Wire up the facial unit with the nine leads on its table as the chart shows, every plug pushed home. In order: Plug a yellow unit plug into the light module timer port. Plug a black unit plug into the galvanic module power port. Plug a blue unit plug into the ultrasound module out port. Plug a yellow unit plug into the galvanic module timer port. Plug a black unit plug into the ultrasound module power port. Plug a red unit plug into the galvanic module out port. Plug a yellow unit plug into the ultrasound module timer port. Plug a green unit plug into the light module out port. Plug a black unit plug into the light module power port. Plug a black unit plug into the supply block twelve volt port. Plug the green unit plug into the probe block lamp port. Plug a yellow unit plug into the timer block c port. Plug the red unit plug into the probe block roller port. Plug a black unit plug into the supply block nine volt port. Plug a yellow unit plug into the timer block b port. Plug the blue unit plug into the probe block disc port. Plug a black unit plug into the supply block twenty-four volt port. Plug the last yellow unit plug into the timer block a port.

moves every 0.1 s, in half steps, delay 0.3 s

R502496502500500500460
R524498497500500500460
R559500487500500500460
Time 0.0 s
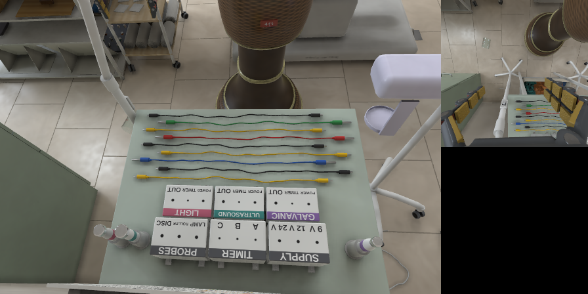C563 R420638432500600500600500501132e480491470

R592502473498506500500
R614502458498516500500
R618504441496524501500
R613506428496532499460
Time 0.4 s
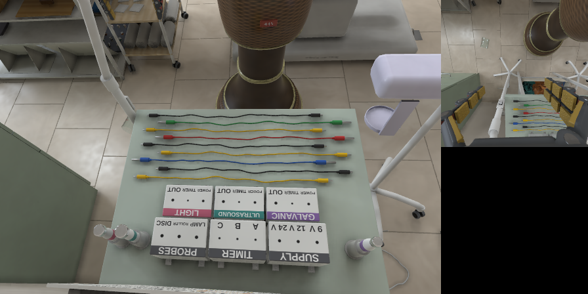C563 R427639430500600501600500500132e483490470

R603506418496536499460
R592504408496540499460
R587504401494542499460
R580502392494544499460
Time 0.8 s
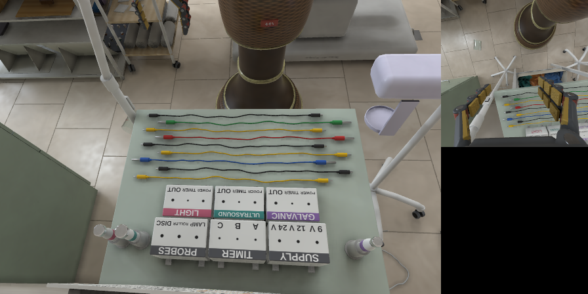C563 R452641416498600499598502479101e496488465

R573502387494544499460
R566502383494544499460
R557502381494542499460
R552500376494540501466
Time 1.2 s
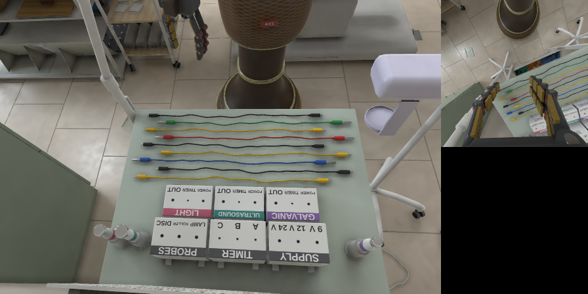C563 R468642395496600497587502451064e502490454

R545502379494536501500
R540502385494532499500
R528500406494524499500
R520498432496516499500
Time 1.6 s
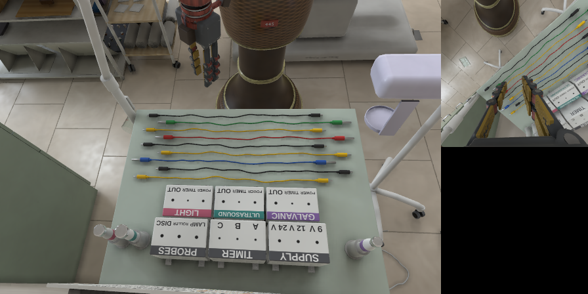C563 R478643370493600496570502429028e507497441

R510496463498508500500
hold
hold
hold
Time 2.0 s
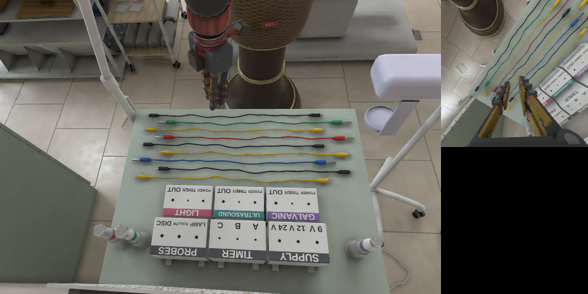C563 R483644355493600496561501421021e508502433

hold
R500498500
hold
hold
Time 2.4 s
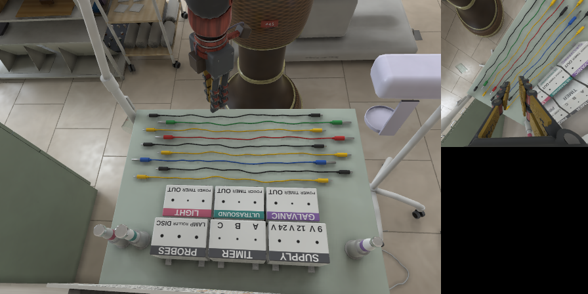C563 R483643355493600495561501421021e508502433

R500494502
hold
hold
hold
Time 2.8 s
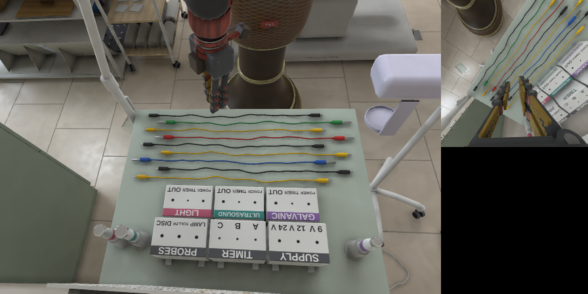C563 R483643355493600495561501421021e508502432

B500499500
B498491500
B496477500
B494463500
B493456500
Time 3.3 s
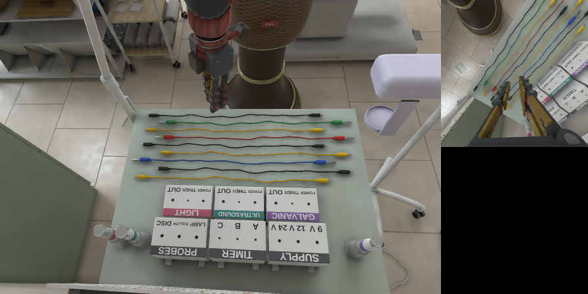C563 R483643355493600495561501421021e507502433

B493455500
B494461500
B495473500
hold
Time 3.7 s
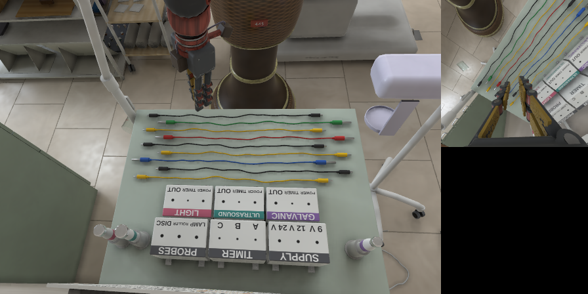C563 R467643357493600495561500420021e491502435

hold
hold
hold
hold
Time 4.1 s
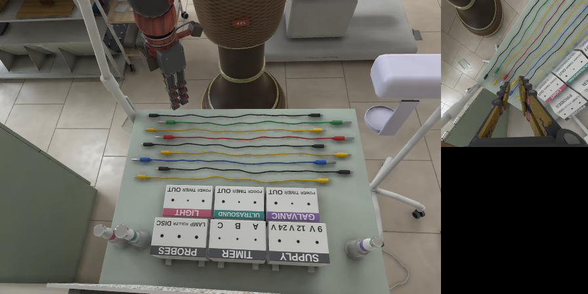C563 R459643359493600495561500421021e485502437

hold
hold
hold
hold
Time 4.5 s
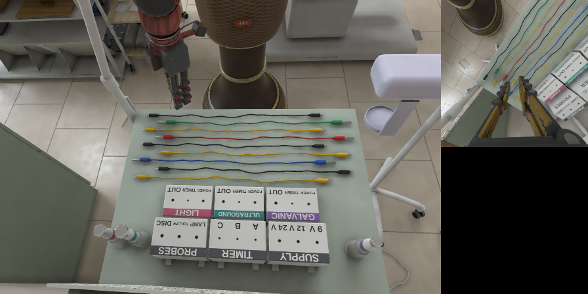C563 R459643359493600495561501421021e485502437

R482506482
R456518461500502500500
R433534439500512500500
R425544431500522500500
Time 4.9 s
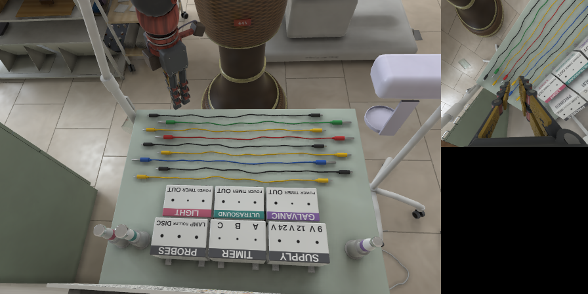C563 R459643359493600495561501421021e484502436

R422550427498536500500
R429556430498546500500
R434564435496554501500
R441572437497556503500
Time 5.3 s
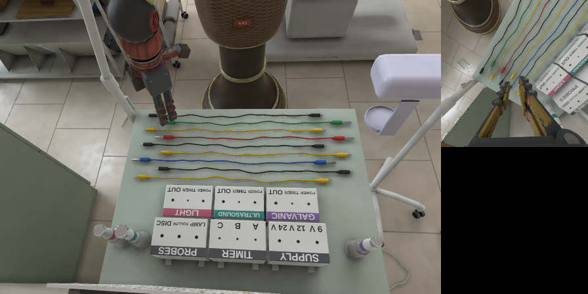C563 R446651346493600497552501415021e476516424

R449584444497554503500
R456592450497550503500
R464592465497538503500
R471584478497524503500
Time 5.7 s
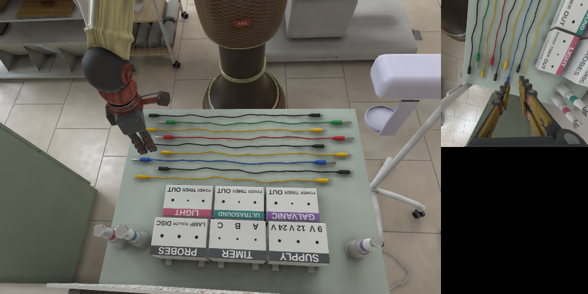C563 R433665332492600499518501402021e468537412

R481564490496512501500
R489542498
R496518501
R498504502
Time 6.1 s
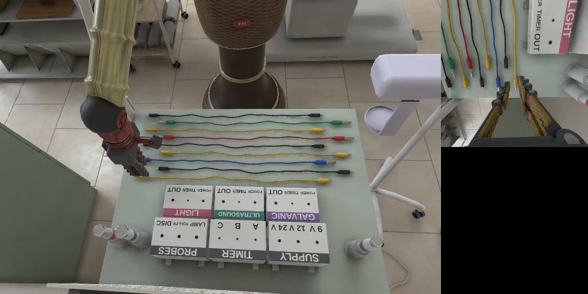C563 R425684325491600501495501400021e464556406

hold
hold
hold
hold
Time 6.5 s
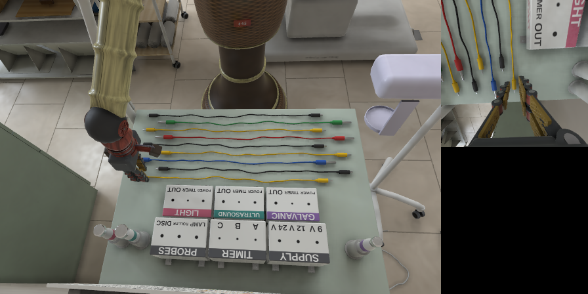C563 R424688325491600500494500400021e463558406

R503494505
hold
hold
hold
hold
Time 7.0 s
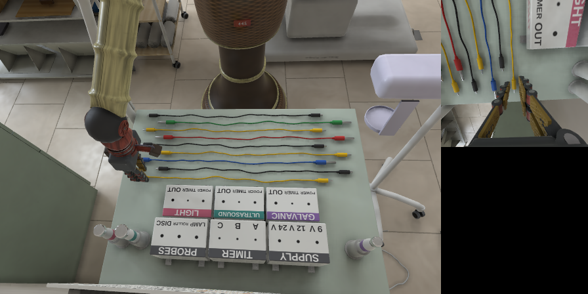C563 R424688325491600500494499400021e463557406

R503500503
R503504503
R503508505
R503508505
R503510505
R503510503
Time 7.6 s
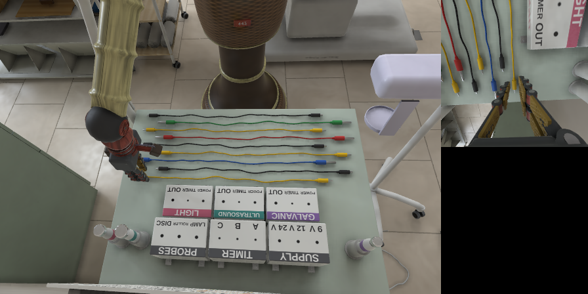C563 R424689326491600500494499400021e463558406

R503508503
R503506503500498502500
R503506503
R502506502500500500500
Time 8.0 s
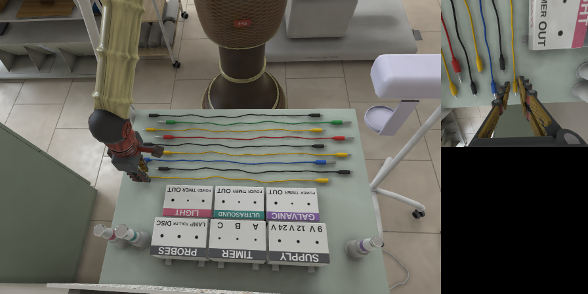C563 R425691326491600500494499400021e463559406

R502504502
R500504502500500500500
R501506504
R503504503
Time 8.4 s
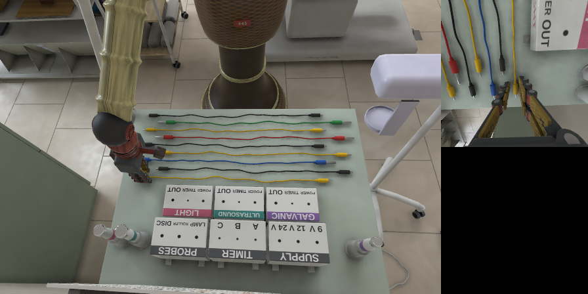C563 R425694326491600500495500400021e463561405

R503496503
hold
hold
hold
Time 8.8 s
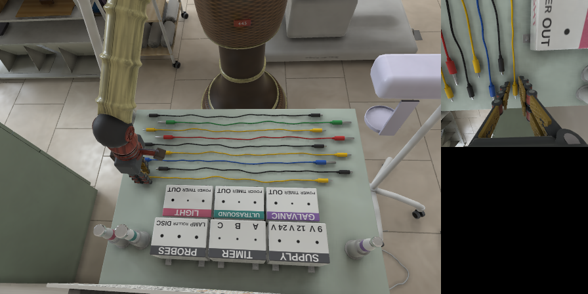C563 R425695326491600500495500400021e463562405

hold
hold
R503498503
R505500503500500500479
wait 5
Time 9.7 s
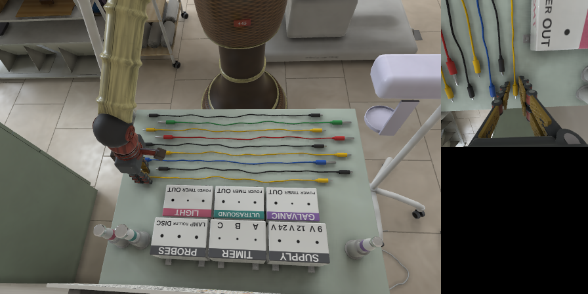C563 R425695326491600500495500400021e463562405

hold
hold
hold
hold
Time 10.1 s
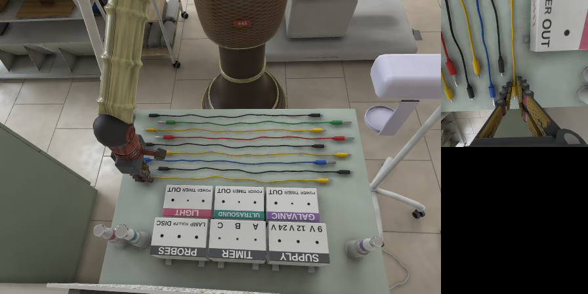C563 R425695326491600500495500400011e463562405

R493490504
R484482503
R472470504
R468460503
R468450505
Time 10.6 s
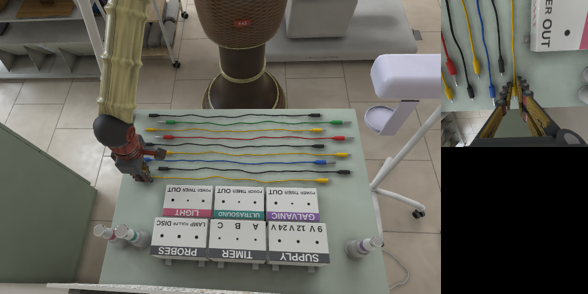C563 R424694326491600501495500400011e462562405

R480440502
R510432498
R543424490498502498500
R572416484484506491500
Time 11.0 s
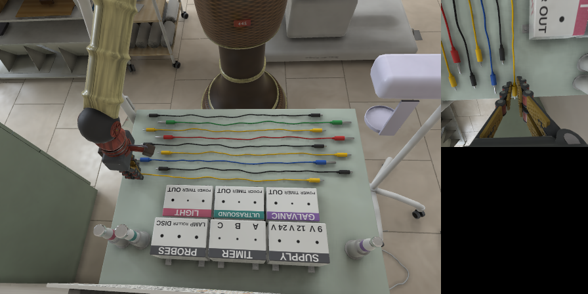C563 R418687327491600500495500400011e460557407

R588408481469512480500
R594410481459516470500
R592418482455520463500
R589432478454522459500
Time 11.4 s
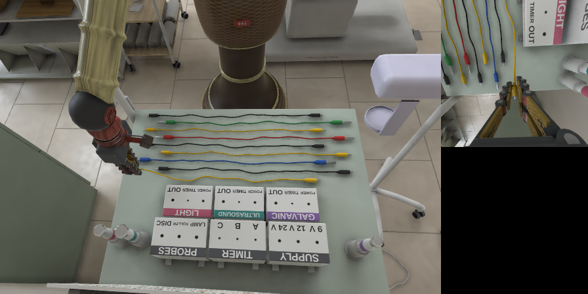C563 R425675324493600496493496400011e464547409

R587442477456526457500
R579450476457528456500
R567458477460532458500
R546466477462536457500
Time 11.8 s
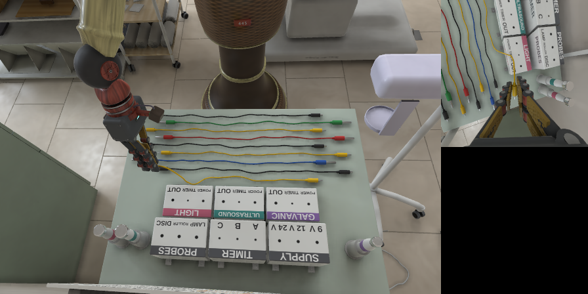C563 R445658320514592464474468409011e468526421

R526474478464538459500
R508484480465540461500
R498492482465542461500
R495502485467542460500
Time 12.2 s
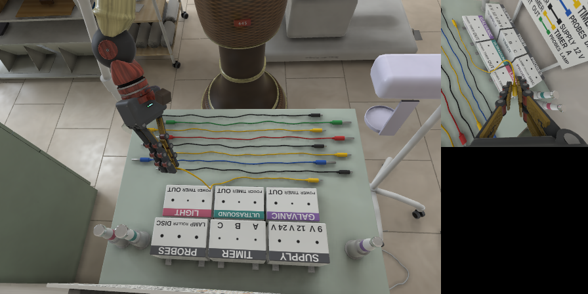C563 R457650315526573437444458428011e470526428

R495508487467542460500
R497518488465540461500
R502528489465540461500
R506542490463538461500
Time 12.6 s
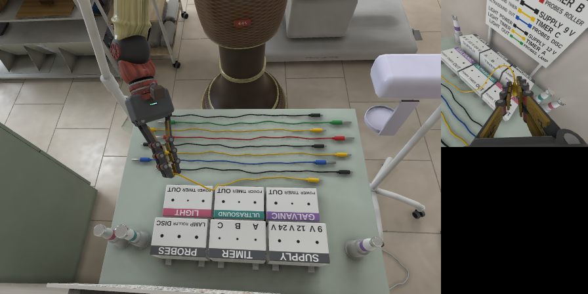C563 R457649311524553419420463452011e470533431

R509558494463536461500
R512578497466530467500
R510588500472522474500
R506580501482512485500
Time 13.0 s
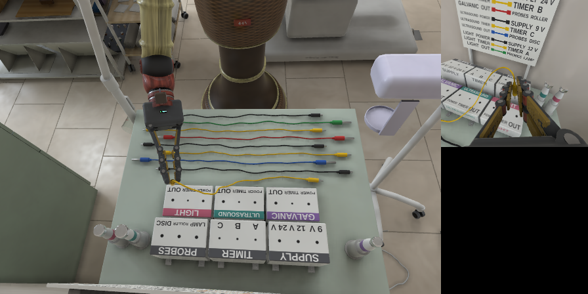C563 R458655308512528405404480482011e472548430

R501558504
R498526502
R499508504
hold
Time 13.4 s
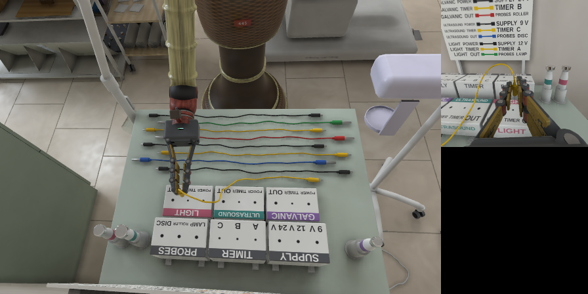C563 R459672307500508400400497499011e475574423

hold
hold
hold
Re514522526
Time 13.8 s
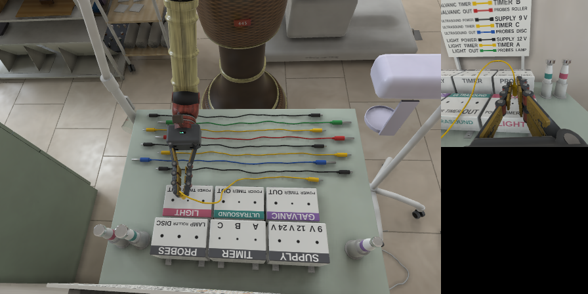C563 R459675308500508400400497500011e475575423

Re514522526
hold
Re510516516
hold
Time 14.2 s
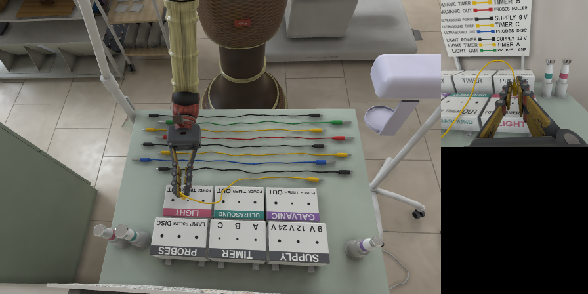C563 R459675307500509400400497500011e475576424

hold
hold
R503498503
R507502503
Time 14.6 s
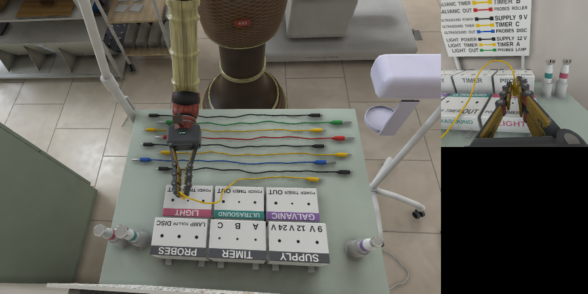C563 R459675307500509400400497500011e476577425

R509506502
R508506500502502500500
R507506503
R505506503
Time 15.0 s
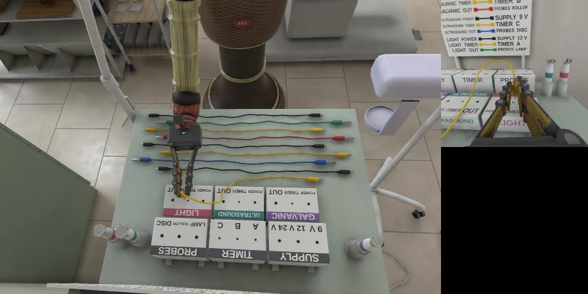C563 R460676307500509400400497500011e476578425

R503508503
R502506500
R502506500
R502508500
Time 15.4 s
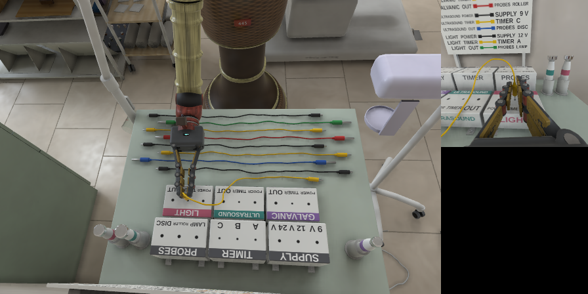C563 R461678307499509400400497500011e477579424

R502510502
R501512504
R501514506
R501512506
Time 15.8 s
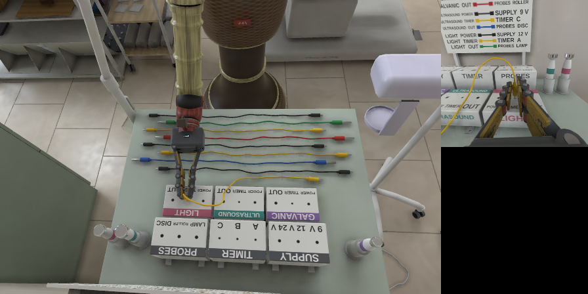C563 R461680307499509400400497500011e477581424

R501514506
R502518508502500500500
R502522510
R502524510502500500500
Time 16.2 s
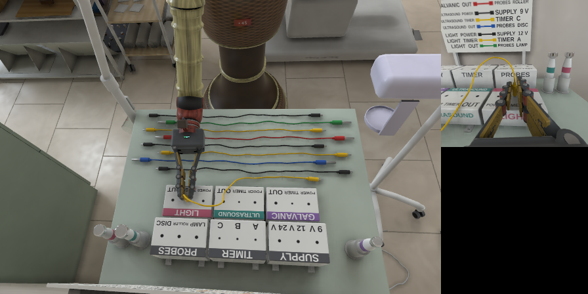C563 R461681307499508400400497500011e477582424

R502524510
R503524512504500499500
R503526512504500499500
hold
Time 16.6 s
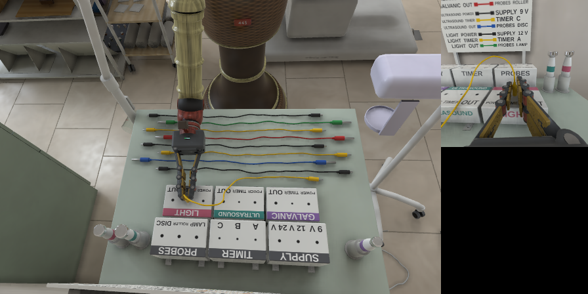C563 R461682307500506400400497500011e477585423

hold
hold
R503510512
R502502510508500498510
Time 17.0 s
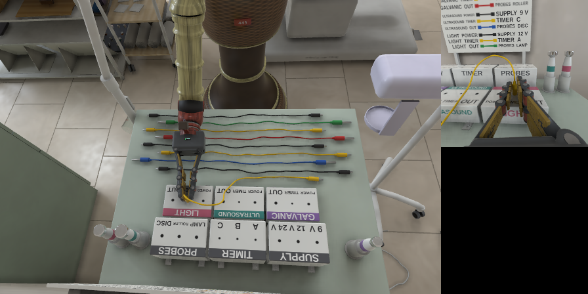C563 R461683307500504400400497500011e476587423

R502500510
hold
hold
hold
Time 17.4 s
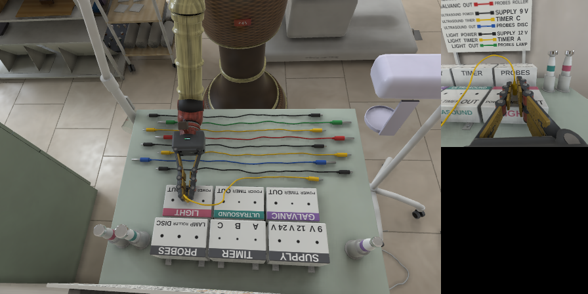C563 R461683307500507400400498500012e477585424

hold
R501492506500500502500
R502476528504496507500
R502456553511490514500
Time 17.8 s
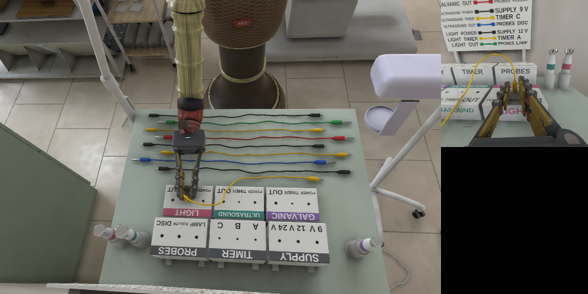C563 R461683308500508400400498500021e476585424

R502438565522480524500
R504430563532472532500
R505430552535466537500
R508434545535462537500
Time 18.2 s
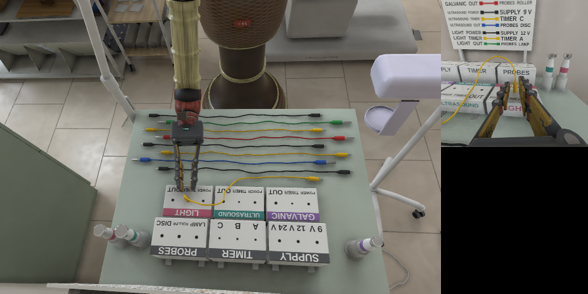C563 R461678315503513401400492496021e475578426

R510440543535460537500
R509444541535458537500
R505458540535458539500
R496474538535458539500
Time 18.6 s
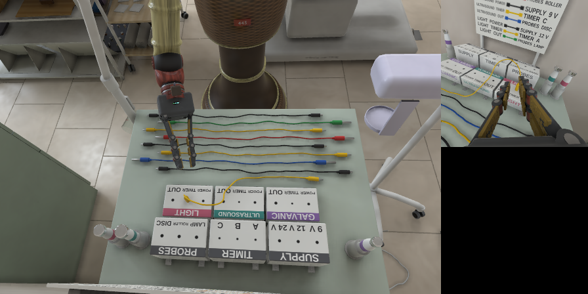C563 R462665326520541411411470466021e471546437

R488496529535458537500
R484514518535458537500
R477530507535458537500
R470534503535462539500
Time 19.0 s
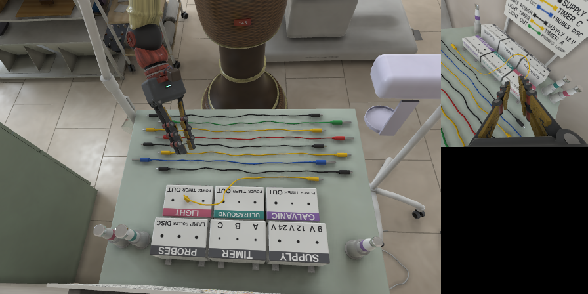C563 R462659333528566430434461436021e470530439

R461536500537468539500
R457536501537472539500
R459538499537476539500
R461544498537478537500
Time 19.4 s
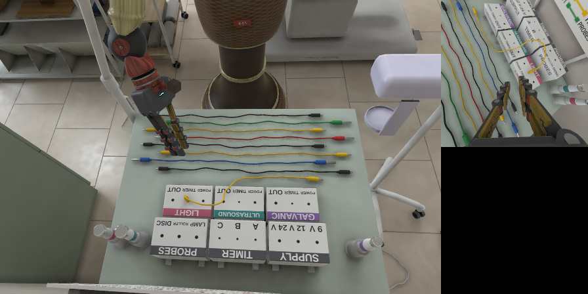C563 R456667334524586456463466414021e468527428

R466548495537478537500
R465556498543480536500
R467560497540482534500
R471556498528488525500
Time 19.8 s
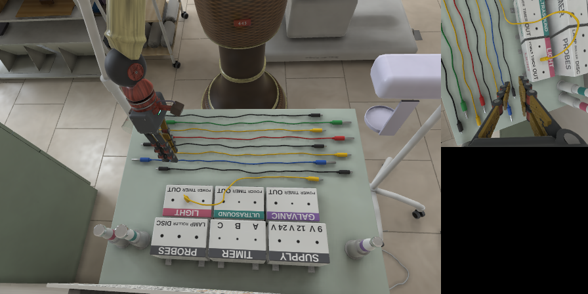C563 R448674334509597478482480404021e469530419

R480542500
R489518505
R497502505500500502500
hold
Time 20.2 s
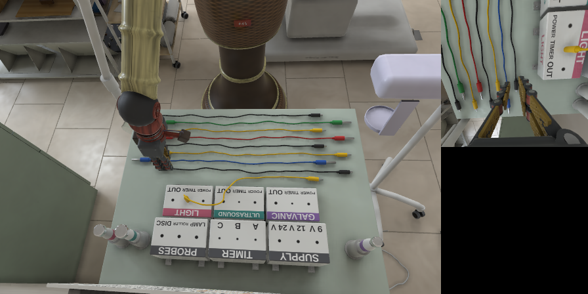C563 R442687332492600502495501400021e472547407

hold
hold
hold
R502504500498500500500
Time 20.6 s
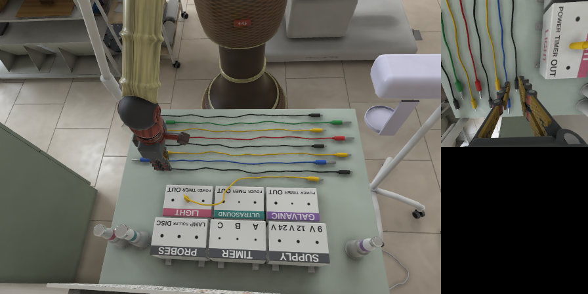C563 R441688333491600502495501400021e471547407

R503514495
R505520495498500500500
R503520497
R502516500
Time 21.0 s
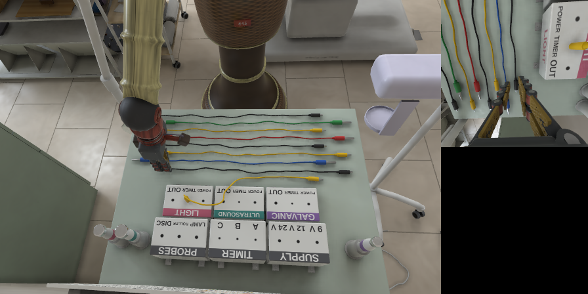C563 R441689332491600501495501400021e471549406

R503514503
R503510503
R502508502
hold
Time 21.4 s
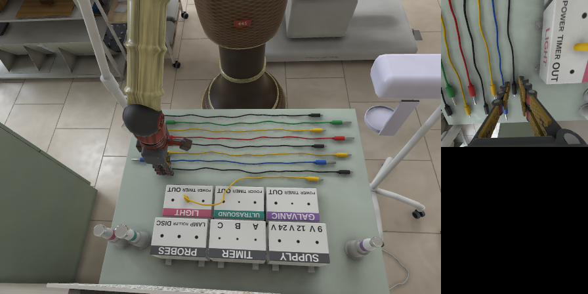C563 R441694331491600501495501400021e471552405

hold
hold
R501502504500500502479
hold
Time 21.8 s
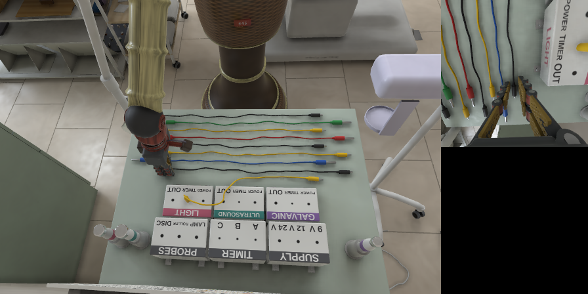C563 R441695331491600501495500400021e471553405

hold
hold
hold
R501500506
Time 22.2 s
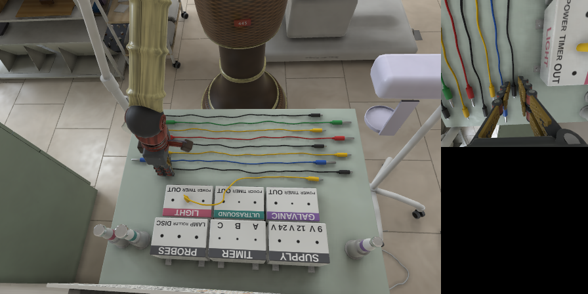C563 R441695331491600500495500400017e471553405

hold
hold
hold
hold
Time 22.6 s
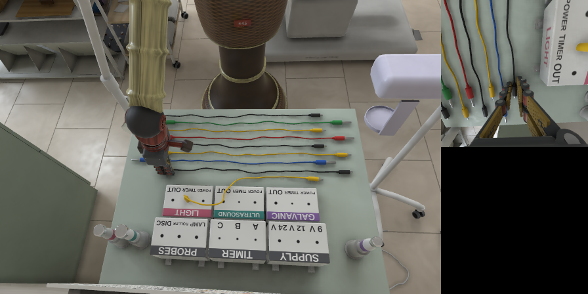C563 R441695331491600500495500400011e471553405

R505464495500500500500
R513426485
R530390469
R549384471498500498500
R568390466485502489500
R581400468472506477500
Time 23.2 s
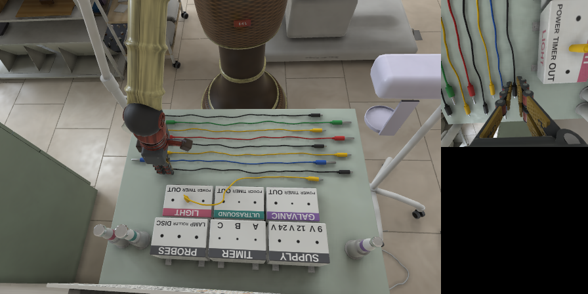C563 R442689329491600500495499400011e472549406

R584418473464508465500
R583430475460510458500
R577444479459512454500
R575452479461514451500
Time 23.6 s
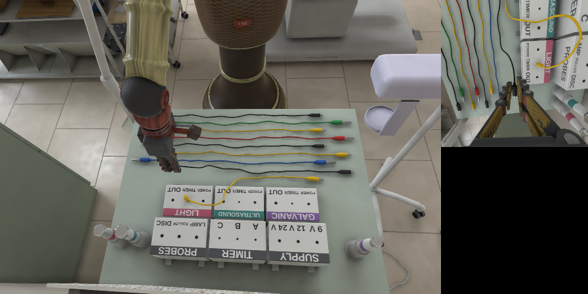C563 R457666322499599488492488401011e479530413

R577462479462518451500
R583468475464522449500
R587474477466528450500
R591478478468532450500
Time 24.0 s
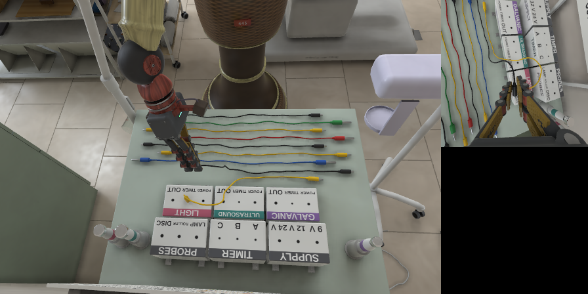C563 R472656318526589462476467409011e478524421

R594486479471534451500
R596494479473532451500
R598502478474532448500
R600510480474532448500
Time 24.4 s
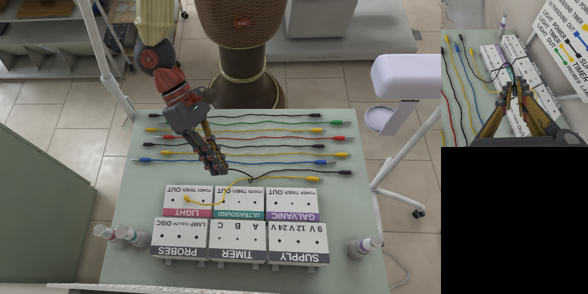C563 R490652313542566438448462424011e481528424

R604522481474530448500
R609534482474528448500
R611550484476524448500
R610562486479520453500
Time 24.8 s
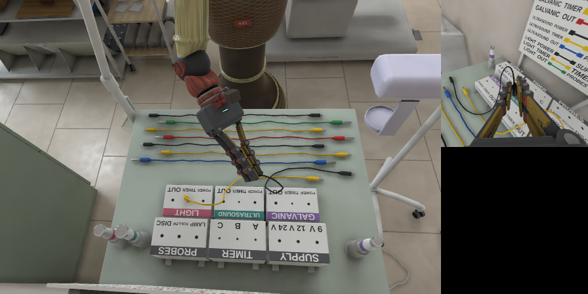C563 R507652309545543422425472441011e488537424

R596572489485512469500
R576576491490506484500
R546568496497502495500
R523552501
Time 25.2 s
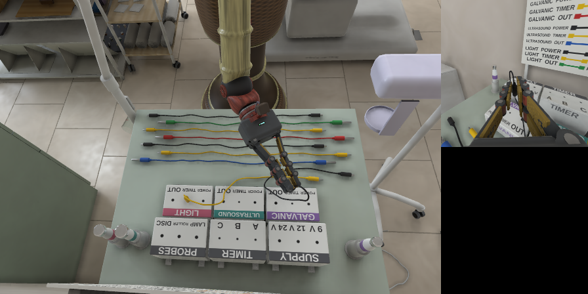C563 R532663304541513410409495458011e505564416

R505528503
hold
hold
hold
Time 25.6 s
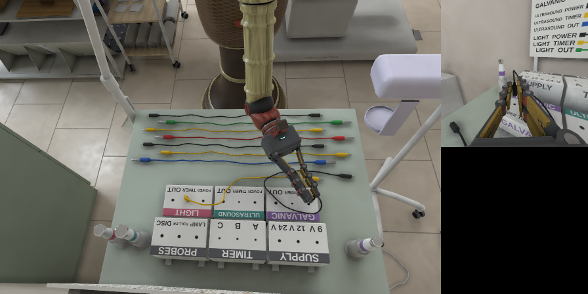C563 R541675303540509409409497459011e509575414

hold
hold
hold
hold
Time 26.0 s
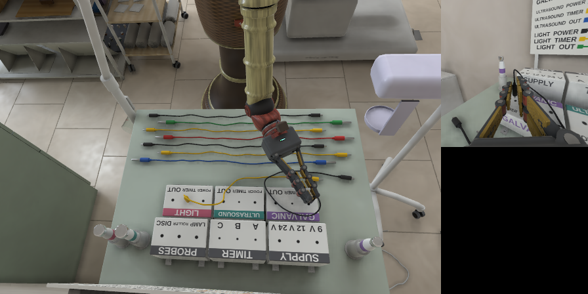C563 R541677303540509409409497459011e510576414

hold
hold
R496494501
hold
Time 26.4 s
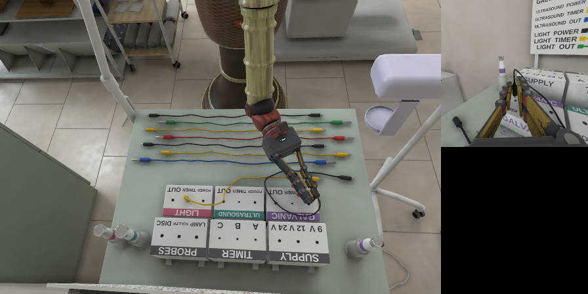C563 R541677303540509409409497459011e510576414

hold
hold
hold
R497498503
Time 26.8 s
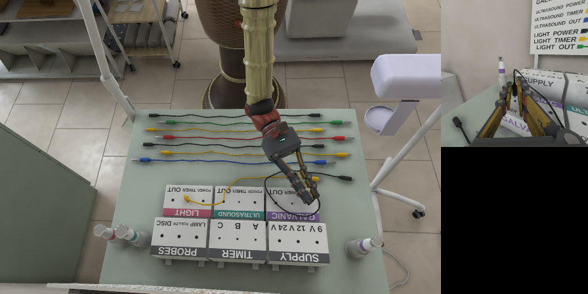C563 R541677303540509409409497459011e510576414

R497502503
R497506503
R498508502
R498508500
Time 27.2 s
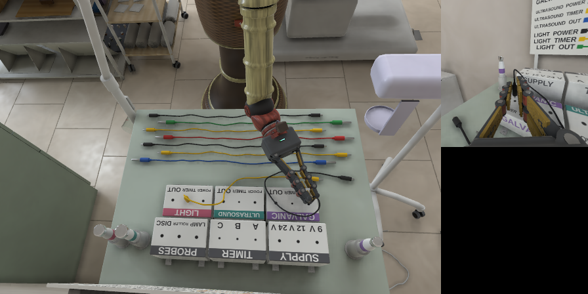C563 R540677303540510409409497459011e509576413

R498508500
R498508500
R497508503
R497510505
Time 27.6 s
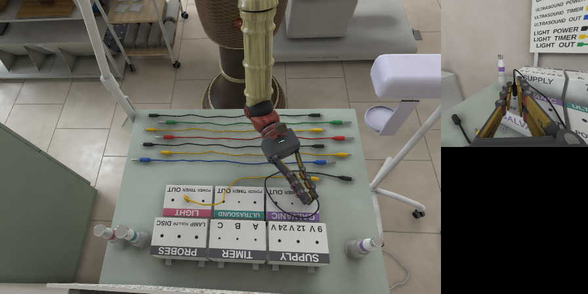C563 R540679303540509409409497459011e509579413

R497512505
R497516505
R497518507502500500500
R496520509
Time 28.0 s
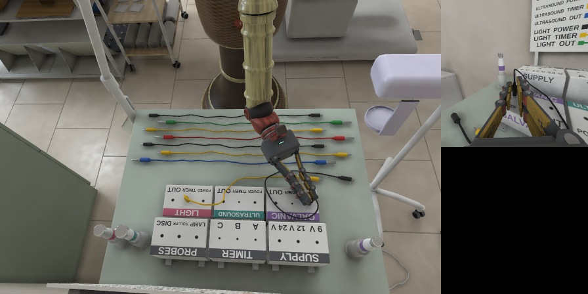C563 R540680303540508409409497459011e509580413

R496524509
R496526511
R496524511504500501500
R496526511
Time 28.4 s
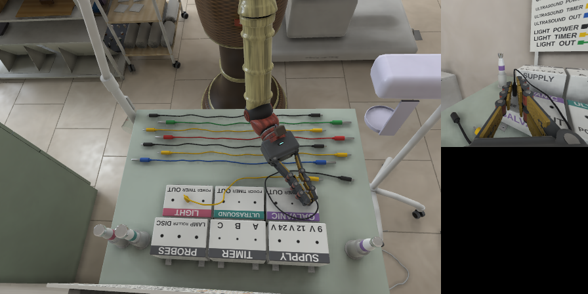C563 R540681303541507409409498459011e509583412

hold
hold
hold
R496512509
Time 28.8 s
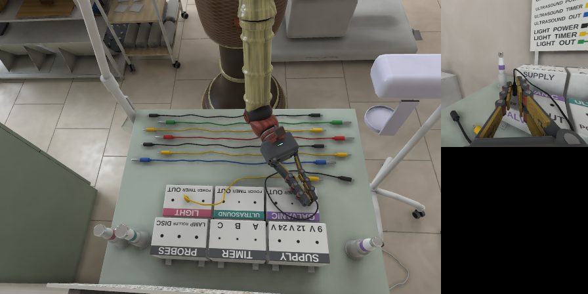C563 R540682303541505409409498459011e509585412

R498502509507500503510
R498498509
hold
hold
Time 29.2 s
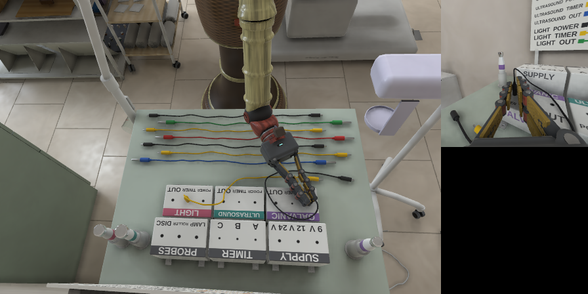C563 R541682303541507409409498459011e509583412

hold
R497496505
R497492505500500502500
R488482521497496513500
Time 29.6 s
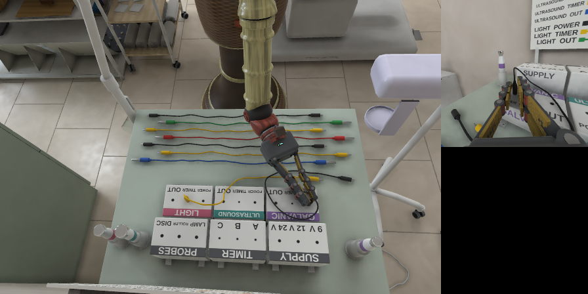C563 R540683303541508409409498459020e509582413

R479466542492492528500
R474454547489484550500
R477450544488478566500
R481450535488470574500
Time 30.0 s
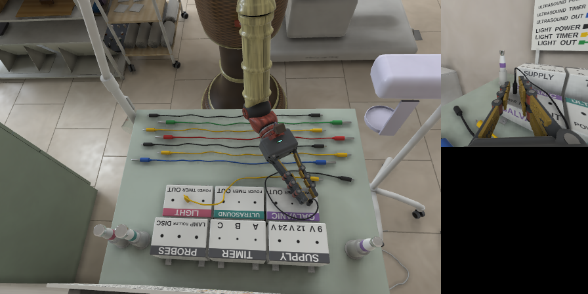C563 R539680307542510410411489457021e507577414

R485454532486466577500
R488456529484464575500
R490458529484460573500
R493458526483458571500
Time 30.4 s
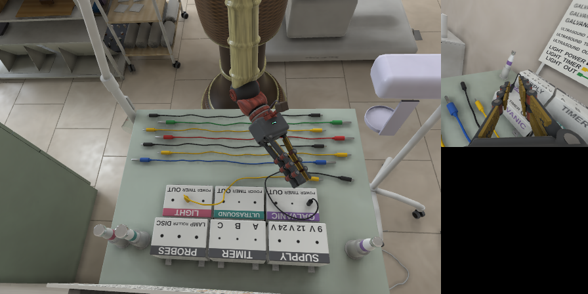C563 R535671315550525417435447445021e502559419

R495458524483454569500
R499462525480452566500
R504464526479450564500
R512472528479446562500
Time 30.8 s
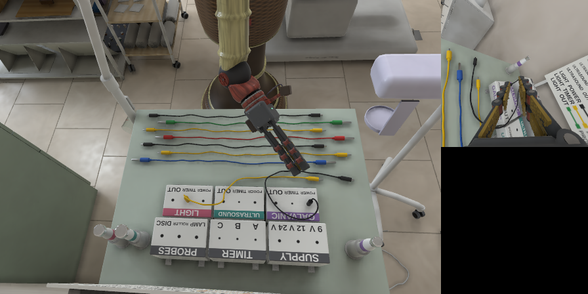C563 R534665319554539426478421442021e499548423

R520476526479444562500
R524488523480442560500
R527494521480440556500
R529504518479438554500
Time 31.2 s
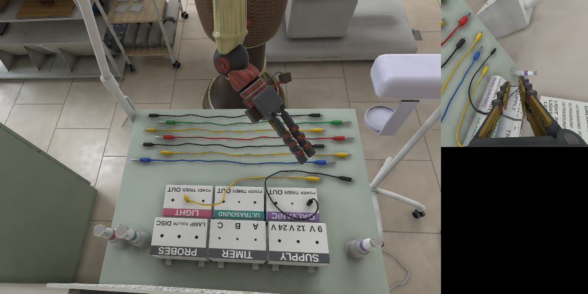C563 R535659324558554439533416456021e499537428

R528508516479436552500
R526512517480436549500
R524514515482434547500
R522518518483432545500
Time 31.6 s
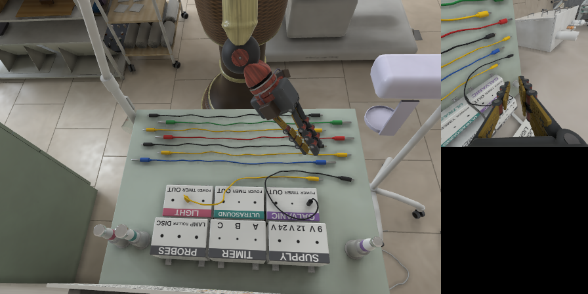C563 R542660328556570456577436496021e503531428

R520522514483432545500
R518528515485432544500
R515530511487432544500
R512532510489430543500
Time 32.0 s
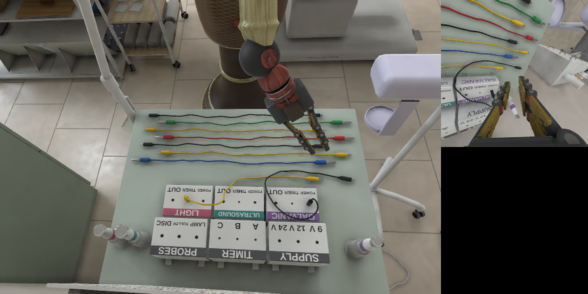C563 R546664331549582471584465541021e508530425

R510536508493428541500
R508540508497428540500
R508544507498428539500
R505550505502426536500
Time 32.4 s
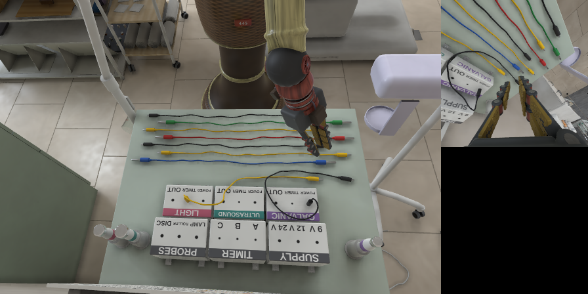C563 R549670332536592483565489576021e514532421

R505554503503430534500
R502552502503452524500
R501542504503476512500
R497522505
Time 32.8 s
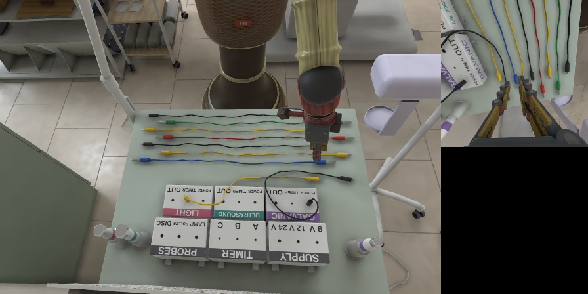C563 R551680333516599497520500598021e522540414

hold
hold
hold
hold
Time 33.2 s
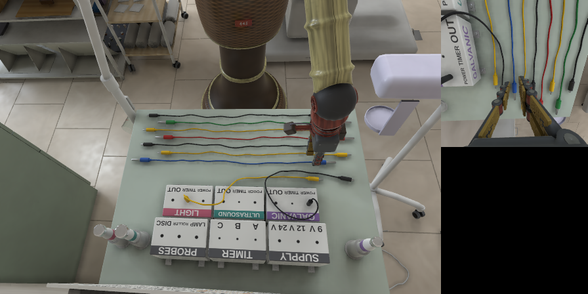C563 R551687333508600501504499600021e526548411

hold
R498498502
R500500502
R503504503498502500500
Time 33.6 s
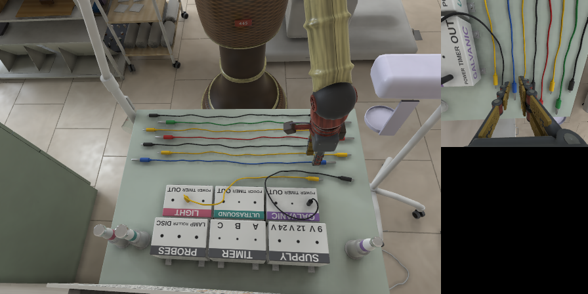C563 R551688333509600501504499600021e526548411

R506506501
R507506503
R504506501500502498500
R502508502
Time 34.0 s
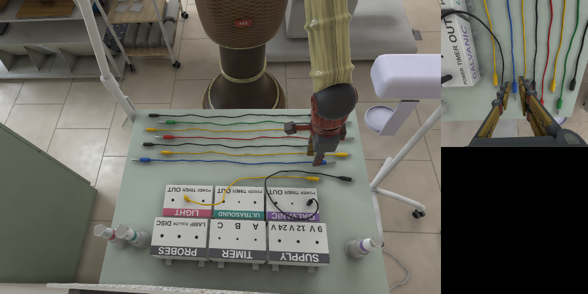C563 R552689333508600500505500600021e527549410

R500508502
R501508504498500500500
R501508504
R499508504
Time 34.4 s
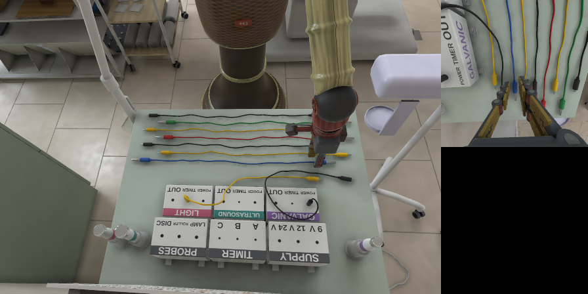C563 R553691333509600500506500600021e527551410

R498506500
R498504500
R498504502
R498502502
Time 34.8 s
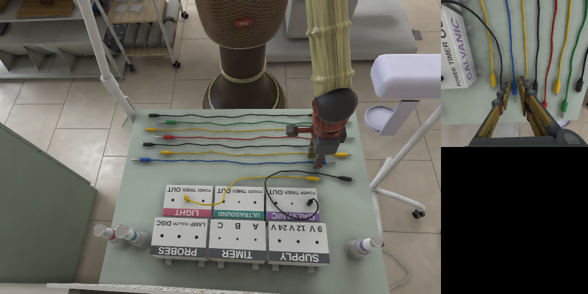C563 R553693333509600499506501600021e528552410

R498502502
R498496502
hold
hold
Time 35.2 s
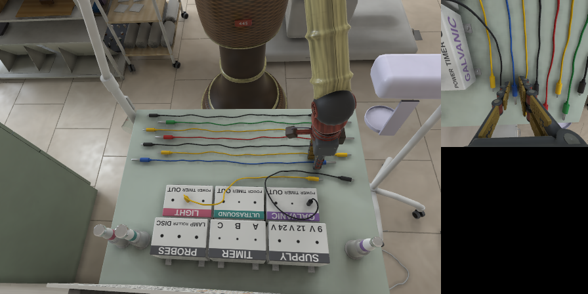C563 R553695333509600499506501600021e528553409

hold
hold
hold
R498498502
R498500502500500500479
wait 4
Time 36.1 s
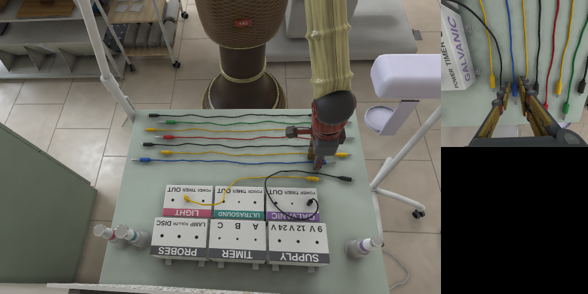C563 R553695333508600499506500600021e528554409

hold
hold
hold
hold
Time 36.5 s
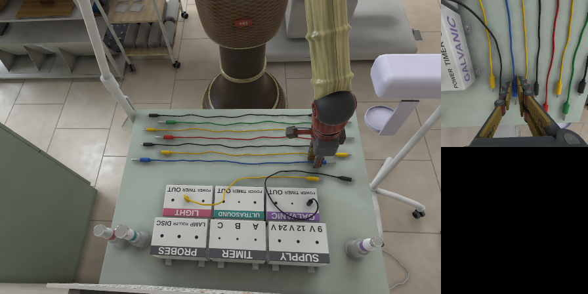C563 R553695333508600499506500600013e528554409

hold
R494464493
R488426482
R477390468
R461384470499500504500
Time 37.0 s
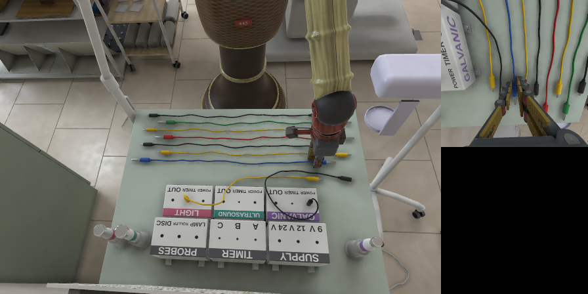C563 R553695333508600499506500600012e528553409

R449390466484496518500
R446400467469490534500
R449416474461484544500
R450424476461482547500
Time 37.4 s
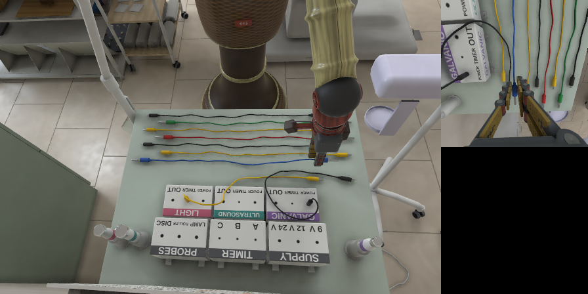C563 R548675327507600497506502600012e524540413

R448436477464480551500
R443444474466478551500
R441452474468474550500
R439456475470470548500
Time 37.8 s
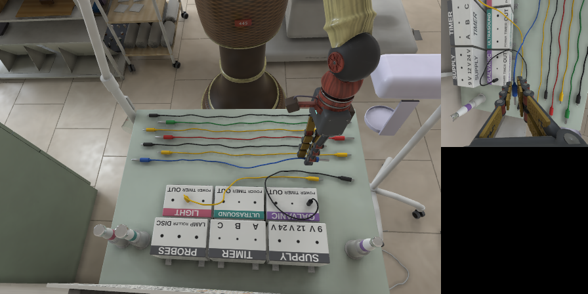C563 R538659321481594472491527596012e528529423

R437464475472466547500
R437470475474464547500
R436480477475462546500
R436488479475462546500
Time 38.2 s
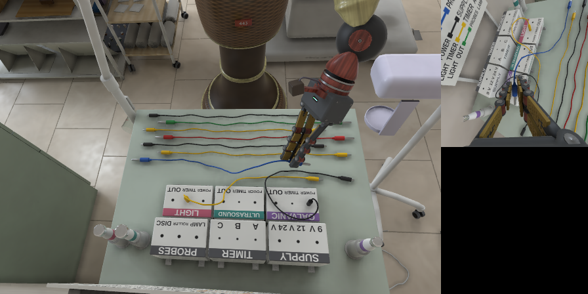C563 R526650316461576449463538585012e528529429

R433496482476462548500
R433502484476462548500
R431512487476464550500
R428524489476468550500
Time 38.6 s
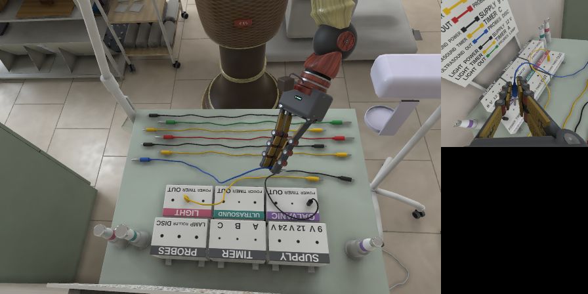C563 R514647311456553427432533565012e523537434

R425544492474470551500
R423560493474474549500
R430578497482480537500
R442584498489488523500
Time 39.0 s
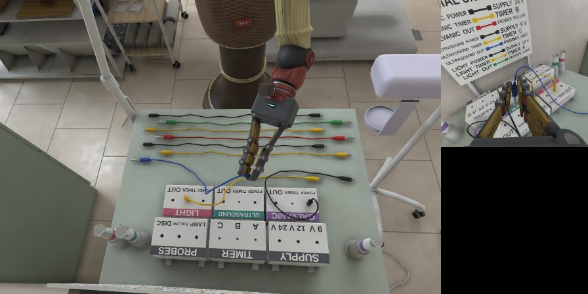C563 R500650307461527412411514543012e514552433

R461572500
R480554502
R495526503
R499508504500500500500
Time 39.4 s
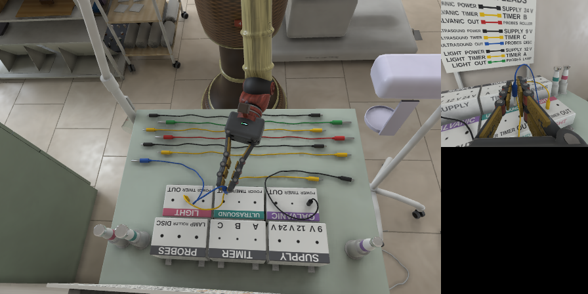C563 R487665306468509406405498532012e507572427

hold
R498498502
hold
hold
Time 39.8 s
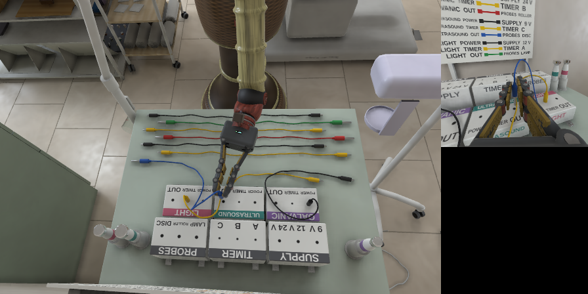C563 R486671306468508406405498532012e506575426

hold
hold
R502504502
R506512499
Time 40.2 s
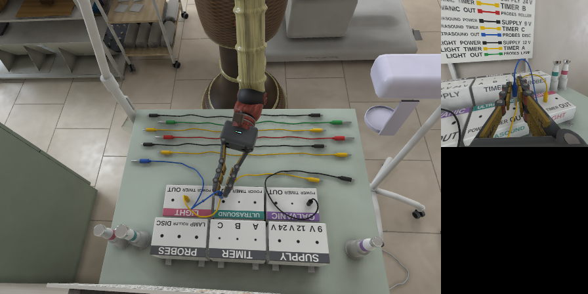C563 R486671306468508406405498532012e506575426

R504514499
R500506500
R498502502
R497498503
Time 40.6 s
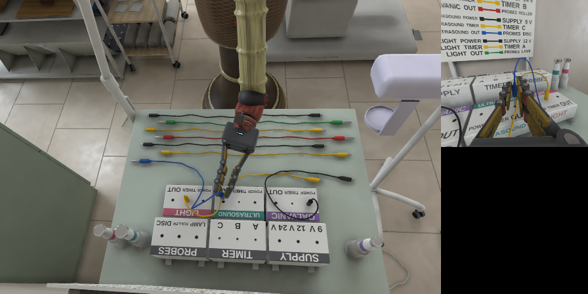C563 R487673305468508406405498532012e507577426

R491496506
R486496509
R482496512
R480494511
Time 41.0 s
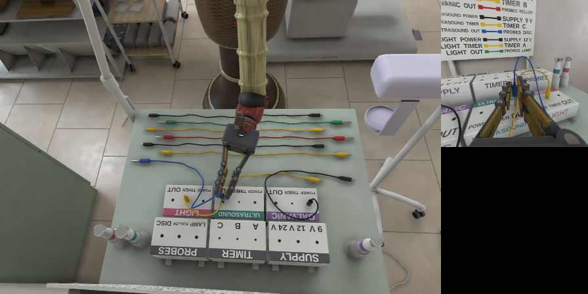C563 R486674305468508406405498532012e506578425

R476496511
R476496511
R484496510
R495492505
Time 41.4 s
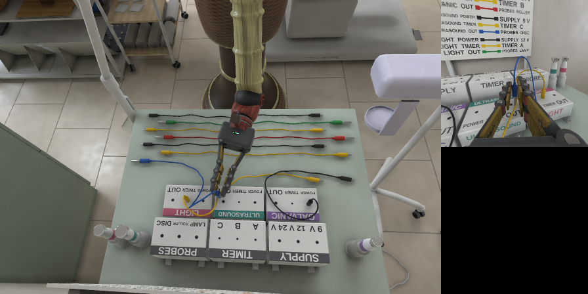C563 R483674307468508406405498532012e504577426

R508490498
R519486492
R526486488
R526488490
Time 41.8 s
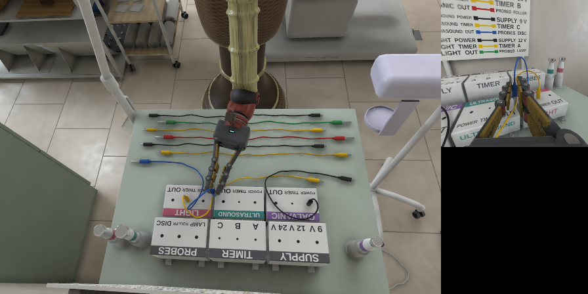C563 R481673308468508406405498532012e503576427

R515492495
Re507520511
Re503520512
hold
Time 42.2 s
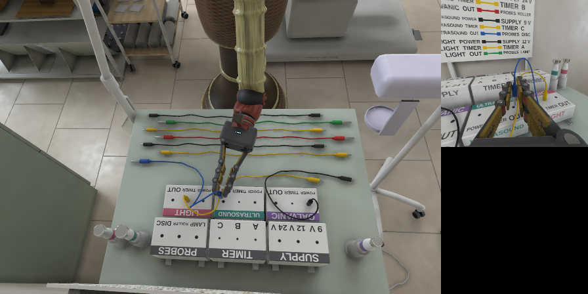C563 R486672306468508406405498532012e506576426

R498496502
hold
hold
hold
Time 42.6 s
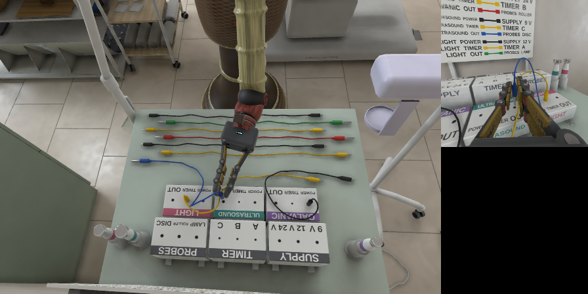C563 R486672306468508406405498532012e506577427

hold
R498498502
R500504502
R500508502500502500500
R500508502
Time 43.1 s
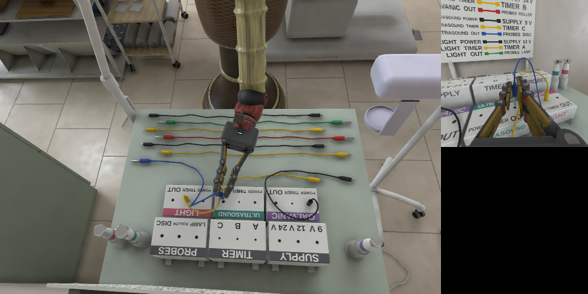C563 R486672306468508406405498532012e506577427

R500506500
R498508500
R496508501
R497508503
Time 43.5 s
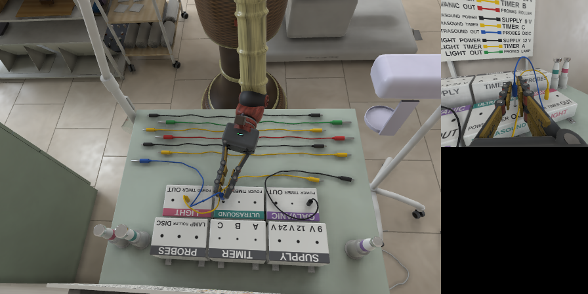C563 R487674305467508406405498533012e507579427

R499510504
R500508502
R498508502
R498510502
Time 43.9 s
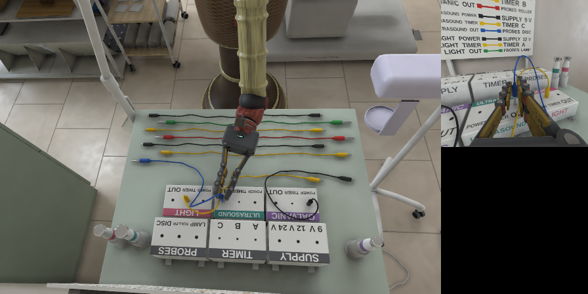C563 R486676305467508406406497533012e507581426

R498512502
R499516504
R499518504
R499516504
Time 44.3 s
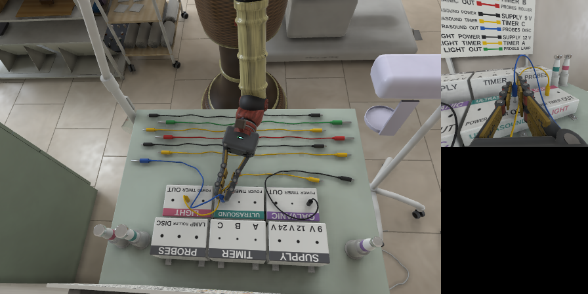C563 R486677305467507406406498533012e507583426

R499518506
R500522508
R498524511504500499500
R498526511
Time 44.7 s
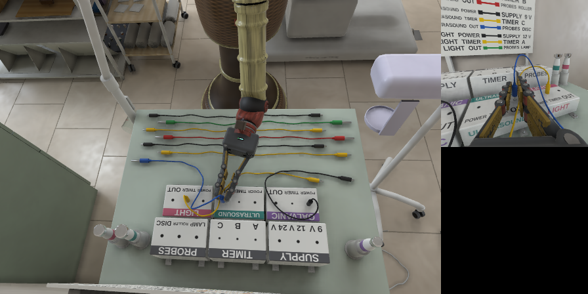C563 R486679305467507406406497533012e507584425

R499526513504498499500
R499520513
R499518513502500500500
R499522513
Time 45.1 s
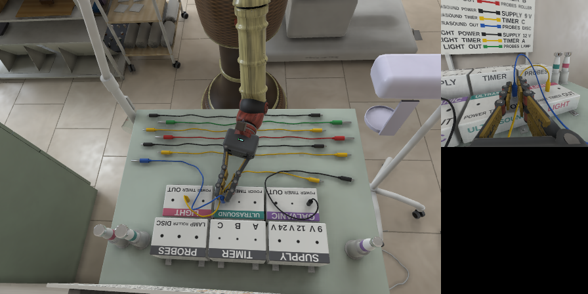C563 R486682305467506406406497533012e507587425

R499524513
R499524513
hold
hold
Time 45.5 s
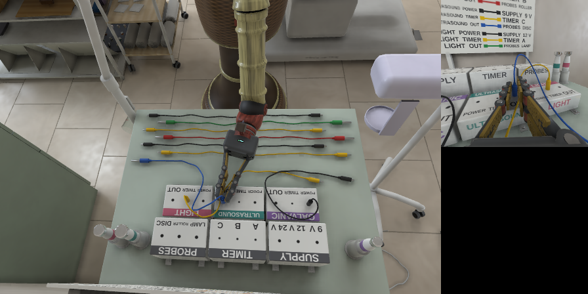C563 R486682306467504406405497532012e507589424

R498514511
R498504509508500498510
R498502509506500499508
hold
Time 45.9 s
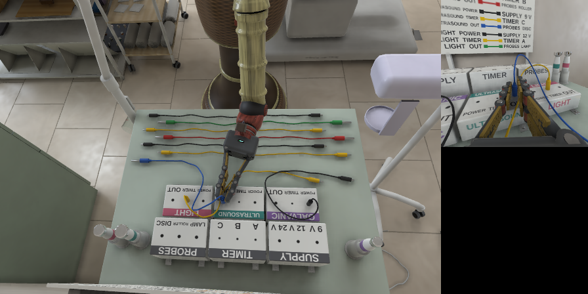C563 R486682306467504406405497533012e507589424

hold
hold
R497498507
R498494511502500498500
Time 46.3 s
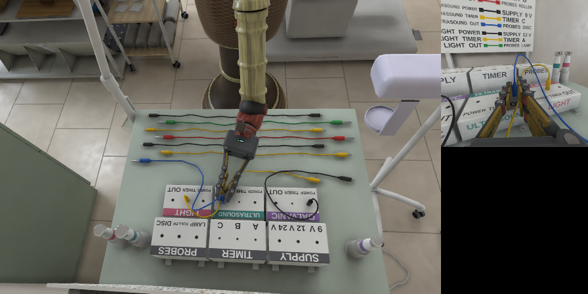C563 R486682306467505406405497532013e507588425

R505478530499504488500
R514460552496508474500
R520440561493516450500
R515434560493526432500
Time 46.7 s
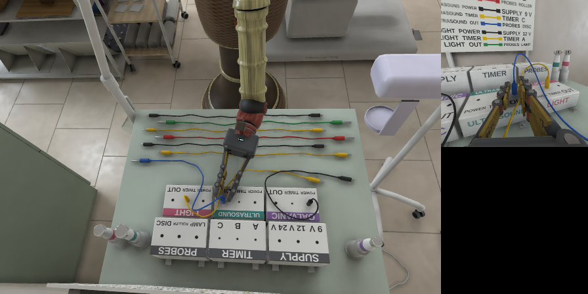C563 R487682308467507406406499533021e507585426

R509432549491532422500
R502440545490536420500
R490446539489540421500
R484450536487544421500
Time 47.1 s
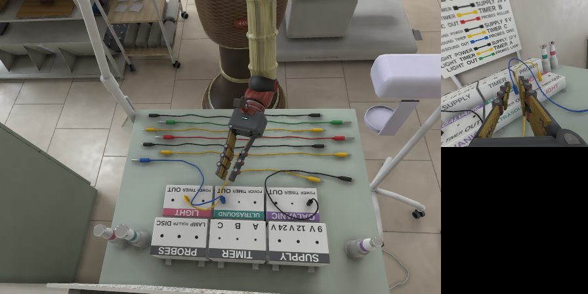C563 R490672319460516410416532543021e511571432

R471460533484548426500
R464468531482552428500
R457478526482554430500
R454484523480556431500
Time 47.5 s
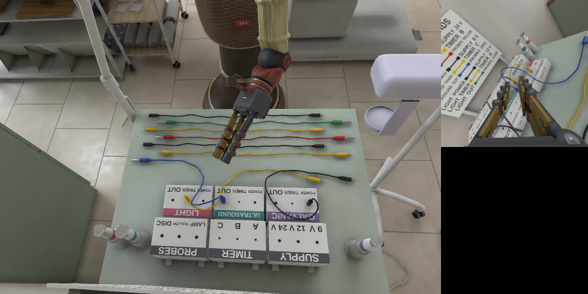C563 R487661327449536422465574557020e513550441

R449492521479558435500
R451496519478560439500
R452498517477564442500
R452502517477566444500
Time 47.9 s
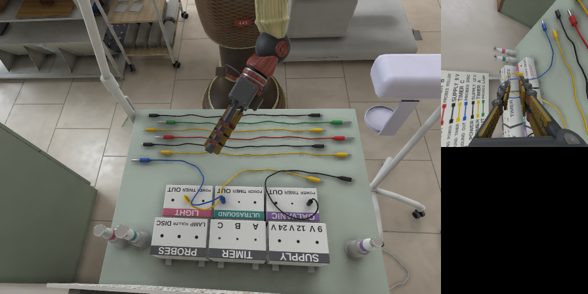C563 R480659331444550435517585551021e511544444

R452504517478566446500
R453506519478568448500
R453508521477570452500
R453508521477572454500
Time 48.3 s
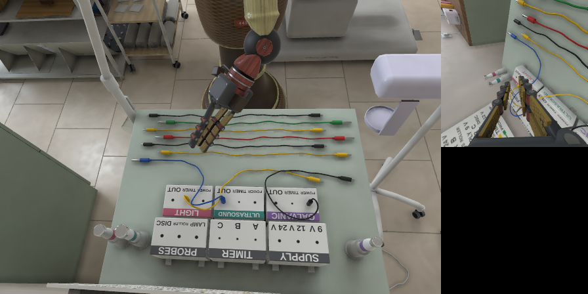C563 R470660335442566453569571514020e507539442

R453510521480572455500
R453512519480572457500
R453518521482574457500
R454522523484574456500
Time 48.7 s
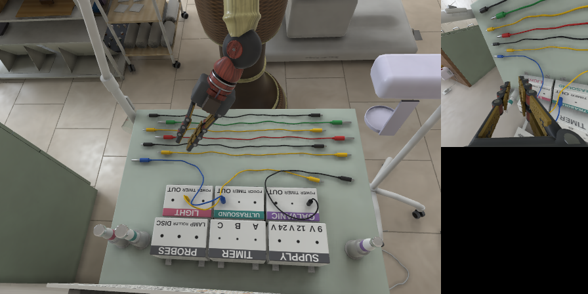C563 R460662338446579470583543465021e501537438

R454524523487576458500
R456532522489576457500
R459540519491576459500
R463548518493576461500
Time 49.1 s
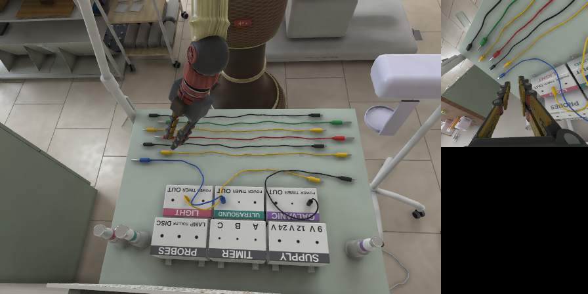C563 R452666341458589483567518428021e495537435

R470560515498578462500
R476566511500572465500
R486562509501548477500
R493548506
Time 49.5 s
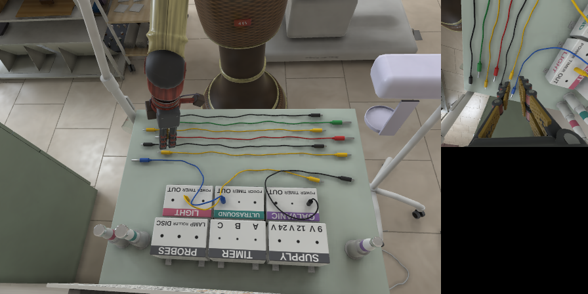C563 R444675345478597496522501402021e484541429

R501524506
Re495500477
R503496503
hold
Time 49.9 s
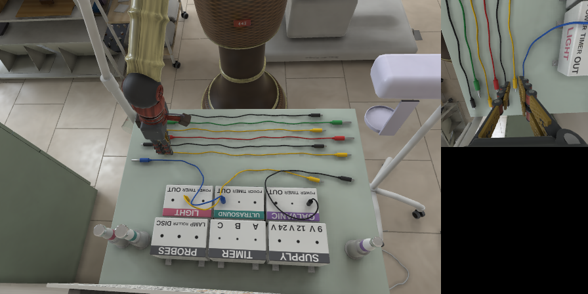C563 R441688346491600501494501400021e475552423

Re494504483
hold
hold
hold
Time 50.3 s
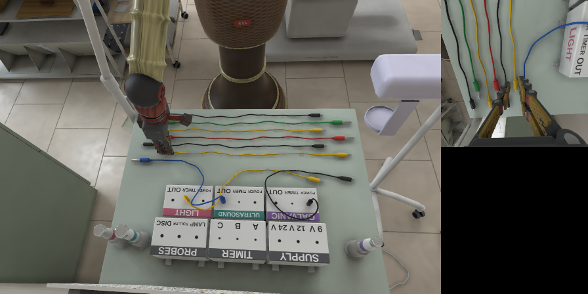C563 R441688346491600501494500400021e475551422

hold
hold
R505496503
R507496503
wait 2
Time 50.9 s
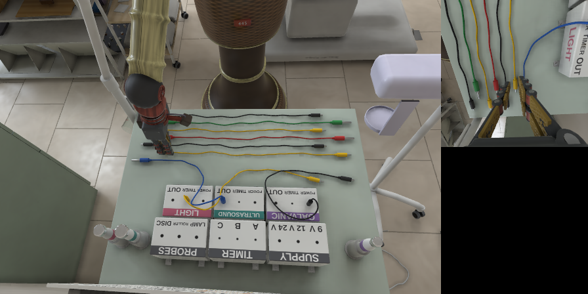C563 R441688346491600501494500400021e475550422

hold
R502504500500500498500
R504514499
R504522499
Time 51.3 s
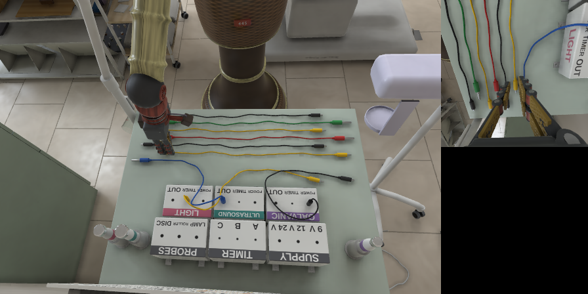C563 R442688346491600501494500400021e475550422

R502522500
R502518500
R500512502
R502508502
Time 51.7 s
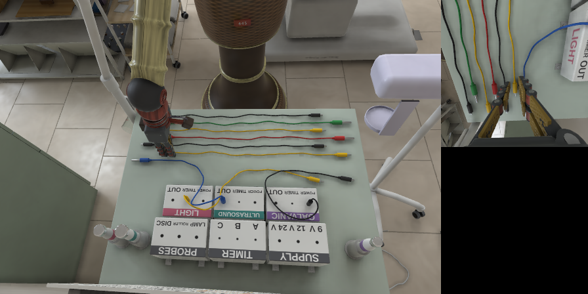C563 R443692346492600501494501400021e474554421

R501506504
R502502502
hold
hold
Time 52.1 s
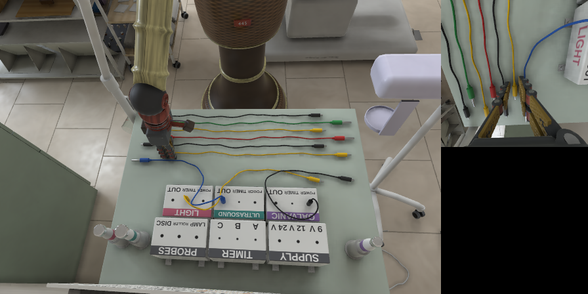C563 R442695346492600501494500400020e474555420

R503500503500500500480
hold
hold
hold
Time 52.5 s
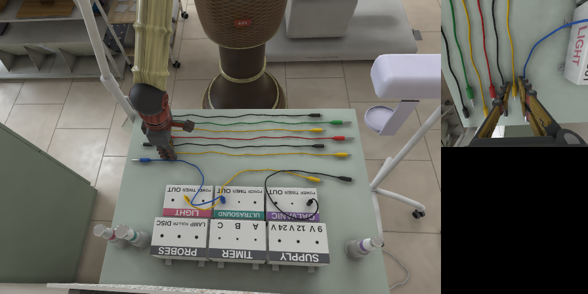C563 R442695345492600500494500400020e474555420

hold
hold
R501500504
hold
hold
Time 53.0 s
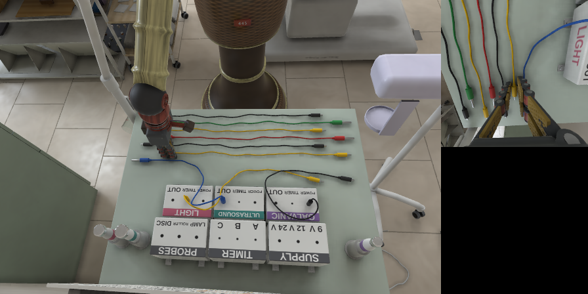C563 R442695345492600500494500400012e474556420

hold
R505464493
R510428481
R522392462
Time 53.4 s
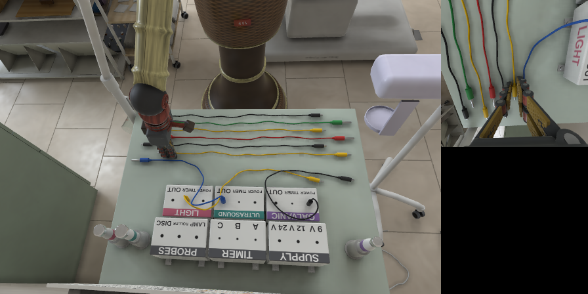C563 R442695345492600500494500400011e474556420

R540386460499500496500
R559388454487504489500
R570398454472506477500
R573414459460510466500
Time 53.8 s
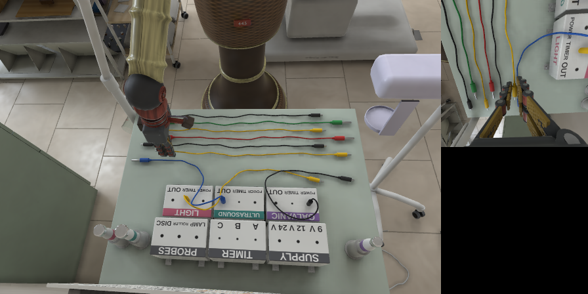C563 R446678339492600500494499400011e477546421

R572426464456512457500
R568440466457516452500
R568450464459518452500
R572460464461522451500
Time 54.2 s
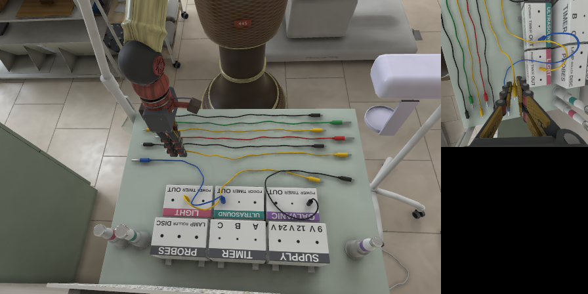C563 R459663331507598481488482402011e480536427

R576464465463526453500
R578468464465530452500
R580476466469532452500
R582484465471534451500
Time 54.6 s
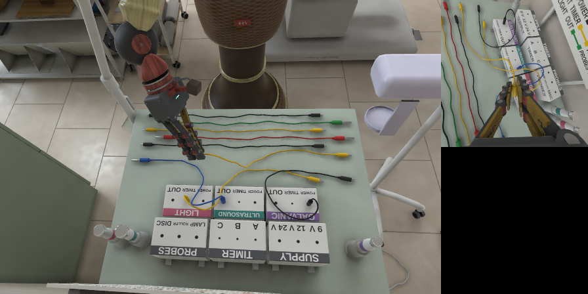C563 R473654324532583453466464413011e479533436

R584492465471534451500e530552508
R587500468471534451500e532550489
R588508470473534451500e533550472
R592520469474532448500e539560456
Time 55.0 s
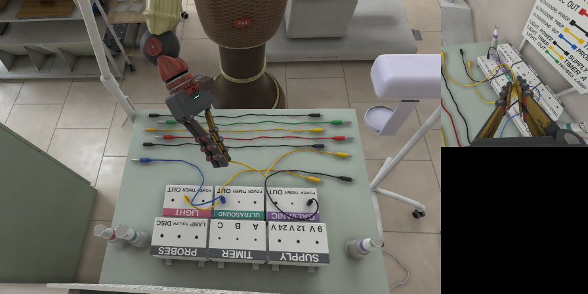C563 R491650316542556429434465434011e485542442

R595530469474528448500
R596548472475524450500
R595558475476520456500
R586572481483514469500
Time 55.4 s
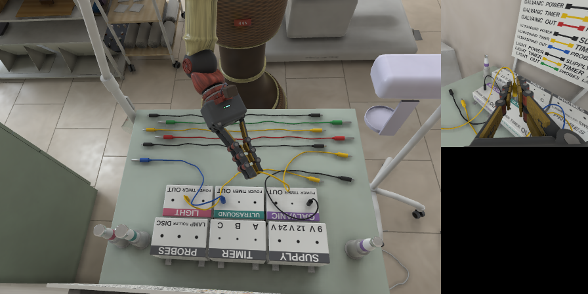C563 R510653309540528413413482454011e493552436

R572576482490508484500
R545568490
R520552498
R505528505
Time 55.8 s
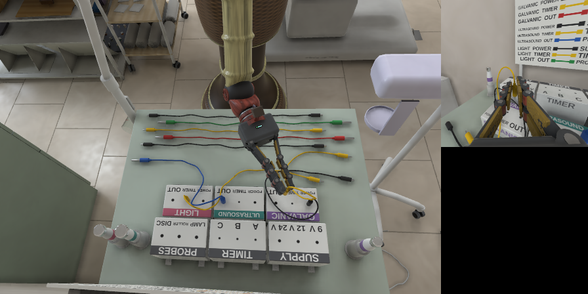C563 R525665304536509407407497464011e501569430

R499510504
hold
hold
hold
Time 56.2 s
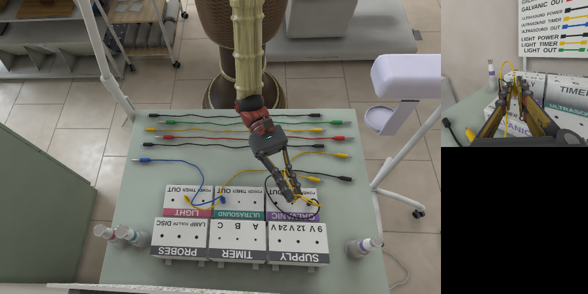C563 R530674303535508407406498465011e505581427

hold
hold
hold
hold
R497496503
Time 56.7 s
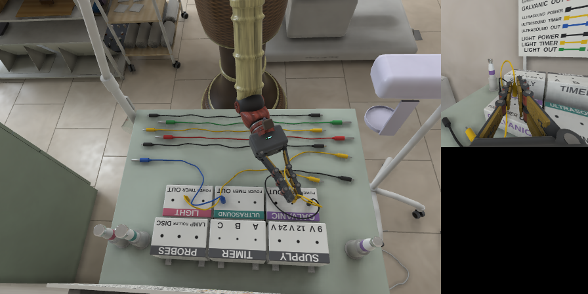C563 R530674303535509407406498465011e505581427

R494496501
hold
hold
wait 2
R498502502
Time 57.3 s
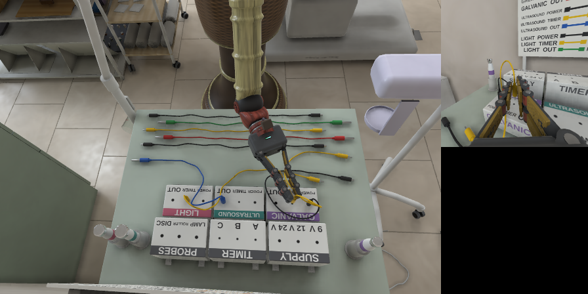C563 R529675303535509407406498465011e505581427

R499506504
R499510504
R498506502
R498508502
R498508500
R498506500
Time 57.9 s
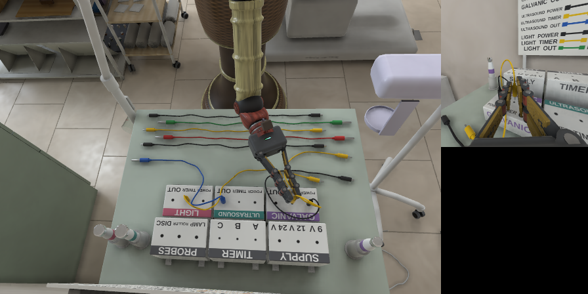C563 R530676303535509407406498465011e505583426

R498506500
R498510502500500500500
R497514505
R497516505
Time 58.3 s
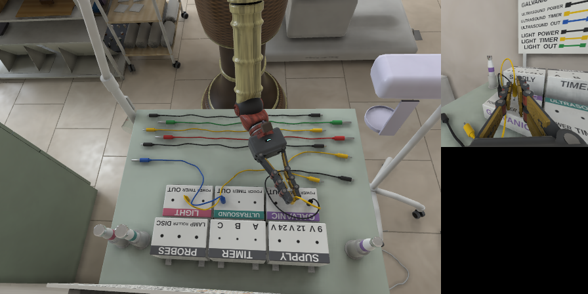C563 R530678303535508407406498465011e505584426

R495518507500502500500
R495514507
R496514509500500500500
R496518509
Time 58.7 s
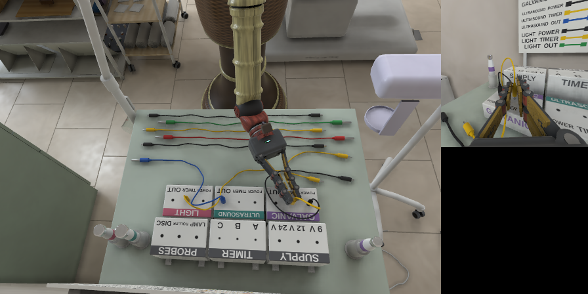C563 R530680303535507407407498464011e505587425

R496522509
R496524509504500501500
R498522509502500500500
R498524511
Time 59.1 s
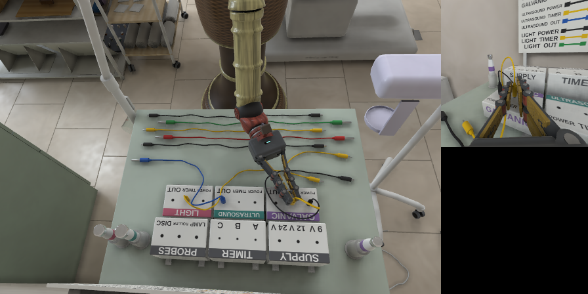C563 R530681303536504407407498464011e504590425

hold
hold
hold
R498512509
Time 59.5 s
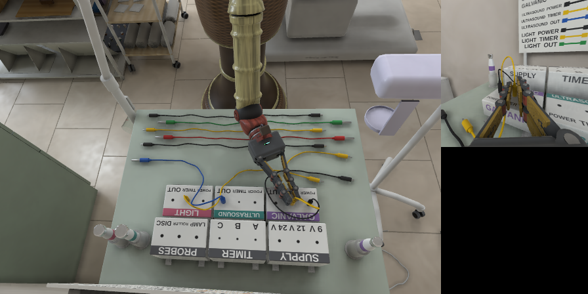C563 R530682303536502407407498464011e504592424

R497502507507500503510
R497500507
hold
hold
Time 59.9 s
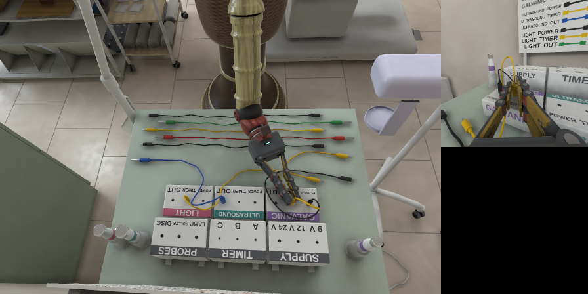C563 R530682303536503407407498464011e504591424

R499494504
hold
R497490507
R486476530498500500500
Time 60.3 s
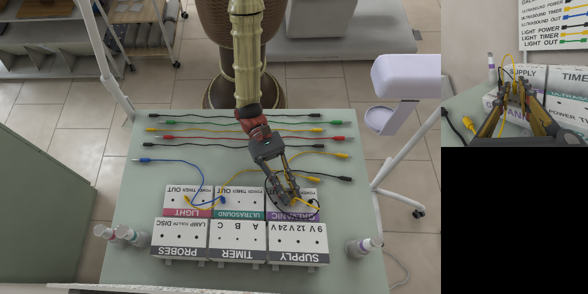C563 R530683304536505407407498464021e504590425

R475456555498500502500
R464440569503498512500
R461430566506496519500
R450428562512494526500
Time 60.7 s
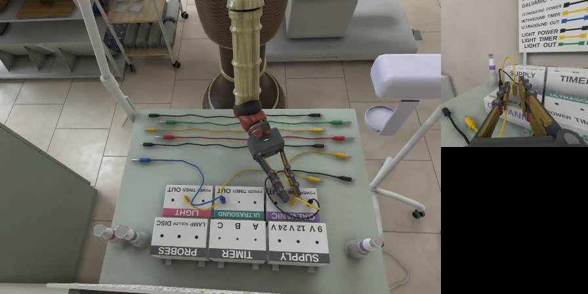C563 R528679309536506407407497464021e503584428

R435432559516490533500
R415434558519486539500
R393450554522482544500
R378470550525480546500
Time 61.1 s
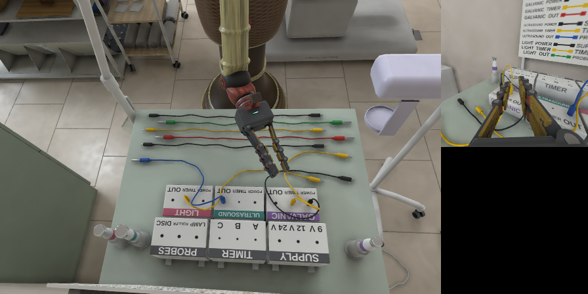C563 R520667320536516408409487462021e500568434

R370488543527476549500
R369498539530474551500
R373504538530470551500
R380508539531468548500
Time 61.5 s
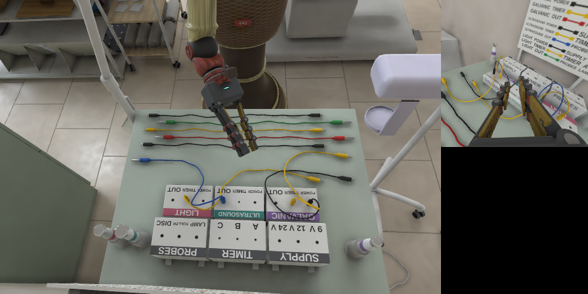C563 R496659332539543419424466445021e486542445

R384512540533468548500
R388514541535470548500
R398516541539474547500
R408518539541478544500
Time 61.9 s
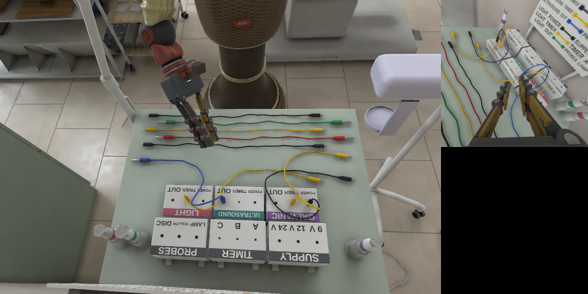C563 R472661339535570438451458424021e476531443

R417522533538482543500
R425526531538484541500
R423532529539486538500
R414542529541488536500
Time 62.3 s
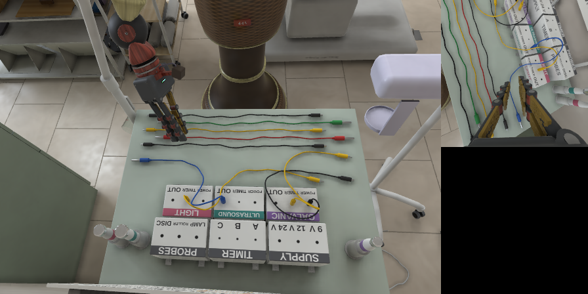C563 R453665346520591463475468409021e470524436

R410558528542490532500
R417572525537492527500
R433574519527494521500
R458562513
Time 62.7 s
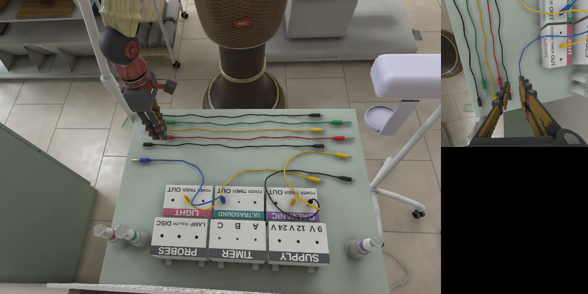C563 R439672351502599486488486402021e468525428

R479540507
R493518506
hold
hold
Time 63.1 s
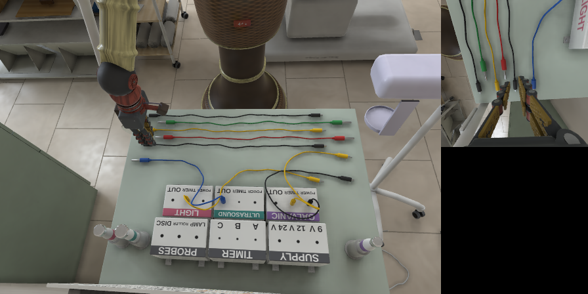C563 R427687354492600501492501400021e463540419

hold
hold
hold
R502496502
R504496501
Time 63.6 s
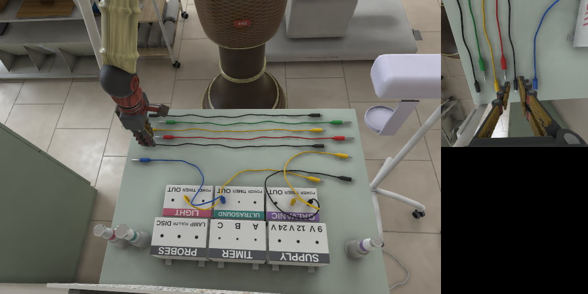C563 R427688354492600501492500400021e463541419

hold
R504496501
Re495498477
Re495498477
Re493500479
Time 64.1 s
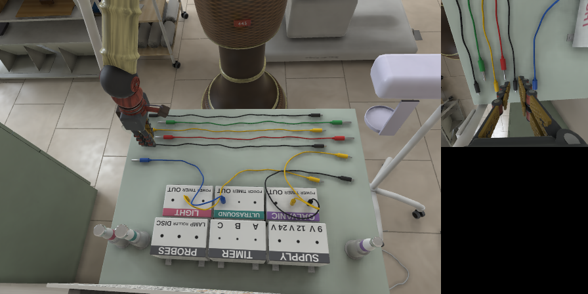C563 R427688354492600501492500400021e463541419

Re496502480
hold
R500502502
R500512500500498500500
R498522500
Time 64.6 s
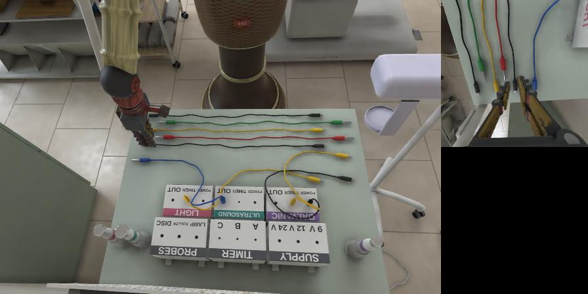C563 R427687354492600501492500400021e463540418

R498524500500498500500
R500520500
R502514502
R502510502
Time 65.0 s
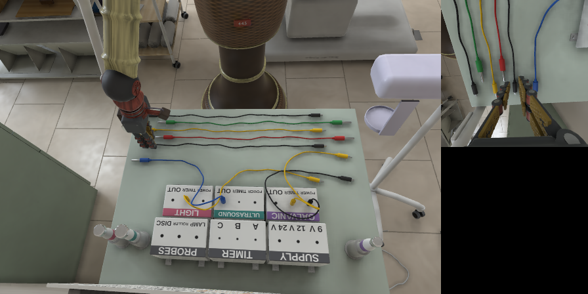C563 R426692353492600501493501400021e462544417

R503508503
hold
hold
R503502503500500502479
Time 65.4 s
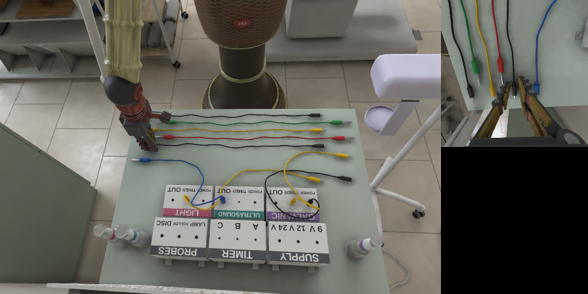C563 R426695353492600501494501400021e462546416

hold
hold
hold
hold
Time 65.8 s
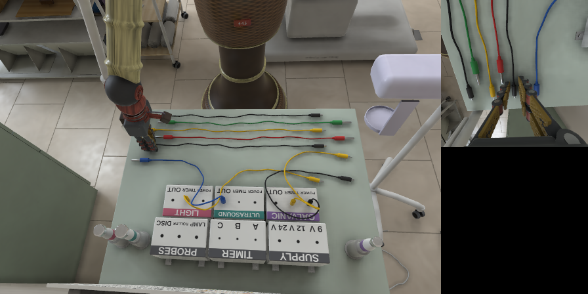C563 R426695353491600501494500400021e462546416

hold
hold
hold
R501500506
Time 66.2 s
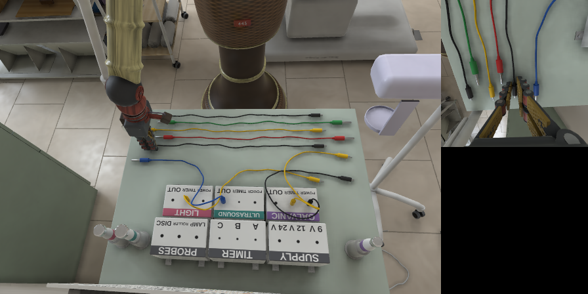C563 R426695353491600500494500400012e462546416

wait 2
R513466493
R524430480
R543394462
R556388459498502498500
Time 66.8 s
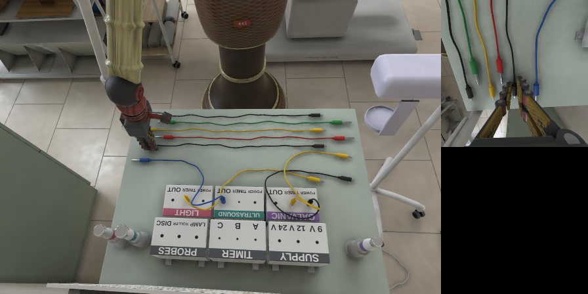C563 R426695353491600501494500400011e462546416

R570394454485504489500
R576406454470506476500
R576422456460510466500
R573432461456512461500
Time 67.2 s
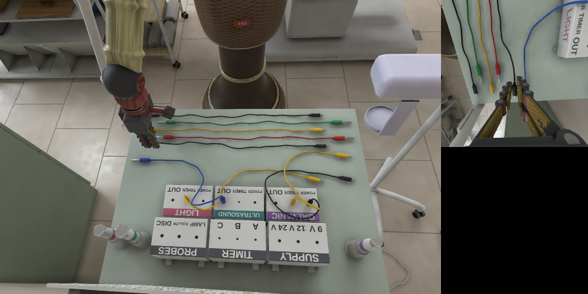C563 R434679347491600500493499400011e469535418

R572444464456516457500
R569450462457518454500
R565458461459524456500
R560462458459528456500
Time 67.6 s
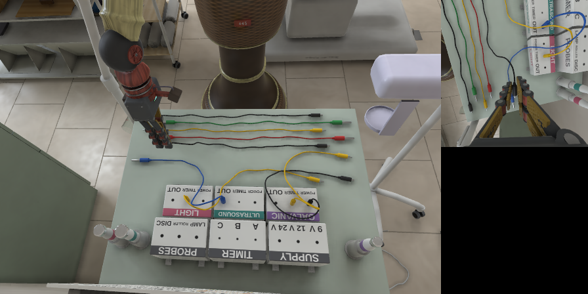C563 R449663338509597477485479403011e472523425

R556468457462534457500
R552474458464538457500
R552482458466540458500
R554490459468538456500
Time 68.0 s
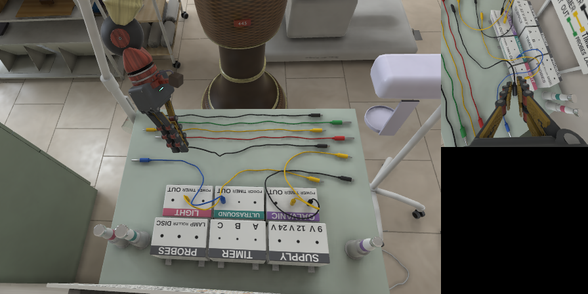C563 R462655330529582450462462416011e472523433

R561498460470536456500
R563504461469536454500
R569514462469536452500
R576526463469534452500
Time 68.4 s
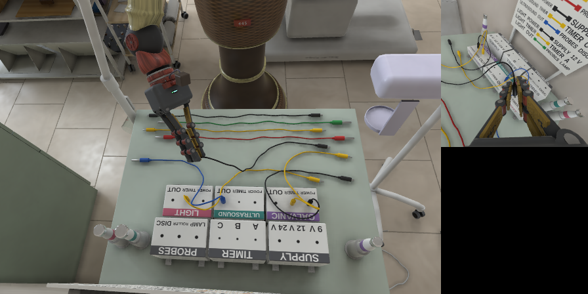C563 R474652320534555424428463441011e477534436

R584544463469528452500
R588558464469524452500
R583576469476516464500
R570582474485510479500
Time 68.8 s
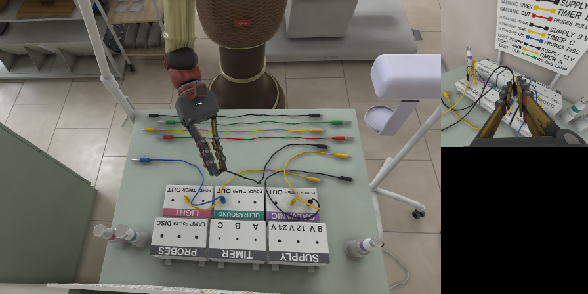C563 R488655312528529408408481466011e485551430

R546572486
R521554495
R505530503
hold
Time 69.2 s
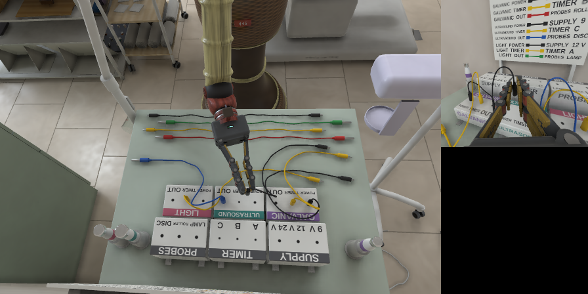C563 R504670305524510403403497476011e494573422

hold
hold
Re502516502
hold
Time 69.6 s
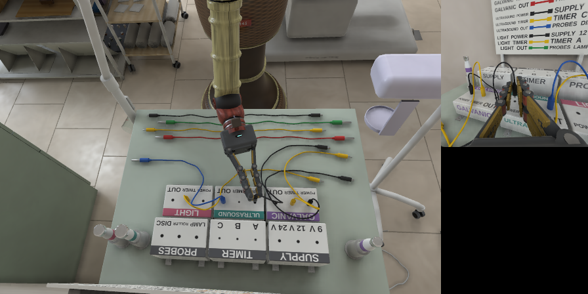C563 R506676305523509403403497476011e495577422

hold
hold
hold
R498498502
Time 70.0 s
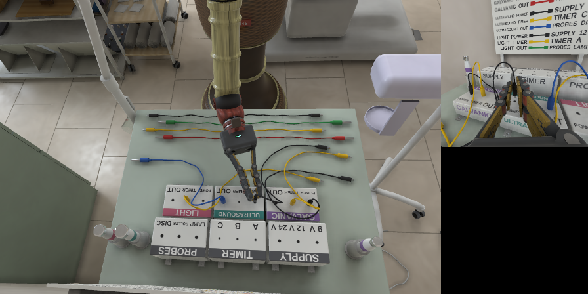C563 R506676305523510403403497476011e495577422

R497498503
hold
hold
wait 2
R501502504
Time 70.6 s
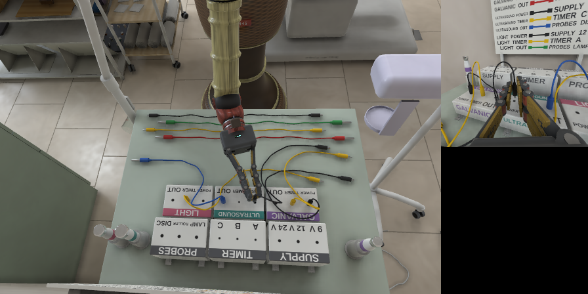C563 R505677305523510403403497476011e495577422

R501506504
R501510504
R498508502498500498500
R498506500
R500506500
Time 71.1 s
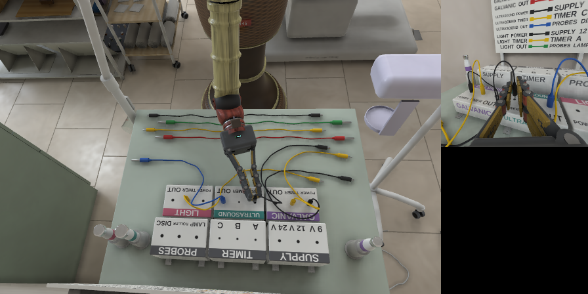C563 R506678305523510403403497476011e495578422

R500506500
R499508504
R499510504
R499514504
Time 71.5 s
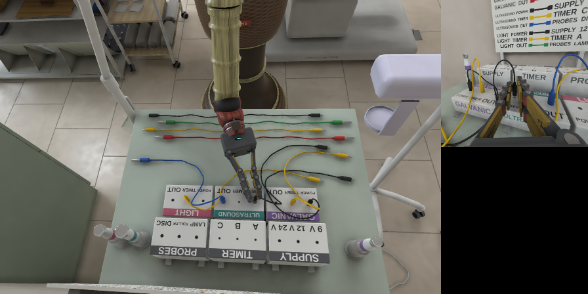C563 R506680305523508403403498476011e495581421

R497518507
R497520507
R498522509
R498524509
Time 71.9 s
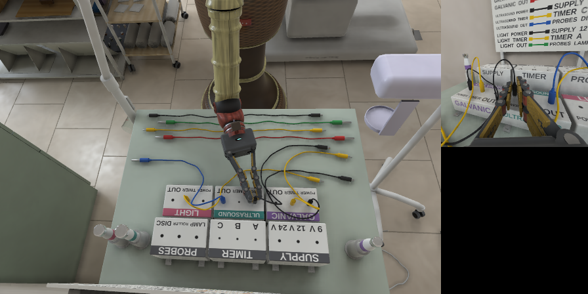C563 R506681305524507403403497476011e495582421

R498522511502500500500
R499524513
R499526513
hold
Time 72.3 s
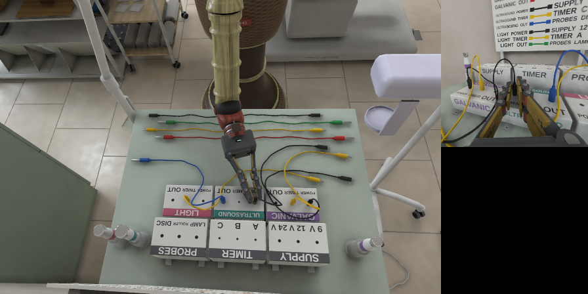C563 R506682305524506403403497476011e494585420

hold
hold
R498514511
R498504509506500501510
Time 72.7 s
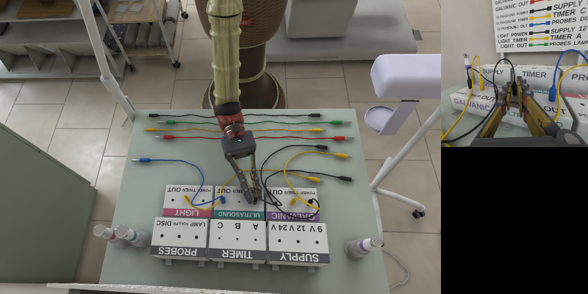C563 R506682305524504403403497476011e494587420

R498502509
R498500509
hold
R499494504
hold
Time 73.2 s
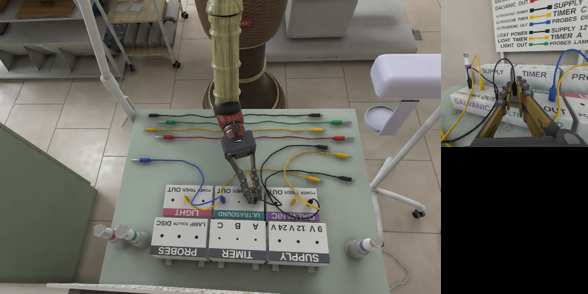C563 R506683305524505403403498476012e494585421

R500494508500500502500
R492478530500498508500
R486456556498494519500
R487434569499484543500
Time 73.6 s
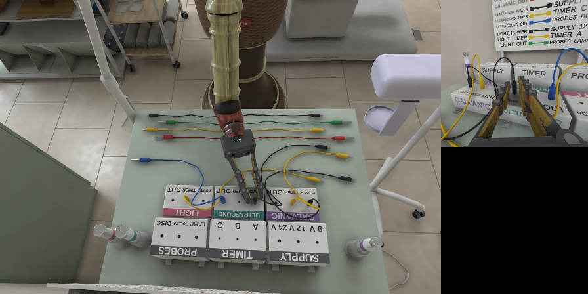C563 R506683306524507403403498476021e494584421

R492426567500474564500
R502424557500466576500
R516432552499462578500
R534442542497456579500
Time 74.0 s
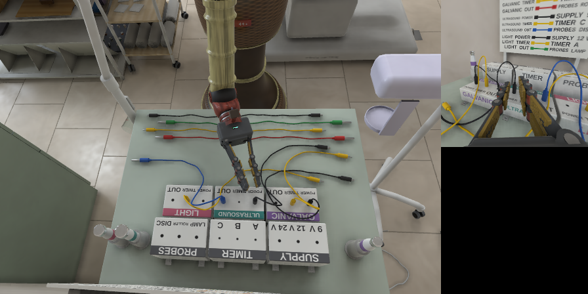C563 R504676315527510404405484472021e492574425

R547456535495454577500
R557470526492450574500
R560482521489448572500
R561488517487444569500
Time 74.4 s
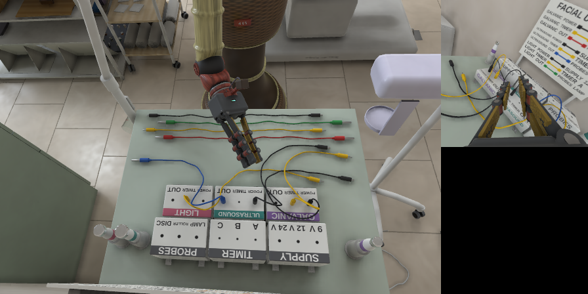C563 R508662326541530414441437450021e490548436

R561494517486442567500
R559496518483440563500
R557498518483438561500
R555500518482436557500
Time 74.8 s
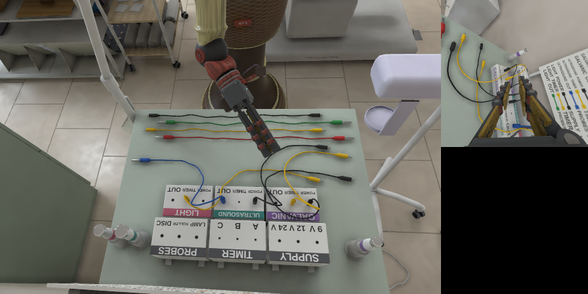C563 R519660330551546427497416445021e494540439

R555502516482434555500
R553504519481432553500
R552506521480430549500
R553506525482428547500
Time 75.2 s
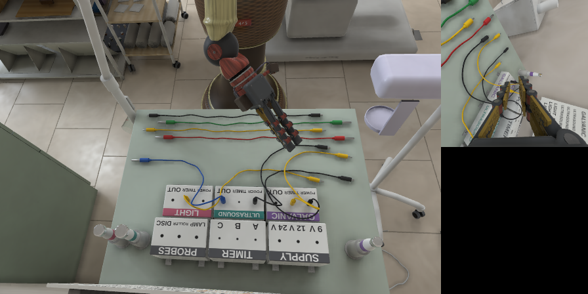C563 R531660333557561444551421466021e498536438

R551506526481428545500
R553506527481426543500
R552510530480426541500
R552512530482426541500
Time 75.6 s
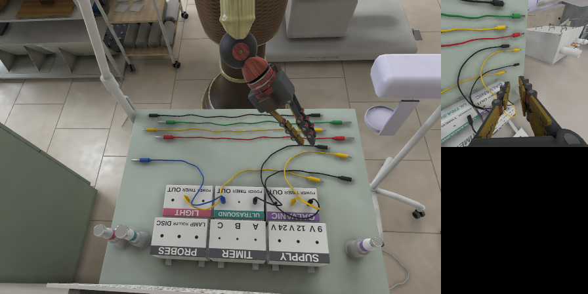C563 R542662337556574463582443510021e504533434

R552516531484426540500
R552520533487424542500
R552528533489424543500
R551536534491424543500
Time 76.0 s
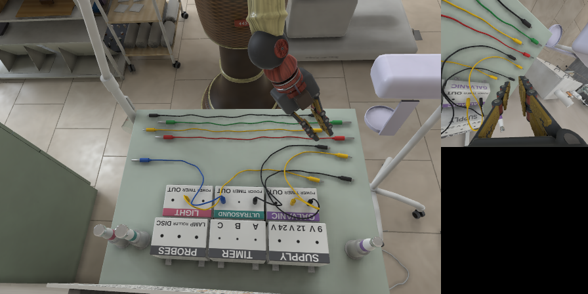C563 R552665342548586480577471558021e513532432

R548546532493426543500
R541560530497430540500
R534570523500436535500
R522568518501458522500
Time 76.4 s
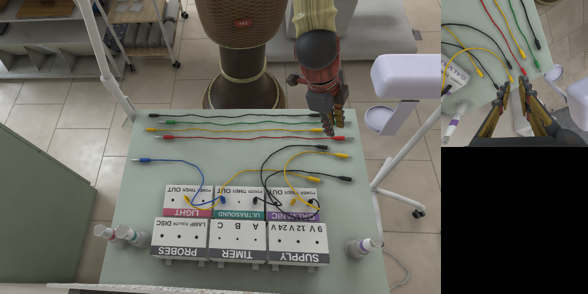C563 R563672348528596494541494591021e526534428

R514552509500482508500
R503526503
R499506504
hold
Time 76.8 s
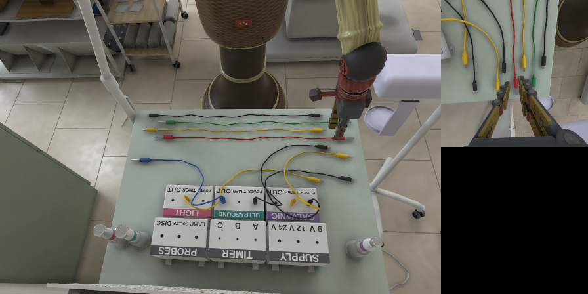C563 R570686352508600500505499600021e536544424

hold
R500498502500500500500
R500502502
R499508504
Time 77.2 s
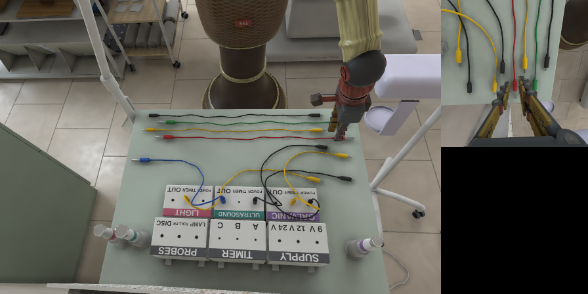C563 R570688352509600500505500600021e536545423

R499516504
R499520504498500500500
R499520504
R499516504
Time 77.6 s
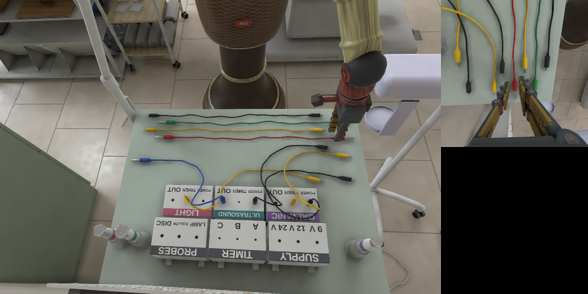C563 R570689352509600500505499600021e536547423

R498512502
R498508500
R498504500
hold
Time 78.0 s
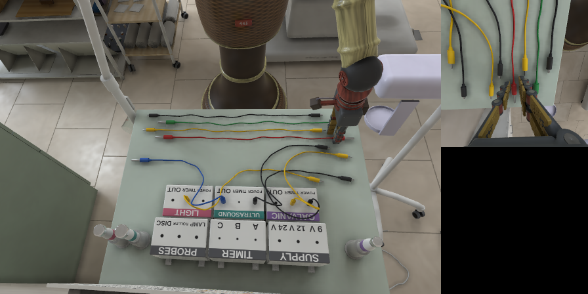C563 R570694353508600500505500600021e537549422

R498502502
hold
R498502502500500500479
hold
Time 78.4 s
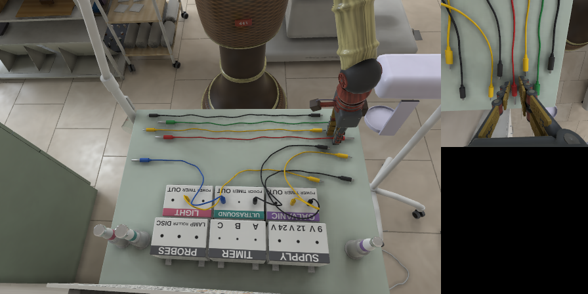C563 R570695353508600500505500600021e537550422

hold
hold
Re506490480
Re506490480
hold
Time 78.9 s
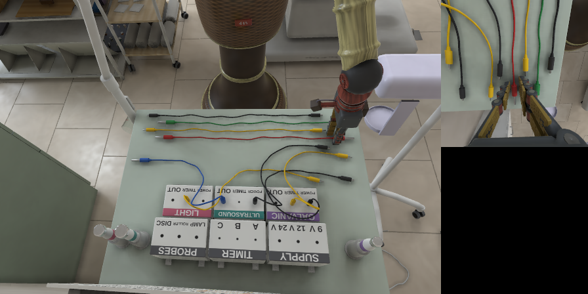C563 R570695353508600500505499600021e537550421

hold
hold
hold
hold
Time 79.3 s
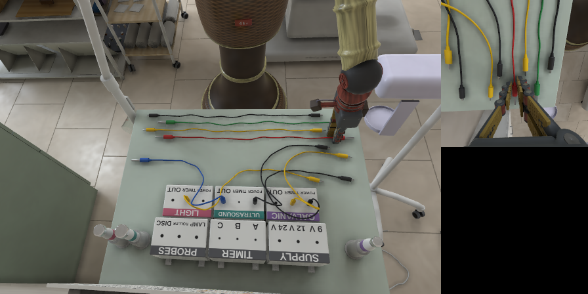C563 R571695353508600500505499600013e538549420

hold
R509492502
R523482501500500500500
R539470500
R545460500
R543450501
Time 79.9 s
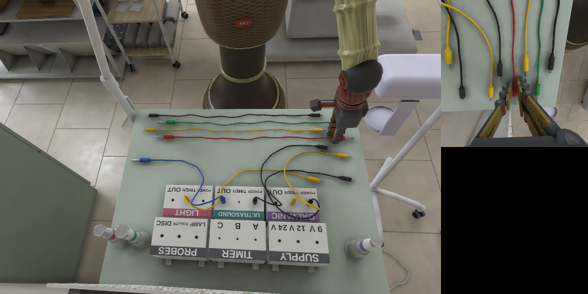C563 R572694353508600500505500600012e539548420

R531442501
R502434491
R469426480500500500500
R438418469491496506500
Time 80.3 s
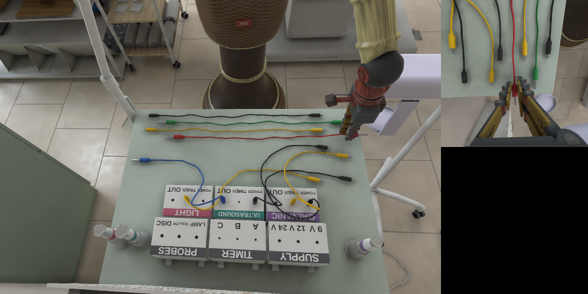C563 R580687352508600500505500600012e542544423

R420410461479492517500
R413414460468488530500
R411420460461484537500
R411430460458480542500
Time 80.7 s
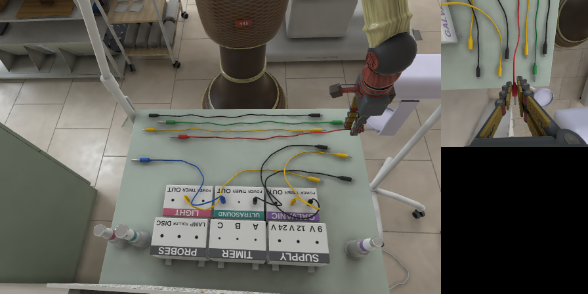C563 R576675348507600498504502600012e538537424

R413438460461478546500
R421448458463474545500
R430454454463470545500
R444460451464466543500
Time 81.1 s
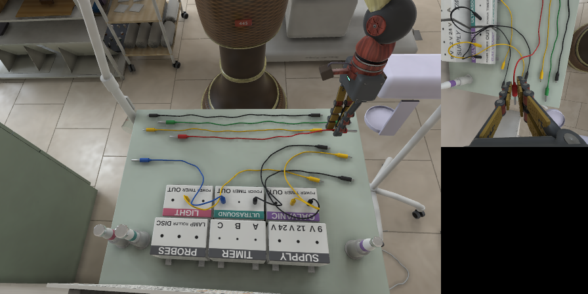C563 R556658339485594470488528595012e534524435

R457466452468464542500
R467474452470460541500
R473480453472460541500
R475488454472460541500
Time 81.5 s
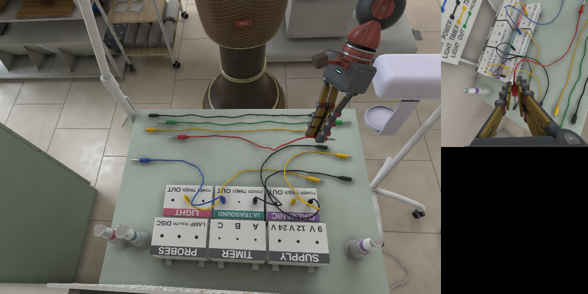C563 R543649329469577445459541581012e532526440

R476492456472460541500
R475500461473460543500
R473506463473462543500
R469516464471464545500e480574474
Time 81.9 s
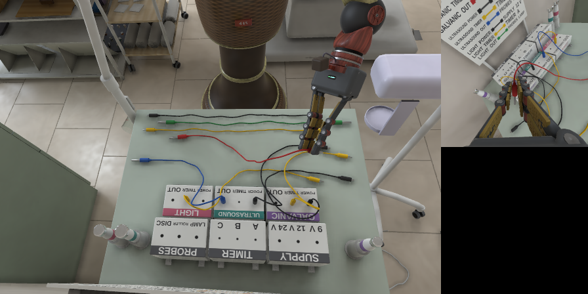C563 R539646321467560427432539562012e531533442

R466528465471466545500
R457546464469468546500
R452562468469472544500
R451580474477480534500
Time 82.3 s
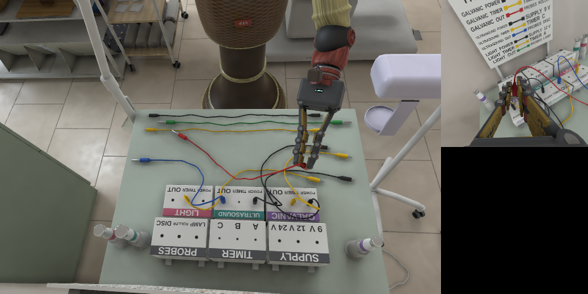C563 R532648311475533409408520533012e526549439

R457586481484488522500
R473572490
R487554499
R497524503
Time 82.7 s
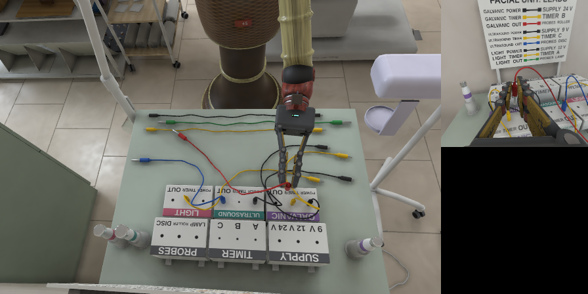C563 R524661304484511402401499516012e520570431

hold
hold
hold
R498498500
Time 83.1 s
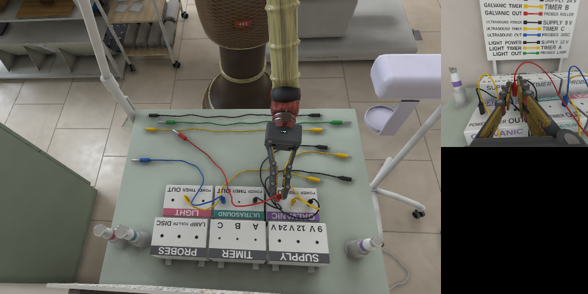C563 R521671303485508401401497514012e519577429

hold
hold
hold
R498504502
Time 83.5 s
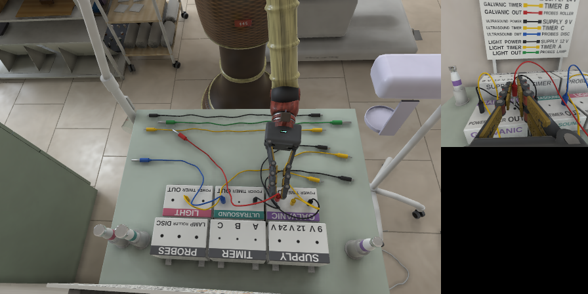C563 R521671303485509401401497514012e519577429

R498510502
R498512502498500500500
R500506502
R499504504
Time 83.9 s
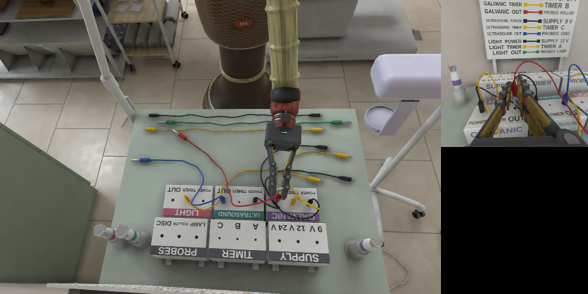C563 R521673303485509401401497515012e519579429

hold
R492496502
R487496497
R482496494
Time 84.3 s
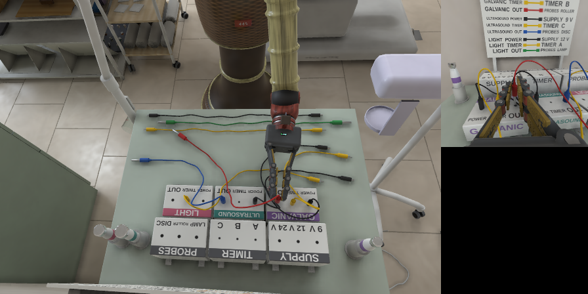C563 R521674303485508401401497515012e520580428

R480496494
R478496495
R476496493
R481496496
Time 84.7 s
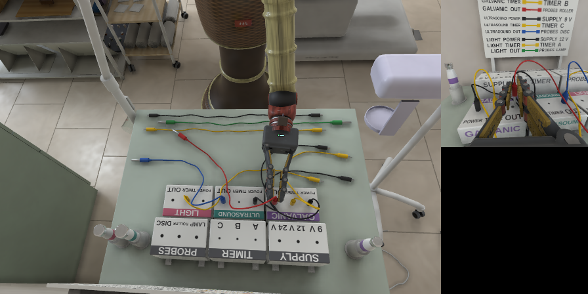C563 R519674302485508401401497515012e518581428

R492494500
R510488506
R521484512
R528486514
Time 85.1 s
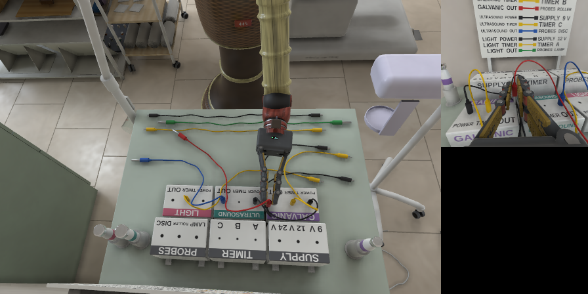C563 R515674301485508401401497514012e516581427

R524490515
R514494509
hold
R498496500
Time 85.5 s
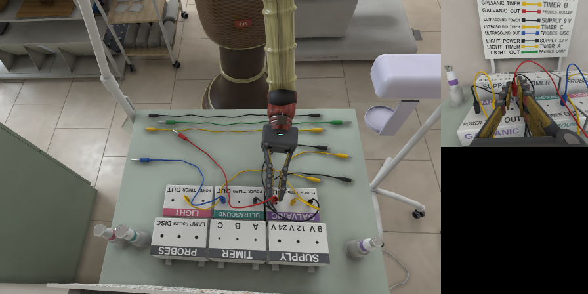C563 R520672303485508401401497515012e519579428

hold
hold
hold
hold
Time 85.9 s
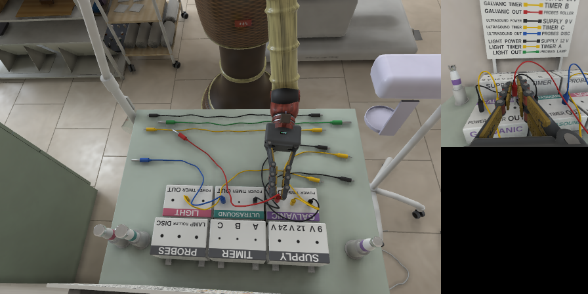C563 R521672303485508401401497514012e519579428

R499498504
R497500507
R497504507502500500500
R497506505
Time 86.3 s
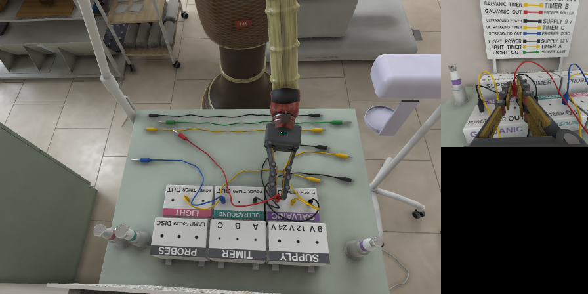C563 R521672303485508401401497514012e519578428

R498508500
R498508500
R498506500
R498506502
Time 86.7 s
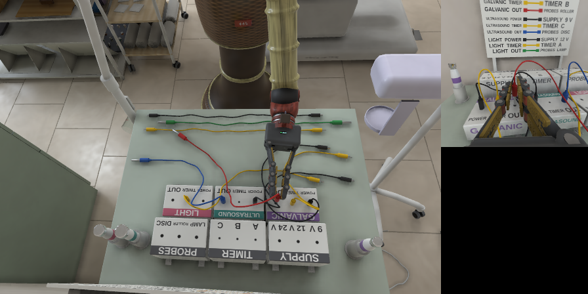C563 R521674304485509401401497514012e520579428

R498508502
R498508502
R498508502500502498500
R498510502
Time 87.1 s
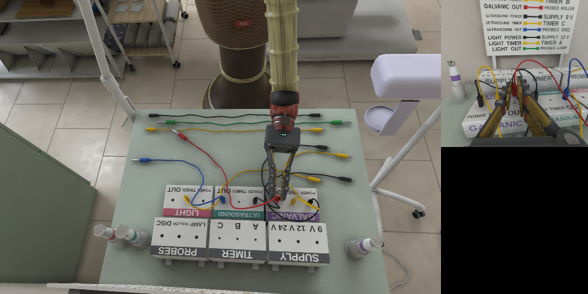C563 R521676304485509402401497515012e520581428

R498512502500500500500
R498514502
R497512505500500500500
R497514505
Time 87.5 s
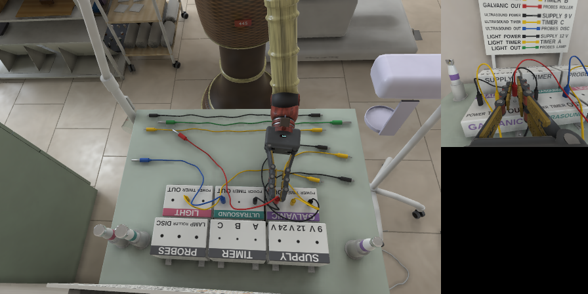C563 R521678303484508402401497515012e520584427

R497518507
R497520507
R498524509
R498526511504500499500
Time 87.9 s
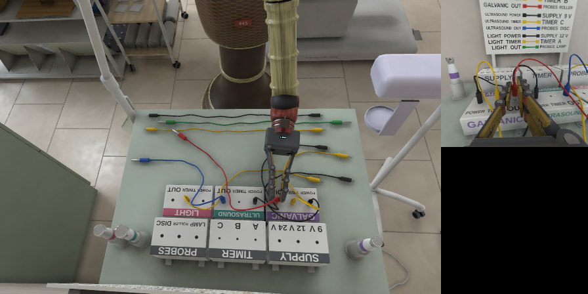C563 R521679304484506401401497515012e520586426

R498530511
R498520511502500500500
R499518513502500500500
R497522513502500502500
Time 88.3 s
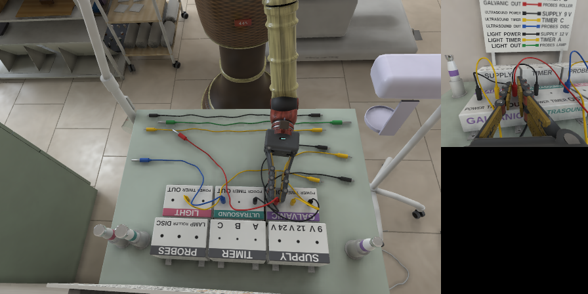C563 R521682304484506401401497516012e520588426

R497524513
hold
R497524513506500499500
hold
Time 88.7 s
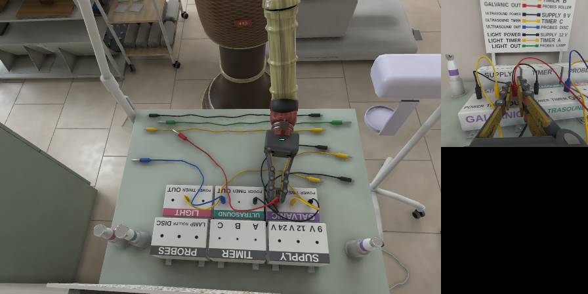C563 R521682304484503401401497516012e521591426

hold
R496512511
R496502509508500500510
R496500509508500500508
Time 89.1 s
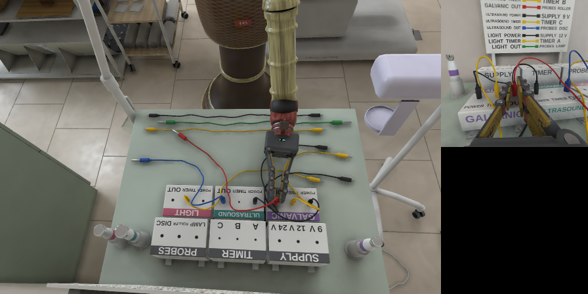C563 R521682304484502401401497516012e521591426

hold
hold
hold
R497498507
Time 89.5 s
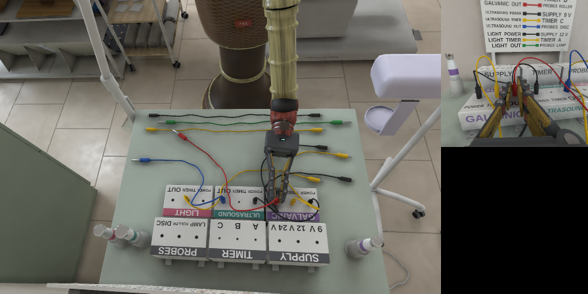C563 R521682304484505401401497516012e520589426

R498494509500502498500
R502480528501502496500
R508460554502504489500
R512440565510508481500
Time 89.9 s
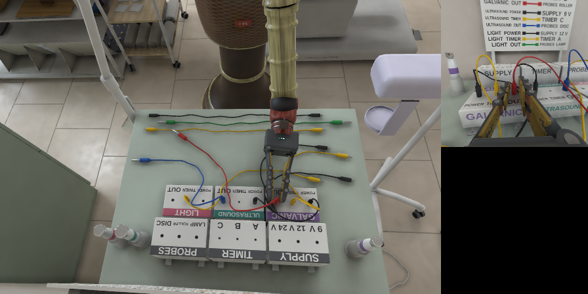C563 R521682305484506401401497516020e520588426

R512432563518514471500
R511424557523518466500
R513426557526524461500
R516432556528528459500
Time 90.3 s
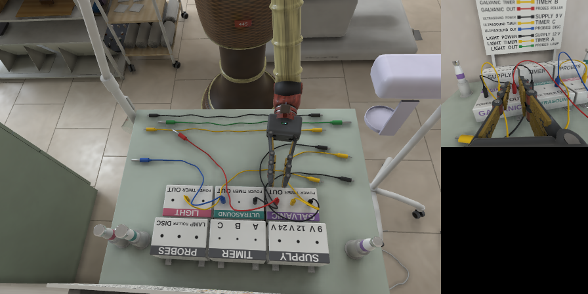C563 R523673316480515403402507521021e523571433

R529446555527532457500
R535466556528536459500
R537486555528538459500
R531504555528540459500
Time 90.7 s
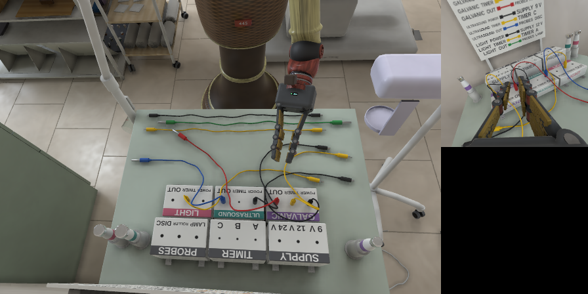C563 R526661327471538412413527540021e526547443

R523512556528540459500
R517512558526542461500
R512514561527542463500
R511518561529542463500
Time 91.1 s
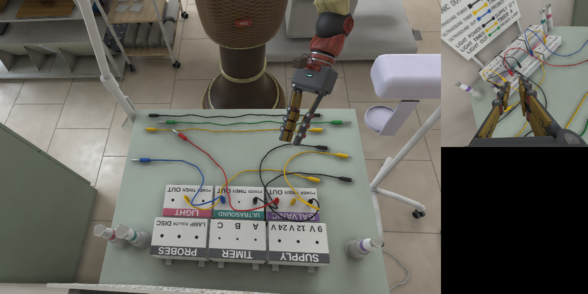C563 R533661338464562430436538567021e531535445

R521524559531540462500
R534528554532536460500
R545534547536530457500
R549534538535526453500
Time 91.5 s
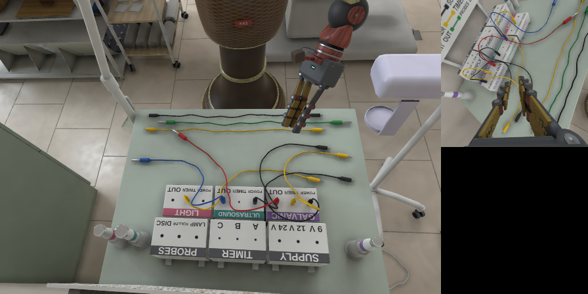C563 R536665350466581453468537587021e532526442

R546538531535520455500
R541542526534518458500
R539552520534516460500
R538560514533514462500
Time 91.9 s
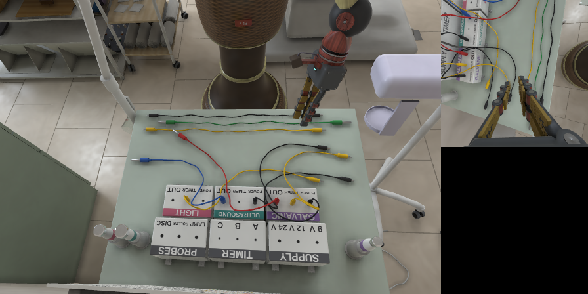C563 R545673357485596478493521598021e532522433

R532556507523508472500
R525542503511504485500
R513522503
hold
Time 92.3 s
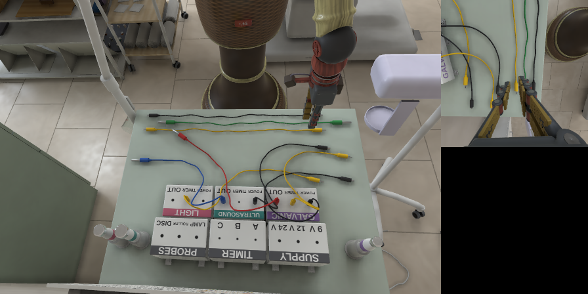C563 R553684360506600499505500600021e529530422

hold
R498496500
hold
hold
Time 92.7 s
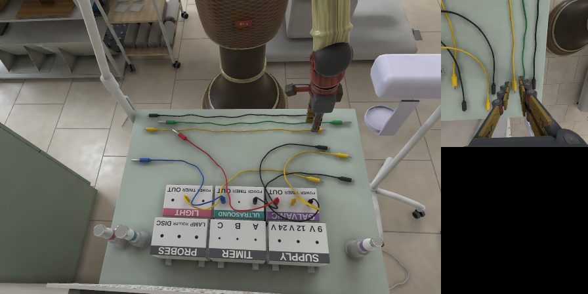C563 R555687361508600501506499600021e530533420

R498504502498500500500
R498514502
R498522502498500500500
R500522500
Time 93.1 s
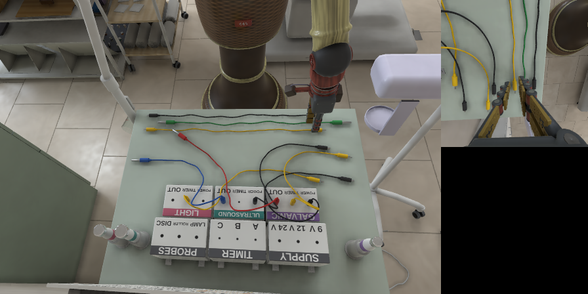C563 R555688360508600500506499600021e530533420

R498518502
R498514502
R498510502
R498508502
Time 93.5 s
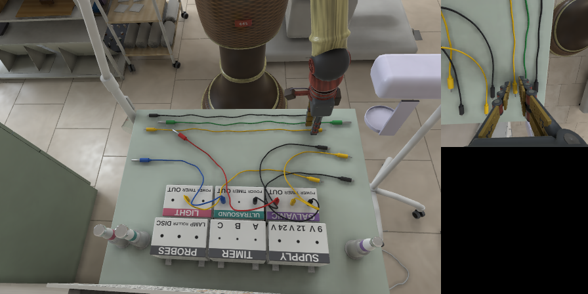C563 R555692360508600500506500600021e531536419

hold
hold
hold
R498502502498500498479
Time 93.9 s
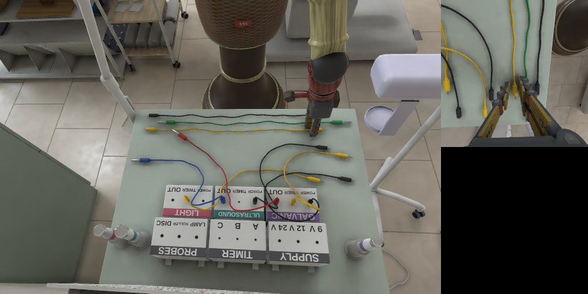C563 R555695360508600499506500600021e531538418

hold
hold
hold
hold
hold
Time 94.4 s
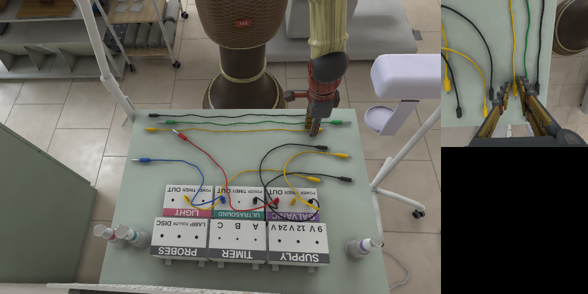C563 R555694360508600499506501600021e531538418

hold
hold
hold
hold
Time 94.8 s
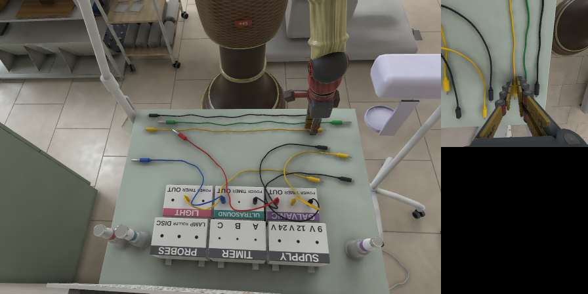C563 R555695361508600499506500600011e531538418

R492464490
R485428479
R471392463500500500500
R457388462499500504500
R452398459486496520500
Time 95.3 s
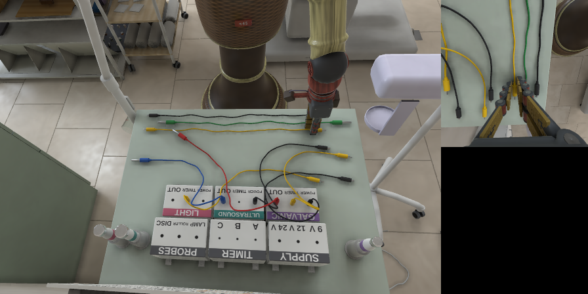C563 R554691359509600498506501600011e529534420

R452414461471490535500
R458428466463486547500
R459434464462484551500
R454440461465482553500
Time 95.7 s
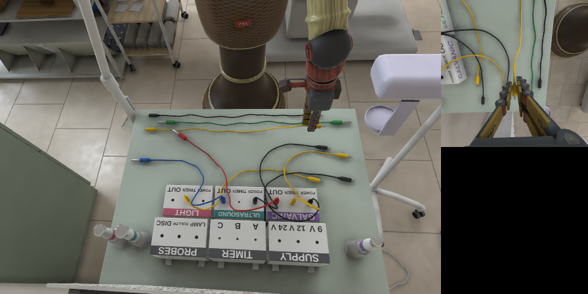C563 R546671351502600493504507600011e527522426

R449444456464478551500
R448450450465470547500
R451456445467462544500
R454462443470458541500
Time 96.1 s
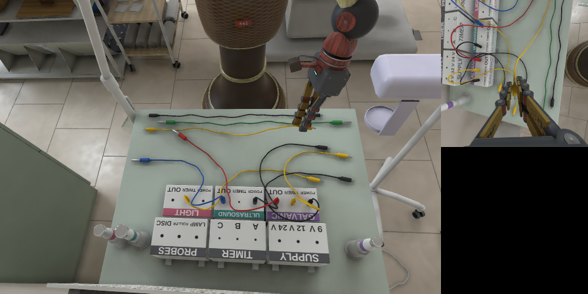C563 R538659344472591468486529595011e531519434

R455470444472456541500
R453478447475456543500
R453486447473458545500
R449494448473460545500
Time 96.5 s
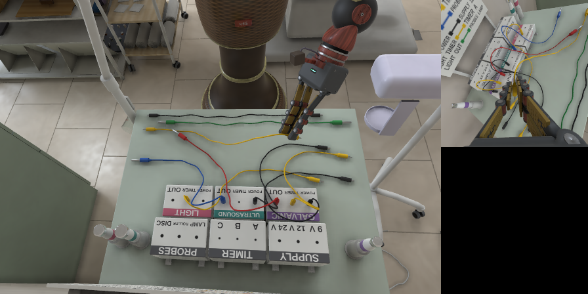C563 R528652332460571442453538580011e530524438

R448502450474460547500
R444512451474462549500
R440522452472466549500
R434540451472468549500
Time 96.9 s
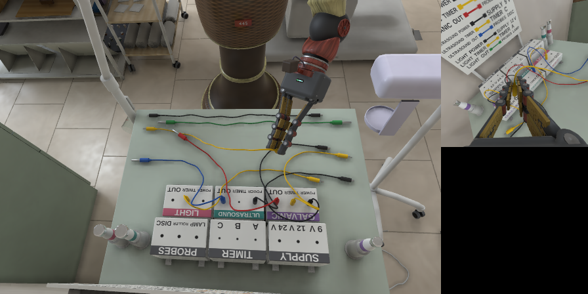C563 R519650321461548421423531556011e525535437

R430558452472472549500
R436576459478480538500
R446588469485488524500
R466574483
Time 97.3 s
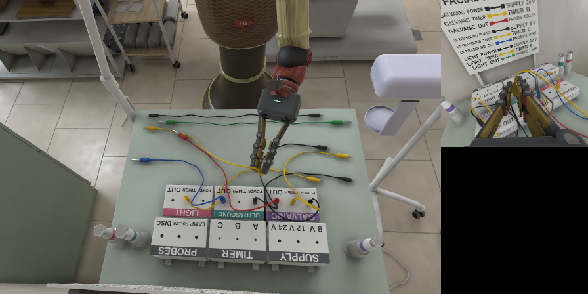C563 R508654312468524409408512536011e519549431

R481556496
R494526501500500500500
R497510505
hold
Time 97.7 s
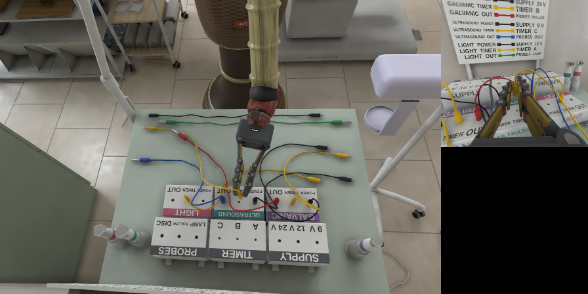C563 R498671305474508404404498526011e511572423

hold
hold
hold
hold
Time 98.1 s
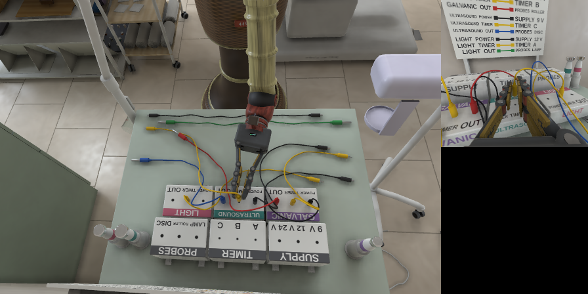C563 R497674305474508404404498526011e511576422

hold
R499500504
R499506504
R499510506
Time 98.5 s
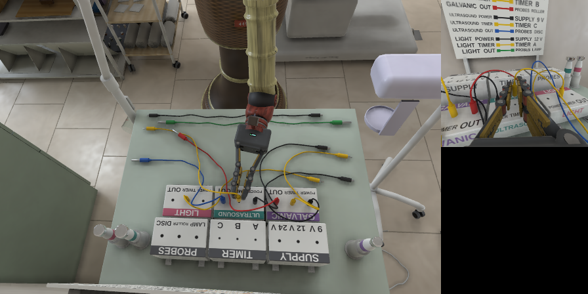C563 R497674305474509404404498526011e511576422

R499508504500500502500
R497508505
R497508503
R498508502
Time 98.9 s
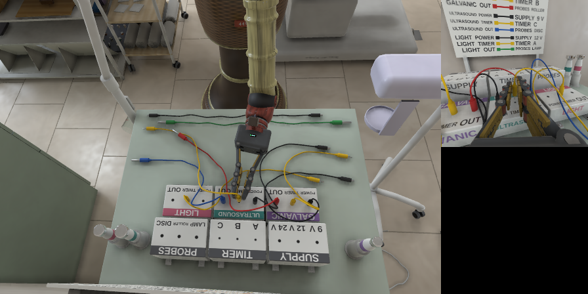C563 R497676305474508404404497526011e511577421

R498506500
R498506500
R498508502
R499510504
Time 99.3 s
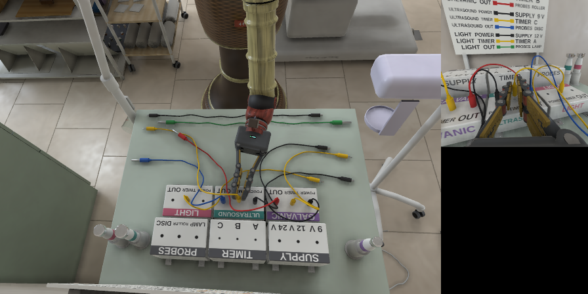C563 R497679305473508404404497526011e511580421

R499512504
R499514504
R499514506
R500516508
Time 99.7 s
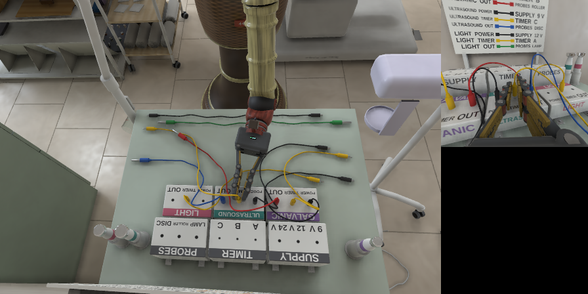C563 R497680305473508404404497527011e511581420

R500520508
R498522509
R498526509
R498522511504502499500
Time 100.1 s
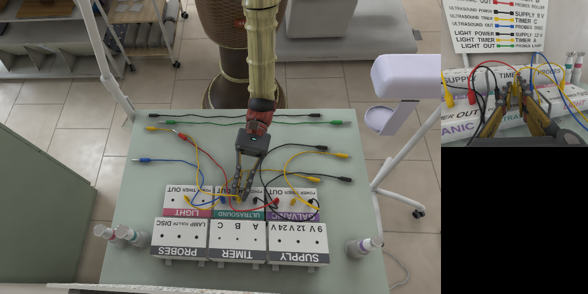C563 R497681305473506404404497527011e511583420

R498524511
R498526511
hold
hold
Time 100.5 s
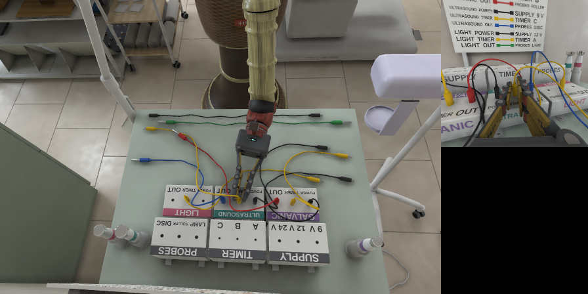C563 R497682305472505404404497528011e512585420

hold
R498512511
R498502509506498499510
R498500509
R498500509504500499500
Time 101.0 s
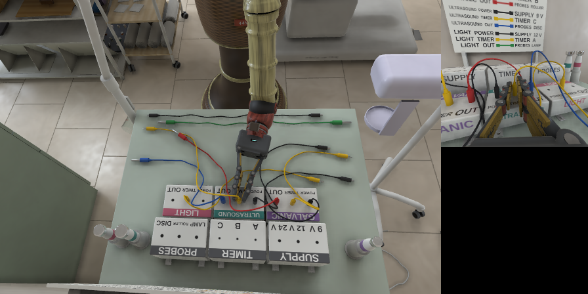C563 R497682305472505404404497528011e512586420

hold
R499492504
hold
R499492506
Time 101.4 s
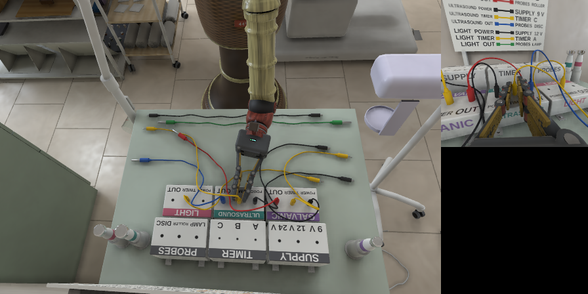C563 R497683306473507404404496527015e511584420

R507478529499500496500
R515456556498502492500
R524436571504504483500
R528424570511508475500
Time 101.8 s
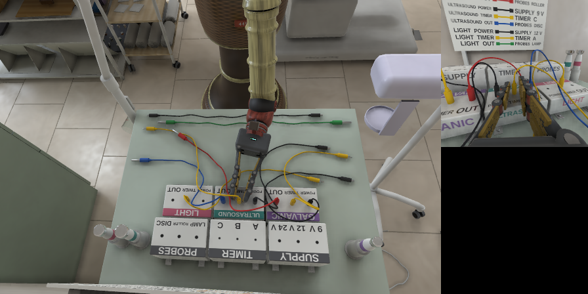C563 R497682306473508404404496527021e512581421

R537418564517512466500
R553422564521516458500
R570434558524522452500
R584458553526528451500
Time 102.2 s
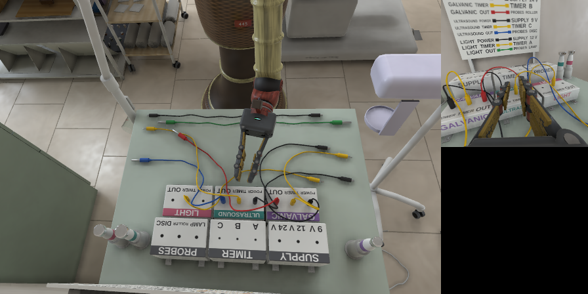C563 R502670320471516406405508530021e516560430

R588482548526530451500
R583500549526534451500
R571508554526536451500
R560510558526538453500
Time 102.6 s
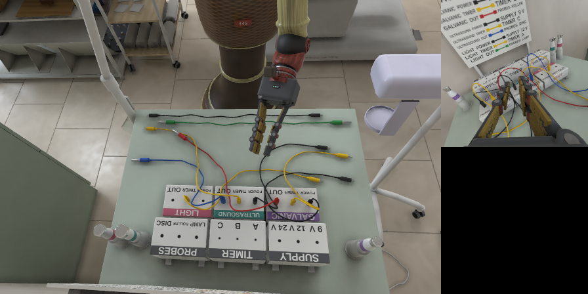C563 R516659331466540415417530547021e526538440

R549512563527538455500
R541514567529540457500
R540518569532540458500
R546522568534538458500
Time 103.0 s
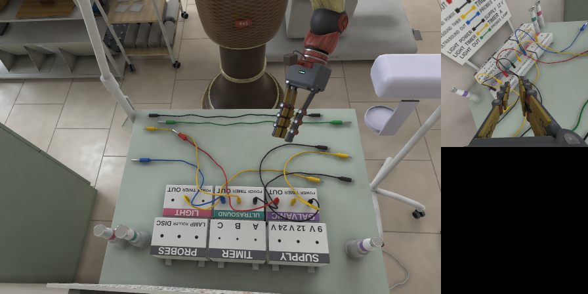C563 R530661341464565433444542571021e532527442

R553526562534532458500
R561526552534524460500
R567528543534518460500
R569532534533514462500
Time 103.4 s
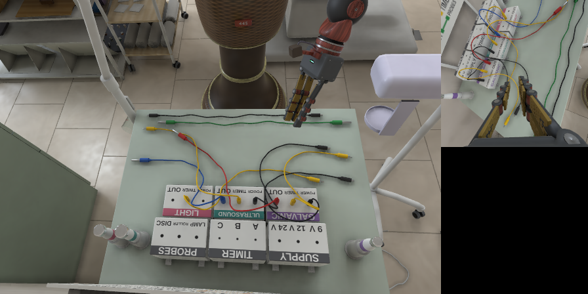C563 R539665355471585457477537590021e534519439

R568536530531512464500
R570540528531510466500
R573552525530510471500
R574564518527508474500
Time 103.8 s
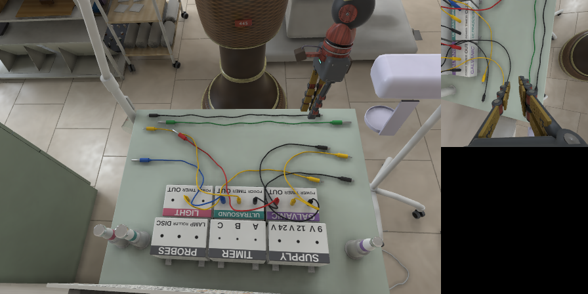C563 R552672363490597480496520598021e536517430

R558560512516504482500
R538542506
R517518502501500496500
R505504503
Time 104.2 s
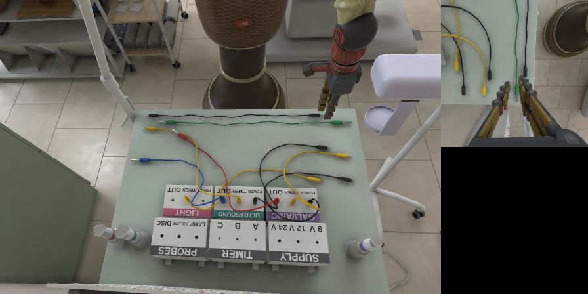C563 R565681366505600497504503600021e538524423

hold
hold
hold
hold
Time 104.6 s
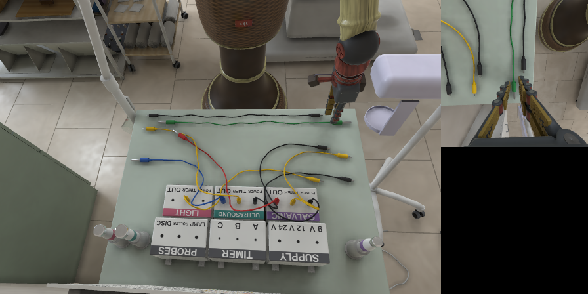C563 R570687367509600500504500600021e540530421

R502506502498502500500
R506516499498504500500
R506522501
R504522499500504500500
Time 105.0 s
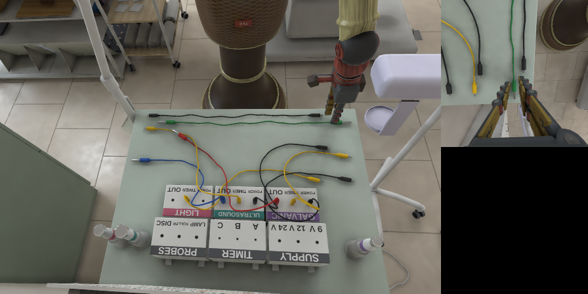C563 R570687367509600500504500600021e540530420

R498520502
R497516503
R498510500
R498506500
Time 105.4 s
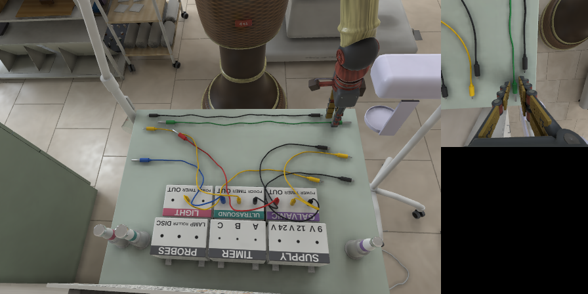C563 R571693367508600500507500600021e542534419

R498502500
R498502502498500500479
hold
hold
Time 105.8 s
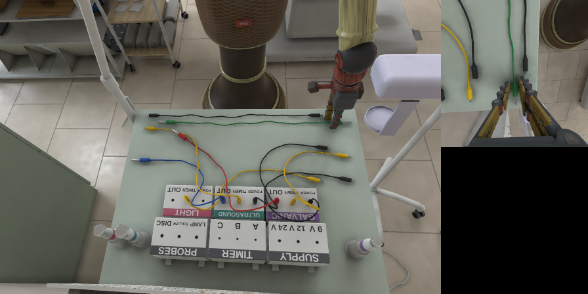C563 R571695367508600500507500600021e542536418

hold
hold
hold
R498500498
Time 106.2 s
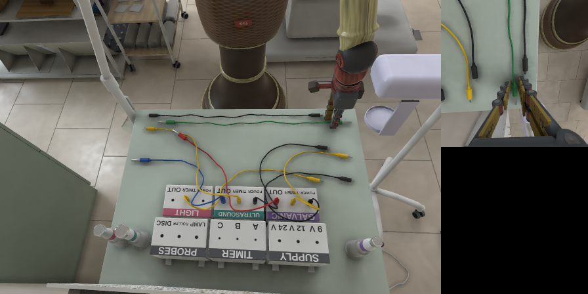C563 R571695367508600500508500600016e543536418

hold
hold
hold
R510492500
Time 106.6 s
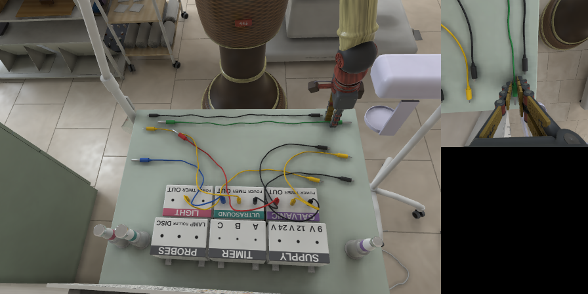C563 R571695367508600499507500600012e543536418

R523482501500500500500
R539470502
R546460502
R544450503
R533442499
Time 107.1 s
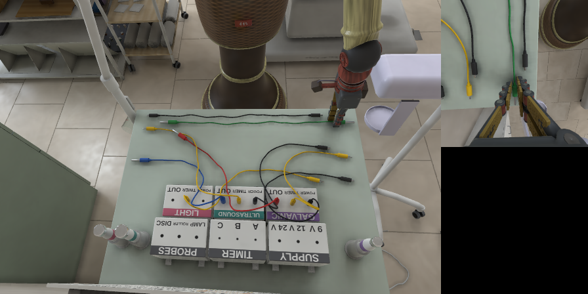C563 R574693366508600499508500600012e544535419

R508430488
R480422474
R447416463498500502500
R425414457492498508500
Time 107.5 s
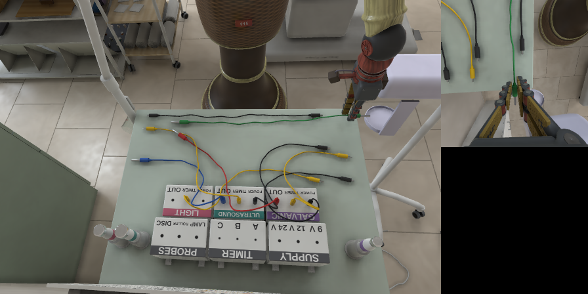C563 R582682365508600499507501600012e547528423

R408416455479496523500
R400424457467494536500
R399434459461490546500
R399440459460488550500
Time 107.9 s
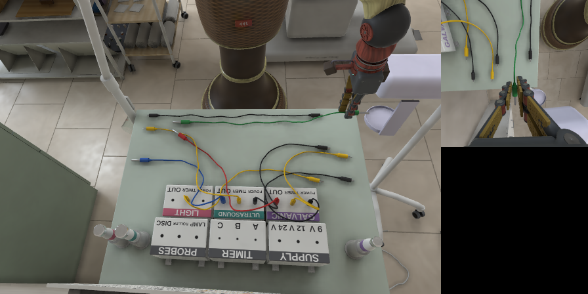C563 R569666357502600493506507600012e538518427

R398448455462484551500
R395452450464480551500
R391460444465474547500
R387466441469468544500
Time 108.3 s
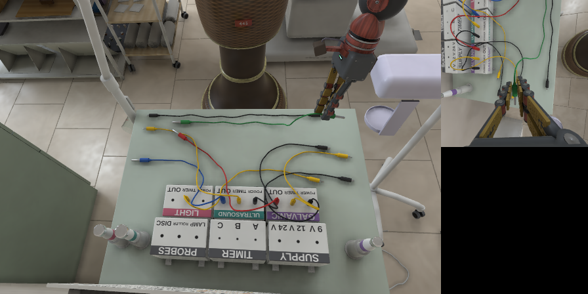C563 R549654348475591468492531595012e537511434

R383474442473464545500
R383478442475462546500
R382484446476464548500
R382490448478466550500
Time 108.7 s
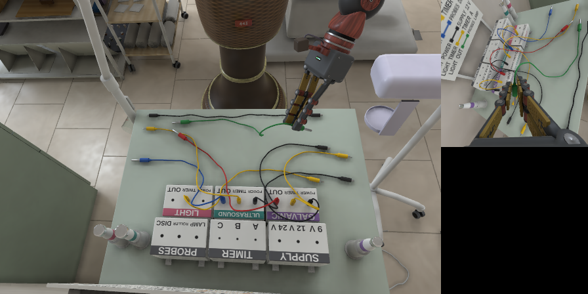C563 R527648336459572444462542582012e531514436

R381500453479470552500
R379504451481472553500
R379512455483476553500
R378520457485480552500
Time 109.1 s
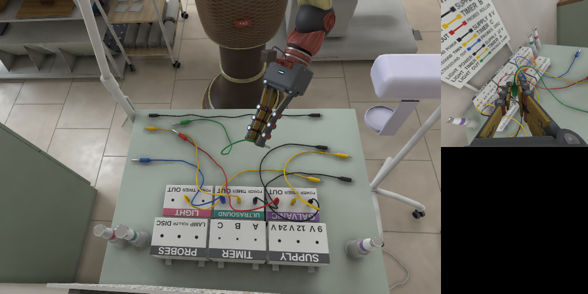C563 R503646325454548425432534564012e522523432

R381530461484486549500
R382538465485488544500
R386548466490492537500
R391558469492494530500
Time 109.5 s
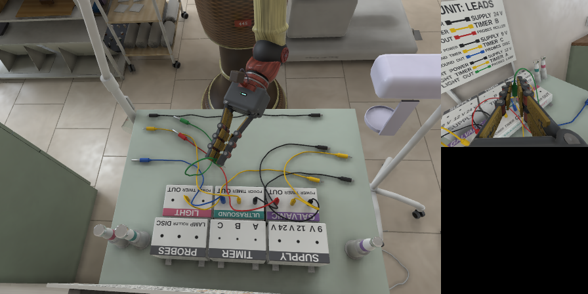C563 R482649317452526416416515552012e513535426

R404564474496498517500
R422568480
R450558488
R477546497
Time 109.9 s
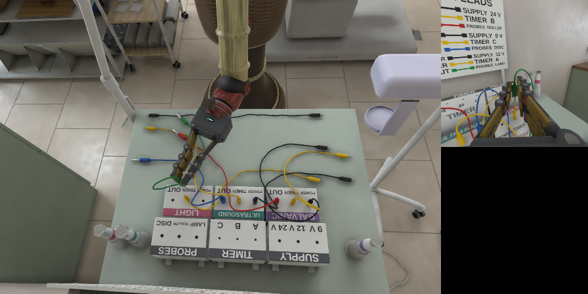C563 R460659309452509413412498548012e499555417

R495526503
hold
hold
hold
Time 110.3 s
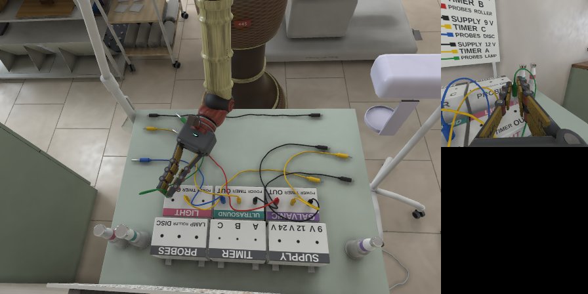C563 R451670307452508412412498548012e491569413

hold
hold
hold
hold
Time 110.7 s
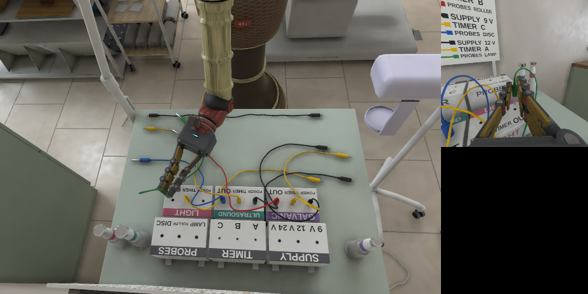C563 R451671307452509412412498548012e491569413

R500496502
hold
R502496502
hold
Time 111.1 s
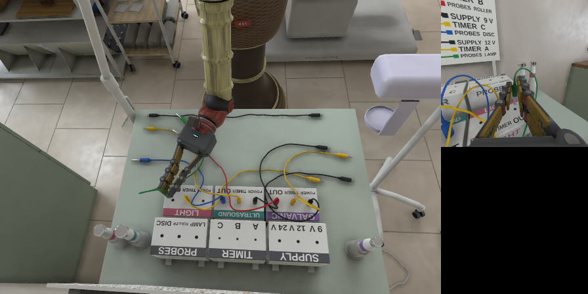C563 R451671307452509412412498548012e491570413

hold
hold
R500498502
R500502502498500502500
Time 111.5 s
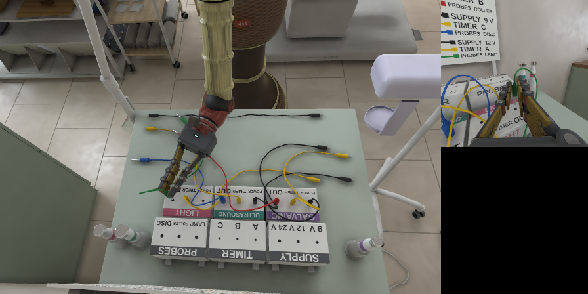C563 R452671307452509412412498548012e491570413

R501506504
R501510504
R500508502
R500508502
R498506500
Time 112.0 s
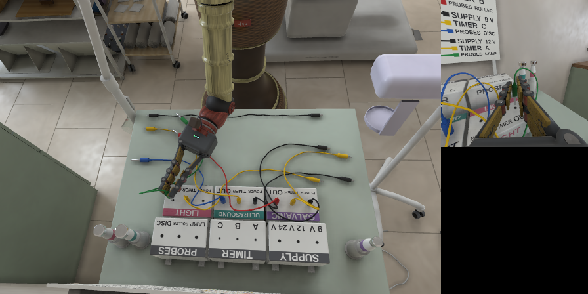C563 R452672307452508412412497548012e491572412

R498506500
R498506500
R501510504
R501514504
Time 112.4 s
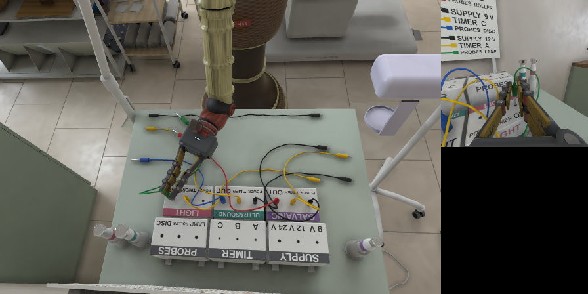C563 R452674306452507412412497548012e491574412

R501518504
R501522504
R500510502
R501512504
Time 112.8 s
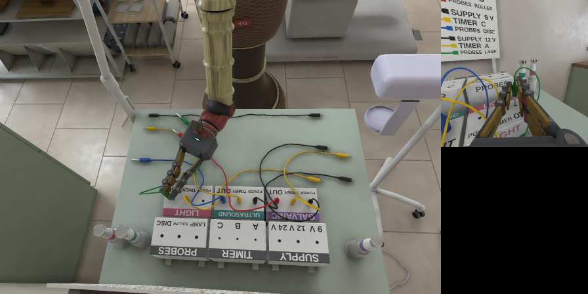C563 R452675307452506413412497548012e491575412

R501516506
R501518506
R502514508502500500500
R502518508
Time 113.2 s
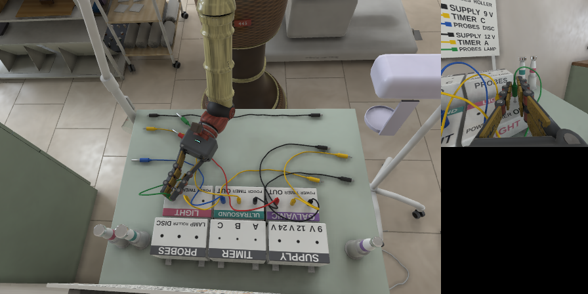C563 R451678307452507413412497548012e491577411

R502520508502500500500
R500522510
R500526510
R500522510
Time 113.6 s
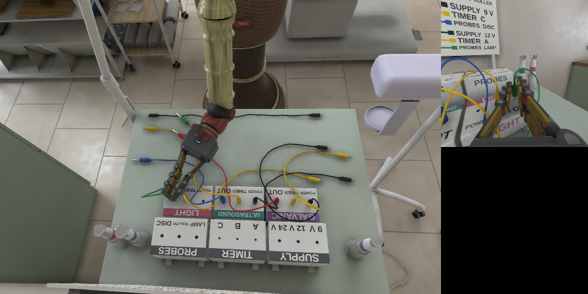C563 R452679307452505412412497548012e491580411

R500518510502502500500
R503518512
hold
hold
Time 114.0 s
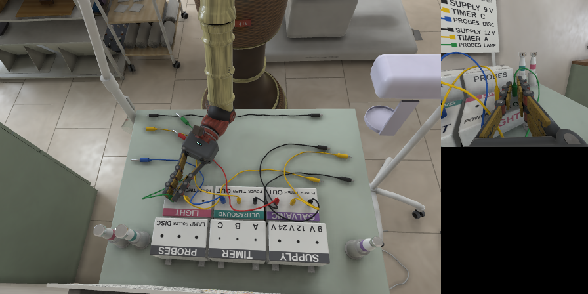C563 R452682307452505412412497548012e491582411

R500510510
R500502508506500499510
R500502508504500499508
hold
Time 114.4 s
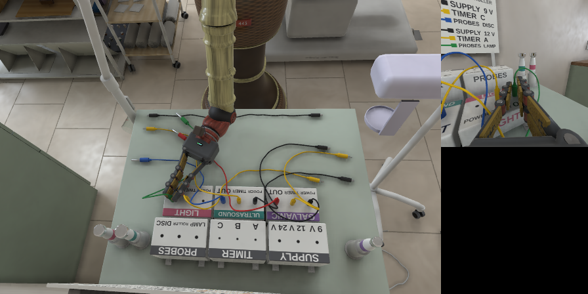C563 R452682307451504413413497549012e491584411

hold
hold
hold
R502492508
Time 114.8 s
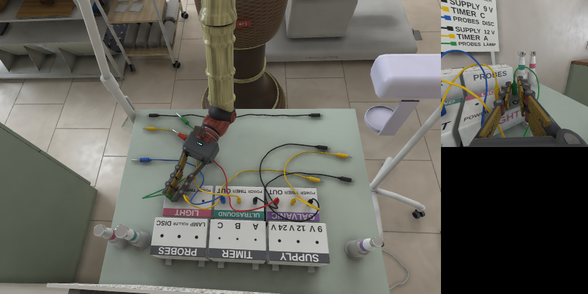C563 R452683308451505413413496548020e491583411

R514478528
R529458549499500496500
R545436564501502487500
R552422566503504477500
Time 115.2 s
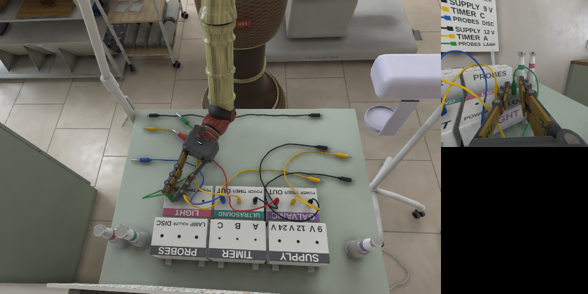C563 R452682310451505413413496548020e491581412

R565418563508506470500
R580424558511508465500
R599438550512510461500
R612458545513514456500
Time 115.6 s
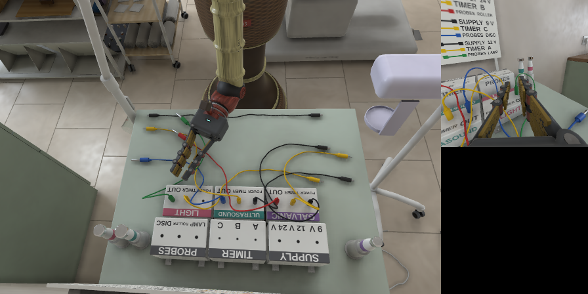C563 R462668322451515414414506550021e498559418

R620480541514518454500
R622492543514520454500
R621500547516524453500
R620506553518526453500
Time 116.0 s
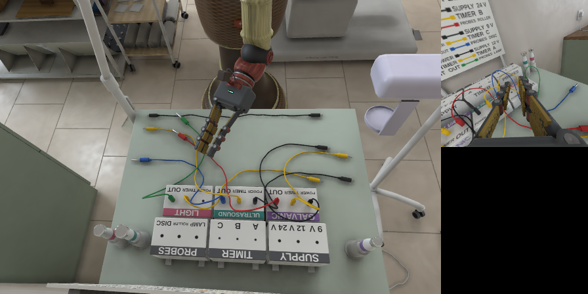C563 R481660331451533419421523557020e509541424

R617508558520528452500
R615510565523530454500
R613512567523532456500
R612516569525534457500
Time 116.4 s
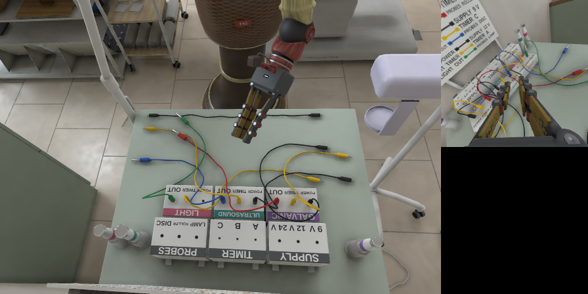C563 R507661342453559434444538574020e526526433

R606522573529534457500
R600522572531530456500
R589526566533524454500
R577528559532518452500
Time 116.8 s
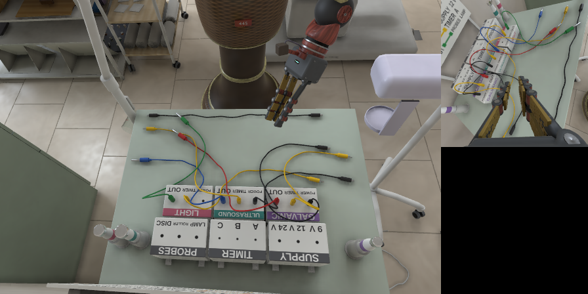C563 R529664355461580455474537589020e534518436

R562530548531514454500
R549532538528510459500
R542534532527508463500
R539544530526508468500
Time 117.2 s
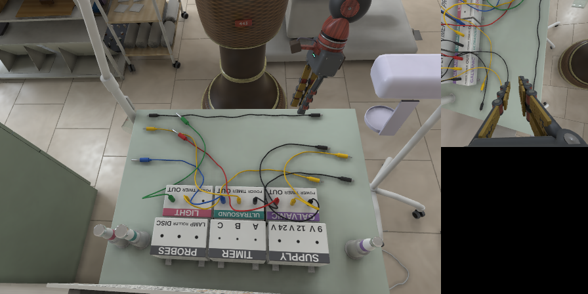C563 R545670367482596478496522598020e535513432

R540560532526506470500
R532566526520504477500
R518556516
R506534507
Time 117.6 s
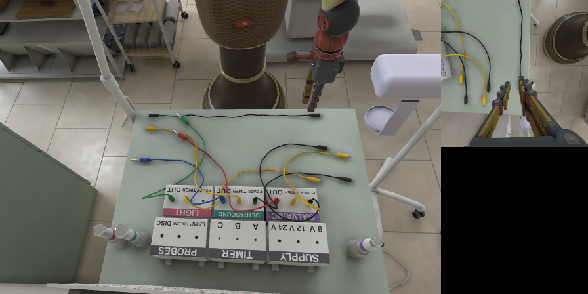C563 R553679373503600496504504600020e534517424

hold
hold
R498496500500500498500
hold
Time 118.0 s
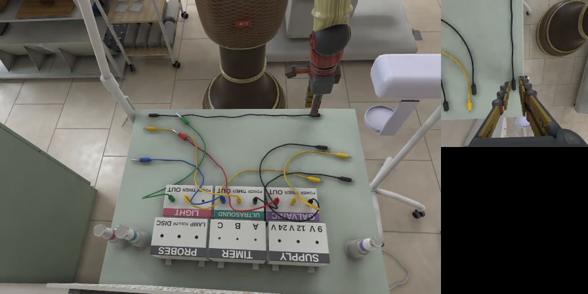C563 R556688375507600500505500600020e534523420

hold
R500506500500502498500
R500514500
R498520500
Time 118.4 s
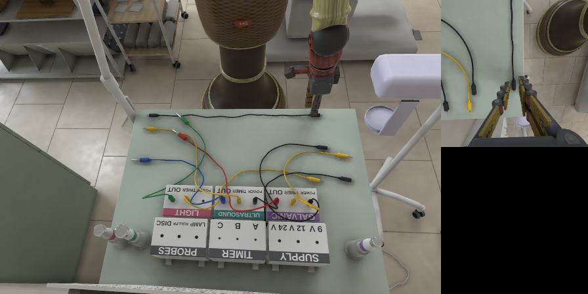C563 R556688375508600500505500600020e534524419

R496520501
R496518501
R498514500
R498510502
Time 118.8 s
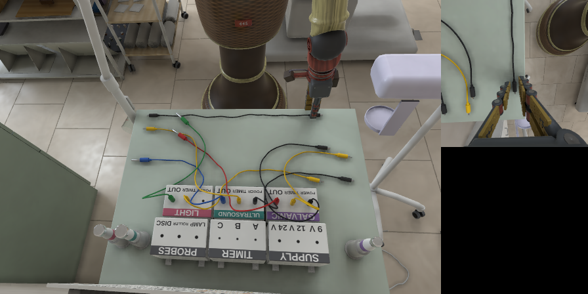C563 R556692374509600500506500600020e534527417

R498508502
hold
R498502502
R498502502498502500479
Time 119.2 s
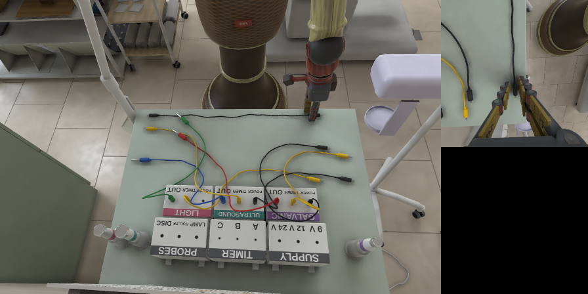C563 R556694374509600500506500600020e535529416

hold
hold
R498502502500498498500
hold
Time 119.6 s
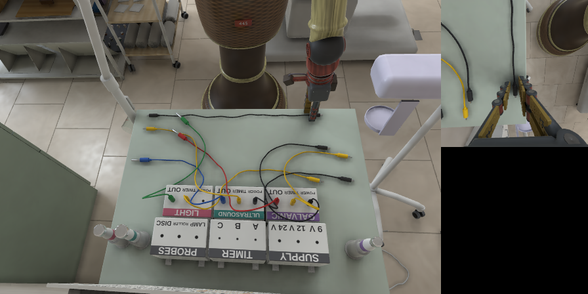C563 R556694374508600499507500600020e535529416

hold
hold
hold
hold
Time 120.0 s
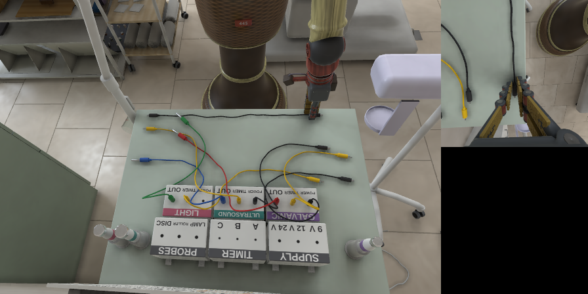C563 R556695375509600500506499600011e535530416

hold
R496466491
R491432477500500500500
R477400462
R462394457500500502500
R452398449492498510500
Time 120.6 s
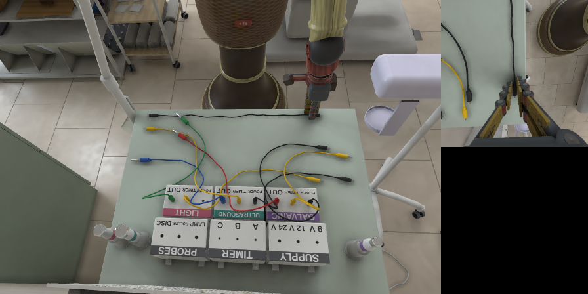C563 R556691373509600499506500600011e533526418

R448412450482494522500
R454432457474492532500
R462446465472490539500
R462452466469488544500
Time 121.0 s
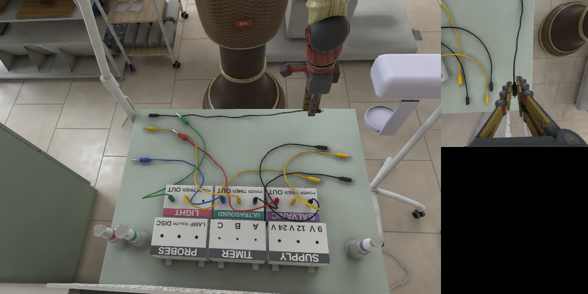C563 R548672364505600496505503600011e528514424

R456454461467486546500
R446454452465480547500
R437456446465474547500
R427460440467468544500
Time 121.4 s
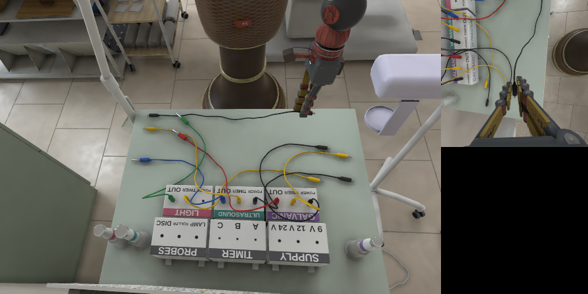C563 R540662356481596477494522597011e532510431

R423466437470464541500
R418474436472460541500
R419480438475460543500
R419486440475462544500
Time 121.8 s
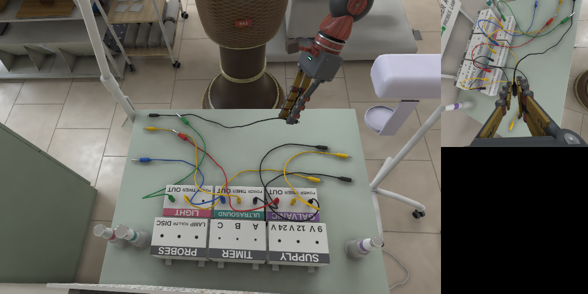C563 R527654345461579453468536588011e531513433

R419492440475464546500
R419502440476464548500
R415510441476466548500
R411518442476470550500
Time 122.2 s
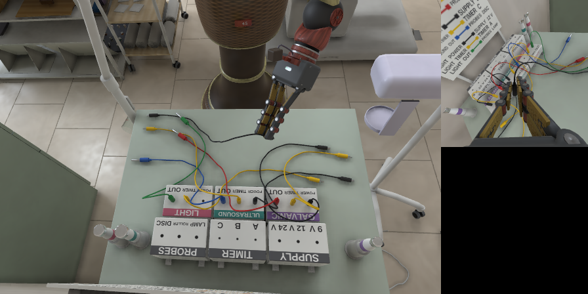C563 R513651334457561434440536572011e527518431

R407528443477474552500
R407542443478478550500
R408556445480482548500
R415568451484488536500
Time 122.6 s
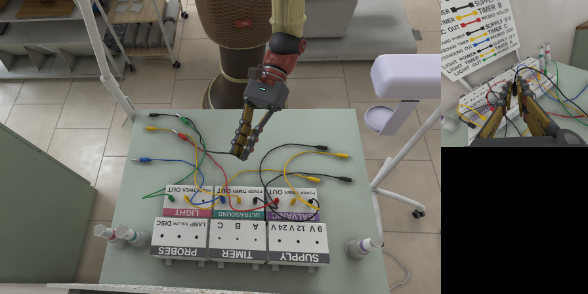C563 R497653321458535417417521551011e518533423

R430574462
R452568476
R475554489
R489536498
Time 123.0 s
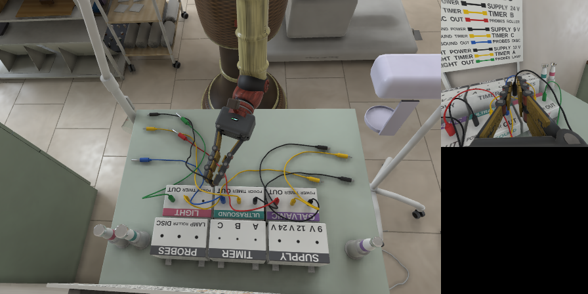C563 R477666308461510408408498539011e503564410

hold
hold
hold
hold
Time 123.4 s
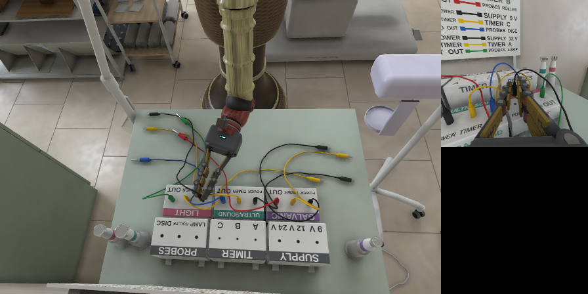C563 R472676306462509408408498538011e500571409

hold
hold
hold
R501500504500500502500
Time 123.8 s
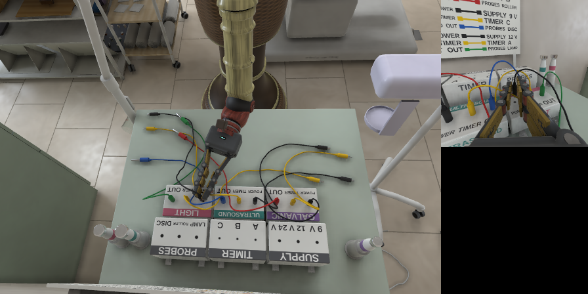C563 R472676306462509408408498538011e500572409

R501504506
R502508508
R501508506
R501508504
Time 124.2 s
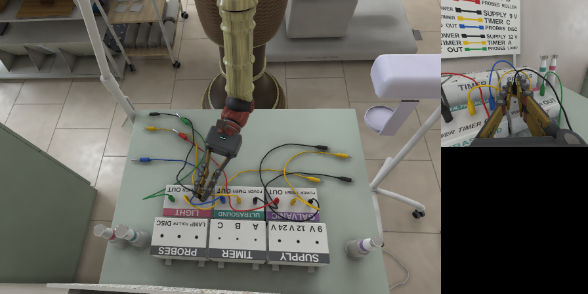C563 R473677306462509408408497538011e500572408

R498508502
R498506500
R498506500
R498508502
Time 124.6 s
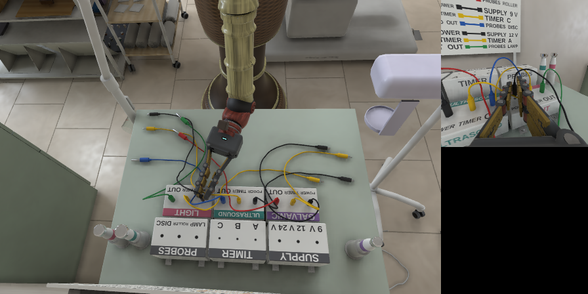C563 R473679306462509408408497538011e501575408

R499512504500500500500
R499514504
R499516506
R499518506
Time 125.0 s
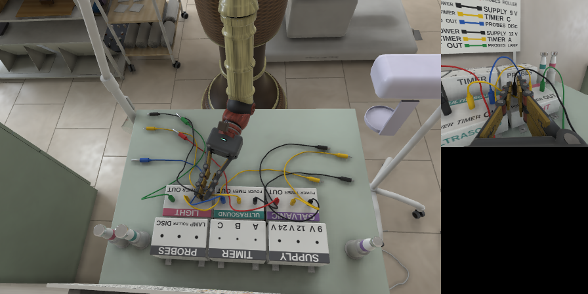C563 R473680306461508408408497538011e501576408

R502522508502500500500
R502524510
R500522510
R501524512504500499500
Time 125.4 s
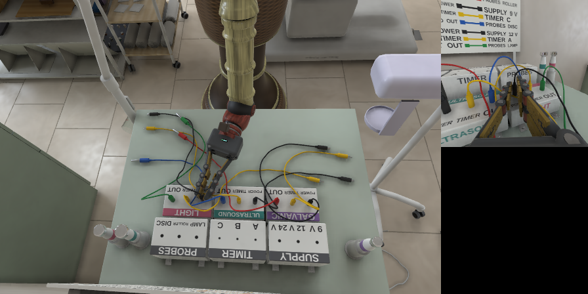C563 R473681307461507408408497539011e501578408

R501526512
hold
R501526512
hold
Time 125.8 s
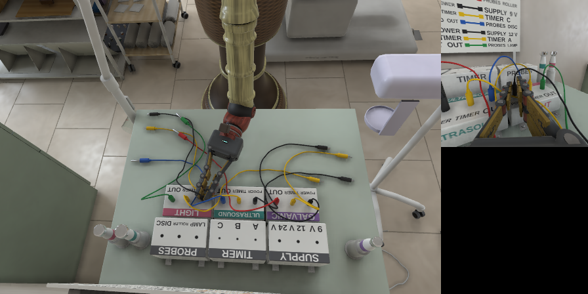C563 R473682307461505408408497539011e501581408

hold
R500512510
R500500508507500496510
R500498508
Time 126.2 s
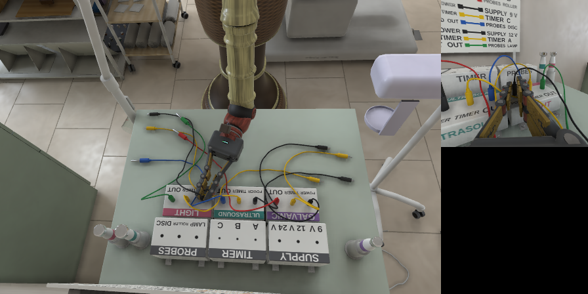C563 R473682306460504408408496539011e501582407

hold
hold
hold
hold
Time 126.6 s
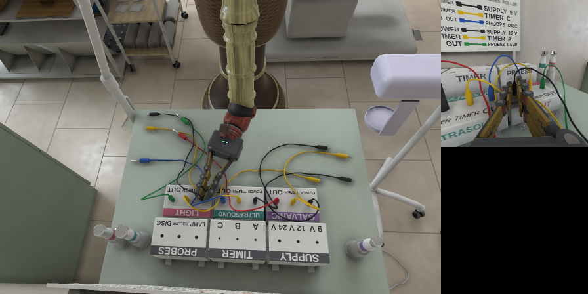C563 R473682306460506408408496539011e501580408

R500494508
R509478531496502493500
R520456555494508481500
R524432571490516457500
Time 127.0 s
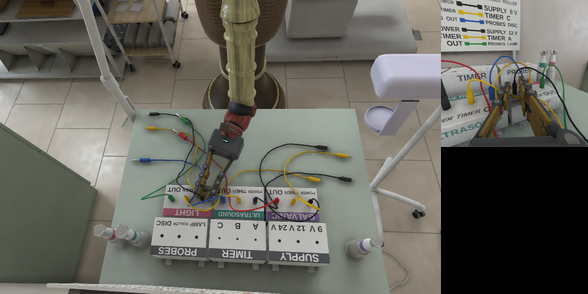C563 R473682307461507408408496539021e501578408

R519416567490526435500
R504418563487534423500
R489426554484538420500
R468446548481544422500
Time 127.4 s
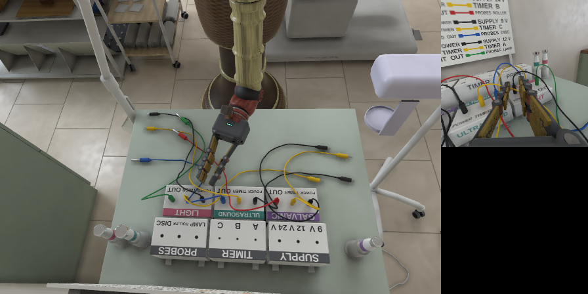C563 R477674318456512411412516545021e505568411

R452458541479546425500
R443476539478550429500
R441484538477552431500
R443494537475556434500
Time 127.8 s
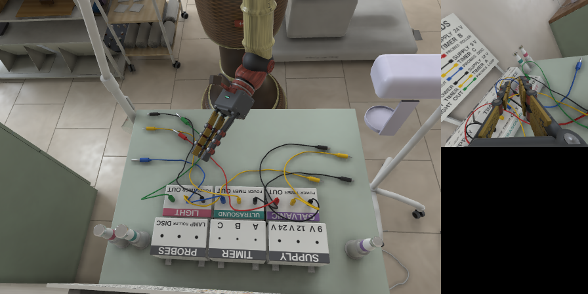C563 R473661329444532424454565561021e509541421

R445496539474558436500
R449500540474560440500
R452500541473564443500
R456504543471566445500
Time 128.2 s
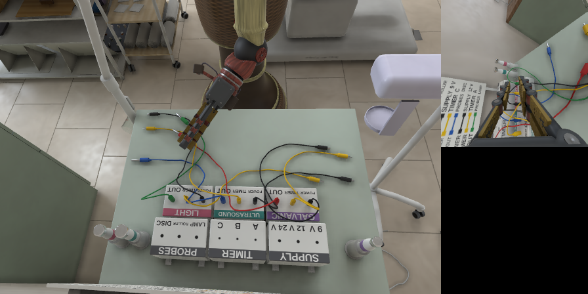C563 R462660337437548439510583554021e505532426

R459504544472568449500
R459506548473568453500
R461504548472570455500
R462506549471572459500
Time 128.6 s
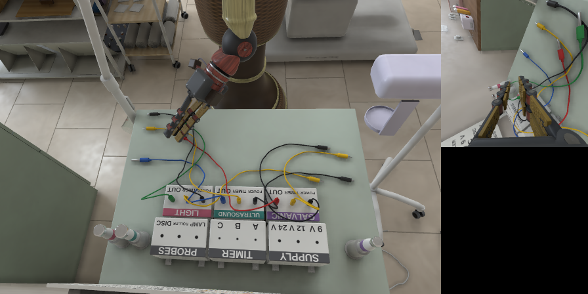C563 R454661344435561455555579527021e501528428

R464506549473574461500
R467510552475576462500
R467510552474578465500
R467514554476578466500
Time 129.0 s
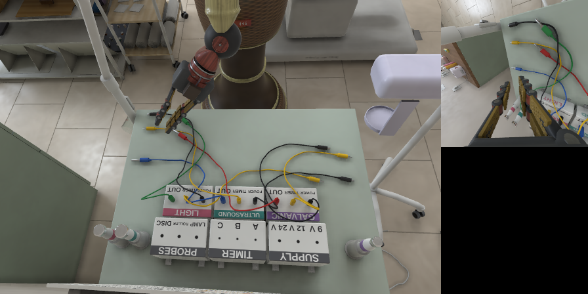C563 R445663355438575475578556474021e495523430

R465516555476578466500
R466520557478576464500
R466526559479576460500
R468534558480574457500
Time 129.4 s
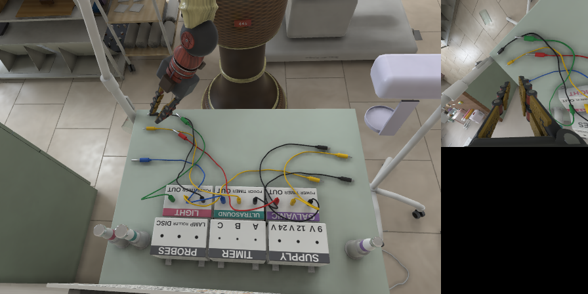C563 R439666365449586492561530427021e488521431

R469544556484572456500
R472558551489568457500
R477568542491560461500
R482564529494538475500
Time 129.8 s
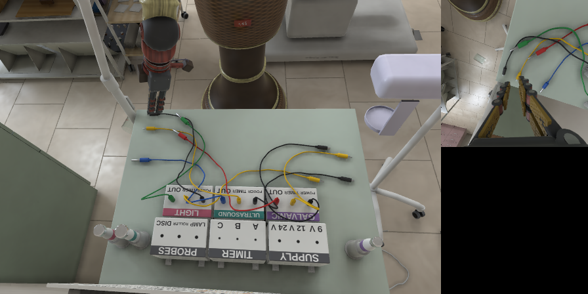C563 R432673376473596501521506402021e474521433

R489548517
R497524507
hold
hold
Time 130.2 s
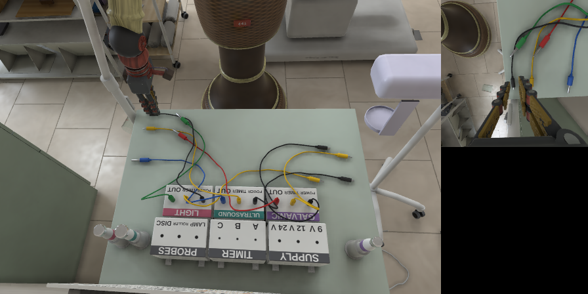C563 R428686382492600502492501400021e462528431

hold
hold
R501508504500496500500
R503516505498492500500
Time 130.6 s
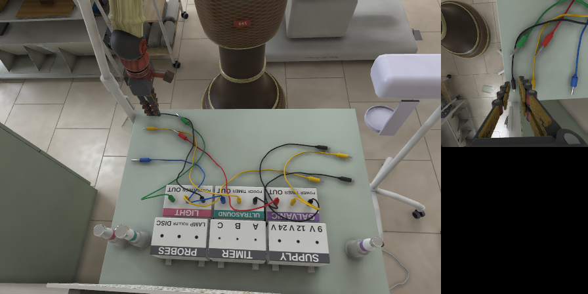C563 R428687382492600501493501400021e462529431

R506524507498492500500
R503524505498494500500
R503522503
R500516502
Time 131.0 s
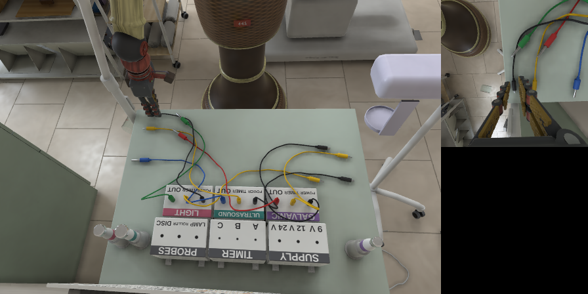C563 R428690382492600500497500400021e461531430

R502510502
R503508503
hold
hold
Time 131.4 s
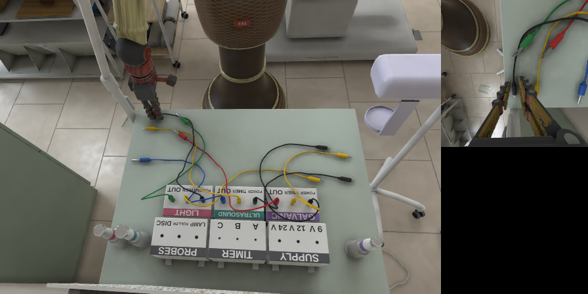C563 R428694383492600500498500400021e460534429

hold
R503502503502500500479
hold
R503502503
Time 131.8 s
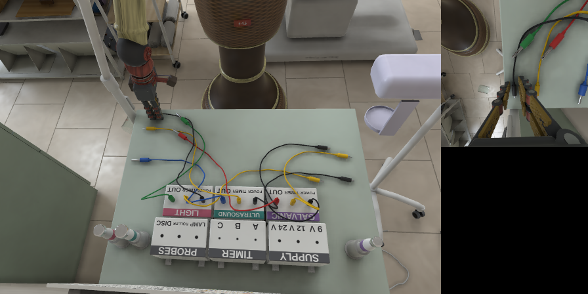C563 R428695383492600500498499400021e460534429

hold
R503502505500498502500
hold
hold
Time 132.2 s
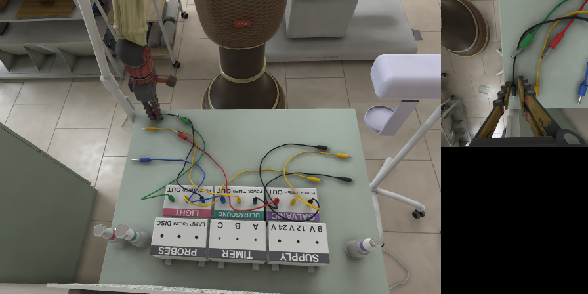C563 R428695382492600500498500400012e460534428

hold
hold
hold
R520468506500500500500
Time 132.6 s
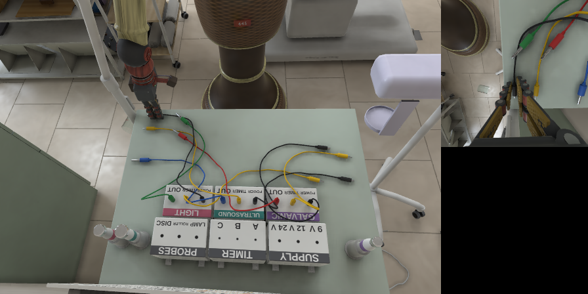C563 R428695382492600499499499400011e460534429

R540436505498500498500
R558414502488502490500
R569416505478506482500
R571424505470508478500
R568432503470508474500
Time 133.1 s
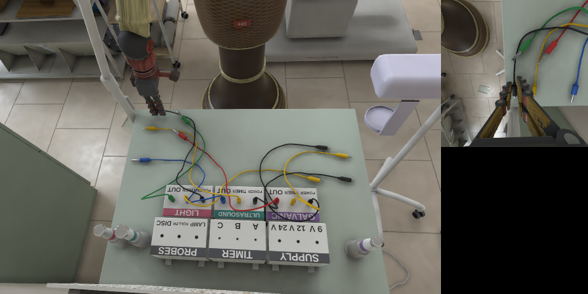C563 R434685383493600496498496400011e465525433

R566440502471508472500
R569442499468508468500
R580440499465512463500
R591436496460516460500
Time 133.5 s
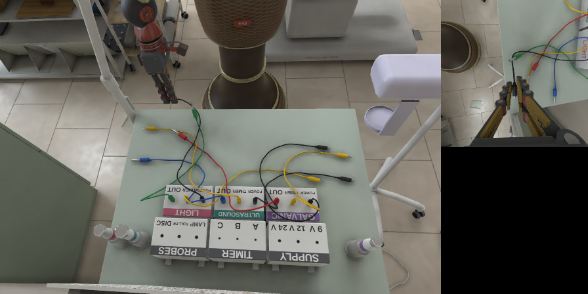C563 R448672383508597477490478403011e469515446

R604436489460524458500
R615440485462530459500
R622446479466534458500
R627452474468534458500e551514534
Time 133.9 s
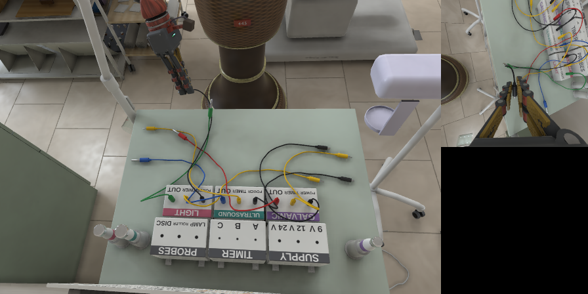C563 R465661383527584453472460413011e477514463

R628458467470534456500
R625466462470532456500
R621470455471530453500
R617472447473528451500
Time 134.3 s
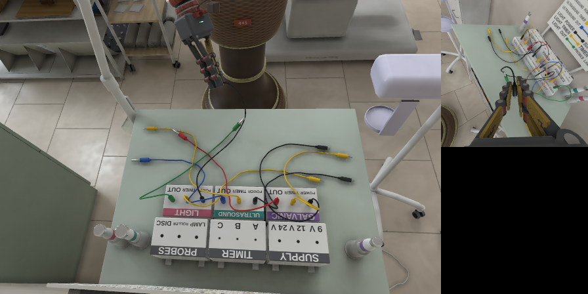C563 R490652377533564430441456432011e488516471

R610474434475524450500
R599478421475520452500
R584482406477518454500
R568486393480514457500
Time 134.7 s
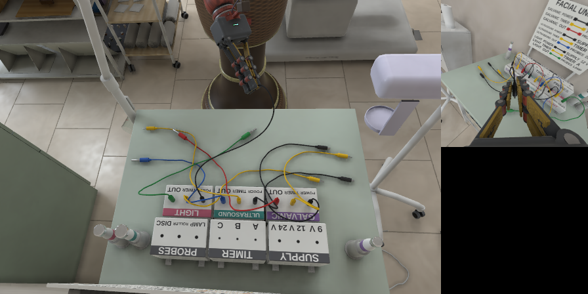C563 R513647366534539415418469453011e497525469

R550488384481510461500
R534490378484506467500
R521494374489504478500
R510494371493502487500
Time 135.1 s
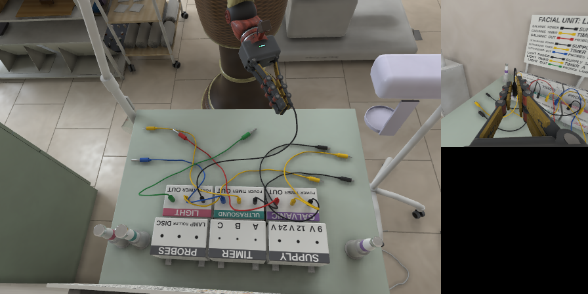C563 R527645348534520408408487463011e503534457

R500496371
R492500373
R486504372
R482510373
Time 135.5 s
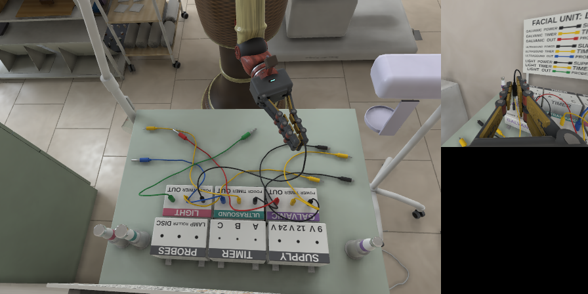C563 R531645319534508406406498466011e506550439

R480518373
R482532383502502502500e493570413
R487550405
R495560431
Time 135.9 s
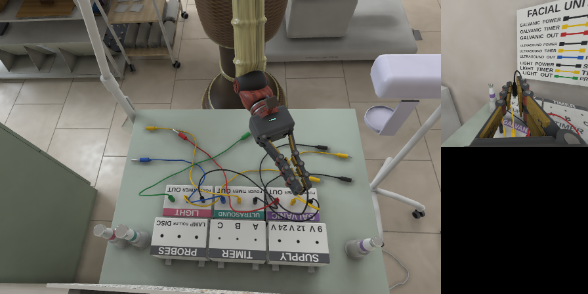C563 R529648293534508406406498466011e504561425

R502554465
R507536486
R504516501
hold
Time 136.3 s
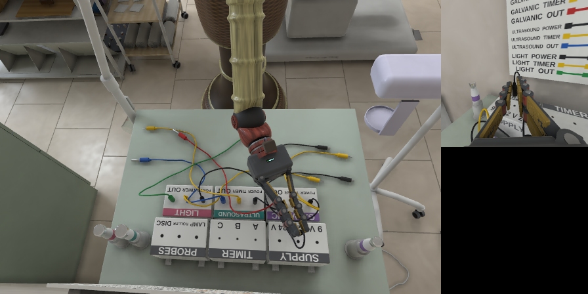C563 R528660277534509406406497466011e504575414

hold
hold
R498498500
hold
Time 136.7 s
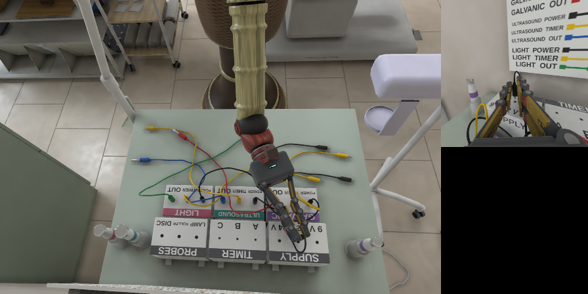C563 R529662277533509406406497466011e505578414

hold
hold
hold
hold
R497494503
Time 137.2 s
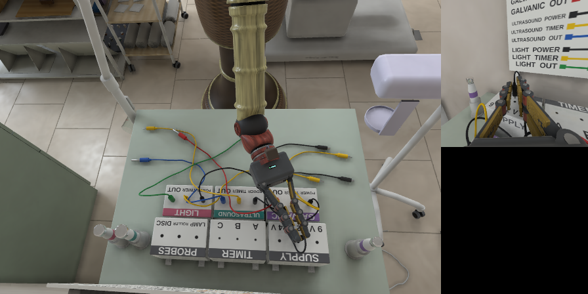C563 R529663277533509406406497466011e505578414

hold
hold
R497496503
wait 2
R498496502
R500502502
R500506502
R500508502498500498500
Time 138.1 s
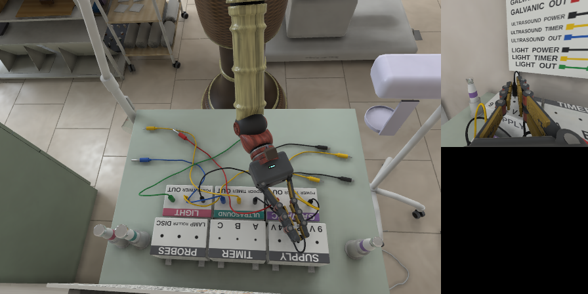C563 R528662277533509406406497466011e504578414

R498508502
R498508502
R498504500500500500500
R500504500
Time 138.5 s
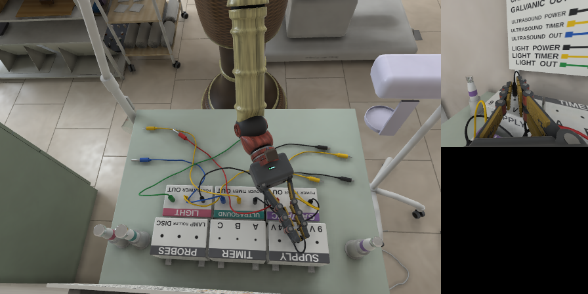C563 R529665277533509406406497466011e505579413

R498506502
R497508505
R497512507
R497516507
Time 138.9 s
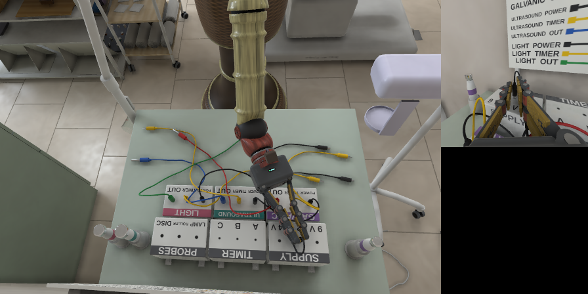C563 R529666277533508406406497466011e505582413

R497518507
R497520507
R497524507
R496526509
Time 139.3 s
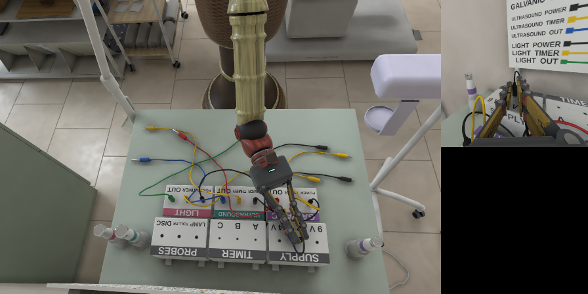C563 R529667277534507406406497466011e505584412

R496530509
R496526511
hold
R496526511506500501500
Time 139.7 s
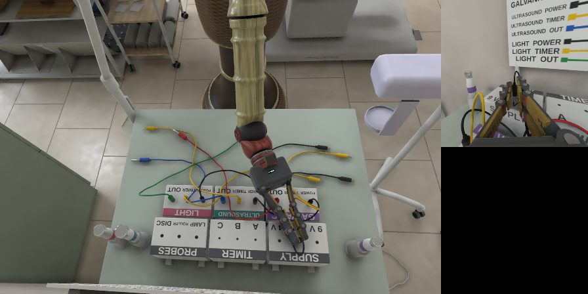C563 R529668277534506406406497466011e505586412

hold
hold
R496516509
R497506507506500501510
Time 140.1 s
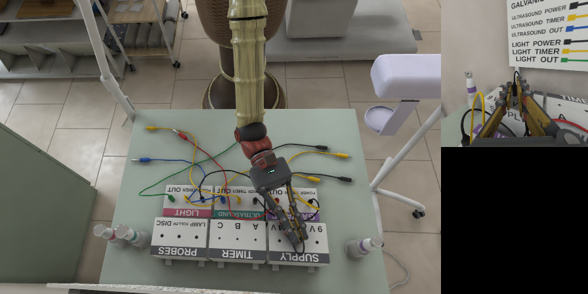C563 R529668277534505406406497466011e504587412

R497504507
hold
R497504507504502501500
hold
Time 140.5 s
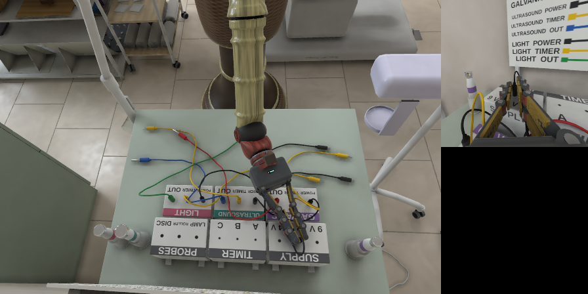C563 R529668277534507406406498466011e504585412

hold
R494498510500500502500
R487488532498498509500
R476476559496496519500
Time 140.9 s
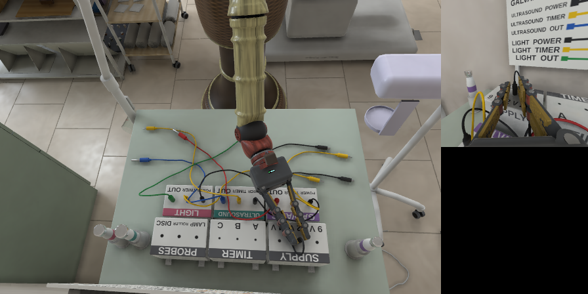C563 R529669277533508406406498466020e505584412

R473464572493490543500
R473458572492484565500
R474462565493478577500
R477466561493476579500
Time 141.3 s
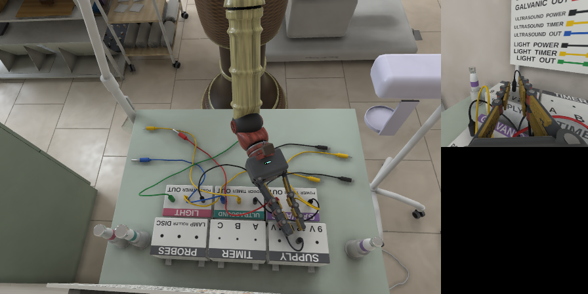C563 R525666286535510407408484464021e502575416

R477470554491472580500
R479470552489468580500
R481470551489464578500
R480470549488462576500
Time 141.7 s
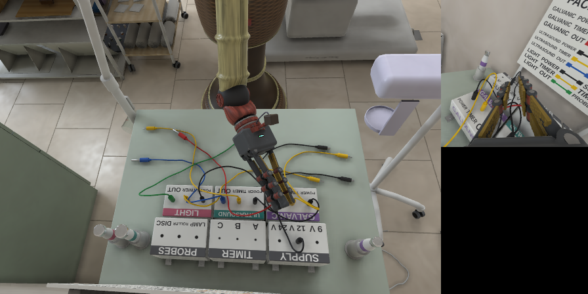C563 R521659298539525412436438454021e498559424

R482472549487458572500
R482474547485456571500
R484478547485454571500
R484480547485452569500
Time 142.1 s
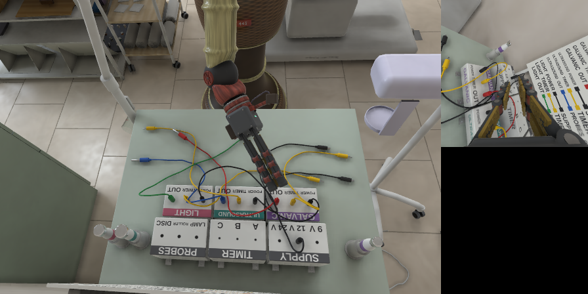C563 R517654308544540419489414451021e495546432

R483484545486450567500
R481490545486446565500
R483496545485444563500
R481502545483442561500
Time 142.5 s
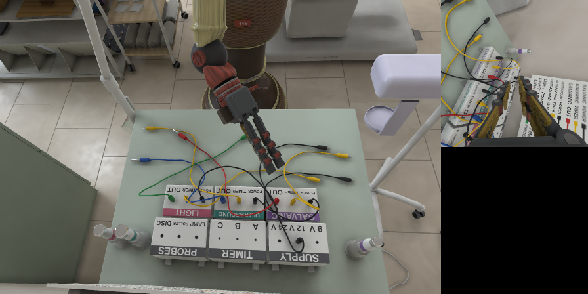C563 R514651317546553429543417466021e493538438

R483506543484440559500
R483510543484438557500
R482510541484436555500
R483514543485434552500
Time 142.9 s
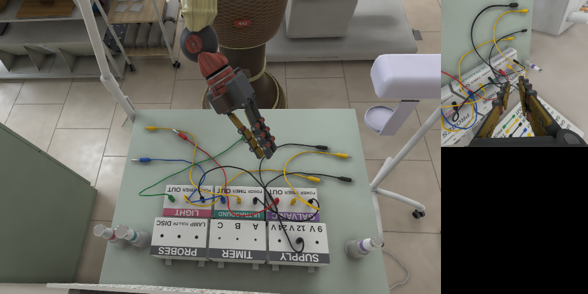C563 R511652324547564439578437495021e492534440

R484514540487432550500
R484518540488432548500
R484520540488430546500
R484520540488428546500
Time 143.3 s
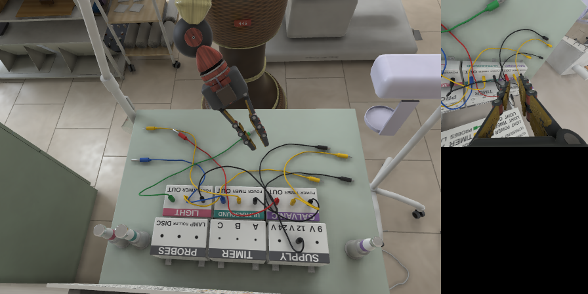C563 R508654332546575452588471538021e491531442

R486522540490428545500
R486524538493426543500
R486528538497426542500
R485532536498424539500
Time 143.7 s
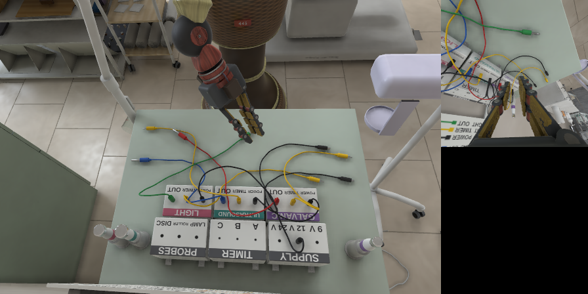C563 R504659340539586468559503580021e492530441

R487536536500424537500
R489540535503422534500
R489546535507422531500
R489554531510420528500
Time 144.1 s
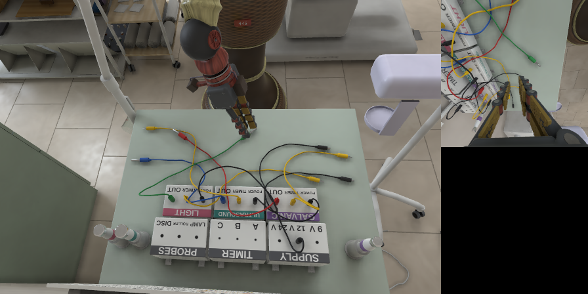C563 R502666347528595483509515599021e494532438

R492562526511424524500
R493568522513434520500
R495562515509458512500
R496546509
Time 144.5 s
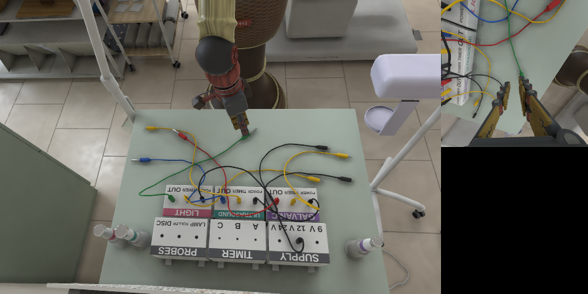C563 R500675352515599499461507592021e496536433

R497524507
hold
hold
hold
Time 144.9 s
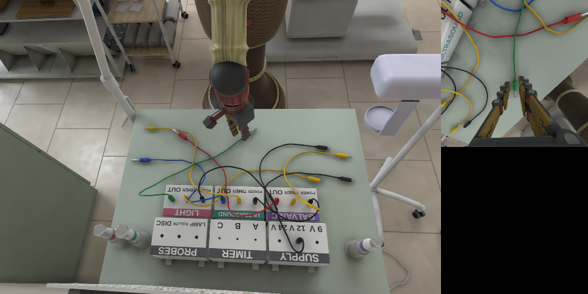C563 R499687355507599507439499579021e499544427

hold
hold
hold
R500496502
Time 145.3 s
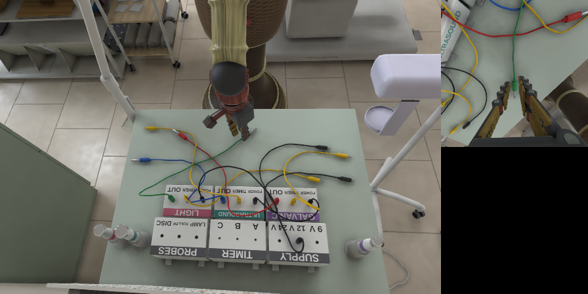C563 R499688355507600507439499580021e499545426

R500498502
hold
hold
hold
hold
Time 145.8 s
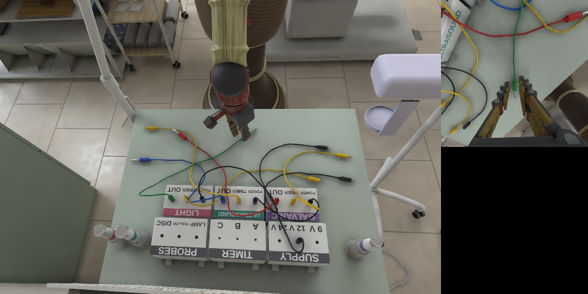C563 R499688355507600507439499580021e499545426

R498504502498500500500
R499512504498502500500
R499520504498502500500
R498520502498502500500
R498518502
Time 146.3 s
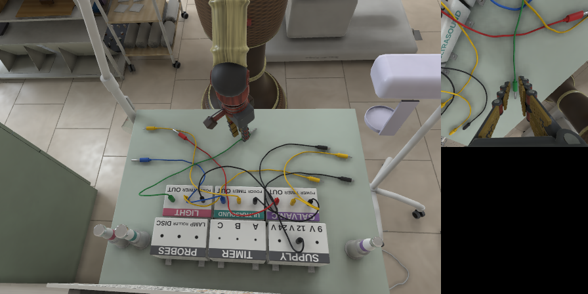C563 R499689355507600506440499580021e499545426

R501514504
R501510504
R498506502
R498502502
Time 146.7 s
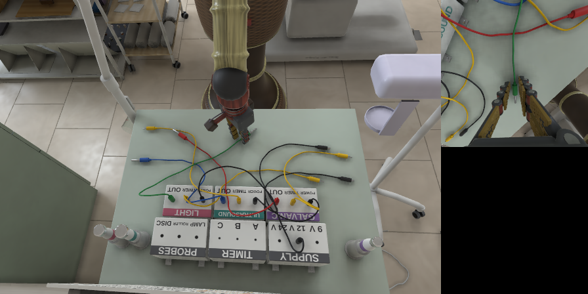C563 R499694355507600505440500580021e499548425

hold
hold
R498500502500500498479
hold
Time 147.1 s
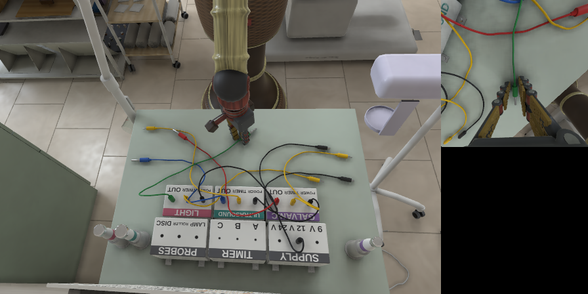C563 R499695355507600505441500580021e499549425

hold
hold
hold
Re503514503
hold
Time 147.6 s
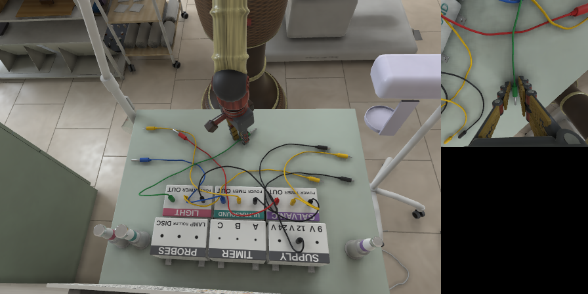C563 R499695355507600505441500580014e499549425

hold
hold
hold
R496464501497500503500
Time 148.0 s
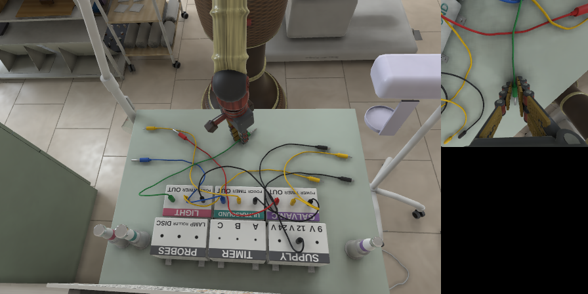C563 R499695355507600505441500580012e499550425

R493426497493498508500
R490386492484498520500e521428551
R488376492478498531500
R486370483470496541500
R482374473469496546500
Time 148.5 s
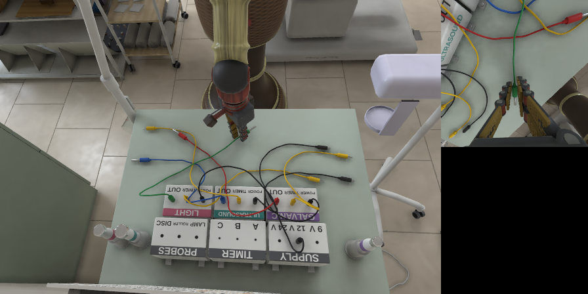C563 R498683354502600500440501580012e500540431

R478382458468494548500
R474392446466492549500
R468404438464490549500
R464416430461486548500e520516518
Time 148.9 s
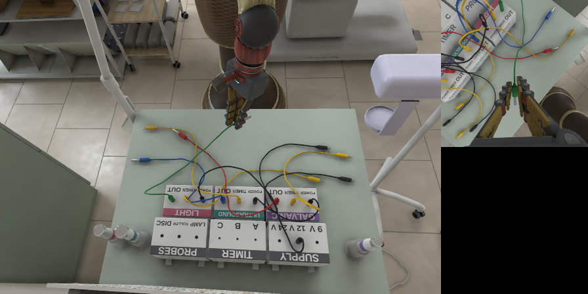C563 R495659349474594478437500578012e508527446

R460430421459482546500e512518499
R458444413456476543500e504524483
R457460407455474537500
R455472408456472532500e486558474
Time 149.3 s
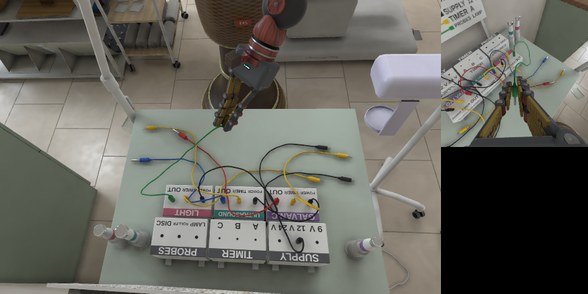C563 R489644338452577457431498573012e511527451

R451484408457470530500
R450490405457468528500e469578454
R452502404461470525500
R456508403462470521500
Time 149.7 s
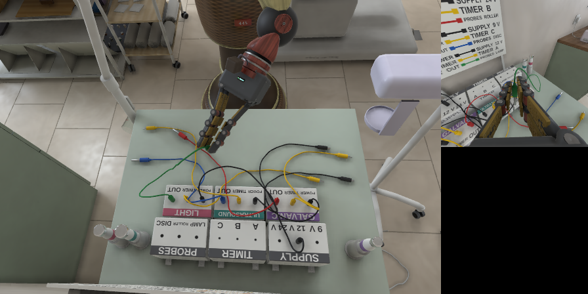C563 R481637319447548430420499560012e510534448

R459516409467476518500
R466524413476482513500
R477532415484488510500
R494550428489492505500
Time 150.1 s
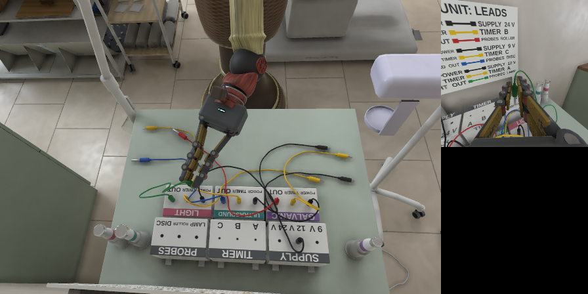C563 R472639299456520412410498544012e504551439

R510568444
R518568469
R512552489500500502500
R504528501
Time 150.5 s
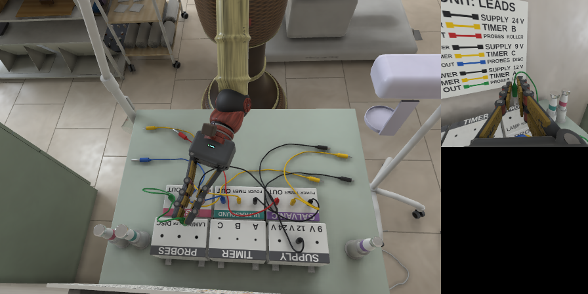C563 R469649281462509408407498538012e500574426

hold
hold
hold
hold
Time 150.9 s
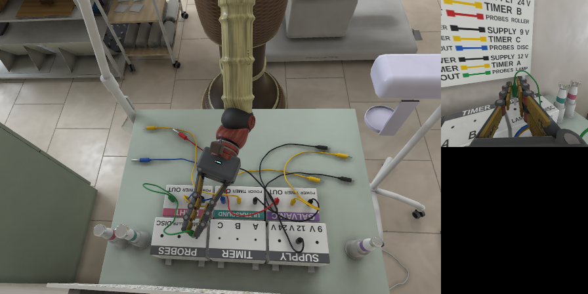C563 R471657280462508408407497538012e500581423

hold
hold
hold
hold
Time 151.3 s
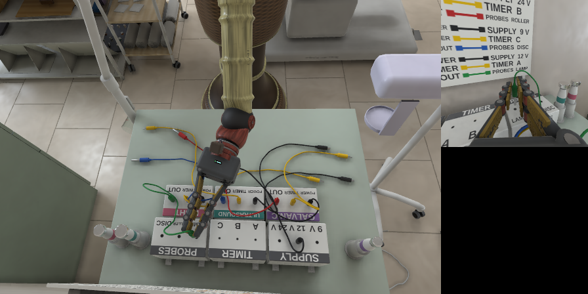C563 R471657279462509408407497538012e500581423

R499496504
hold
hold
R498494502
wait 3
R498500502
R498504502
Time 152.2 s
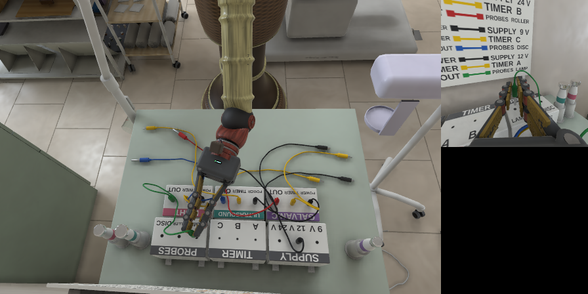C563 R471657280462509408407497538012e500581423

R498508502500500498500
R498508502
R498508502
R498508502
R498506500
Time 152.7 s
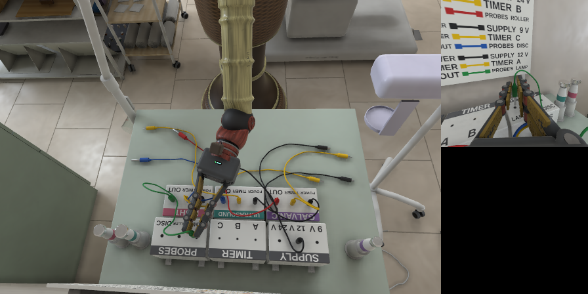C563 R471659280462509408407498538012e500582422

R498506500
R498508502
R498514502
R499518504
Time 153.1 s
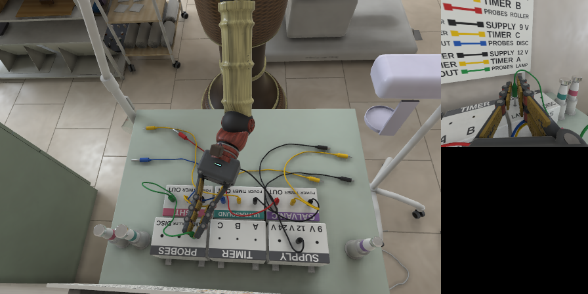C563 R471660279462509408407498538012e500584422

R498514502
R499510504
R499516504
R499520506
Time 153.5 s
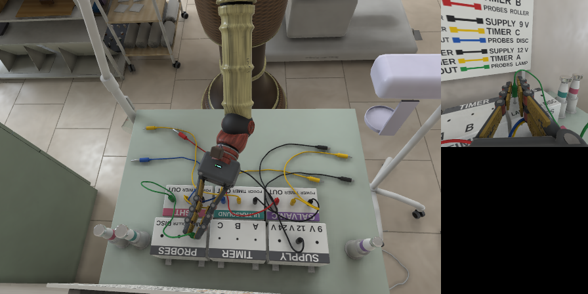C563 R471662279462508408407498538012e500586421

R499522506
R500526508504500499500
R500530510504500499500
R501534512
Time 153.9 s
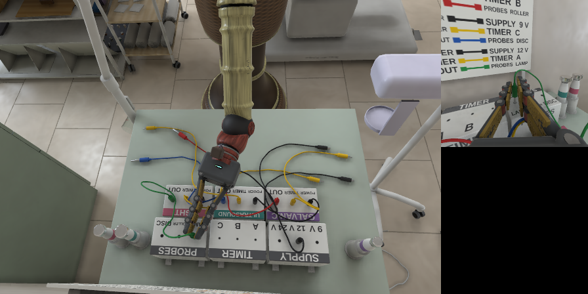C563 R471663279462507408408498538012e500588421

R501530512504500499500
R501526512502500500500
R501528514
R501528514
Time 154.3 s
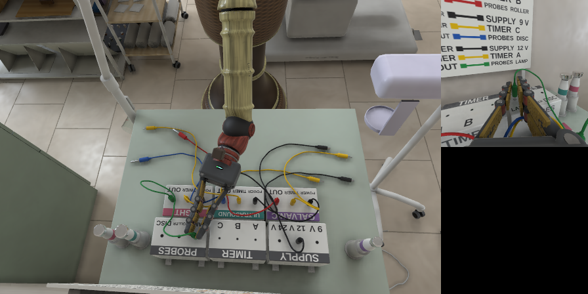C563 R471665280462506408408497538013e500589420

R501522514504500499500
R501522514
R501524514502500500500
hold
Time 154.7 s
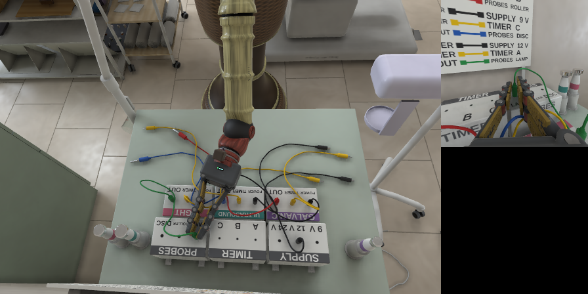C563 R471668280462504408408497538012e501592420

R501524514
hold
hold
R501516512
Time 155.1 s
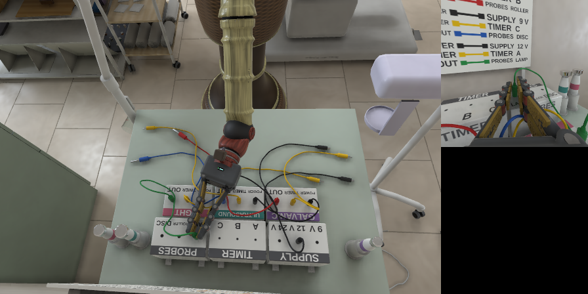C563 R471668280462502408408497538012e501594420

R499508513508500498510
R498506511508500498508
hold
hold
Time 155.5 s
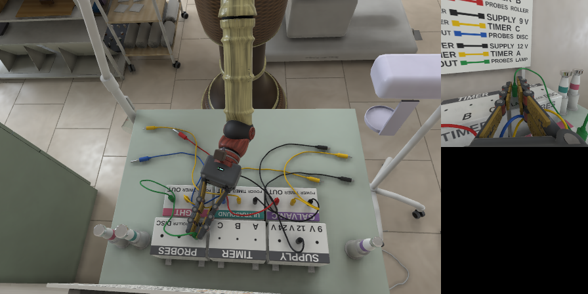C563 R471668280462503408408497538012e501593420

hold
hold
hold
hold
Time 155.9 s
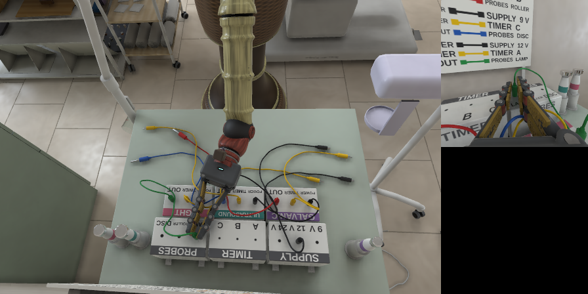C563 R471668280462505408407497538012e500592420

R502492508500500498500
R512484534497502495500
R524470560495504487500
R528460580495512468500
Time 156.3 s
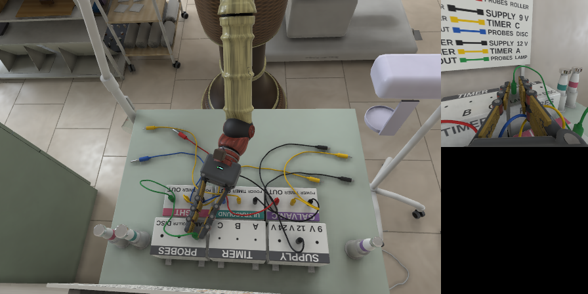C563 R471669281462506408408497538021e501591421

R526454582493518448500
R518456582492526434500
R510458582490532428500
R495460577488536427500
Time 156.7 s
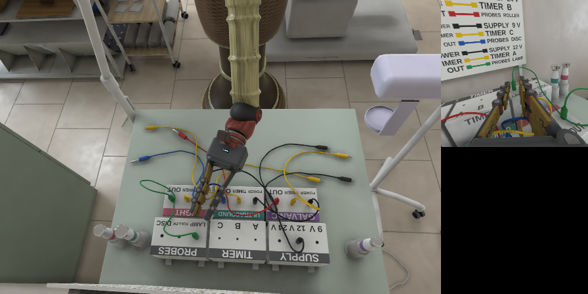C563 R476663295458511410412516544021e505577429

R479462570486540427500
R462466562482544428500
R452470554480548431500
R447478549481550433500
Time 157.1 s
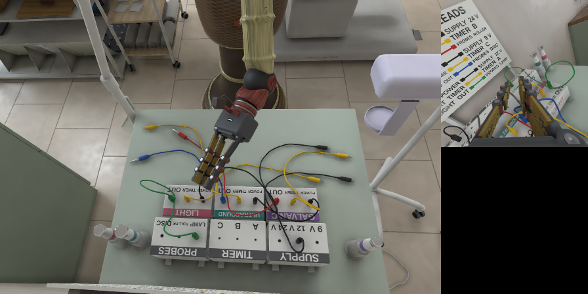C563 R476656311448528419442557558021e508560439

R444482543479552435500
R444488543478556437500
R446492543476558440500
R448496544475560444500
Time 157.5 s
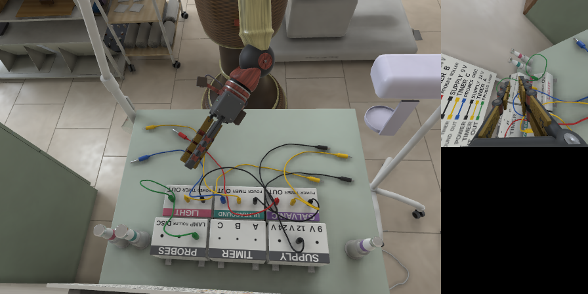C563 R467652320440544433494581558021e506550444

R450500544476562446500
R453504547474564448500
R455506547475564450500
R457508548475566454500
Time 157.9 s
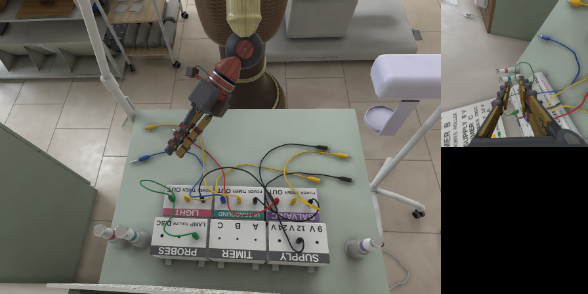C563 R458651328437557447540582540021e503545445

R459510548476568456500
R462514549476570458500
R462516551476570458500
R465520553477572460500
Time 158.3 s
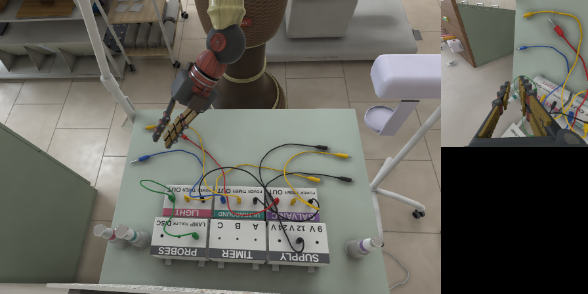C563 R449653337438570464575566500021e499541445

R464520551477572462500
R467526552479572462500
R465528555481572461500
R467534554483572461500
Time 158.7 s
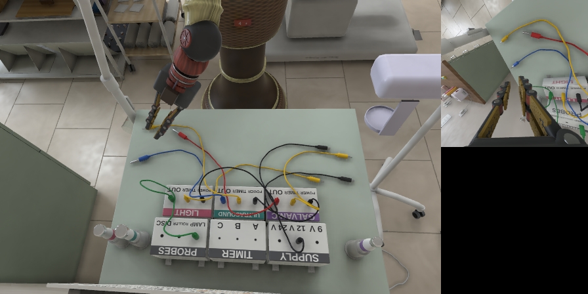C563 R441658348447583482576537447021e493539445

R467538554485572462500
R469546554489572461500
R469554554491572461500
R472566549496568464500
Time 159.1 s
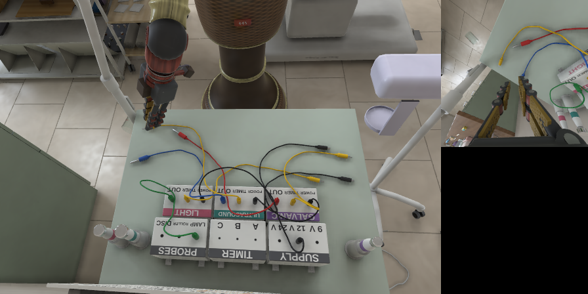C563 R434666358465593493546511412021e485539444

R477576542500560471500
R484570528500540482500
R489556517500518492500
R496530509498504498500
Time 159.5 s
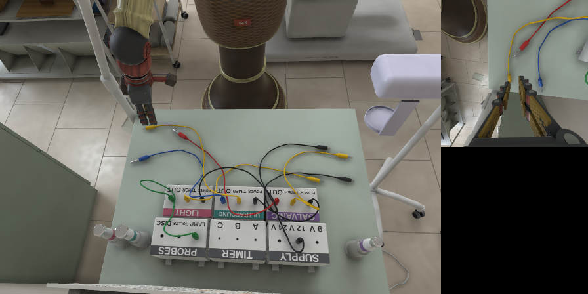C563 R429677367486599501507502400021e476542442

R499510506
hold
Re485480470
Re487480468
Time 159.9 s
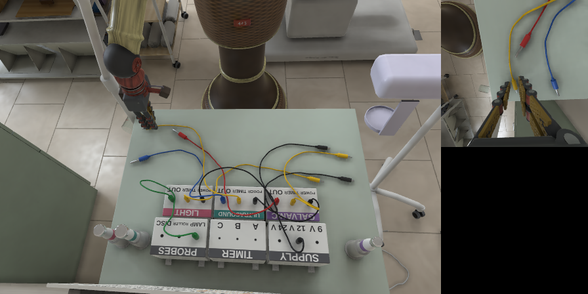C563 R427687369492600503494502400021e470550439

Re490484472
hold
hold
hold
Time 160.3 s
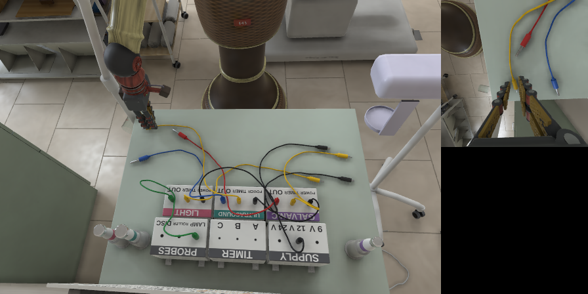C563 R426687370492600502494502400021e469549439

R504496501
R506496501
hold
hold
hold
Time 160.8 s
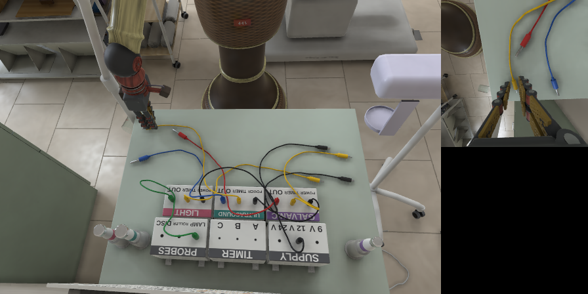C563 R427687369492600502494502400021e469549439

R501506506500484500500
R502514508498468500500
R502524508498466500500
R501522506498474500500
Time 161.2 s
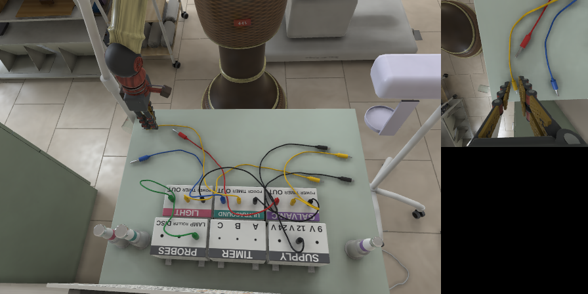C563 R427687369492600502497501400021e469549439

R503520503
R503516503
R502512502
R500506502500500500479
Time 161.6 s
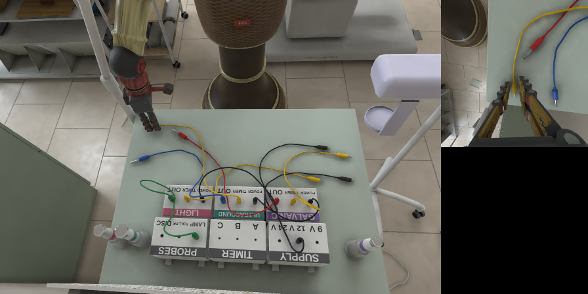C563 R427692370492600499515501401021e469550439

R500502502
Re491488479
Re493488479
hold
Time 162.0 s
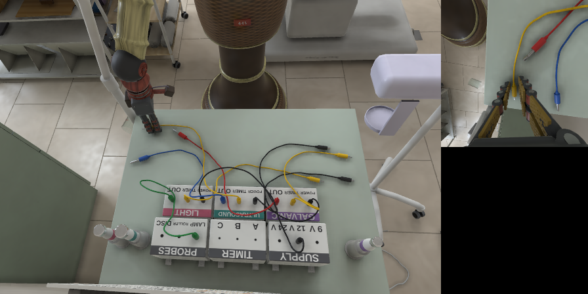C563 R427695370492600499516501401020e468552438

hold
hold
hold
hold
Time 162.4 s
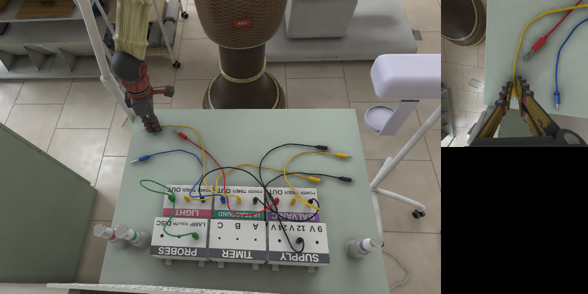C563 R427695370492600499516501401011e467551436

hold
R518466500498500500500
R538432496493502497500
R558398485482508492500
R572390482471516482500
R577390470462520476500
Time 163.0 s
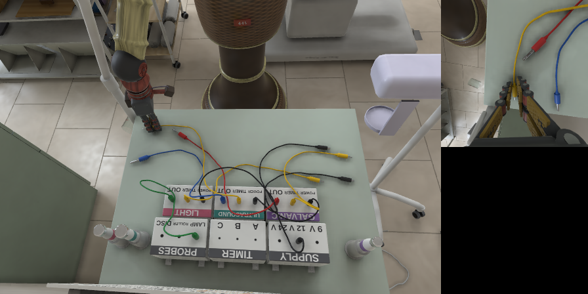C563 R429692370492600498516499401011e470546439

R576394463458522468500
R573402451457522464500
R567408442458524460500
R561418435460528458500
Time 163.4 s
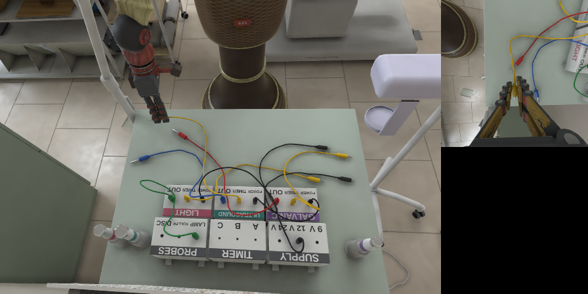C563 R443671365501598478504478403011e477531451

R552426431461530455500
R544438429463532455500
R538446424464534457500
R536454422468536456500
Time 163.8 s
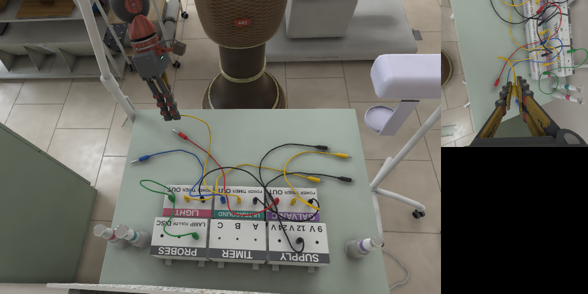C563 R454656355517587455482457411011e480528459

R538460420470538456500
R539468420470538456500
R541474417472536455500
R543482415471534453500
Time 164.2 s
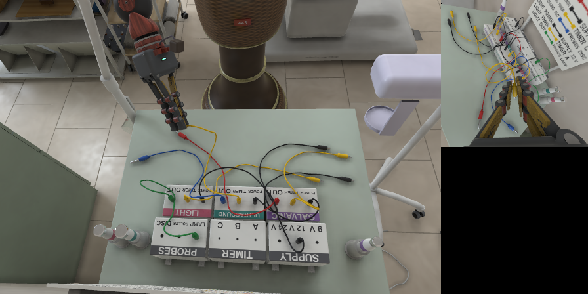C563 R463646338527566430446450432011e482536461

R546486414471534451500
R552494411471532451500
R559496405471530451500
R563504398471526451500
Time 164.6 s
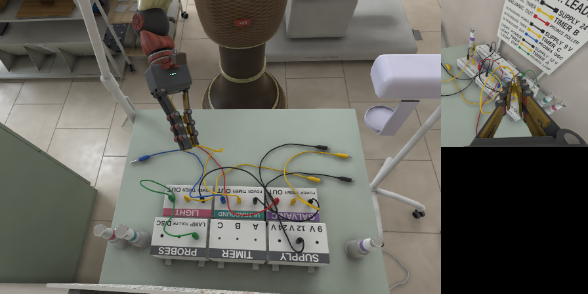C563 R471642321525543414418462457011e484543453

R562512394474522455500
R548524393479514468500
R531534399485510481500
R503552420493504489500
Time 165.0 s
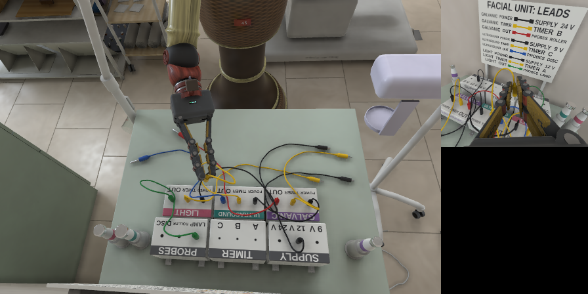C563 R482643301518519404403486479011e489560441

R476566446e481570422
R466564475500502498500
R478550493
R492528502
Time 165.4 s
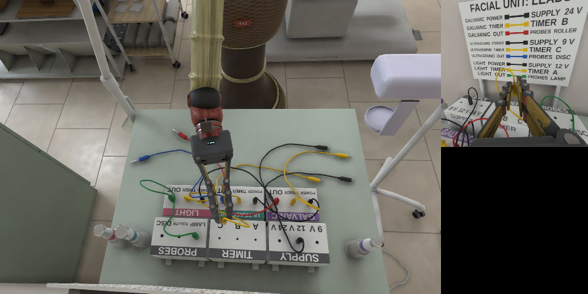C563 R487652282515509402401497484011e489576426

R498508502
R500496502
hold
hold
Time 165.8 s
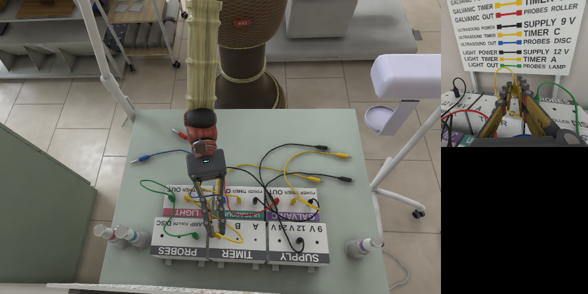C563 R483661280515509402401497485011e488581423

hold
hold
hold
hold
hold
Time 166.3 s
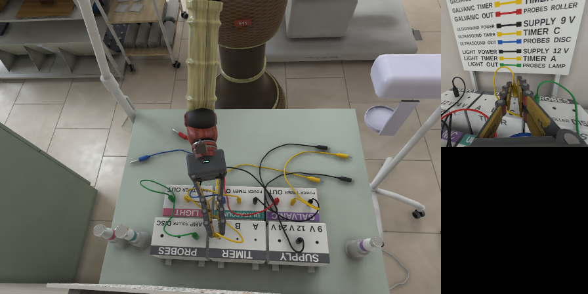C563 R483661280514509401401497485011e488582423

R498496502
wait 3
R500498502
R503502503
R503506503498500500500
R503508503
R502508502
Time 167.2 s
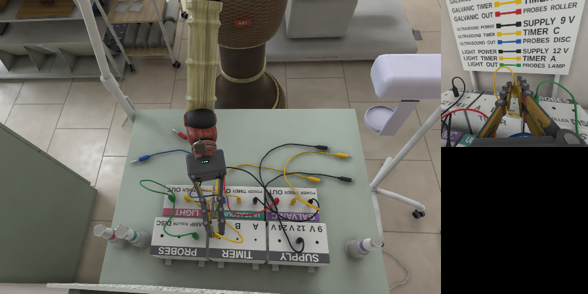C563 R483662280514509401401497485011e487582423

R502506502
R500506502
R500506502
R500510502
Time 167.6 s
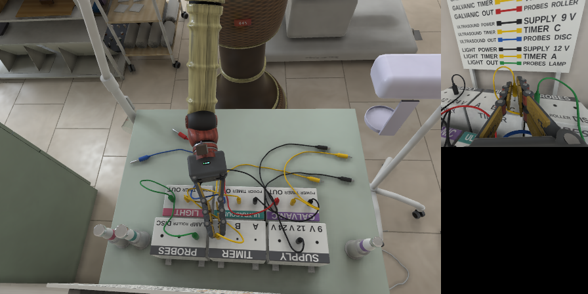C563 R483664280514508401401497485011e487584422

R500514502
R499516504
R499514506500500500500
R500514508
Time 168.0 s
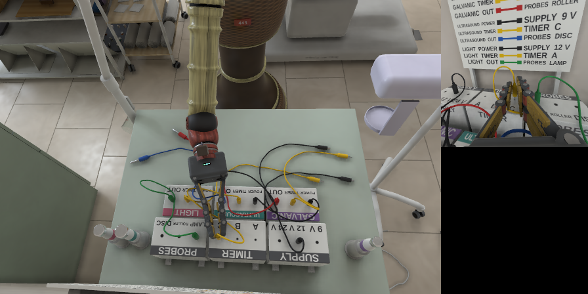C563 R483665280515508401401497485011e487586421

R500516508
R500520508
R500522508
R498526511504500499500
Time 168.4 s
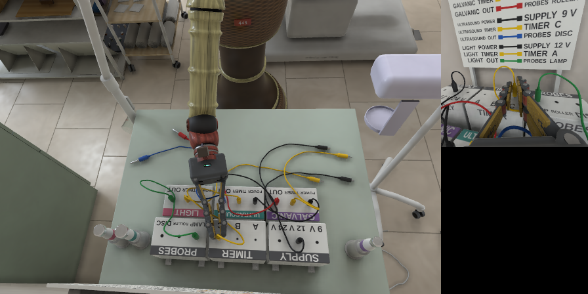C563 R483666280515506401401497485011e487588421

R498530511504498499500
R500526510
R500526510504500501500
hold
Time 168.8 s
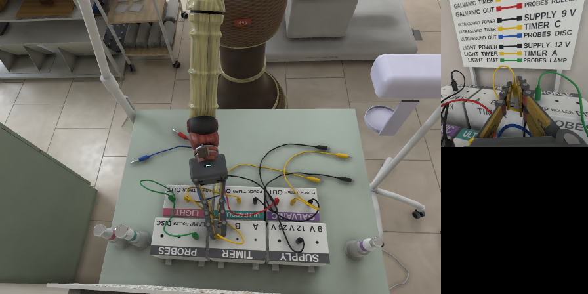C563 R483668280515505401401498485011e487590421

hold
R500514508
R500506508506502501510
R500504508
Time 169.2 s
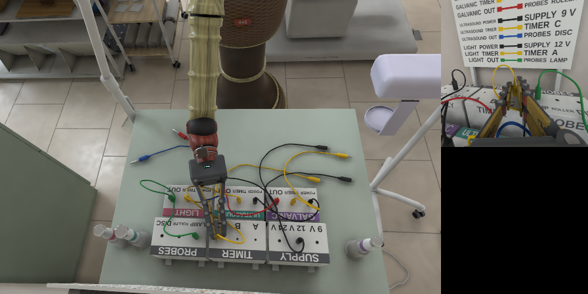C563 R483668280516503401401497484011e487591421

R500504508504500499500
hold
hold
hold
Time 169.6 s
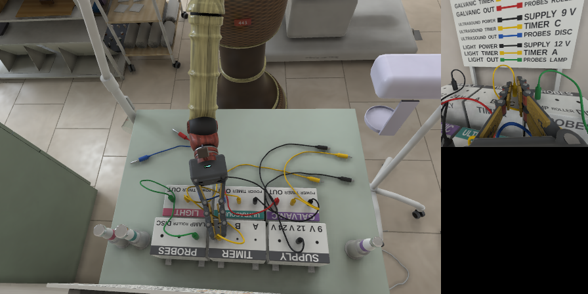C563 R483668280515505401401497485011e487590421

R500492502
hold
R499494506
R495484532500500502500
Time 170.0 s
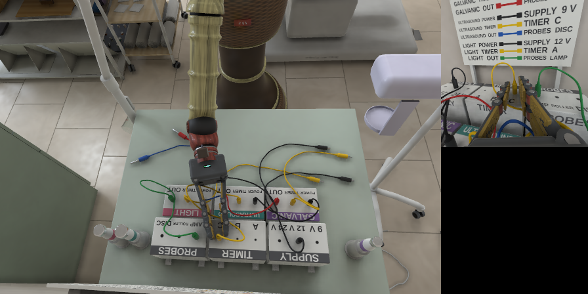C563 R483669280516506401401498484021e487589421

R489470562503498503500
R485460581510494508500
R484456585519488510500
R482456586526484515500
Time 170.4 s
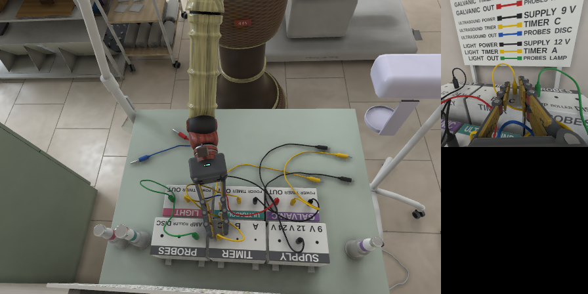C563 R483668284516507401401497484021e486584424

R479454589531480518500
R473452592535478519500
R466450598542474521500
R459454601544470525500
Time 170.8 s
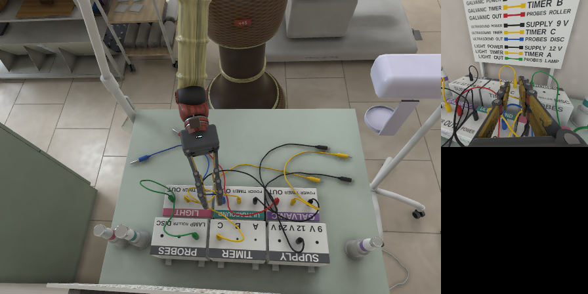C563 R479660301522521405403492476021e482562434

R453474601547468526500
R452498597549468528500
R455520592549470528500
R460530587550472530500
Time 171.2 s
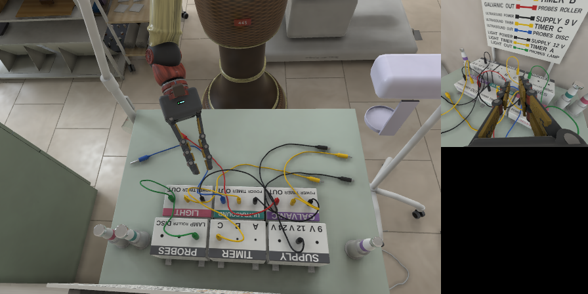C563 R472651320531549419411487457021e477537443

R465542584550476532500
R468542577549480536500
R474548569547484537500
R479550560547486537500
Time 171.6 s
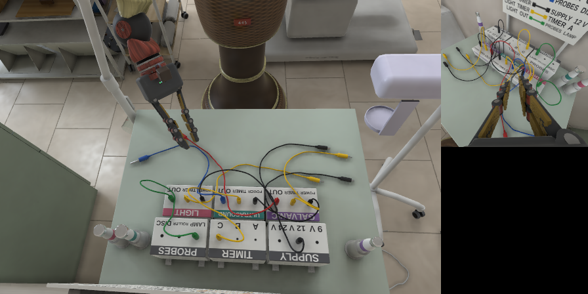C563 R463656338532578446423488437021e473524440

R481560553547488537500
R482568547547488537500
R484578540542490534500
R487584532538492531500
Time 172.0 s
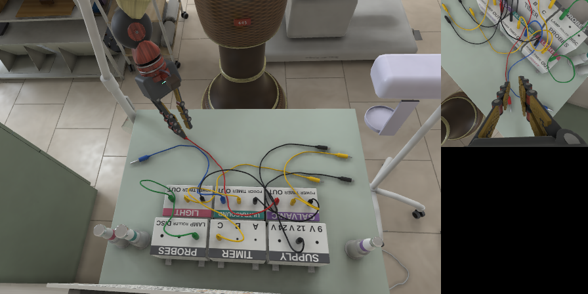C563 R458666351516596476433493426021e474521431

R492572520525494521500
R498554511
R499526504
R501510506
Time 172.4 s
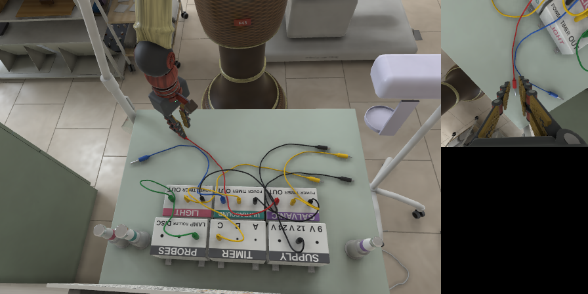C563 R455682358496600504439501421021e478532419

R500498500
hold
hold
hold
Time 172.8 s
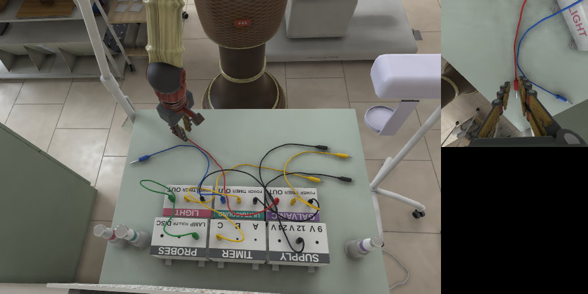C563 R455688359494600506440501420021e478535417

hold
Re497500476
Re497500476
R502498502
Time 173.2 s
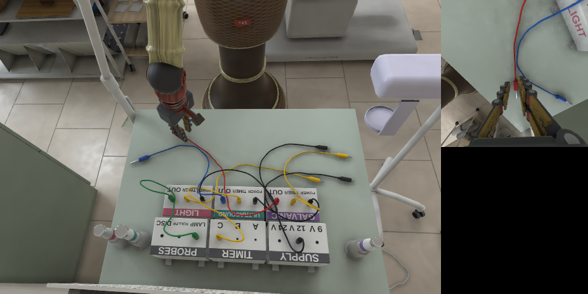C563 R455688359494600506440501420021e478535417

hold
hold
hold
R500504500500502500500
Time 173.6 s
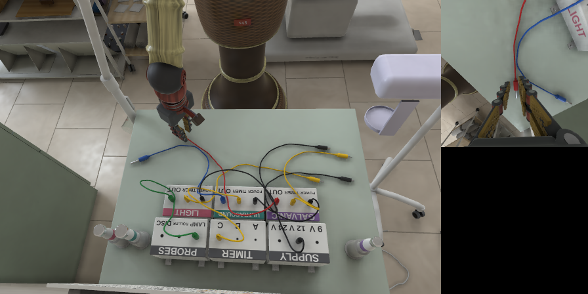C563 R455688359494600506440501420021e477535416

R498514498500504500500
R497520497500504502500
R500518498
R502516500
R502512502
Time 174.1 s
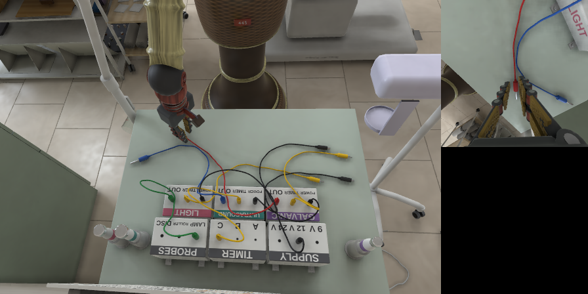C563 R454690358494600506438501421021e477537415

R501510504
R500508502
hold
hold
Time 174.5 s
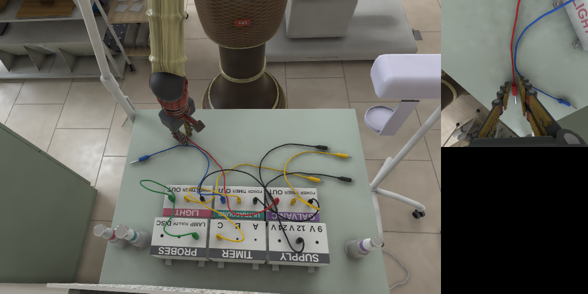C563 R454694358493600507438501422021e477540414

R503504503500502500479
hold
hold
R503504505
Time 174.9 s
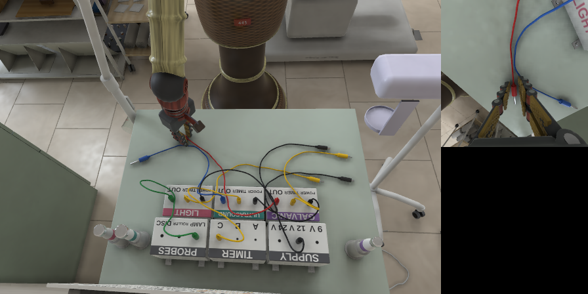C563 R454694357493600506438500422021e477540414

hold
hold
hold
hold
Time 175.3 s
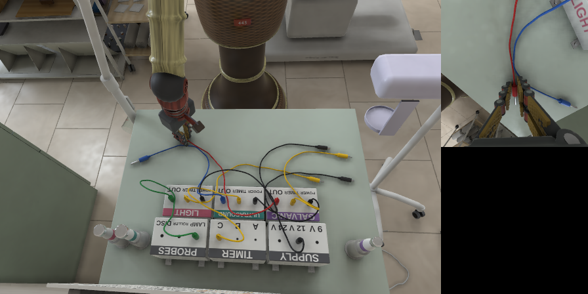C563 R454694357493600505437499422013e477540414

hold
hold
R509466502497500497500
R514428499492502493500
R517388492478504484500
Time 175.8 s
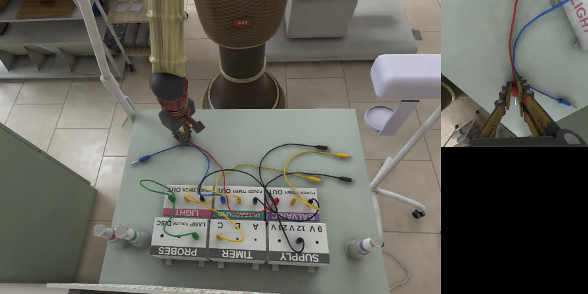C563 R454694357493600505437499422013e477540414

R519376492467508472500
R519376485459510464500
R517382476456510461500
R519390465456512461500e477458564
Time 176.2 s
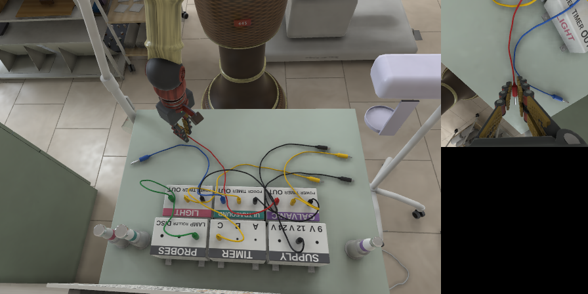C563 R456683356497600499436497423013e477530420

R520394452454514461500e481470553
R522402442453518463500
R519412430451524466500
R508424418450528470500
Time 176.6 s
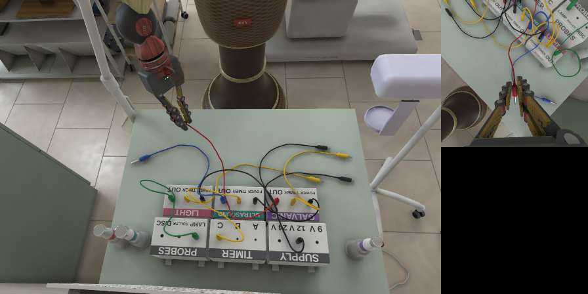C563 R460660352520593470430492429013e474515435

R497438413451532474500
R487456407452534476500
R484468401452536478500
R483482397452536480500
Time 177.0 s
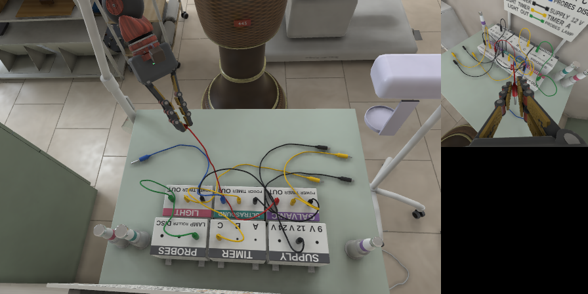C563 R463642336532570437416490446013e473516444

R487492394451538480500
R490504390451536482500
R495514384453534484500
R497524386462528486500
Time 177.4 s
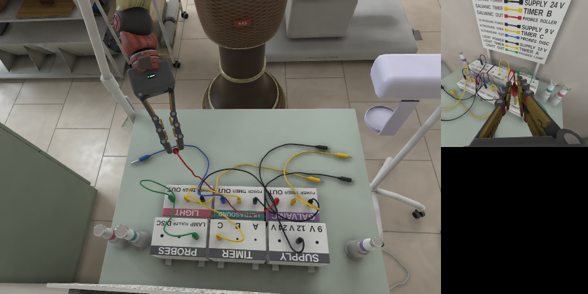C563 R460637316523543413405491470013e474531439

R498538392471520490500
R497556415482512494500
R497570441
R498568472
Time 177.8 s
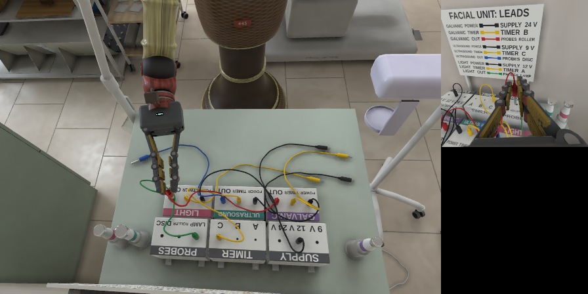C563 R459641293508515401400496491013e477555426

R500550490
R500526500
hold
R503498503
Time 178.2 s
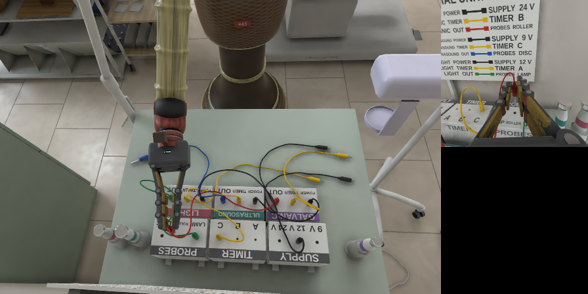C563 R458655281505509401400498495013e476571419

R503498503
hold
hold
hold
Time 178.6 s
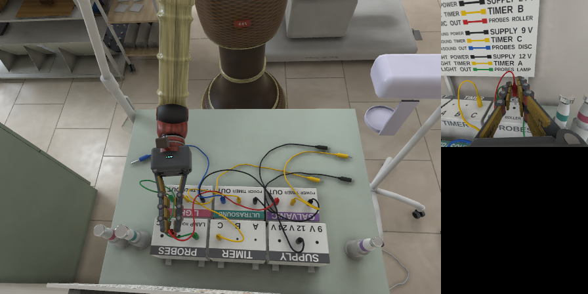C563 R458657281505509401400498495013e476572418

R505502503
R507508505
R507512505500502502500
R502508502
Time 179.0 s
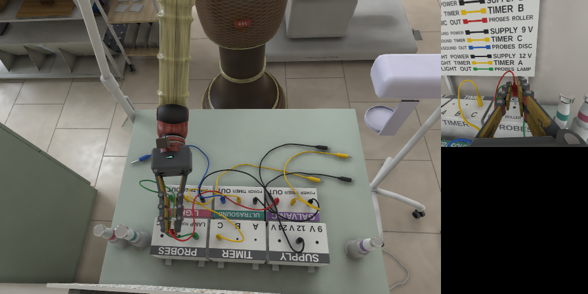C563 R459658281505509401400498495013e476573418

R500504500
R500504500
R502502500
Re500526502
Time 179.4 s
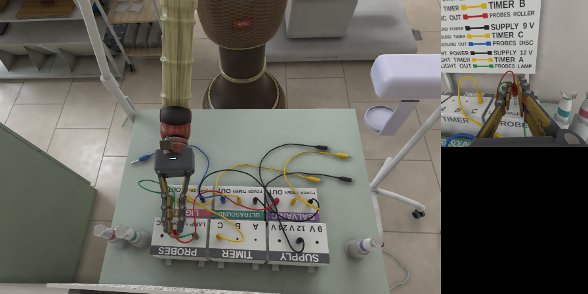C563 R459661281504510401400497496013e477575418

R500498502
R500500502
hold
hold
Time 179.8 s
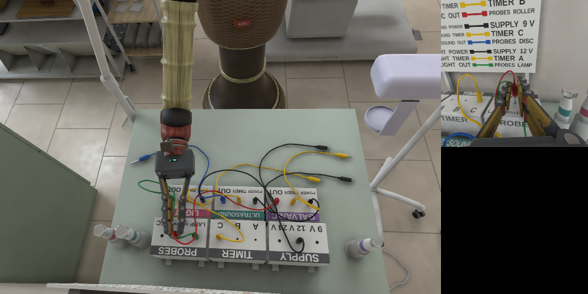C563 R459661281504510401400497496013e477576418

hold
hold
hold
R501494504
hold
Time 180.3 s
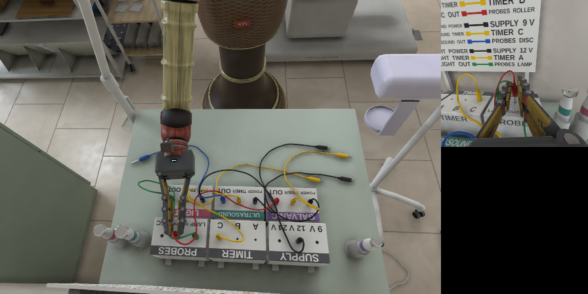C563 R459662281504510401400497496013e477577418

R501494504
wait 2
R501498504
R501502504
R501506504
R500508502
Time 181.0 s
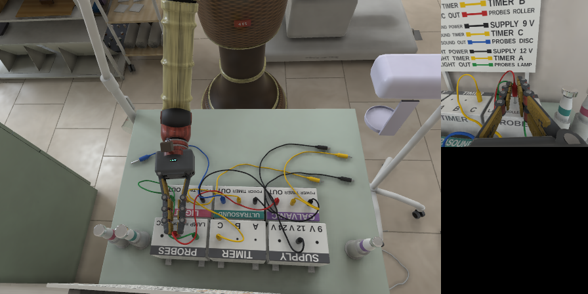C563 R459662281504509401400497496013e477577418

R500510502500500500500
R500512502
R501516504500500500500
R501518504
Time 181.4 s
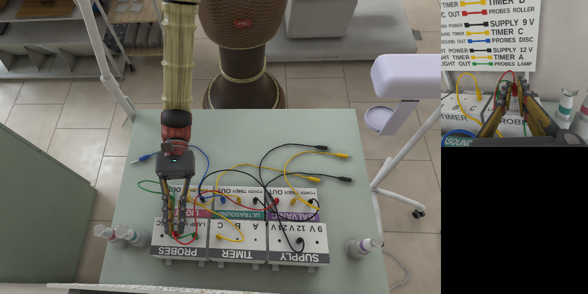C563 R459663281504509400400497496013e477578418

R503520505
R503514505502498500500
R502518508
R502522508
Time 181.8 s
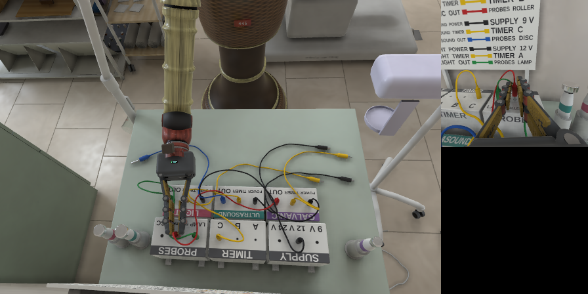C563 R459665281504507400400497496013e477581417

R502524508502500500500
R504526509
R504530509
R505524511502500500500
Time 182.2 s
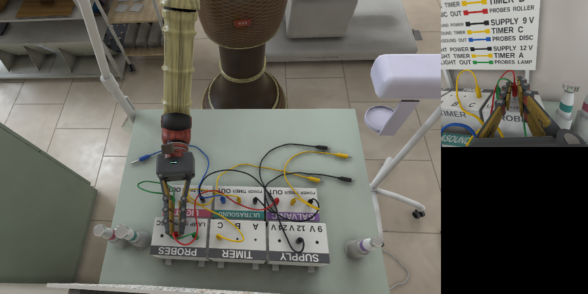C563 R459665281505506400400497495013e476583417

R503520512
R503522512502500500500
R503524512
hold
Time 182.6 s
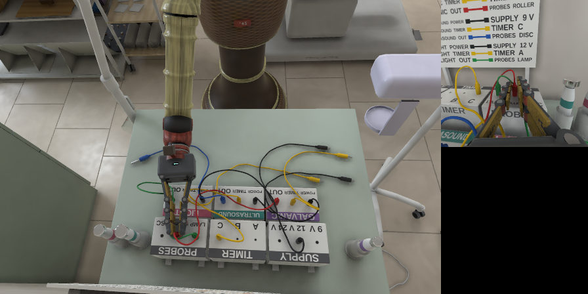C563 R459668282505504400400497495013e476586417

hold
R504514509
R504506509506500499510
R504504507506500499508
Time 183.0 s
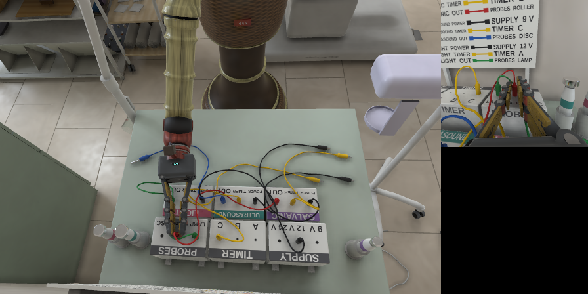C563 R459668282505503400400497495013e476587417

hold
hold
hold
hold
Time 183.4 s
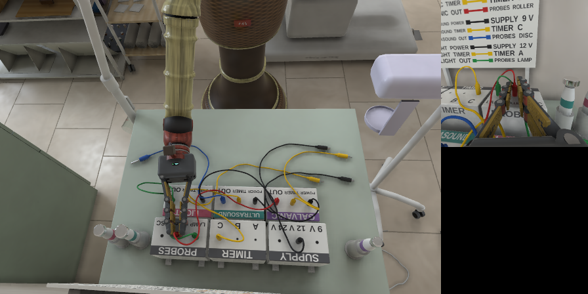C563 R459668282505504400400498495013e476585417

hold
hold
R502494510500500502500
R500482537499500504500
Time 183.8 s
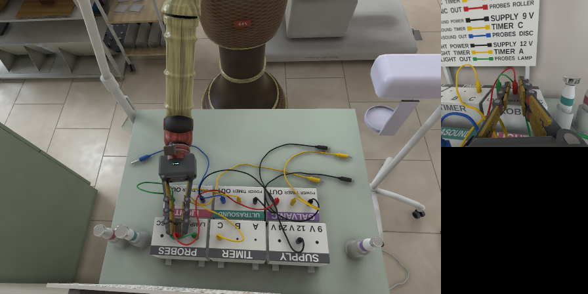C563 R459669282505505400400498495021e476585417

R501468567500496510500
R505454595505488532500
R514448608513476557500
R528448607516468570500
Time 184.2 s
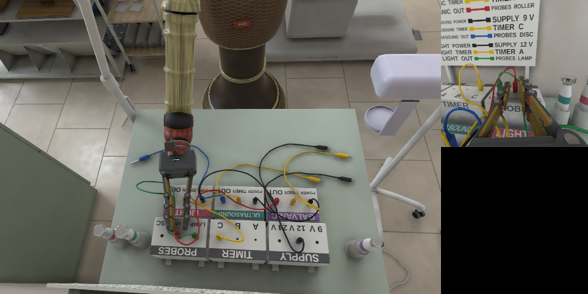C563 R459668287505505400400496495021e476583418

R543452591515462575500
R561462571513458575500
R571466552508454574500
R579472540506452572500
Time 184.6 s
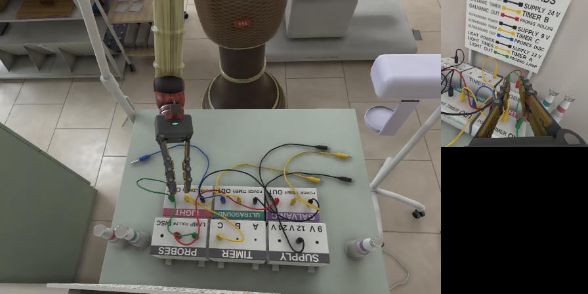C563 R462658307516518403410461478021e474562429

R581476533503450571500
R582480527501446567500
R581486523500444566500
R576492520498442564500
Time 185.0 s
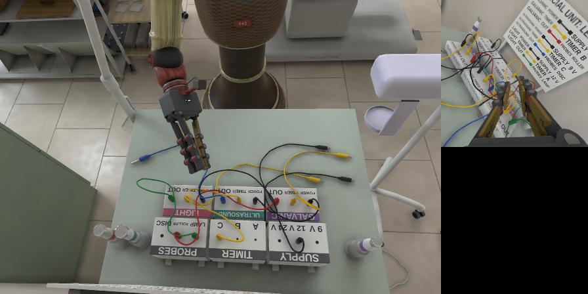C563 R478652318532537413457424452021e478543439

R576492520493440563500
R574496520493436561500
R576498520493436559500
R574504520490434556500
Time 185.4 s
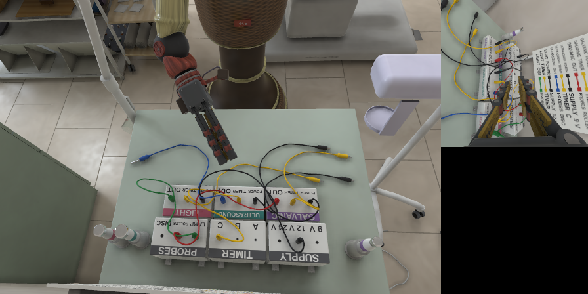C563 R493651322544552427513416448021e484536440

R573506523489432554500
R571508525489432552500
R571508525488430550500
R572514527490430545500
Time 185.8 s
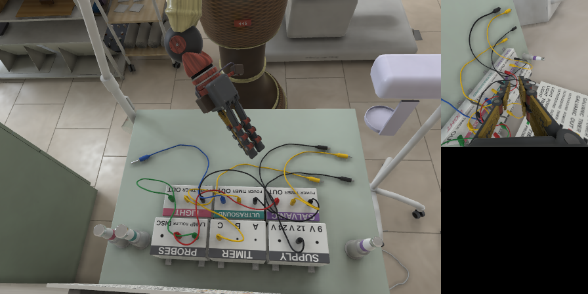C563 R507652326550566444563428471021e489532438

R570516528490430545500
R570518528490428545500
R570522530491428543500
R571526531493428543500
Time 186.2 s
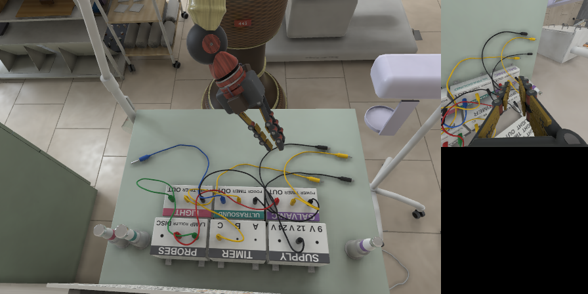C563 R521656331548579462587453513021e496530435

R571530531493428543500
R571534533495426542500
R571542533498426539500
R571554533500426539500
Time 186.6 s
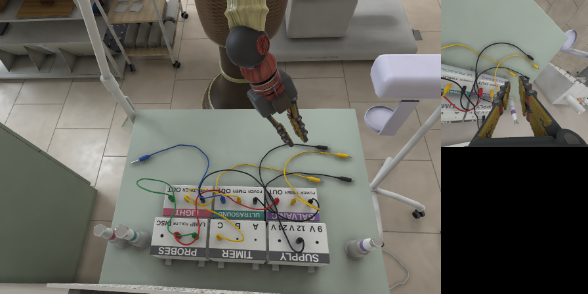C563 R536661336537590479579481559021e507530431

R569566534502428536500
R558578532505438530500
R544580525505450521500
R524570515503472512500
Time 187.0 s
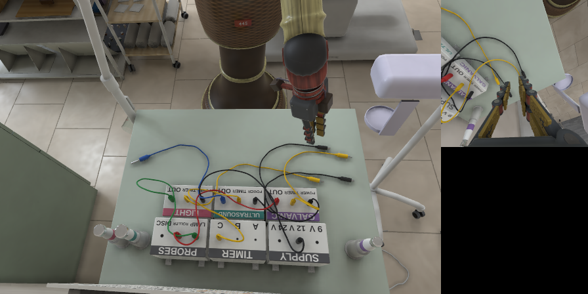C563 R550672343518598494542498591021e521536426

R510548508
R501522504
hold
hold
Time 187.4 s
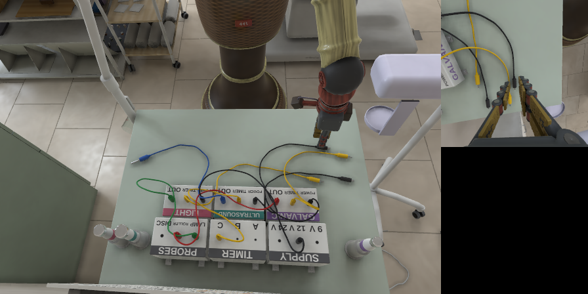C563 R557686345508600500520499598021e528545422

R498494502500500500500
R498496502
hold
hold
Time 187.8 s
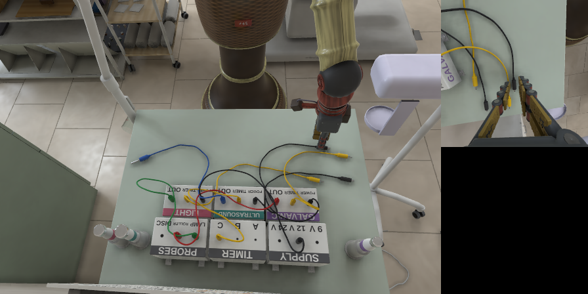C563 R557688346509600499520499598021e529547421

hold
R494496501
hold
hold
hold
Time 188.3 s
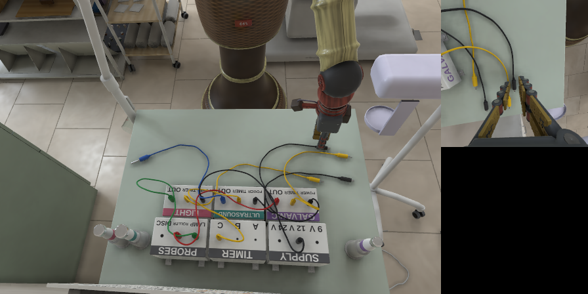C563 R557688346509600500520499598021e529547421

R498504502498500500500
R497514503
R495520503498500500500
R496520501
R496516501
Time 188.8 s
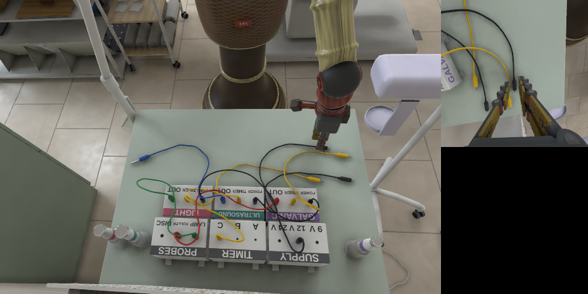C563 R556689346508600499520499598021e529548421

R498514502
R498510502
R499508504
hold
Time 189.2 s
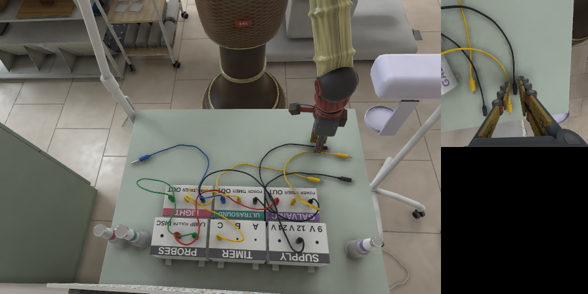C563 R556693346508600499520500598021e529550420

hold
R499504504500500500479
hold
hold
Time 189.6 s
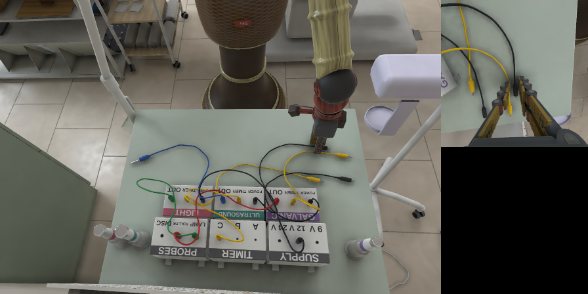C563 R556694345508600498520500598021e529551419

hold
hold
hold
hold
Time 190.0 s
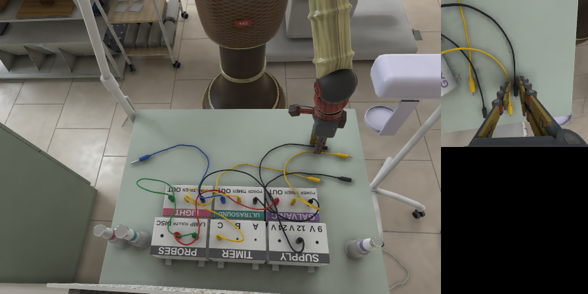C563 R556694345508600497521501598020e529551419

hold
hold
hold
R484466503495496503500
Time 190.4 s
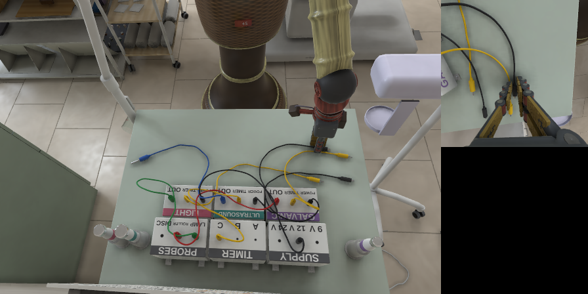C563 R556694345508600497520501598011e529551419

R474430502488492509500
R462396494474484520500
R457390493464478533500
R456394487460472540500
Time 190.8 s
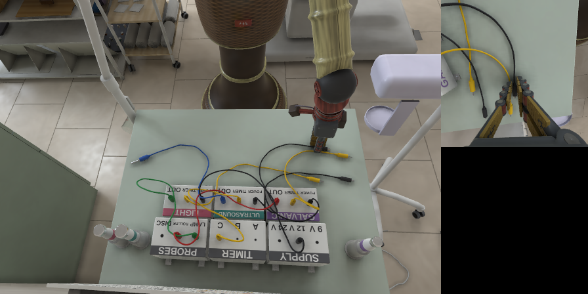C563 R555694345507600497520502598011e529550420

R459402480462472541500
R459410472465470545500
R458416466465470547500
R460420460467468546500
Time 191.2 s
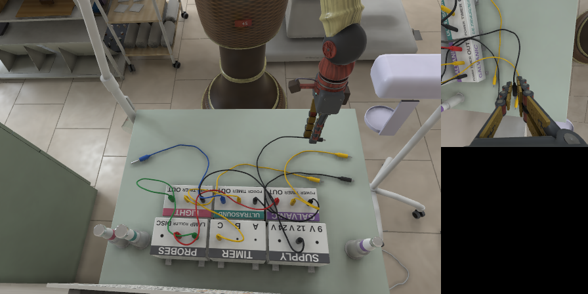C563 R547671343490595472500529596011e529531436

R465424454469466544500
R474432446471462543500
R483440440473460543500
R493450434473460545500
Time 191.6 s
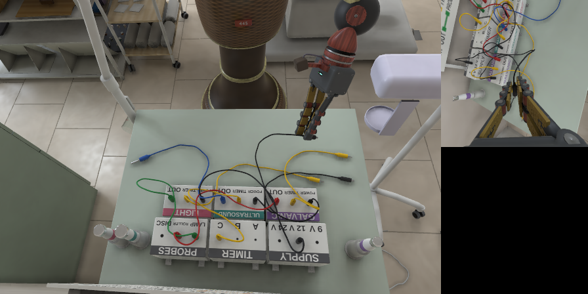C563 R540658337473583451473543586011e529529444

R500458428473460545500
R506470425473460545500
R507476423473460543500e504556470
R507486423473460545500
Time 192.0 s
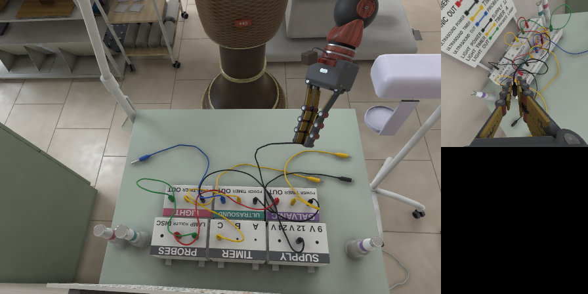C563 R537645323468561427436543564011e528536448

R505494419473460545500
R504502415471462545500
R500506410471466543500
R500518410472472539500
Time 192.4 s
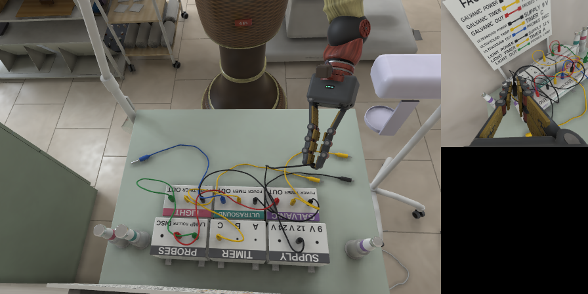C563 R539642307474538411411527537011e528548442

R499526412475478534500
R502544424481482527500
R504560436
R507570456
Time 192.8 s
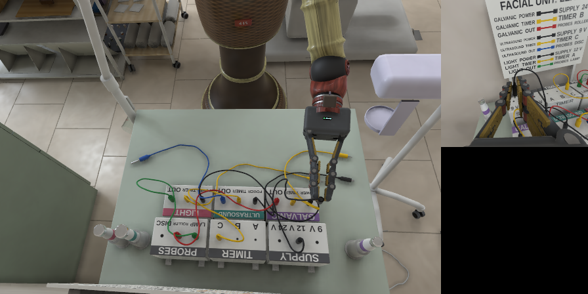C563 R539646289486516402401505515011e526567431

R505560478e511566459
R503540495e509536467
Re505516478
R497500503
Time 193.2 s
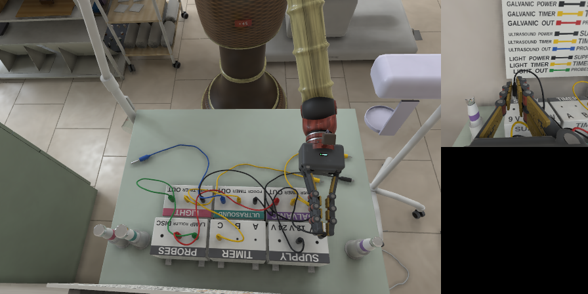C563 R541658276491509401400497509011e526584422

hold
R497498503
hold
hold
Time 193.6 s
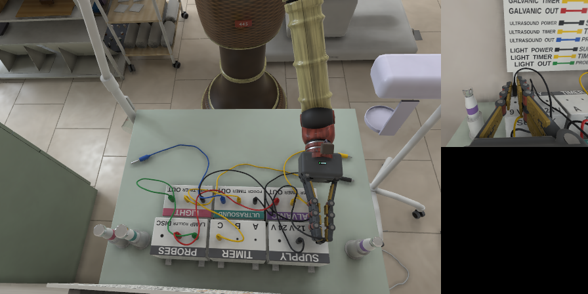C563 R541662276491509401400497509011e527584420

hold
R497502505
R497508507
R497512507498500500500
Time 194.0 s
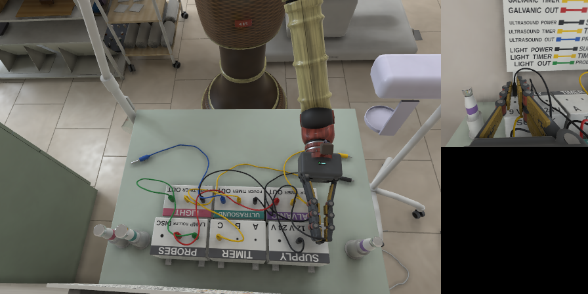C563 R541662276491509401400497509011e527584420

R499508504
R498508502
R498506500
R496504501
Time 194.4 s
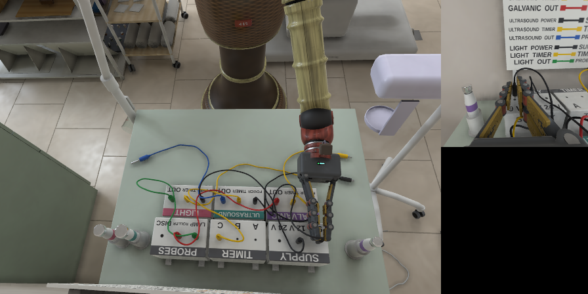C563 R541665277491508401400497509011e527587420

R496502499
R496504499
R496504501
R497504503
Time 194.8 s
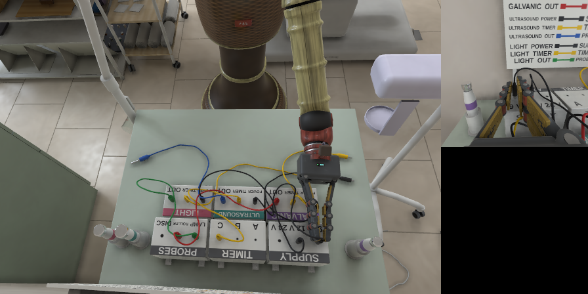C563 R541666277491508401400497509011e527588420

hold
hold
R497500503
R497498503
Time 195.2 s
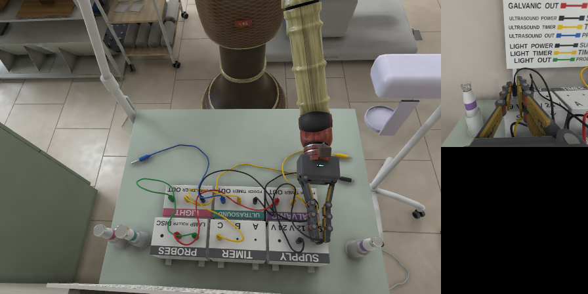C563 R541666276491508401400497509011e527588420

R497496503502500500500
hold
R497494503
hold
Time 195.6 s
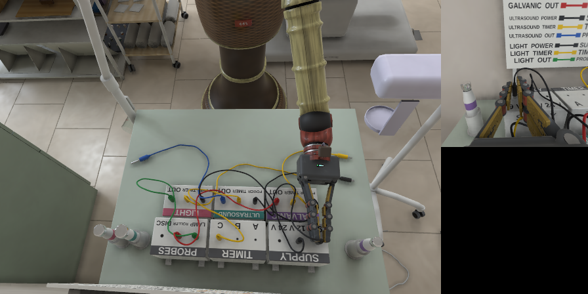C563 R541666276491508401400497509011e527588420

R497498503
R497502503
hold
R497502503502502500500
hold
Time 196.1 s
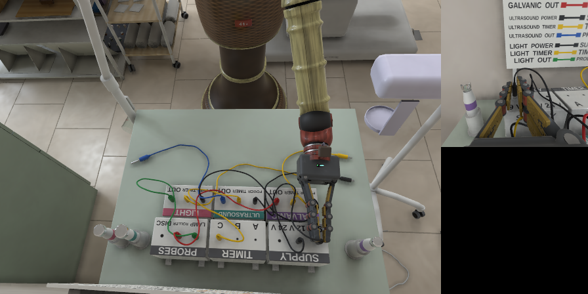C563 R541666276491508401400497509011e527588420

hold
hold
R497502505
hold
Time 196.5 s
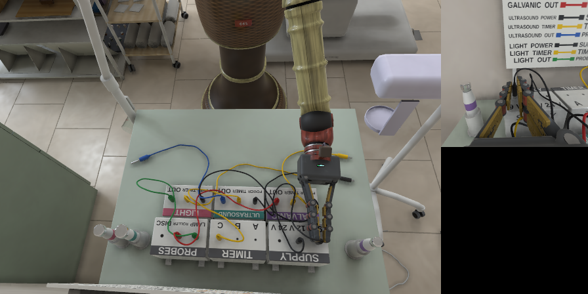C563 R541666276490509401400497509011e527588420

R495502503
hold
R494502501
R496502501
hold
R498502502
hold
R501502504
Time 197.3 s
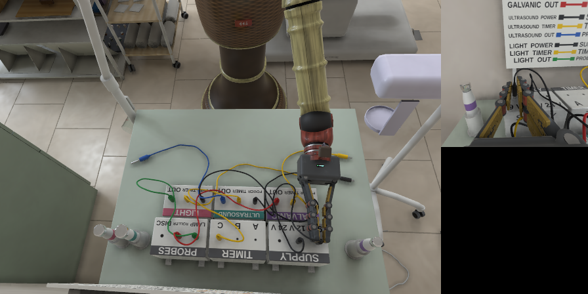C563 R541666276490509401400497509011e527588419

R499502506
R498502509
R496502509
R493502508
R493502506
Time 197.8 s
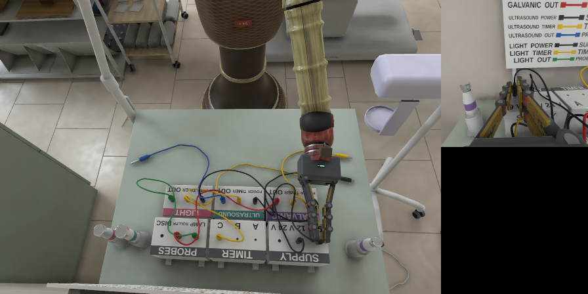C563 R541666276490508401401497510011e527588419

R493502504
R492502502
R496502499
R498502498
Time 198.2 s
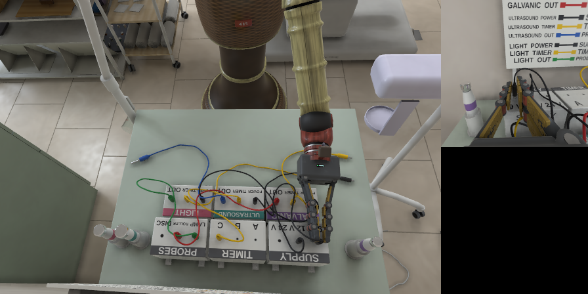C563 R541666276491508401400498509011e527588420

R498504502
R497508507
hold
hold
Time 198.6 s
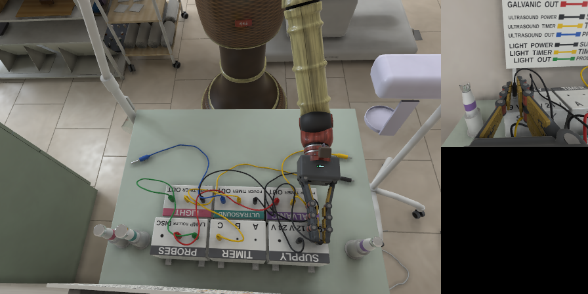C563 R541666276490509401400498509011e527588419

R497510507
R497514507
R497518507
R497522507
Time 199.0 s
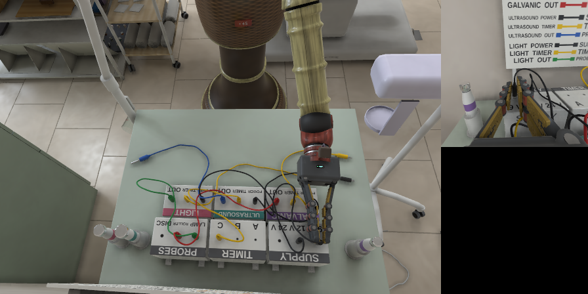C563 R541666276490508401400497510011e527589419

R496526509
R496530509
R496534511
R497538513506500501500
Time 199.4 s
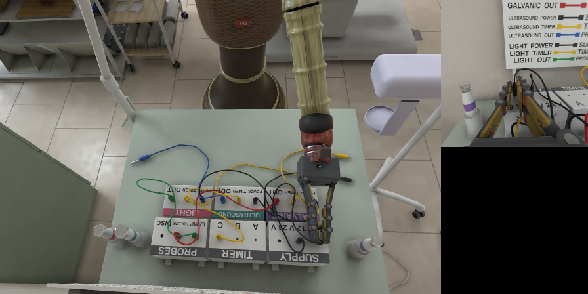C563 R541666276490506401401498510011e527590419

R497538513
hold
R495528513
hold
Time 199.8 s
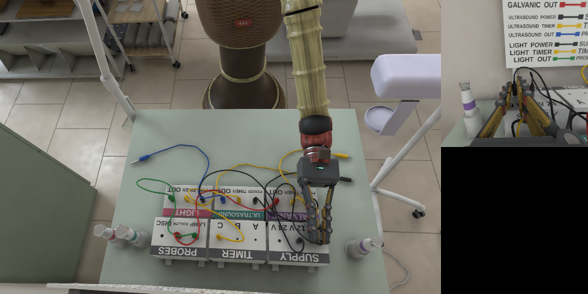C563 R541668276490505401401497510011e527593418

hold
hold
hold
R494516511
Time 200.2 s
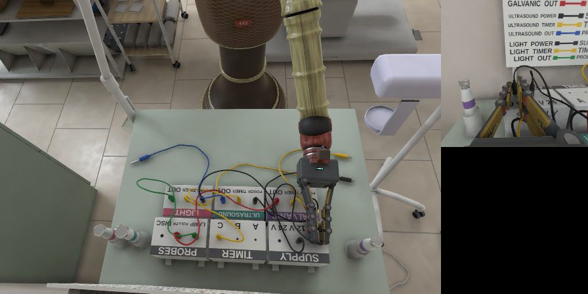C563 R541668276490505401401497510011e527593418

R496506509508500500510
R496504509506500501507
hold
hold
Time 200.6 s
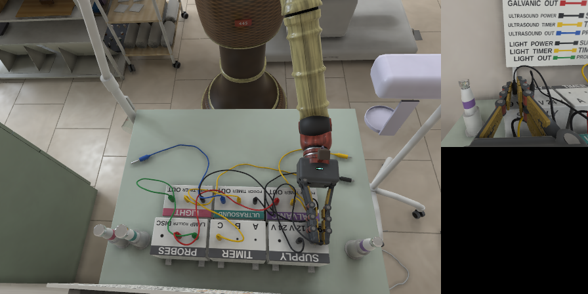C563 R541668276490506401400497510011e527592419

hold
hold
hold
R497492505502500498500
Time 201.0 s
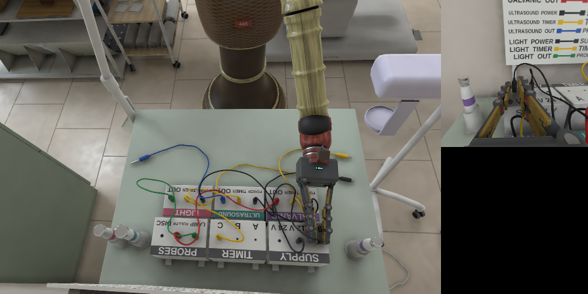C563 R541669276490508401400497509018e527591419

R495490505503500495500
hold
hold
hold
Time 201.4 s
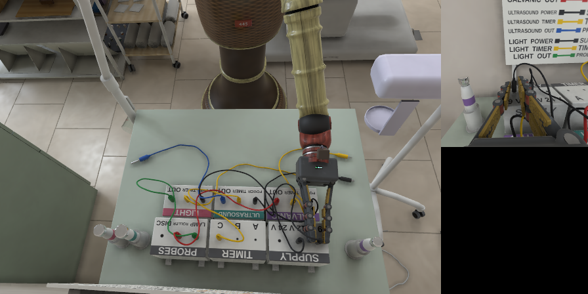C563 R540669277490509401400498509018e527589419

R499492496500500498500
R499486494
R498484492498502498500
R497488497
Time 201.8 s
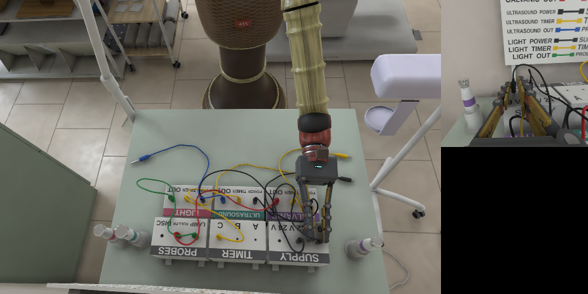C563 R540669277491510401400499509018e527589419

R500492498
R498492500
R498494502500498500482
hold
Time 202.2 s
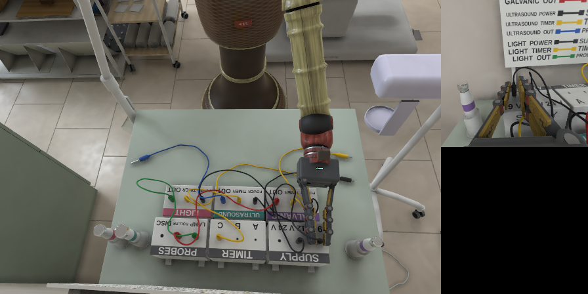C563 R540667275490509401401500510018e527589419

hold
hold
hold
hold
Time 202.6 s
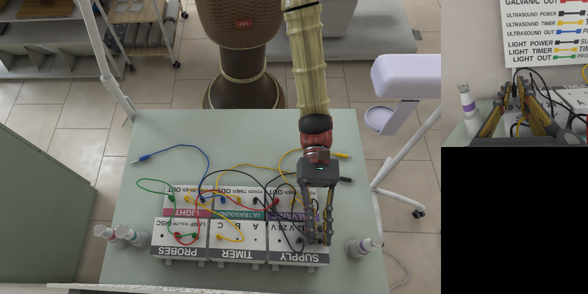C563 R540667275491509401400500509013e527588419

hold
hold
hold
hold
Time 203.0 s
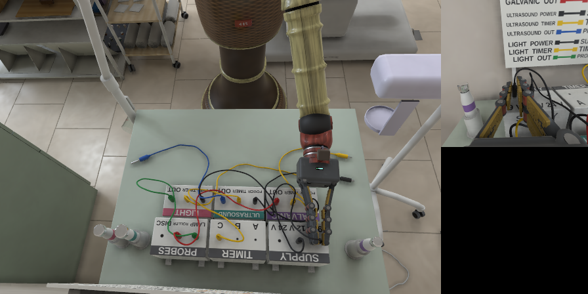C563 R540667275490509401400499510011e527588419

R498498502
R498502502
R497506503
R497510503
R497514503
R497518505504500499500
R497522507506500499500
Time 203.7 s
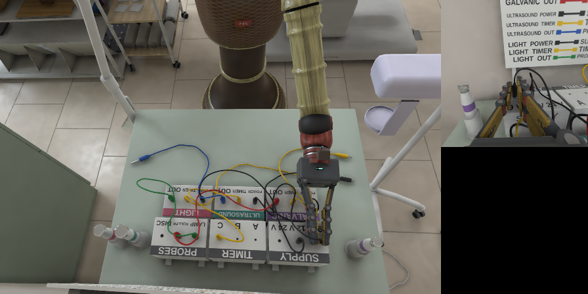C563 R540667275491508401400500509011e527589418

R498526509
R498530511506500501500
R497532513508500500500
R497534513
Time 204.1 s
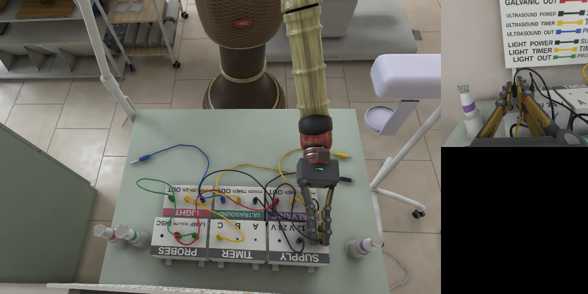C563 R540667275490508401400500510011e527590418

hold
hold
R496516509
R495508507
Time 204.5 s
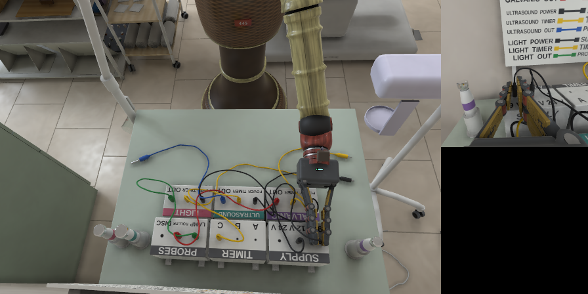C563 R541668275490509401400500510011e527591418

R495504507504500499500
R495504507500500500500
hold
hold
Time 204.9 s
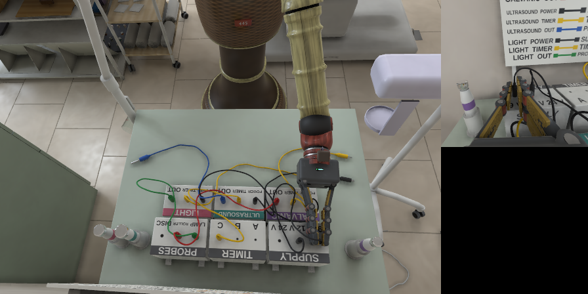C563 R541668275490510401400500510011e527589418

hold
R497500507
R497498505502500500510
hold
hold
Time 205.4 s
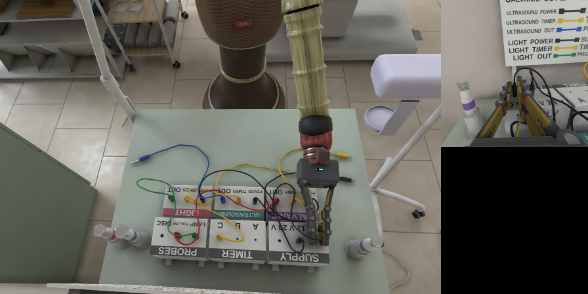C563 R541668275490509401400500510011e527590418

hold
hold
hold
R498492509
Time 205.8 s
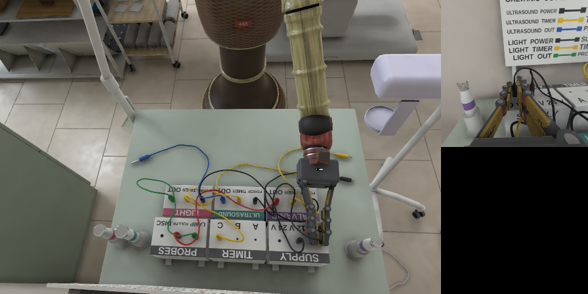C563 R541669275490510401400500510013e527589418

R496478536503504495500
R496464566506506489500
R494450585513512477500
R493452590519518467500
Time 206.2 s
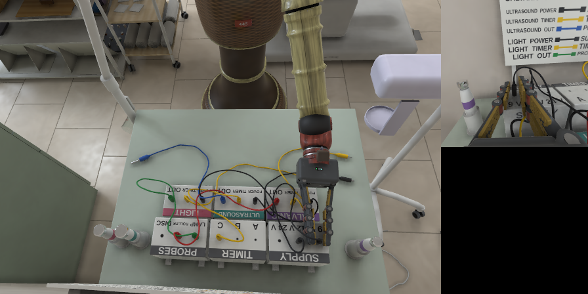C563 R540669276490510401400500510021e527587420

R493450588524526460500
R489456589527532455500
R490456586526534451500
R490456582526536451500
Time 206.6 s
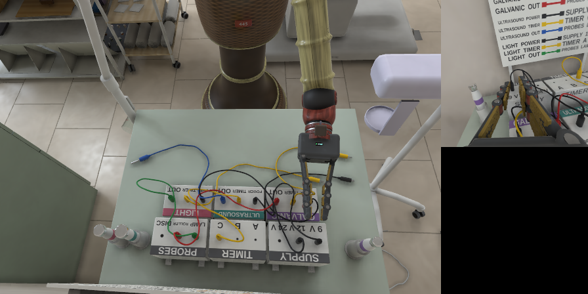C563 R539660292484522404403515519021e529565429

R495462577526538451500
R500472572526540453500
R505490567526540453500
R510504561526540453500
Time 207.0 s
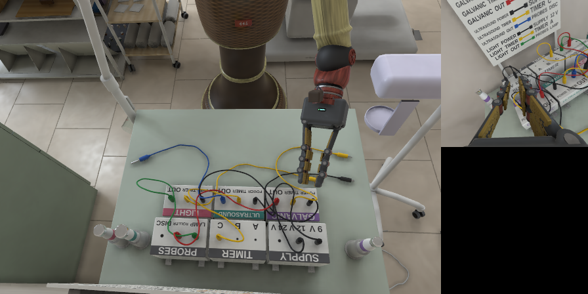C563 R538652309475545414419539545021e529543439

R513518557529540455500
R520528553531538454500
R530536551531536454500
R539542547533536454500
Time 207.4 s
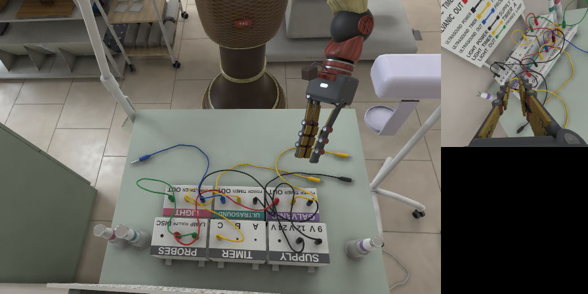C563 R539651322472567431450551570021e530530439

R544548543536534457500
R551552536538534459500
R556560533538532461500
R565568526540532460500
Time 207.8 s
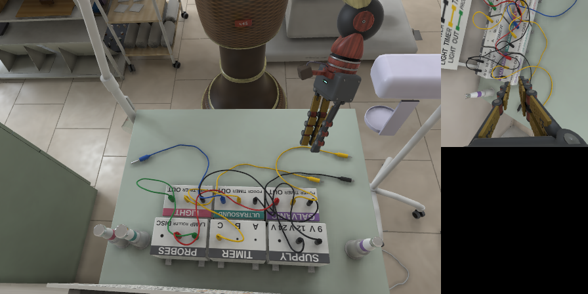C563 R545659331481587454485544589021e532524432

R571576523541530464500
R573582516540528469500
R564578510532520479500
R546560506518510488500
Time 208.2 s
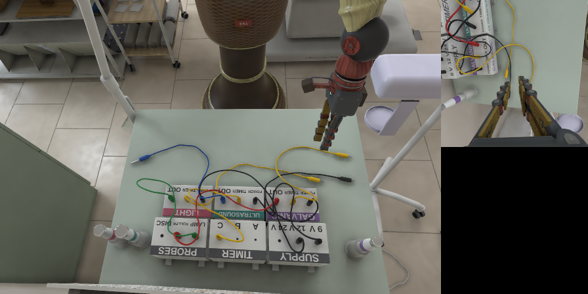C563 R557672337497598481514520597021e534531420

R530534504
R511512506
hold
hold
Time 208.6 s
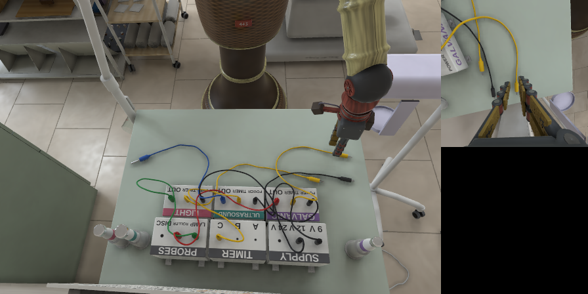C563 R568686338507600499527500596021e537544413

hold
hold
hold
R502506502498502498500
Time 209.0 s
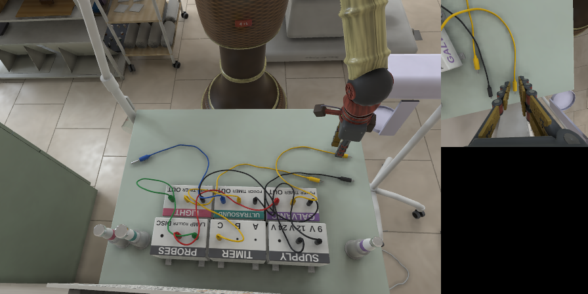C563 R569688339508600498527499596021e537545412

R503514503
R503522503
R500520502500502500500
R500518502
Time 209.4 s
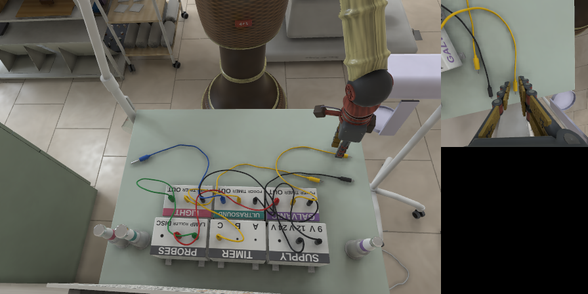C563 R570689338508600498528500596021e538547412

R498514502
R498510502
R498506500
Re503508487
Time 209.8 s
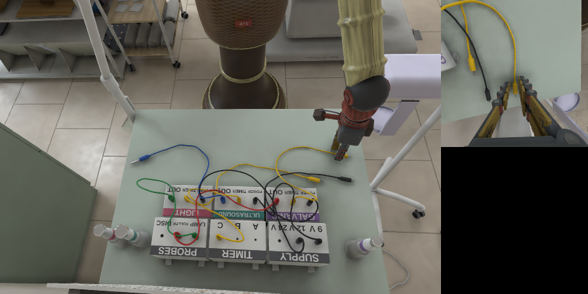C563 R570694339508600498529500596021e538550411

hold
hold
R498502502498500498479
hold
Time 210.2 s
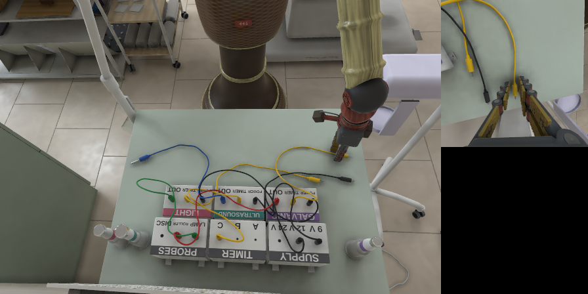C563 R570695339508600498529500596021e539551410

hold
hold
hold
hold
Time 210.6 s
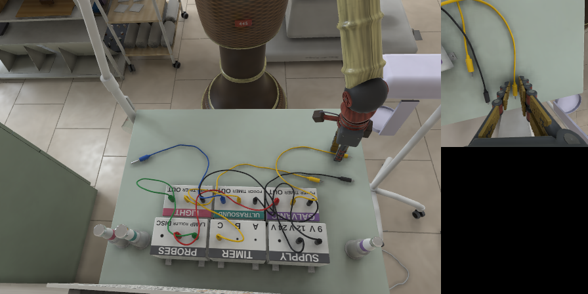C563 R570695339508600498529500596020e539550410

hold
R496500501500500500500
hold
hold
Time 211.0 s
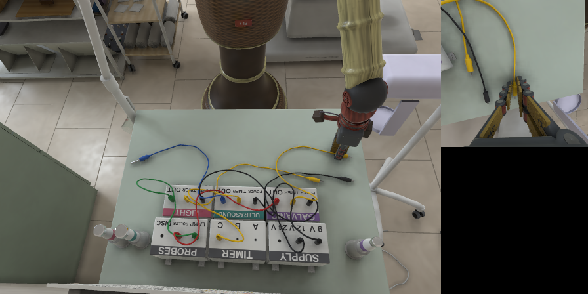C563 R570695339508600498529500596011e539550410

hold
R479468505496498501500
R457434510491496504500
R431402511479490515500
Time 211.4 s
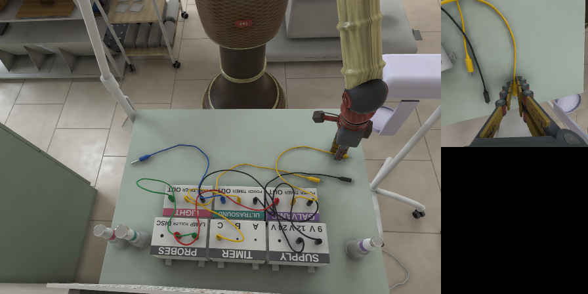C563 R570695338508600498529500596011e538550410

R414396517467484528500
R415408515463480535500
R425424511466478538500
R434436507468478542500
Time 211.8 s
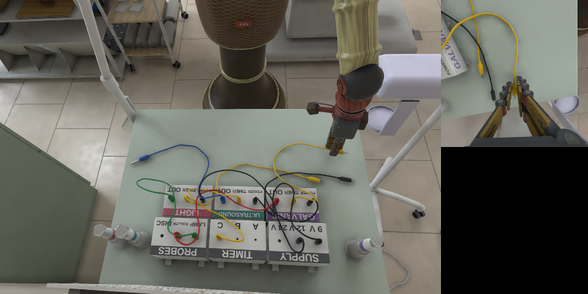C563 R563685339505599491526507596011e535539415

R435440502469478544500
R435440502469474546500
R437442502470470548500
R436444500472466549500
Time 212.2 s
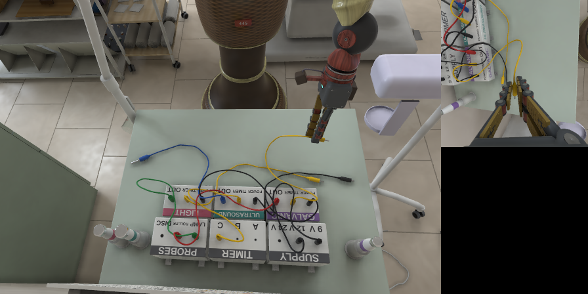C563 R546668342483592464503537593011e533523432

R436448496472464549500
R435454492476464550500
R434460490476464550500
R431462487479464552500
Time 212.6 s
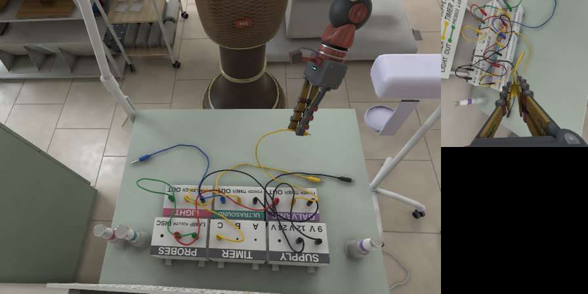C563 R534658342467575443470549582011e530523443

R429466485479462552500
R426468482479464554500
R423472476479466554500
R424474462480470556500
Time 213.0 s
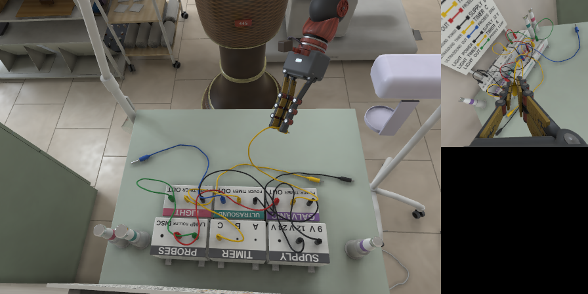C563 R521651339462553424435543563011e525527448

R426478443480472556500
R431482421479476554500
R444486396481480545500
R461492378485486534500
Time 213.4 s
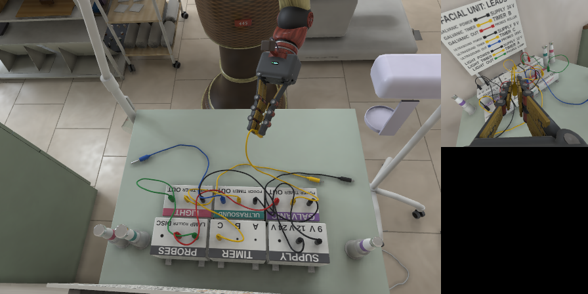C563 R508646335465532412413525543011e519533446

R477498368490494519500
R491506369495498507500
R502516370
R504532380
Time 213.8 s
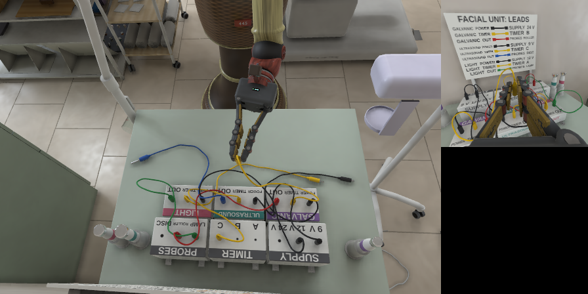C563 R497645311471510405404498529011e511550431

R499554402
R493564430
R488558464
R489538488
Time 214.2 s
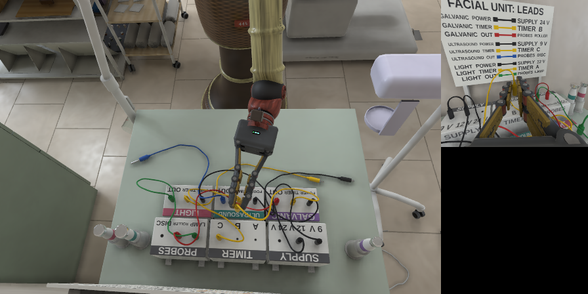C563 R497651286471509405404497529011e511566418

R492516502
hold
hold
hold
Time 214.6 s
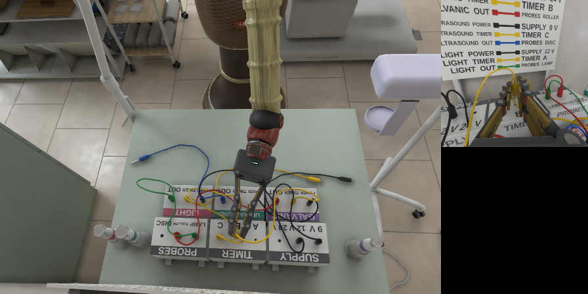C563 R495662279472509405404497528011e510576414

hold
hold
hold
R505502503
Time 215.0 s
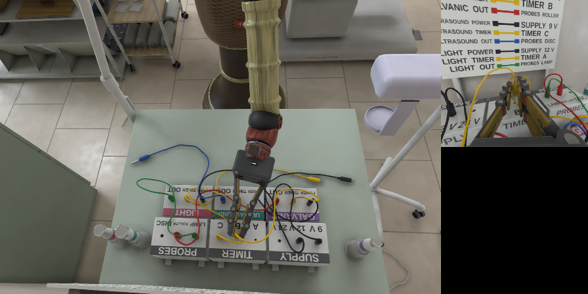C563 R495662279472509405404497528011e510576414

R509510504
R507512503
R500508502
R498500500502500500500
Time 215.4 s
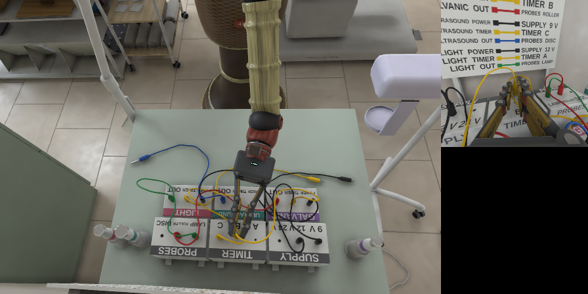C563 R496663279472509405404497528011e511577414

R497498503
R490496502
R484496500
R481496498
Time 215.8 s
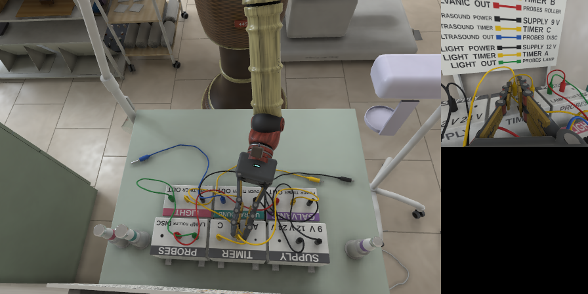C563 R497665279472510405404497528011e511578414

R485496499
R486496501
R486496501
hold
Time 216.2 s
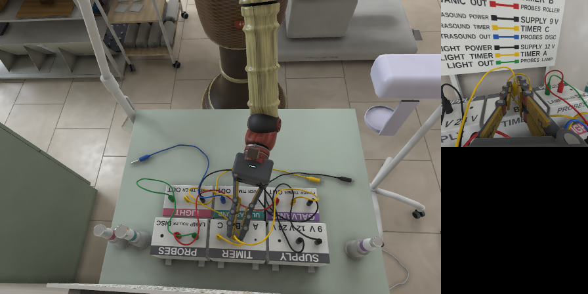C563 R494665278472510405404497528011e509578413

R496494501
R503488503
R510484506
R514484507
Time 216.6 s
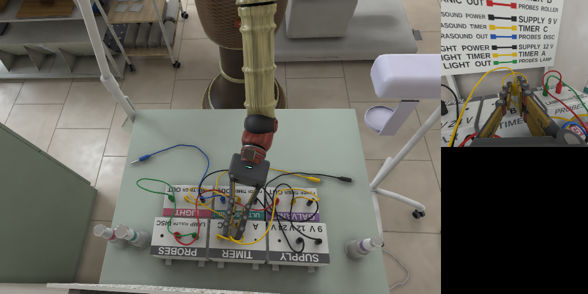C563 R492665278472510405404497528011e508578413

R513488505
R509492502
hold
R498496502498500500500
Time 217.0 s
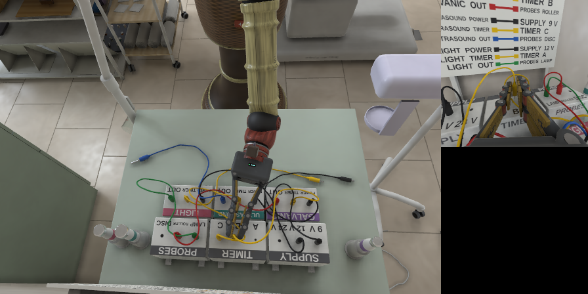C563 R494663278472510405404497528011e509576414

hold
hold
hold
hold
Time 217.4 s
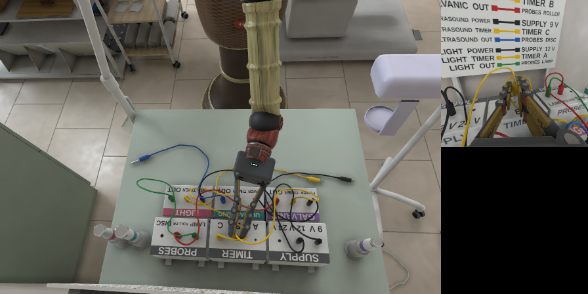C563 R495663278471509405404497528011e510576414

R498498502
R499502504
R497504505
R497506505
R496506501
R498508500
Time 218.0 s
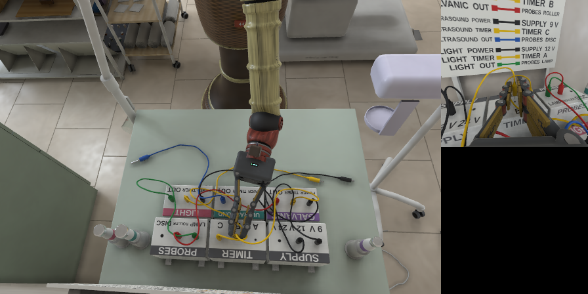C563 R495663279471509405404497528011e510577414

R498506500
R498510502502500500500
R499512504
R499516504
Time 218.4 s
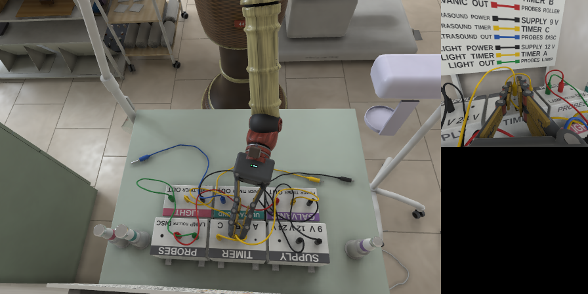C563 R495665278471509405404497528011e510578413

R497514507
R498518509
R498518509
R498522509
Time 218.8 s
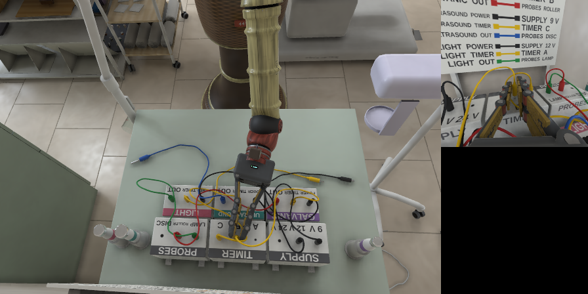C563 R495666278471509405404497529011e510580413

R498526509504500499500
R498528511504500499500
R498532511
R499534513
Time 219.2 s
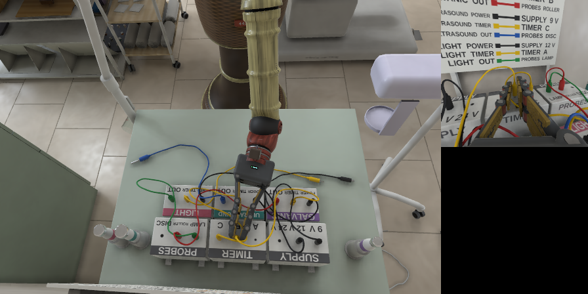C563 R495667278471507404404497529011e510582413

R499532513506500499500
R499524513
hold
hold
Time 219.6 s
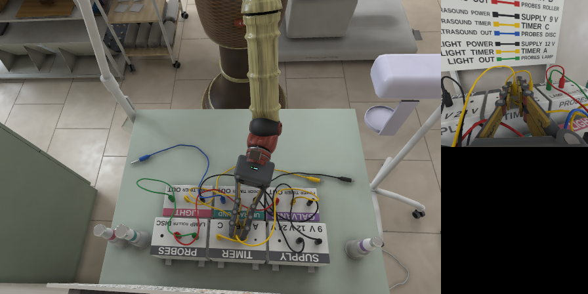C563 R495669279471506404404497529011e510584412

R498514509
R498506509506500499510
R498504509506500499500
hold
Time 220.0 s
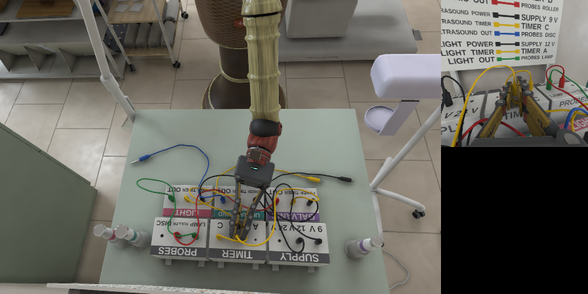C563 R496669279471505404404497529011e510584412

hold
R498504509
R497496505
hold
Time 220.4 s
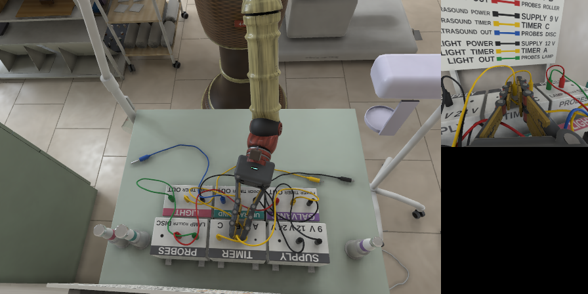C563 R496669279471508405404497529014e511583413

hold
R500494508
R507484533499502496500
R516470564497504488500
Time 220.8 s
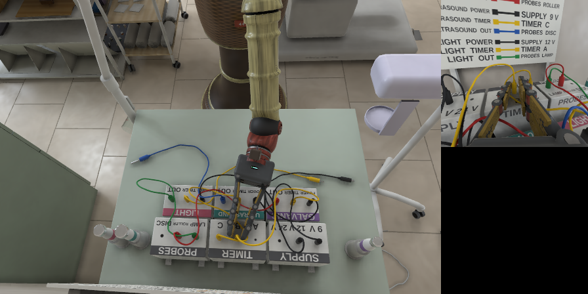C563 R495669279471508405404497529020e510582413

R520454588497514466500
R516448599498526445500
R505446597497534431500
R490452592496540427500
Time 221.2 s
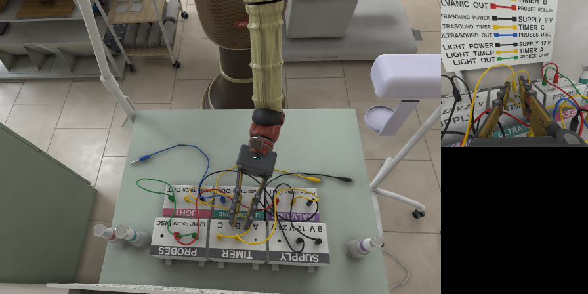C563 R498666290469511406406506532021e513572418

R468460579494544426500
R453464566492546428500
R440472552489550431500
R434474543487552433500
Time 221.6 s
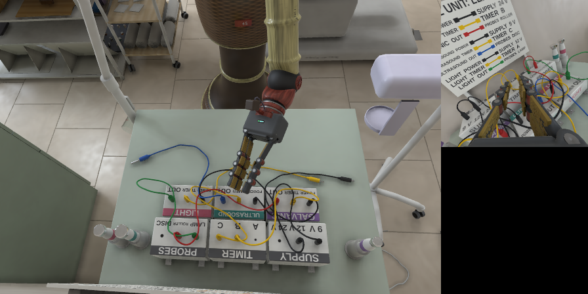C563 R498657306457525413425543550021e517556425

R432480536486554436500
R431484532484556438500
R431488530483558440500
R430494528483560440500
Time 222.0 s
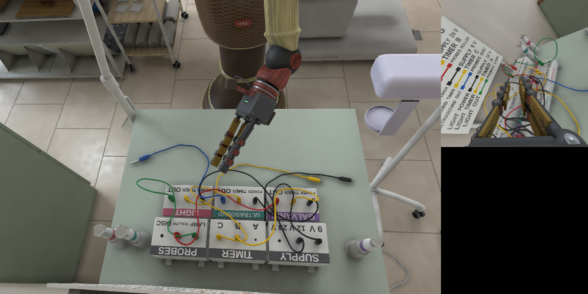C563 R485652317445544429479575563021e514540433

R430496528481562443500
R432500527482564447500
R434506527480564449500
R434508527481566451500
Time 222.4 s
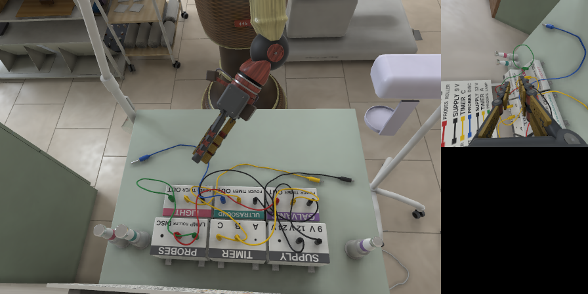C563 R472651322441560446534580550021e508534434

R433512529481566453500
R435512529481566453500
R435518531482566455500
R435520531484568454500
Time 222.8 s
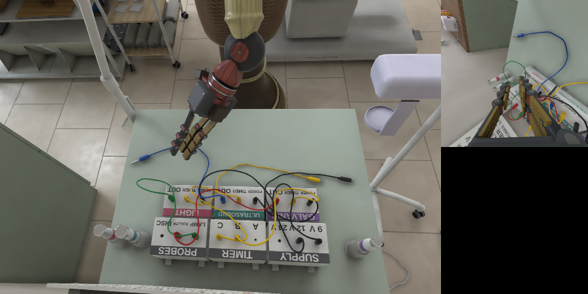C563 R459653327443574463575565515021e501531431

R436528533486568454500
R436530533486570456500
R438538532490570457500
R439544532492570457500
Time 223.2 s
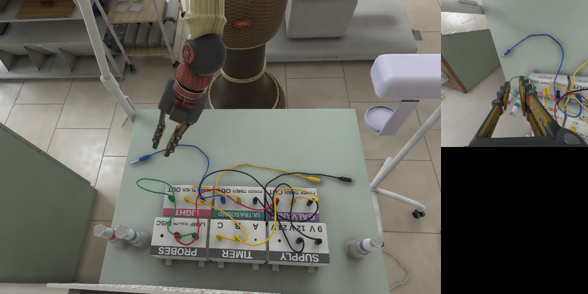C563 R447657332453585477587542475021e494530429

R441556531495572458500
R444566533497572460500
R453578529500564465500
R462582523500552473500
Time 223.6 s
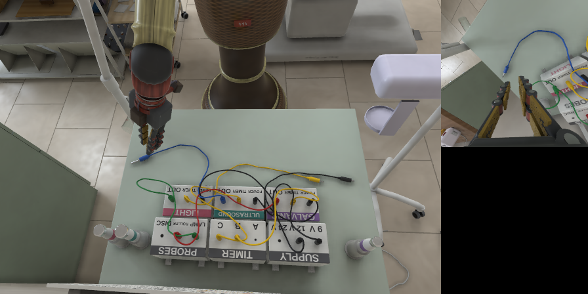C563 R433668339474596491568511428021e477535424

R477572515501530485500
R488550509499512494500
R497522505
Re495512485
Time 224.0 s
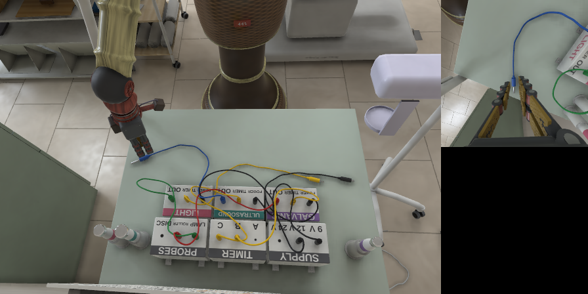C563 R425684343492600498539502408021e465548420

hold
R500496502
hold
hold
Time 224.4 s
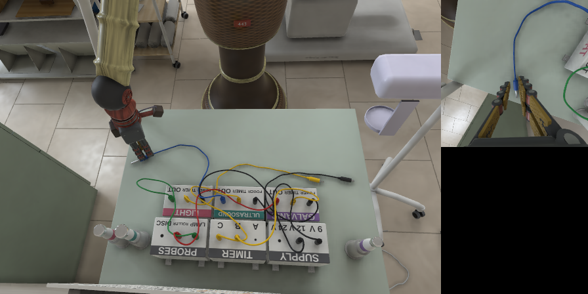C563 R424687344492600498538501408021e464550419

hold
R507494503
hold
hold
hold
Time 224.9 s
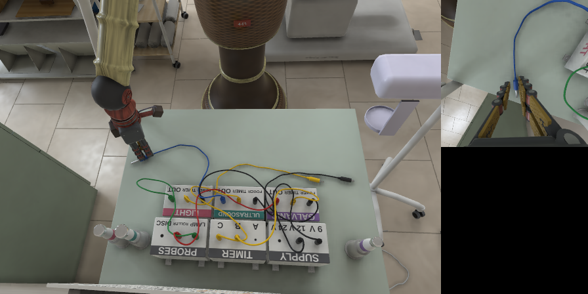C563 R424688344492600498538501408021e464550419

R502506500500498500500
R503516497500496500500
R506524499500496500500
R504522499
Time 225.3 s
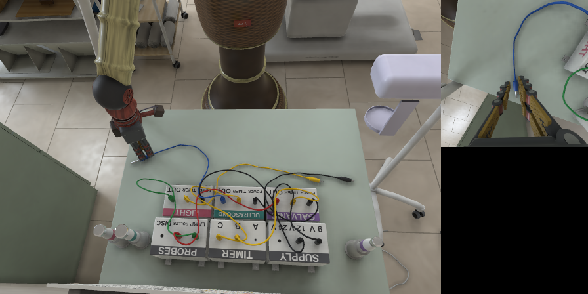C563 R425688344492600498539501408021e464550419

R502518502498498500500
R502512502
R503510503
R500506502
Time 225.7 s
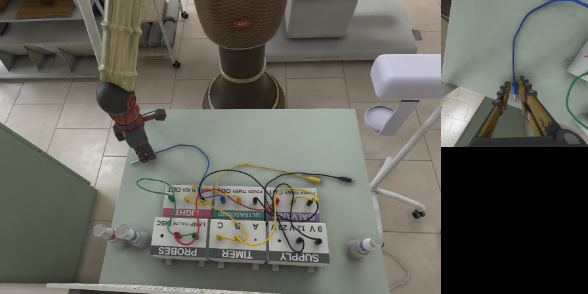C563 R425692343492600498540501409021e464554418

R500502502
R500502502
hold
R500502502500500502479
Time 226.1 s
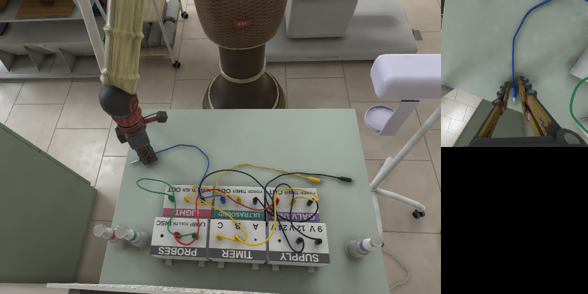C563 R425695343492600497541500409021e463556417

hold
hold
hold
hold
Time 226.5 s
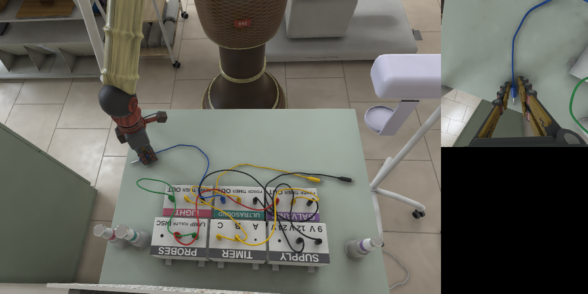C563 R425695343493600497541500409021e463556417

hold
hold
hold
hold
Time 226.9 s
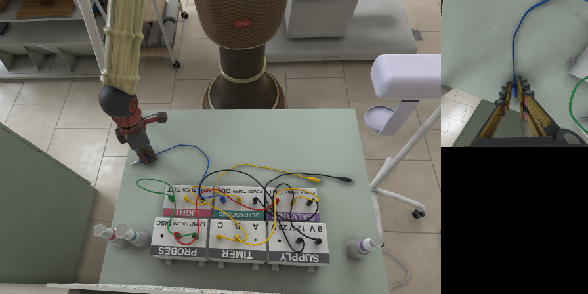C563 R425695342492600497541500409013e463556417

hold
R523472501498502498500
R548442495491508496500
R570410484475516487500
R582402484464526477500
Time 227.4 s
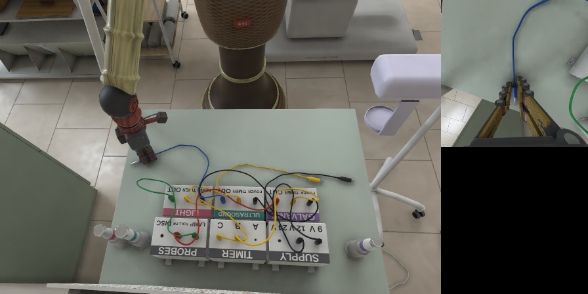C563 R426694343493600497541500409012e464555418

R582402480459532470500
R574408475460534466500
R563414470461534462500
R554416466462534459500
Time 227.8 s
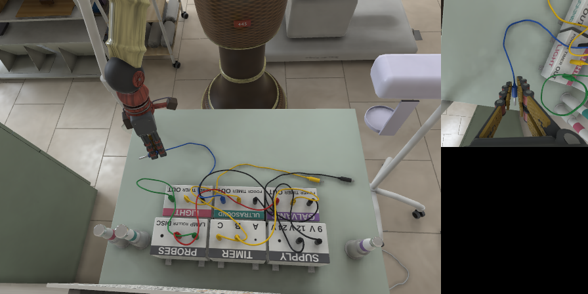C563 R441676339502597476524476406012e470537427

R545418463464534459500
R538420461466534458500
R530426459468536458500
R519430455470538457500
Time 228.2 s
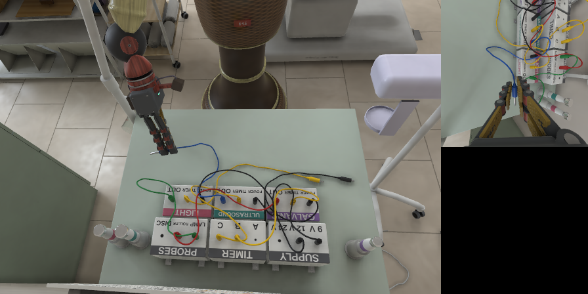C563 R452660332516585450493451413012e473530438

R508438451472540457500
R501444449474540457500
R494454446474540457500
R492460446474538457500
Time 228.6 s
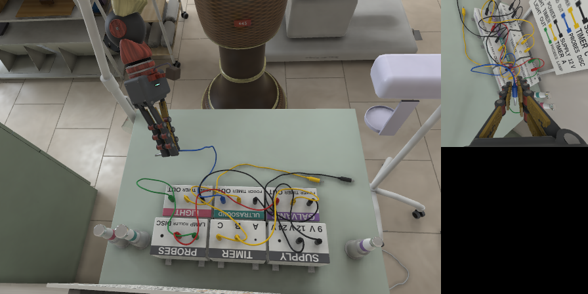C563 R456647324523568430457443430012e475532444

R490470447474538457500
R490474445474538457500
R490482445472538455500
R491488443472536455500
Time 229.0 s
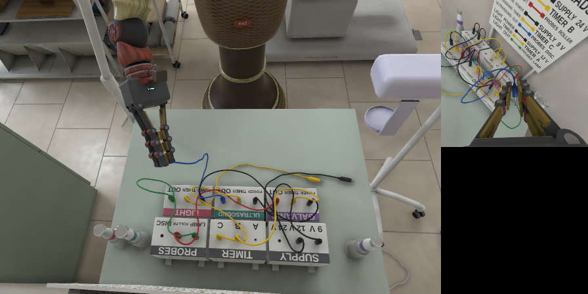C563 R455640313520549415425451454012e476538445

R491498441470534456500e505570458
R492504434470532456500
R490520428470528457500
R487530425473522461500
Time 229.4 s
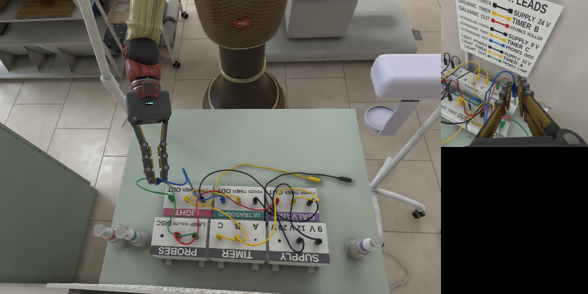C563 R453638302511532406407469479012e477547443

R485552434480514474500
R482568445489508488500
R484572467
R489554486
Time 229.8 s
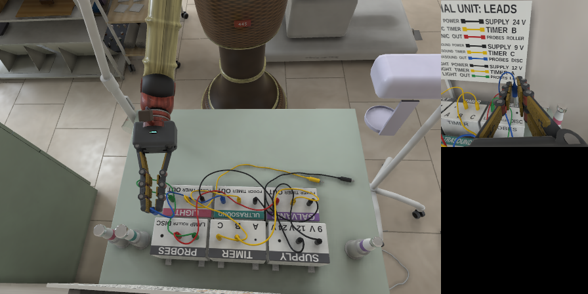C563 R450645286501511401400496499012e477568430

R496530501
hold
R503498503
hold
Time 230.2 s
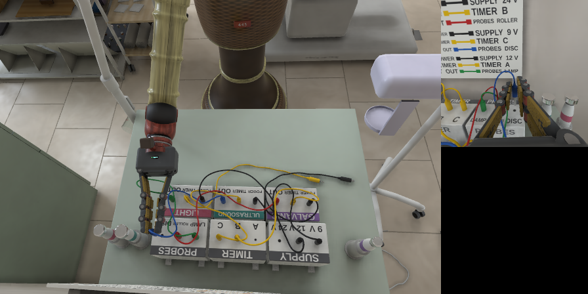C563 R448657281499509400400497500012e475580424

hold
hold
hold
hold
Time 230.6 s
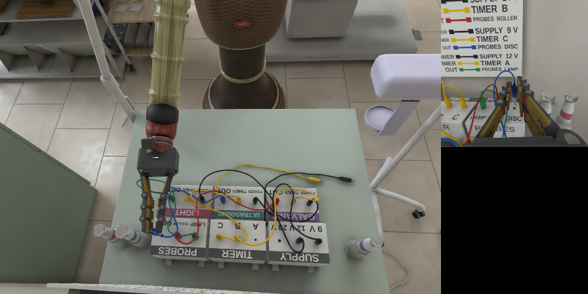C563 R448658281499509400400497500012e475580424

R503496503
R505500503
R507506505498500500500
R507508505
R503508503
R502504500
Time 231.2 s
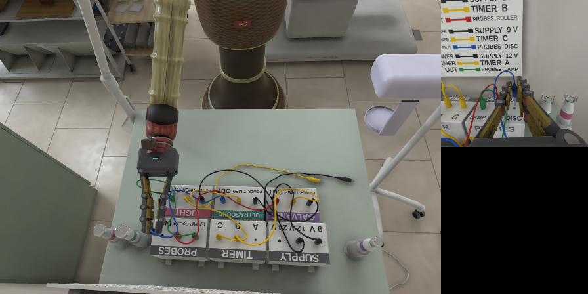C563 R448658281499509400400497500012e475581424

R502504500
R502506502
R503508503
R500508502
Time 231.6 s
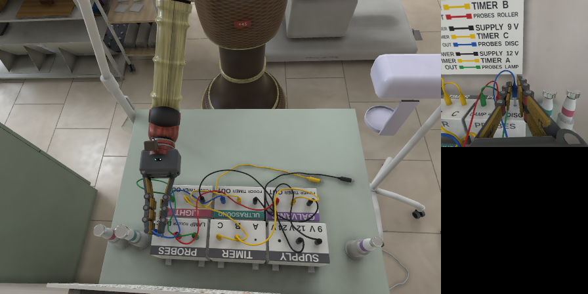C563 R449660281499509400400497500012e475583424

R500506502
R503508503
R503512503
R503516503
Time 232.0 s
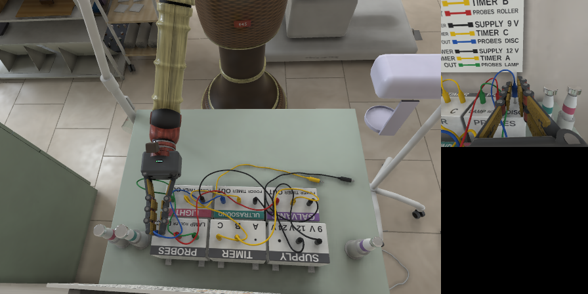C563 R449662281499508400400497500012e475585423

R503518503
R501522504
R503518505
R502520508
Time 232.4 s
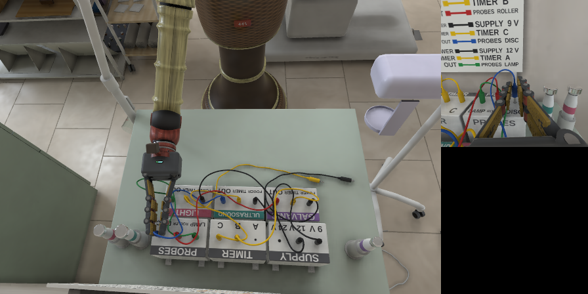C563 R448663281499507400400497501012e475587423

R502524508
R502528510
R502528510504502499500
R503532512
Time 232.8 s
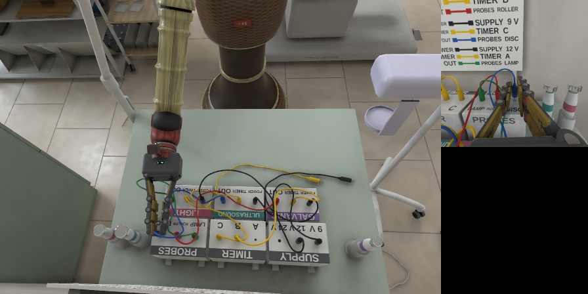C563 R448665281499506400400497501012e475589423

R503528512
R503522512502500500500
R503524514
R503526514504500499500
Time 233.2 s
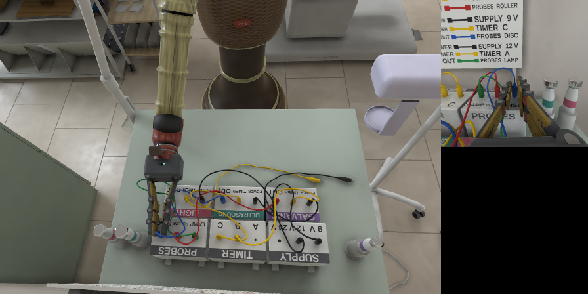C563 R448668281499506400400497501012e475591422

hold
hold
hold
R503516512
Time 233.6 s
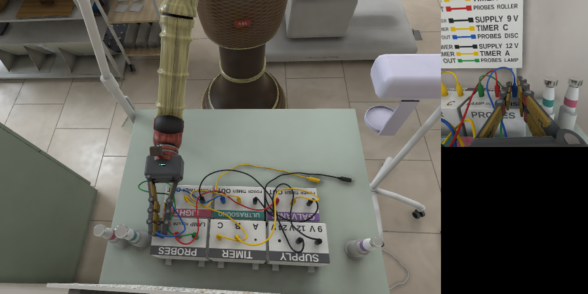C563 R448668282499504400400497501012e474592422

R502508510508500498510
R502506510506500499508
hold
hold
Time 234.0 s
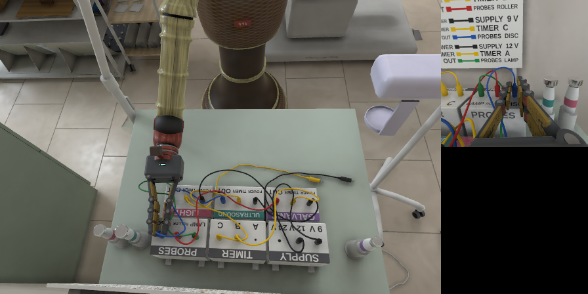C563 R448668282499504400400497501012e474592422

R503492503
hold
hold
hold
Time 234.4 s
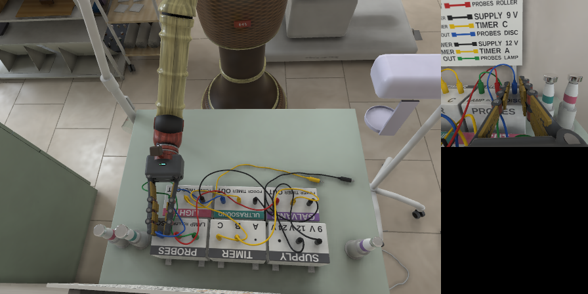C563 R448669282499506400400498501021e474591423

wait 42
R502494508
R502482536498500502500
R505468569500498508500
R512456592505488523500
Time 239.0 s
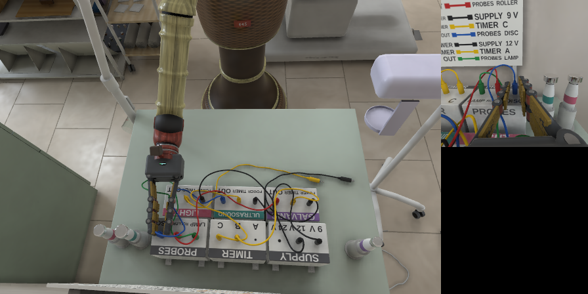C563 R449669282499507400400498501021e475590423

R517452597511480541500
R529452594514472554500
R551456589516464564500
R570458577516458570500
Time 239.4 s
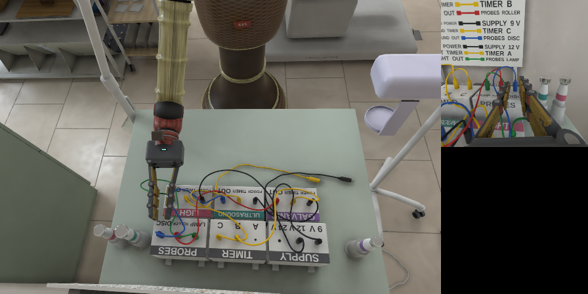C563 R450663296503509400401487496021e474576432

R583464561514452573500
R590470544510450574500
R591476531508448572500
R593482522505446569500
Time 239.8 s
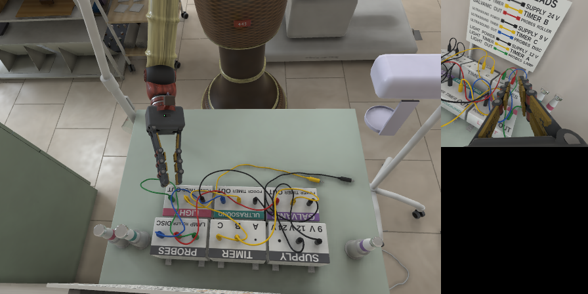C563 R460655312518524405419448471021e476557443

R592486517503444567500
R589490513500442566500
R586490510498440566500
R586492508496438564500
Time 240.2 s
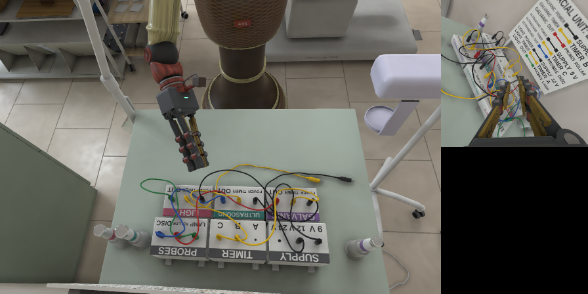C563 R478652318534541416466422448021e482547446

R586496508495436562500
R585500506495436559500
R585502504494436557500
R583506504492434555500
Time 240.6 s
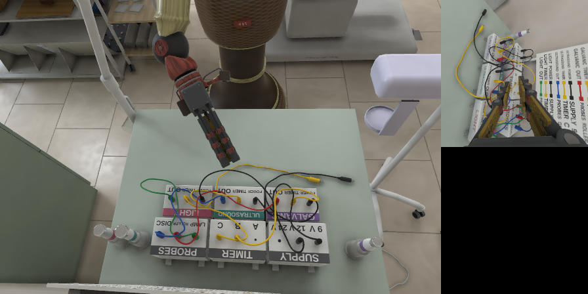C563 R493651320543555428517417447021e486542445

R583506504491432553500
R585510504493432551500
R584510502493430551500
R585516504494430548500
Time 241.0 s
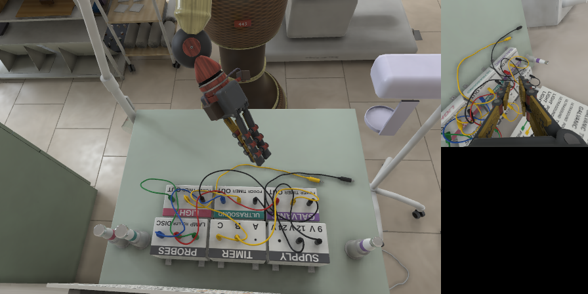C563 R511652320546572448572436475021e494538438

R585520504496428546500
R587524503495426544500
R586528501497426542500
R589532503498424539500
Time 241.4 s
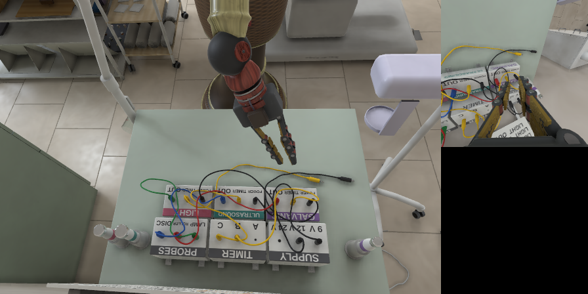C563 R526655320541584463591461513021e501537433

R589538503502424536500
R591550502503422534500
R591564502505422532500
R583578504506430527500
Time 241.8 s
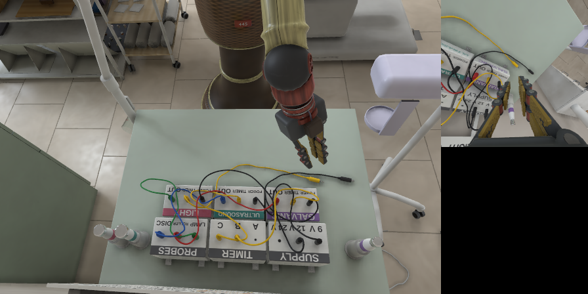C563 R546662320527594482576490564021e517544421

R567586506504446520500
R544580505503466512500
R523560503
R509532502
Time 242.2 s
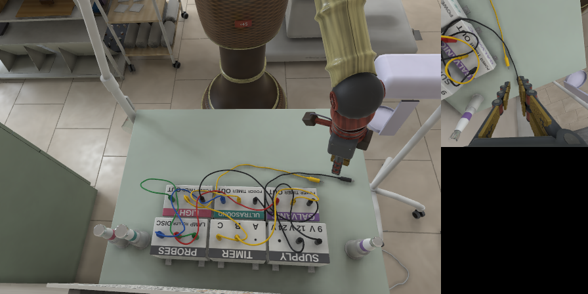C563 R564677320512599497536498593021e531561412

R503510503498500498500
hold
hold
R498498502
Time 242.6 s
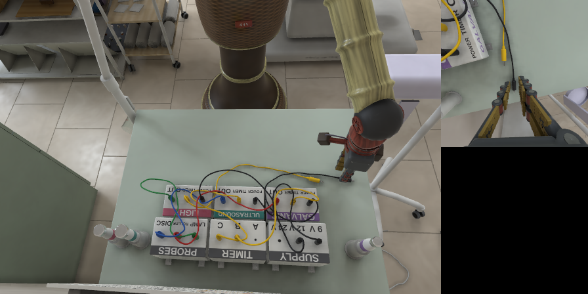C563 R569688320508600499526498597021e534569410

hold
hold
R495496503
R493496504
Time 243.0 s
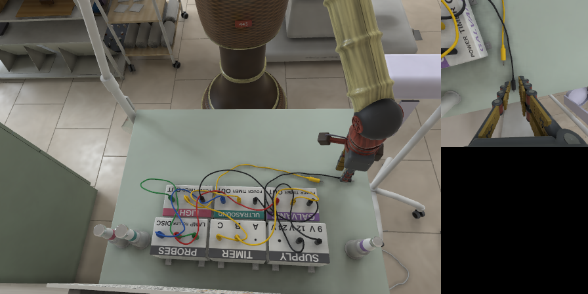C563 R569688320508600499525499597021e534569410

hold
hold
hold
R498502500
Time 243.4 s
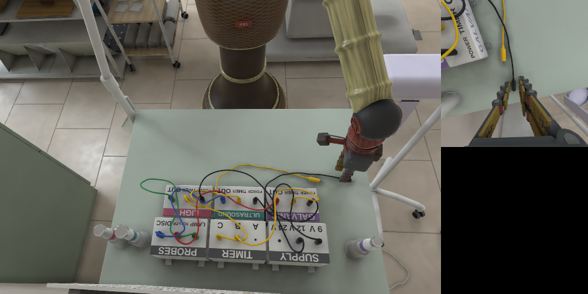C563 R569689320508600499526499597021e534569410

R496510501
R496516501
R497516503498500500500
R498514502
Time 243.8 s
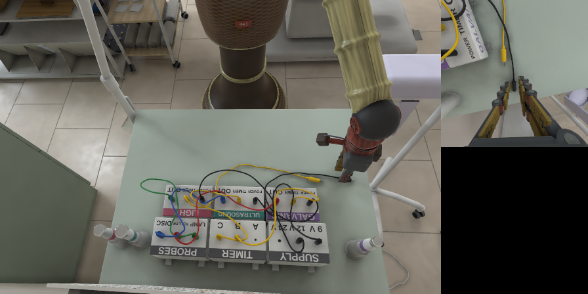C563 R568690320508600499525499597021e534570410

R499512504
R498510502
R498506502
R497502503
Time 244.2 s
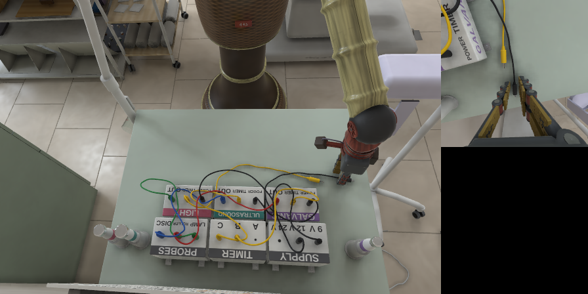C563 R568694320508600498525500597021e534573409

hold
R497500503500500500479
hold
hold
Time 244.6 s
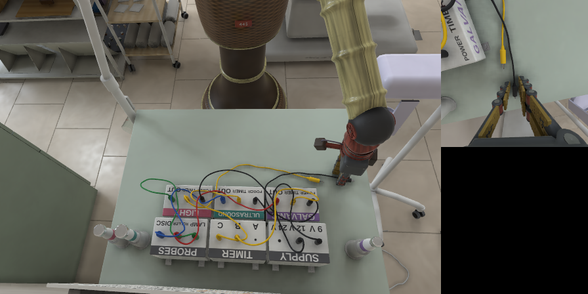C563 R568695320508600498525500597021e534574409

Re502502489
Re502500489
hold
R498498502
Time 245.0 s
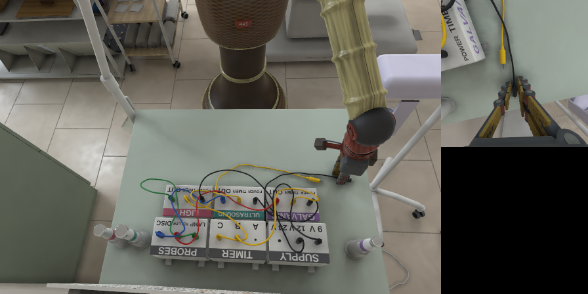C563 R568695320508600499526499597012e534574409

hold
hold
hold
R478464503496498501500
R458430503491494504500
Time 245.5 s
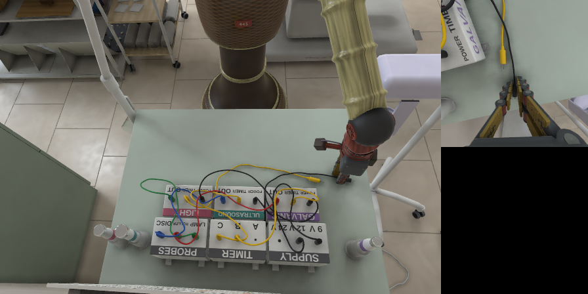C563 R568695320508600499526499597011e535573408

R438398497478488511500
R428392500468482521500
R427392496462476531500
R430394491459472538500
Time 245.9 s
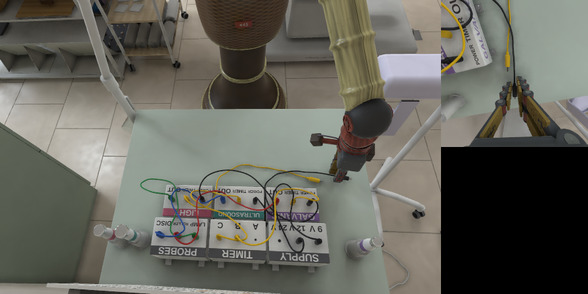C563 R562685319505600492522507597011e532560413

R435404486462470541500
R438412481463468545500
R444420478465468547500
R449428474468468548500
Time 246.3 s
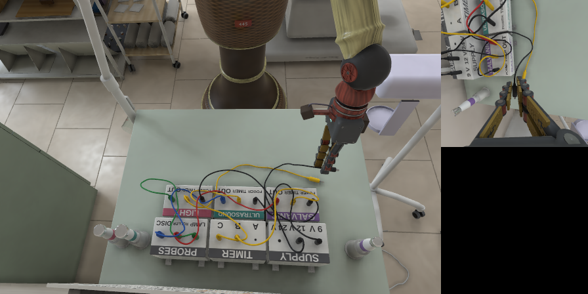C563 R548665318488593465499535594011e529541426

R455436471470468550500
R458444468470466552500
R462454467472466551500
R462460466474466551500
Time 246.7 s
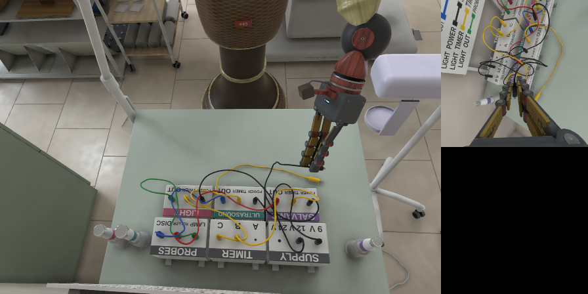C563 R538651313472576442465548580011e528538436

R459468464474464551500
R457476462476464550500
R451484462476464550500
R446490459474464551500
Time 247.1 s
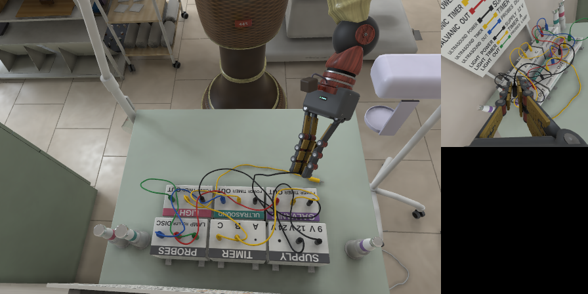C563 R531644305466554423432542560011e526545441

R439498454474466551500
R435506449474468551500
R447518438475472546500
R462534429478478540500
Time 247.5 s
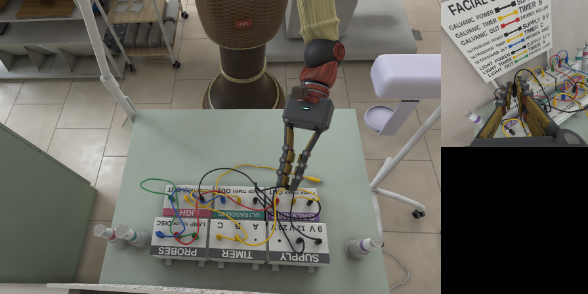C563 R520642297472530409409522536011e520558442

R486546427482484529500
R520562440489490517500
R540566460
R537556482
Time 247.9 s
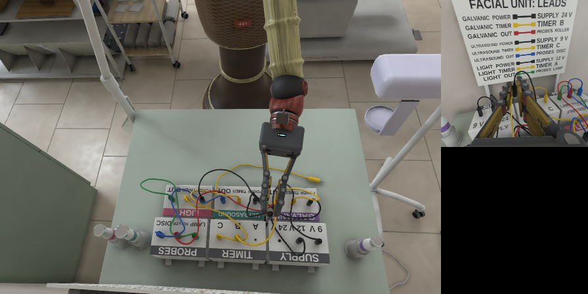C563 R513649283480511403402499520011e514577433

R520538496
R505516503
hold
hold
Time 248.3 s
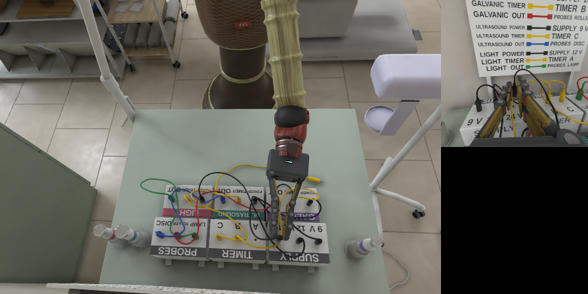C563 R519661277482508402402497518011e517589426

hold
hold
hold
R498496502
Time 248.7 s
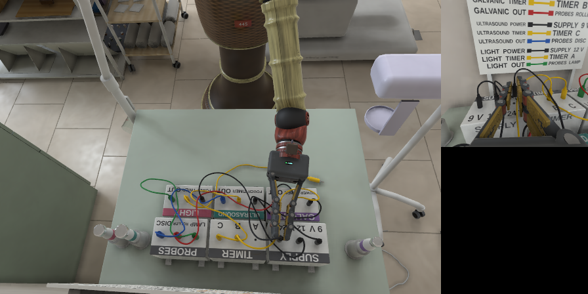C563 R519662277482508402402497518011e517589426

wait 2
R498498502
R498502502
R501506504
R501506504
R501506504500502500500
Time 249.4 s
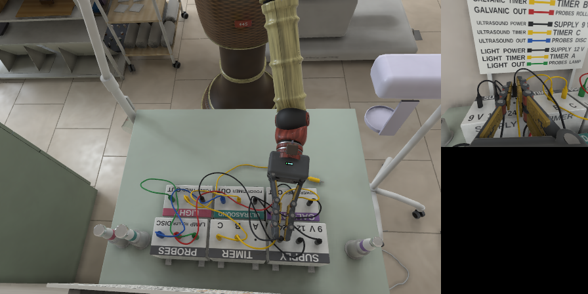C563 R519663277482509402402497518011e518590426

R498506502
R498508502
R496508501
R497508503
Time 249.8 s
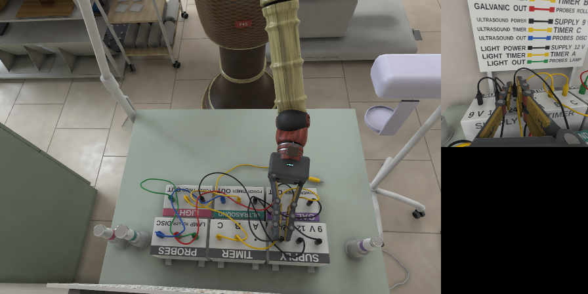C563 R520664277481509402402497518011e518591426

R497510505
R497514505
R497516507
R497520507
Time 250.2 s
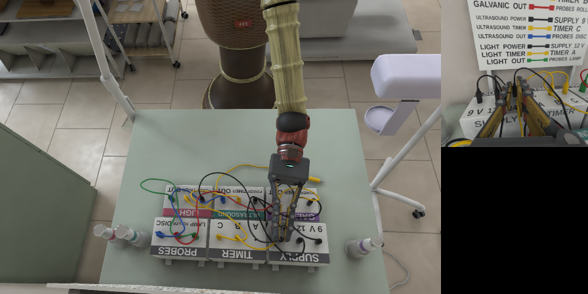C563 R520666277481508402402497519011e518593425

R498522509
R498526509
R498528511504498499500
R498528511
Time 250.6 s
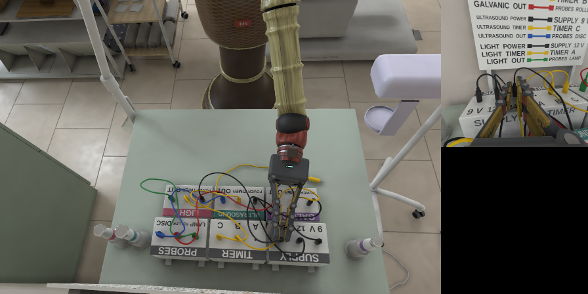C563 R520666277481507402402497519011e518594425

R499528513
R498528511506500499500
hold
hold
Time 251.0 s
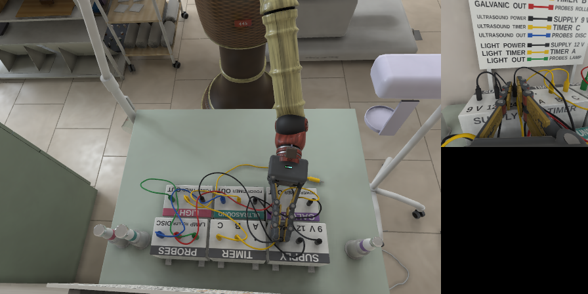C563 R520668277482505402402497518011e518597424

R498516509
R497506507508500500510
R497504507
Re501492494
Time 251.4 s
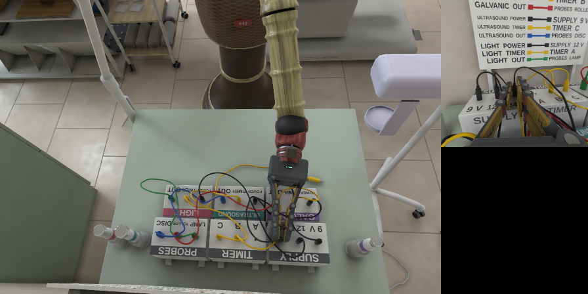C563 R520668278482504402402498518011e518597424

hold
hold
hold
R498496511502500498500
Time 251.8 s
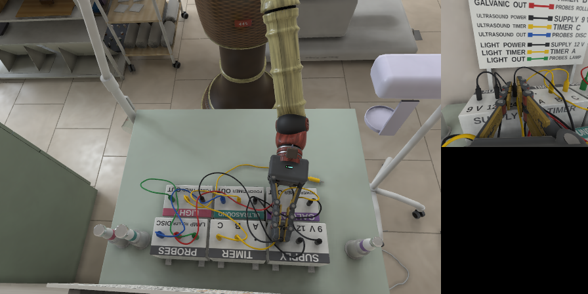C563 R520669278481507402402497518015e518595424

R502484534503502493500
R510470563503506487500
R515456579509514475500
R520454580516522464500
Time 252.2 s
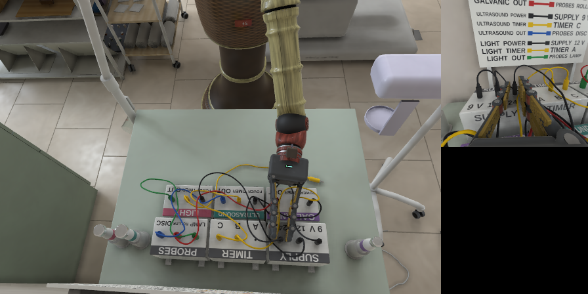C563 R520668280481508402402498519021e518592426

R519454576521526456500
R519460576525530454500
R518460572524534452500
R521458567524536450500
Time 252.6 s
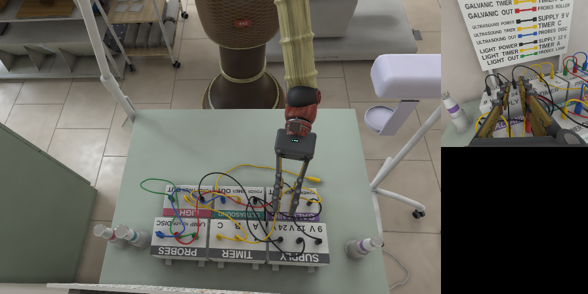C563 R523661294474520405405514528021e521578433

R522462563522536450500
R525462558522536450500
R530472553524536450500
R539486545526534449500
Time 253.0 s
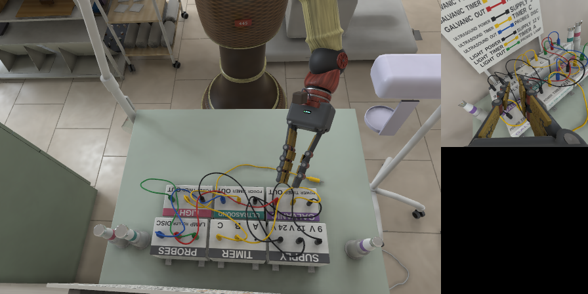C563 R528654309465546419425539554021e526553441

R543508536526534451500
R541526526528534451500
R536538516528534453500
R531546511530534452500
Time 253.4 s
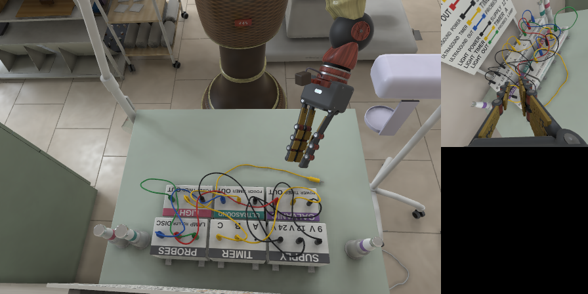C563 R535652318468570436456549575021e528538440

R526550508533534454500
R522554507533534456500
R517560504536532457500
R517566502538532459500
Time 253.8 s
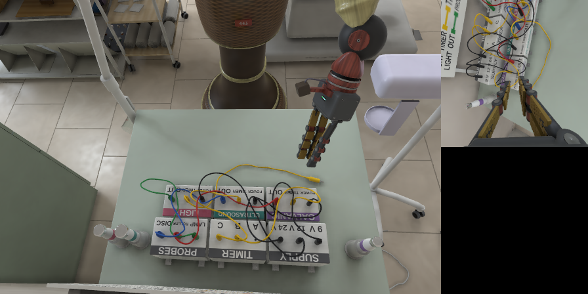C563 R542661321480589458490540591021e529535429

R512572499539532463500
R510580498540532467500
R506576499531524475500
R502560500
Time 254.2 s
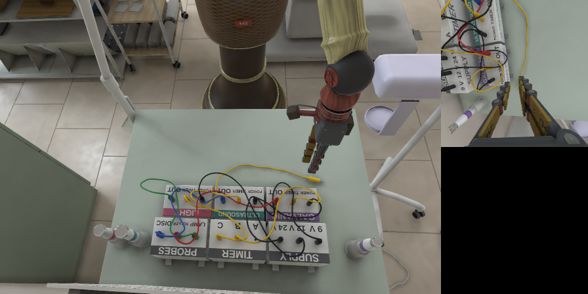C563 R545673321496598482516519597021e527541419

R500532502
R501510504500500498500
hold
Re504500481
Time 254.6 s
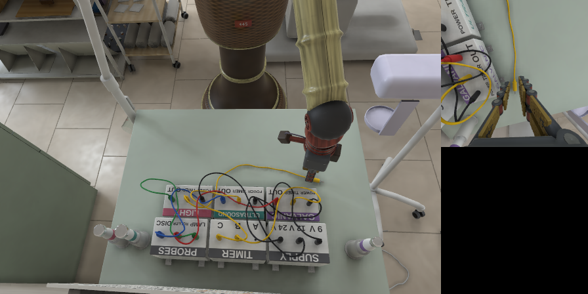C563 R546688321507600499531499595021e523558408

Re502496481
hold
hold
hold
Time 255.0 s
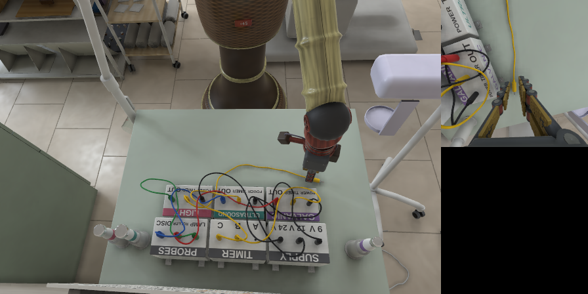C563 R546689321508600499531498595021e523558406

hold
hold
R500504502498500500500
R504510501
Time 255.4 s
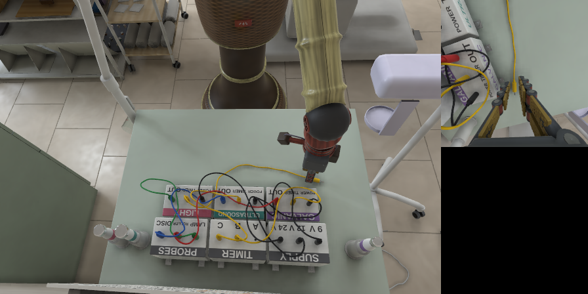C563 R546689321508600499531499595021e523557406

R505516503498502498500
R502516502
R498516502
R498512500
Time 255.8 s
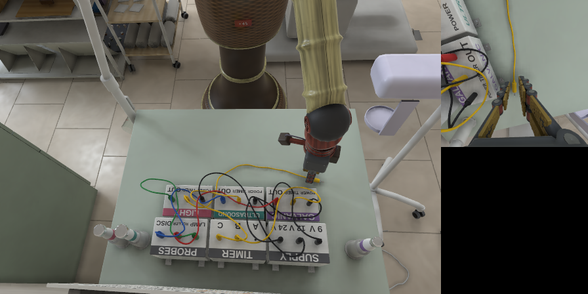C563 R547691321508600498531499595021e524558406

R498508500
R498506502
R497504505
hold
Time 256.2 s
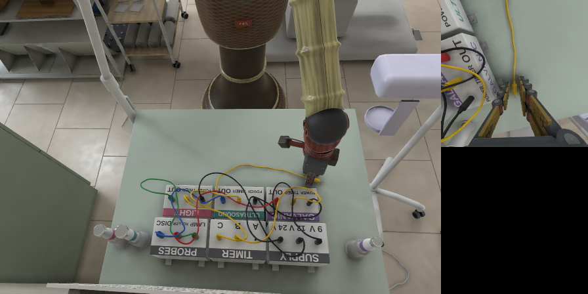C563 R547694320508600498531500595021e524561405

R497500505500500500479
hold
hold
hold
hold
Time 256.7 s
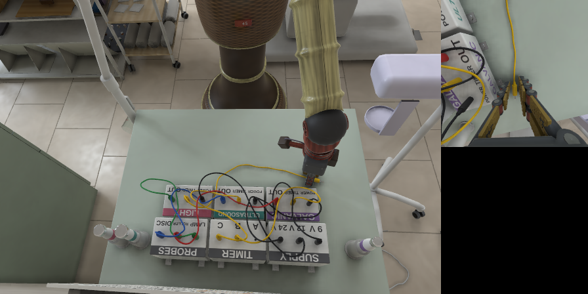C563 R547695320508600498531500595021e524561405

hold
hold
hold
hold
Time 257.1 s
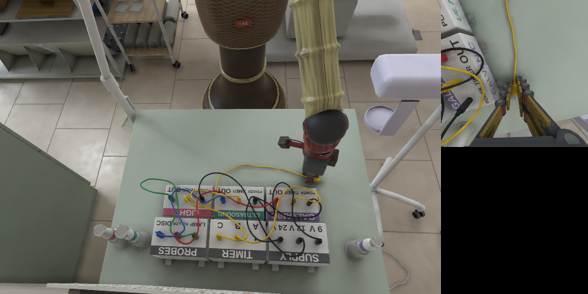C563 R547695321508600498532499595012e524562405

hold
R492462502493496506500
R486426501486492511500
R481394498474484522500
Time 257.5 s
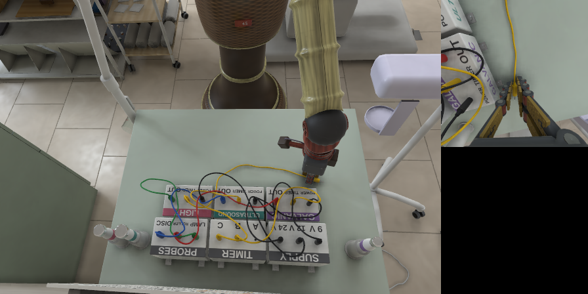C563 R547695321508600498532499595011e524562405

R475392499466478532500
R474398495464474539500
R471406490465472545500
R468414487469472546500
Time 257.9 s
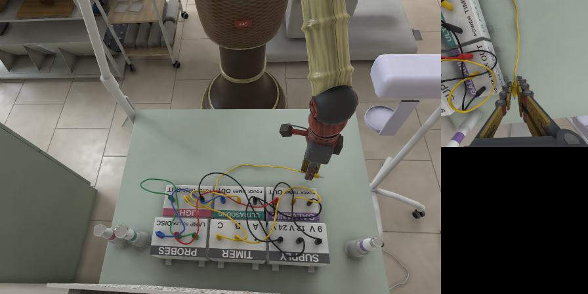C563 R544681320499599486524514596011e525549410

R465416481470470548500
R463420480472470549500
R460424478474468549500
R461432474476466548500
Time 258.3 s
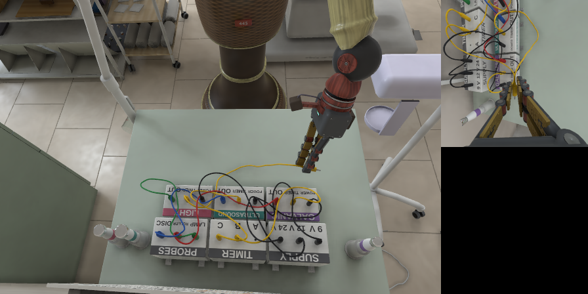C563 R539664318478589461497539592011e529535422

R461440472478464548500
R462448467480464548500
R459456464480464548500
R457466462480462549500
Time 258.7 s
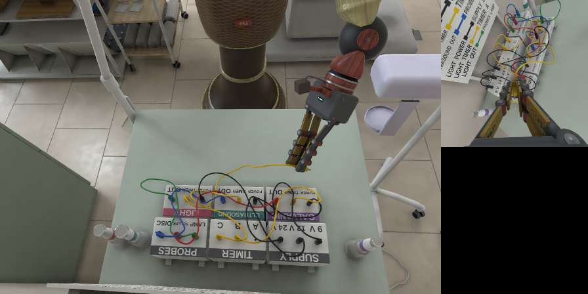C563 R530649312462569438458547578011e530533432

R452474461480462549500
R450482460480462548500
R447490456480464548500
R444498451478466550500
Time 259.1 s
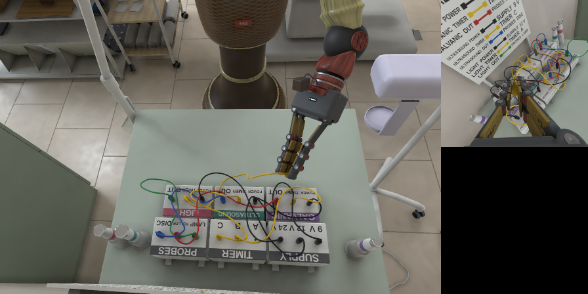C563 R522642304461547421427536558011e526539434

R442506443478468550500
R446524430478470548500
R454540422479474544500
R470564429484484528500
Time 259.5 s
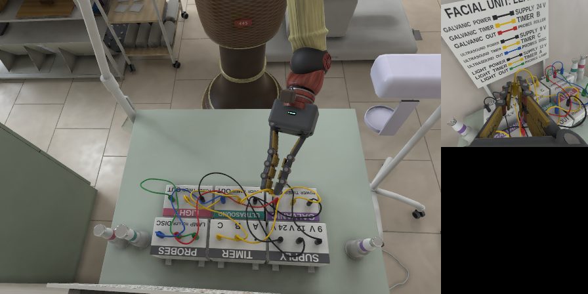C563 R512642294469524408407514535011e519551431

R486576446
R496568472
R498548492
R497522503
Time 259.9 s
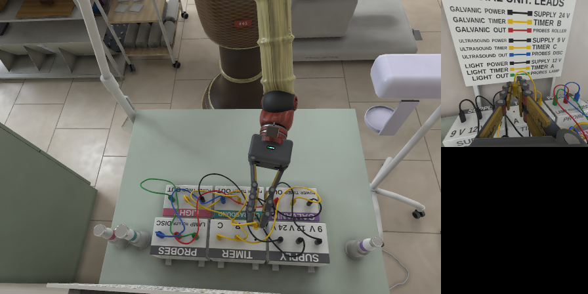C563 R506652281476509403403497523011e514568423

hold
hold
Re497528513
Re498528509
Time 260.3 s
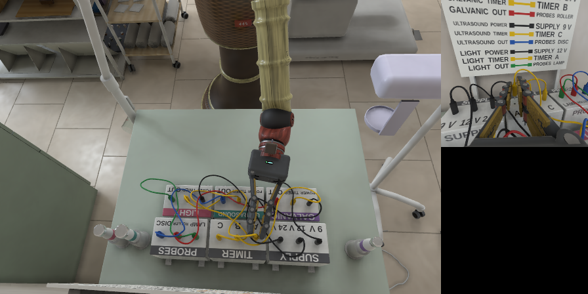C563 R506661278477508403403497523011e514579419

hold
hold
hold
hold
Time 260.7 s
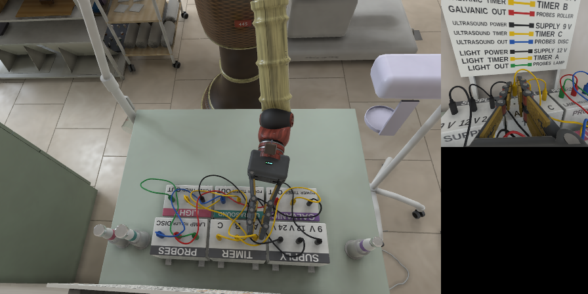C563 R506662278477509403403497523011e513582421

hold
R498498502
R498502500
R498508500
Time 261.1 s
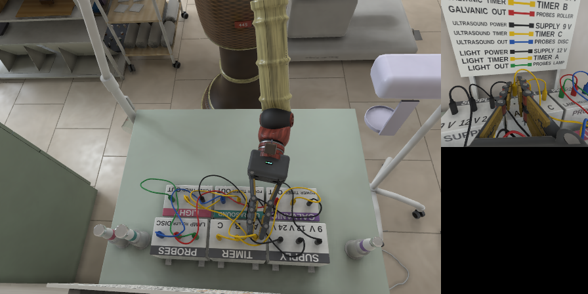C563 R506661278477509403403497523011e513582421

R498510500502500500500
R498508502
R498506502
R498506502
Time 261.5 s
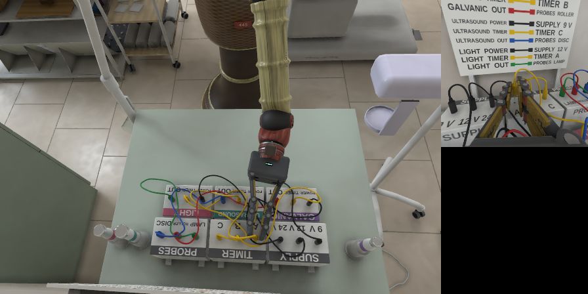C563 R506663278477509403403497523011e513583420

R498506498
R498508498
R498512502
R499516506500500500500
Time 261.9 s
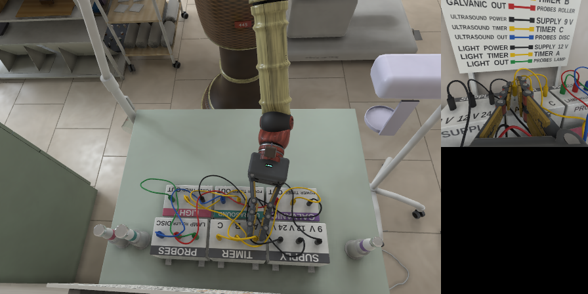C563 R506665278477509403403497523011e513584420

R497520507
R498524509
R498528509504498499500
R498532511
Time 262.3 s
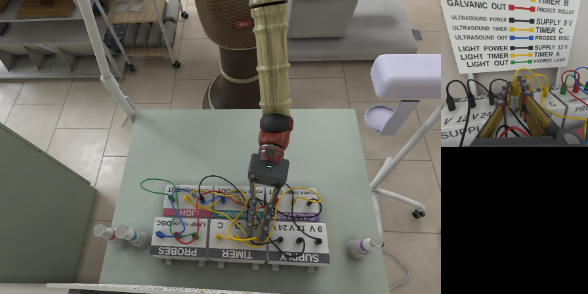C563 R506665277476507403403497524011e514586419

R499536513504500499500
R498538517
R500540516506500501500
R498540517506500501500
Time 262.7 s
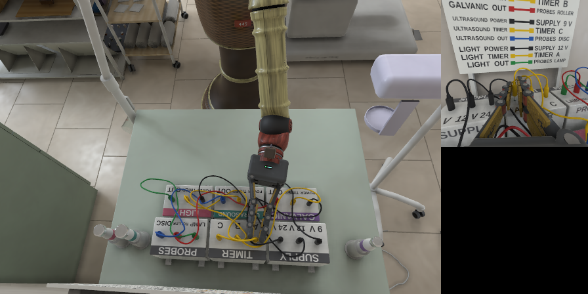C563 R506665277477505403403497523011e513589419

R498544517506500501500
R498544517
R498544517
hold
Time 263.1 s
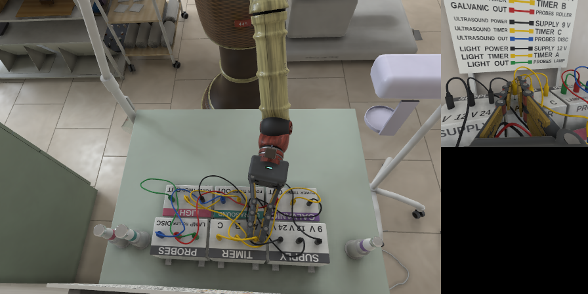C563 R506666278476501403403497524011e514592418

hold
R497528513
R496512509
R496506509506498499500
R496498509
R496486509506500499500
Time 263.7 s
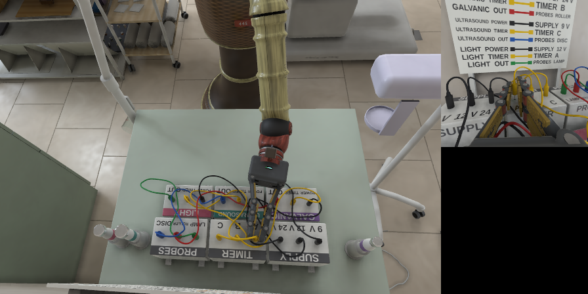C563 R506666278476502403403497524011e514590419

R496480509514502497500
R496480509514502497500
hold
hold
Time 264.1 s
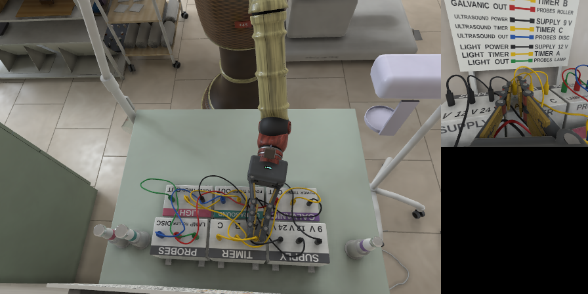C563 R506666278477506403403497523011e513585420

hold
hold
hold
hold
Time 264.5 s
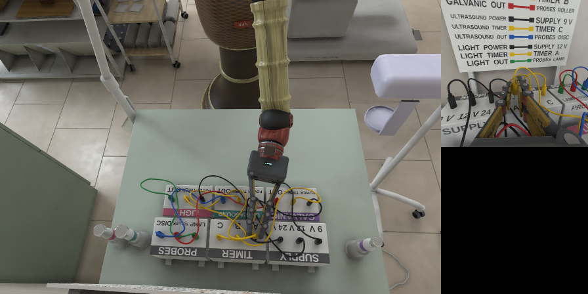C563 R505665279477511403403496523011e513583420

hold
R498496502498500498500
R500498500496500499500
R500500500
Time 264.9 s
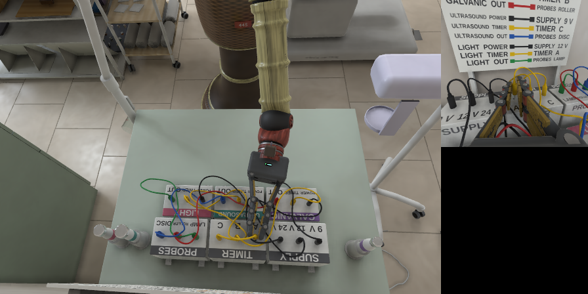C563 R506665278477511403403496523011e513582420

R500500500
R498502500
R498504502
R496504501
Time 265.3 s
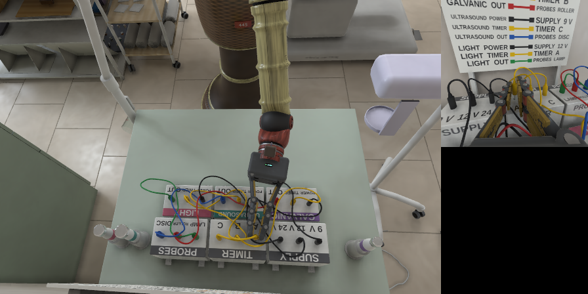C563 R506665278477509403403497523011e514584420

hold
R497504503
R499504504
hold
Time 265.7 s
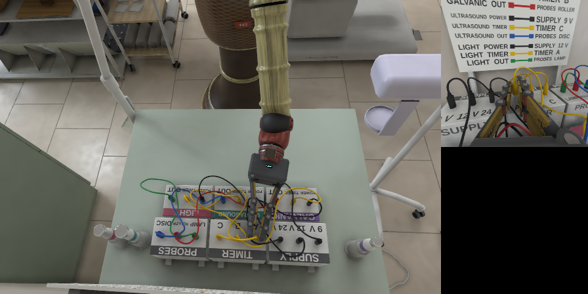C563 R506666278477508403403497523011e513585419

hold
hold
R497502507
R497508507
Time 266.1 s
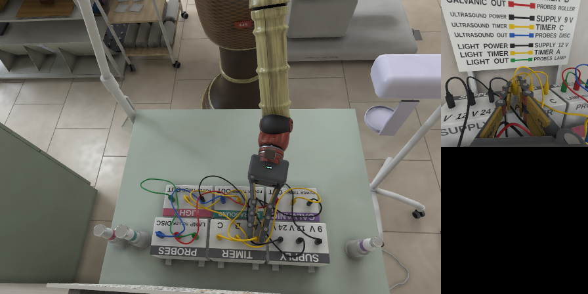C563 R506667277477508403403497523011e513586419

R497512507
R498516509
R498518509
R500518508
R500524508
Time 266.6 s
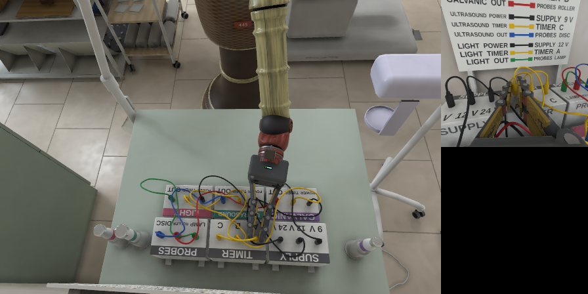C563 R506667278477508403403497523011e514587419

R500528510
R498532511
R498534511
R499536513
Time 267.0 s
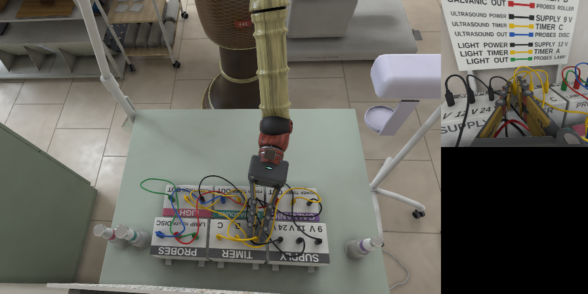C563 R506668278476506403403498524011e514589418

hold
hold
R498516509
R497504507
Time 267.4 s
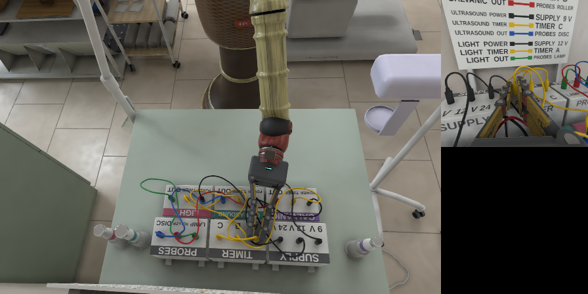C563 R506669278476505403403497524011e514591418

R497502507504500499500
R497500507498500500500
hold
hold
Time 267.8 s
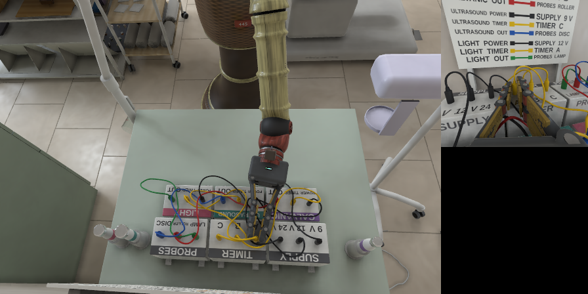C563 R506669278476507403403497523011e514589418

hold
R497498505
R497498505502500498510
R497498505502500498507
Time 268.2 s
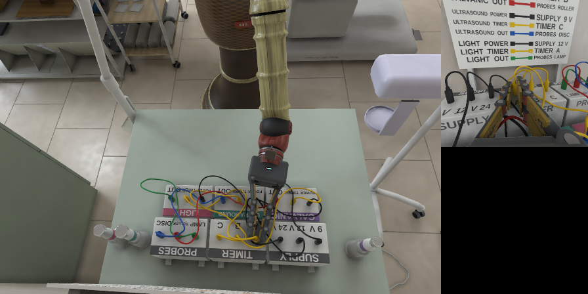C563 R506669278477506403403497523011e514589419

hold
hold
R497498505
hold
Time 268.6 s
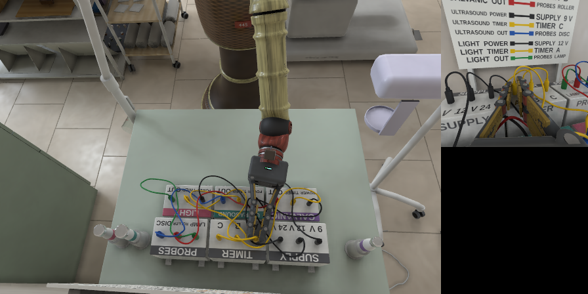C563 R506669278477506403403497523012e514589419

hold
R498494500504502499500
R498490500506502499500
R498490500505500497500
hold
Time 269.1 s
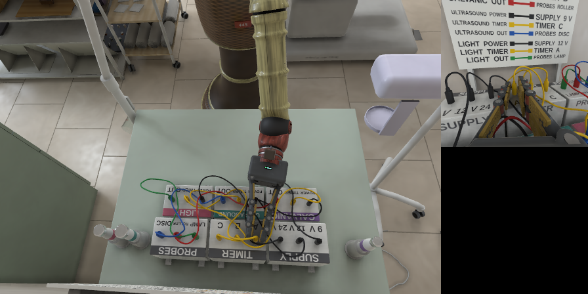C563 R506669278477506403403497523017e514588419

hold
hold
hold
R498494500
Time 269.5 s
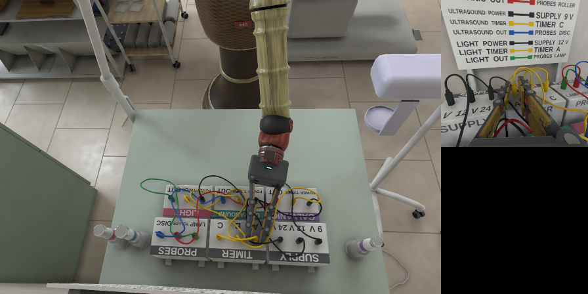C563 R506668278476509403403498523018e514586419

R498494500500500500491
R496494501500500500491
R496496501500500500491
hold
R498496502
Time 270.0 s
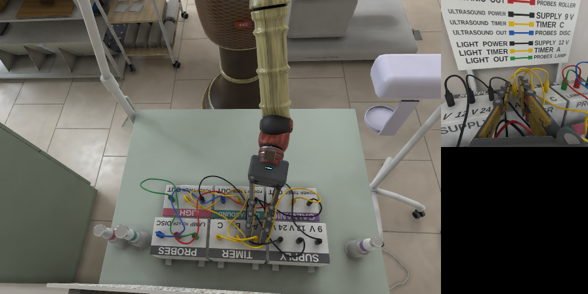C563 R506668277476510403403498523018e514586419

R498496502500500500494
R498496502500500500494
R498496502500500500494
R498496502500500500494
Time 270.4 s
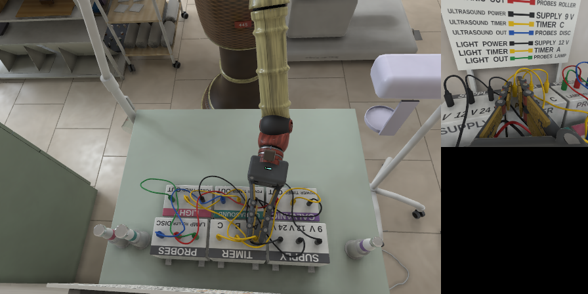C563 R506668277476510403403498523011e513586419

hold
hold
hold
R497498505
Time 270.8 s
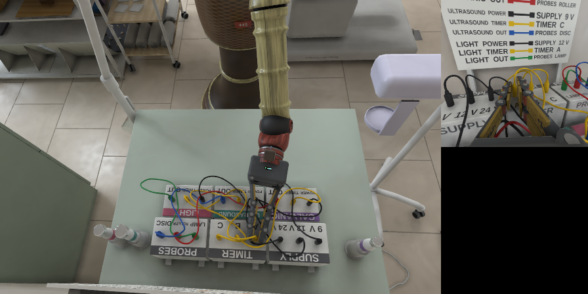C563 R506668277476510403403498523011e514586419

R497502505
R499506504
R499510504
R499514504
R499516504502500500500
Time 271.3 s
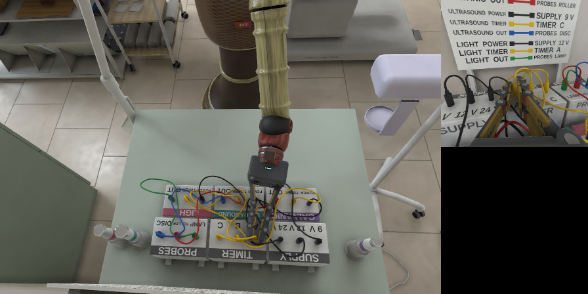C563 R506668277476509403403498523010e514587418

R497518507
R497522507
R497518507
R498512509
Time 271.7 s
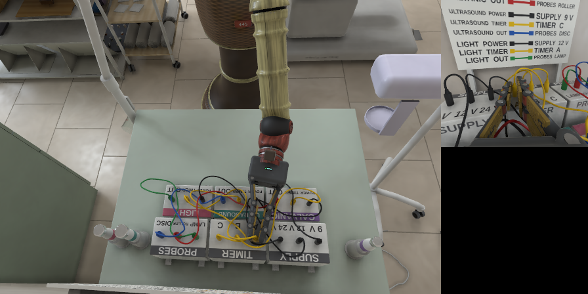C563 R506668277476507403403498524010e514588418

R498510509
R498510509504500499500
hold
hold
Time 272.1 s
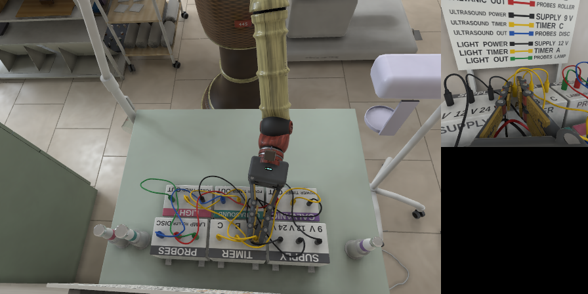C563 R506668277476507403403498524010e514588418

R497504507
R497498507504500499510
hold
hold
hold
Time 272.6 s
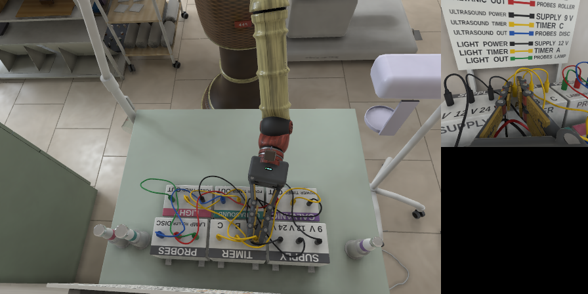C563 R506668277476508403403497524010e514587418

R497494503
hold
R497492507
R506482536498500500500
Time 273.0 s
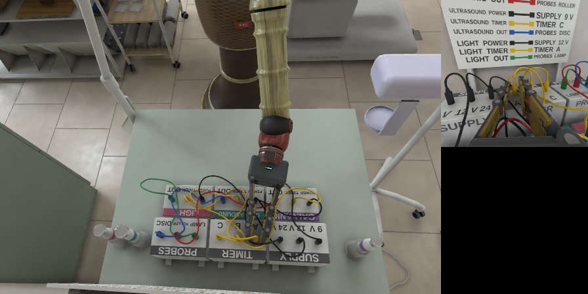C563 R506668278476509403403497523020e514587419

R513466567
R516454593502502498500
R517446603505504497500
R507448603511504495500
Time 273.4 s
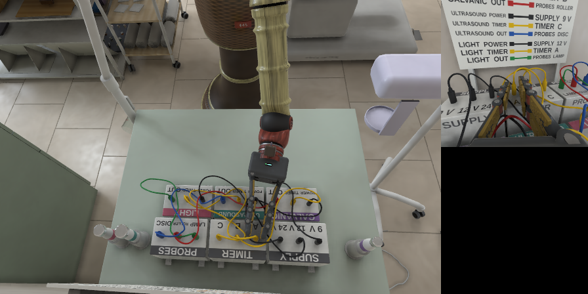C563 R507666284477509403403497523021e514582422

R492450600513506495500
R477454597517506494540
R457472604521508493540
R440490610523508491540
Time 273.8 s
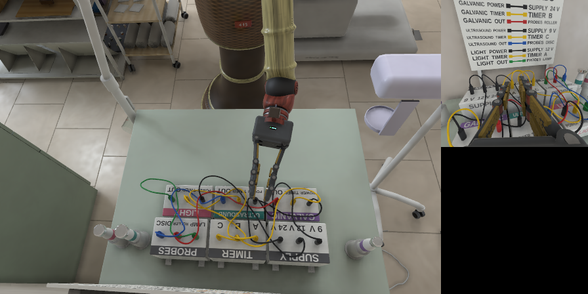C563 R508656304475516405403498525021e515562434

R436514619523510491540
R444532619523510491540
R455542612521508493540
R464542598517506494540
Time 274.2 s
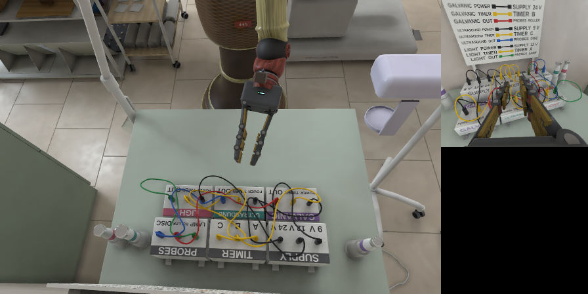C563 R499654326471531409405500530032e511545447

R474534575512506497540
R485522551508504498540
R493508524504502499540
R496500509502500500540
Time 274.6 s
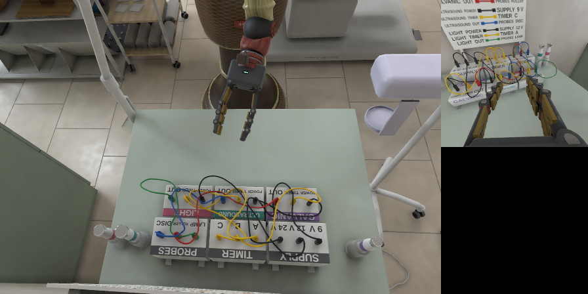C563 R492663346469543415406500534067e508540454

R497498503500500500540
R498498502500500500539
R498496500
hold
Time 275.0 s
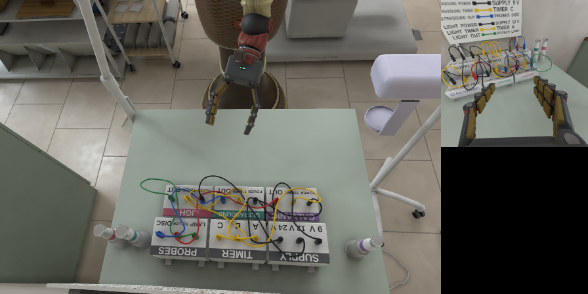C563 R491664349469544416406499534098e508540454

hold
hold
hold
hold
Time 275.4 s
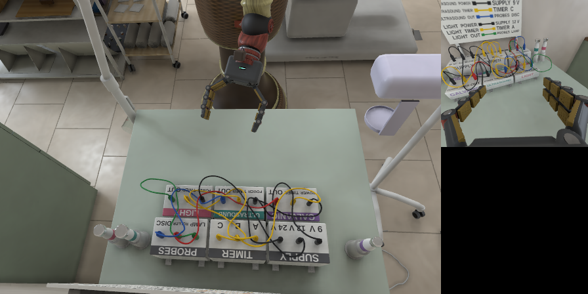C563 R491664348469544416406499534132e508540454

hold
hold
hold
hold
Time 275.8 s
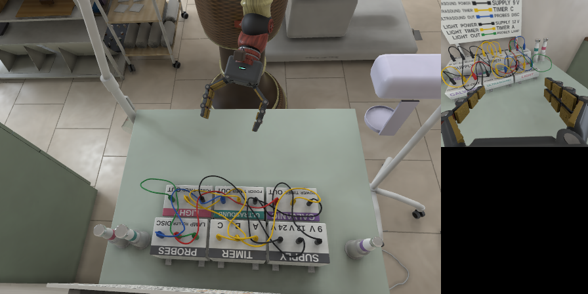C563 R491664348469544416406499534132e508540454

hold
hold
hold
hold
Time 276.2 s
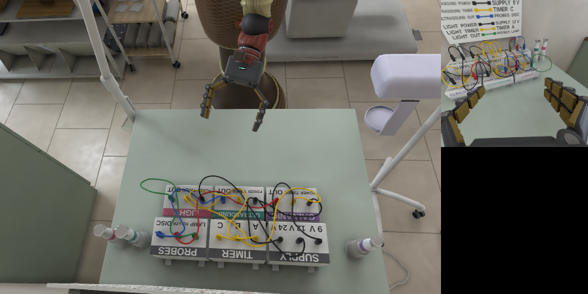C563 R491664348469544416406499534132e508540454

done
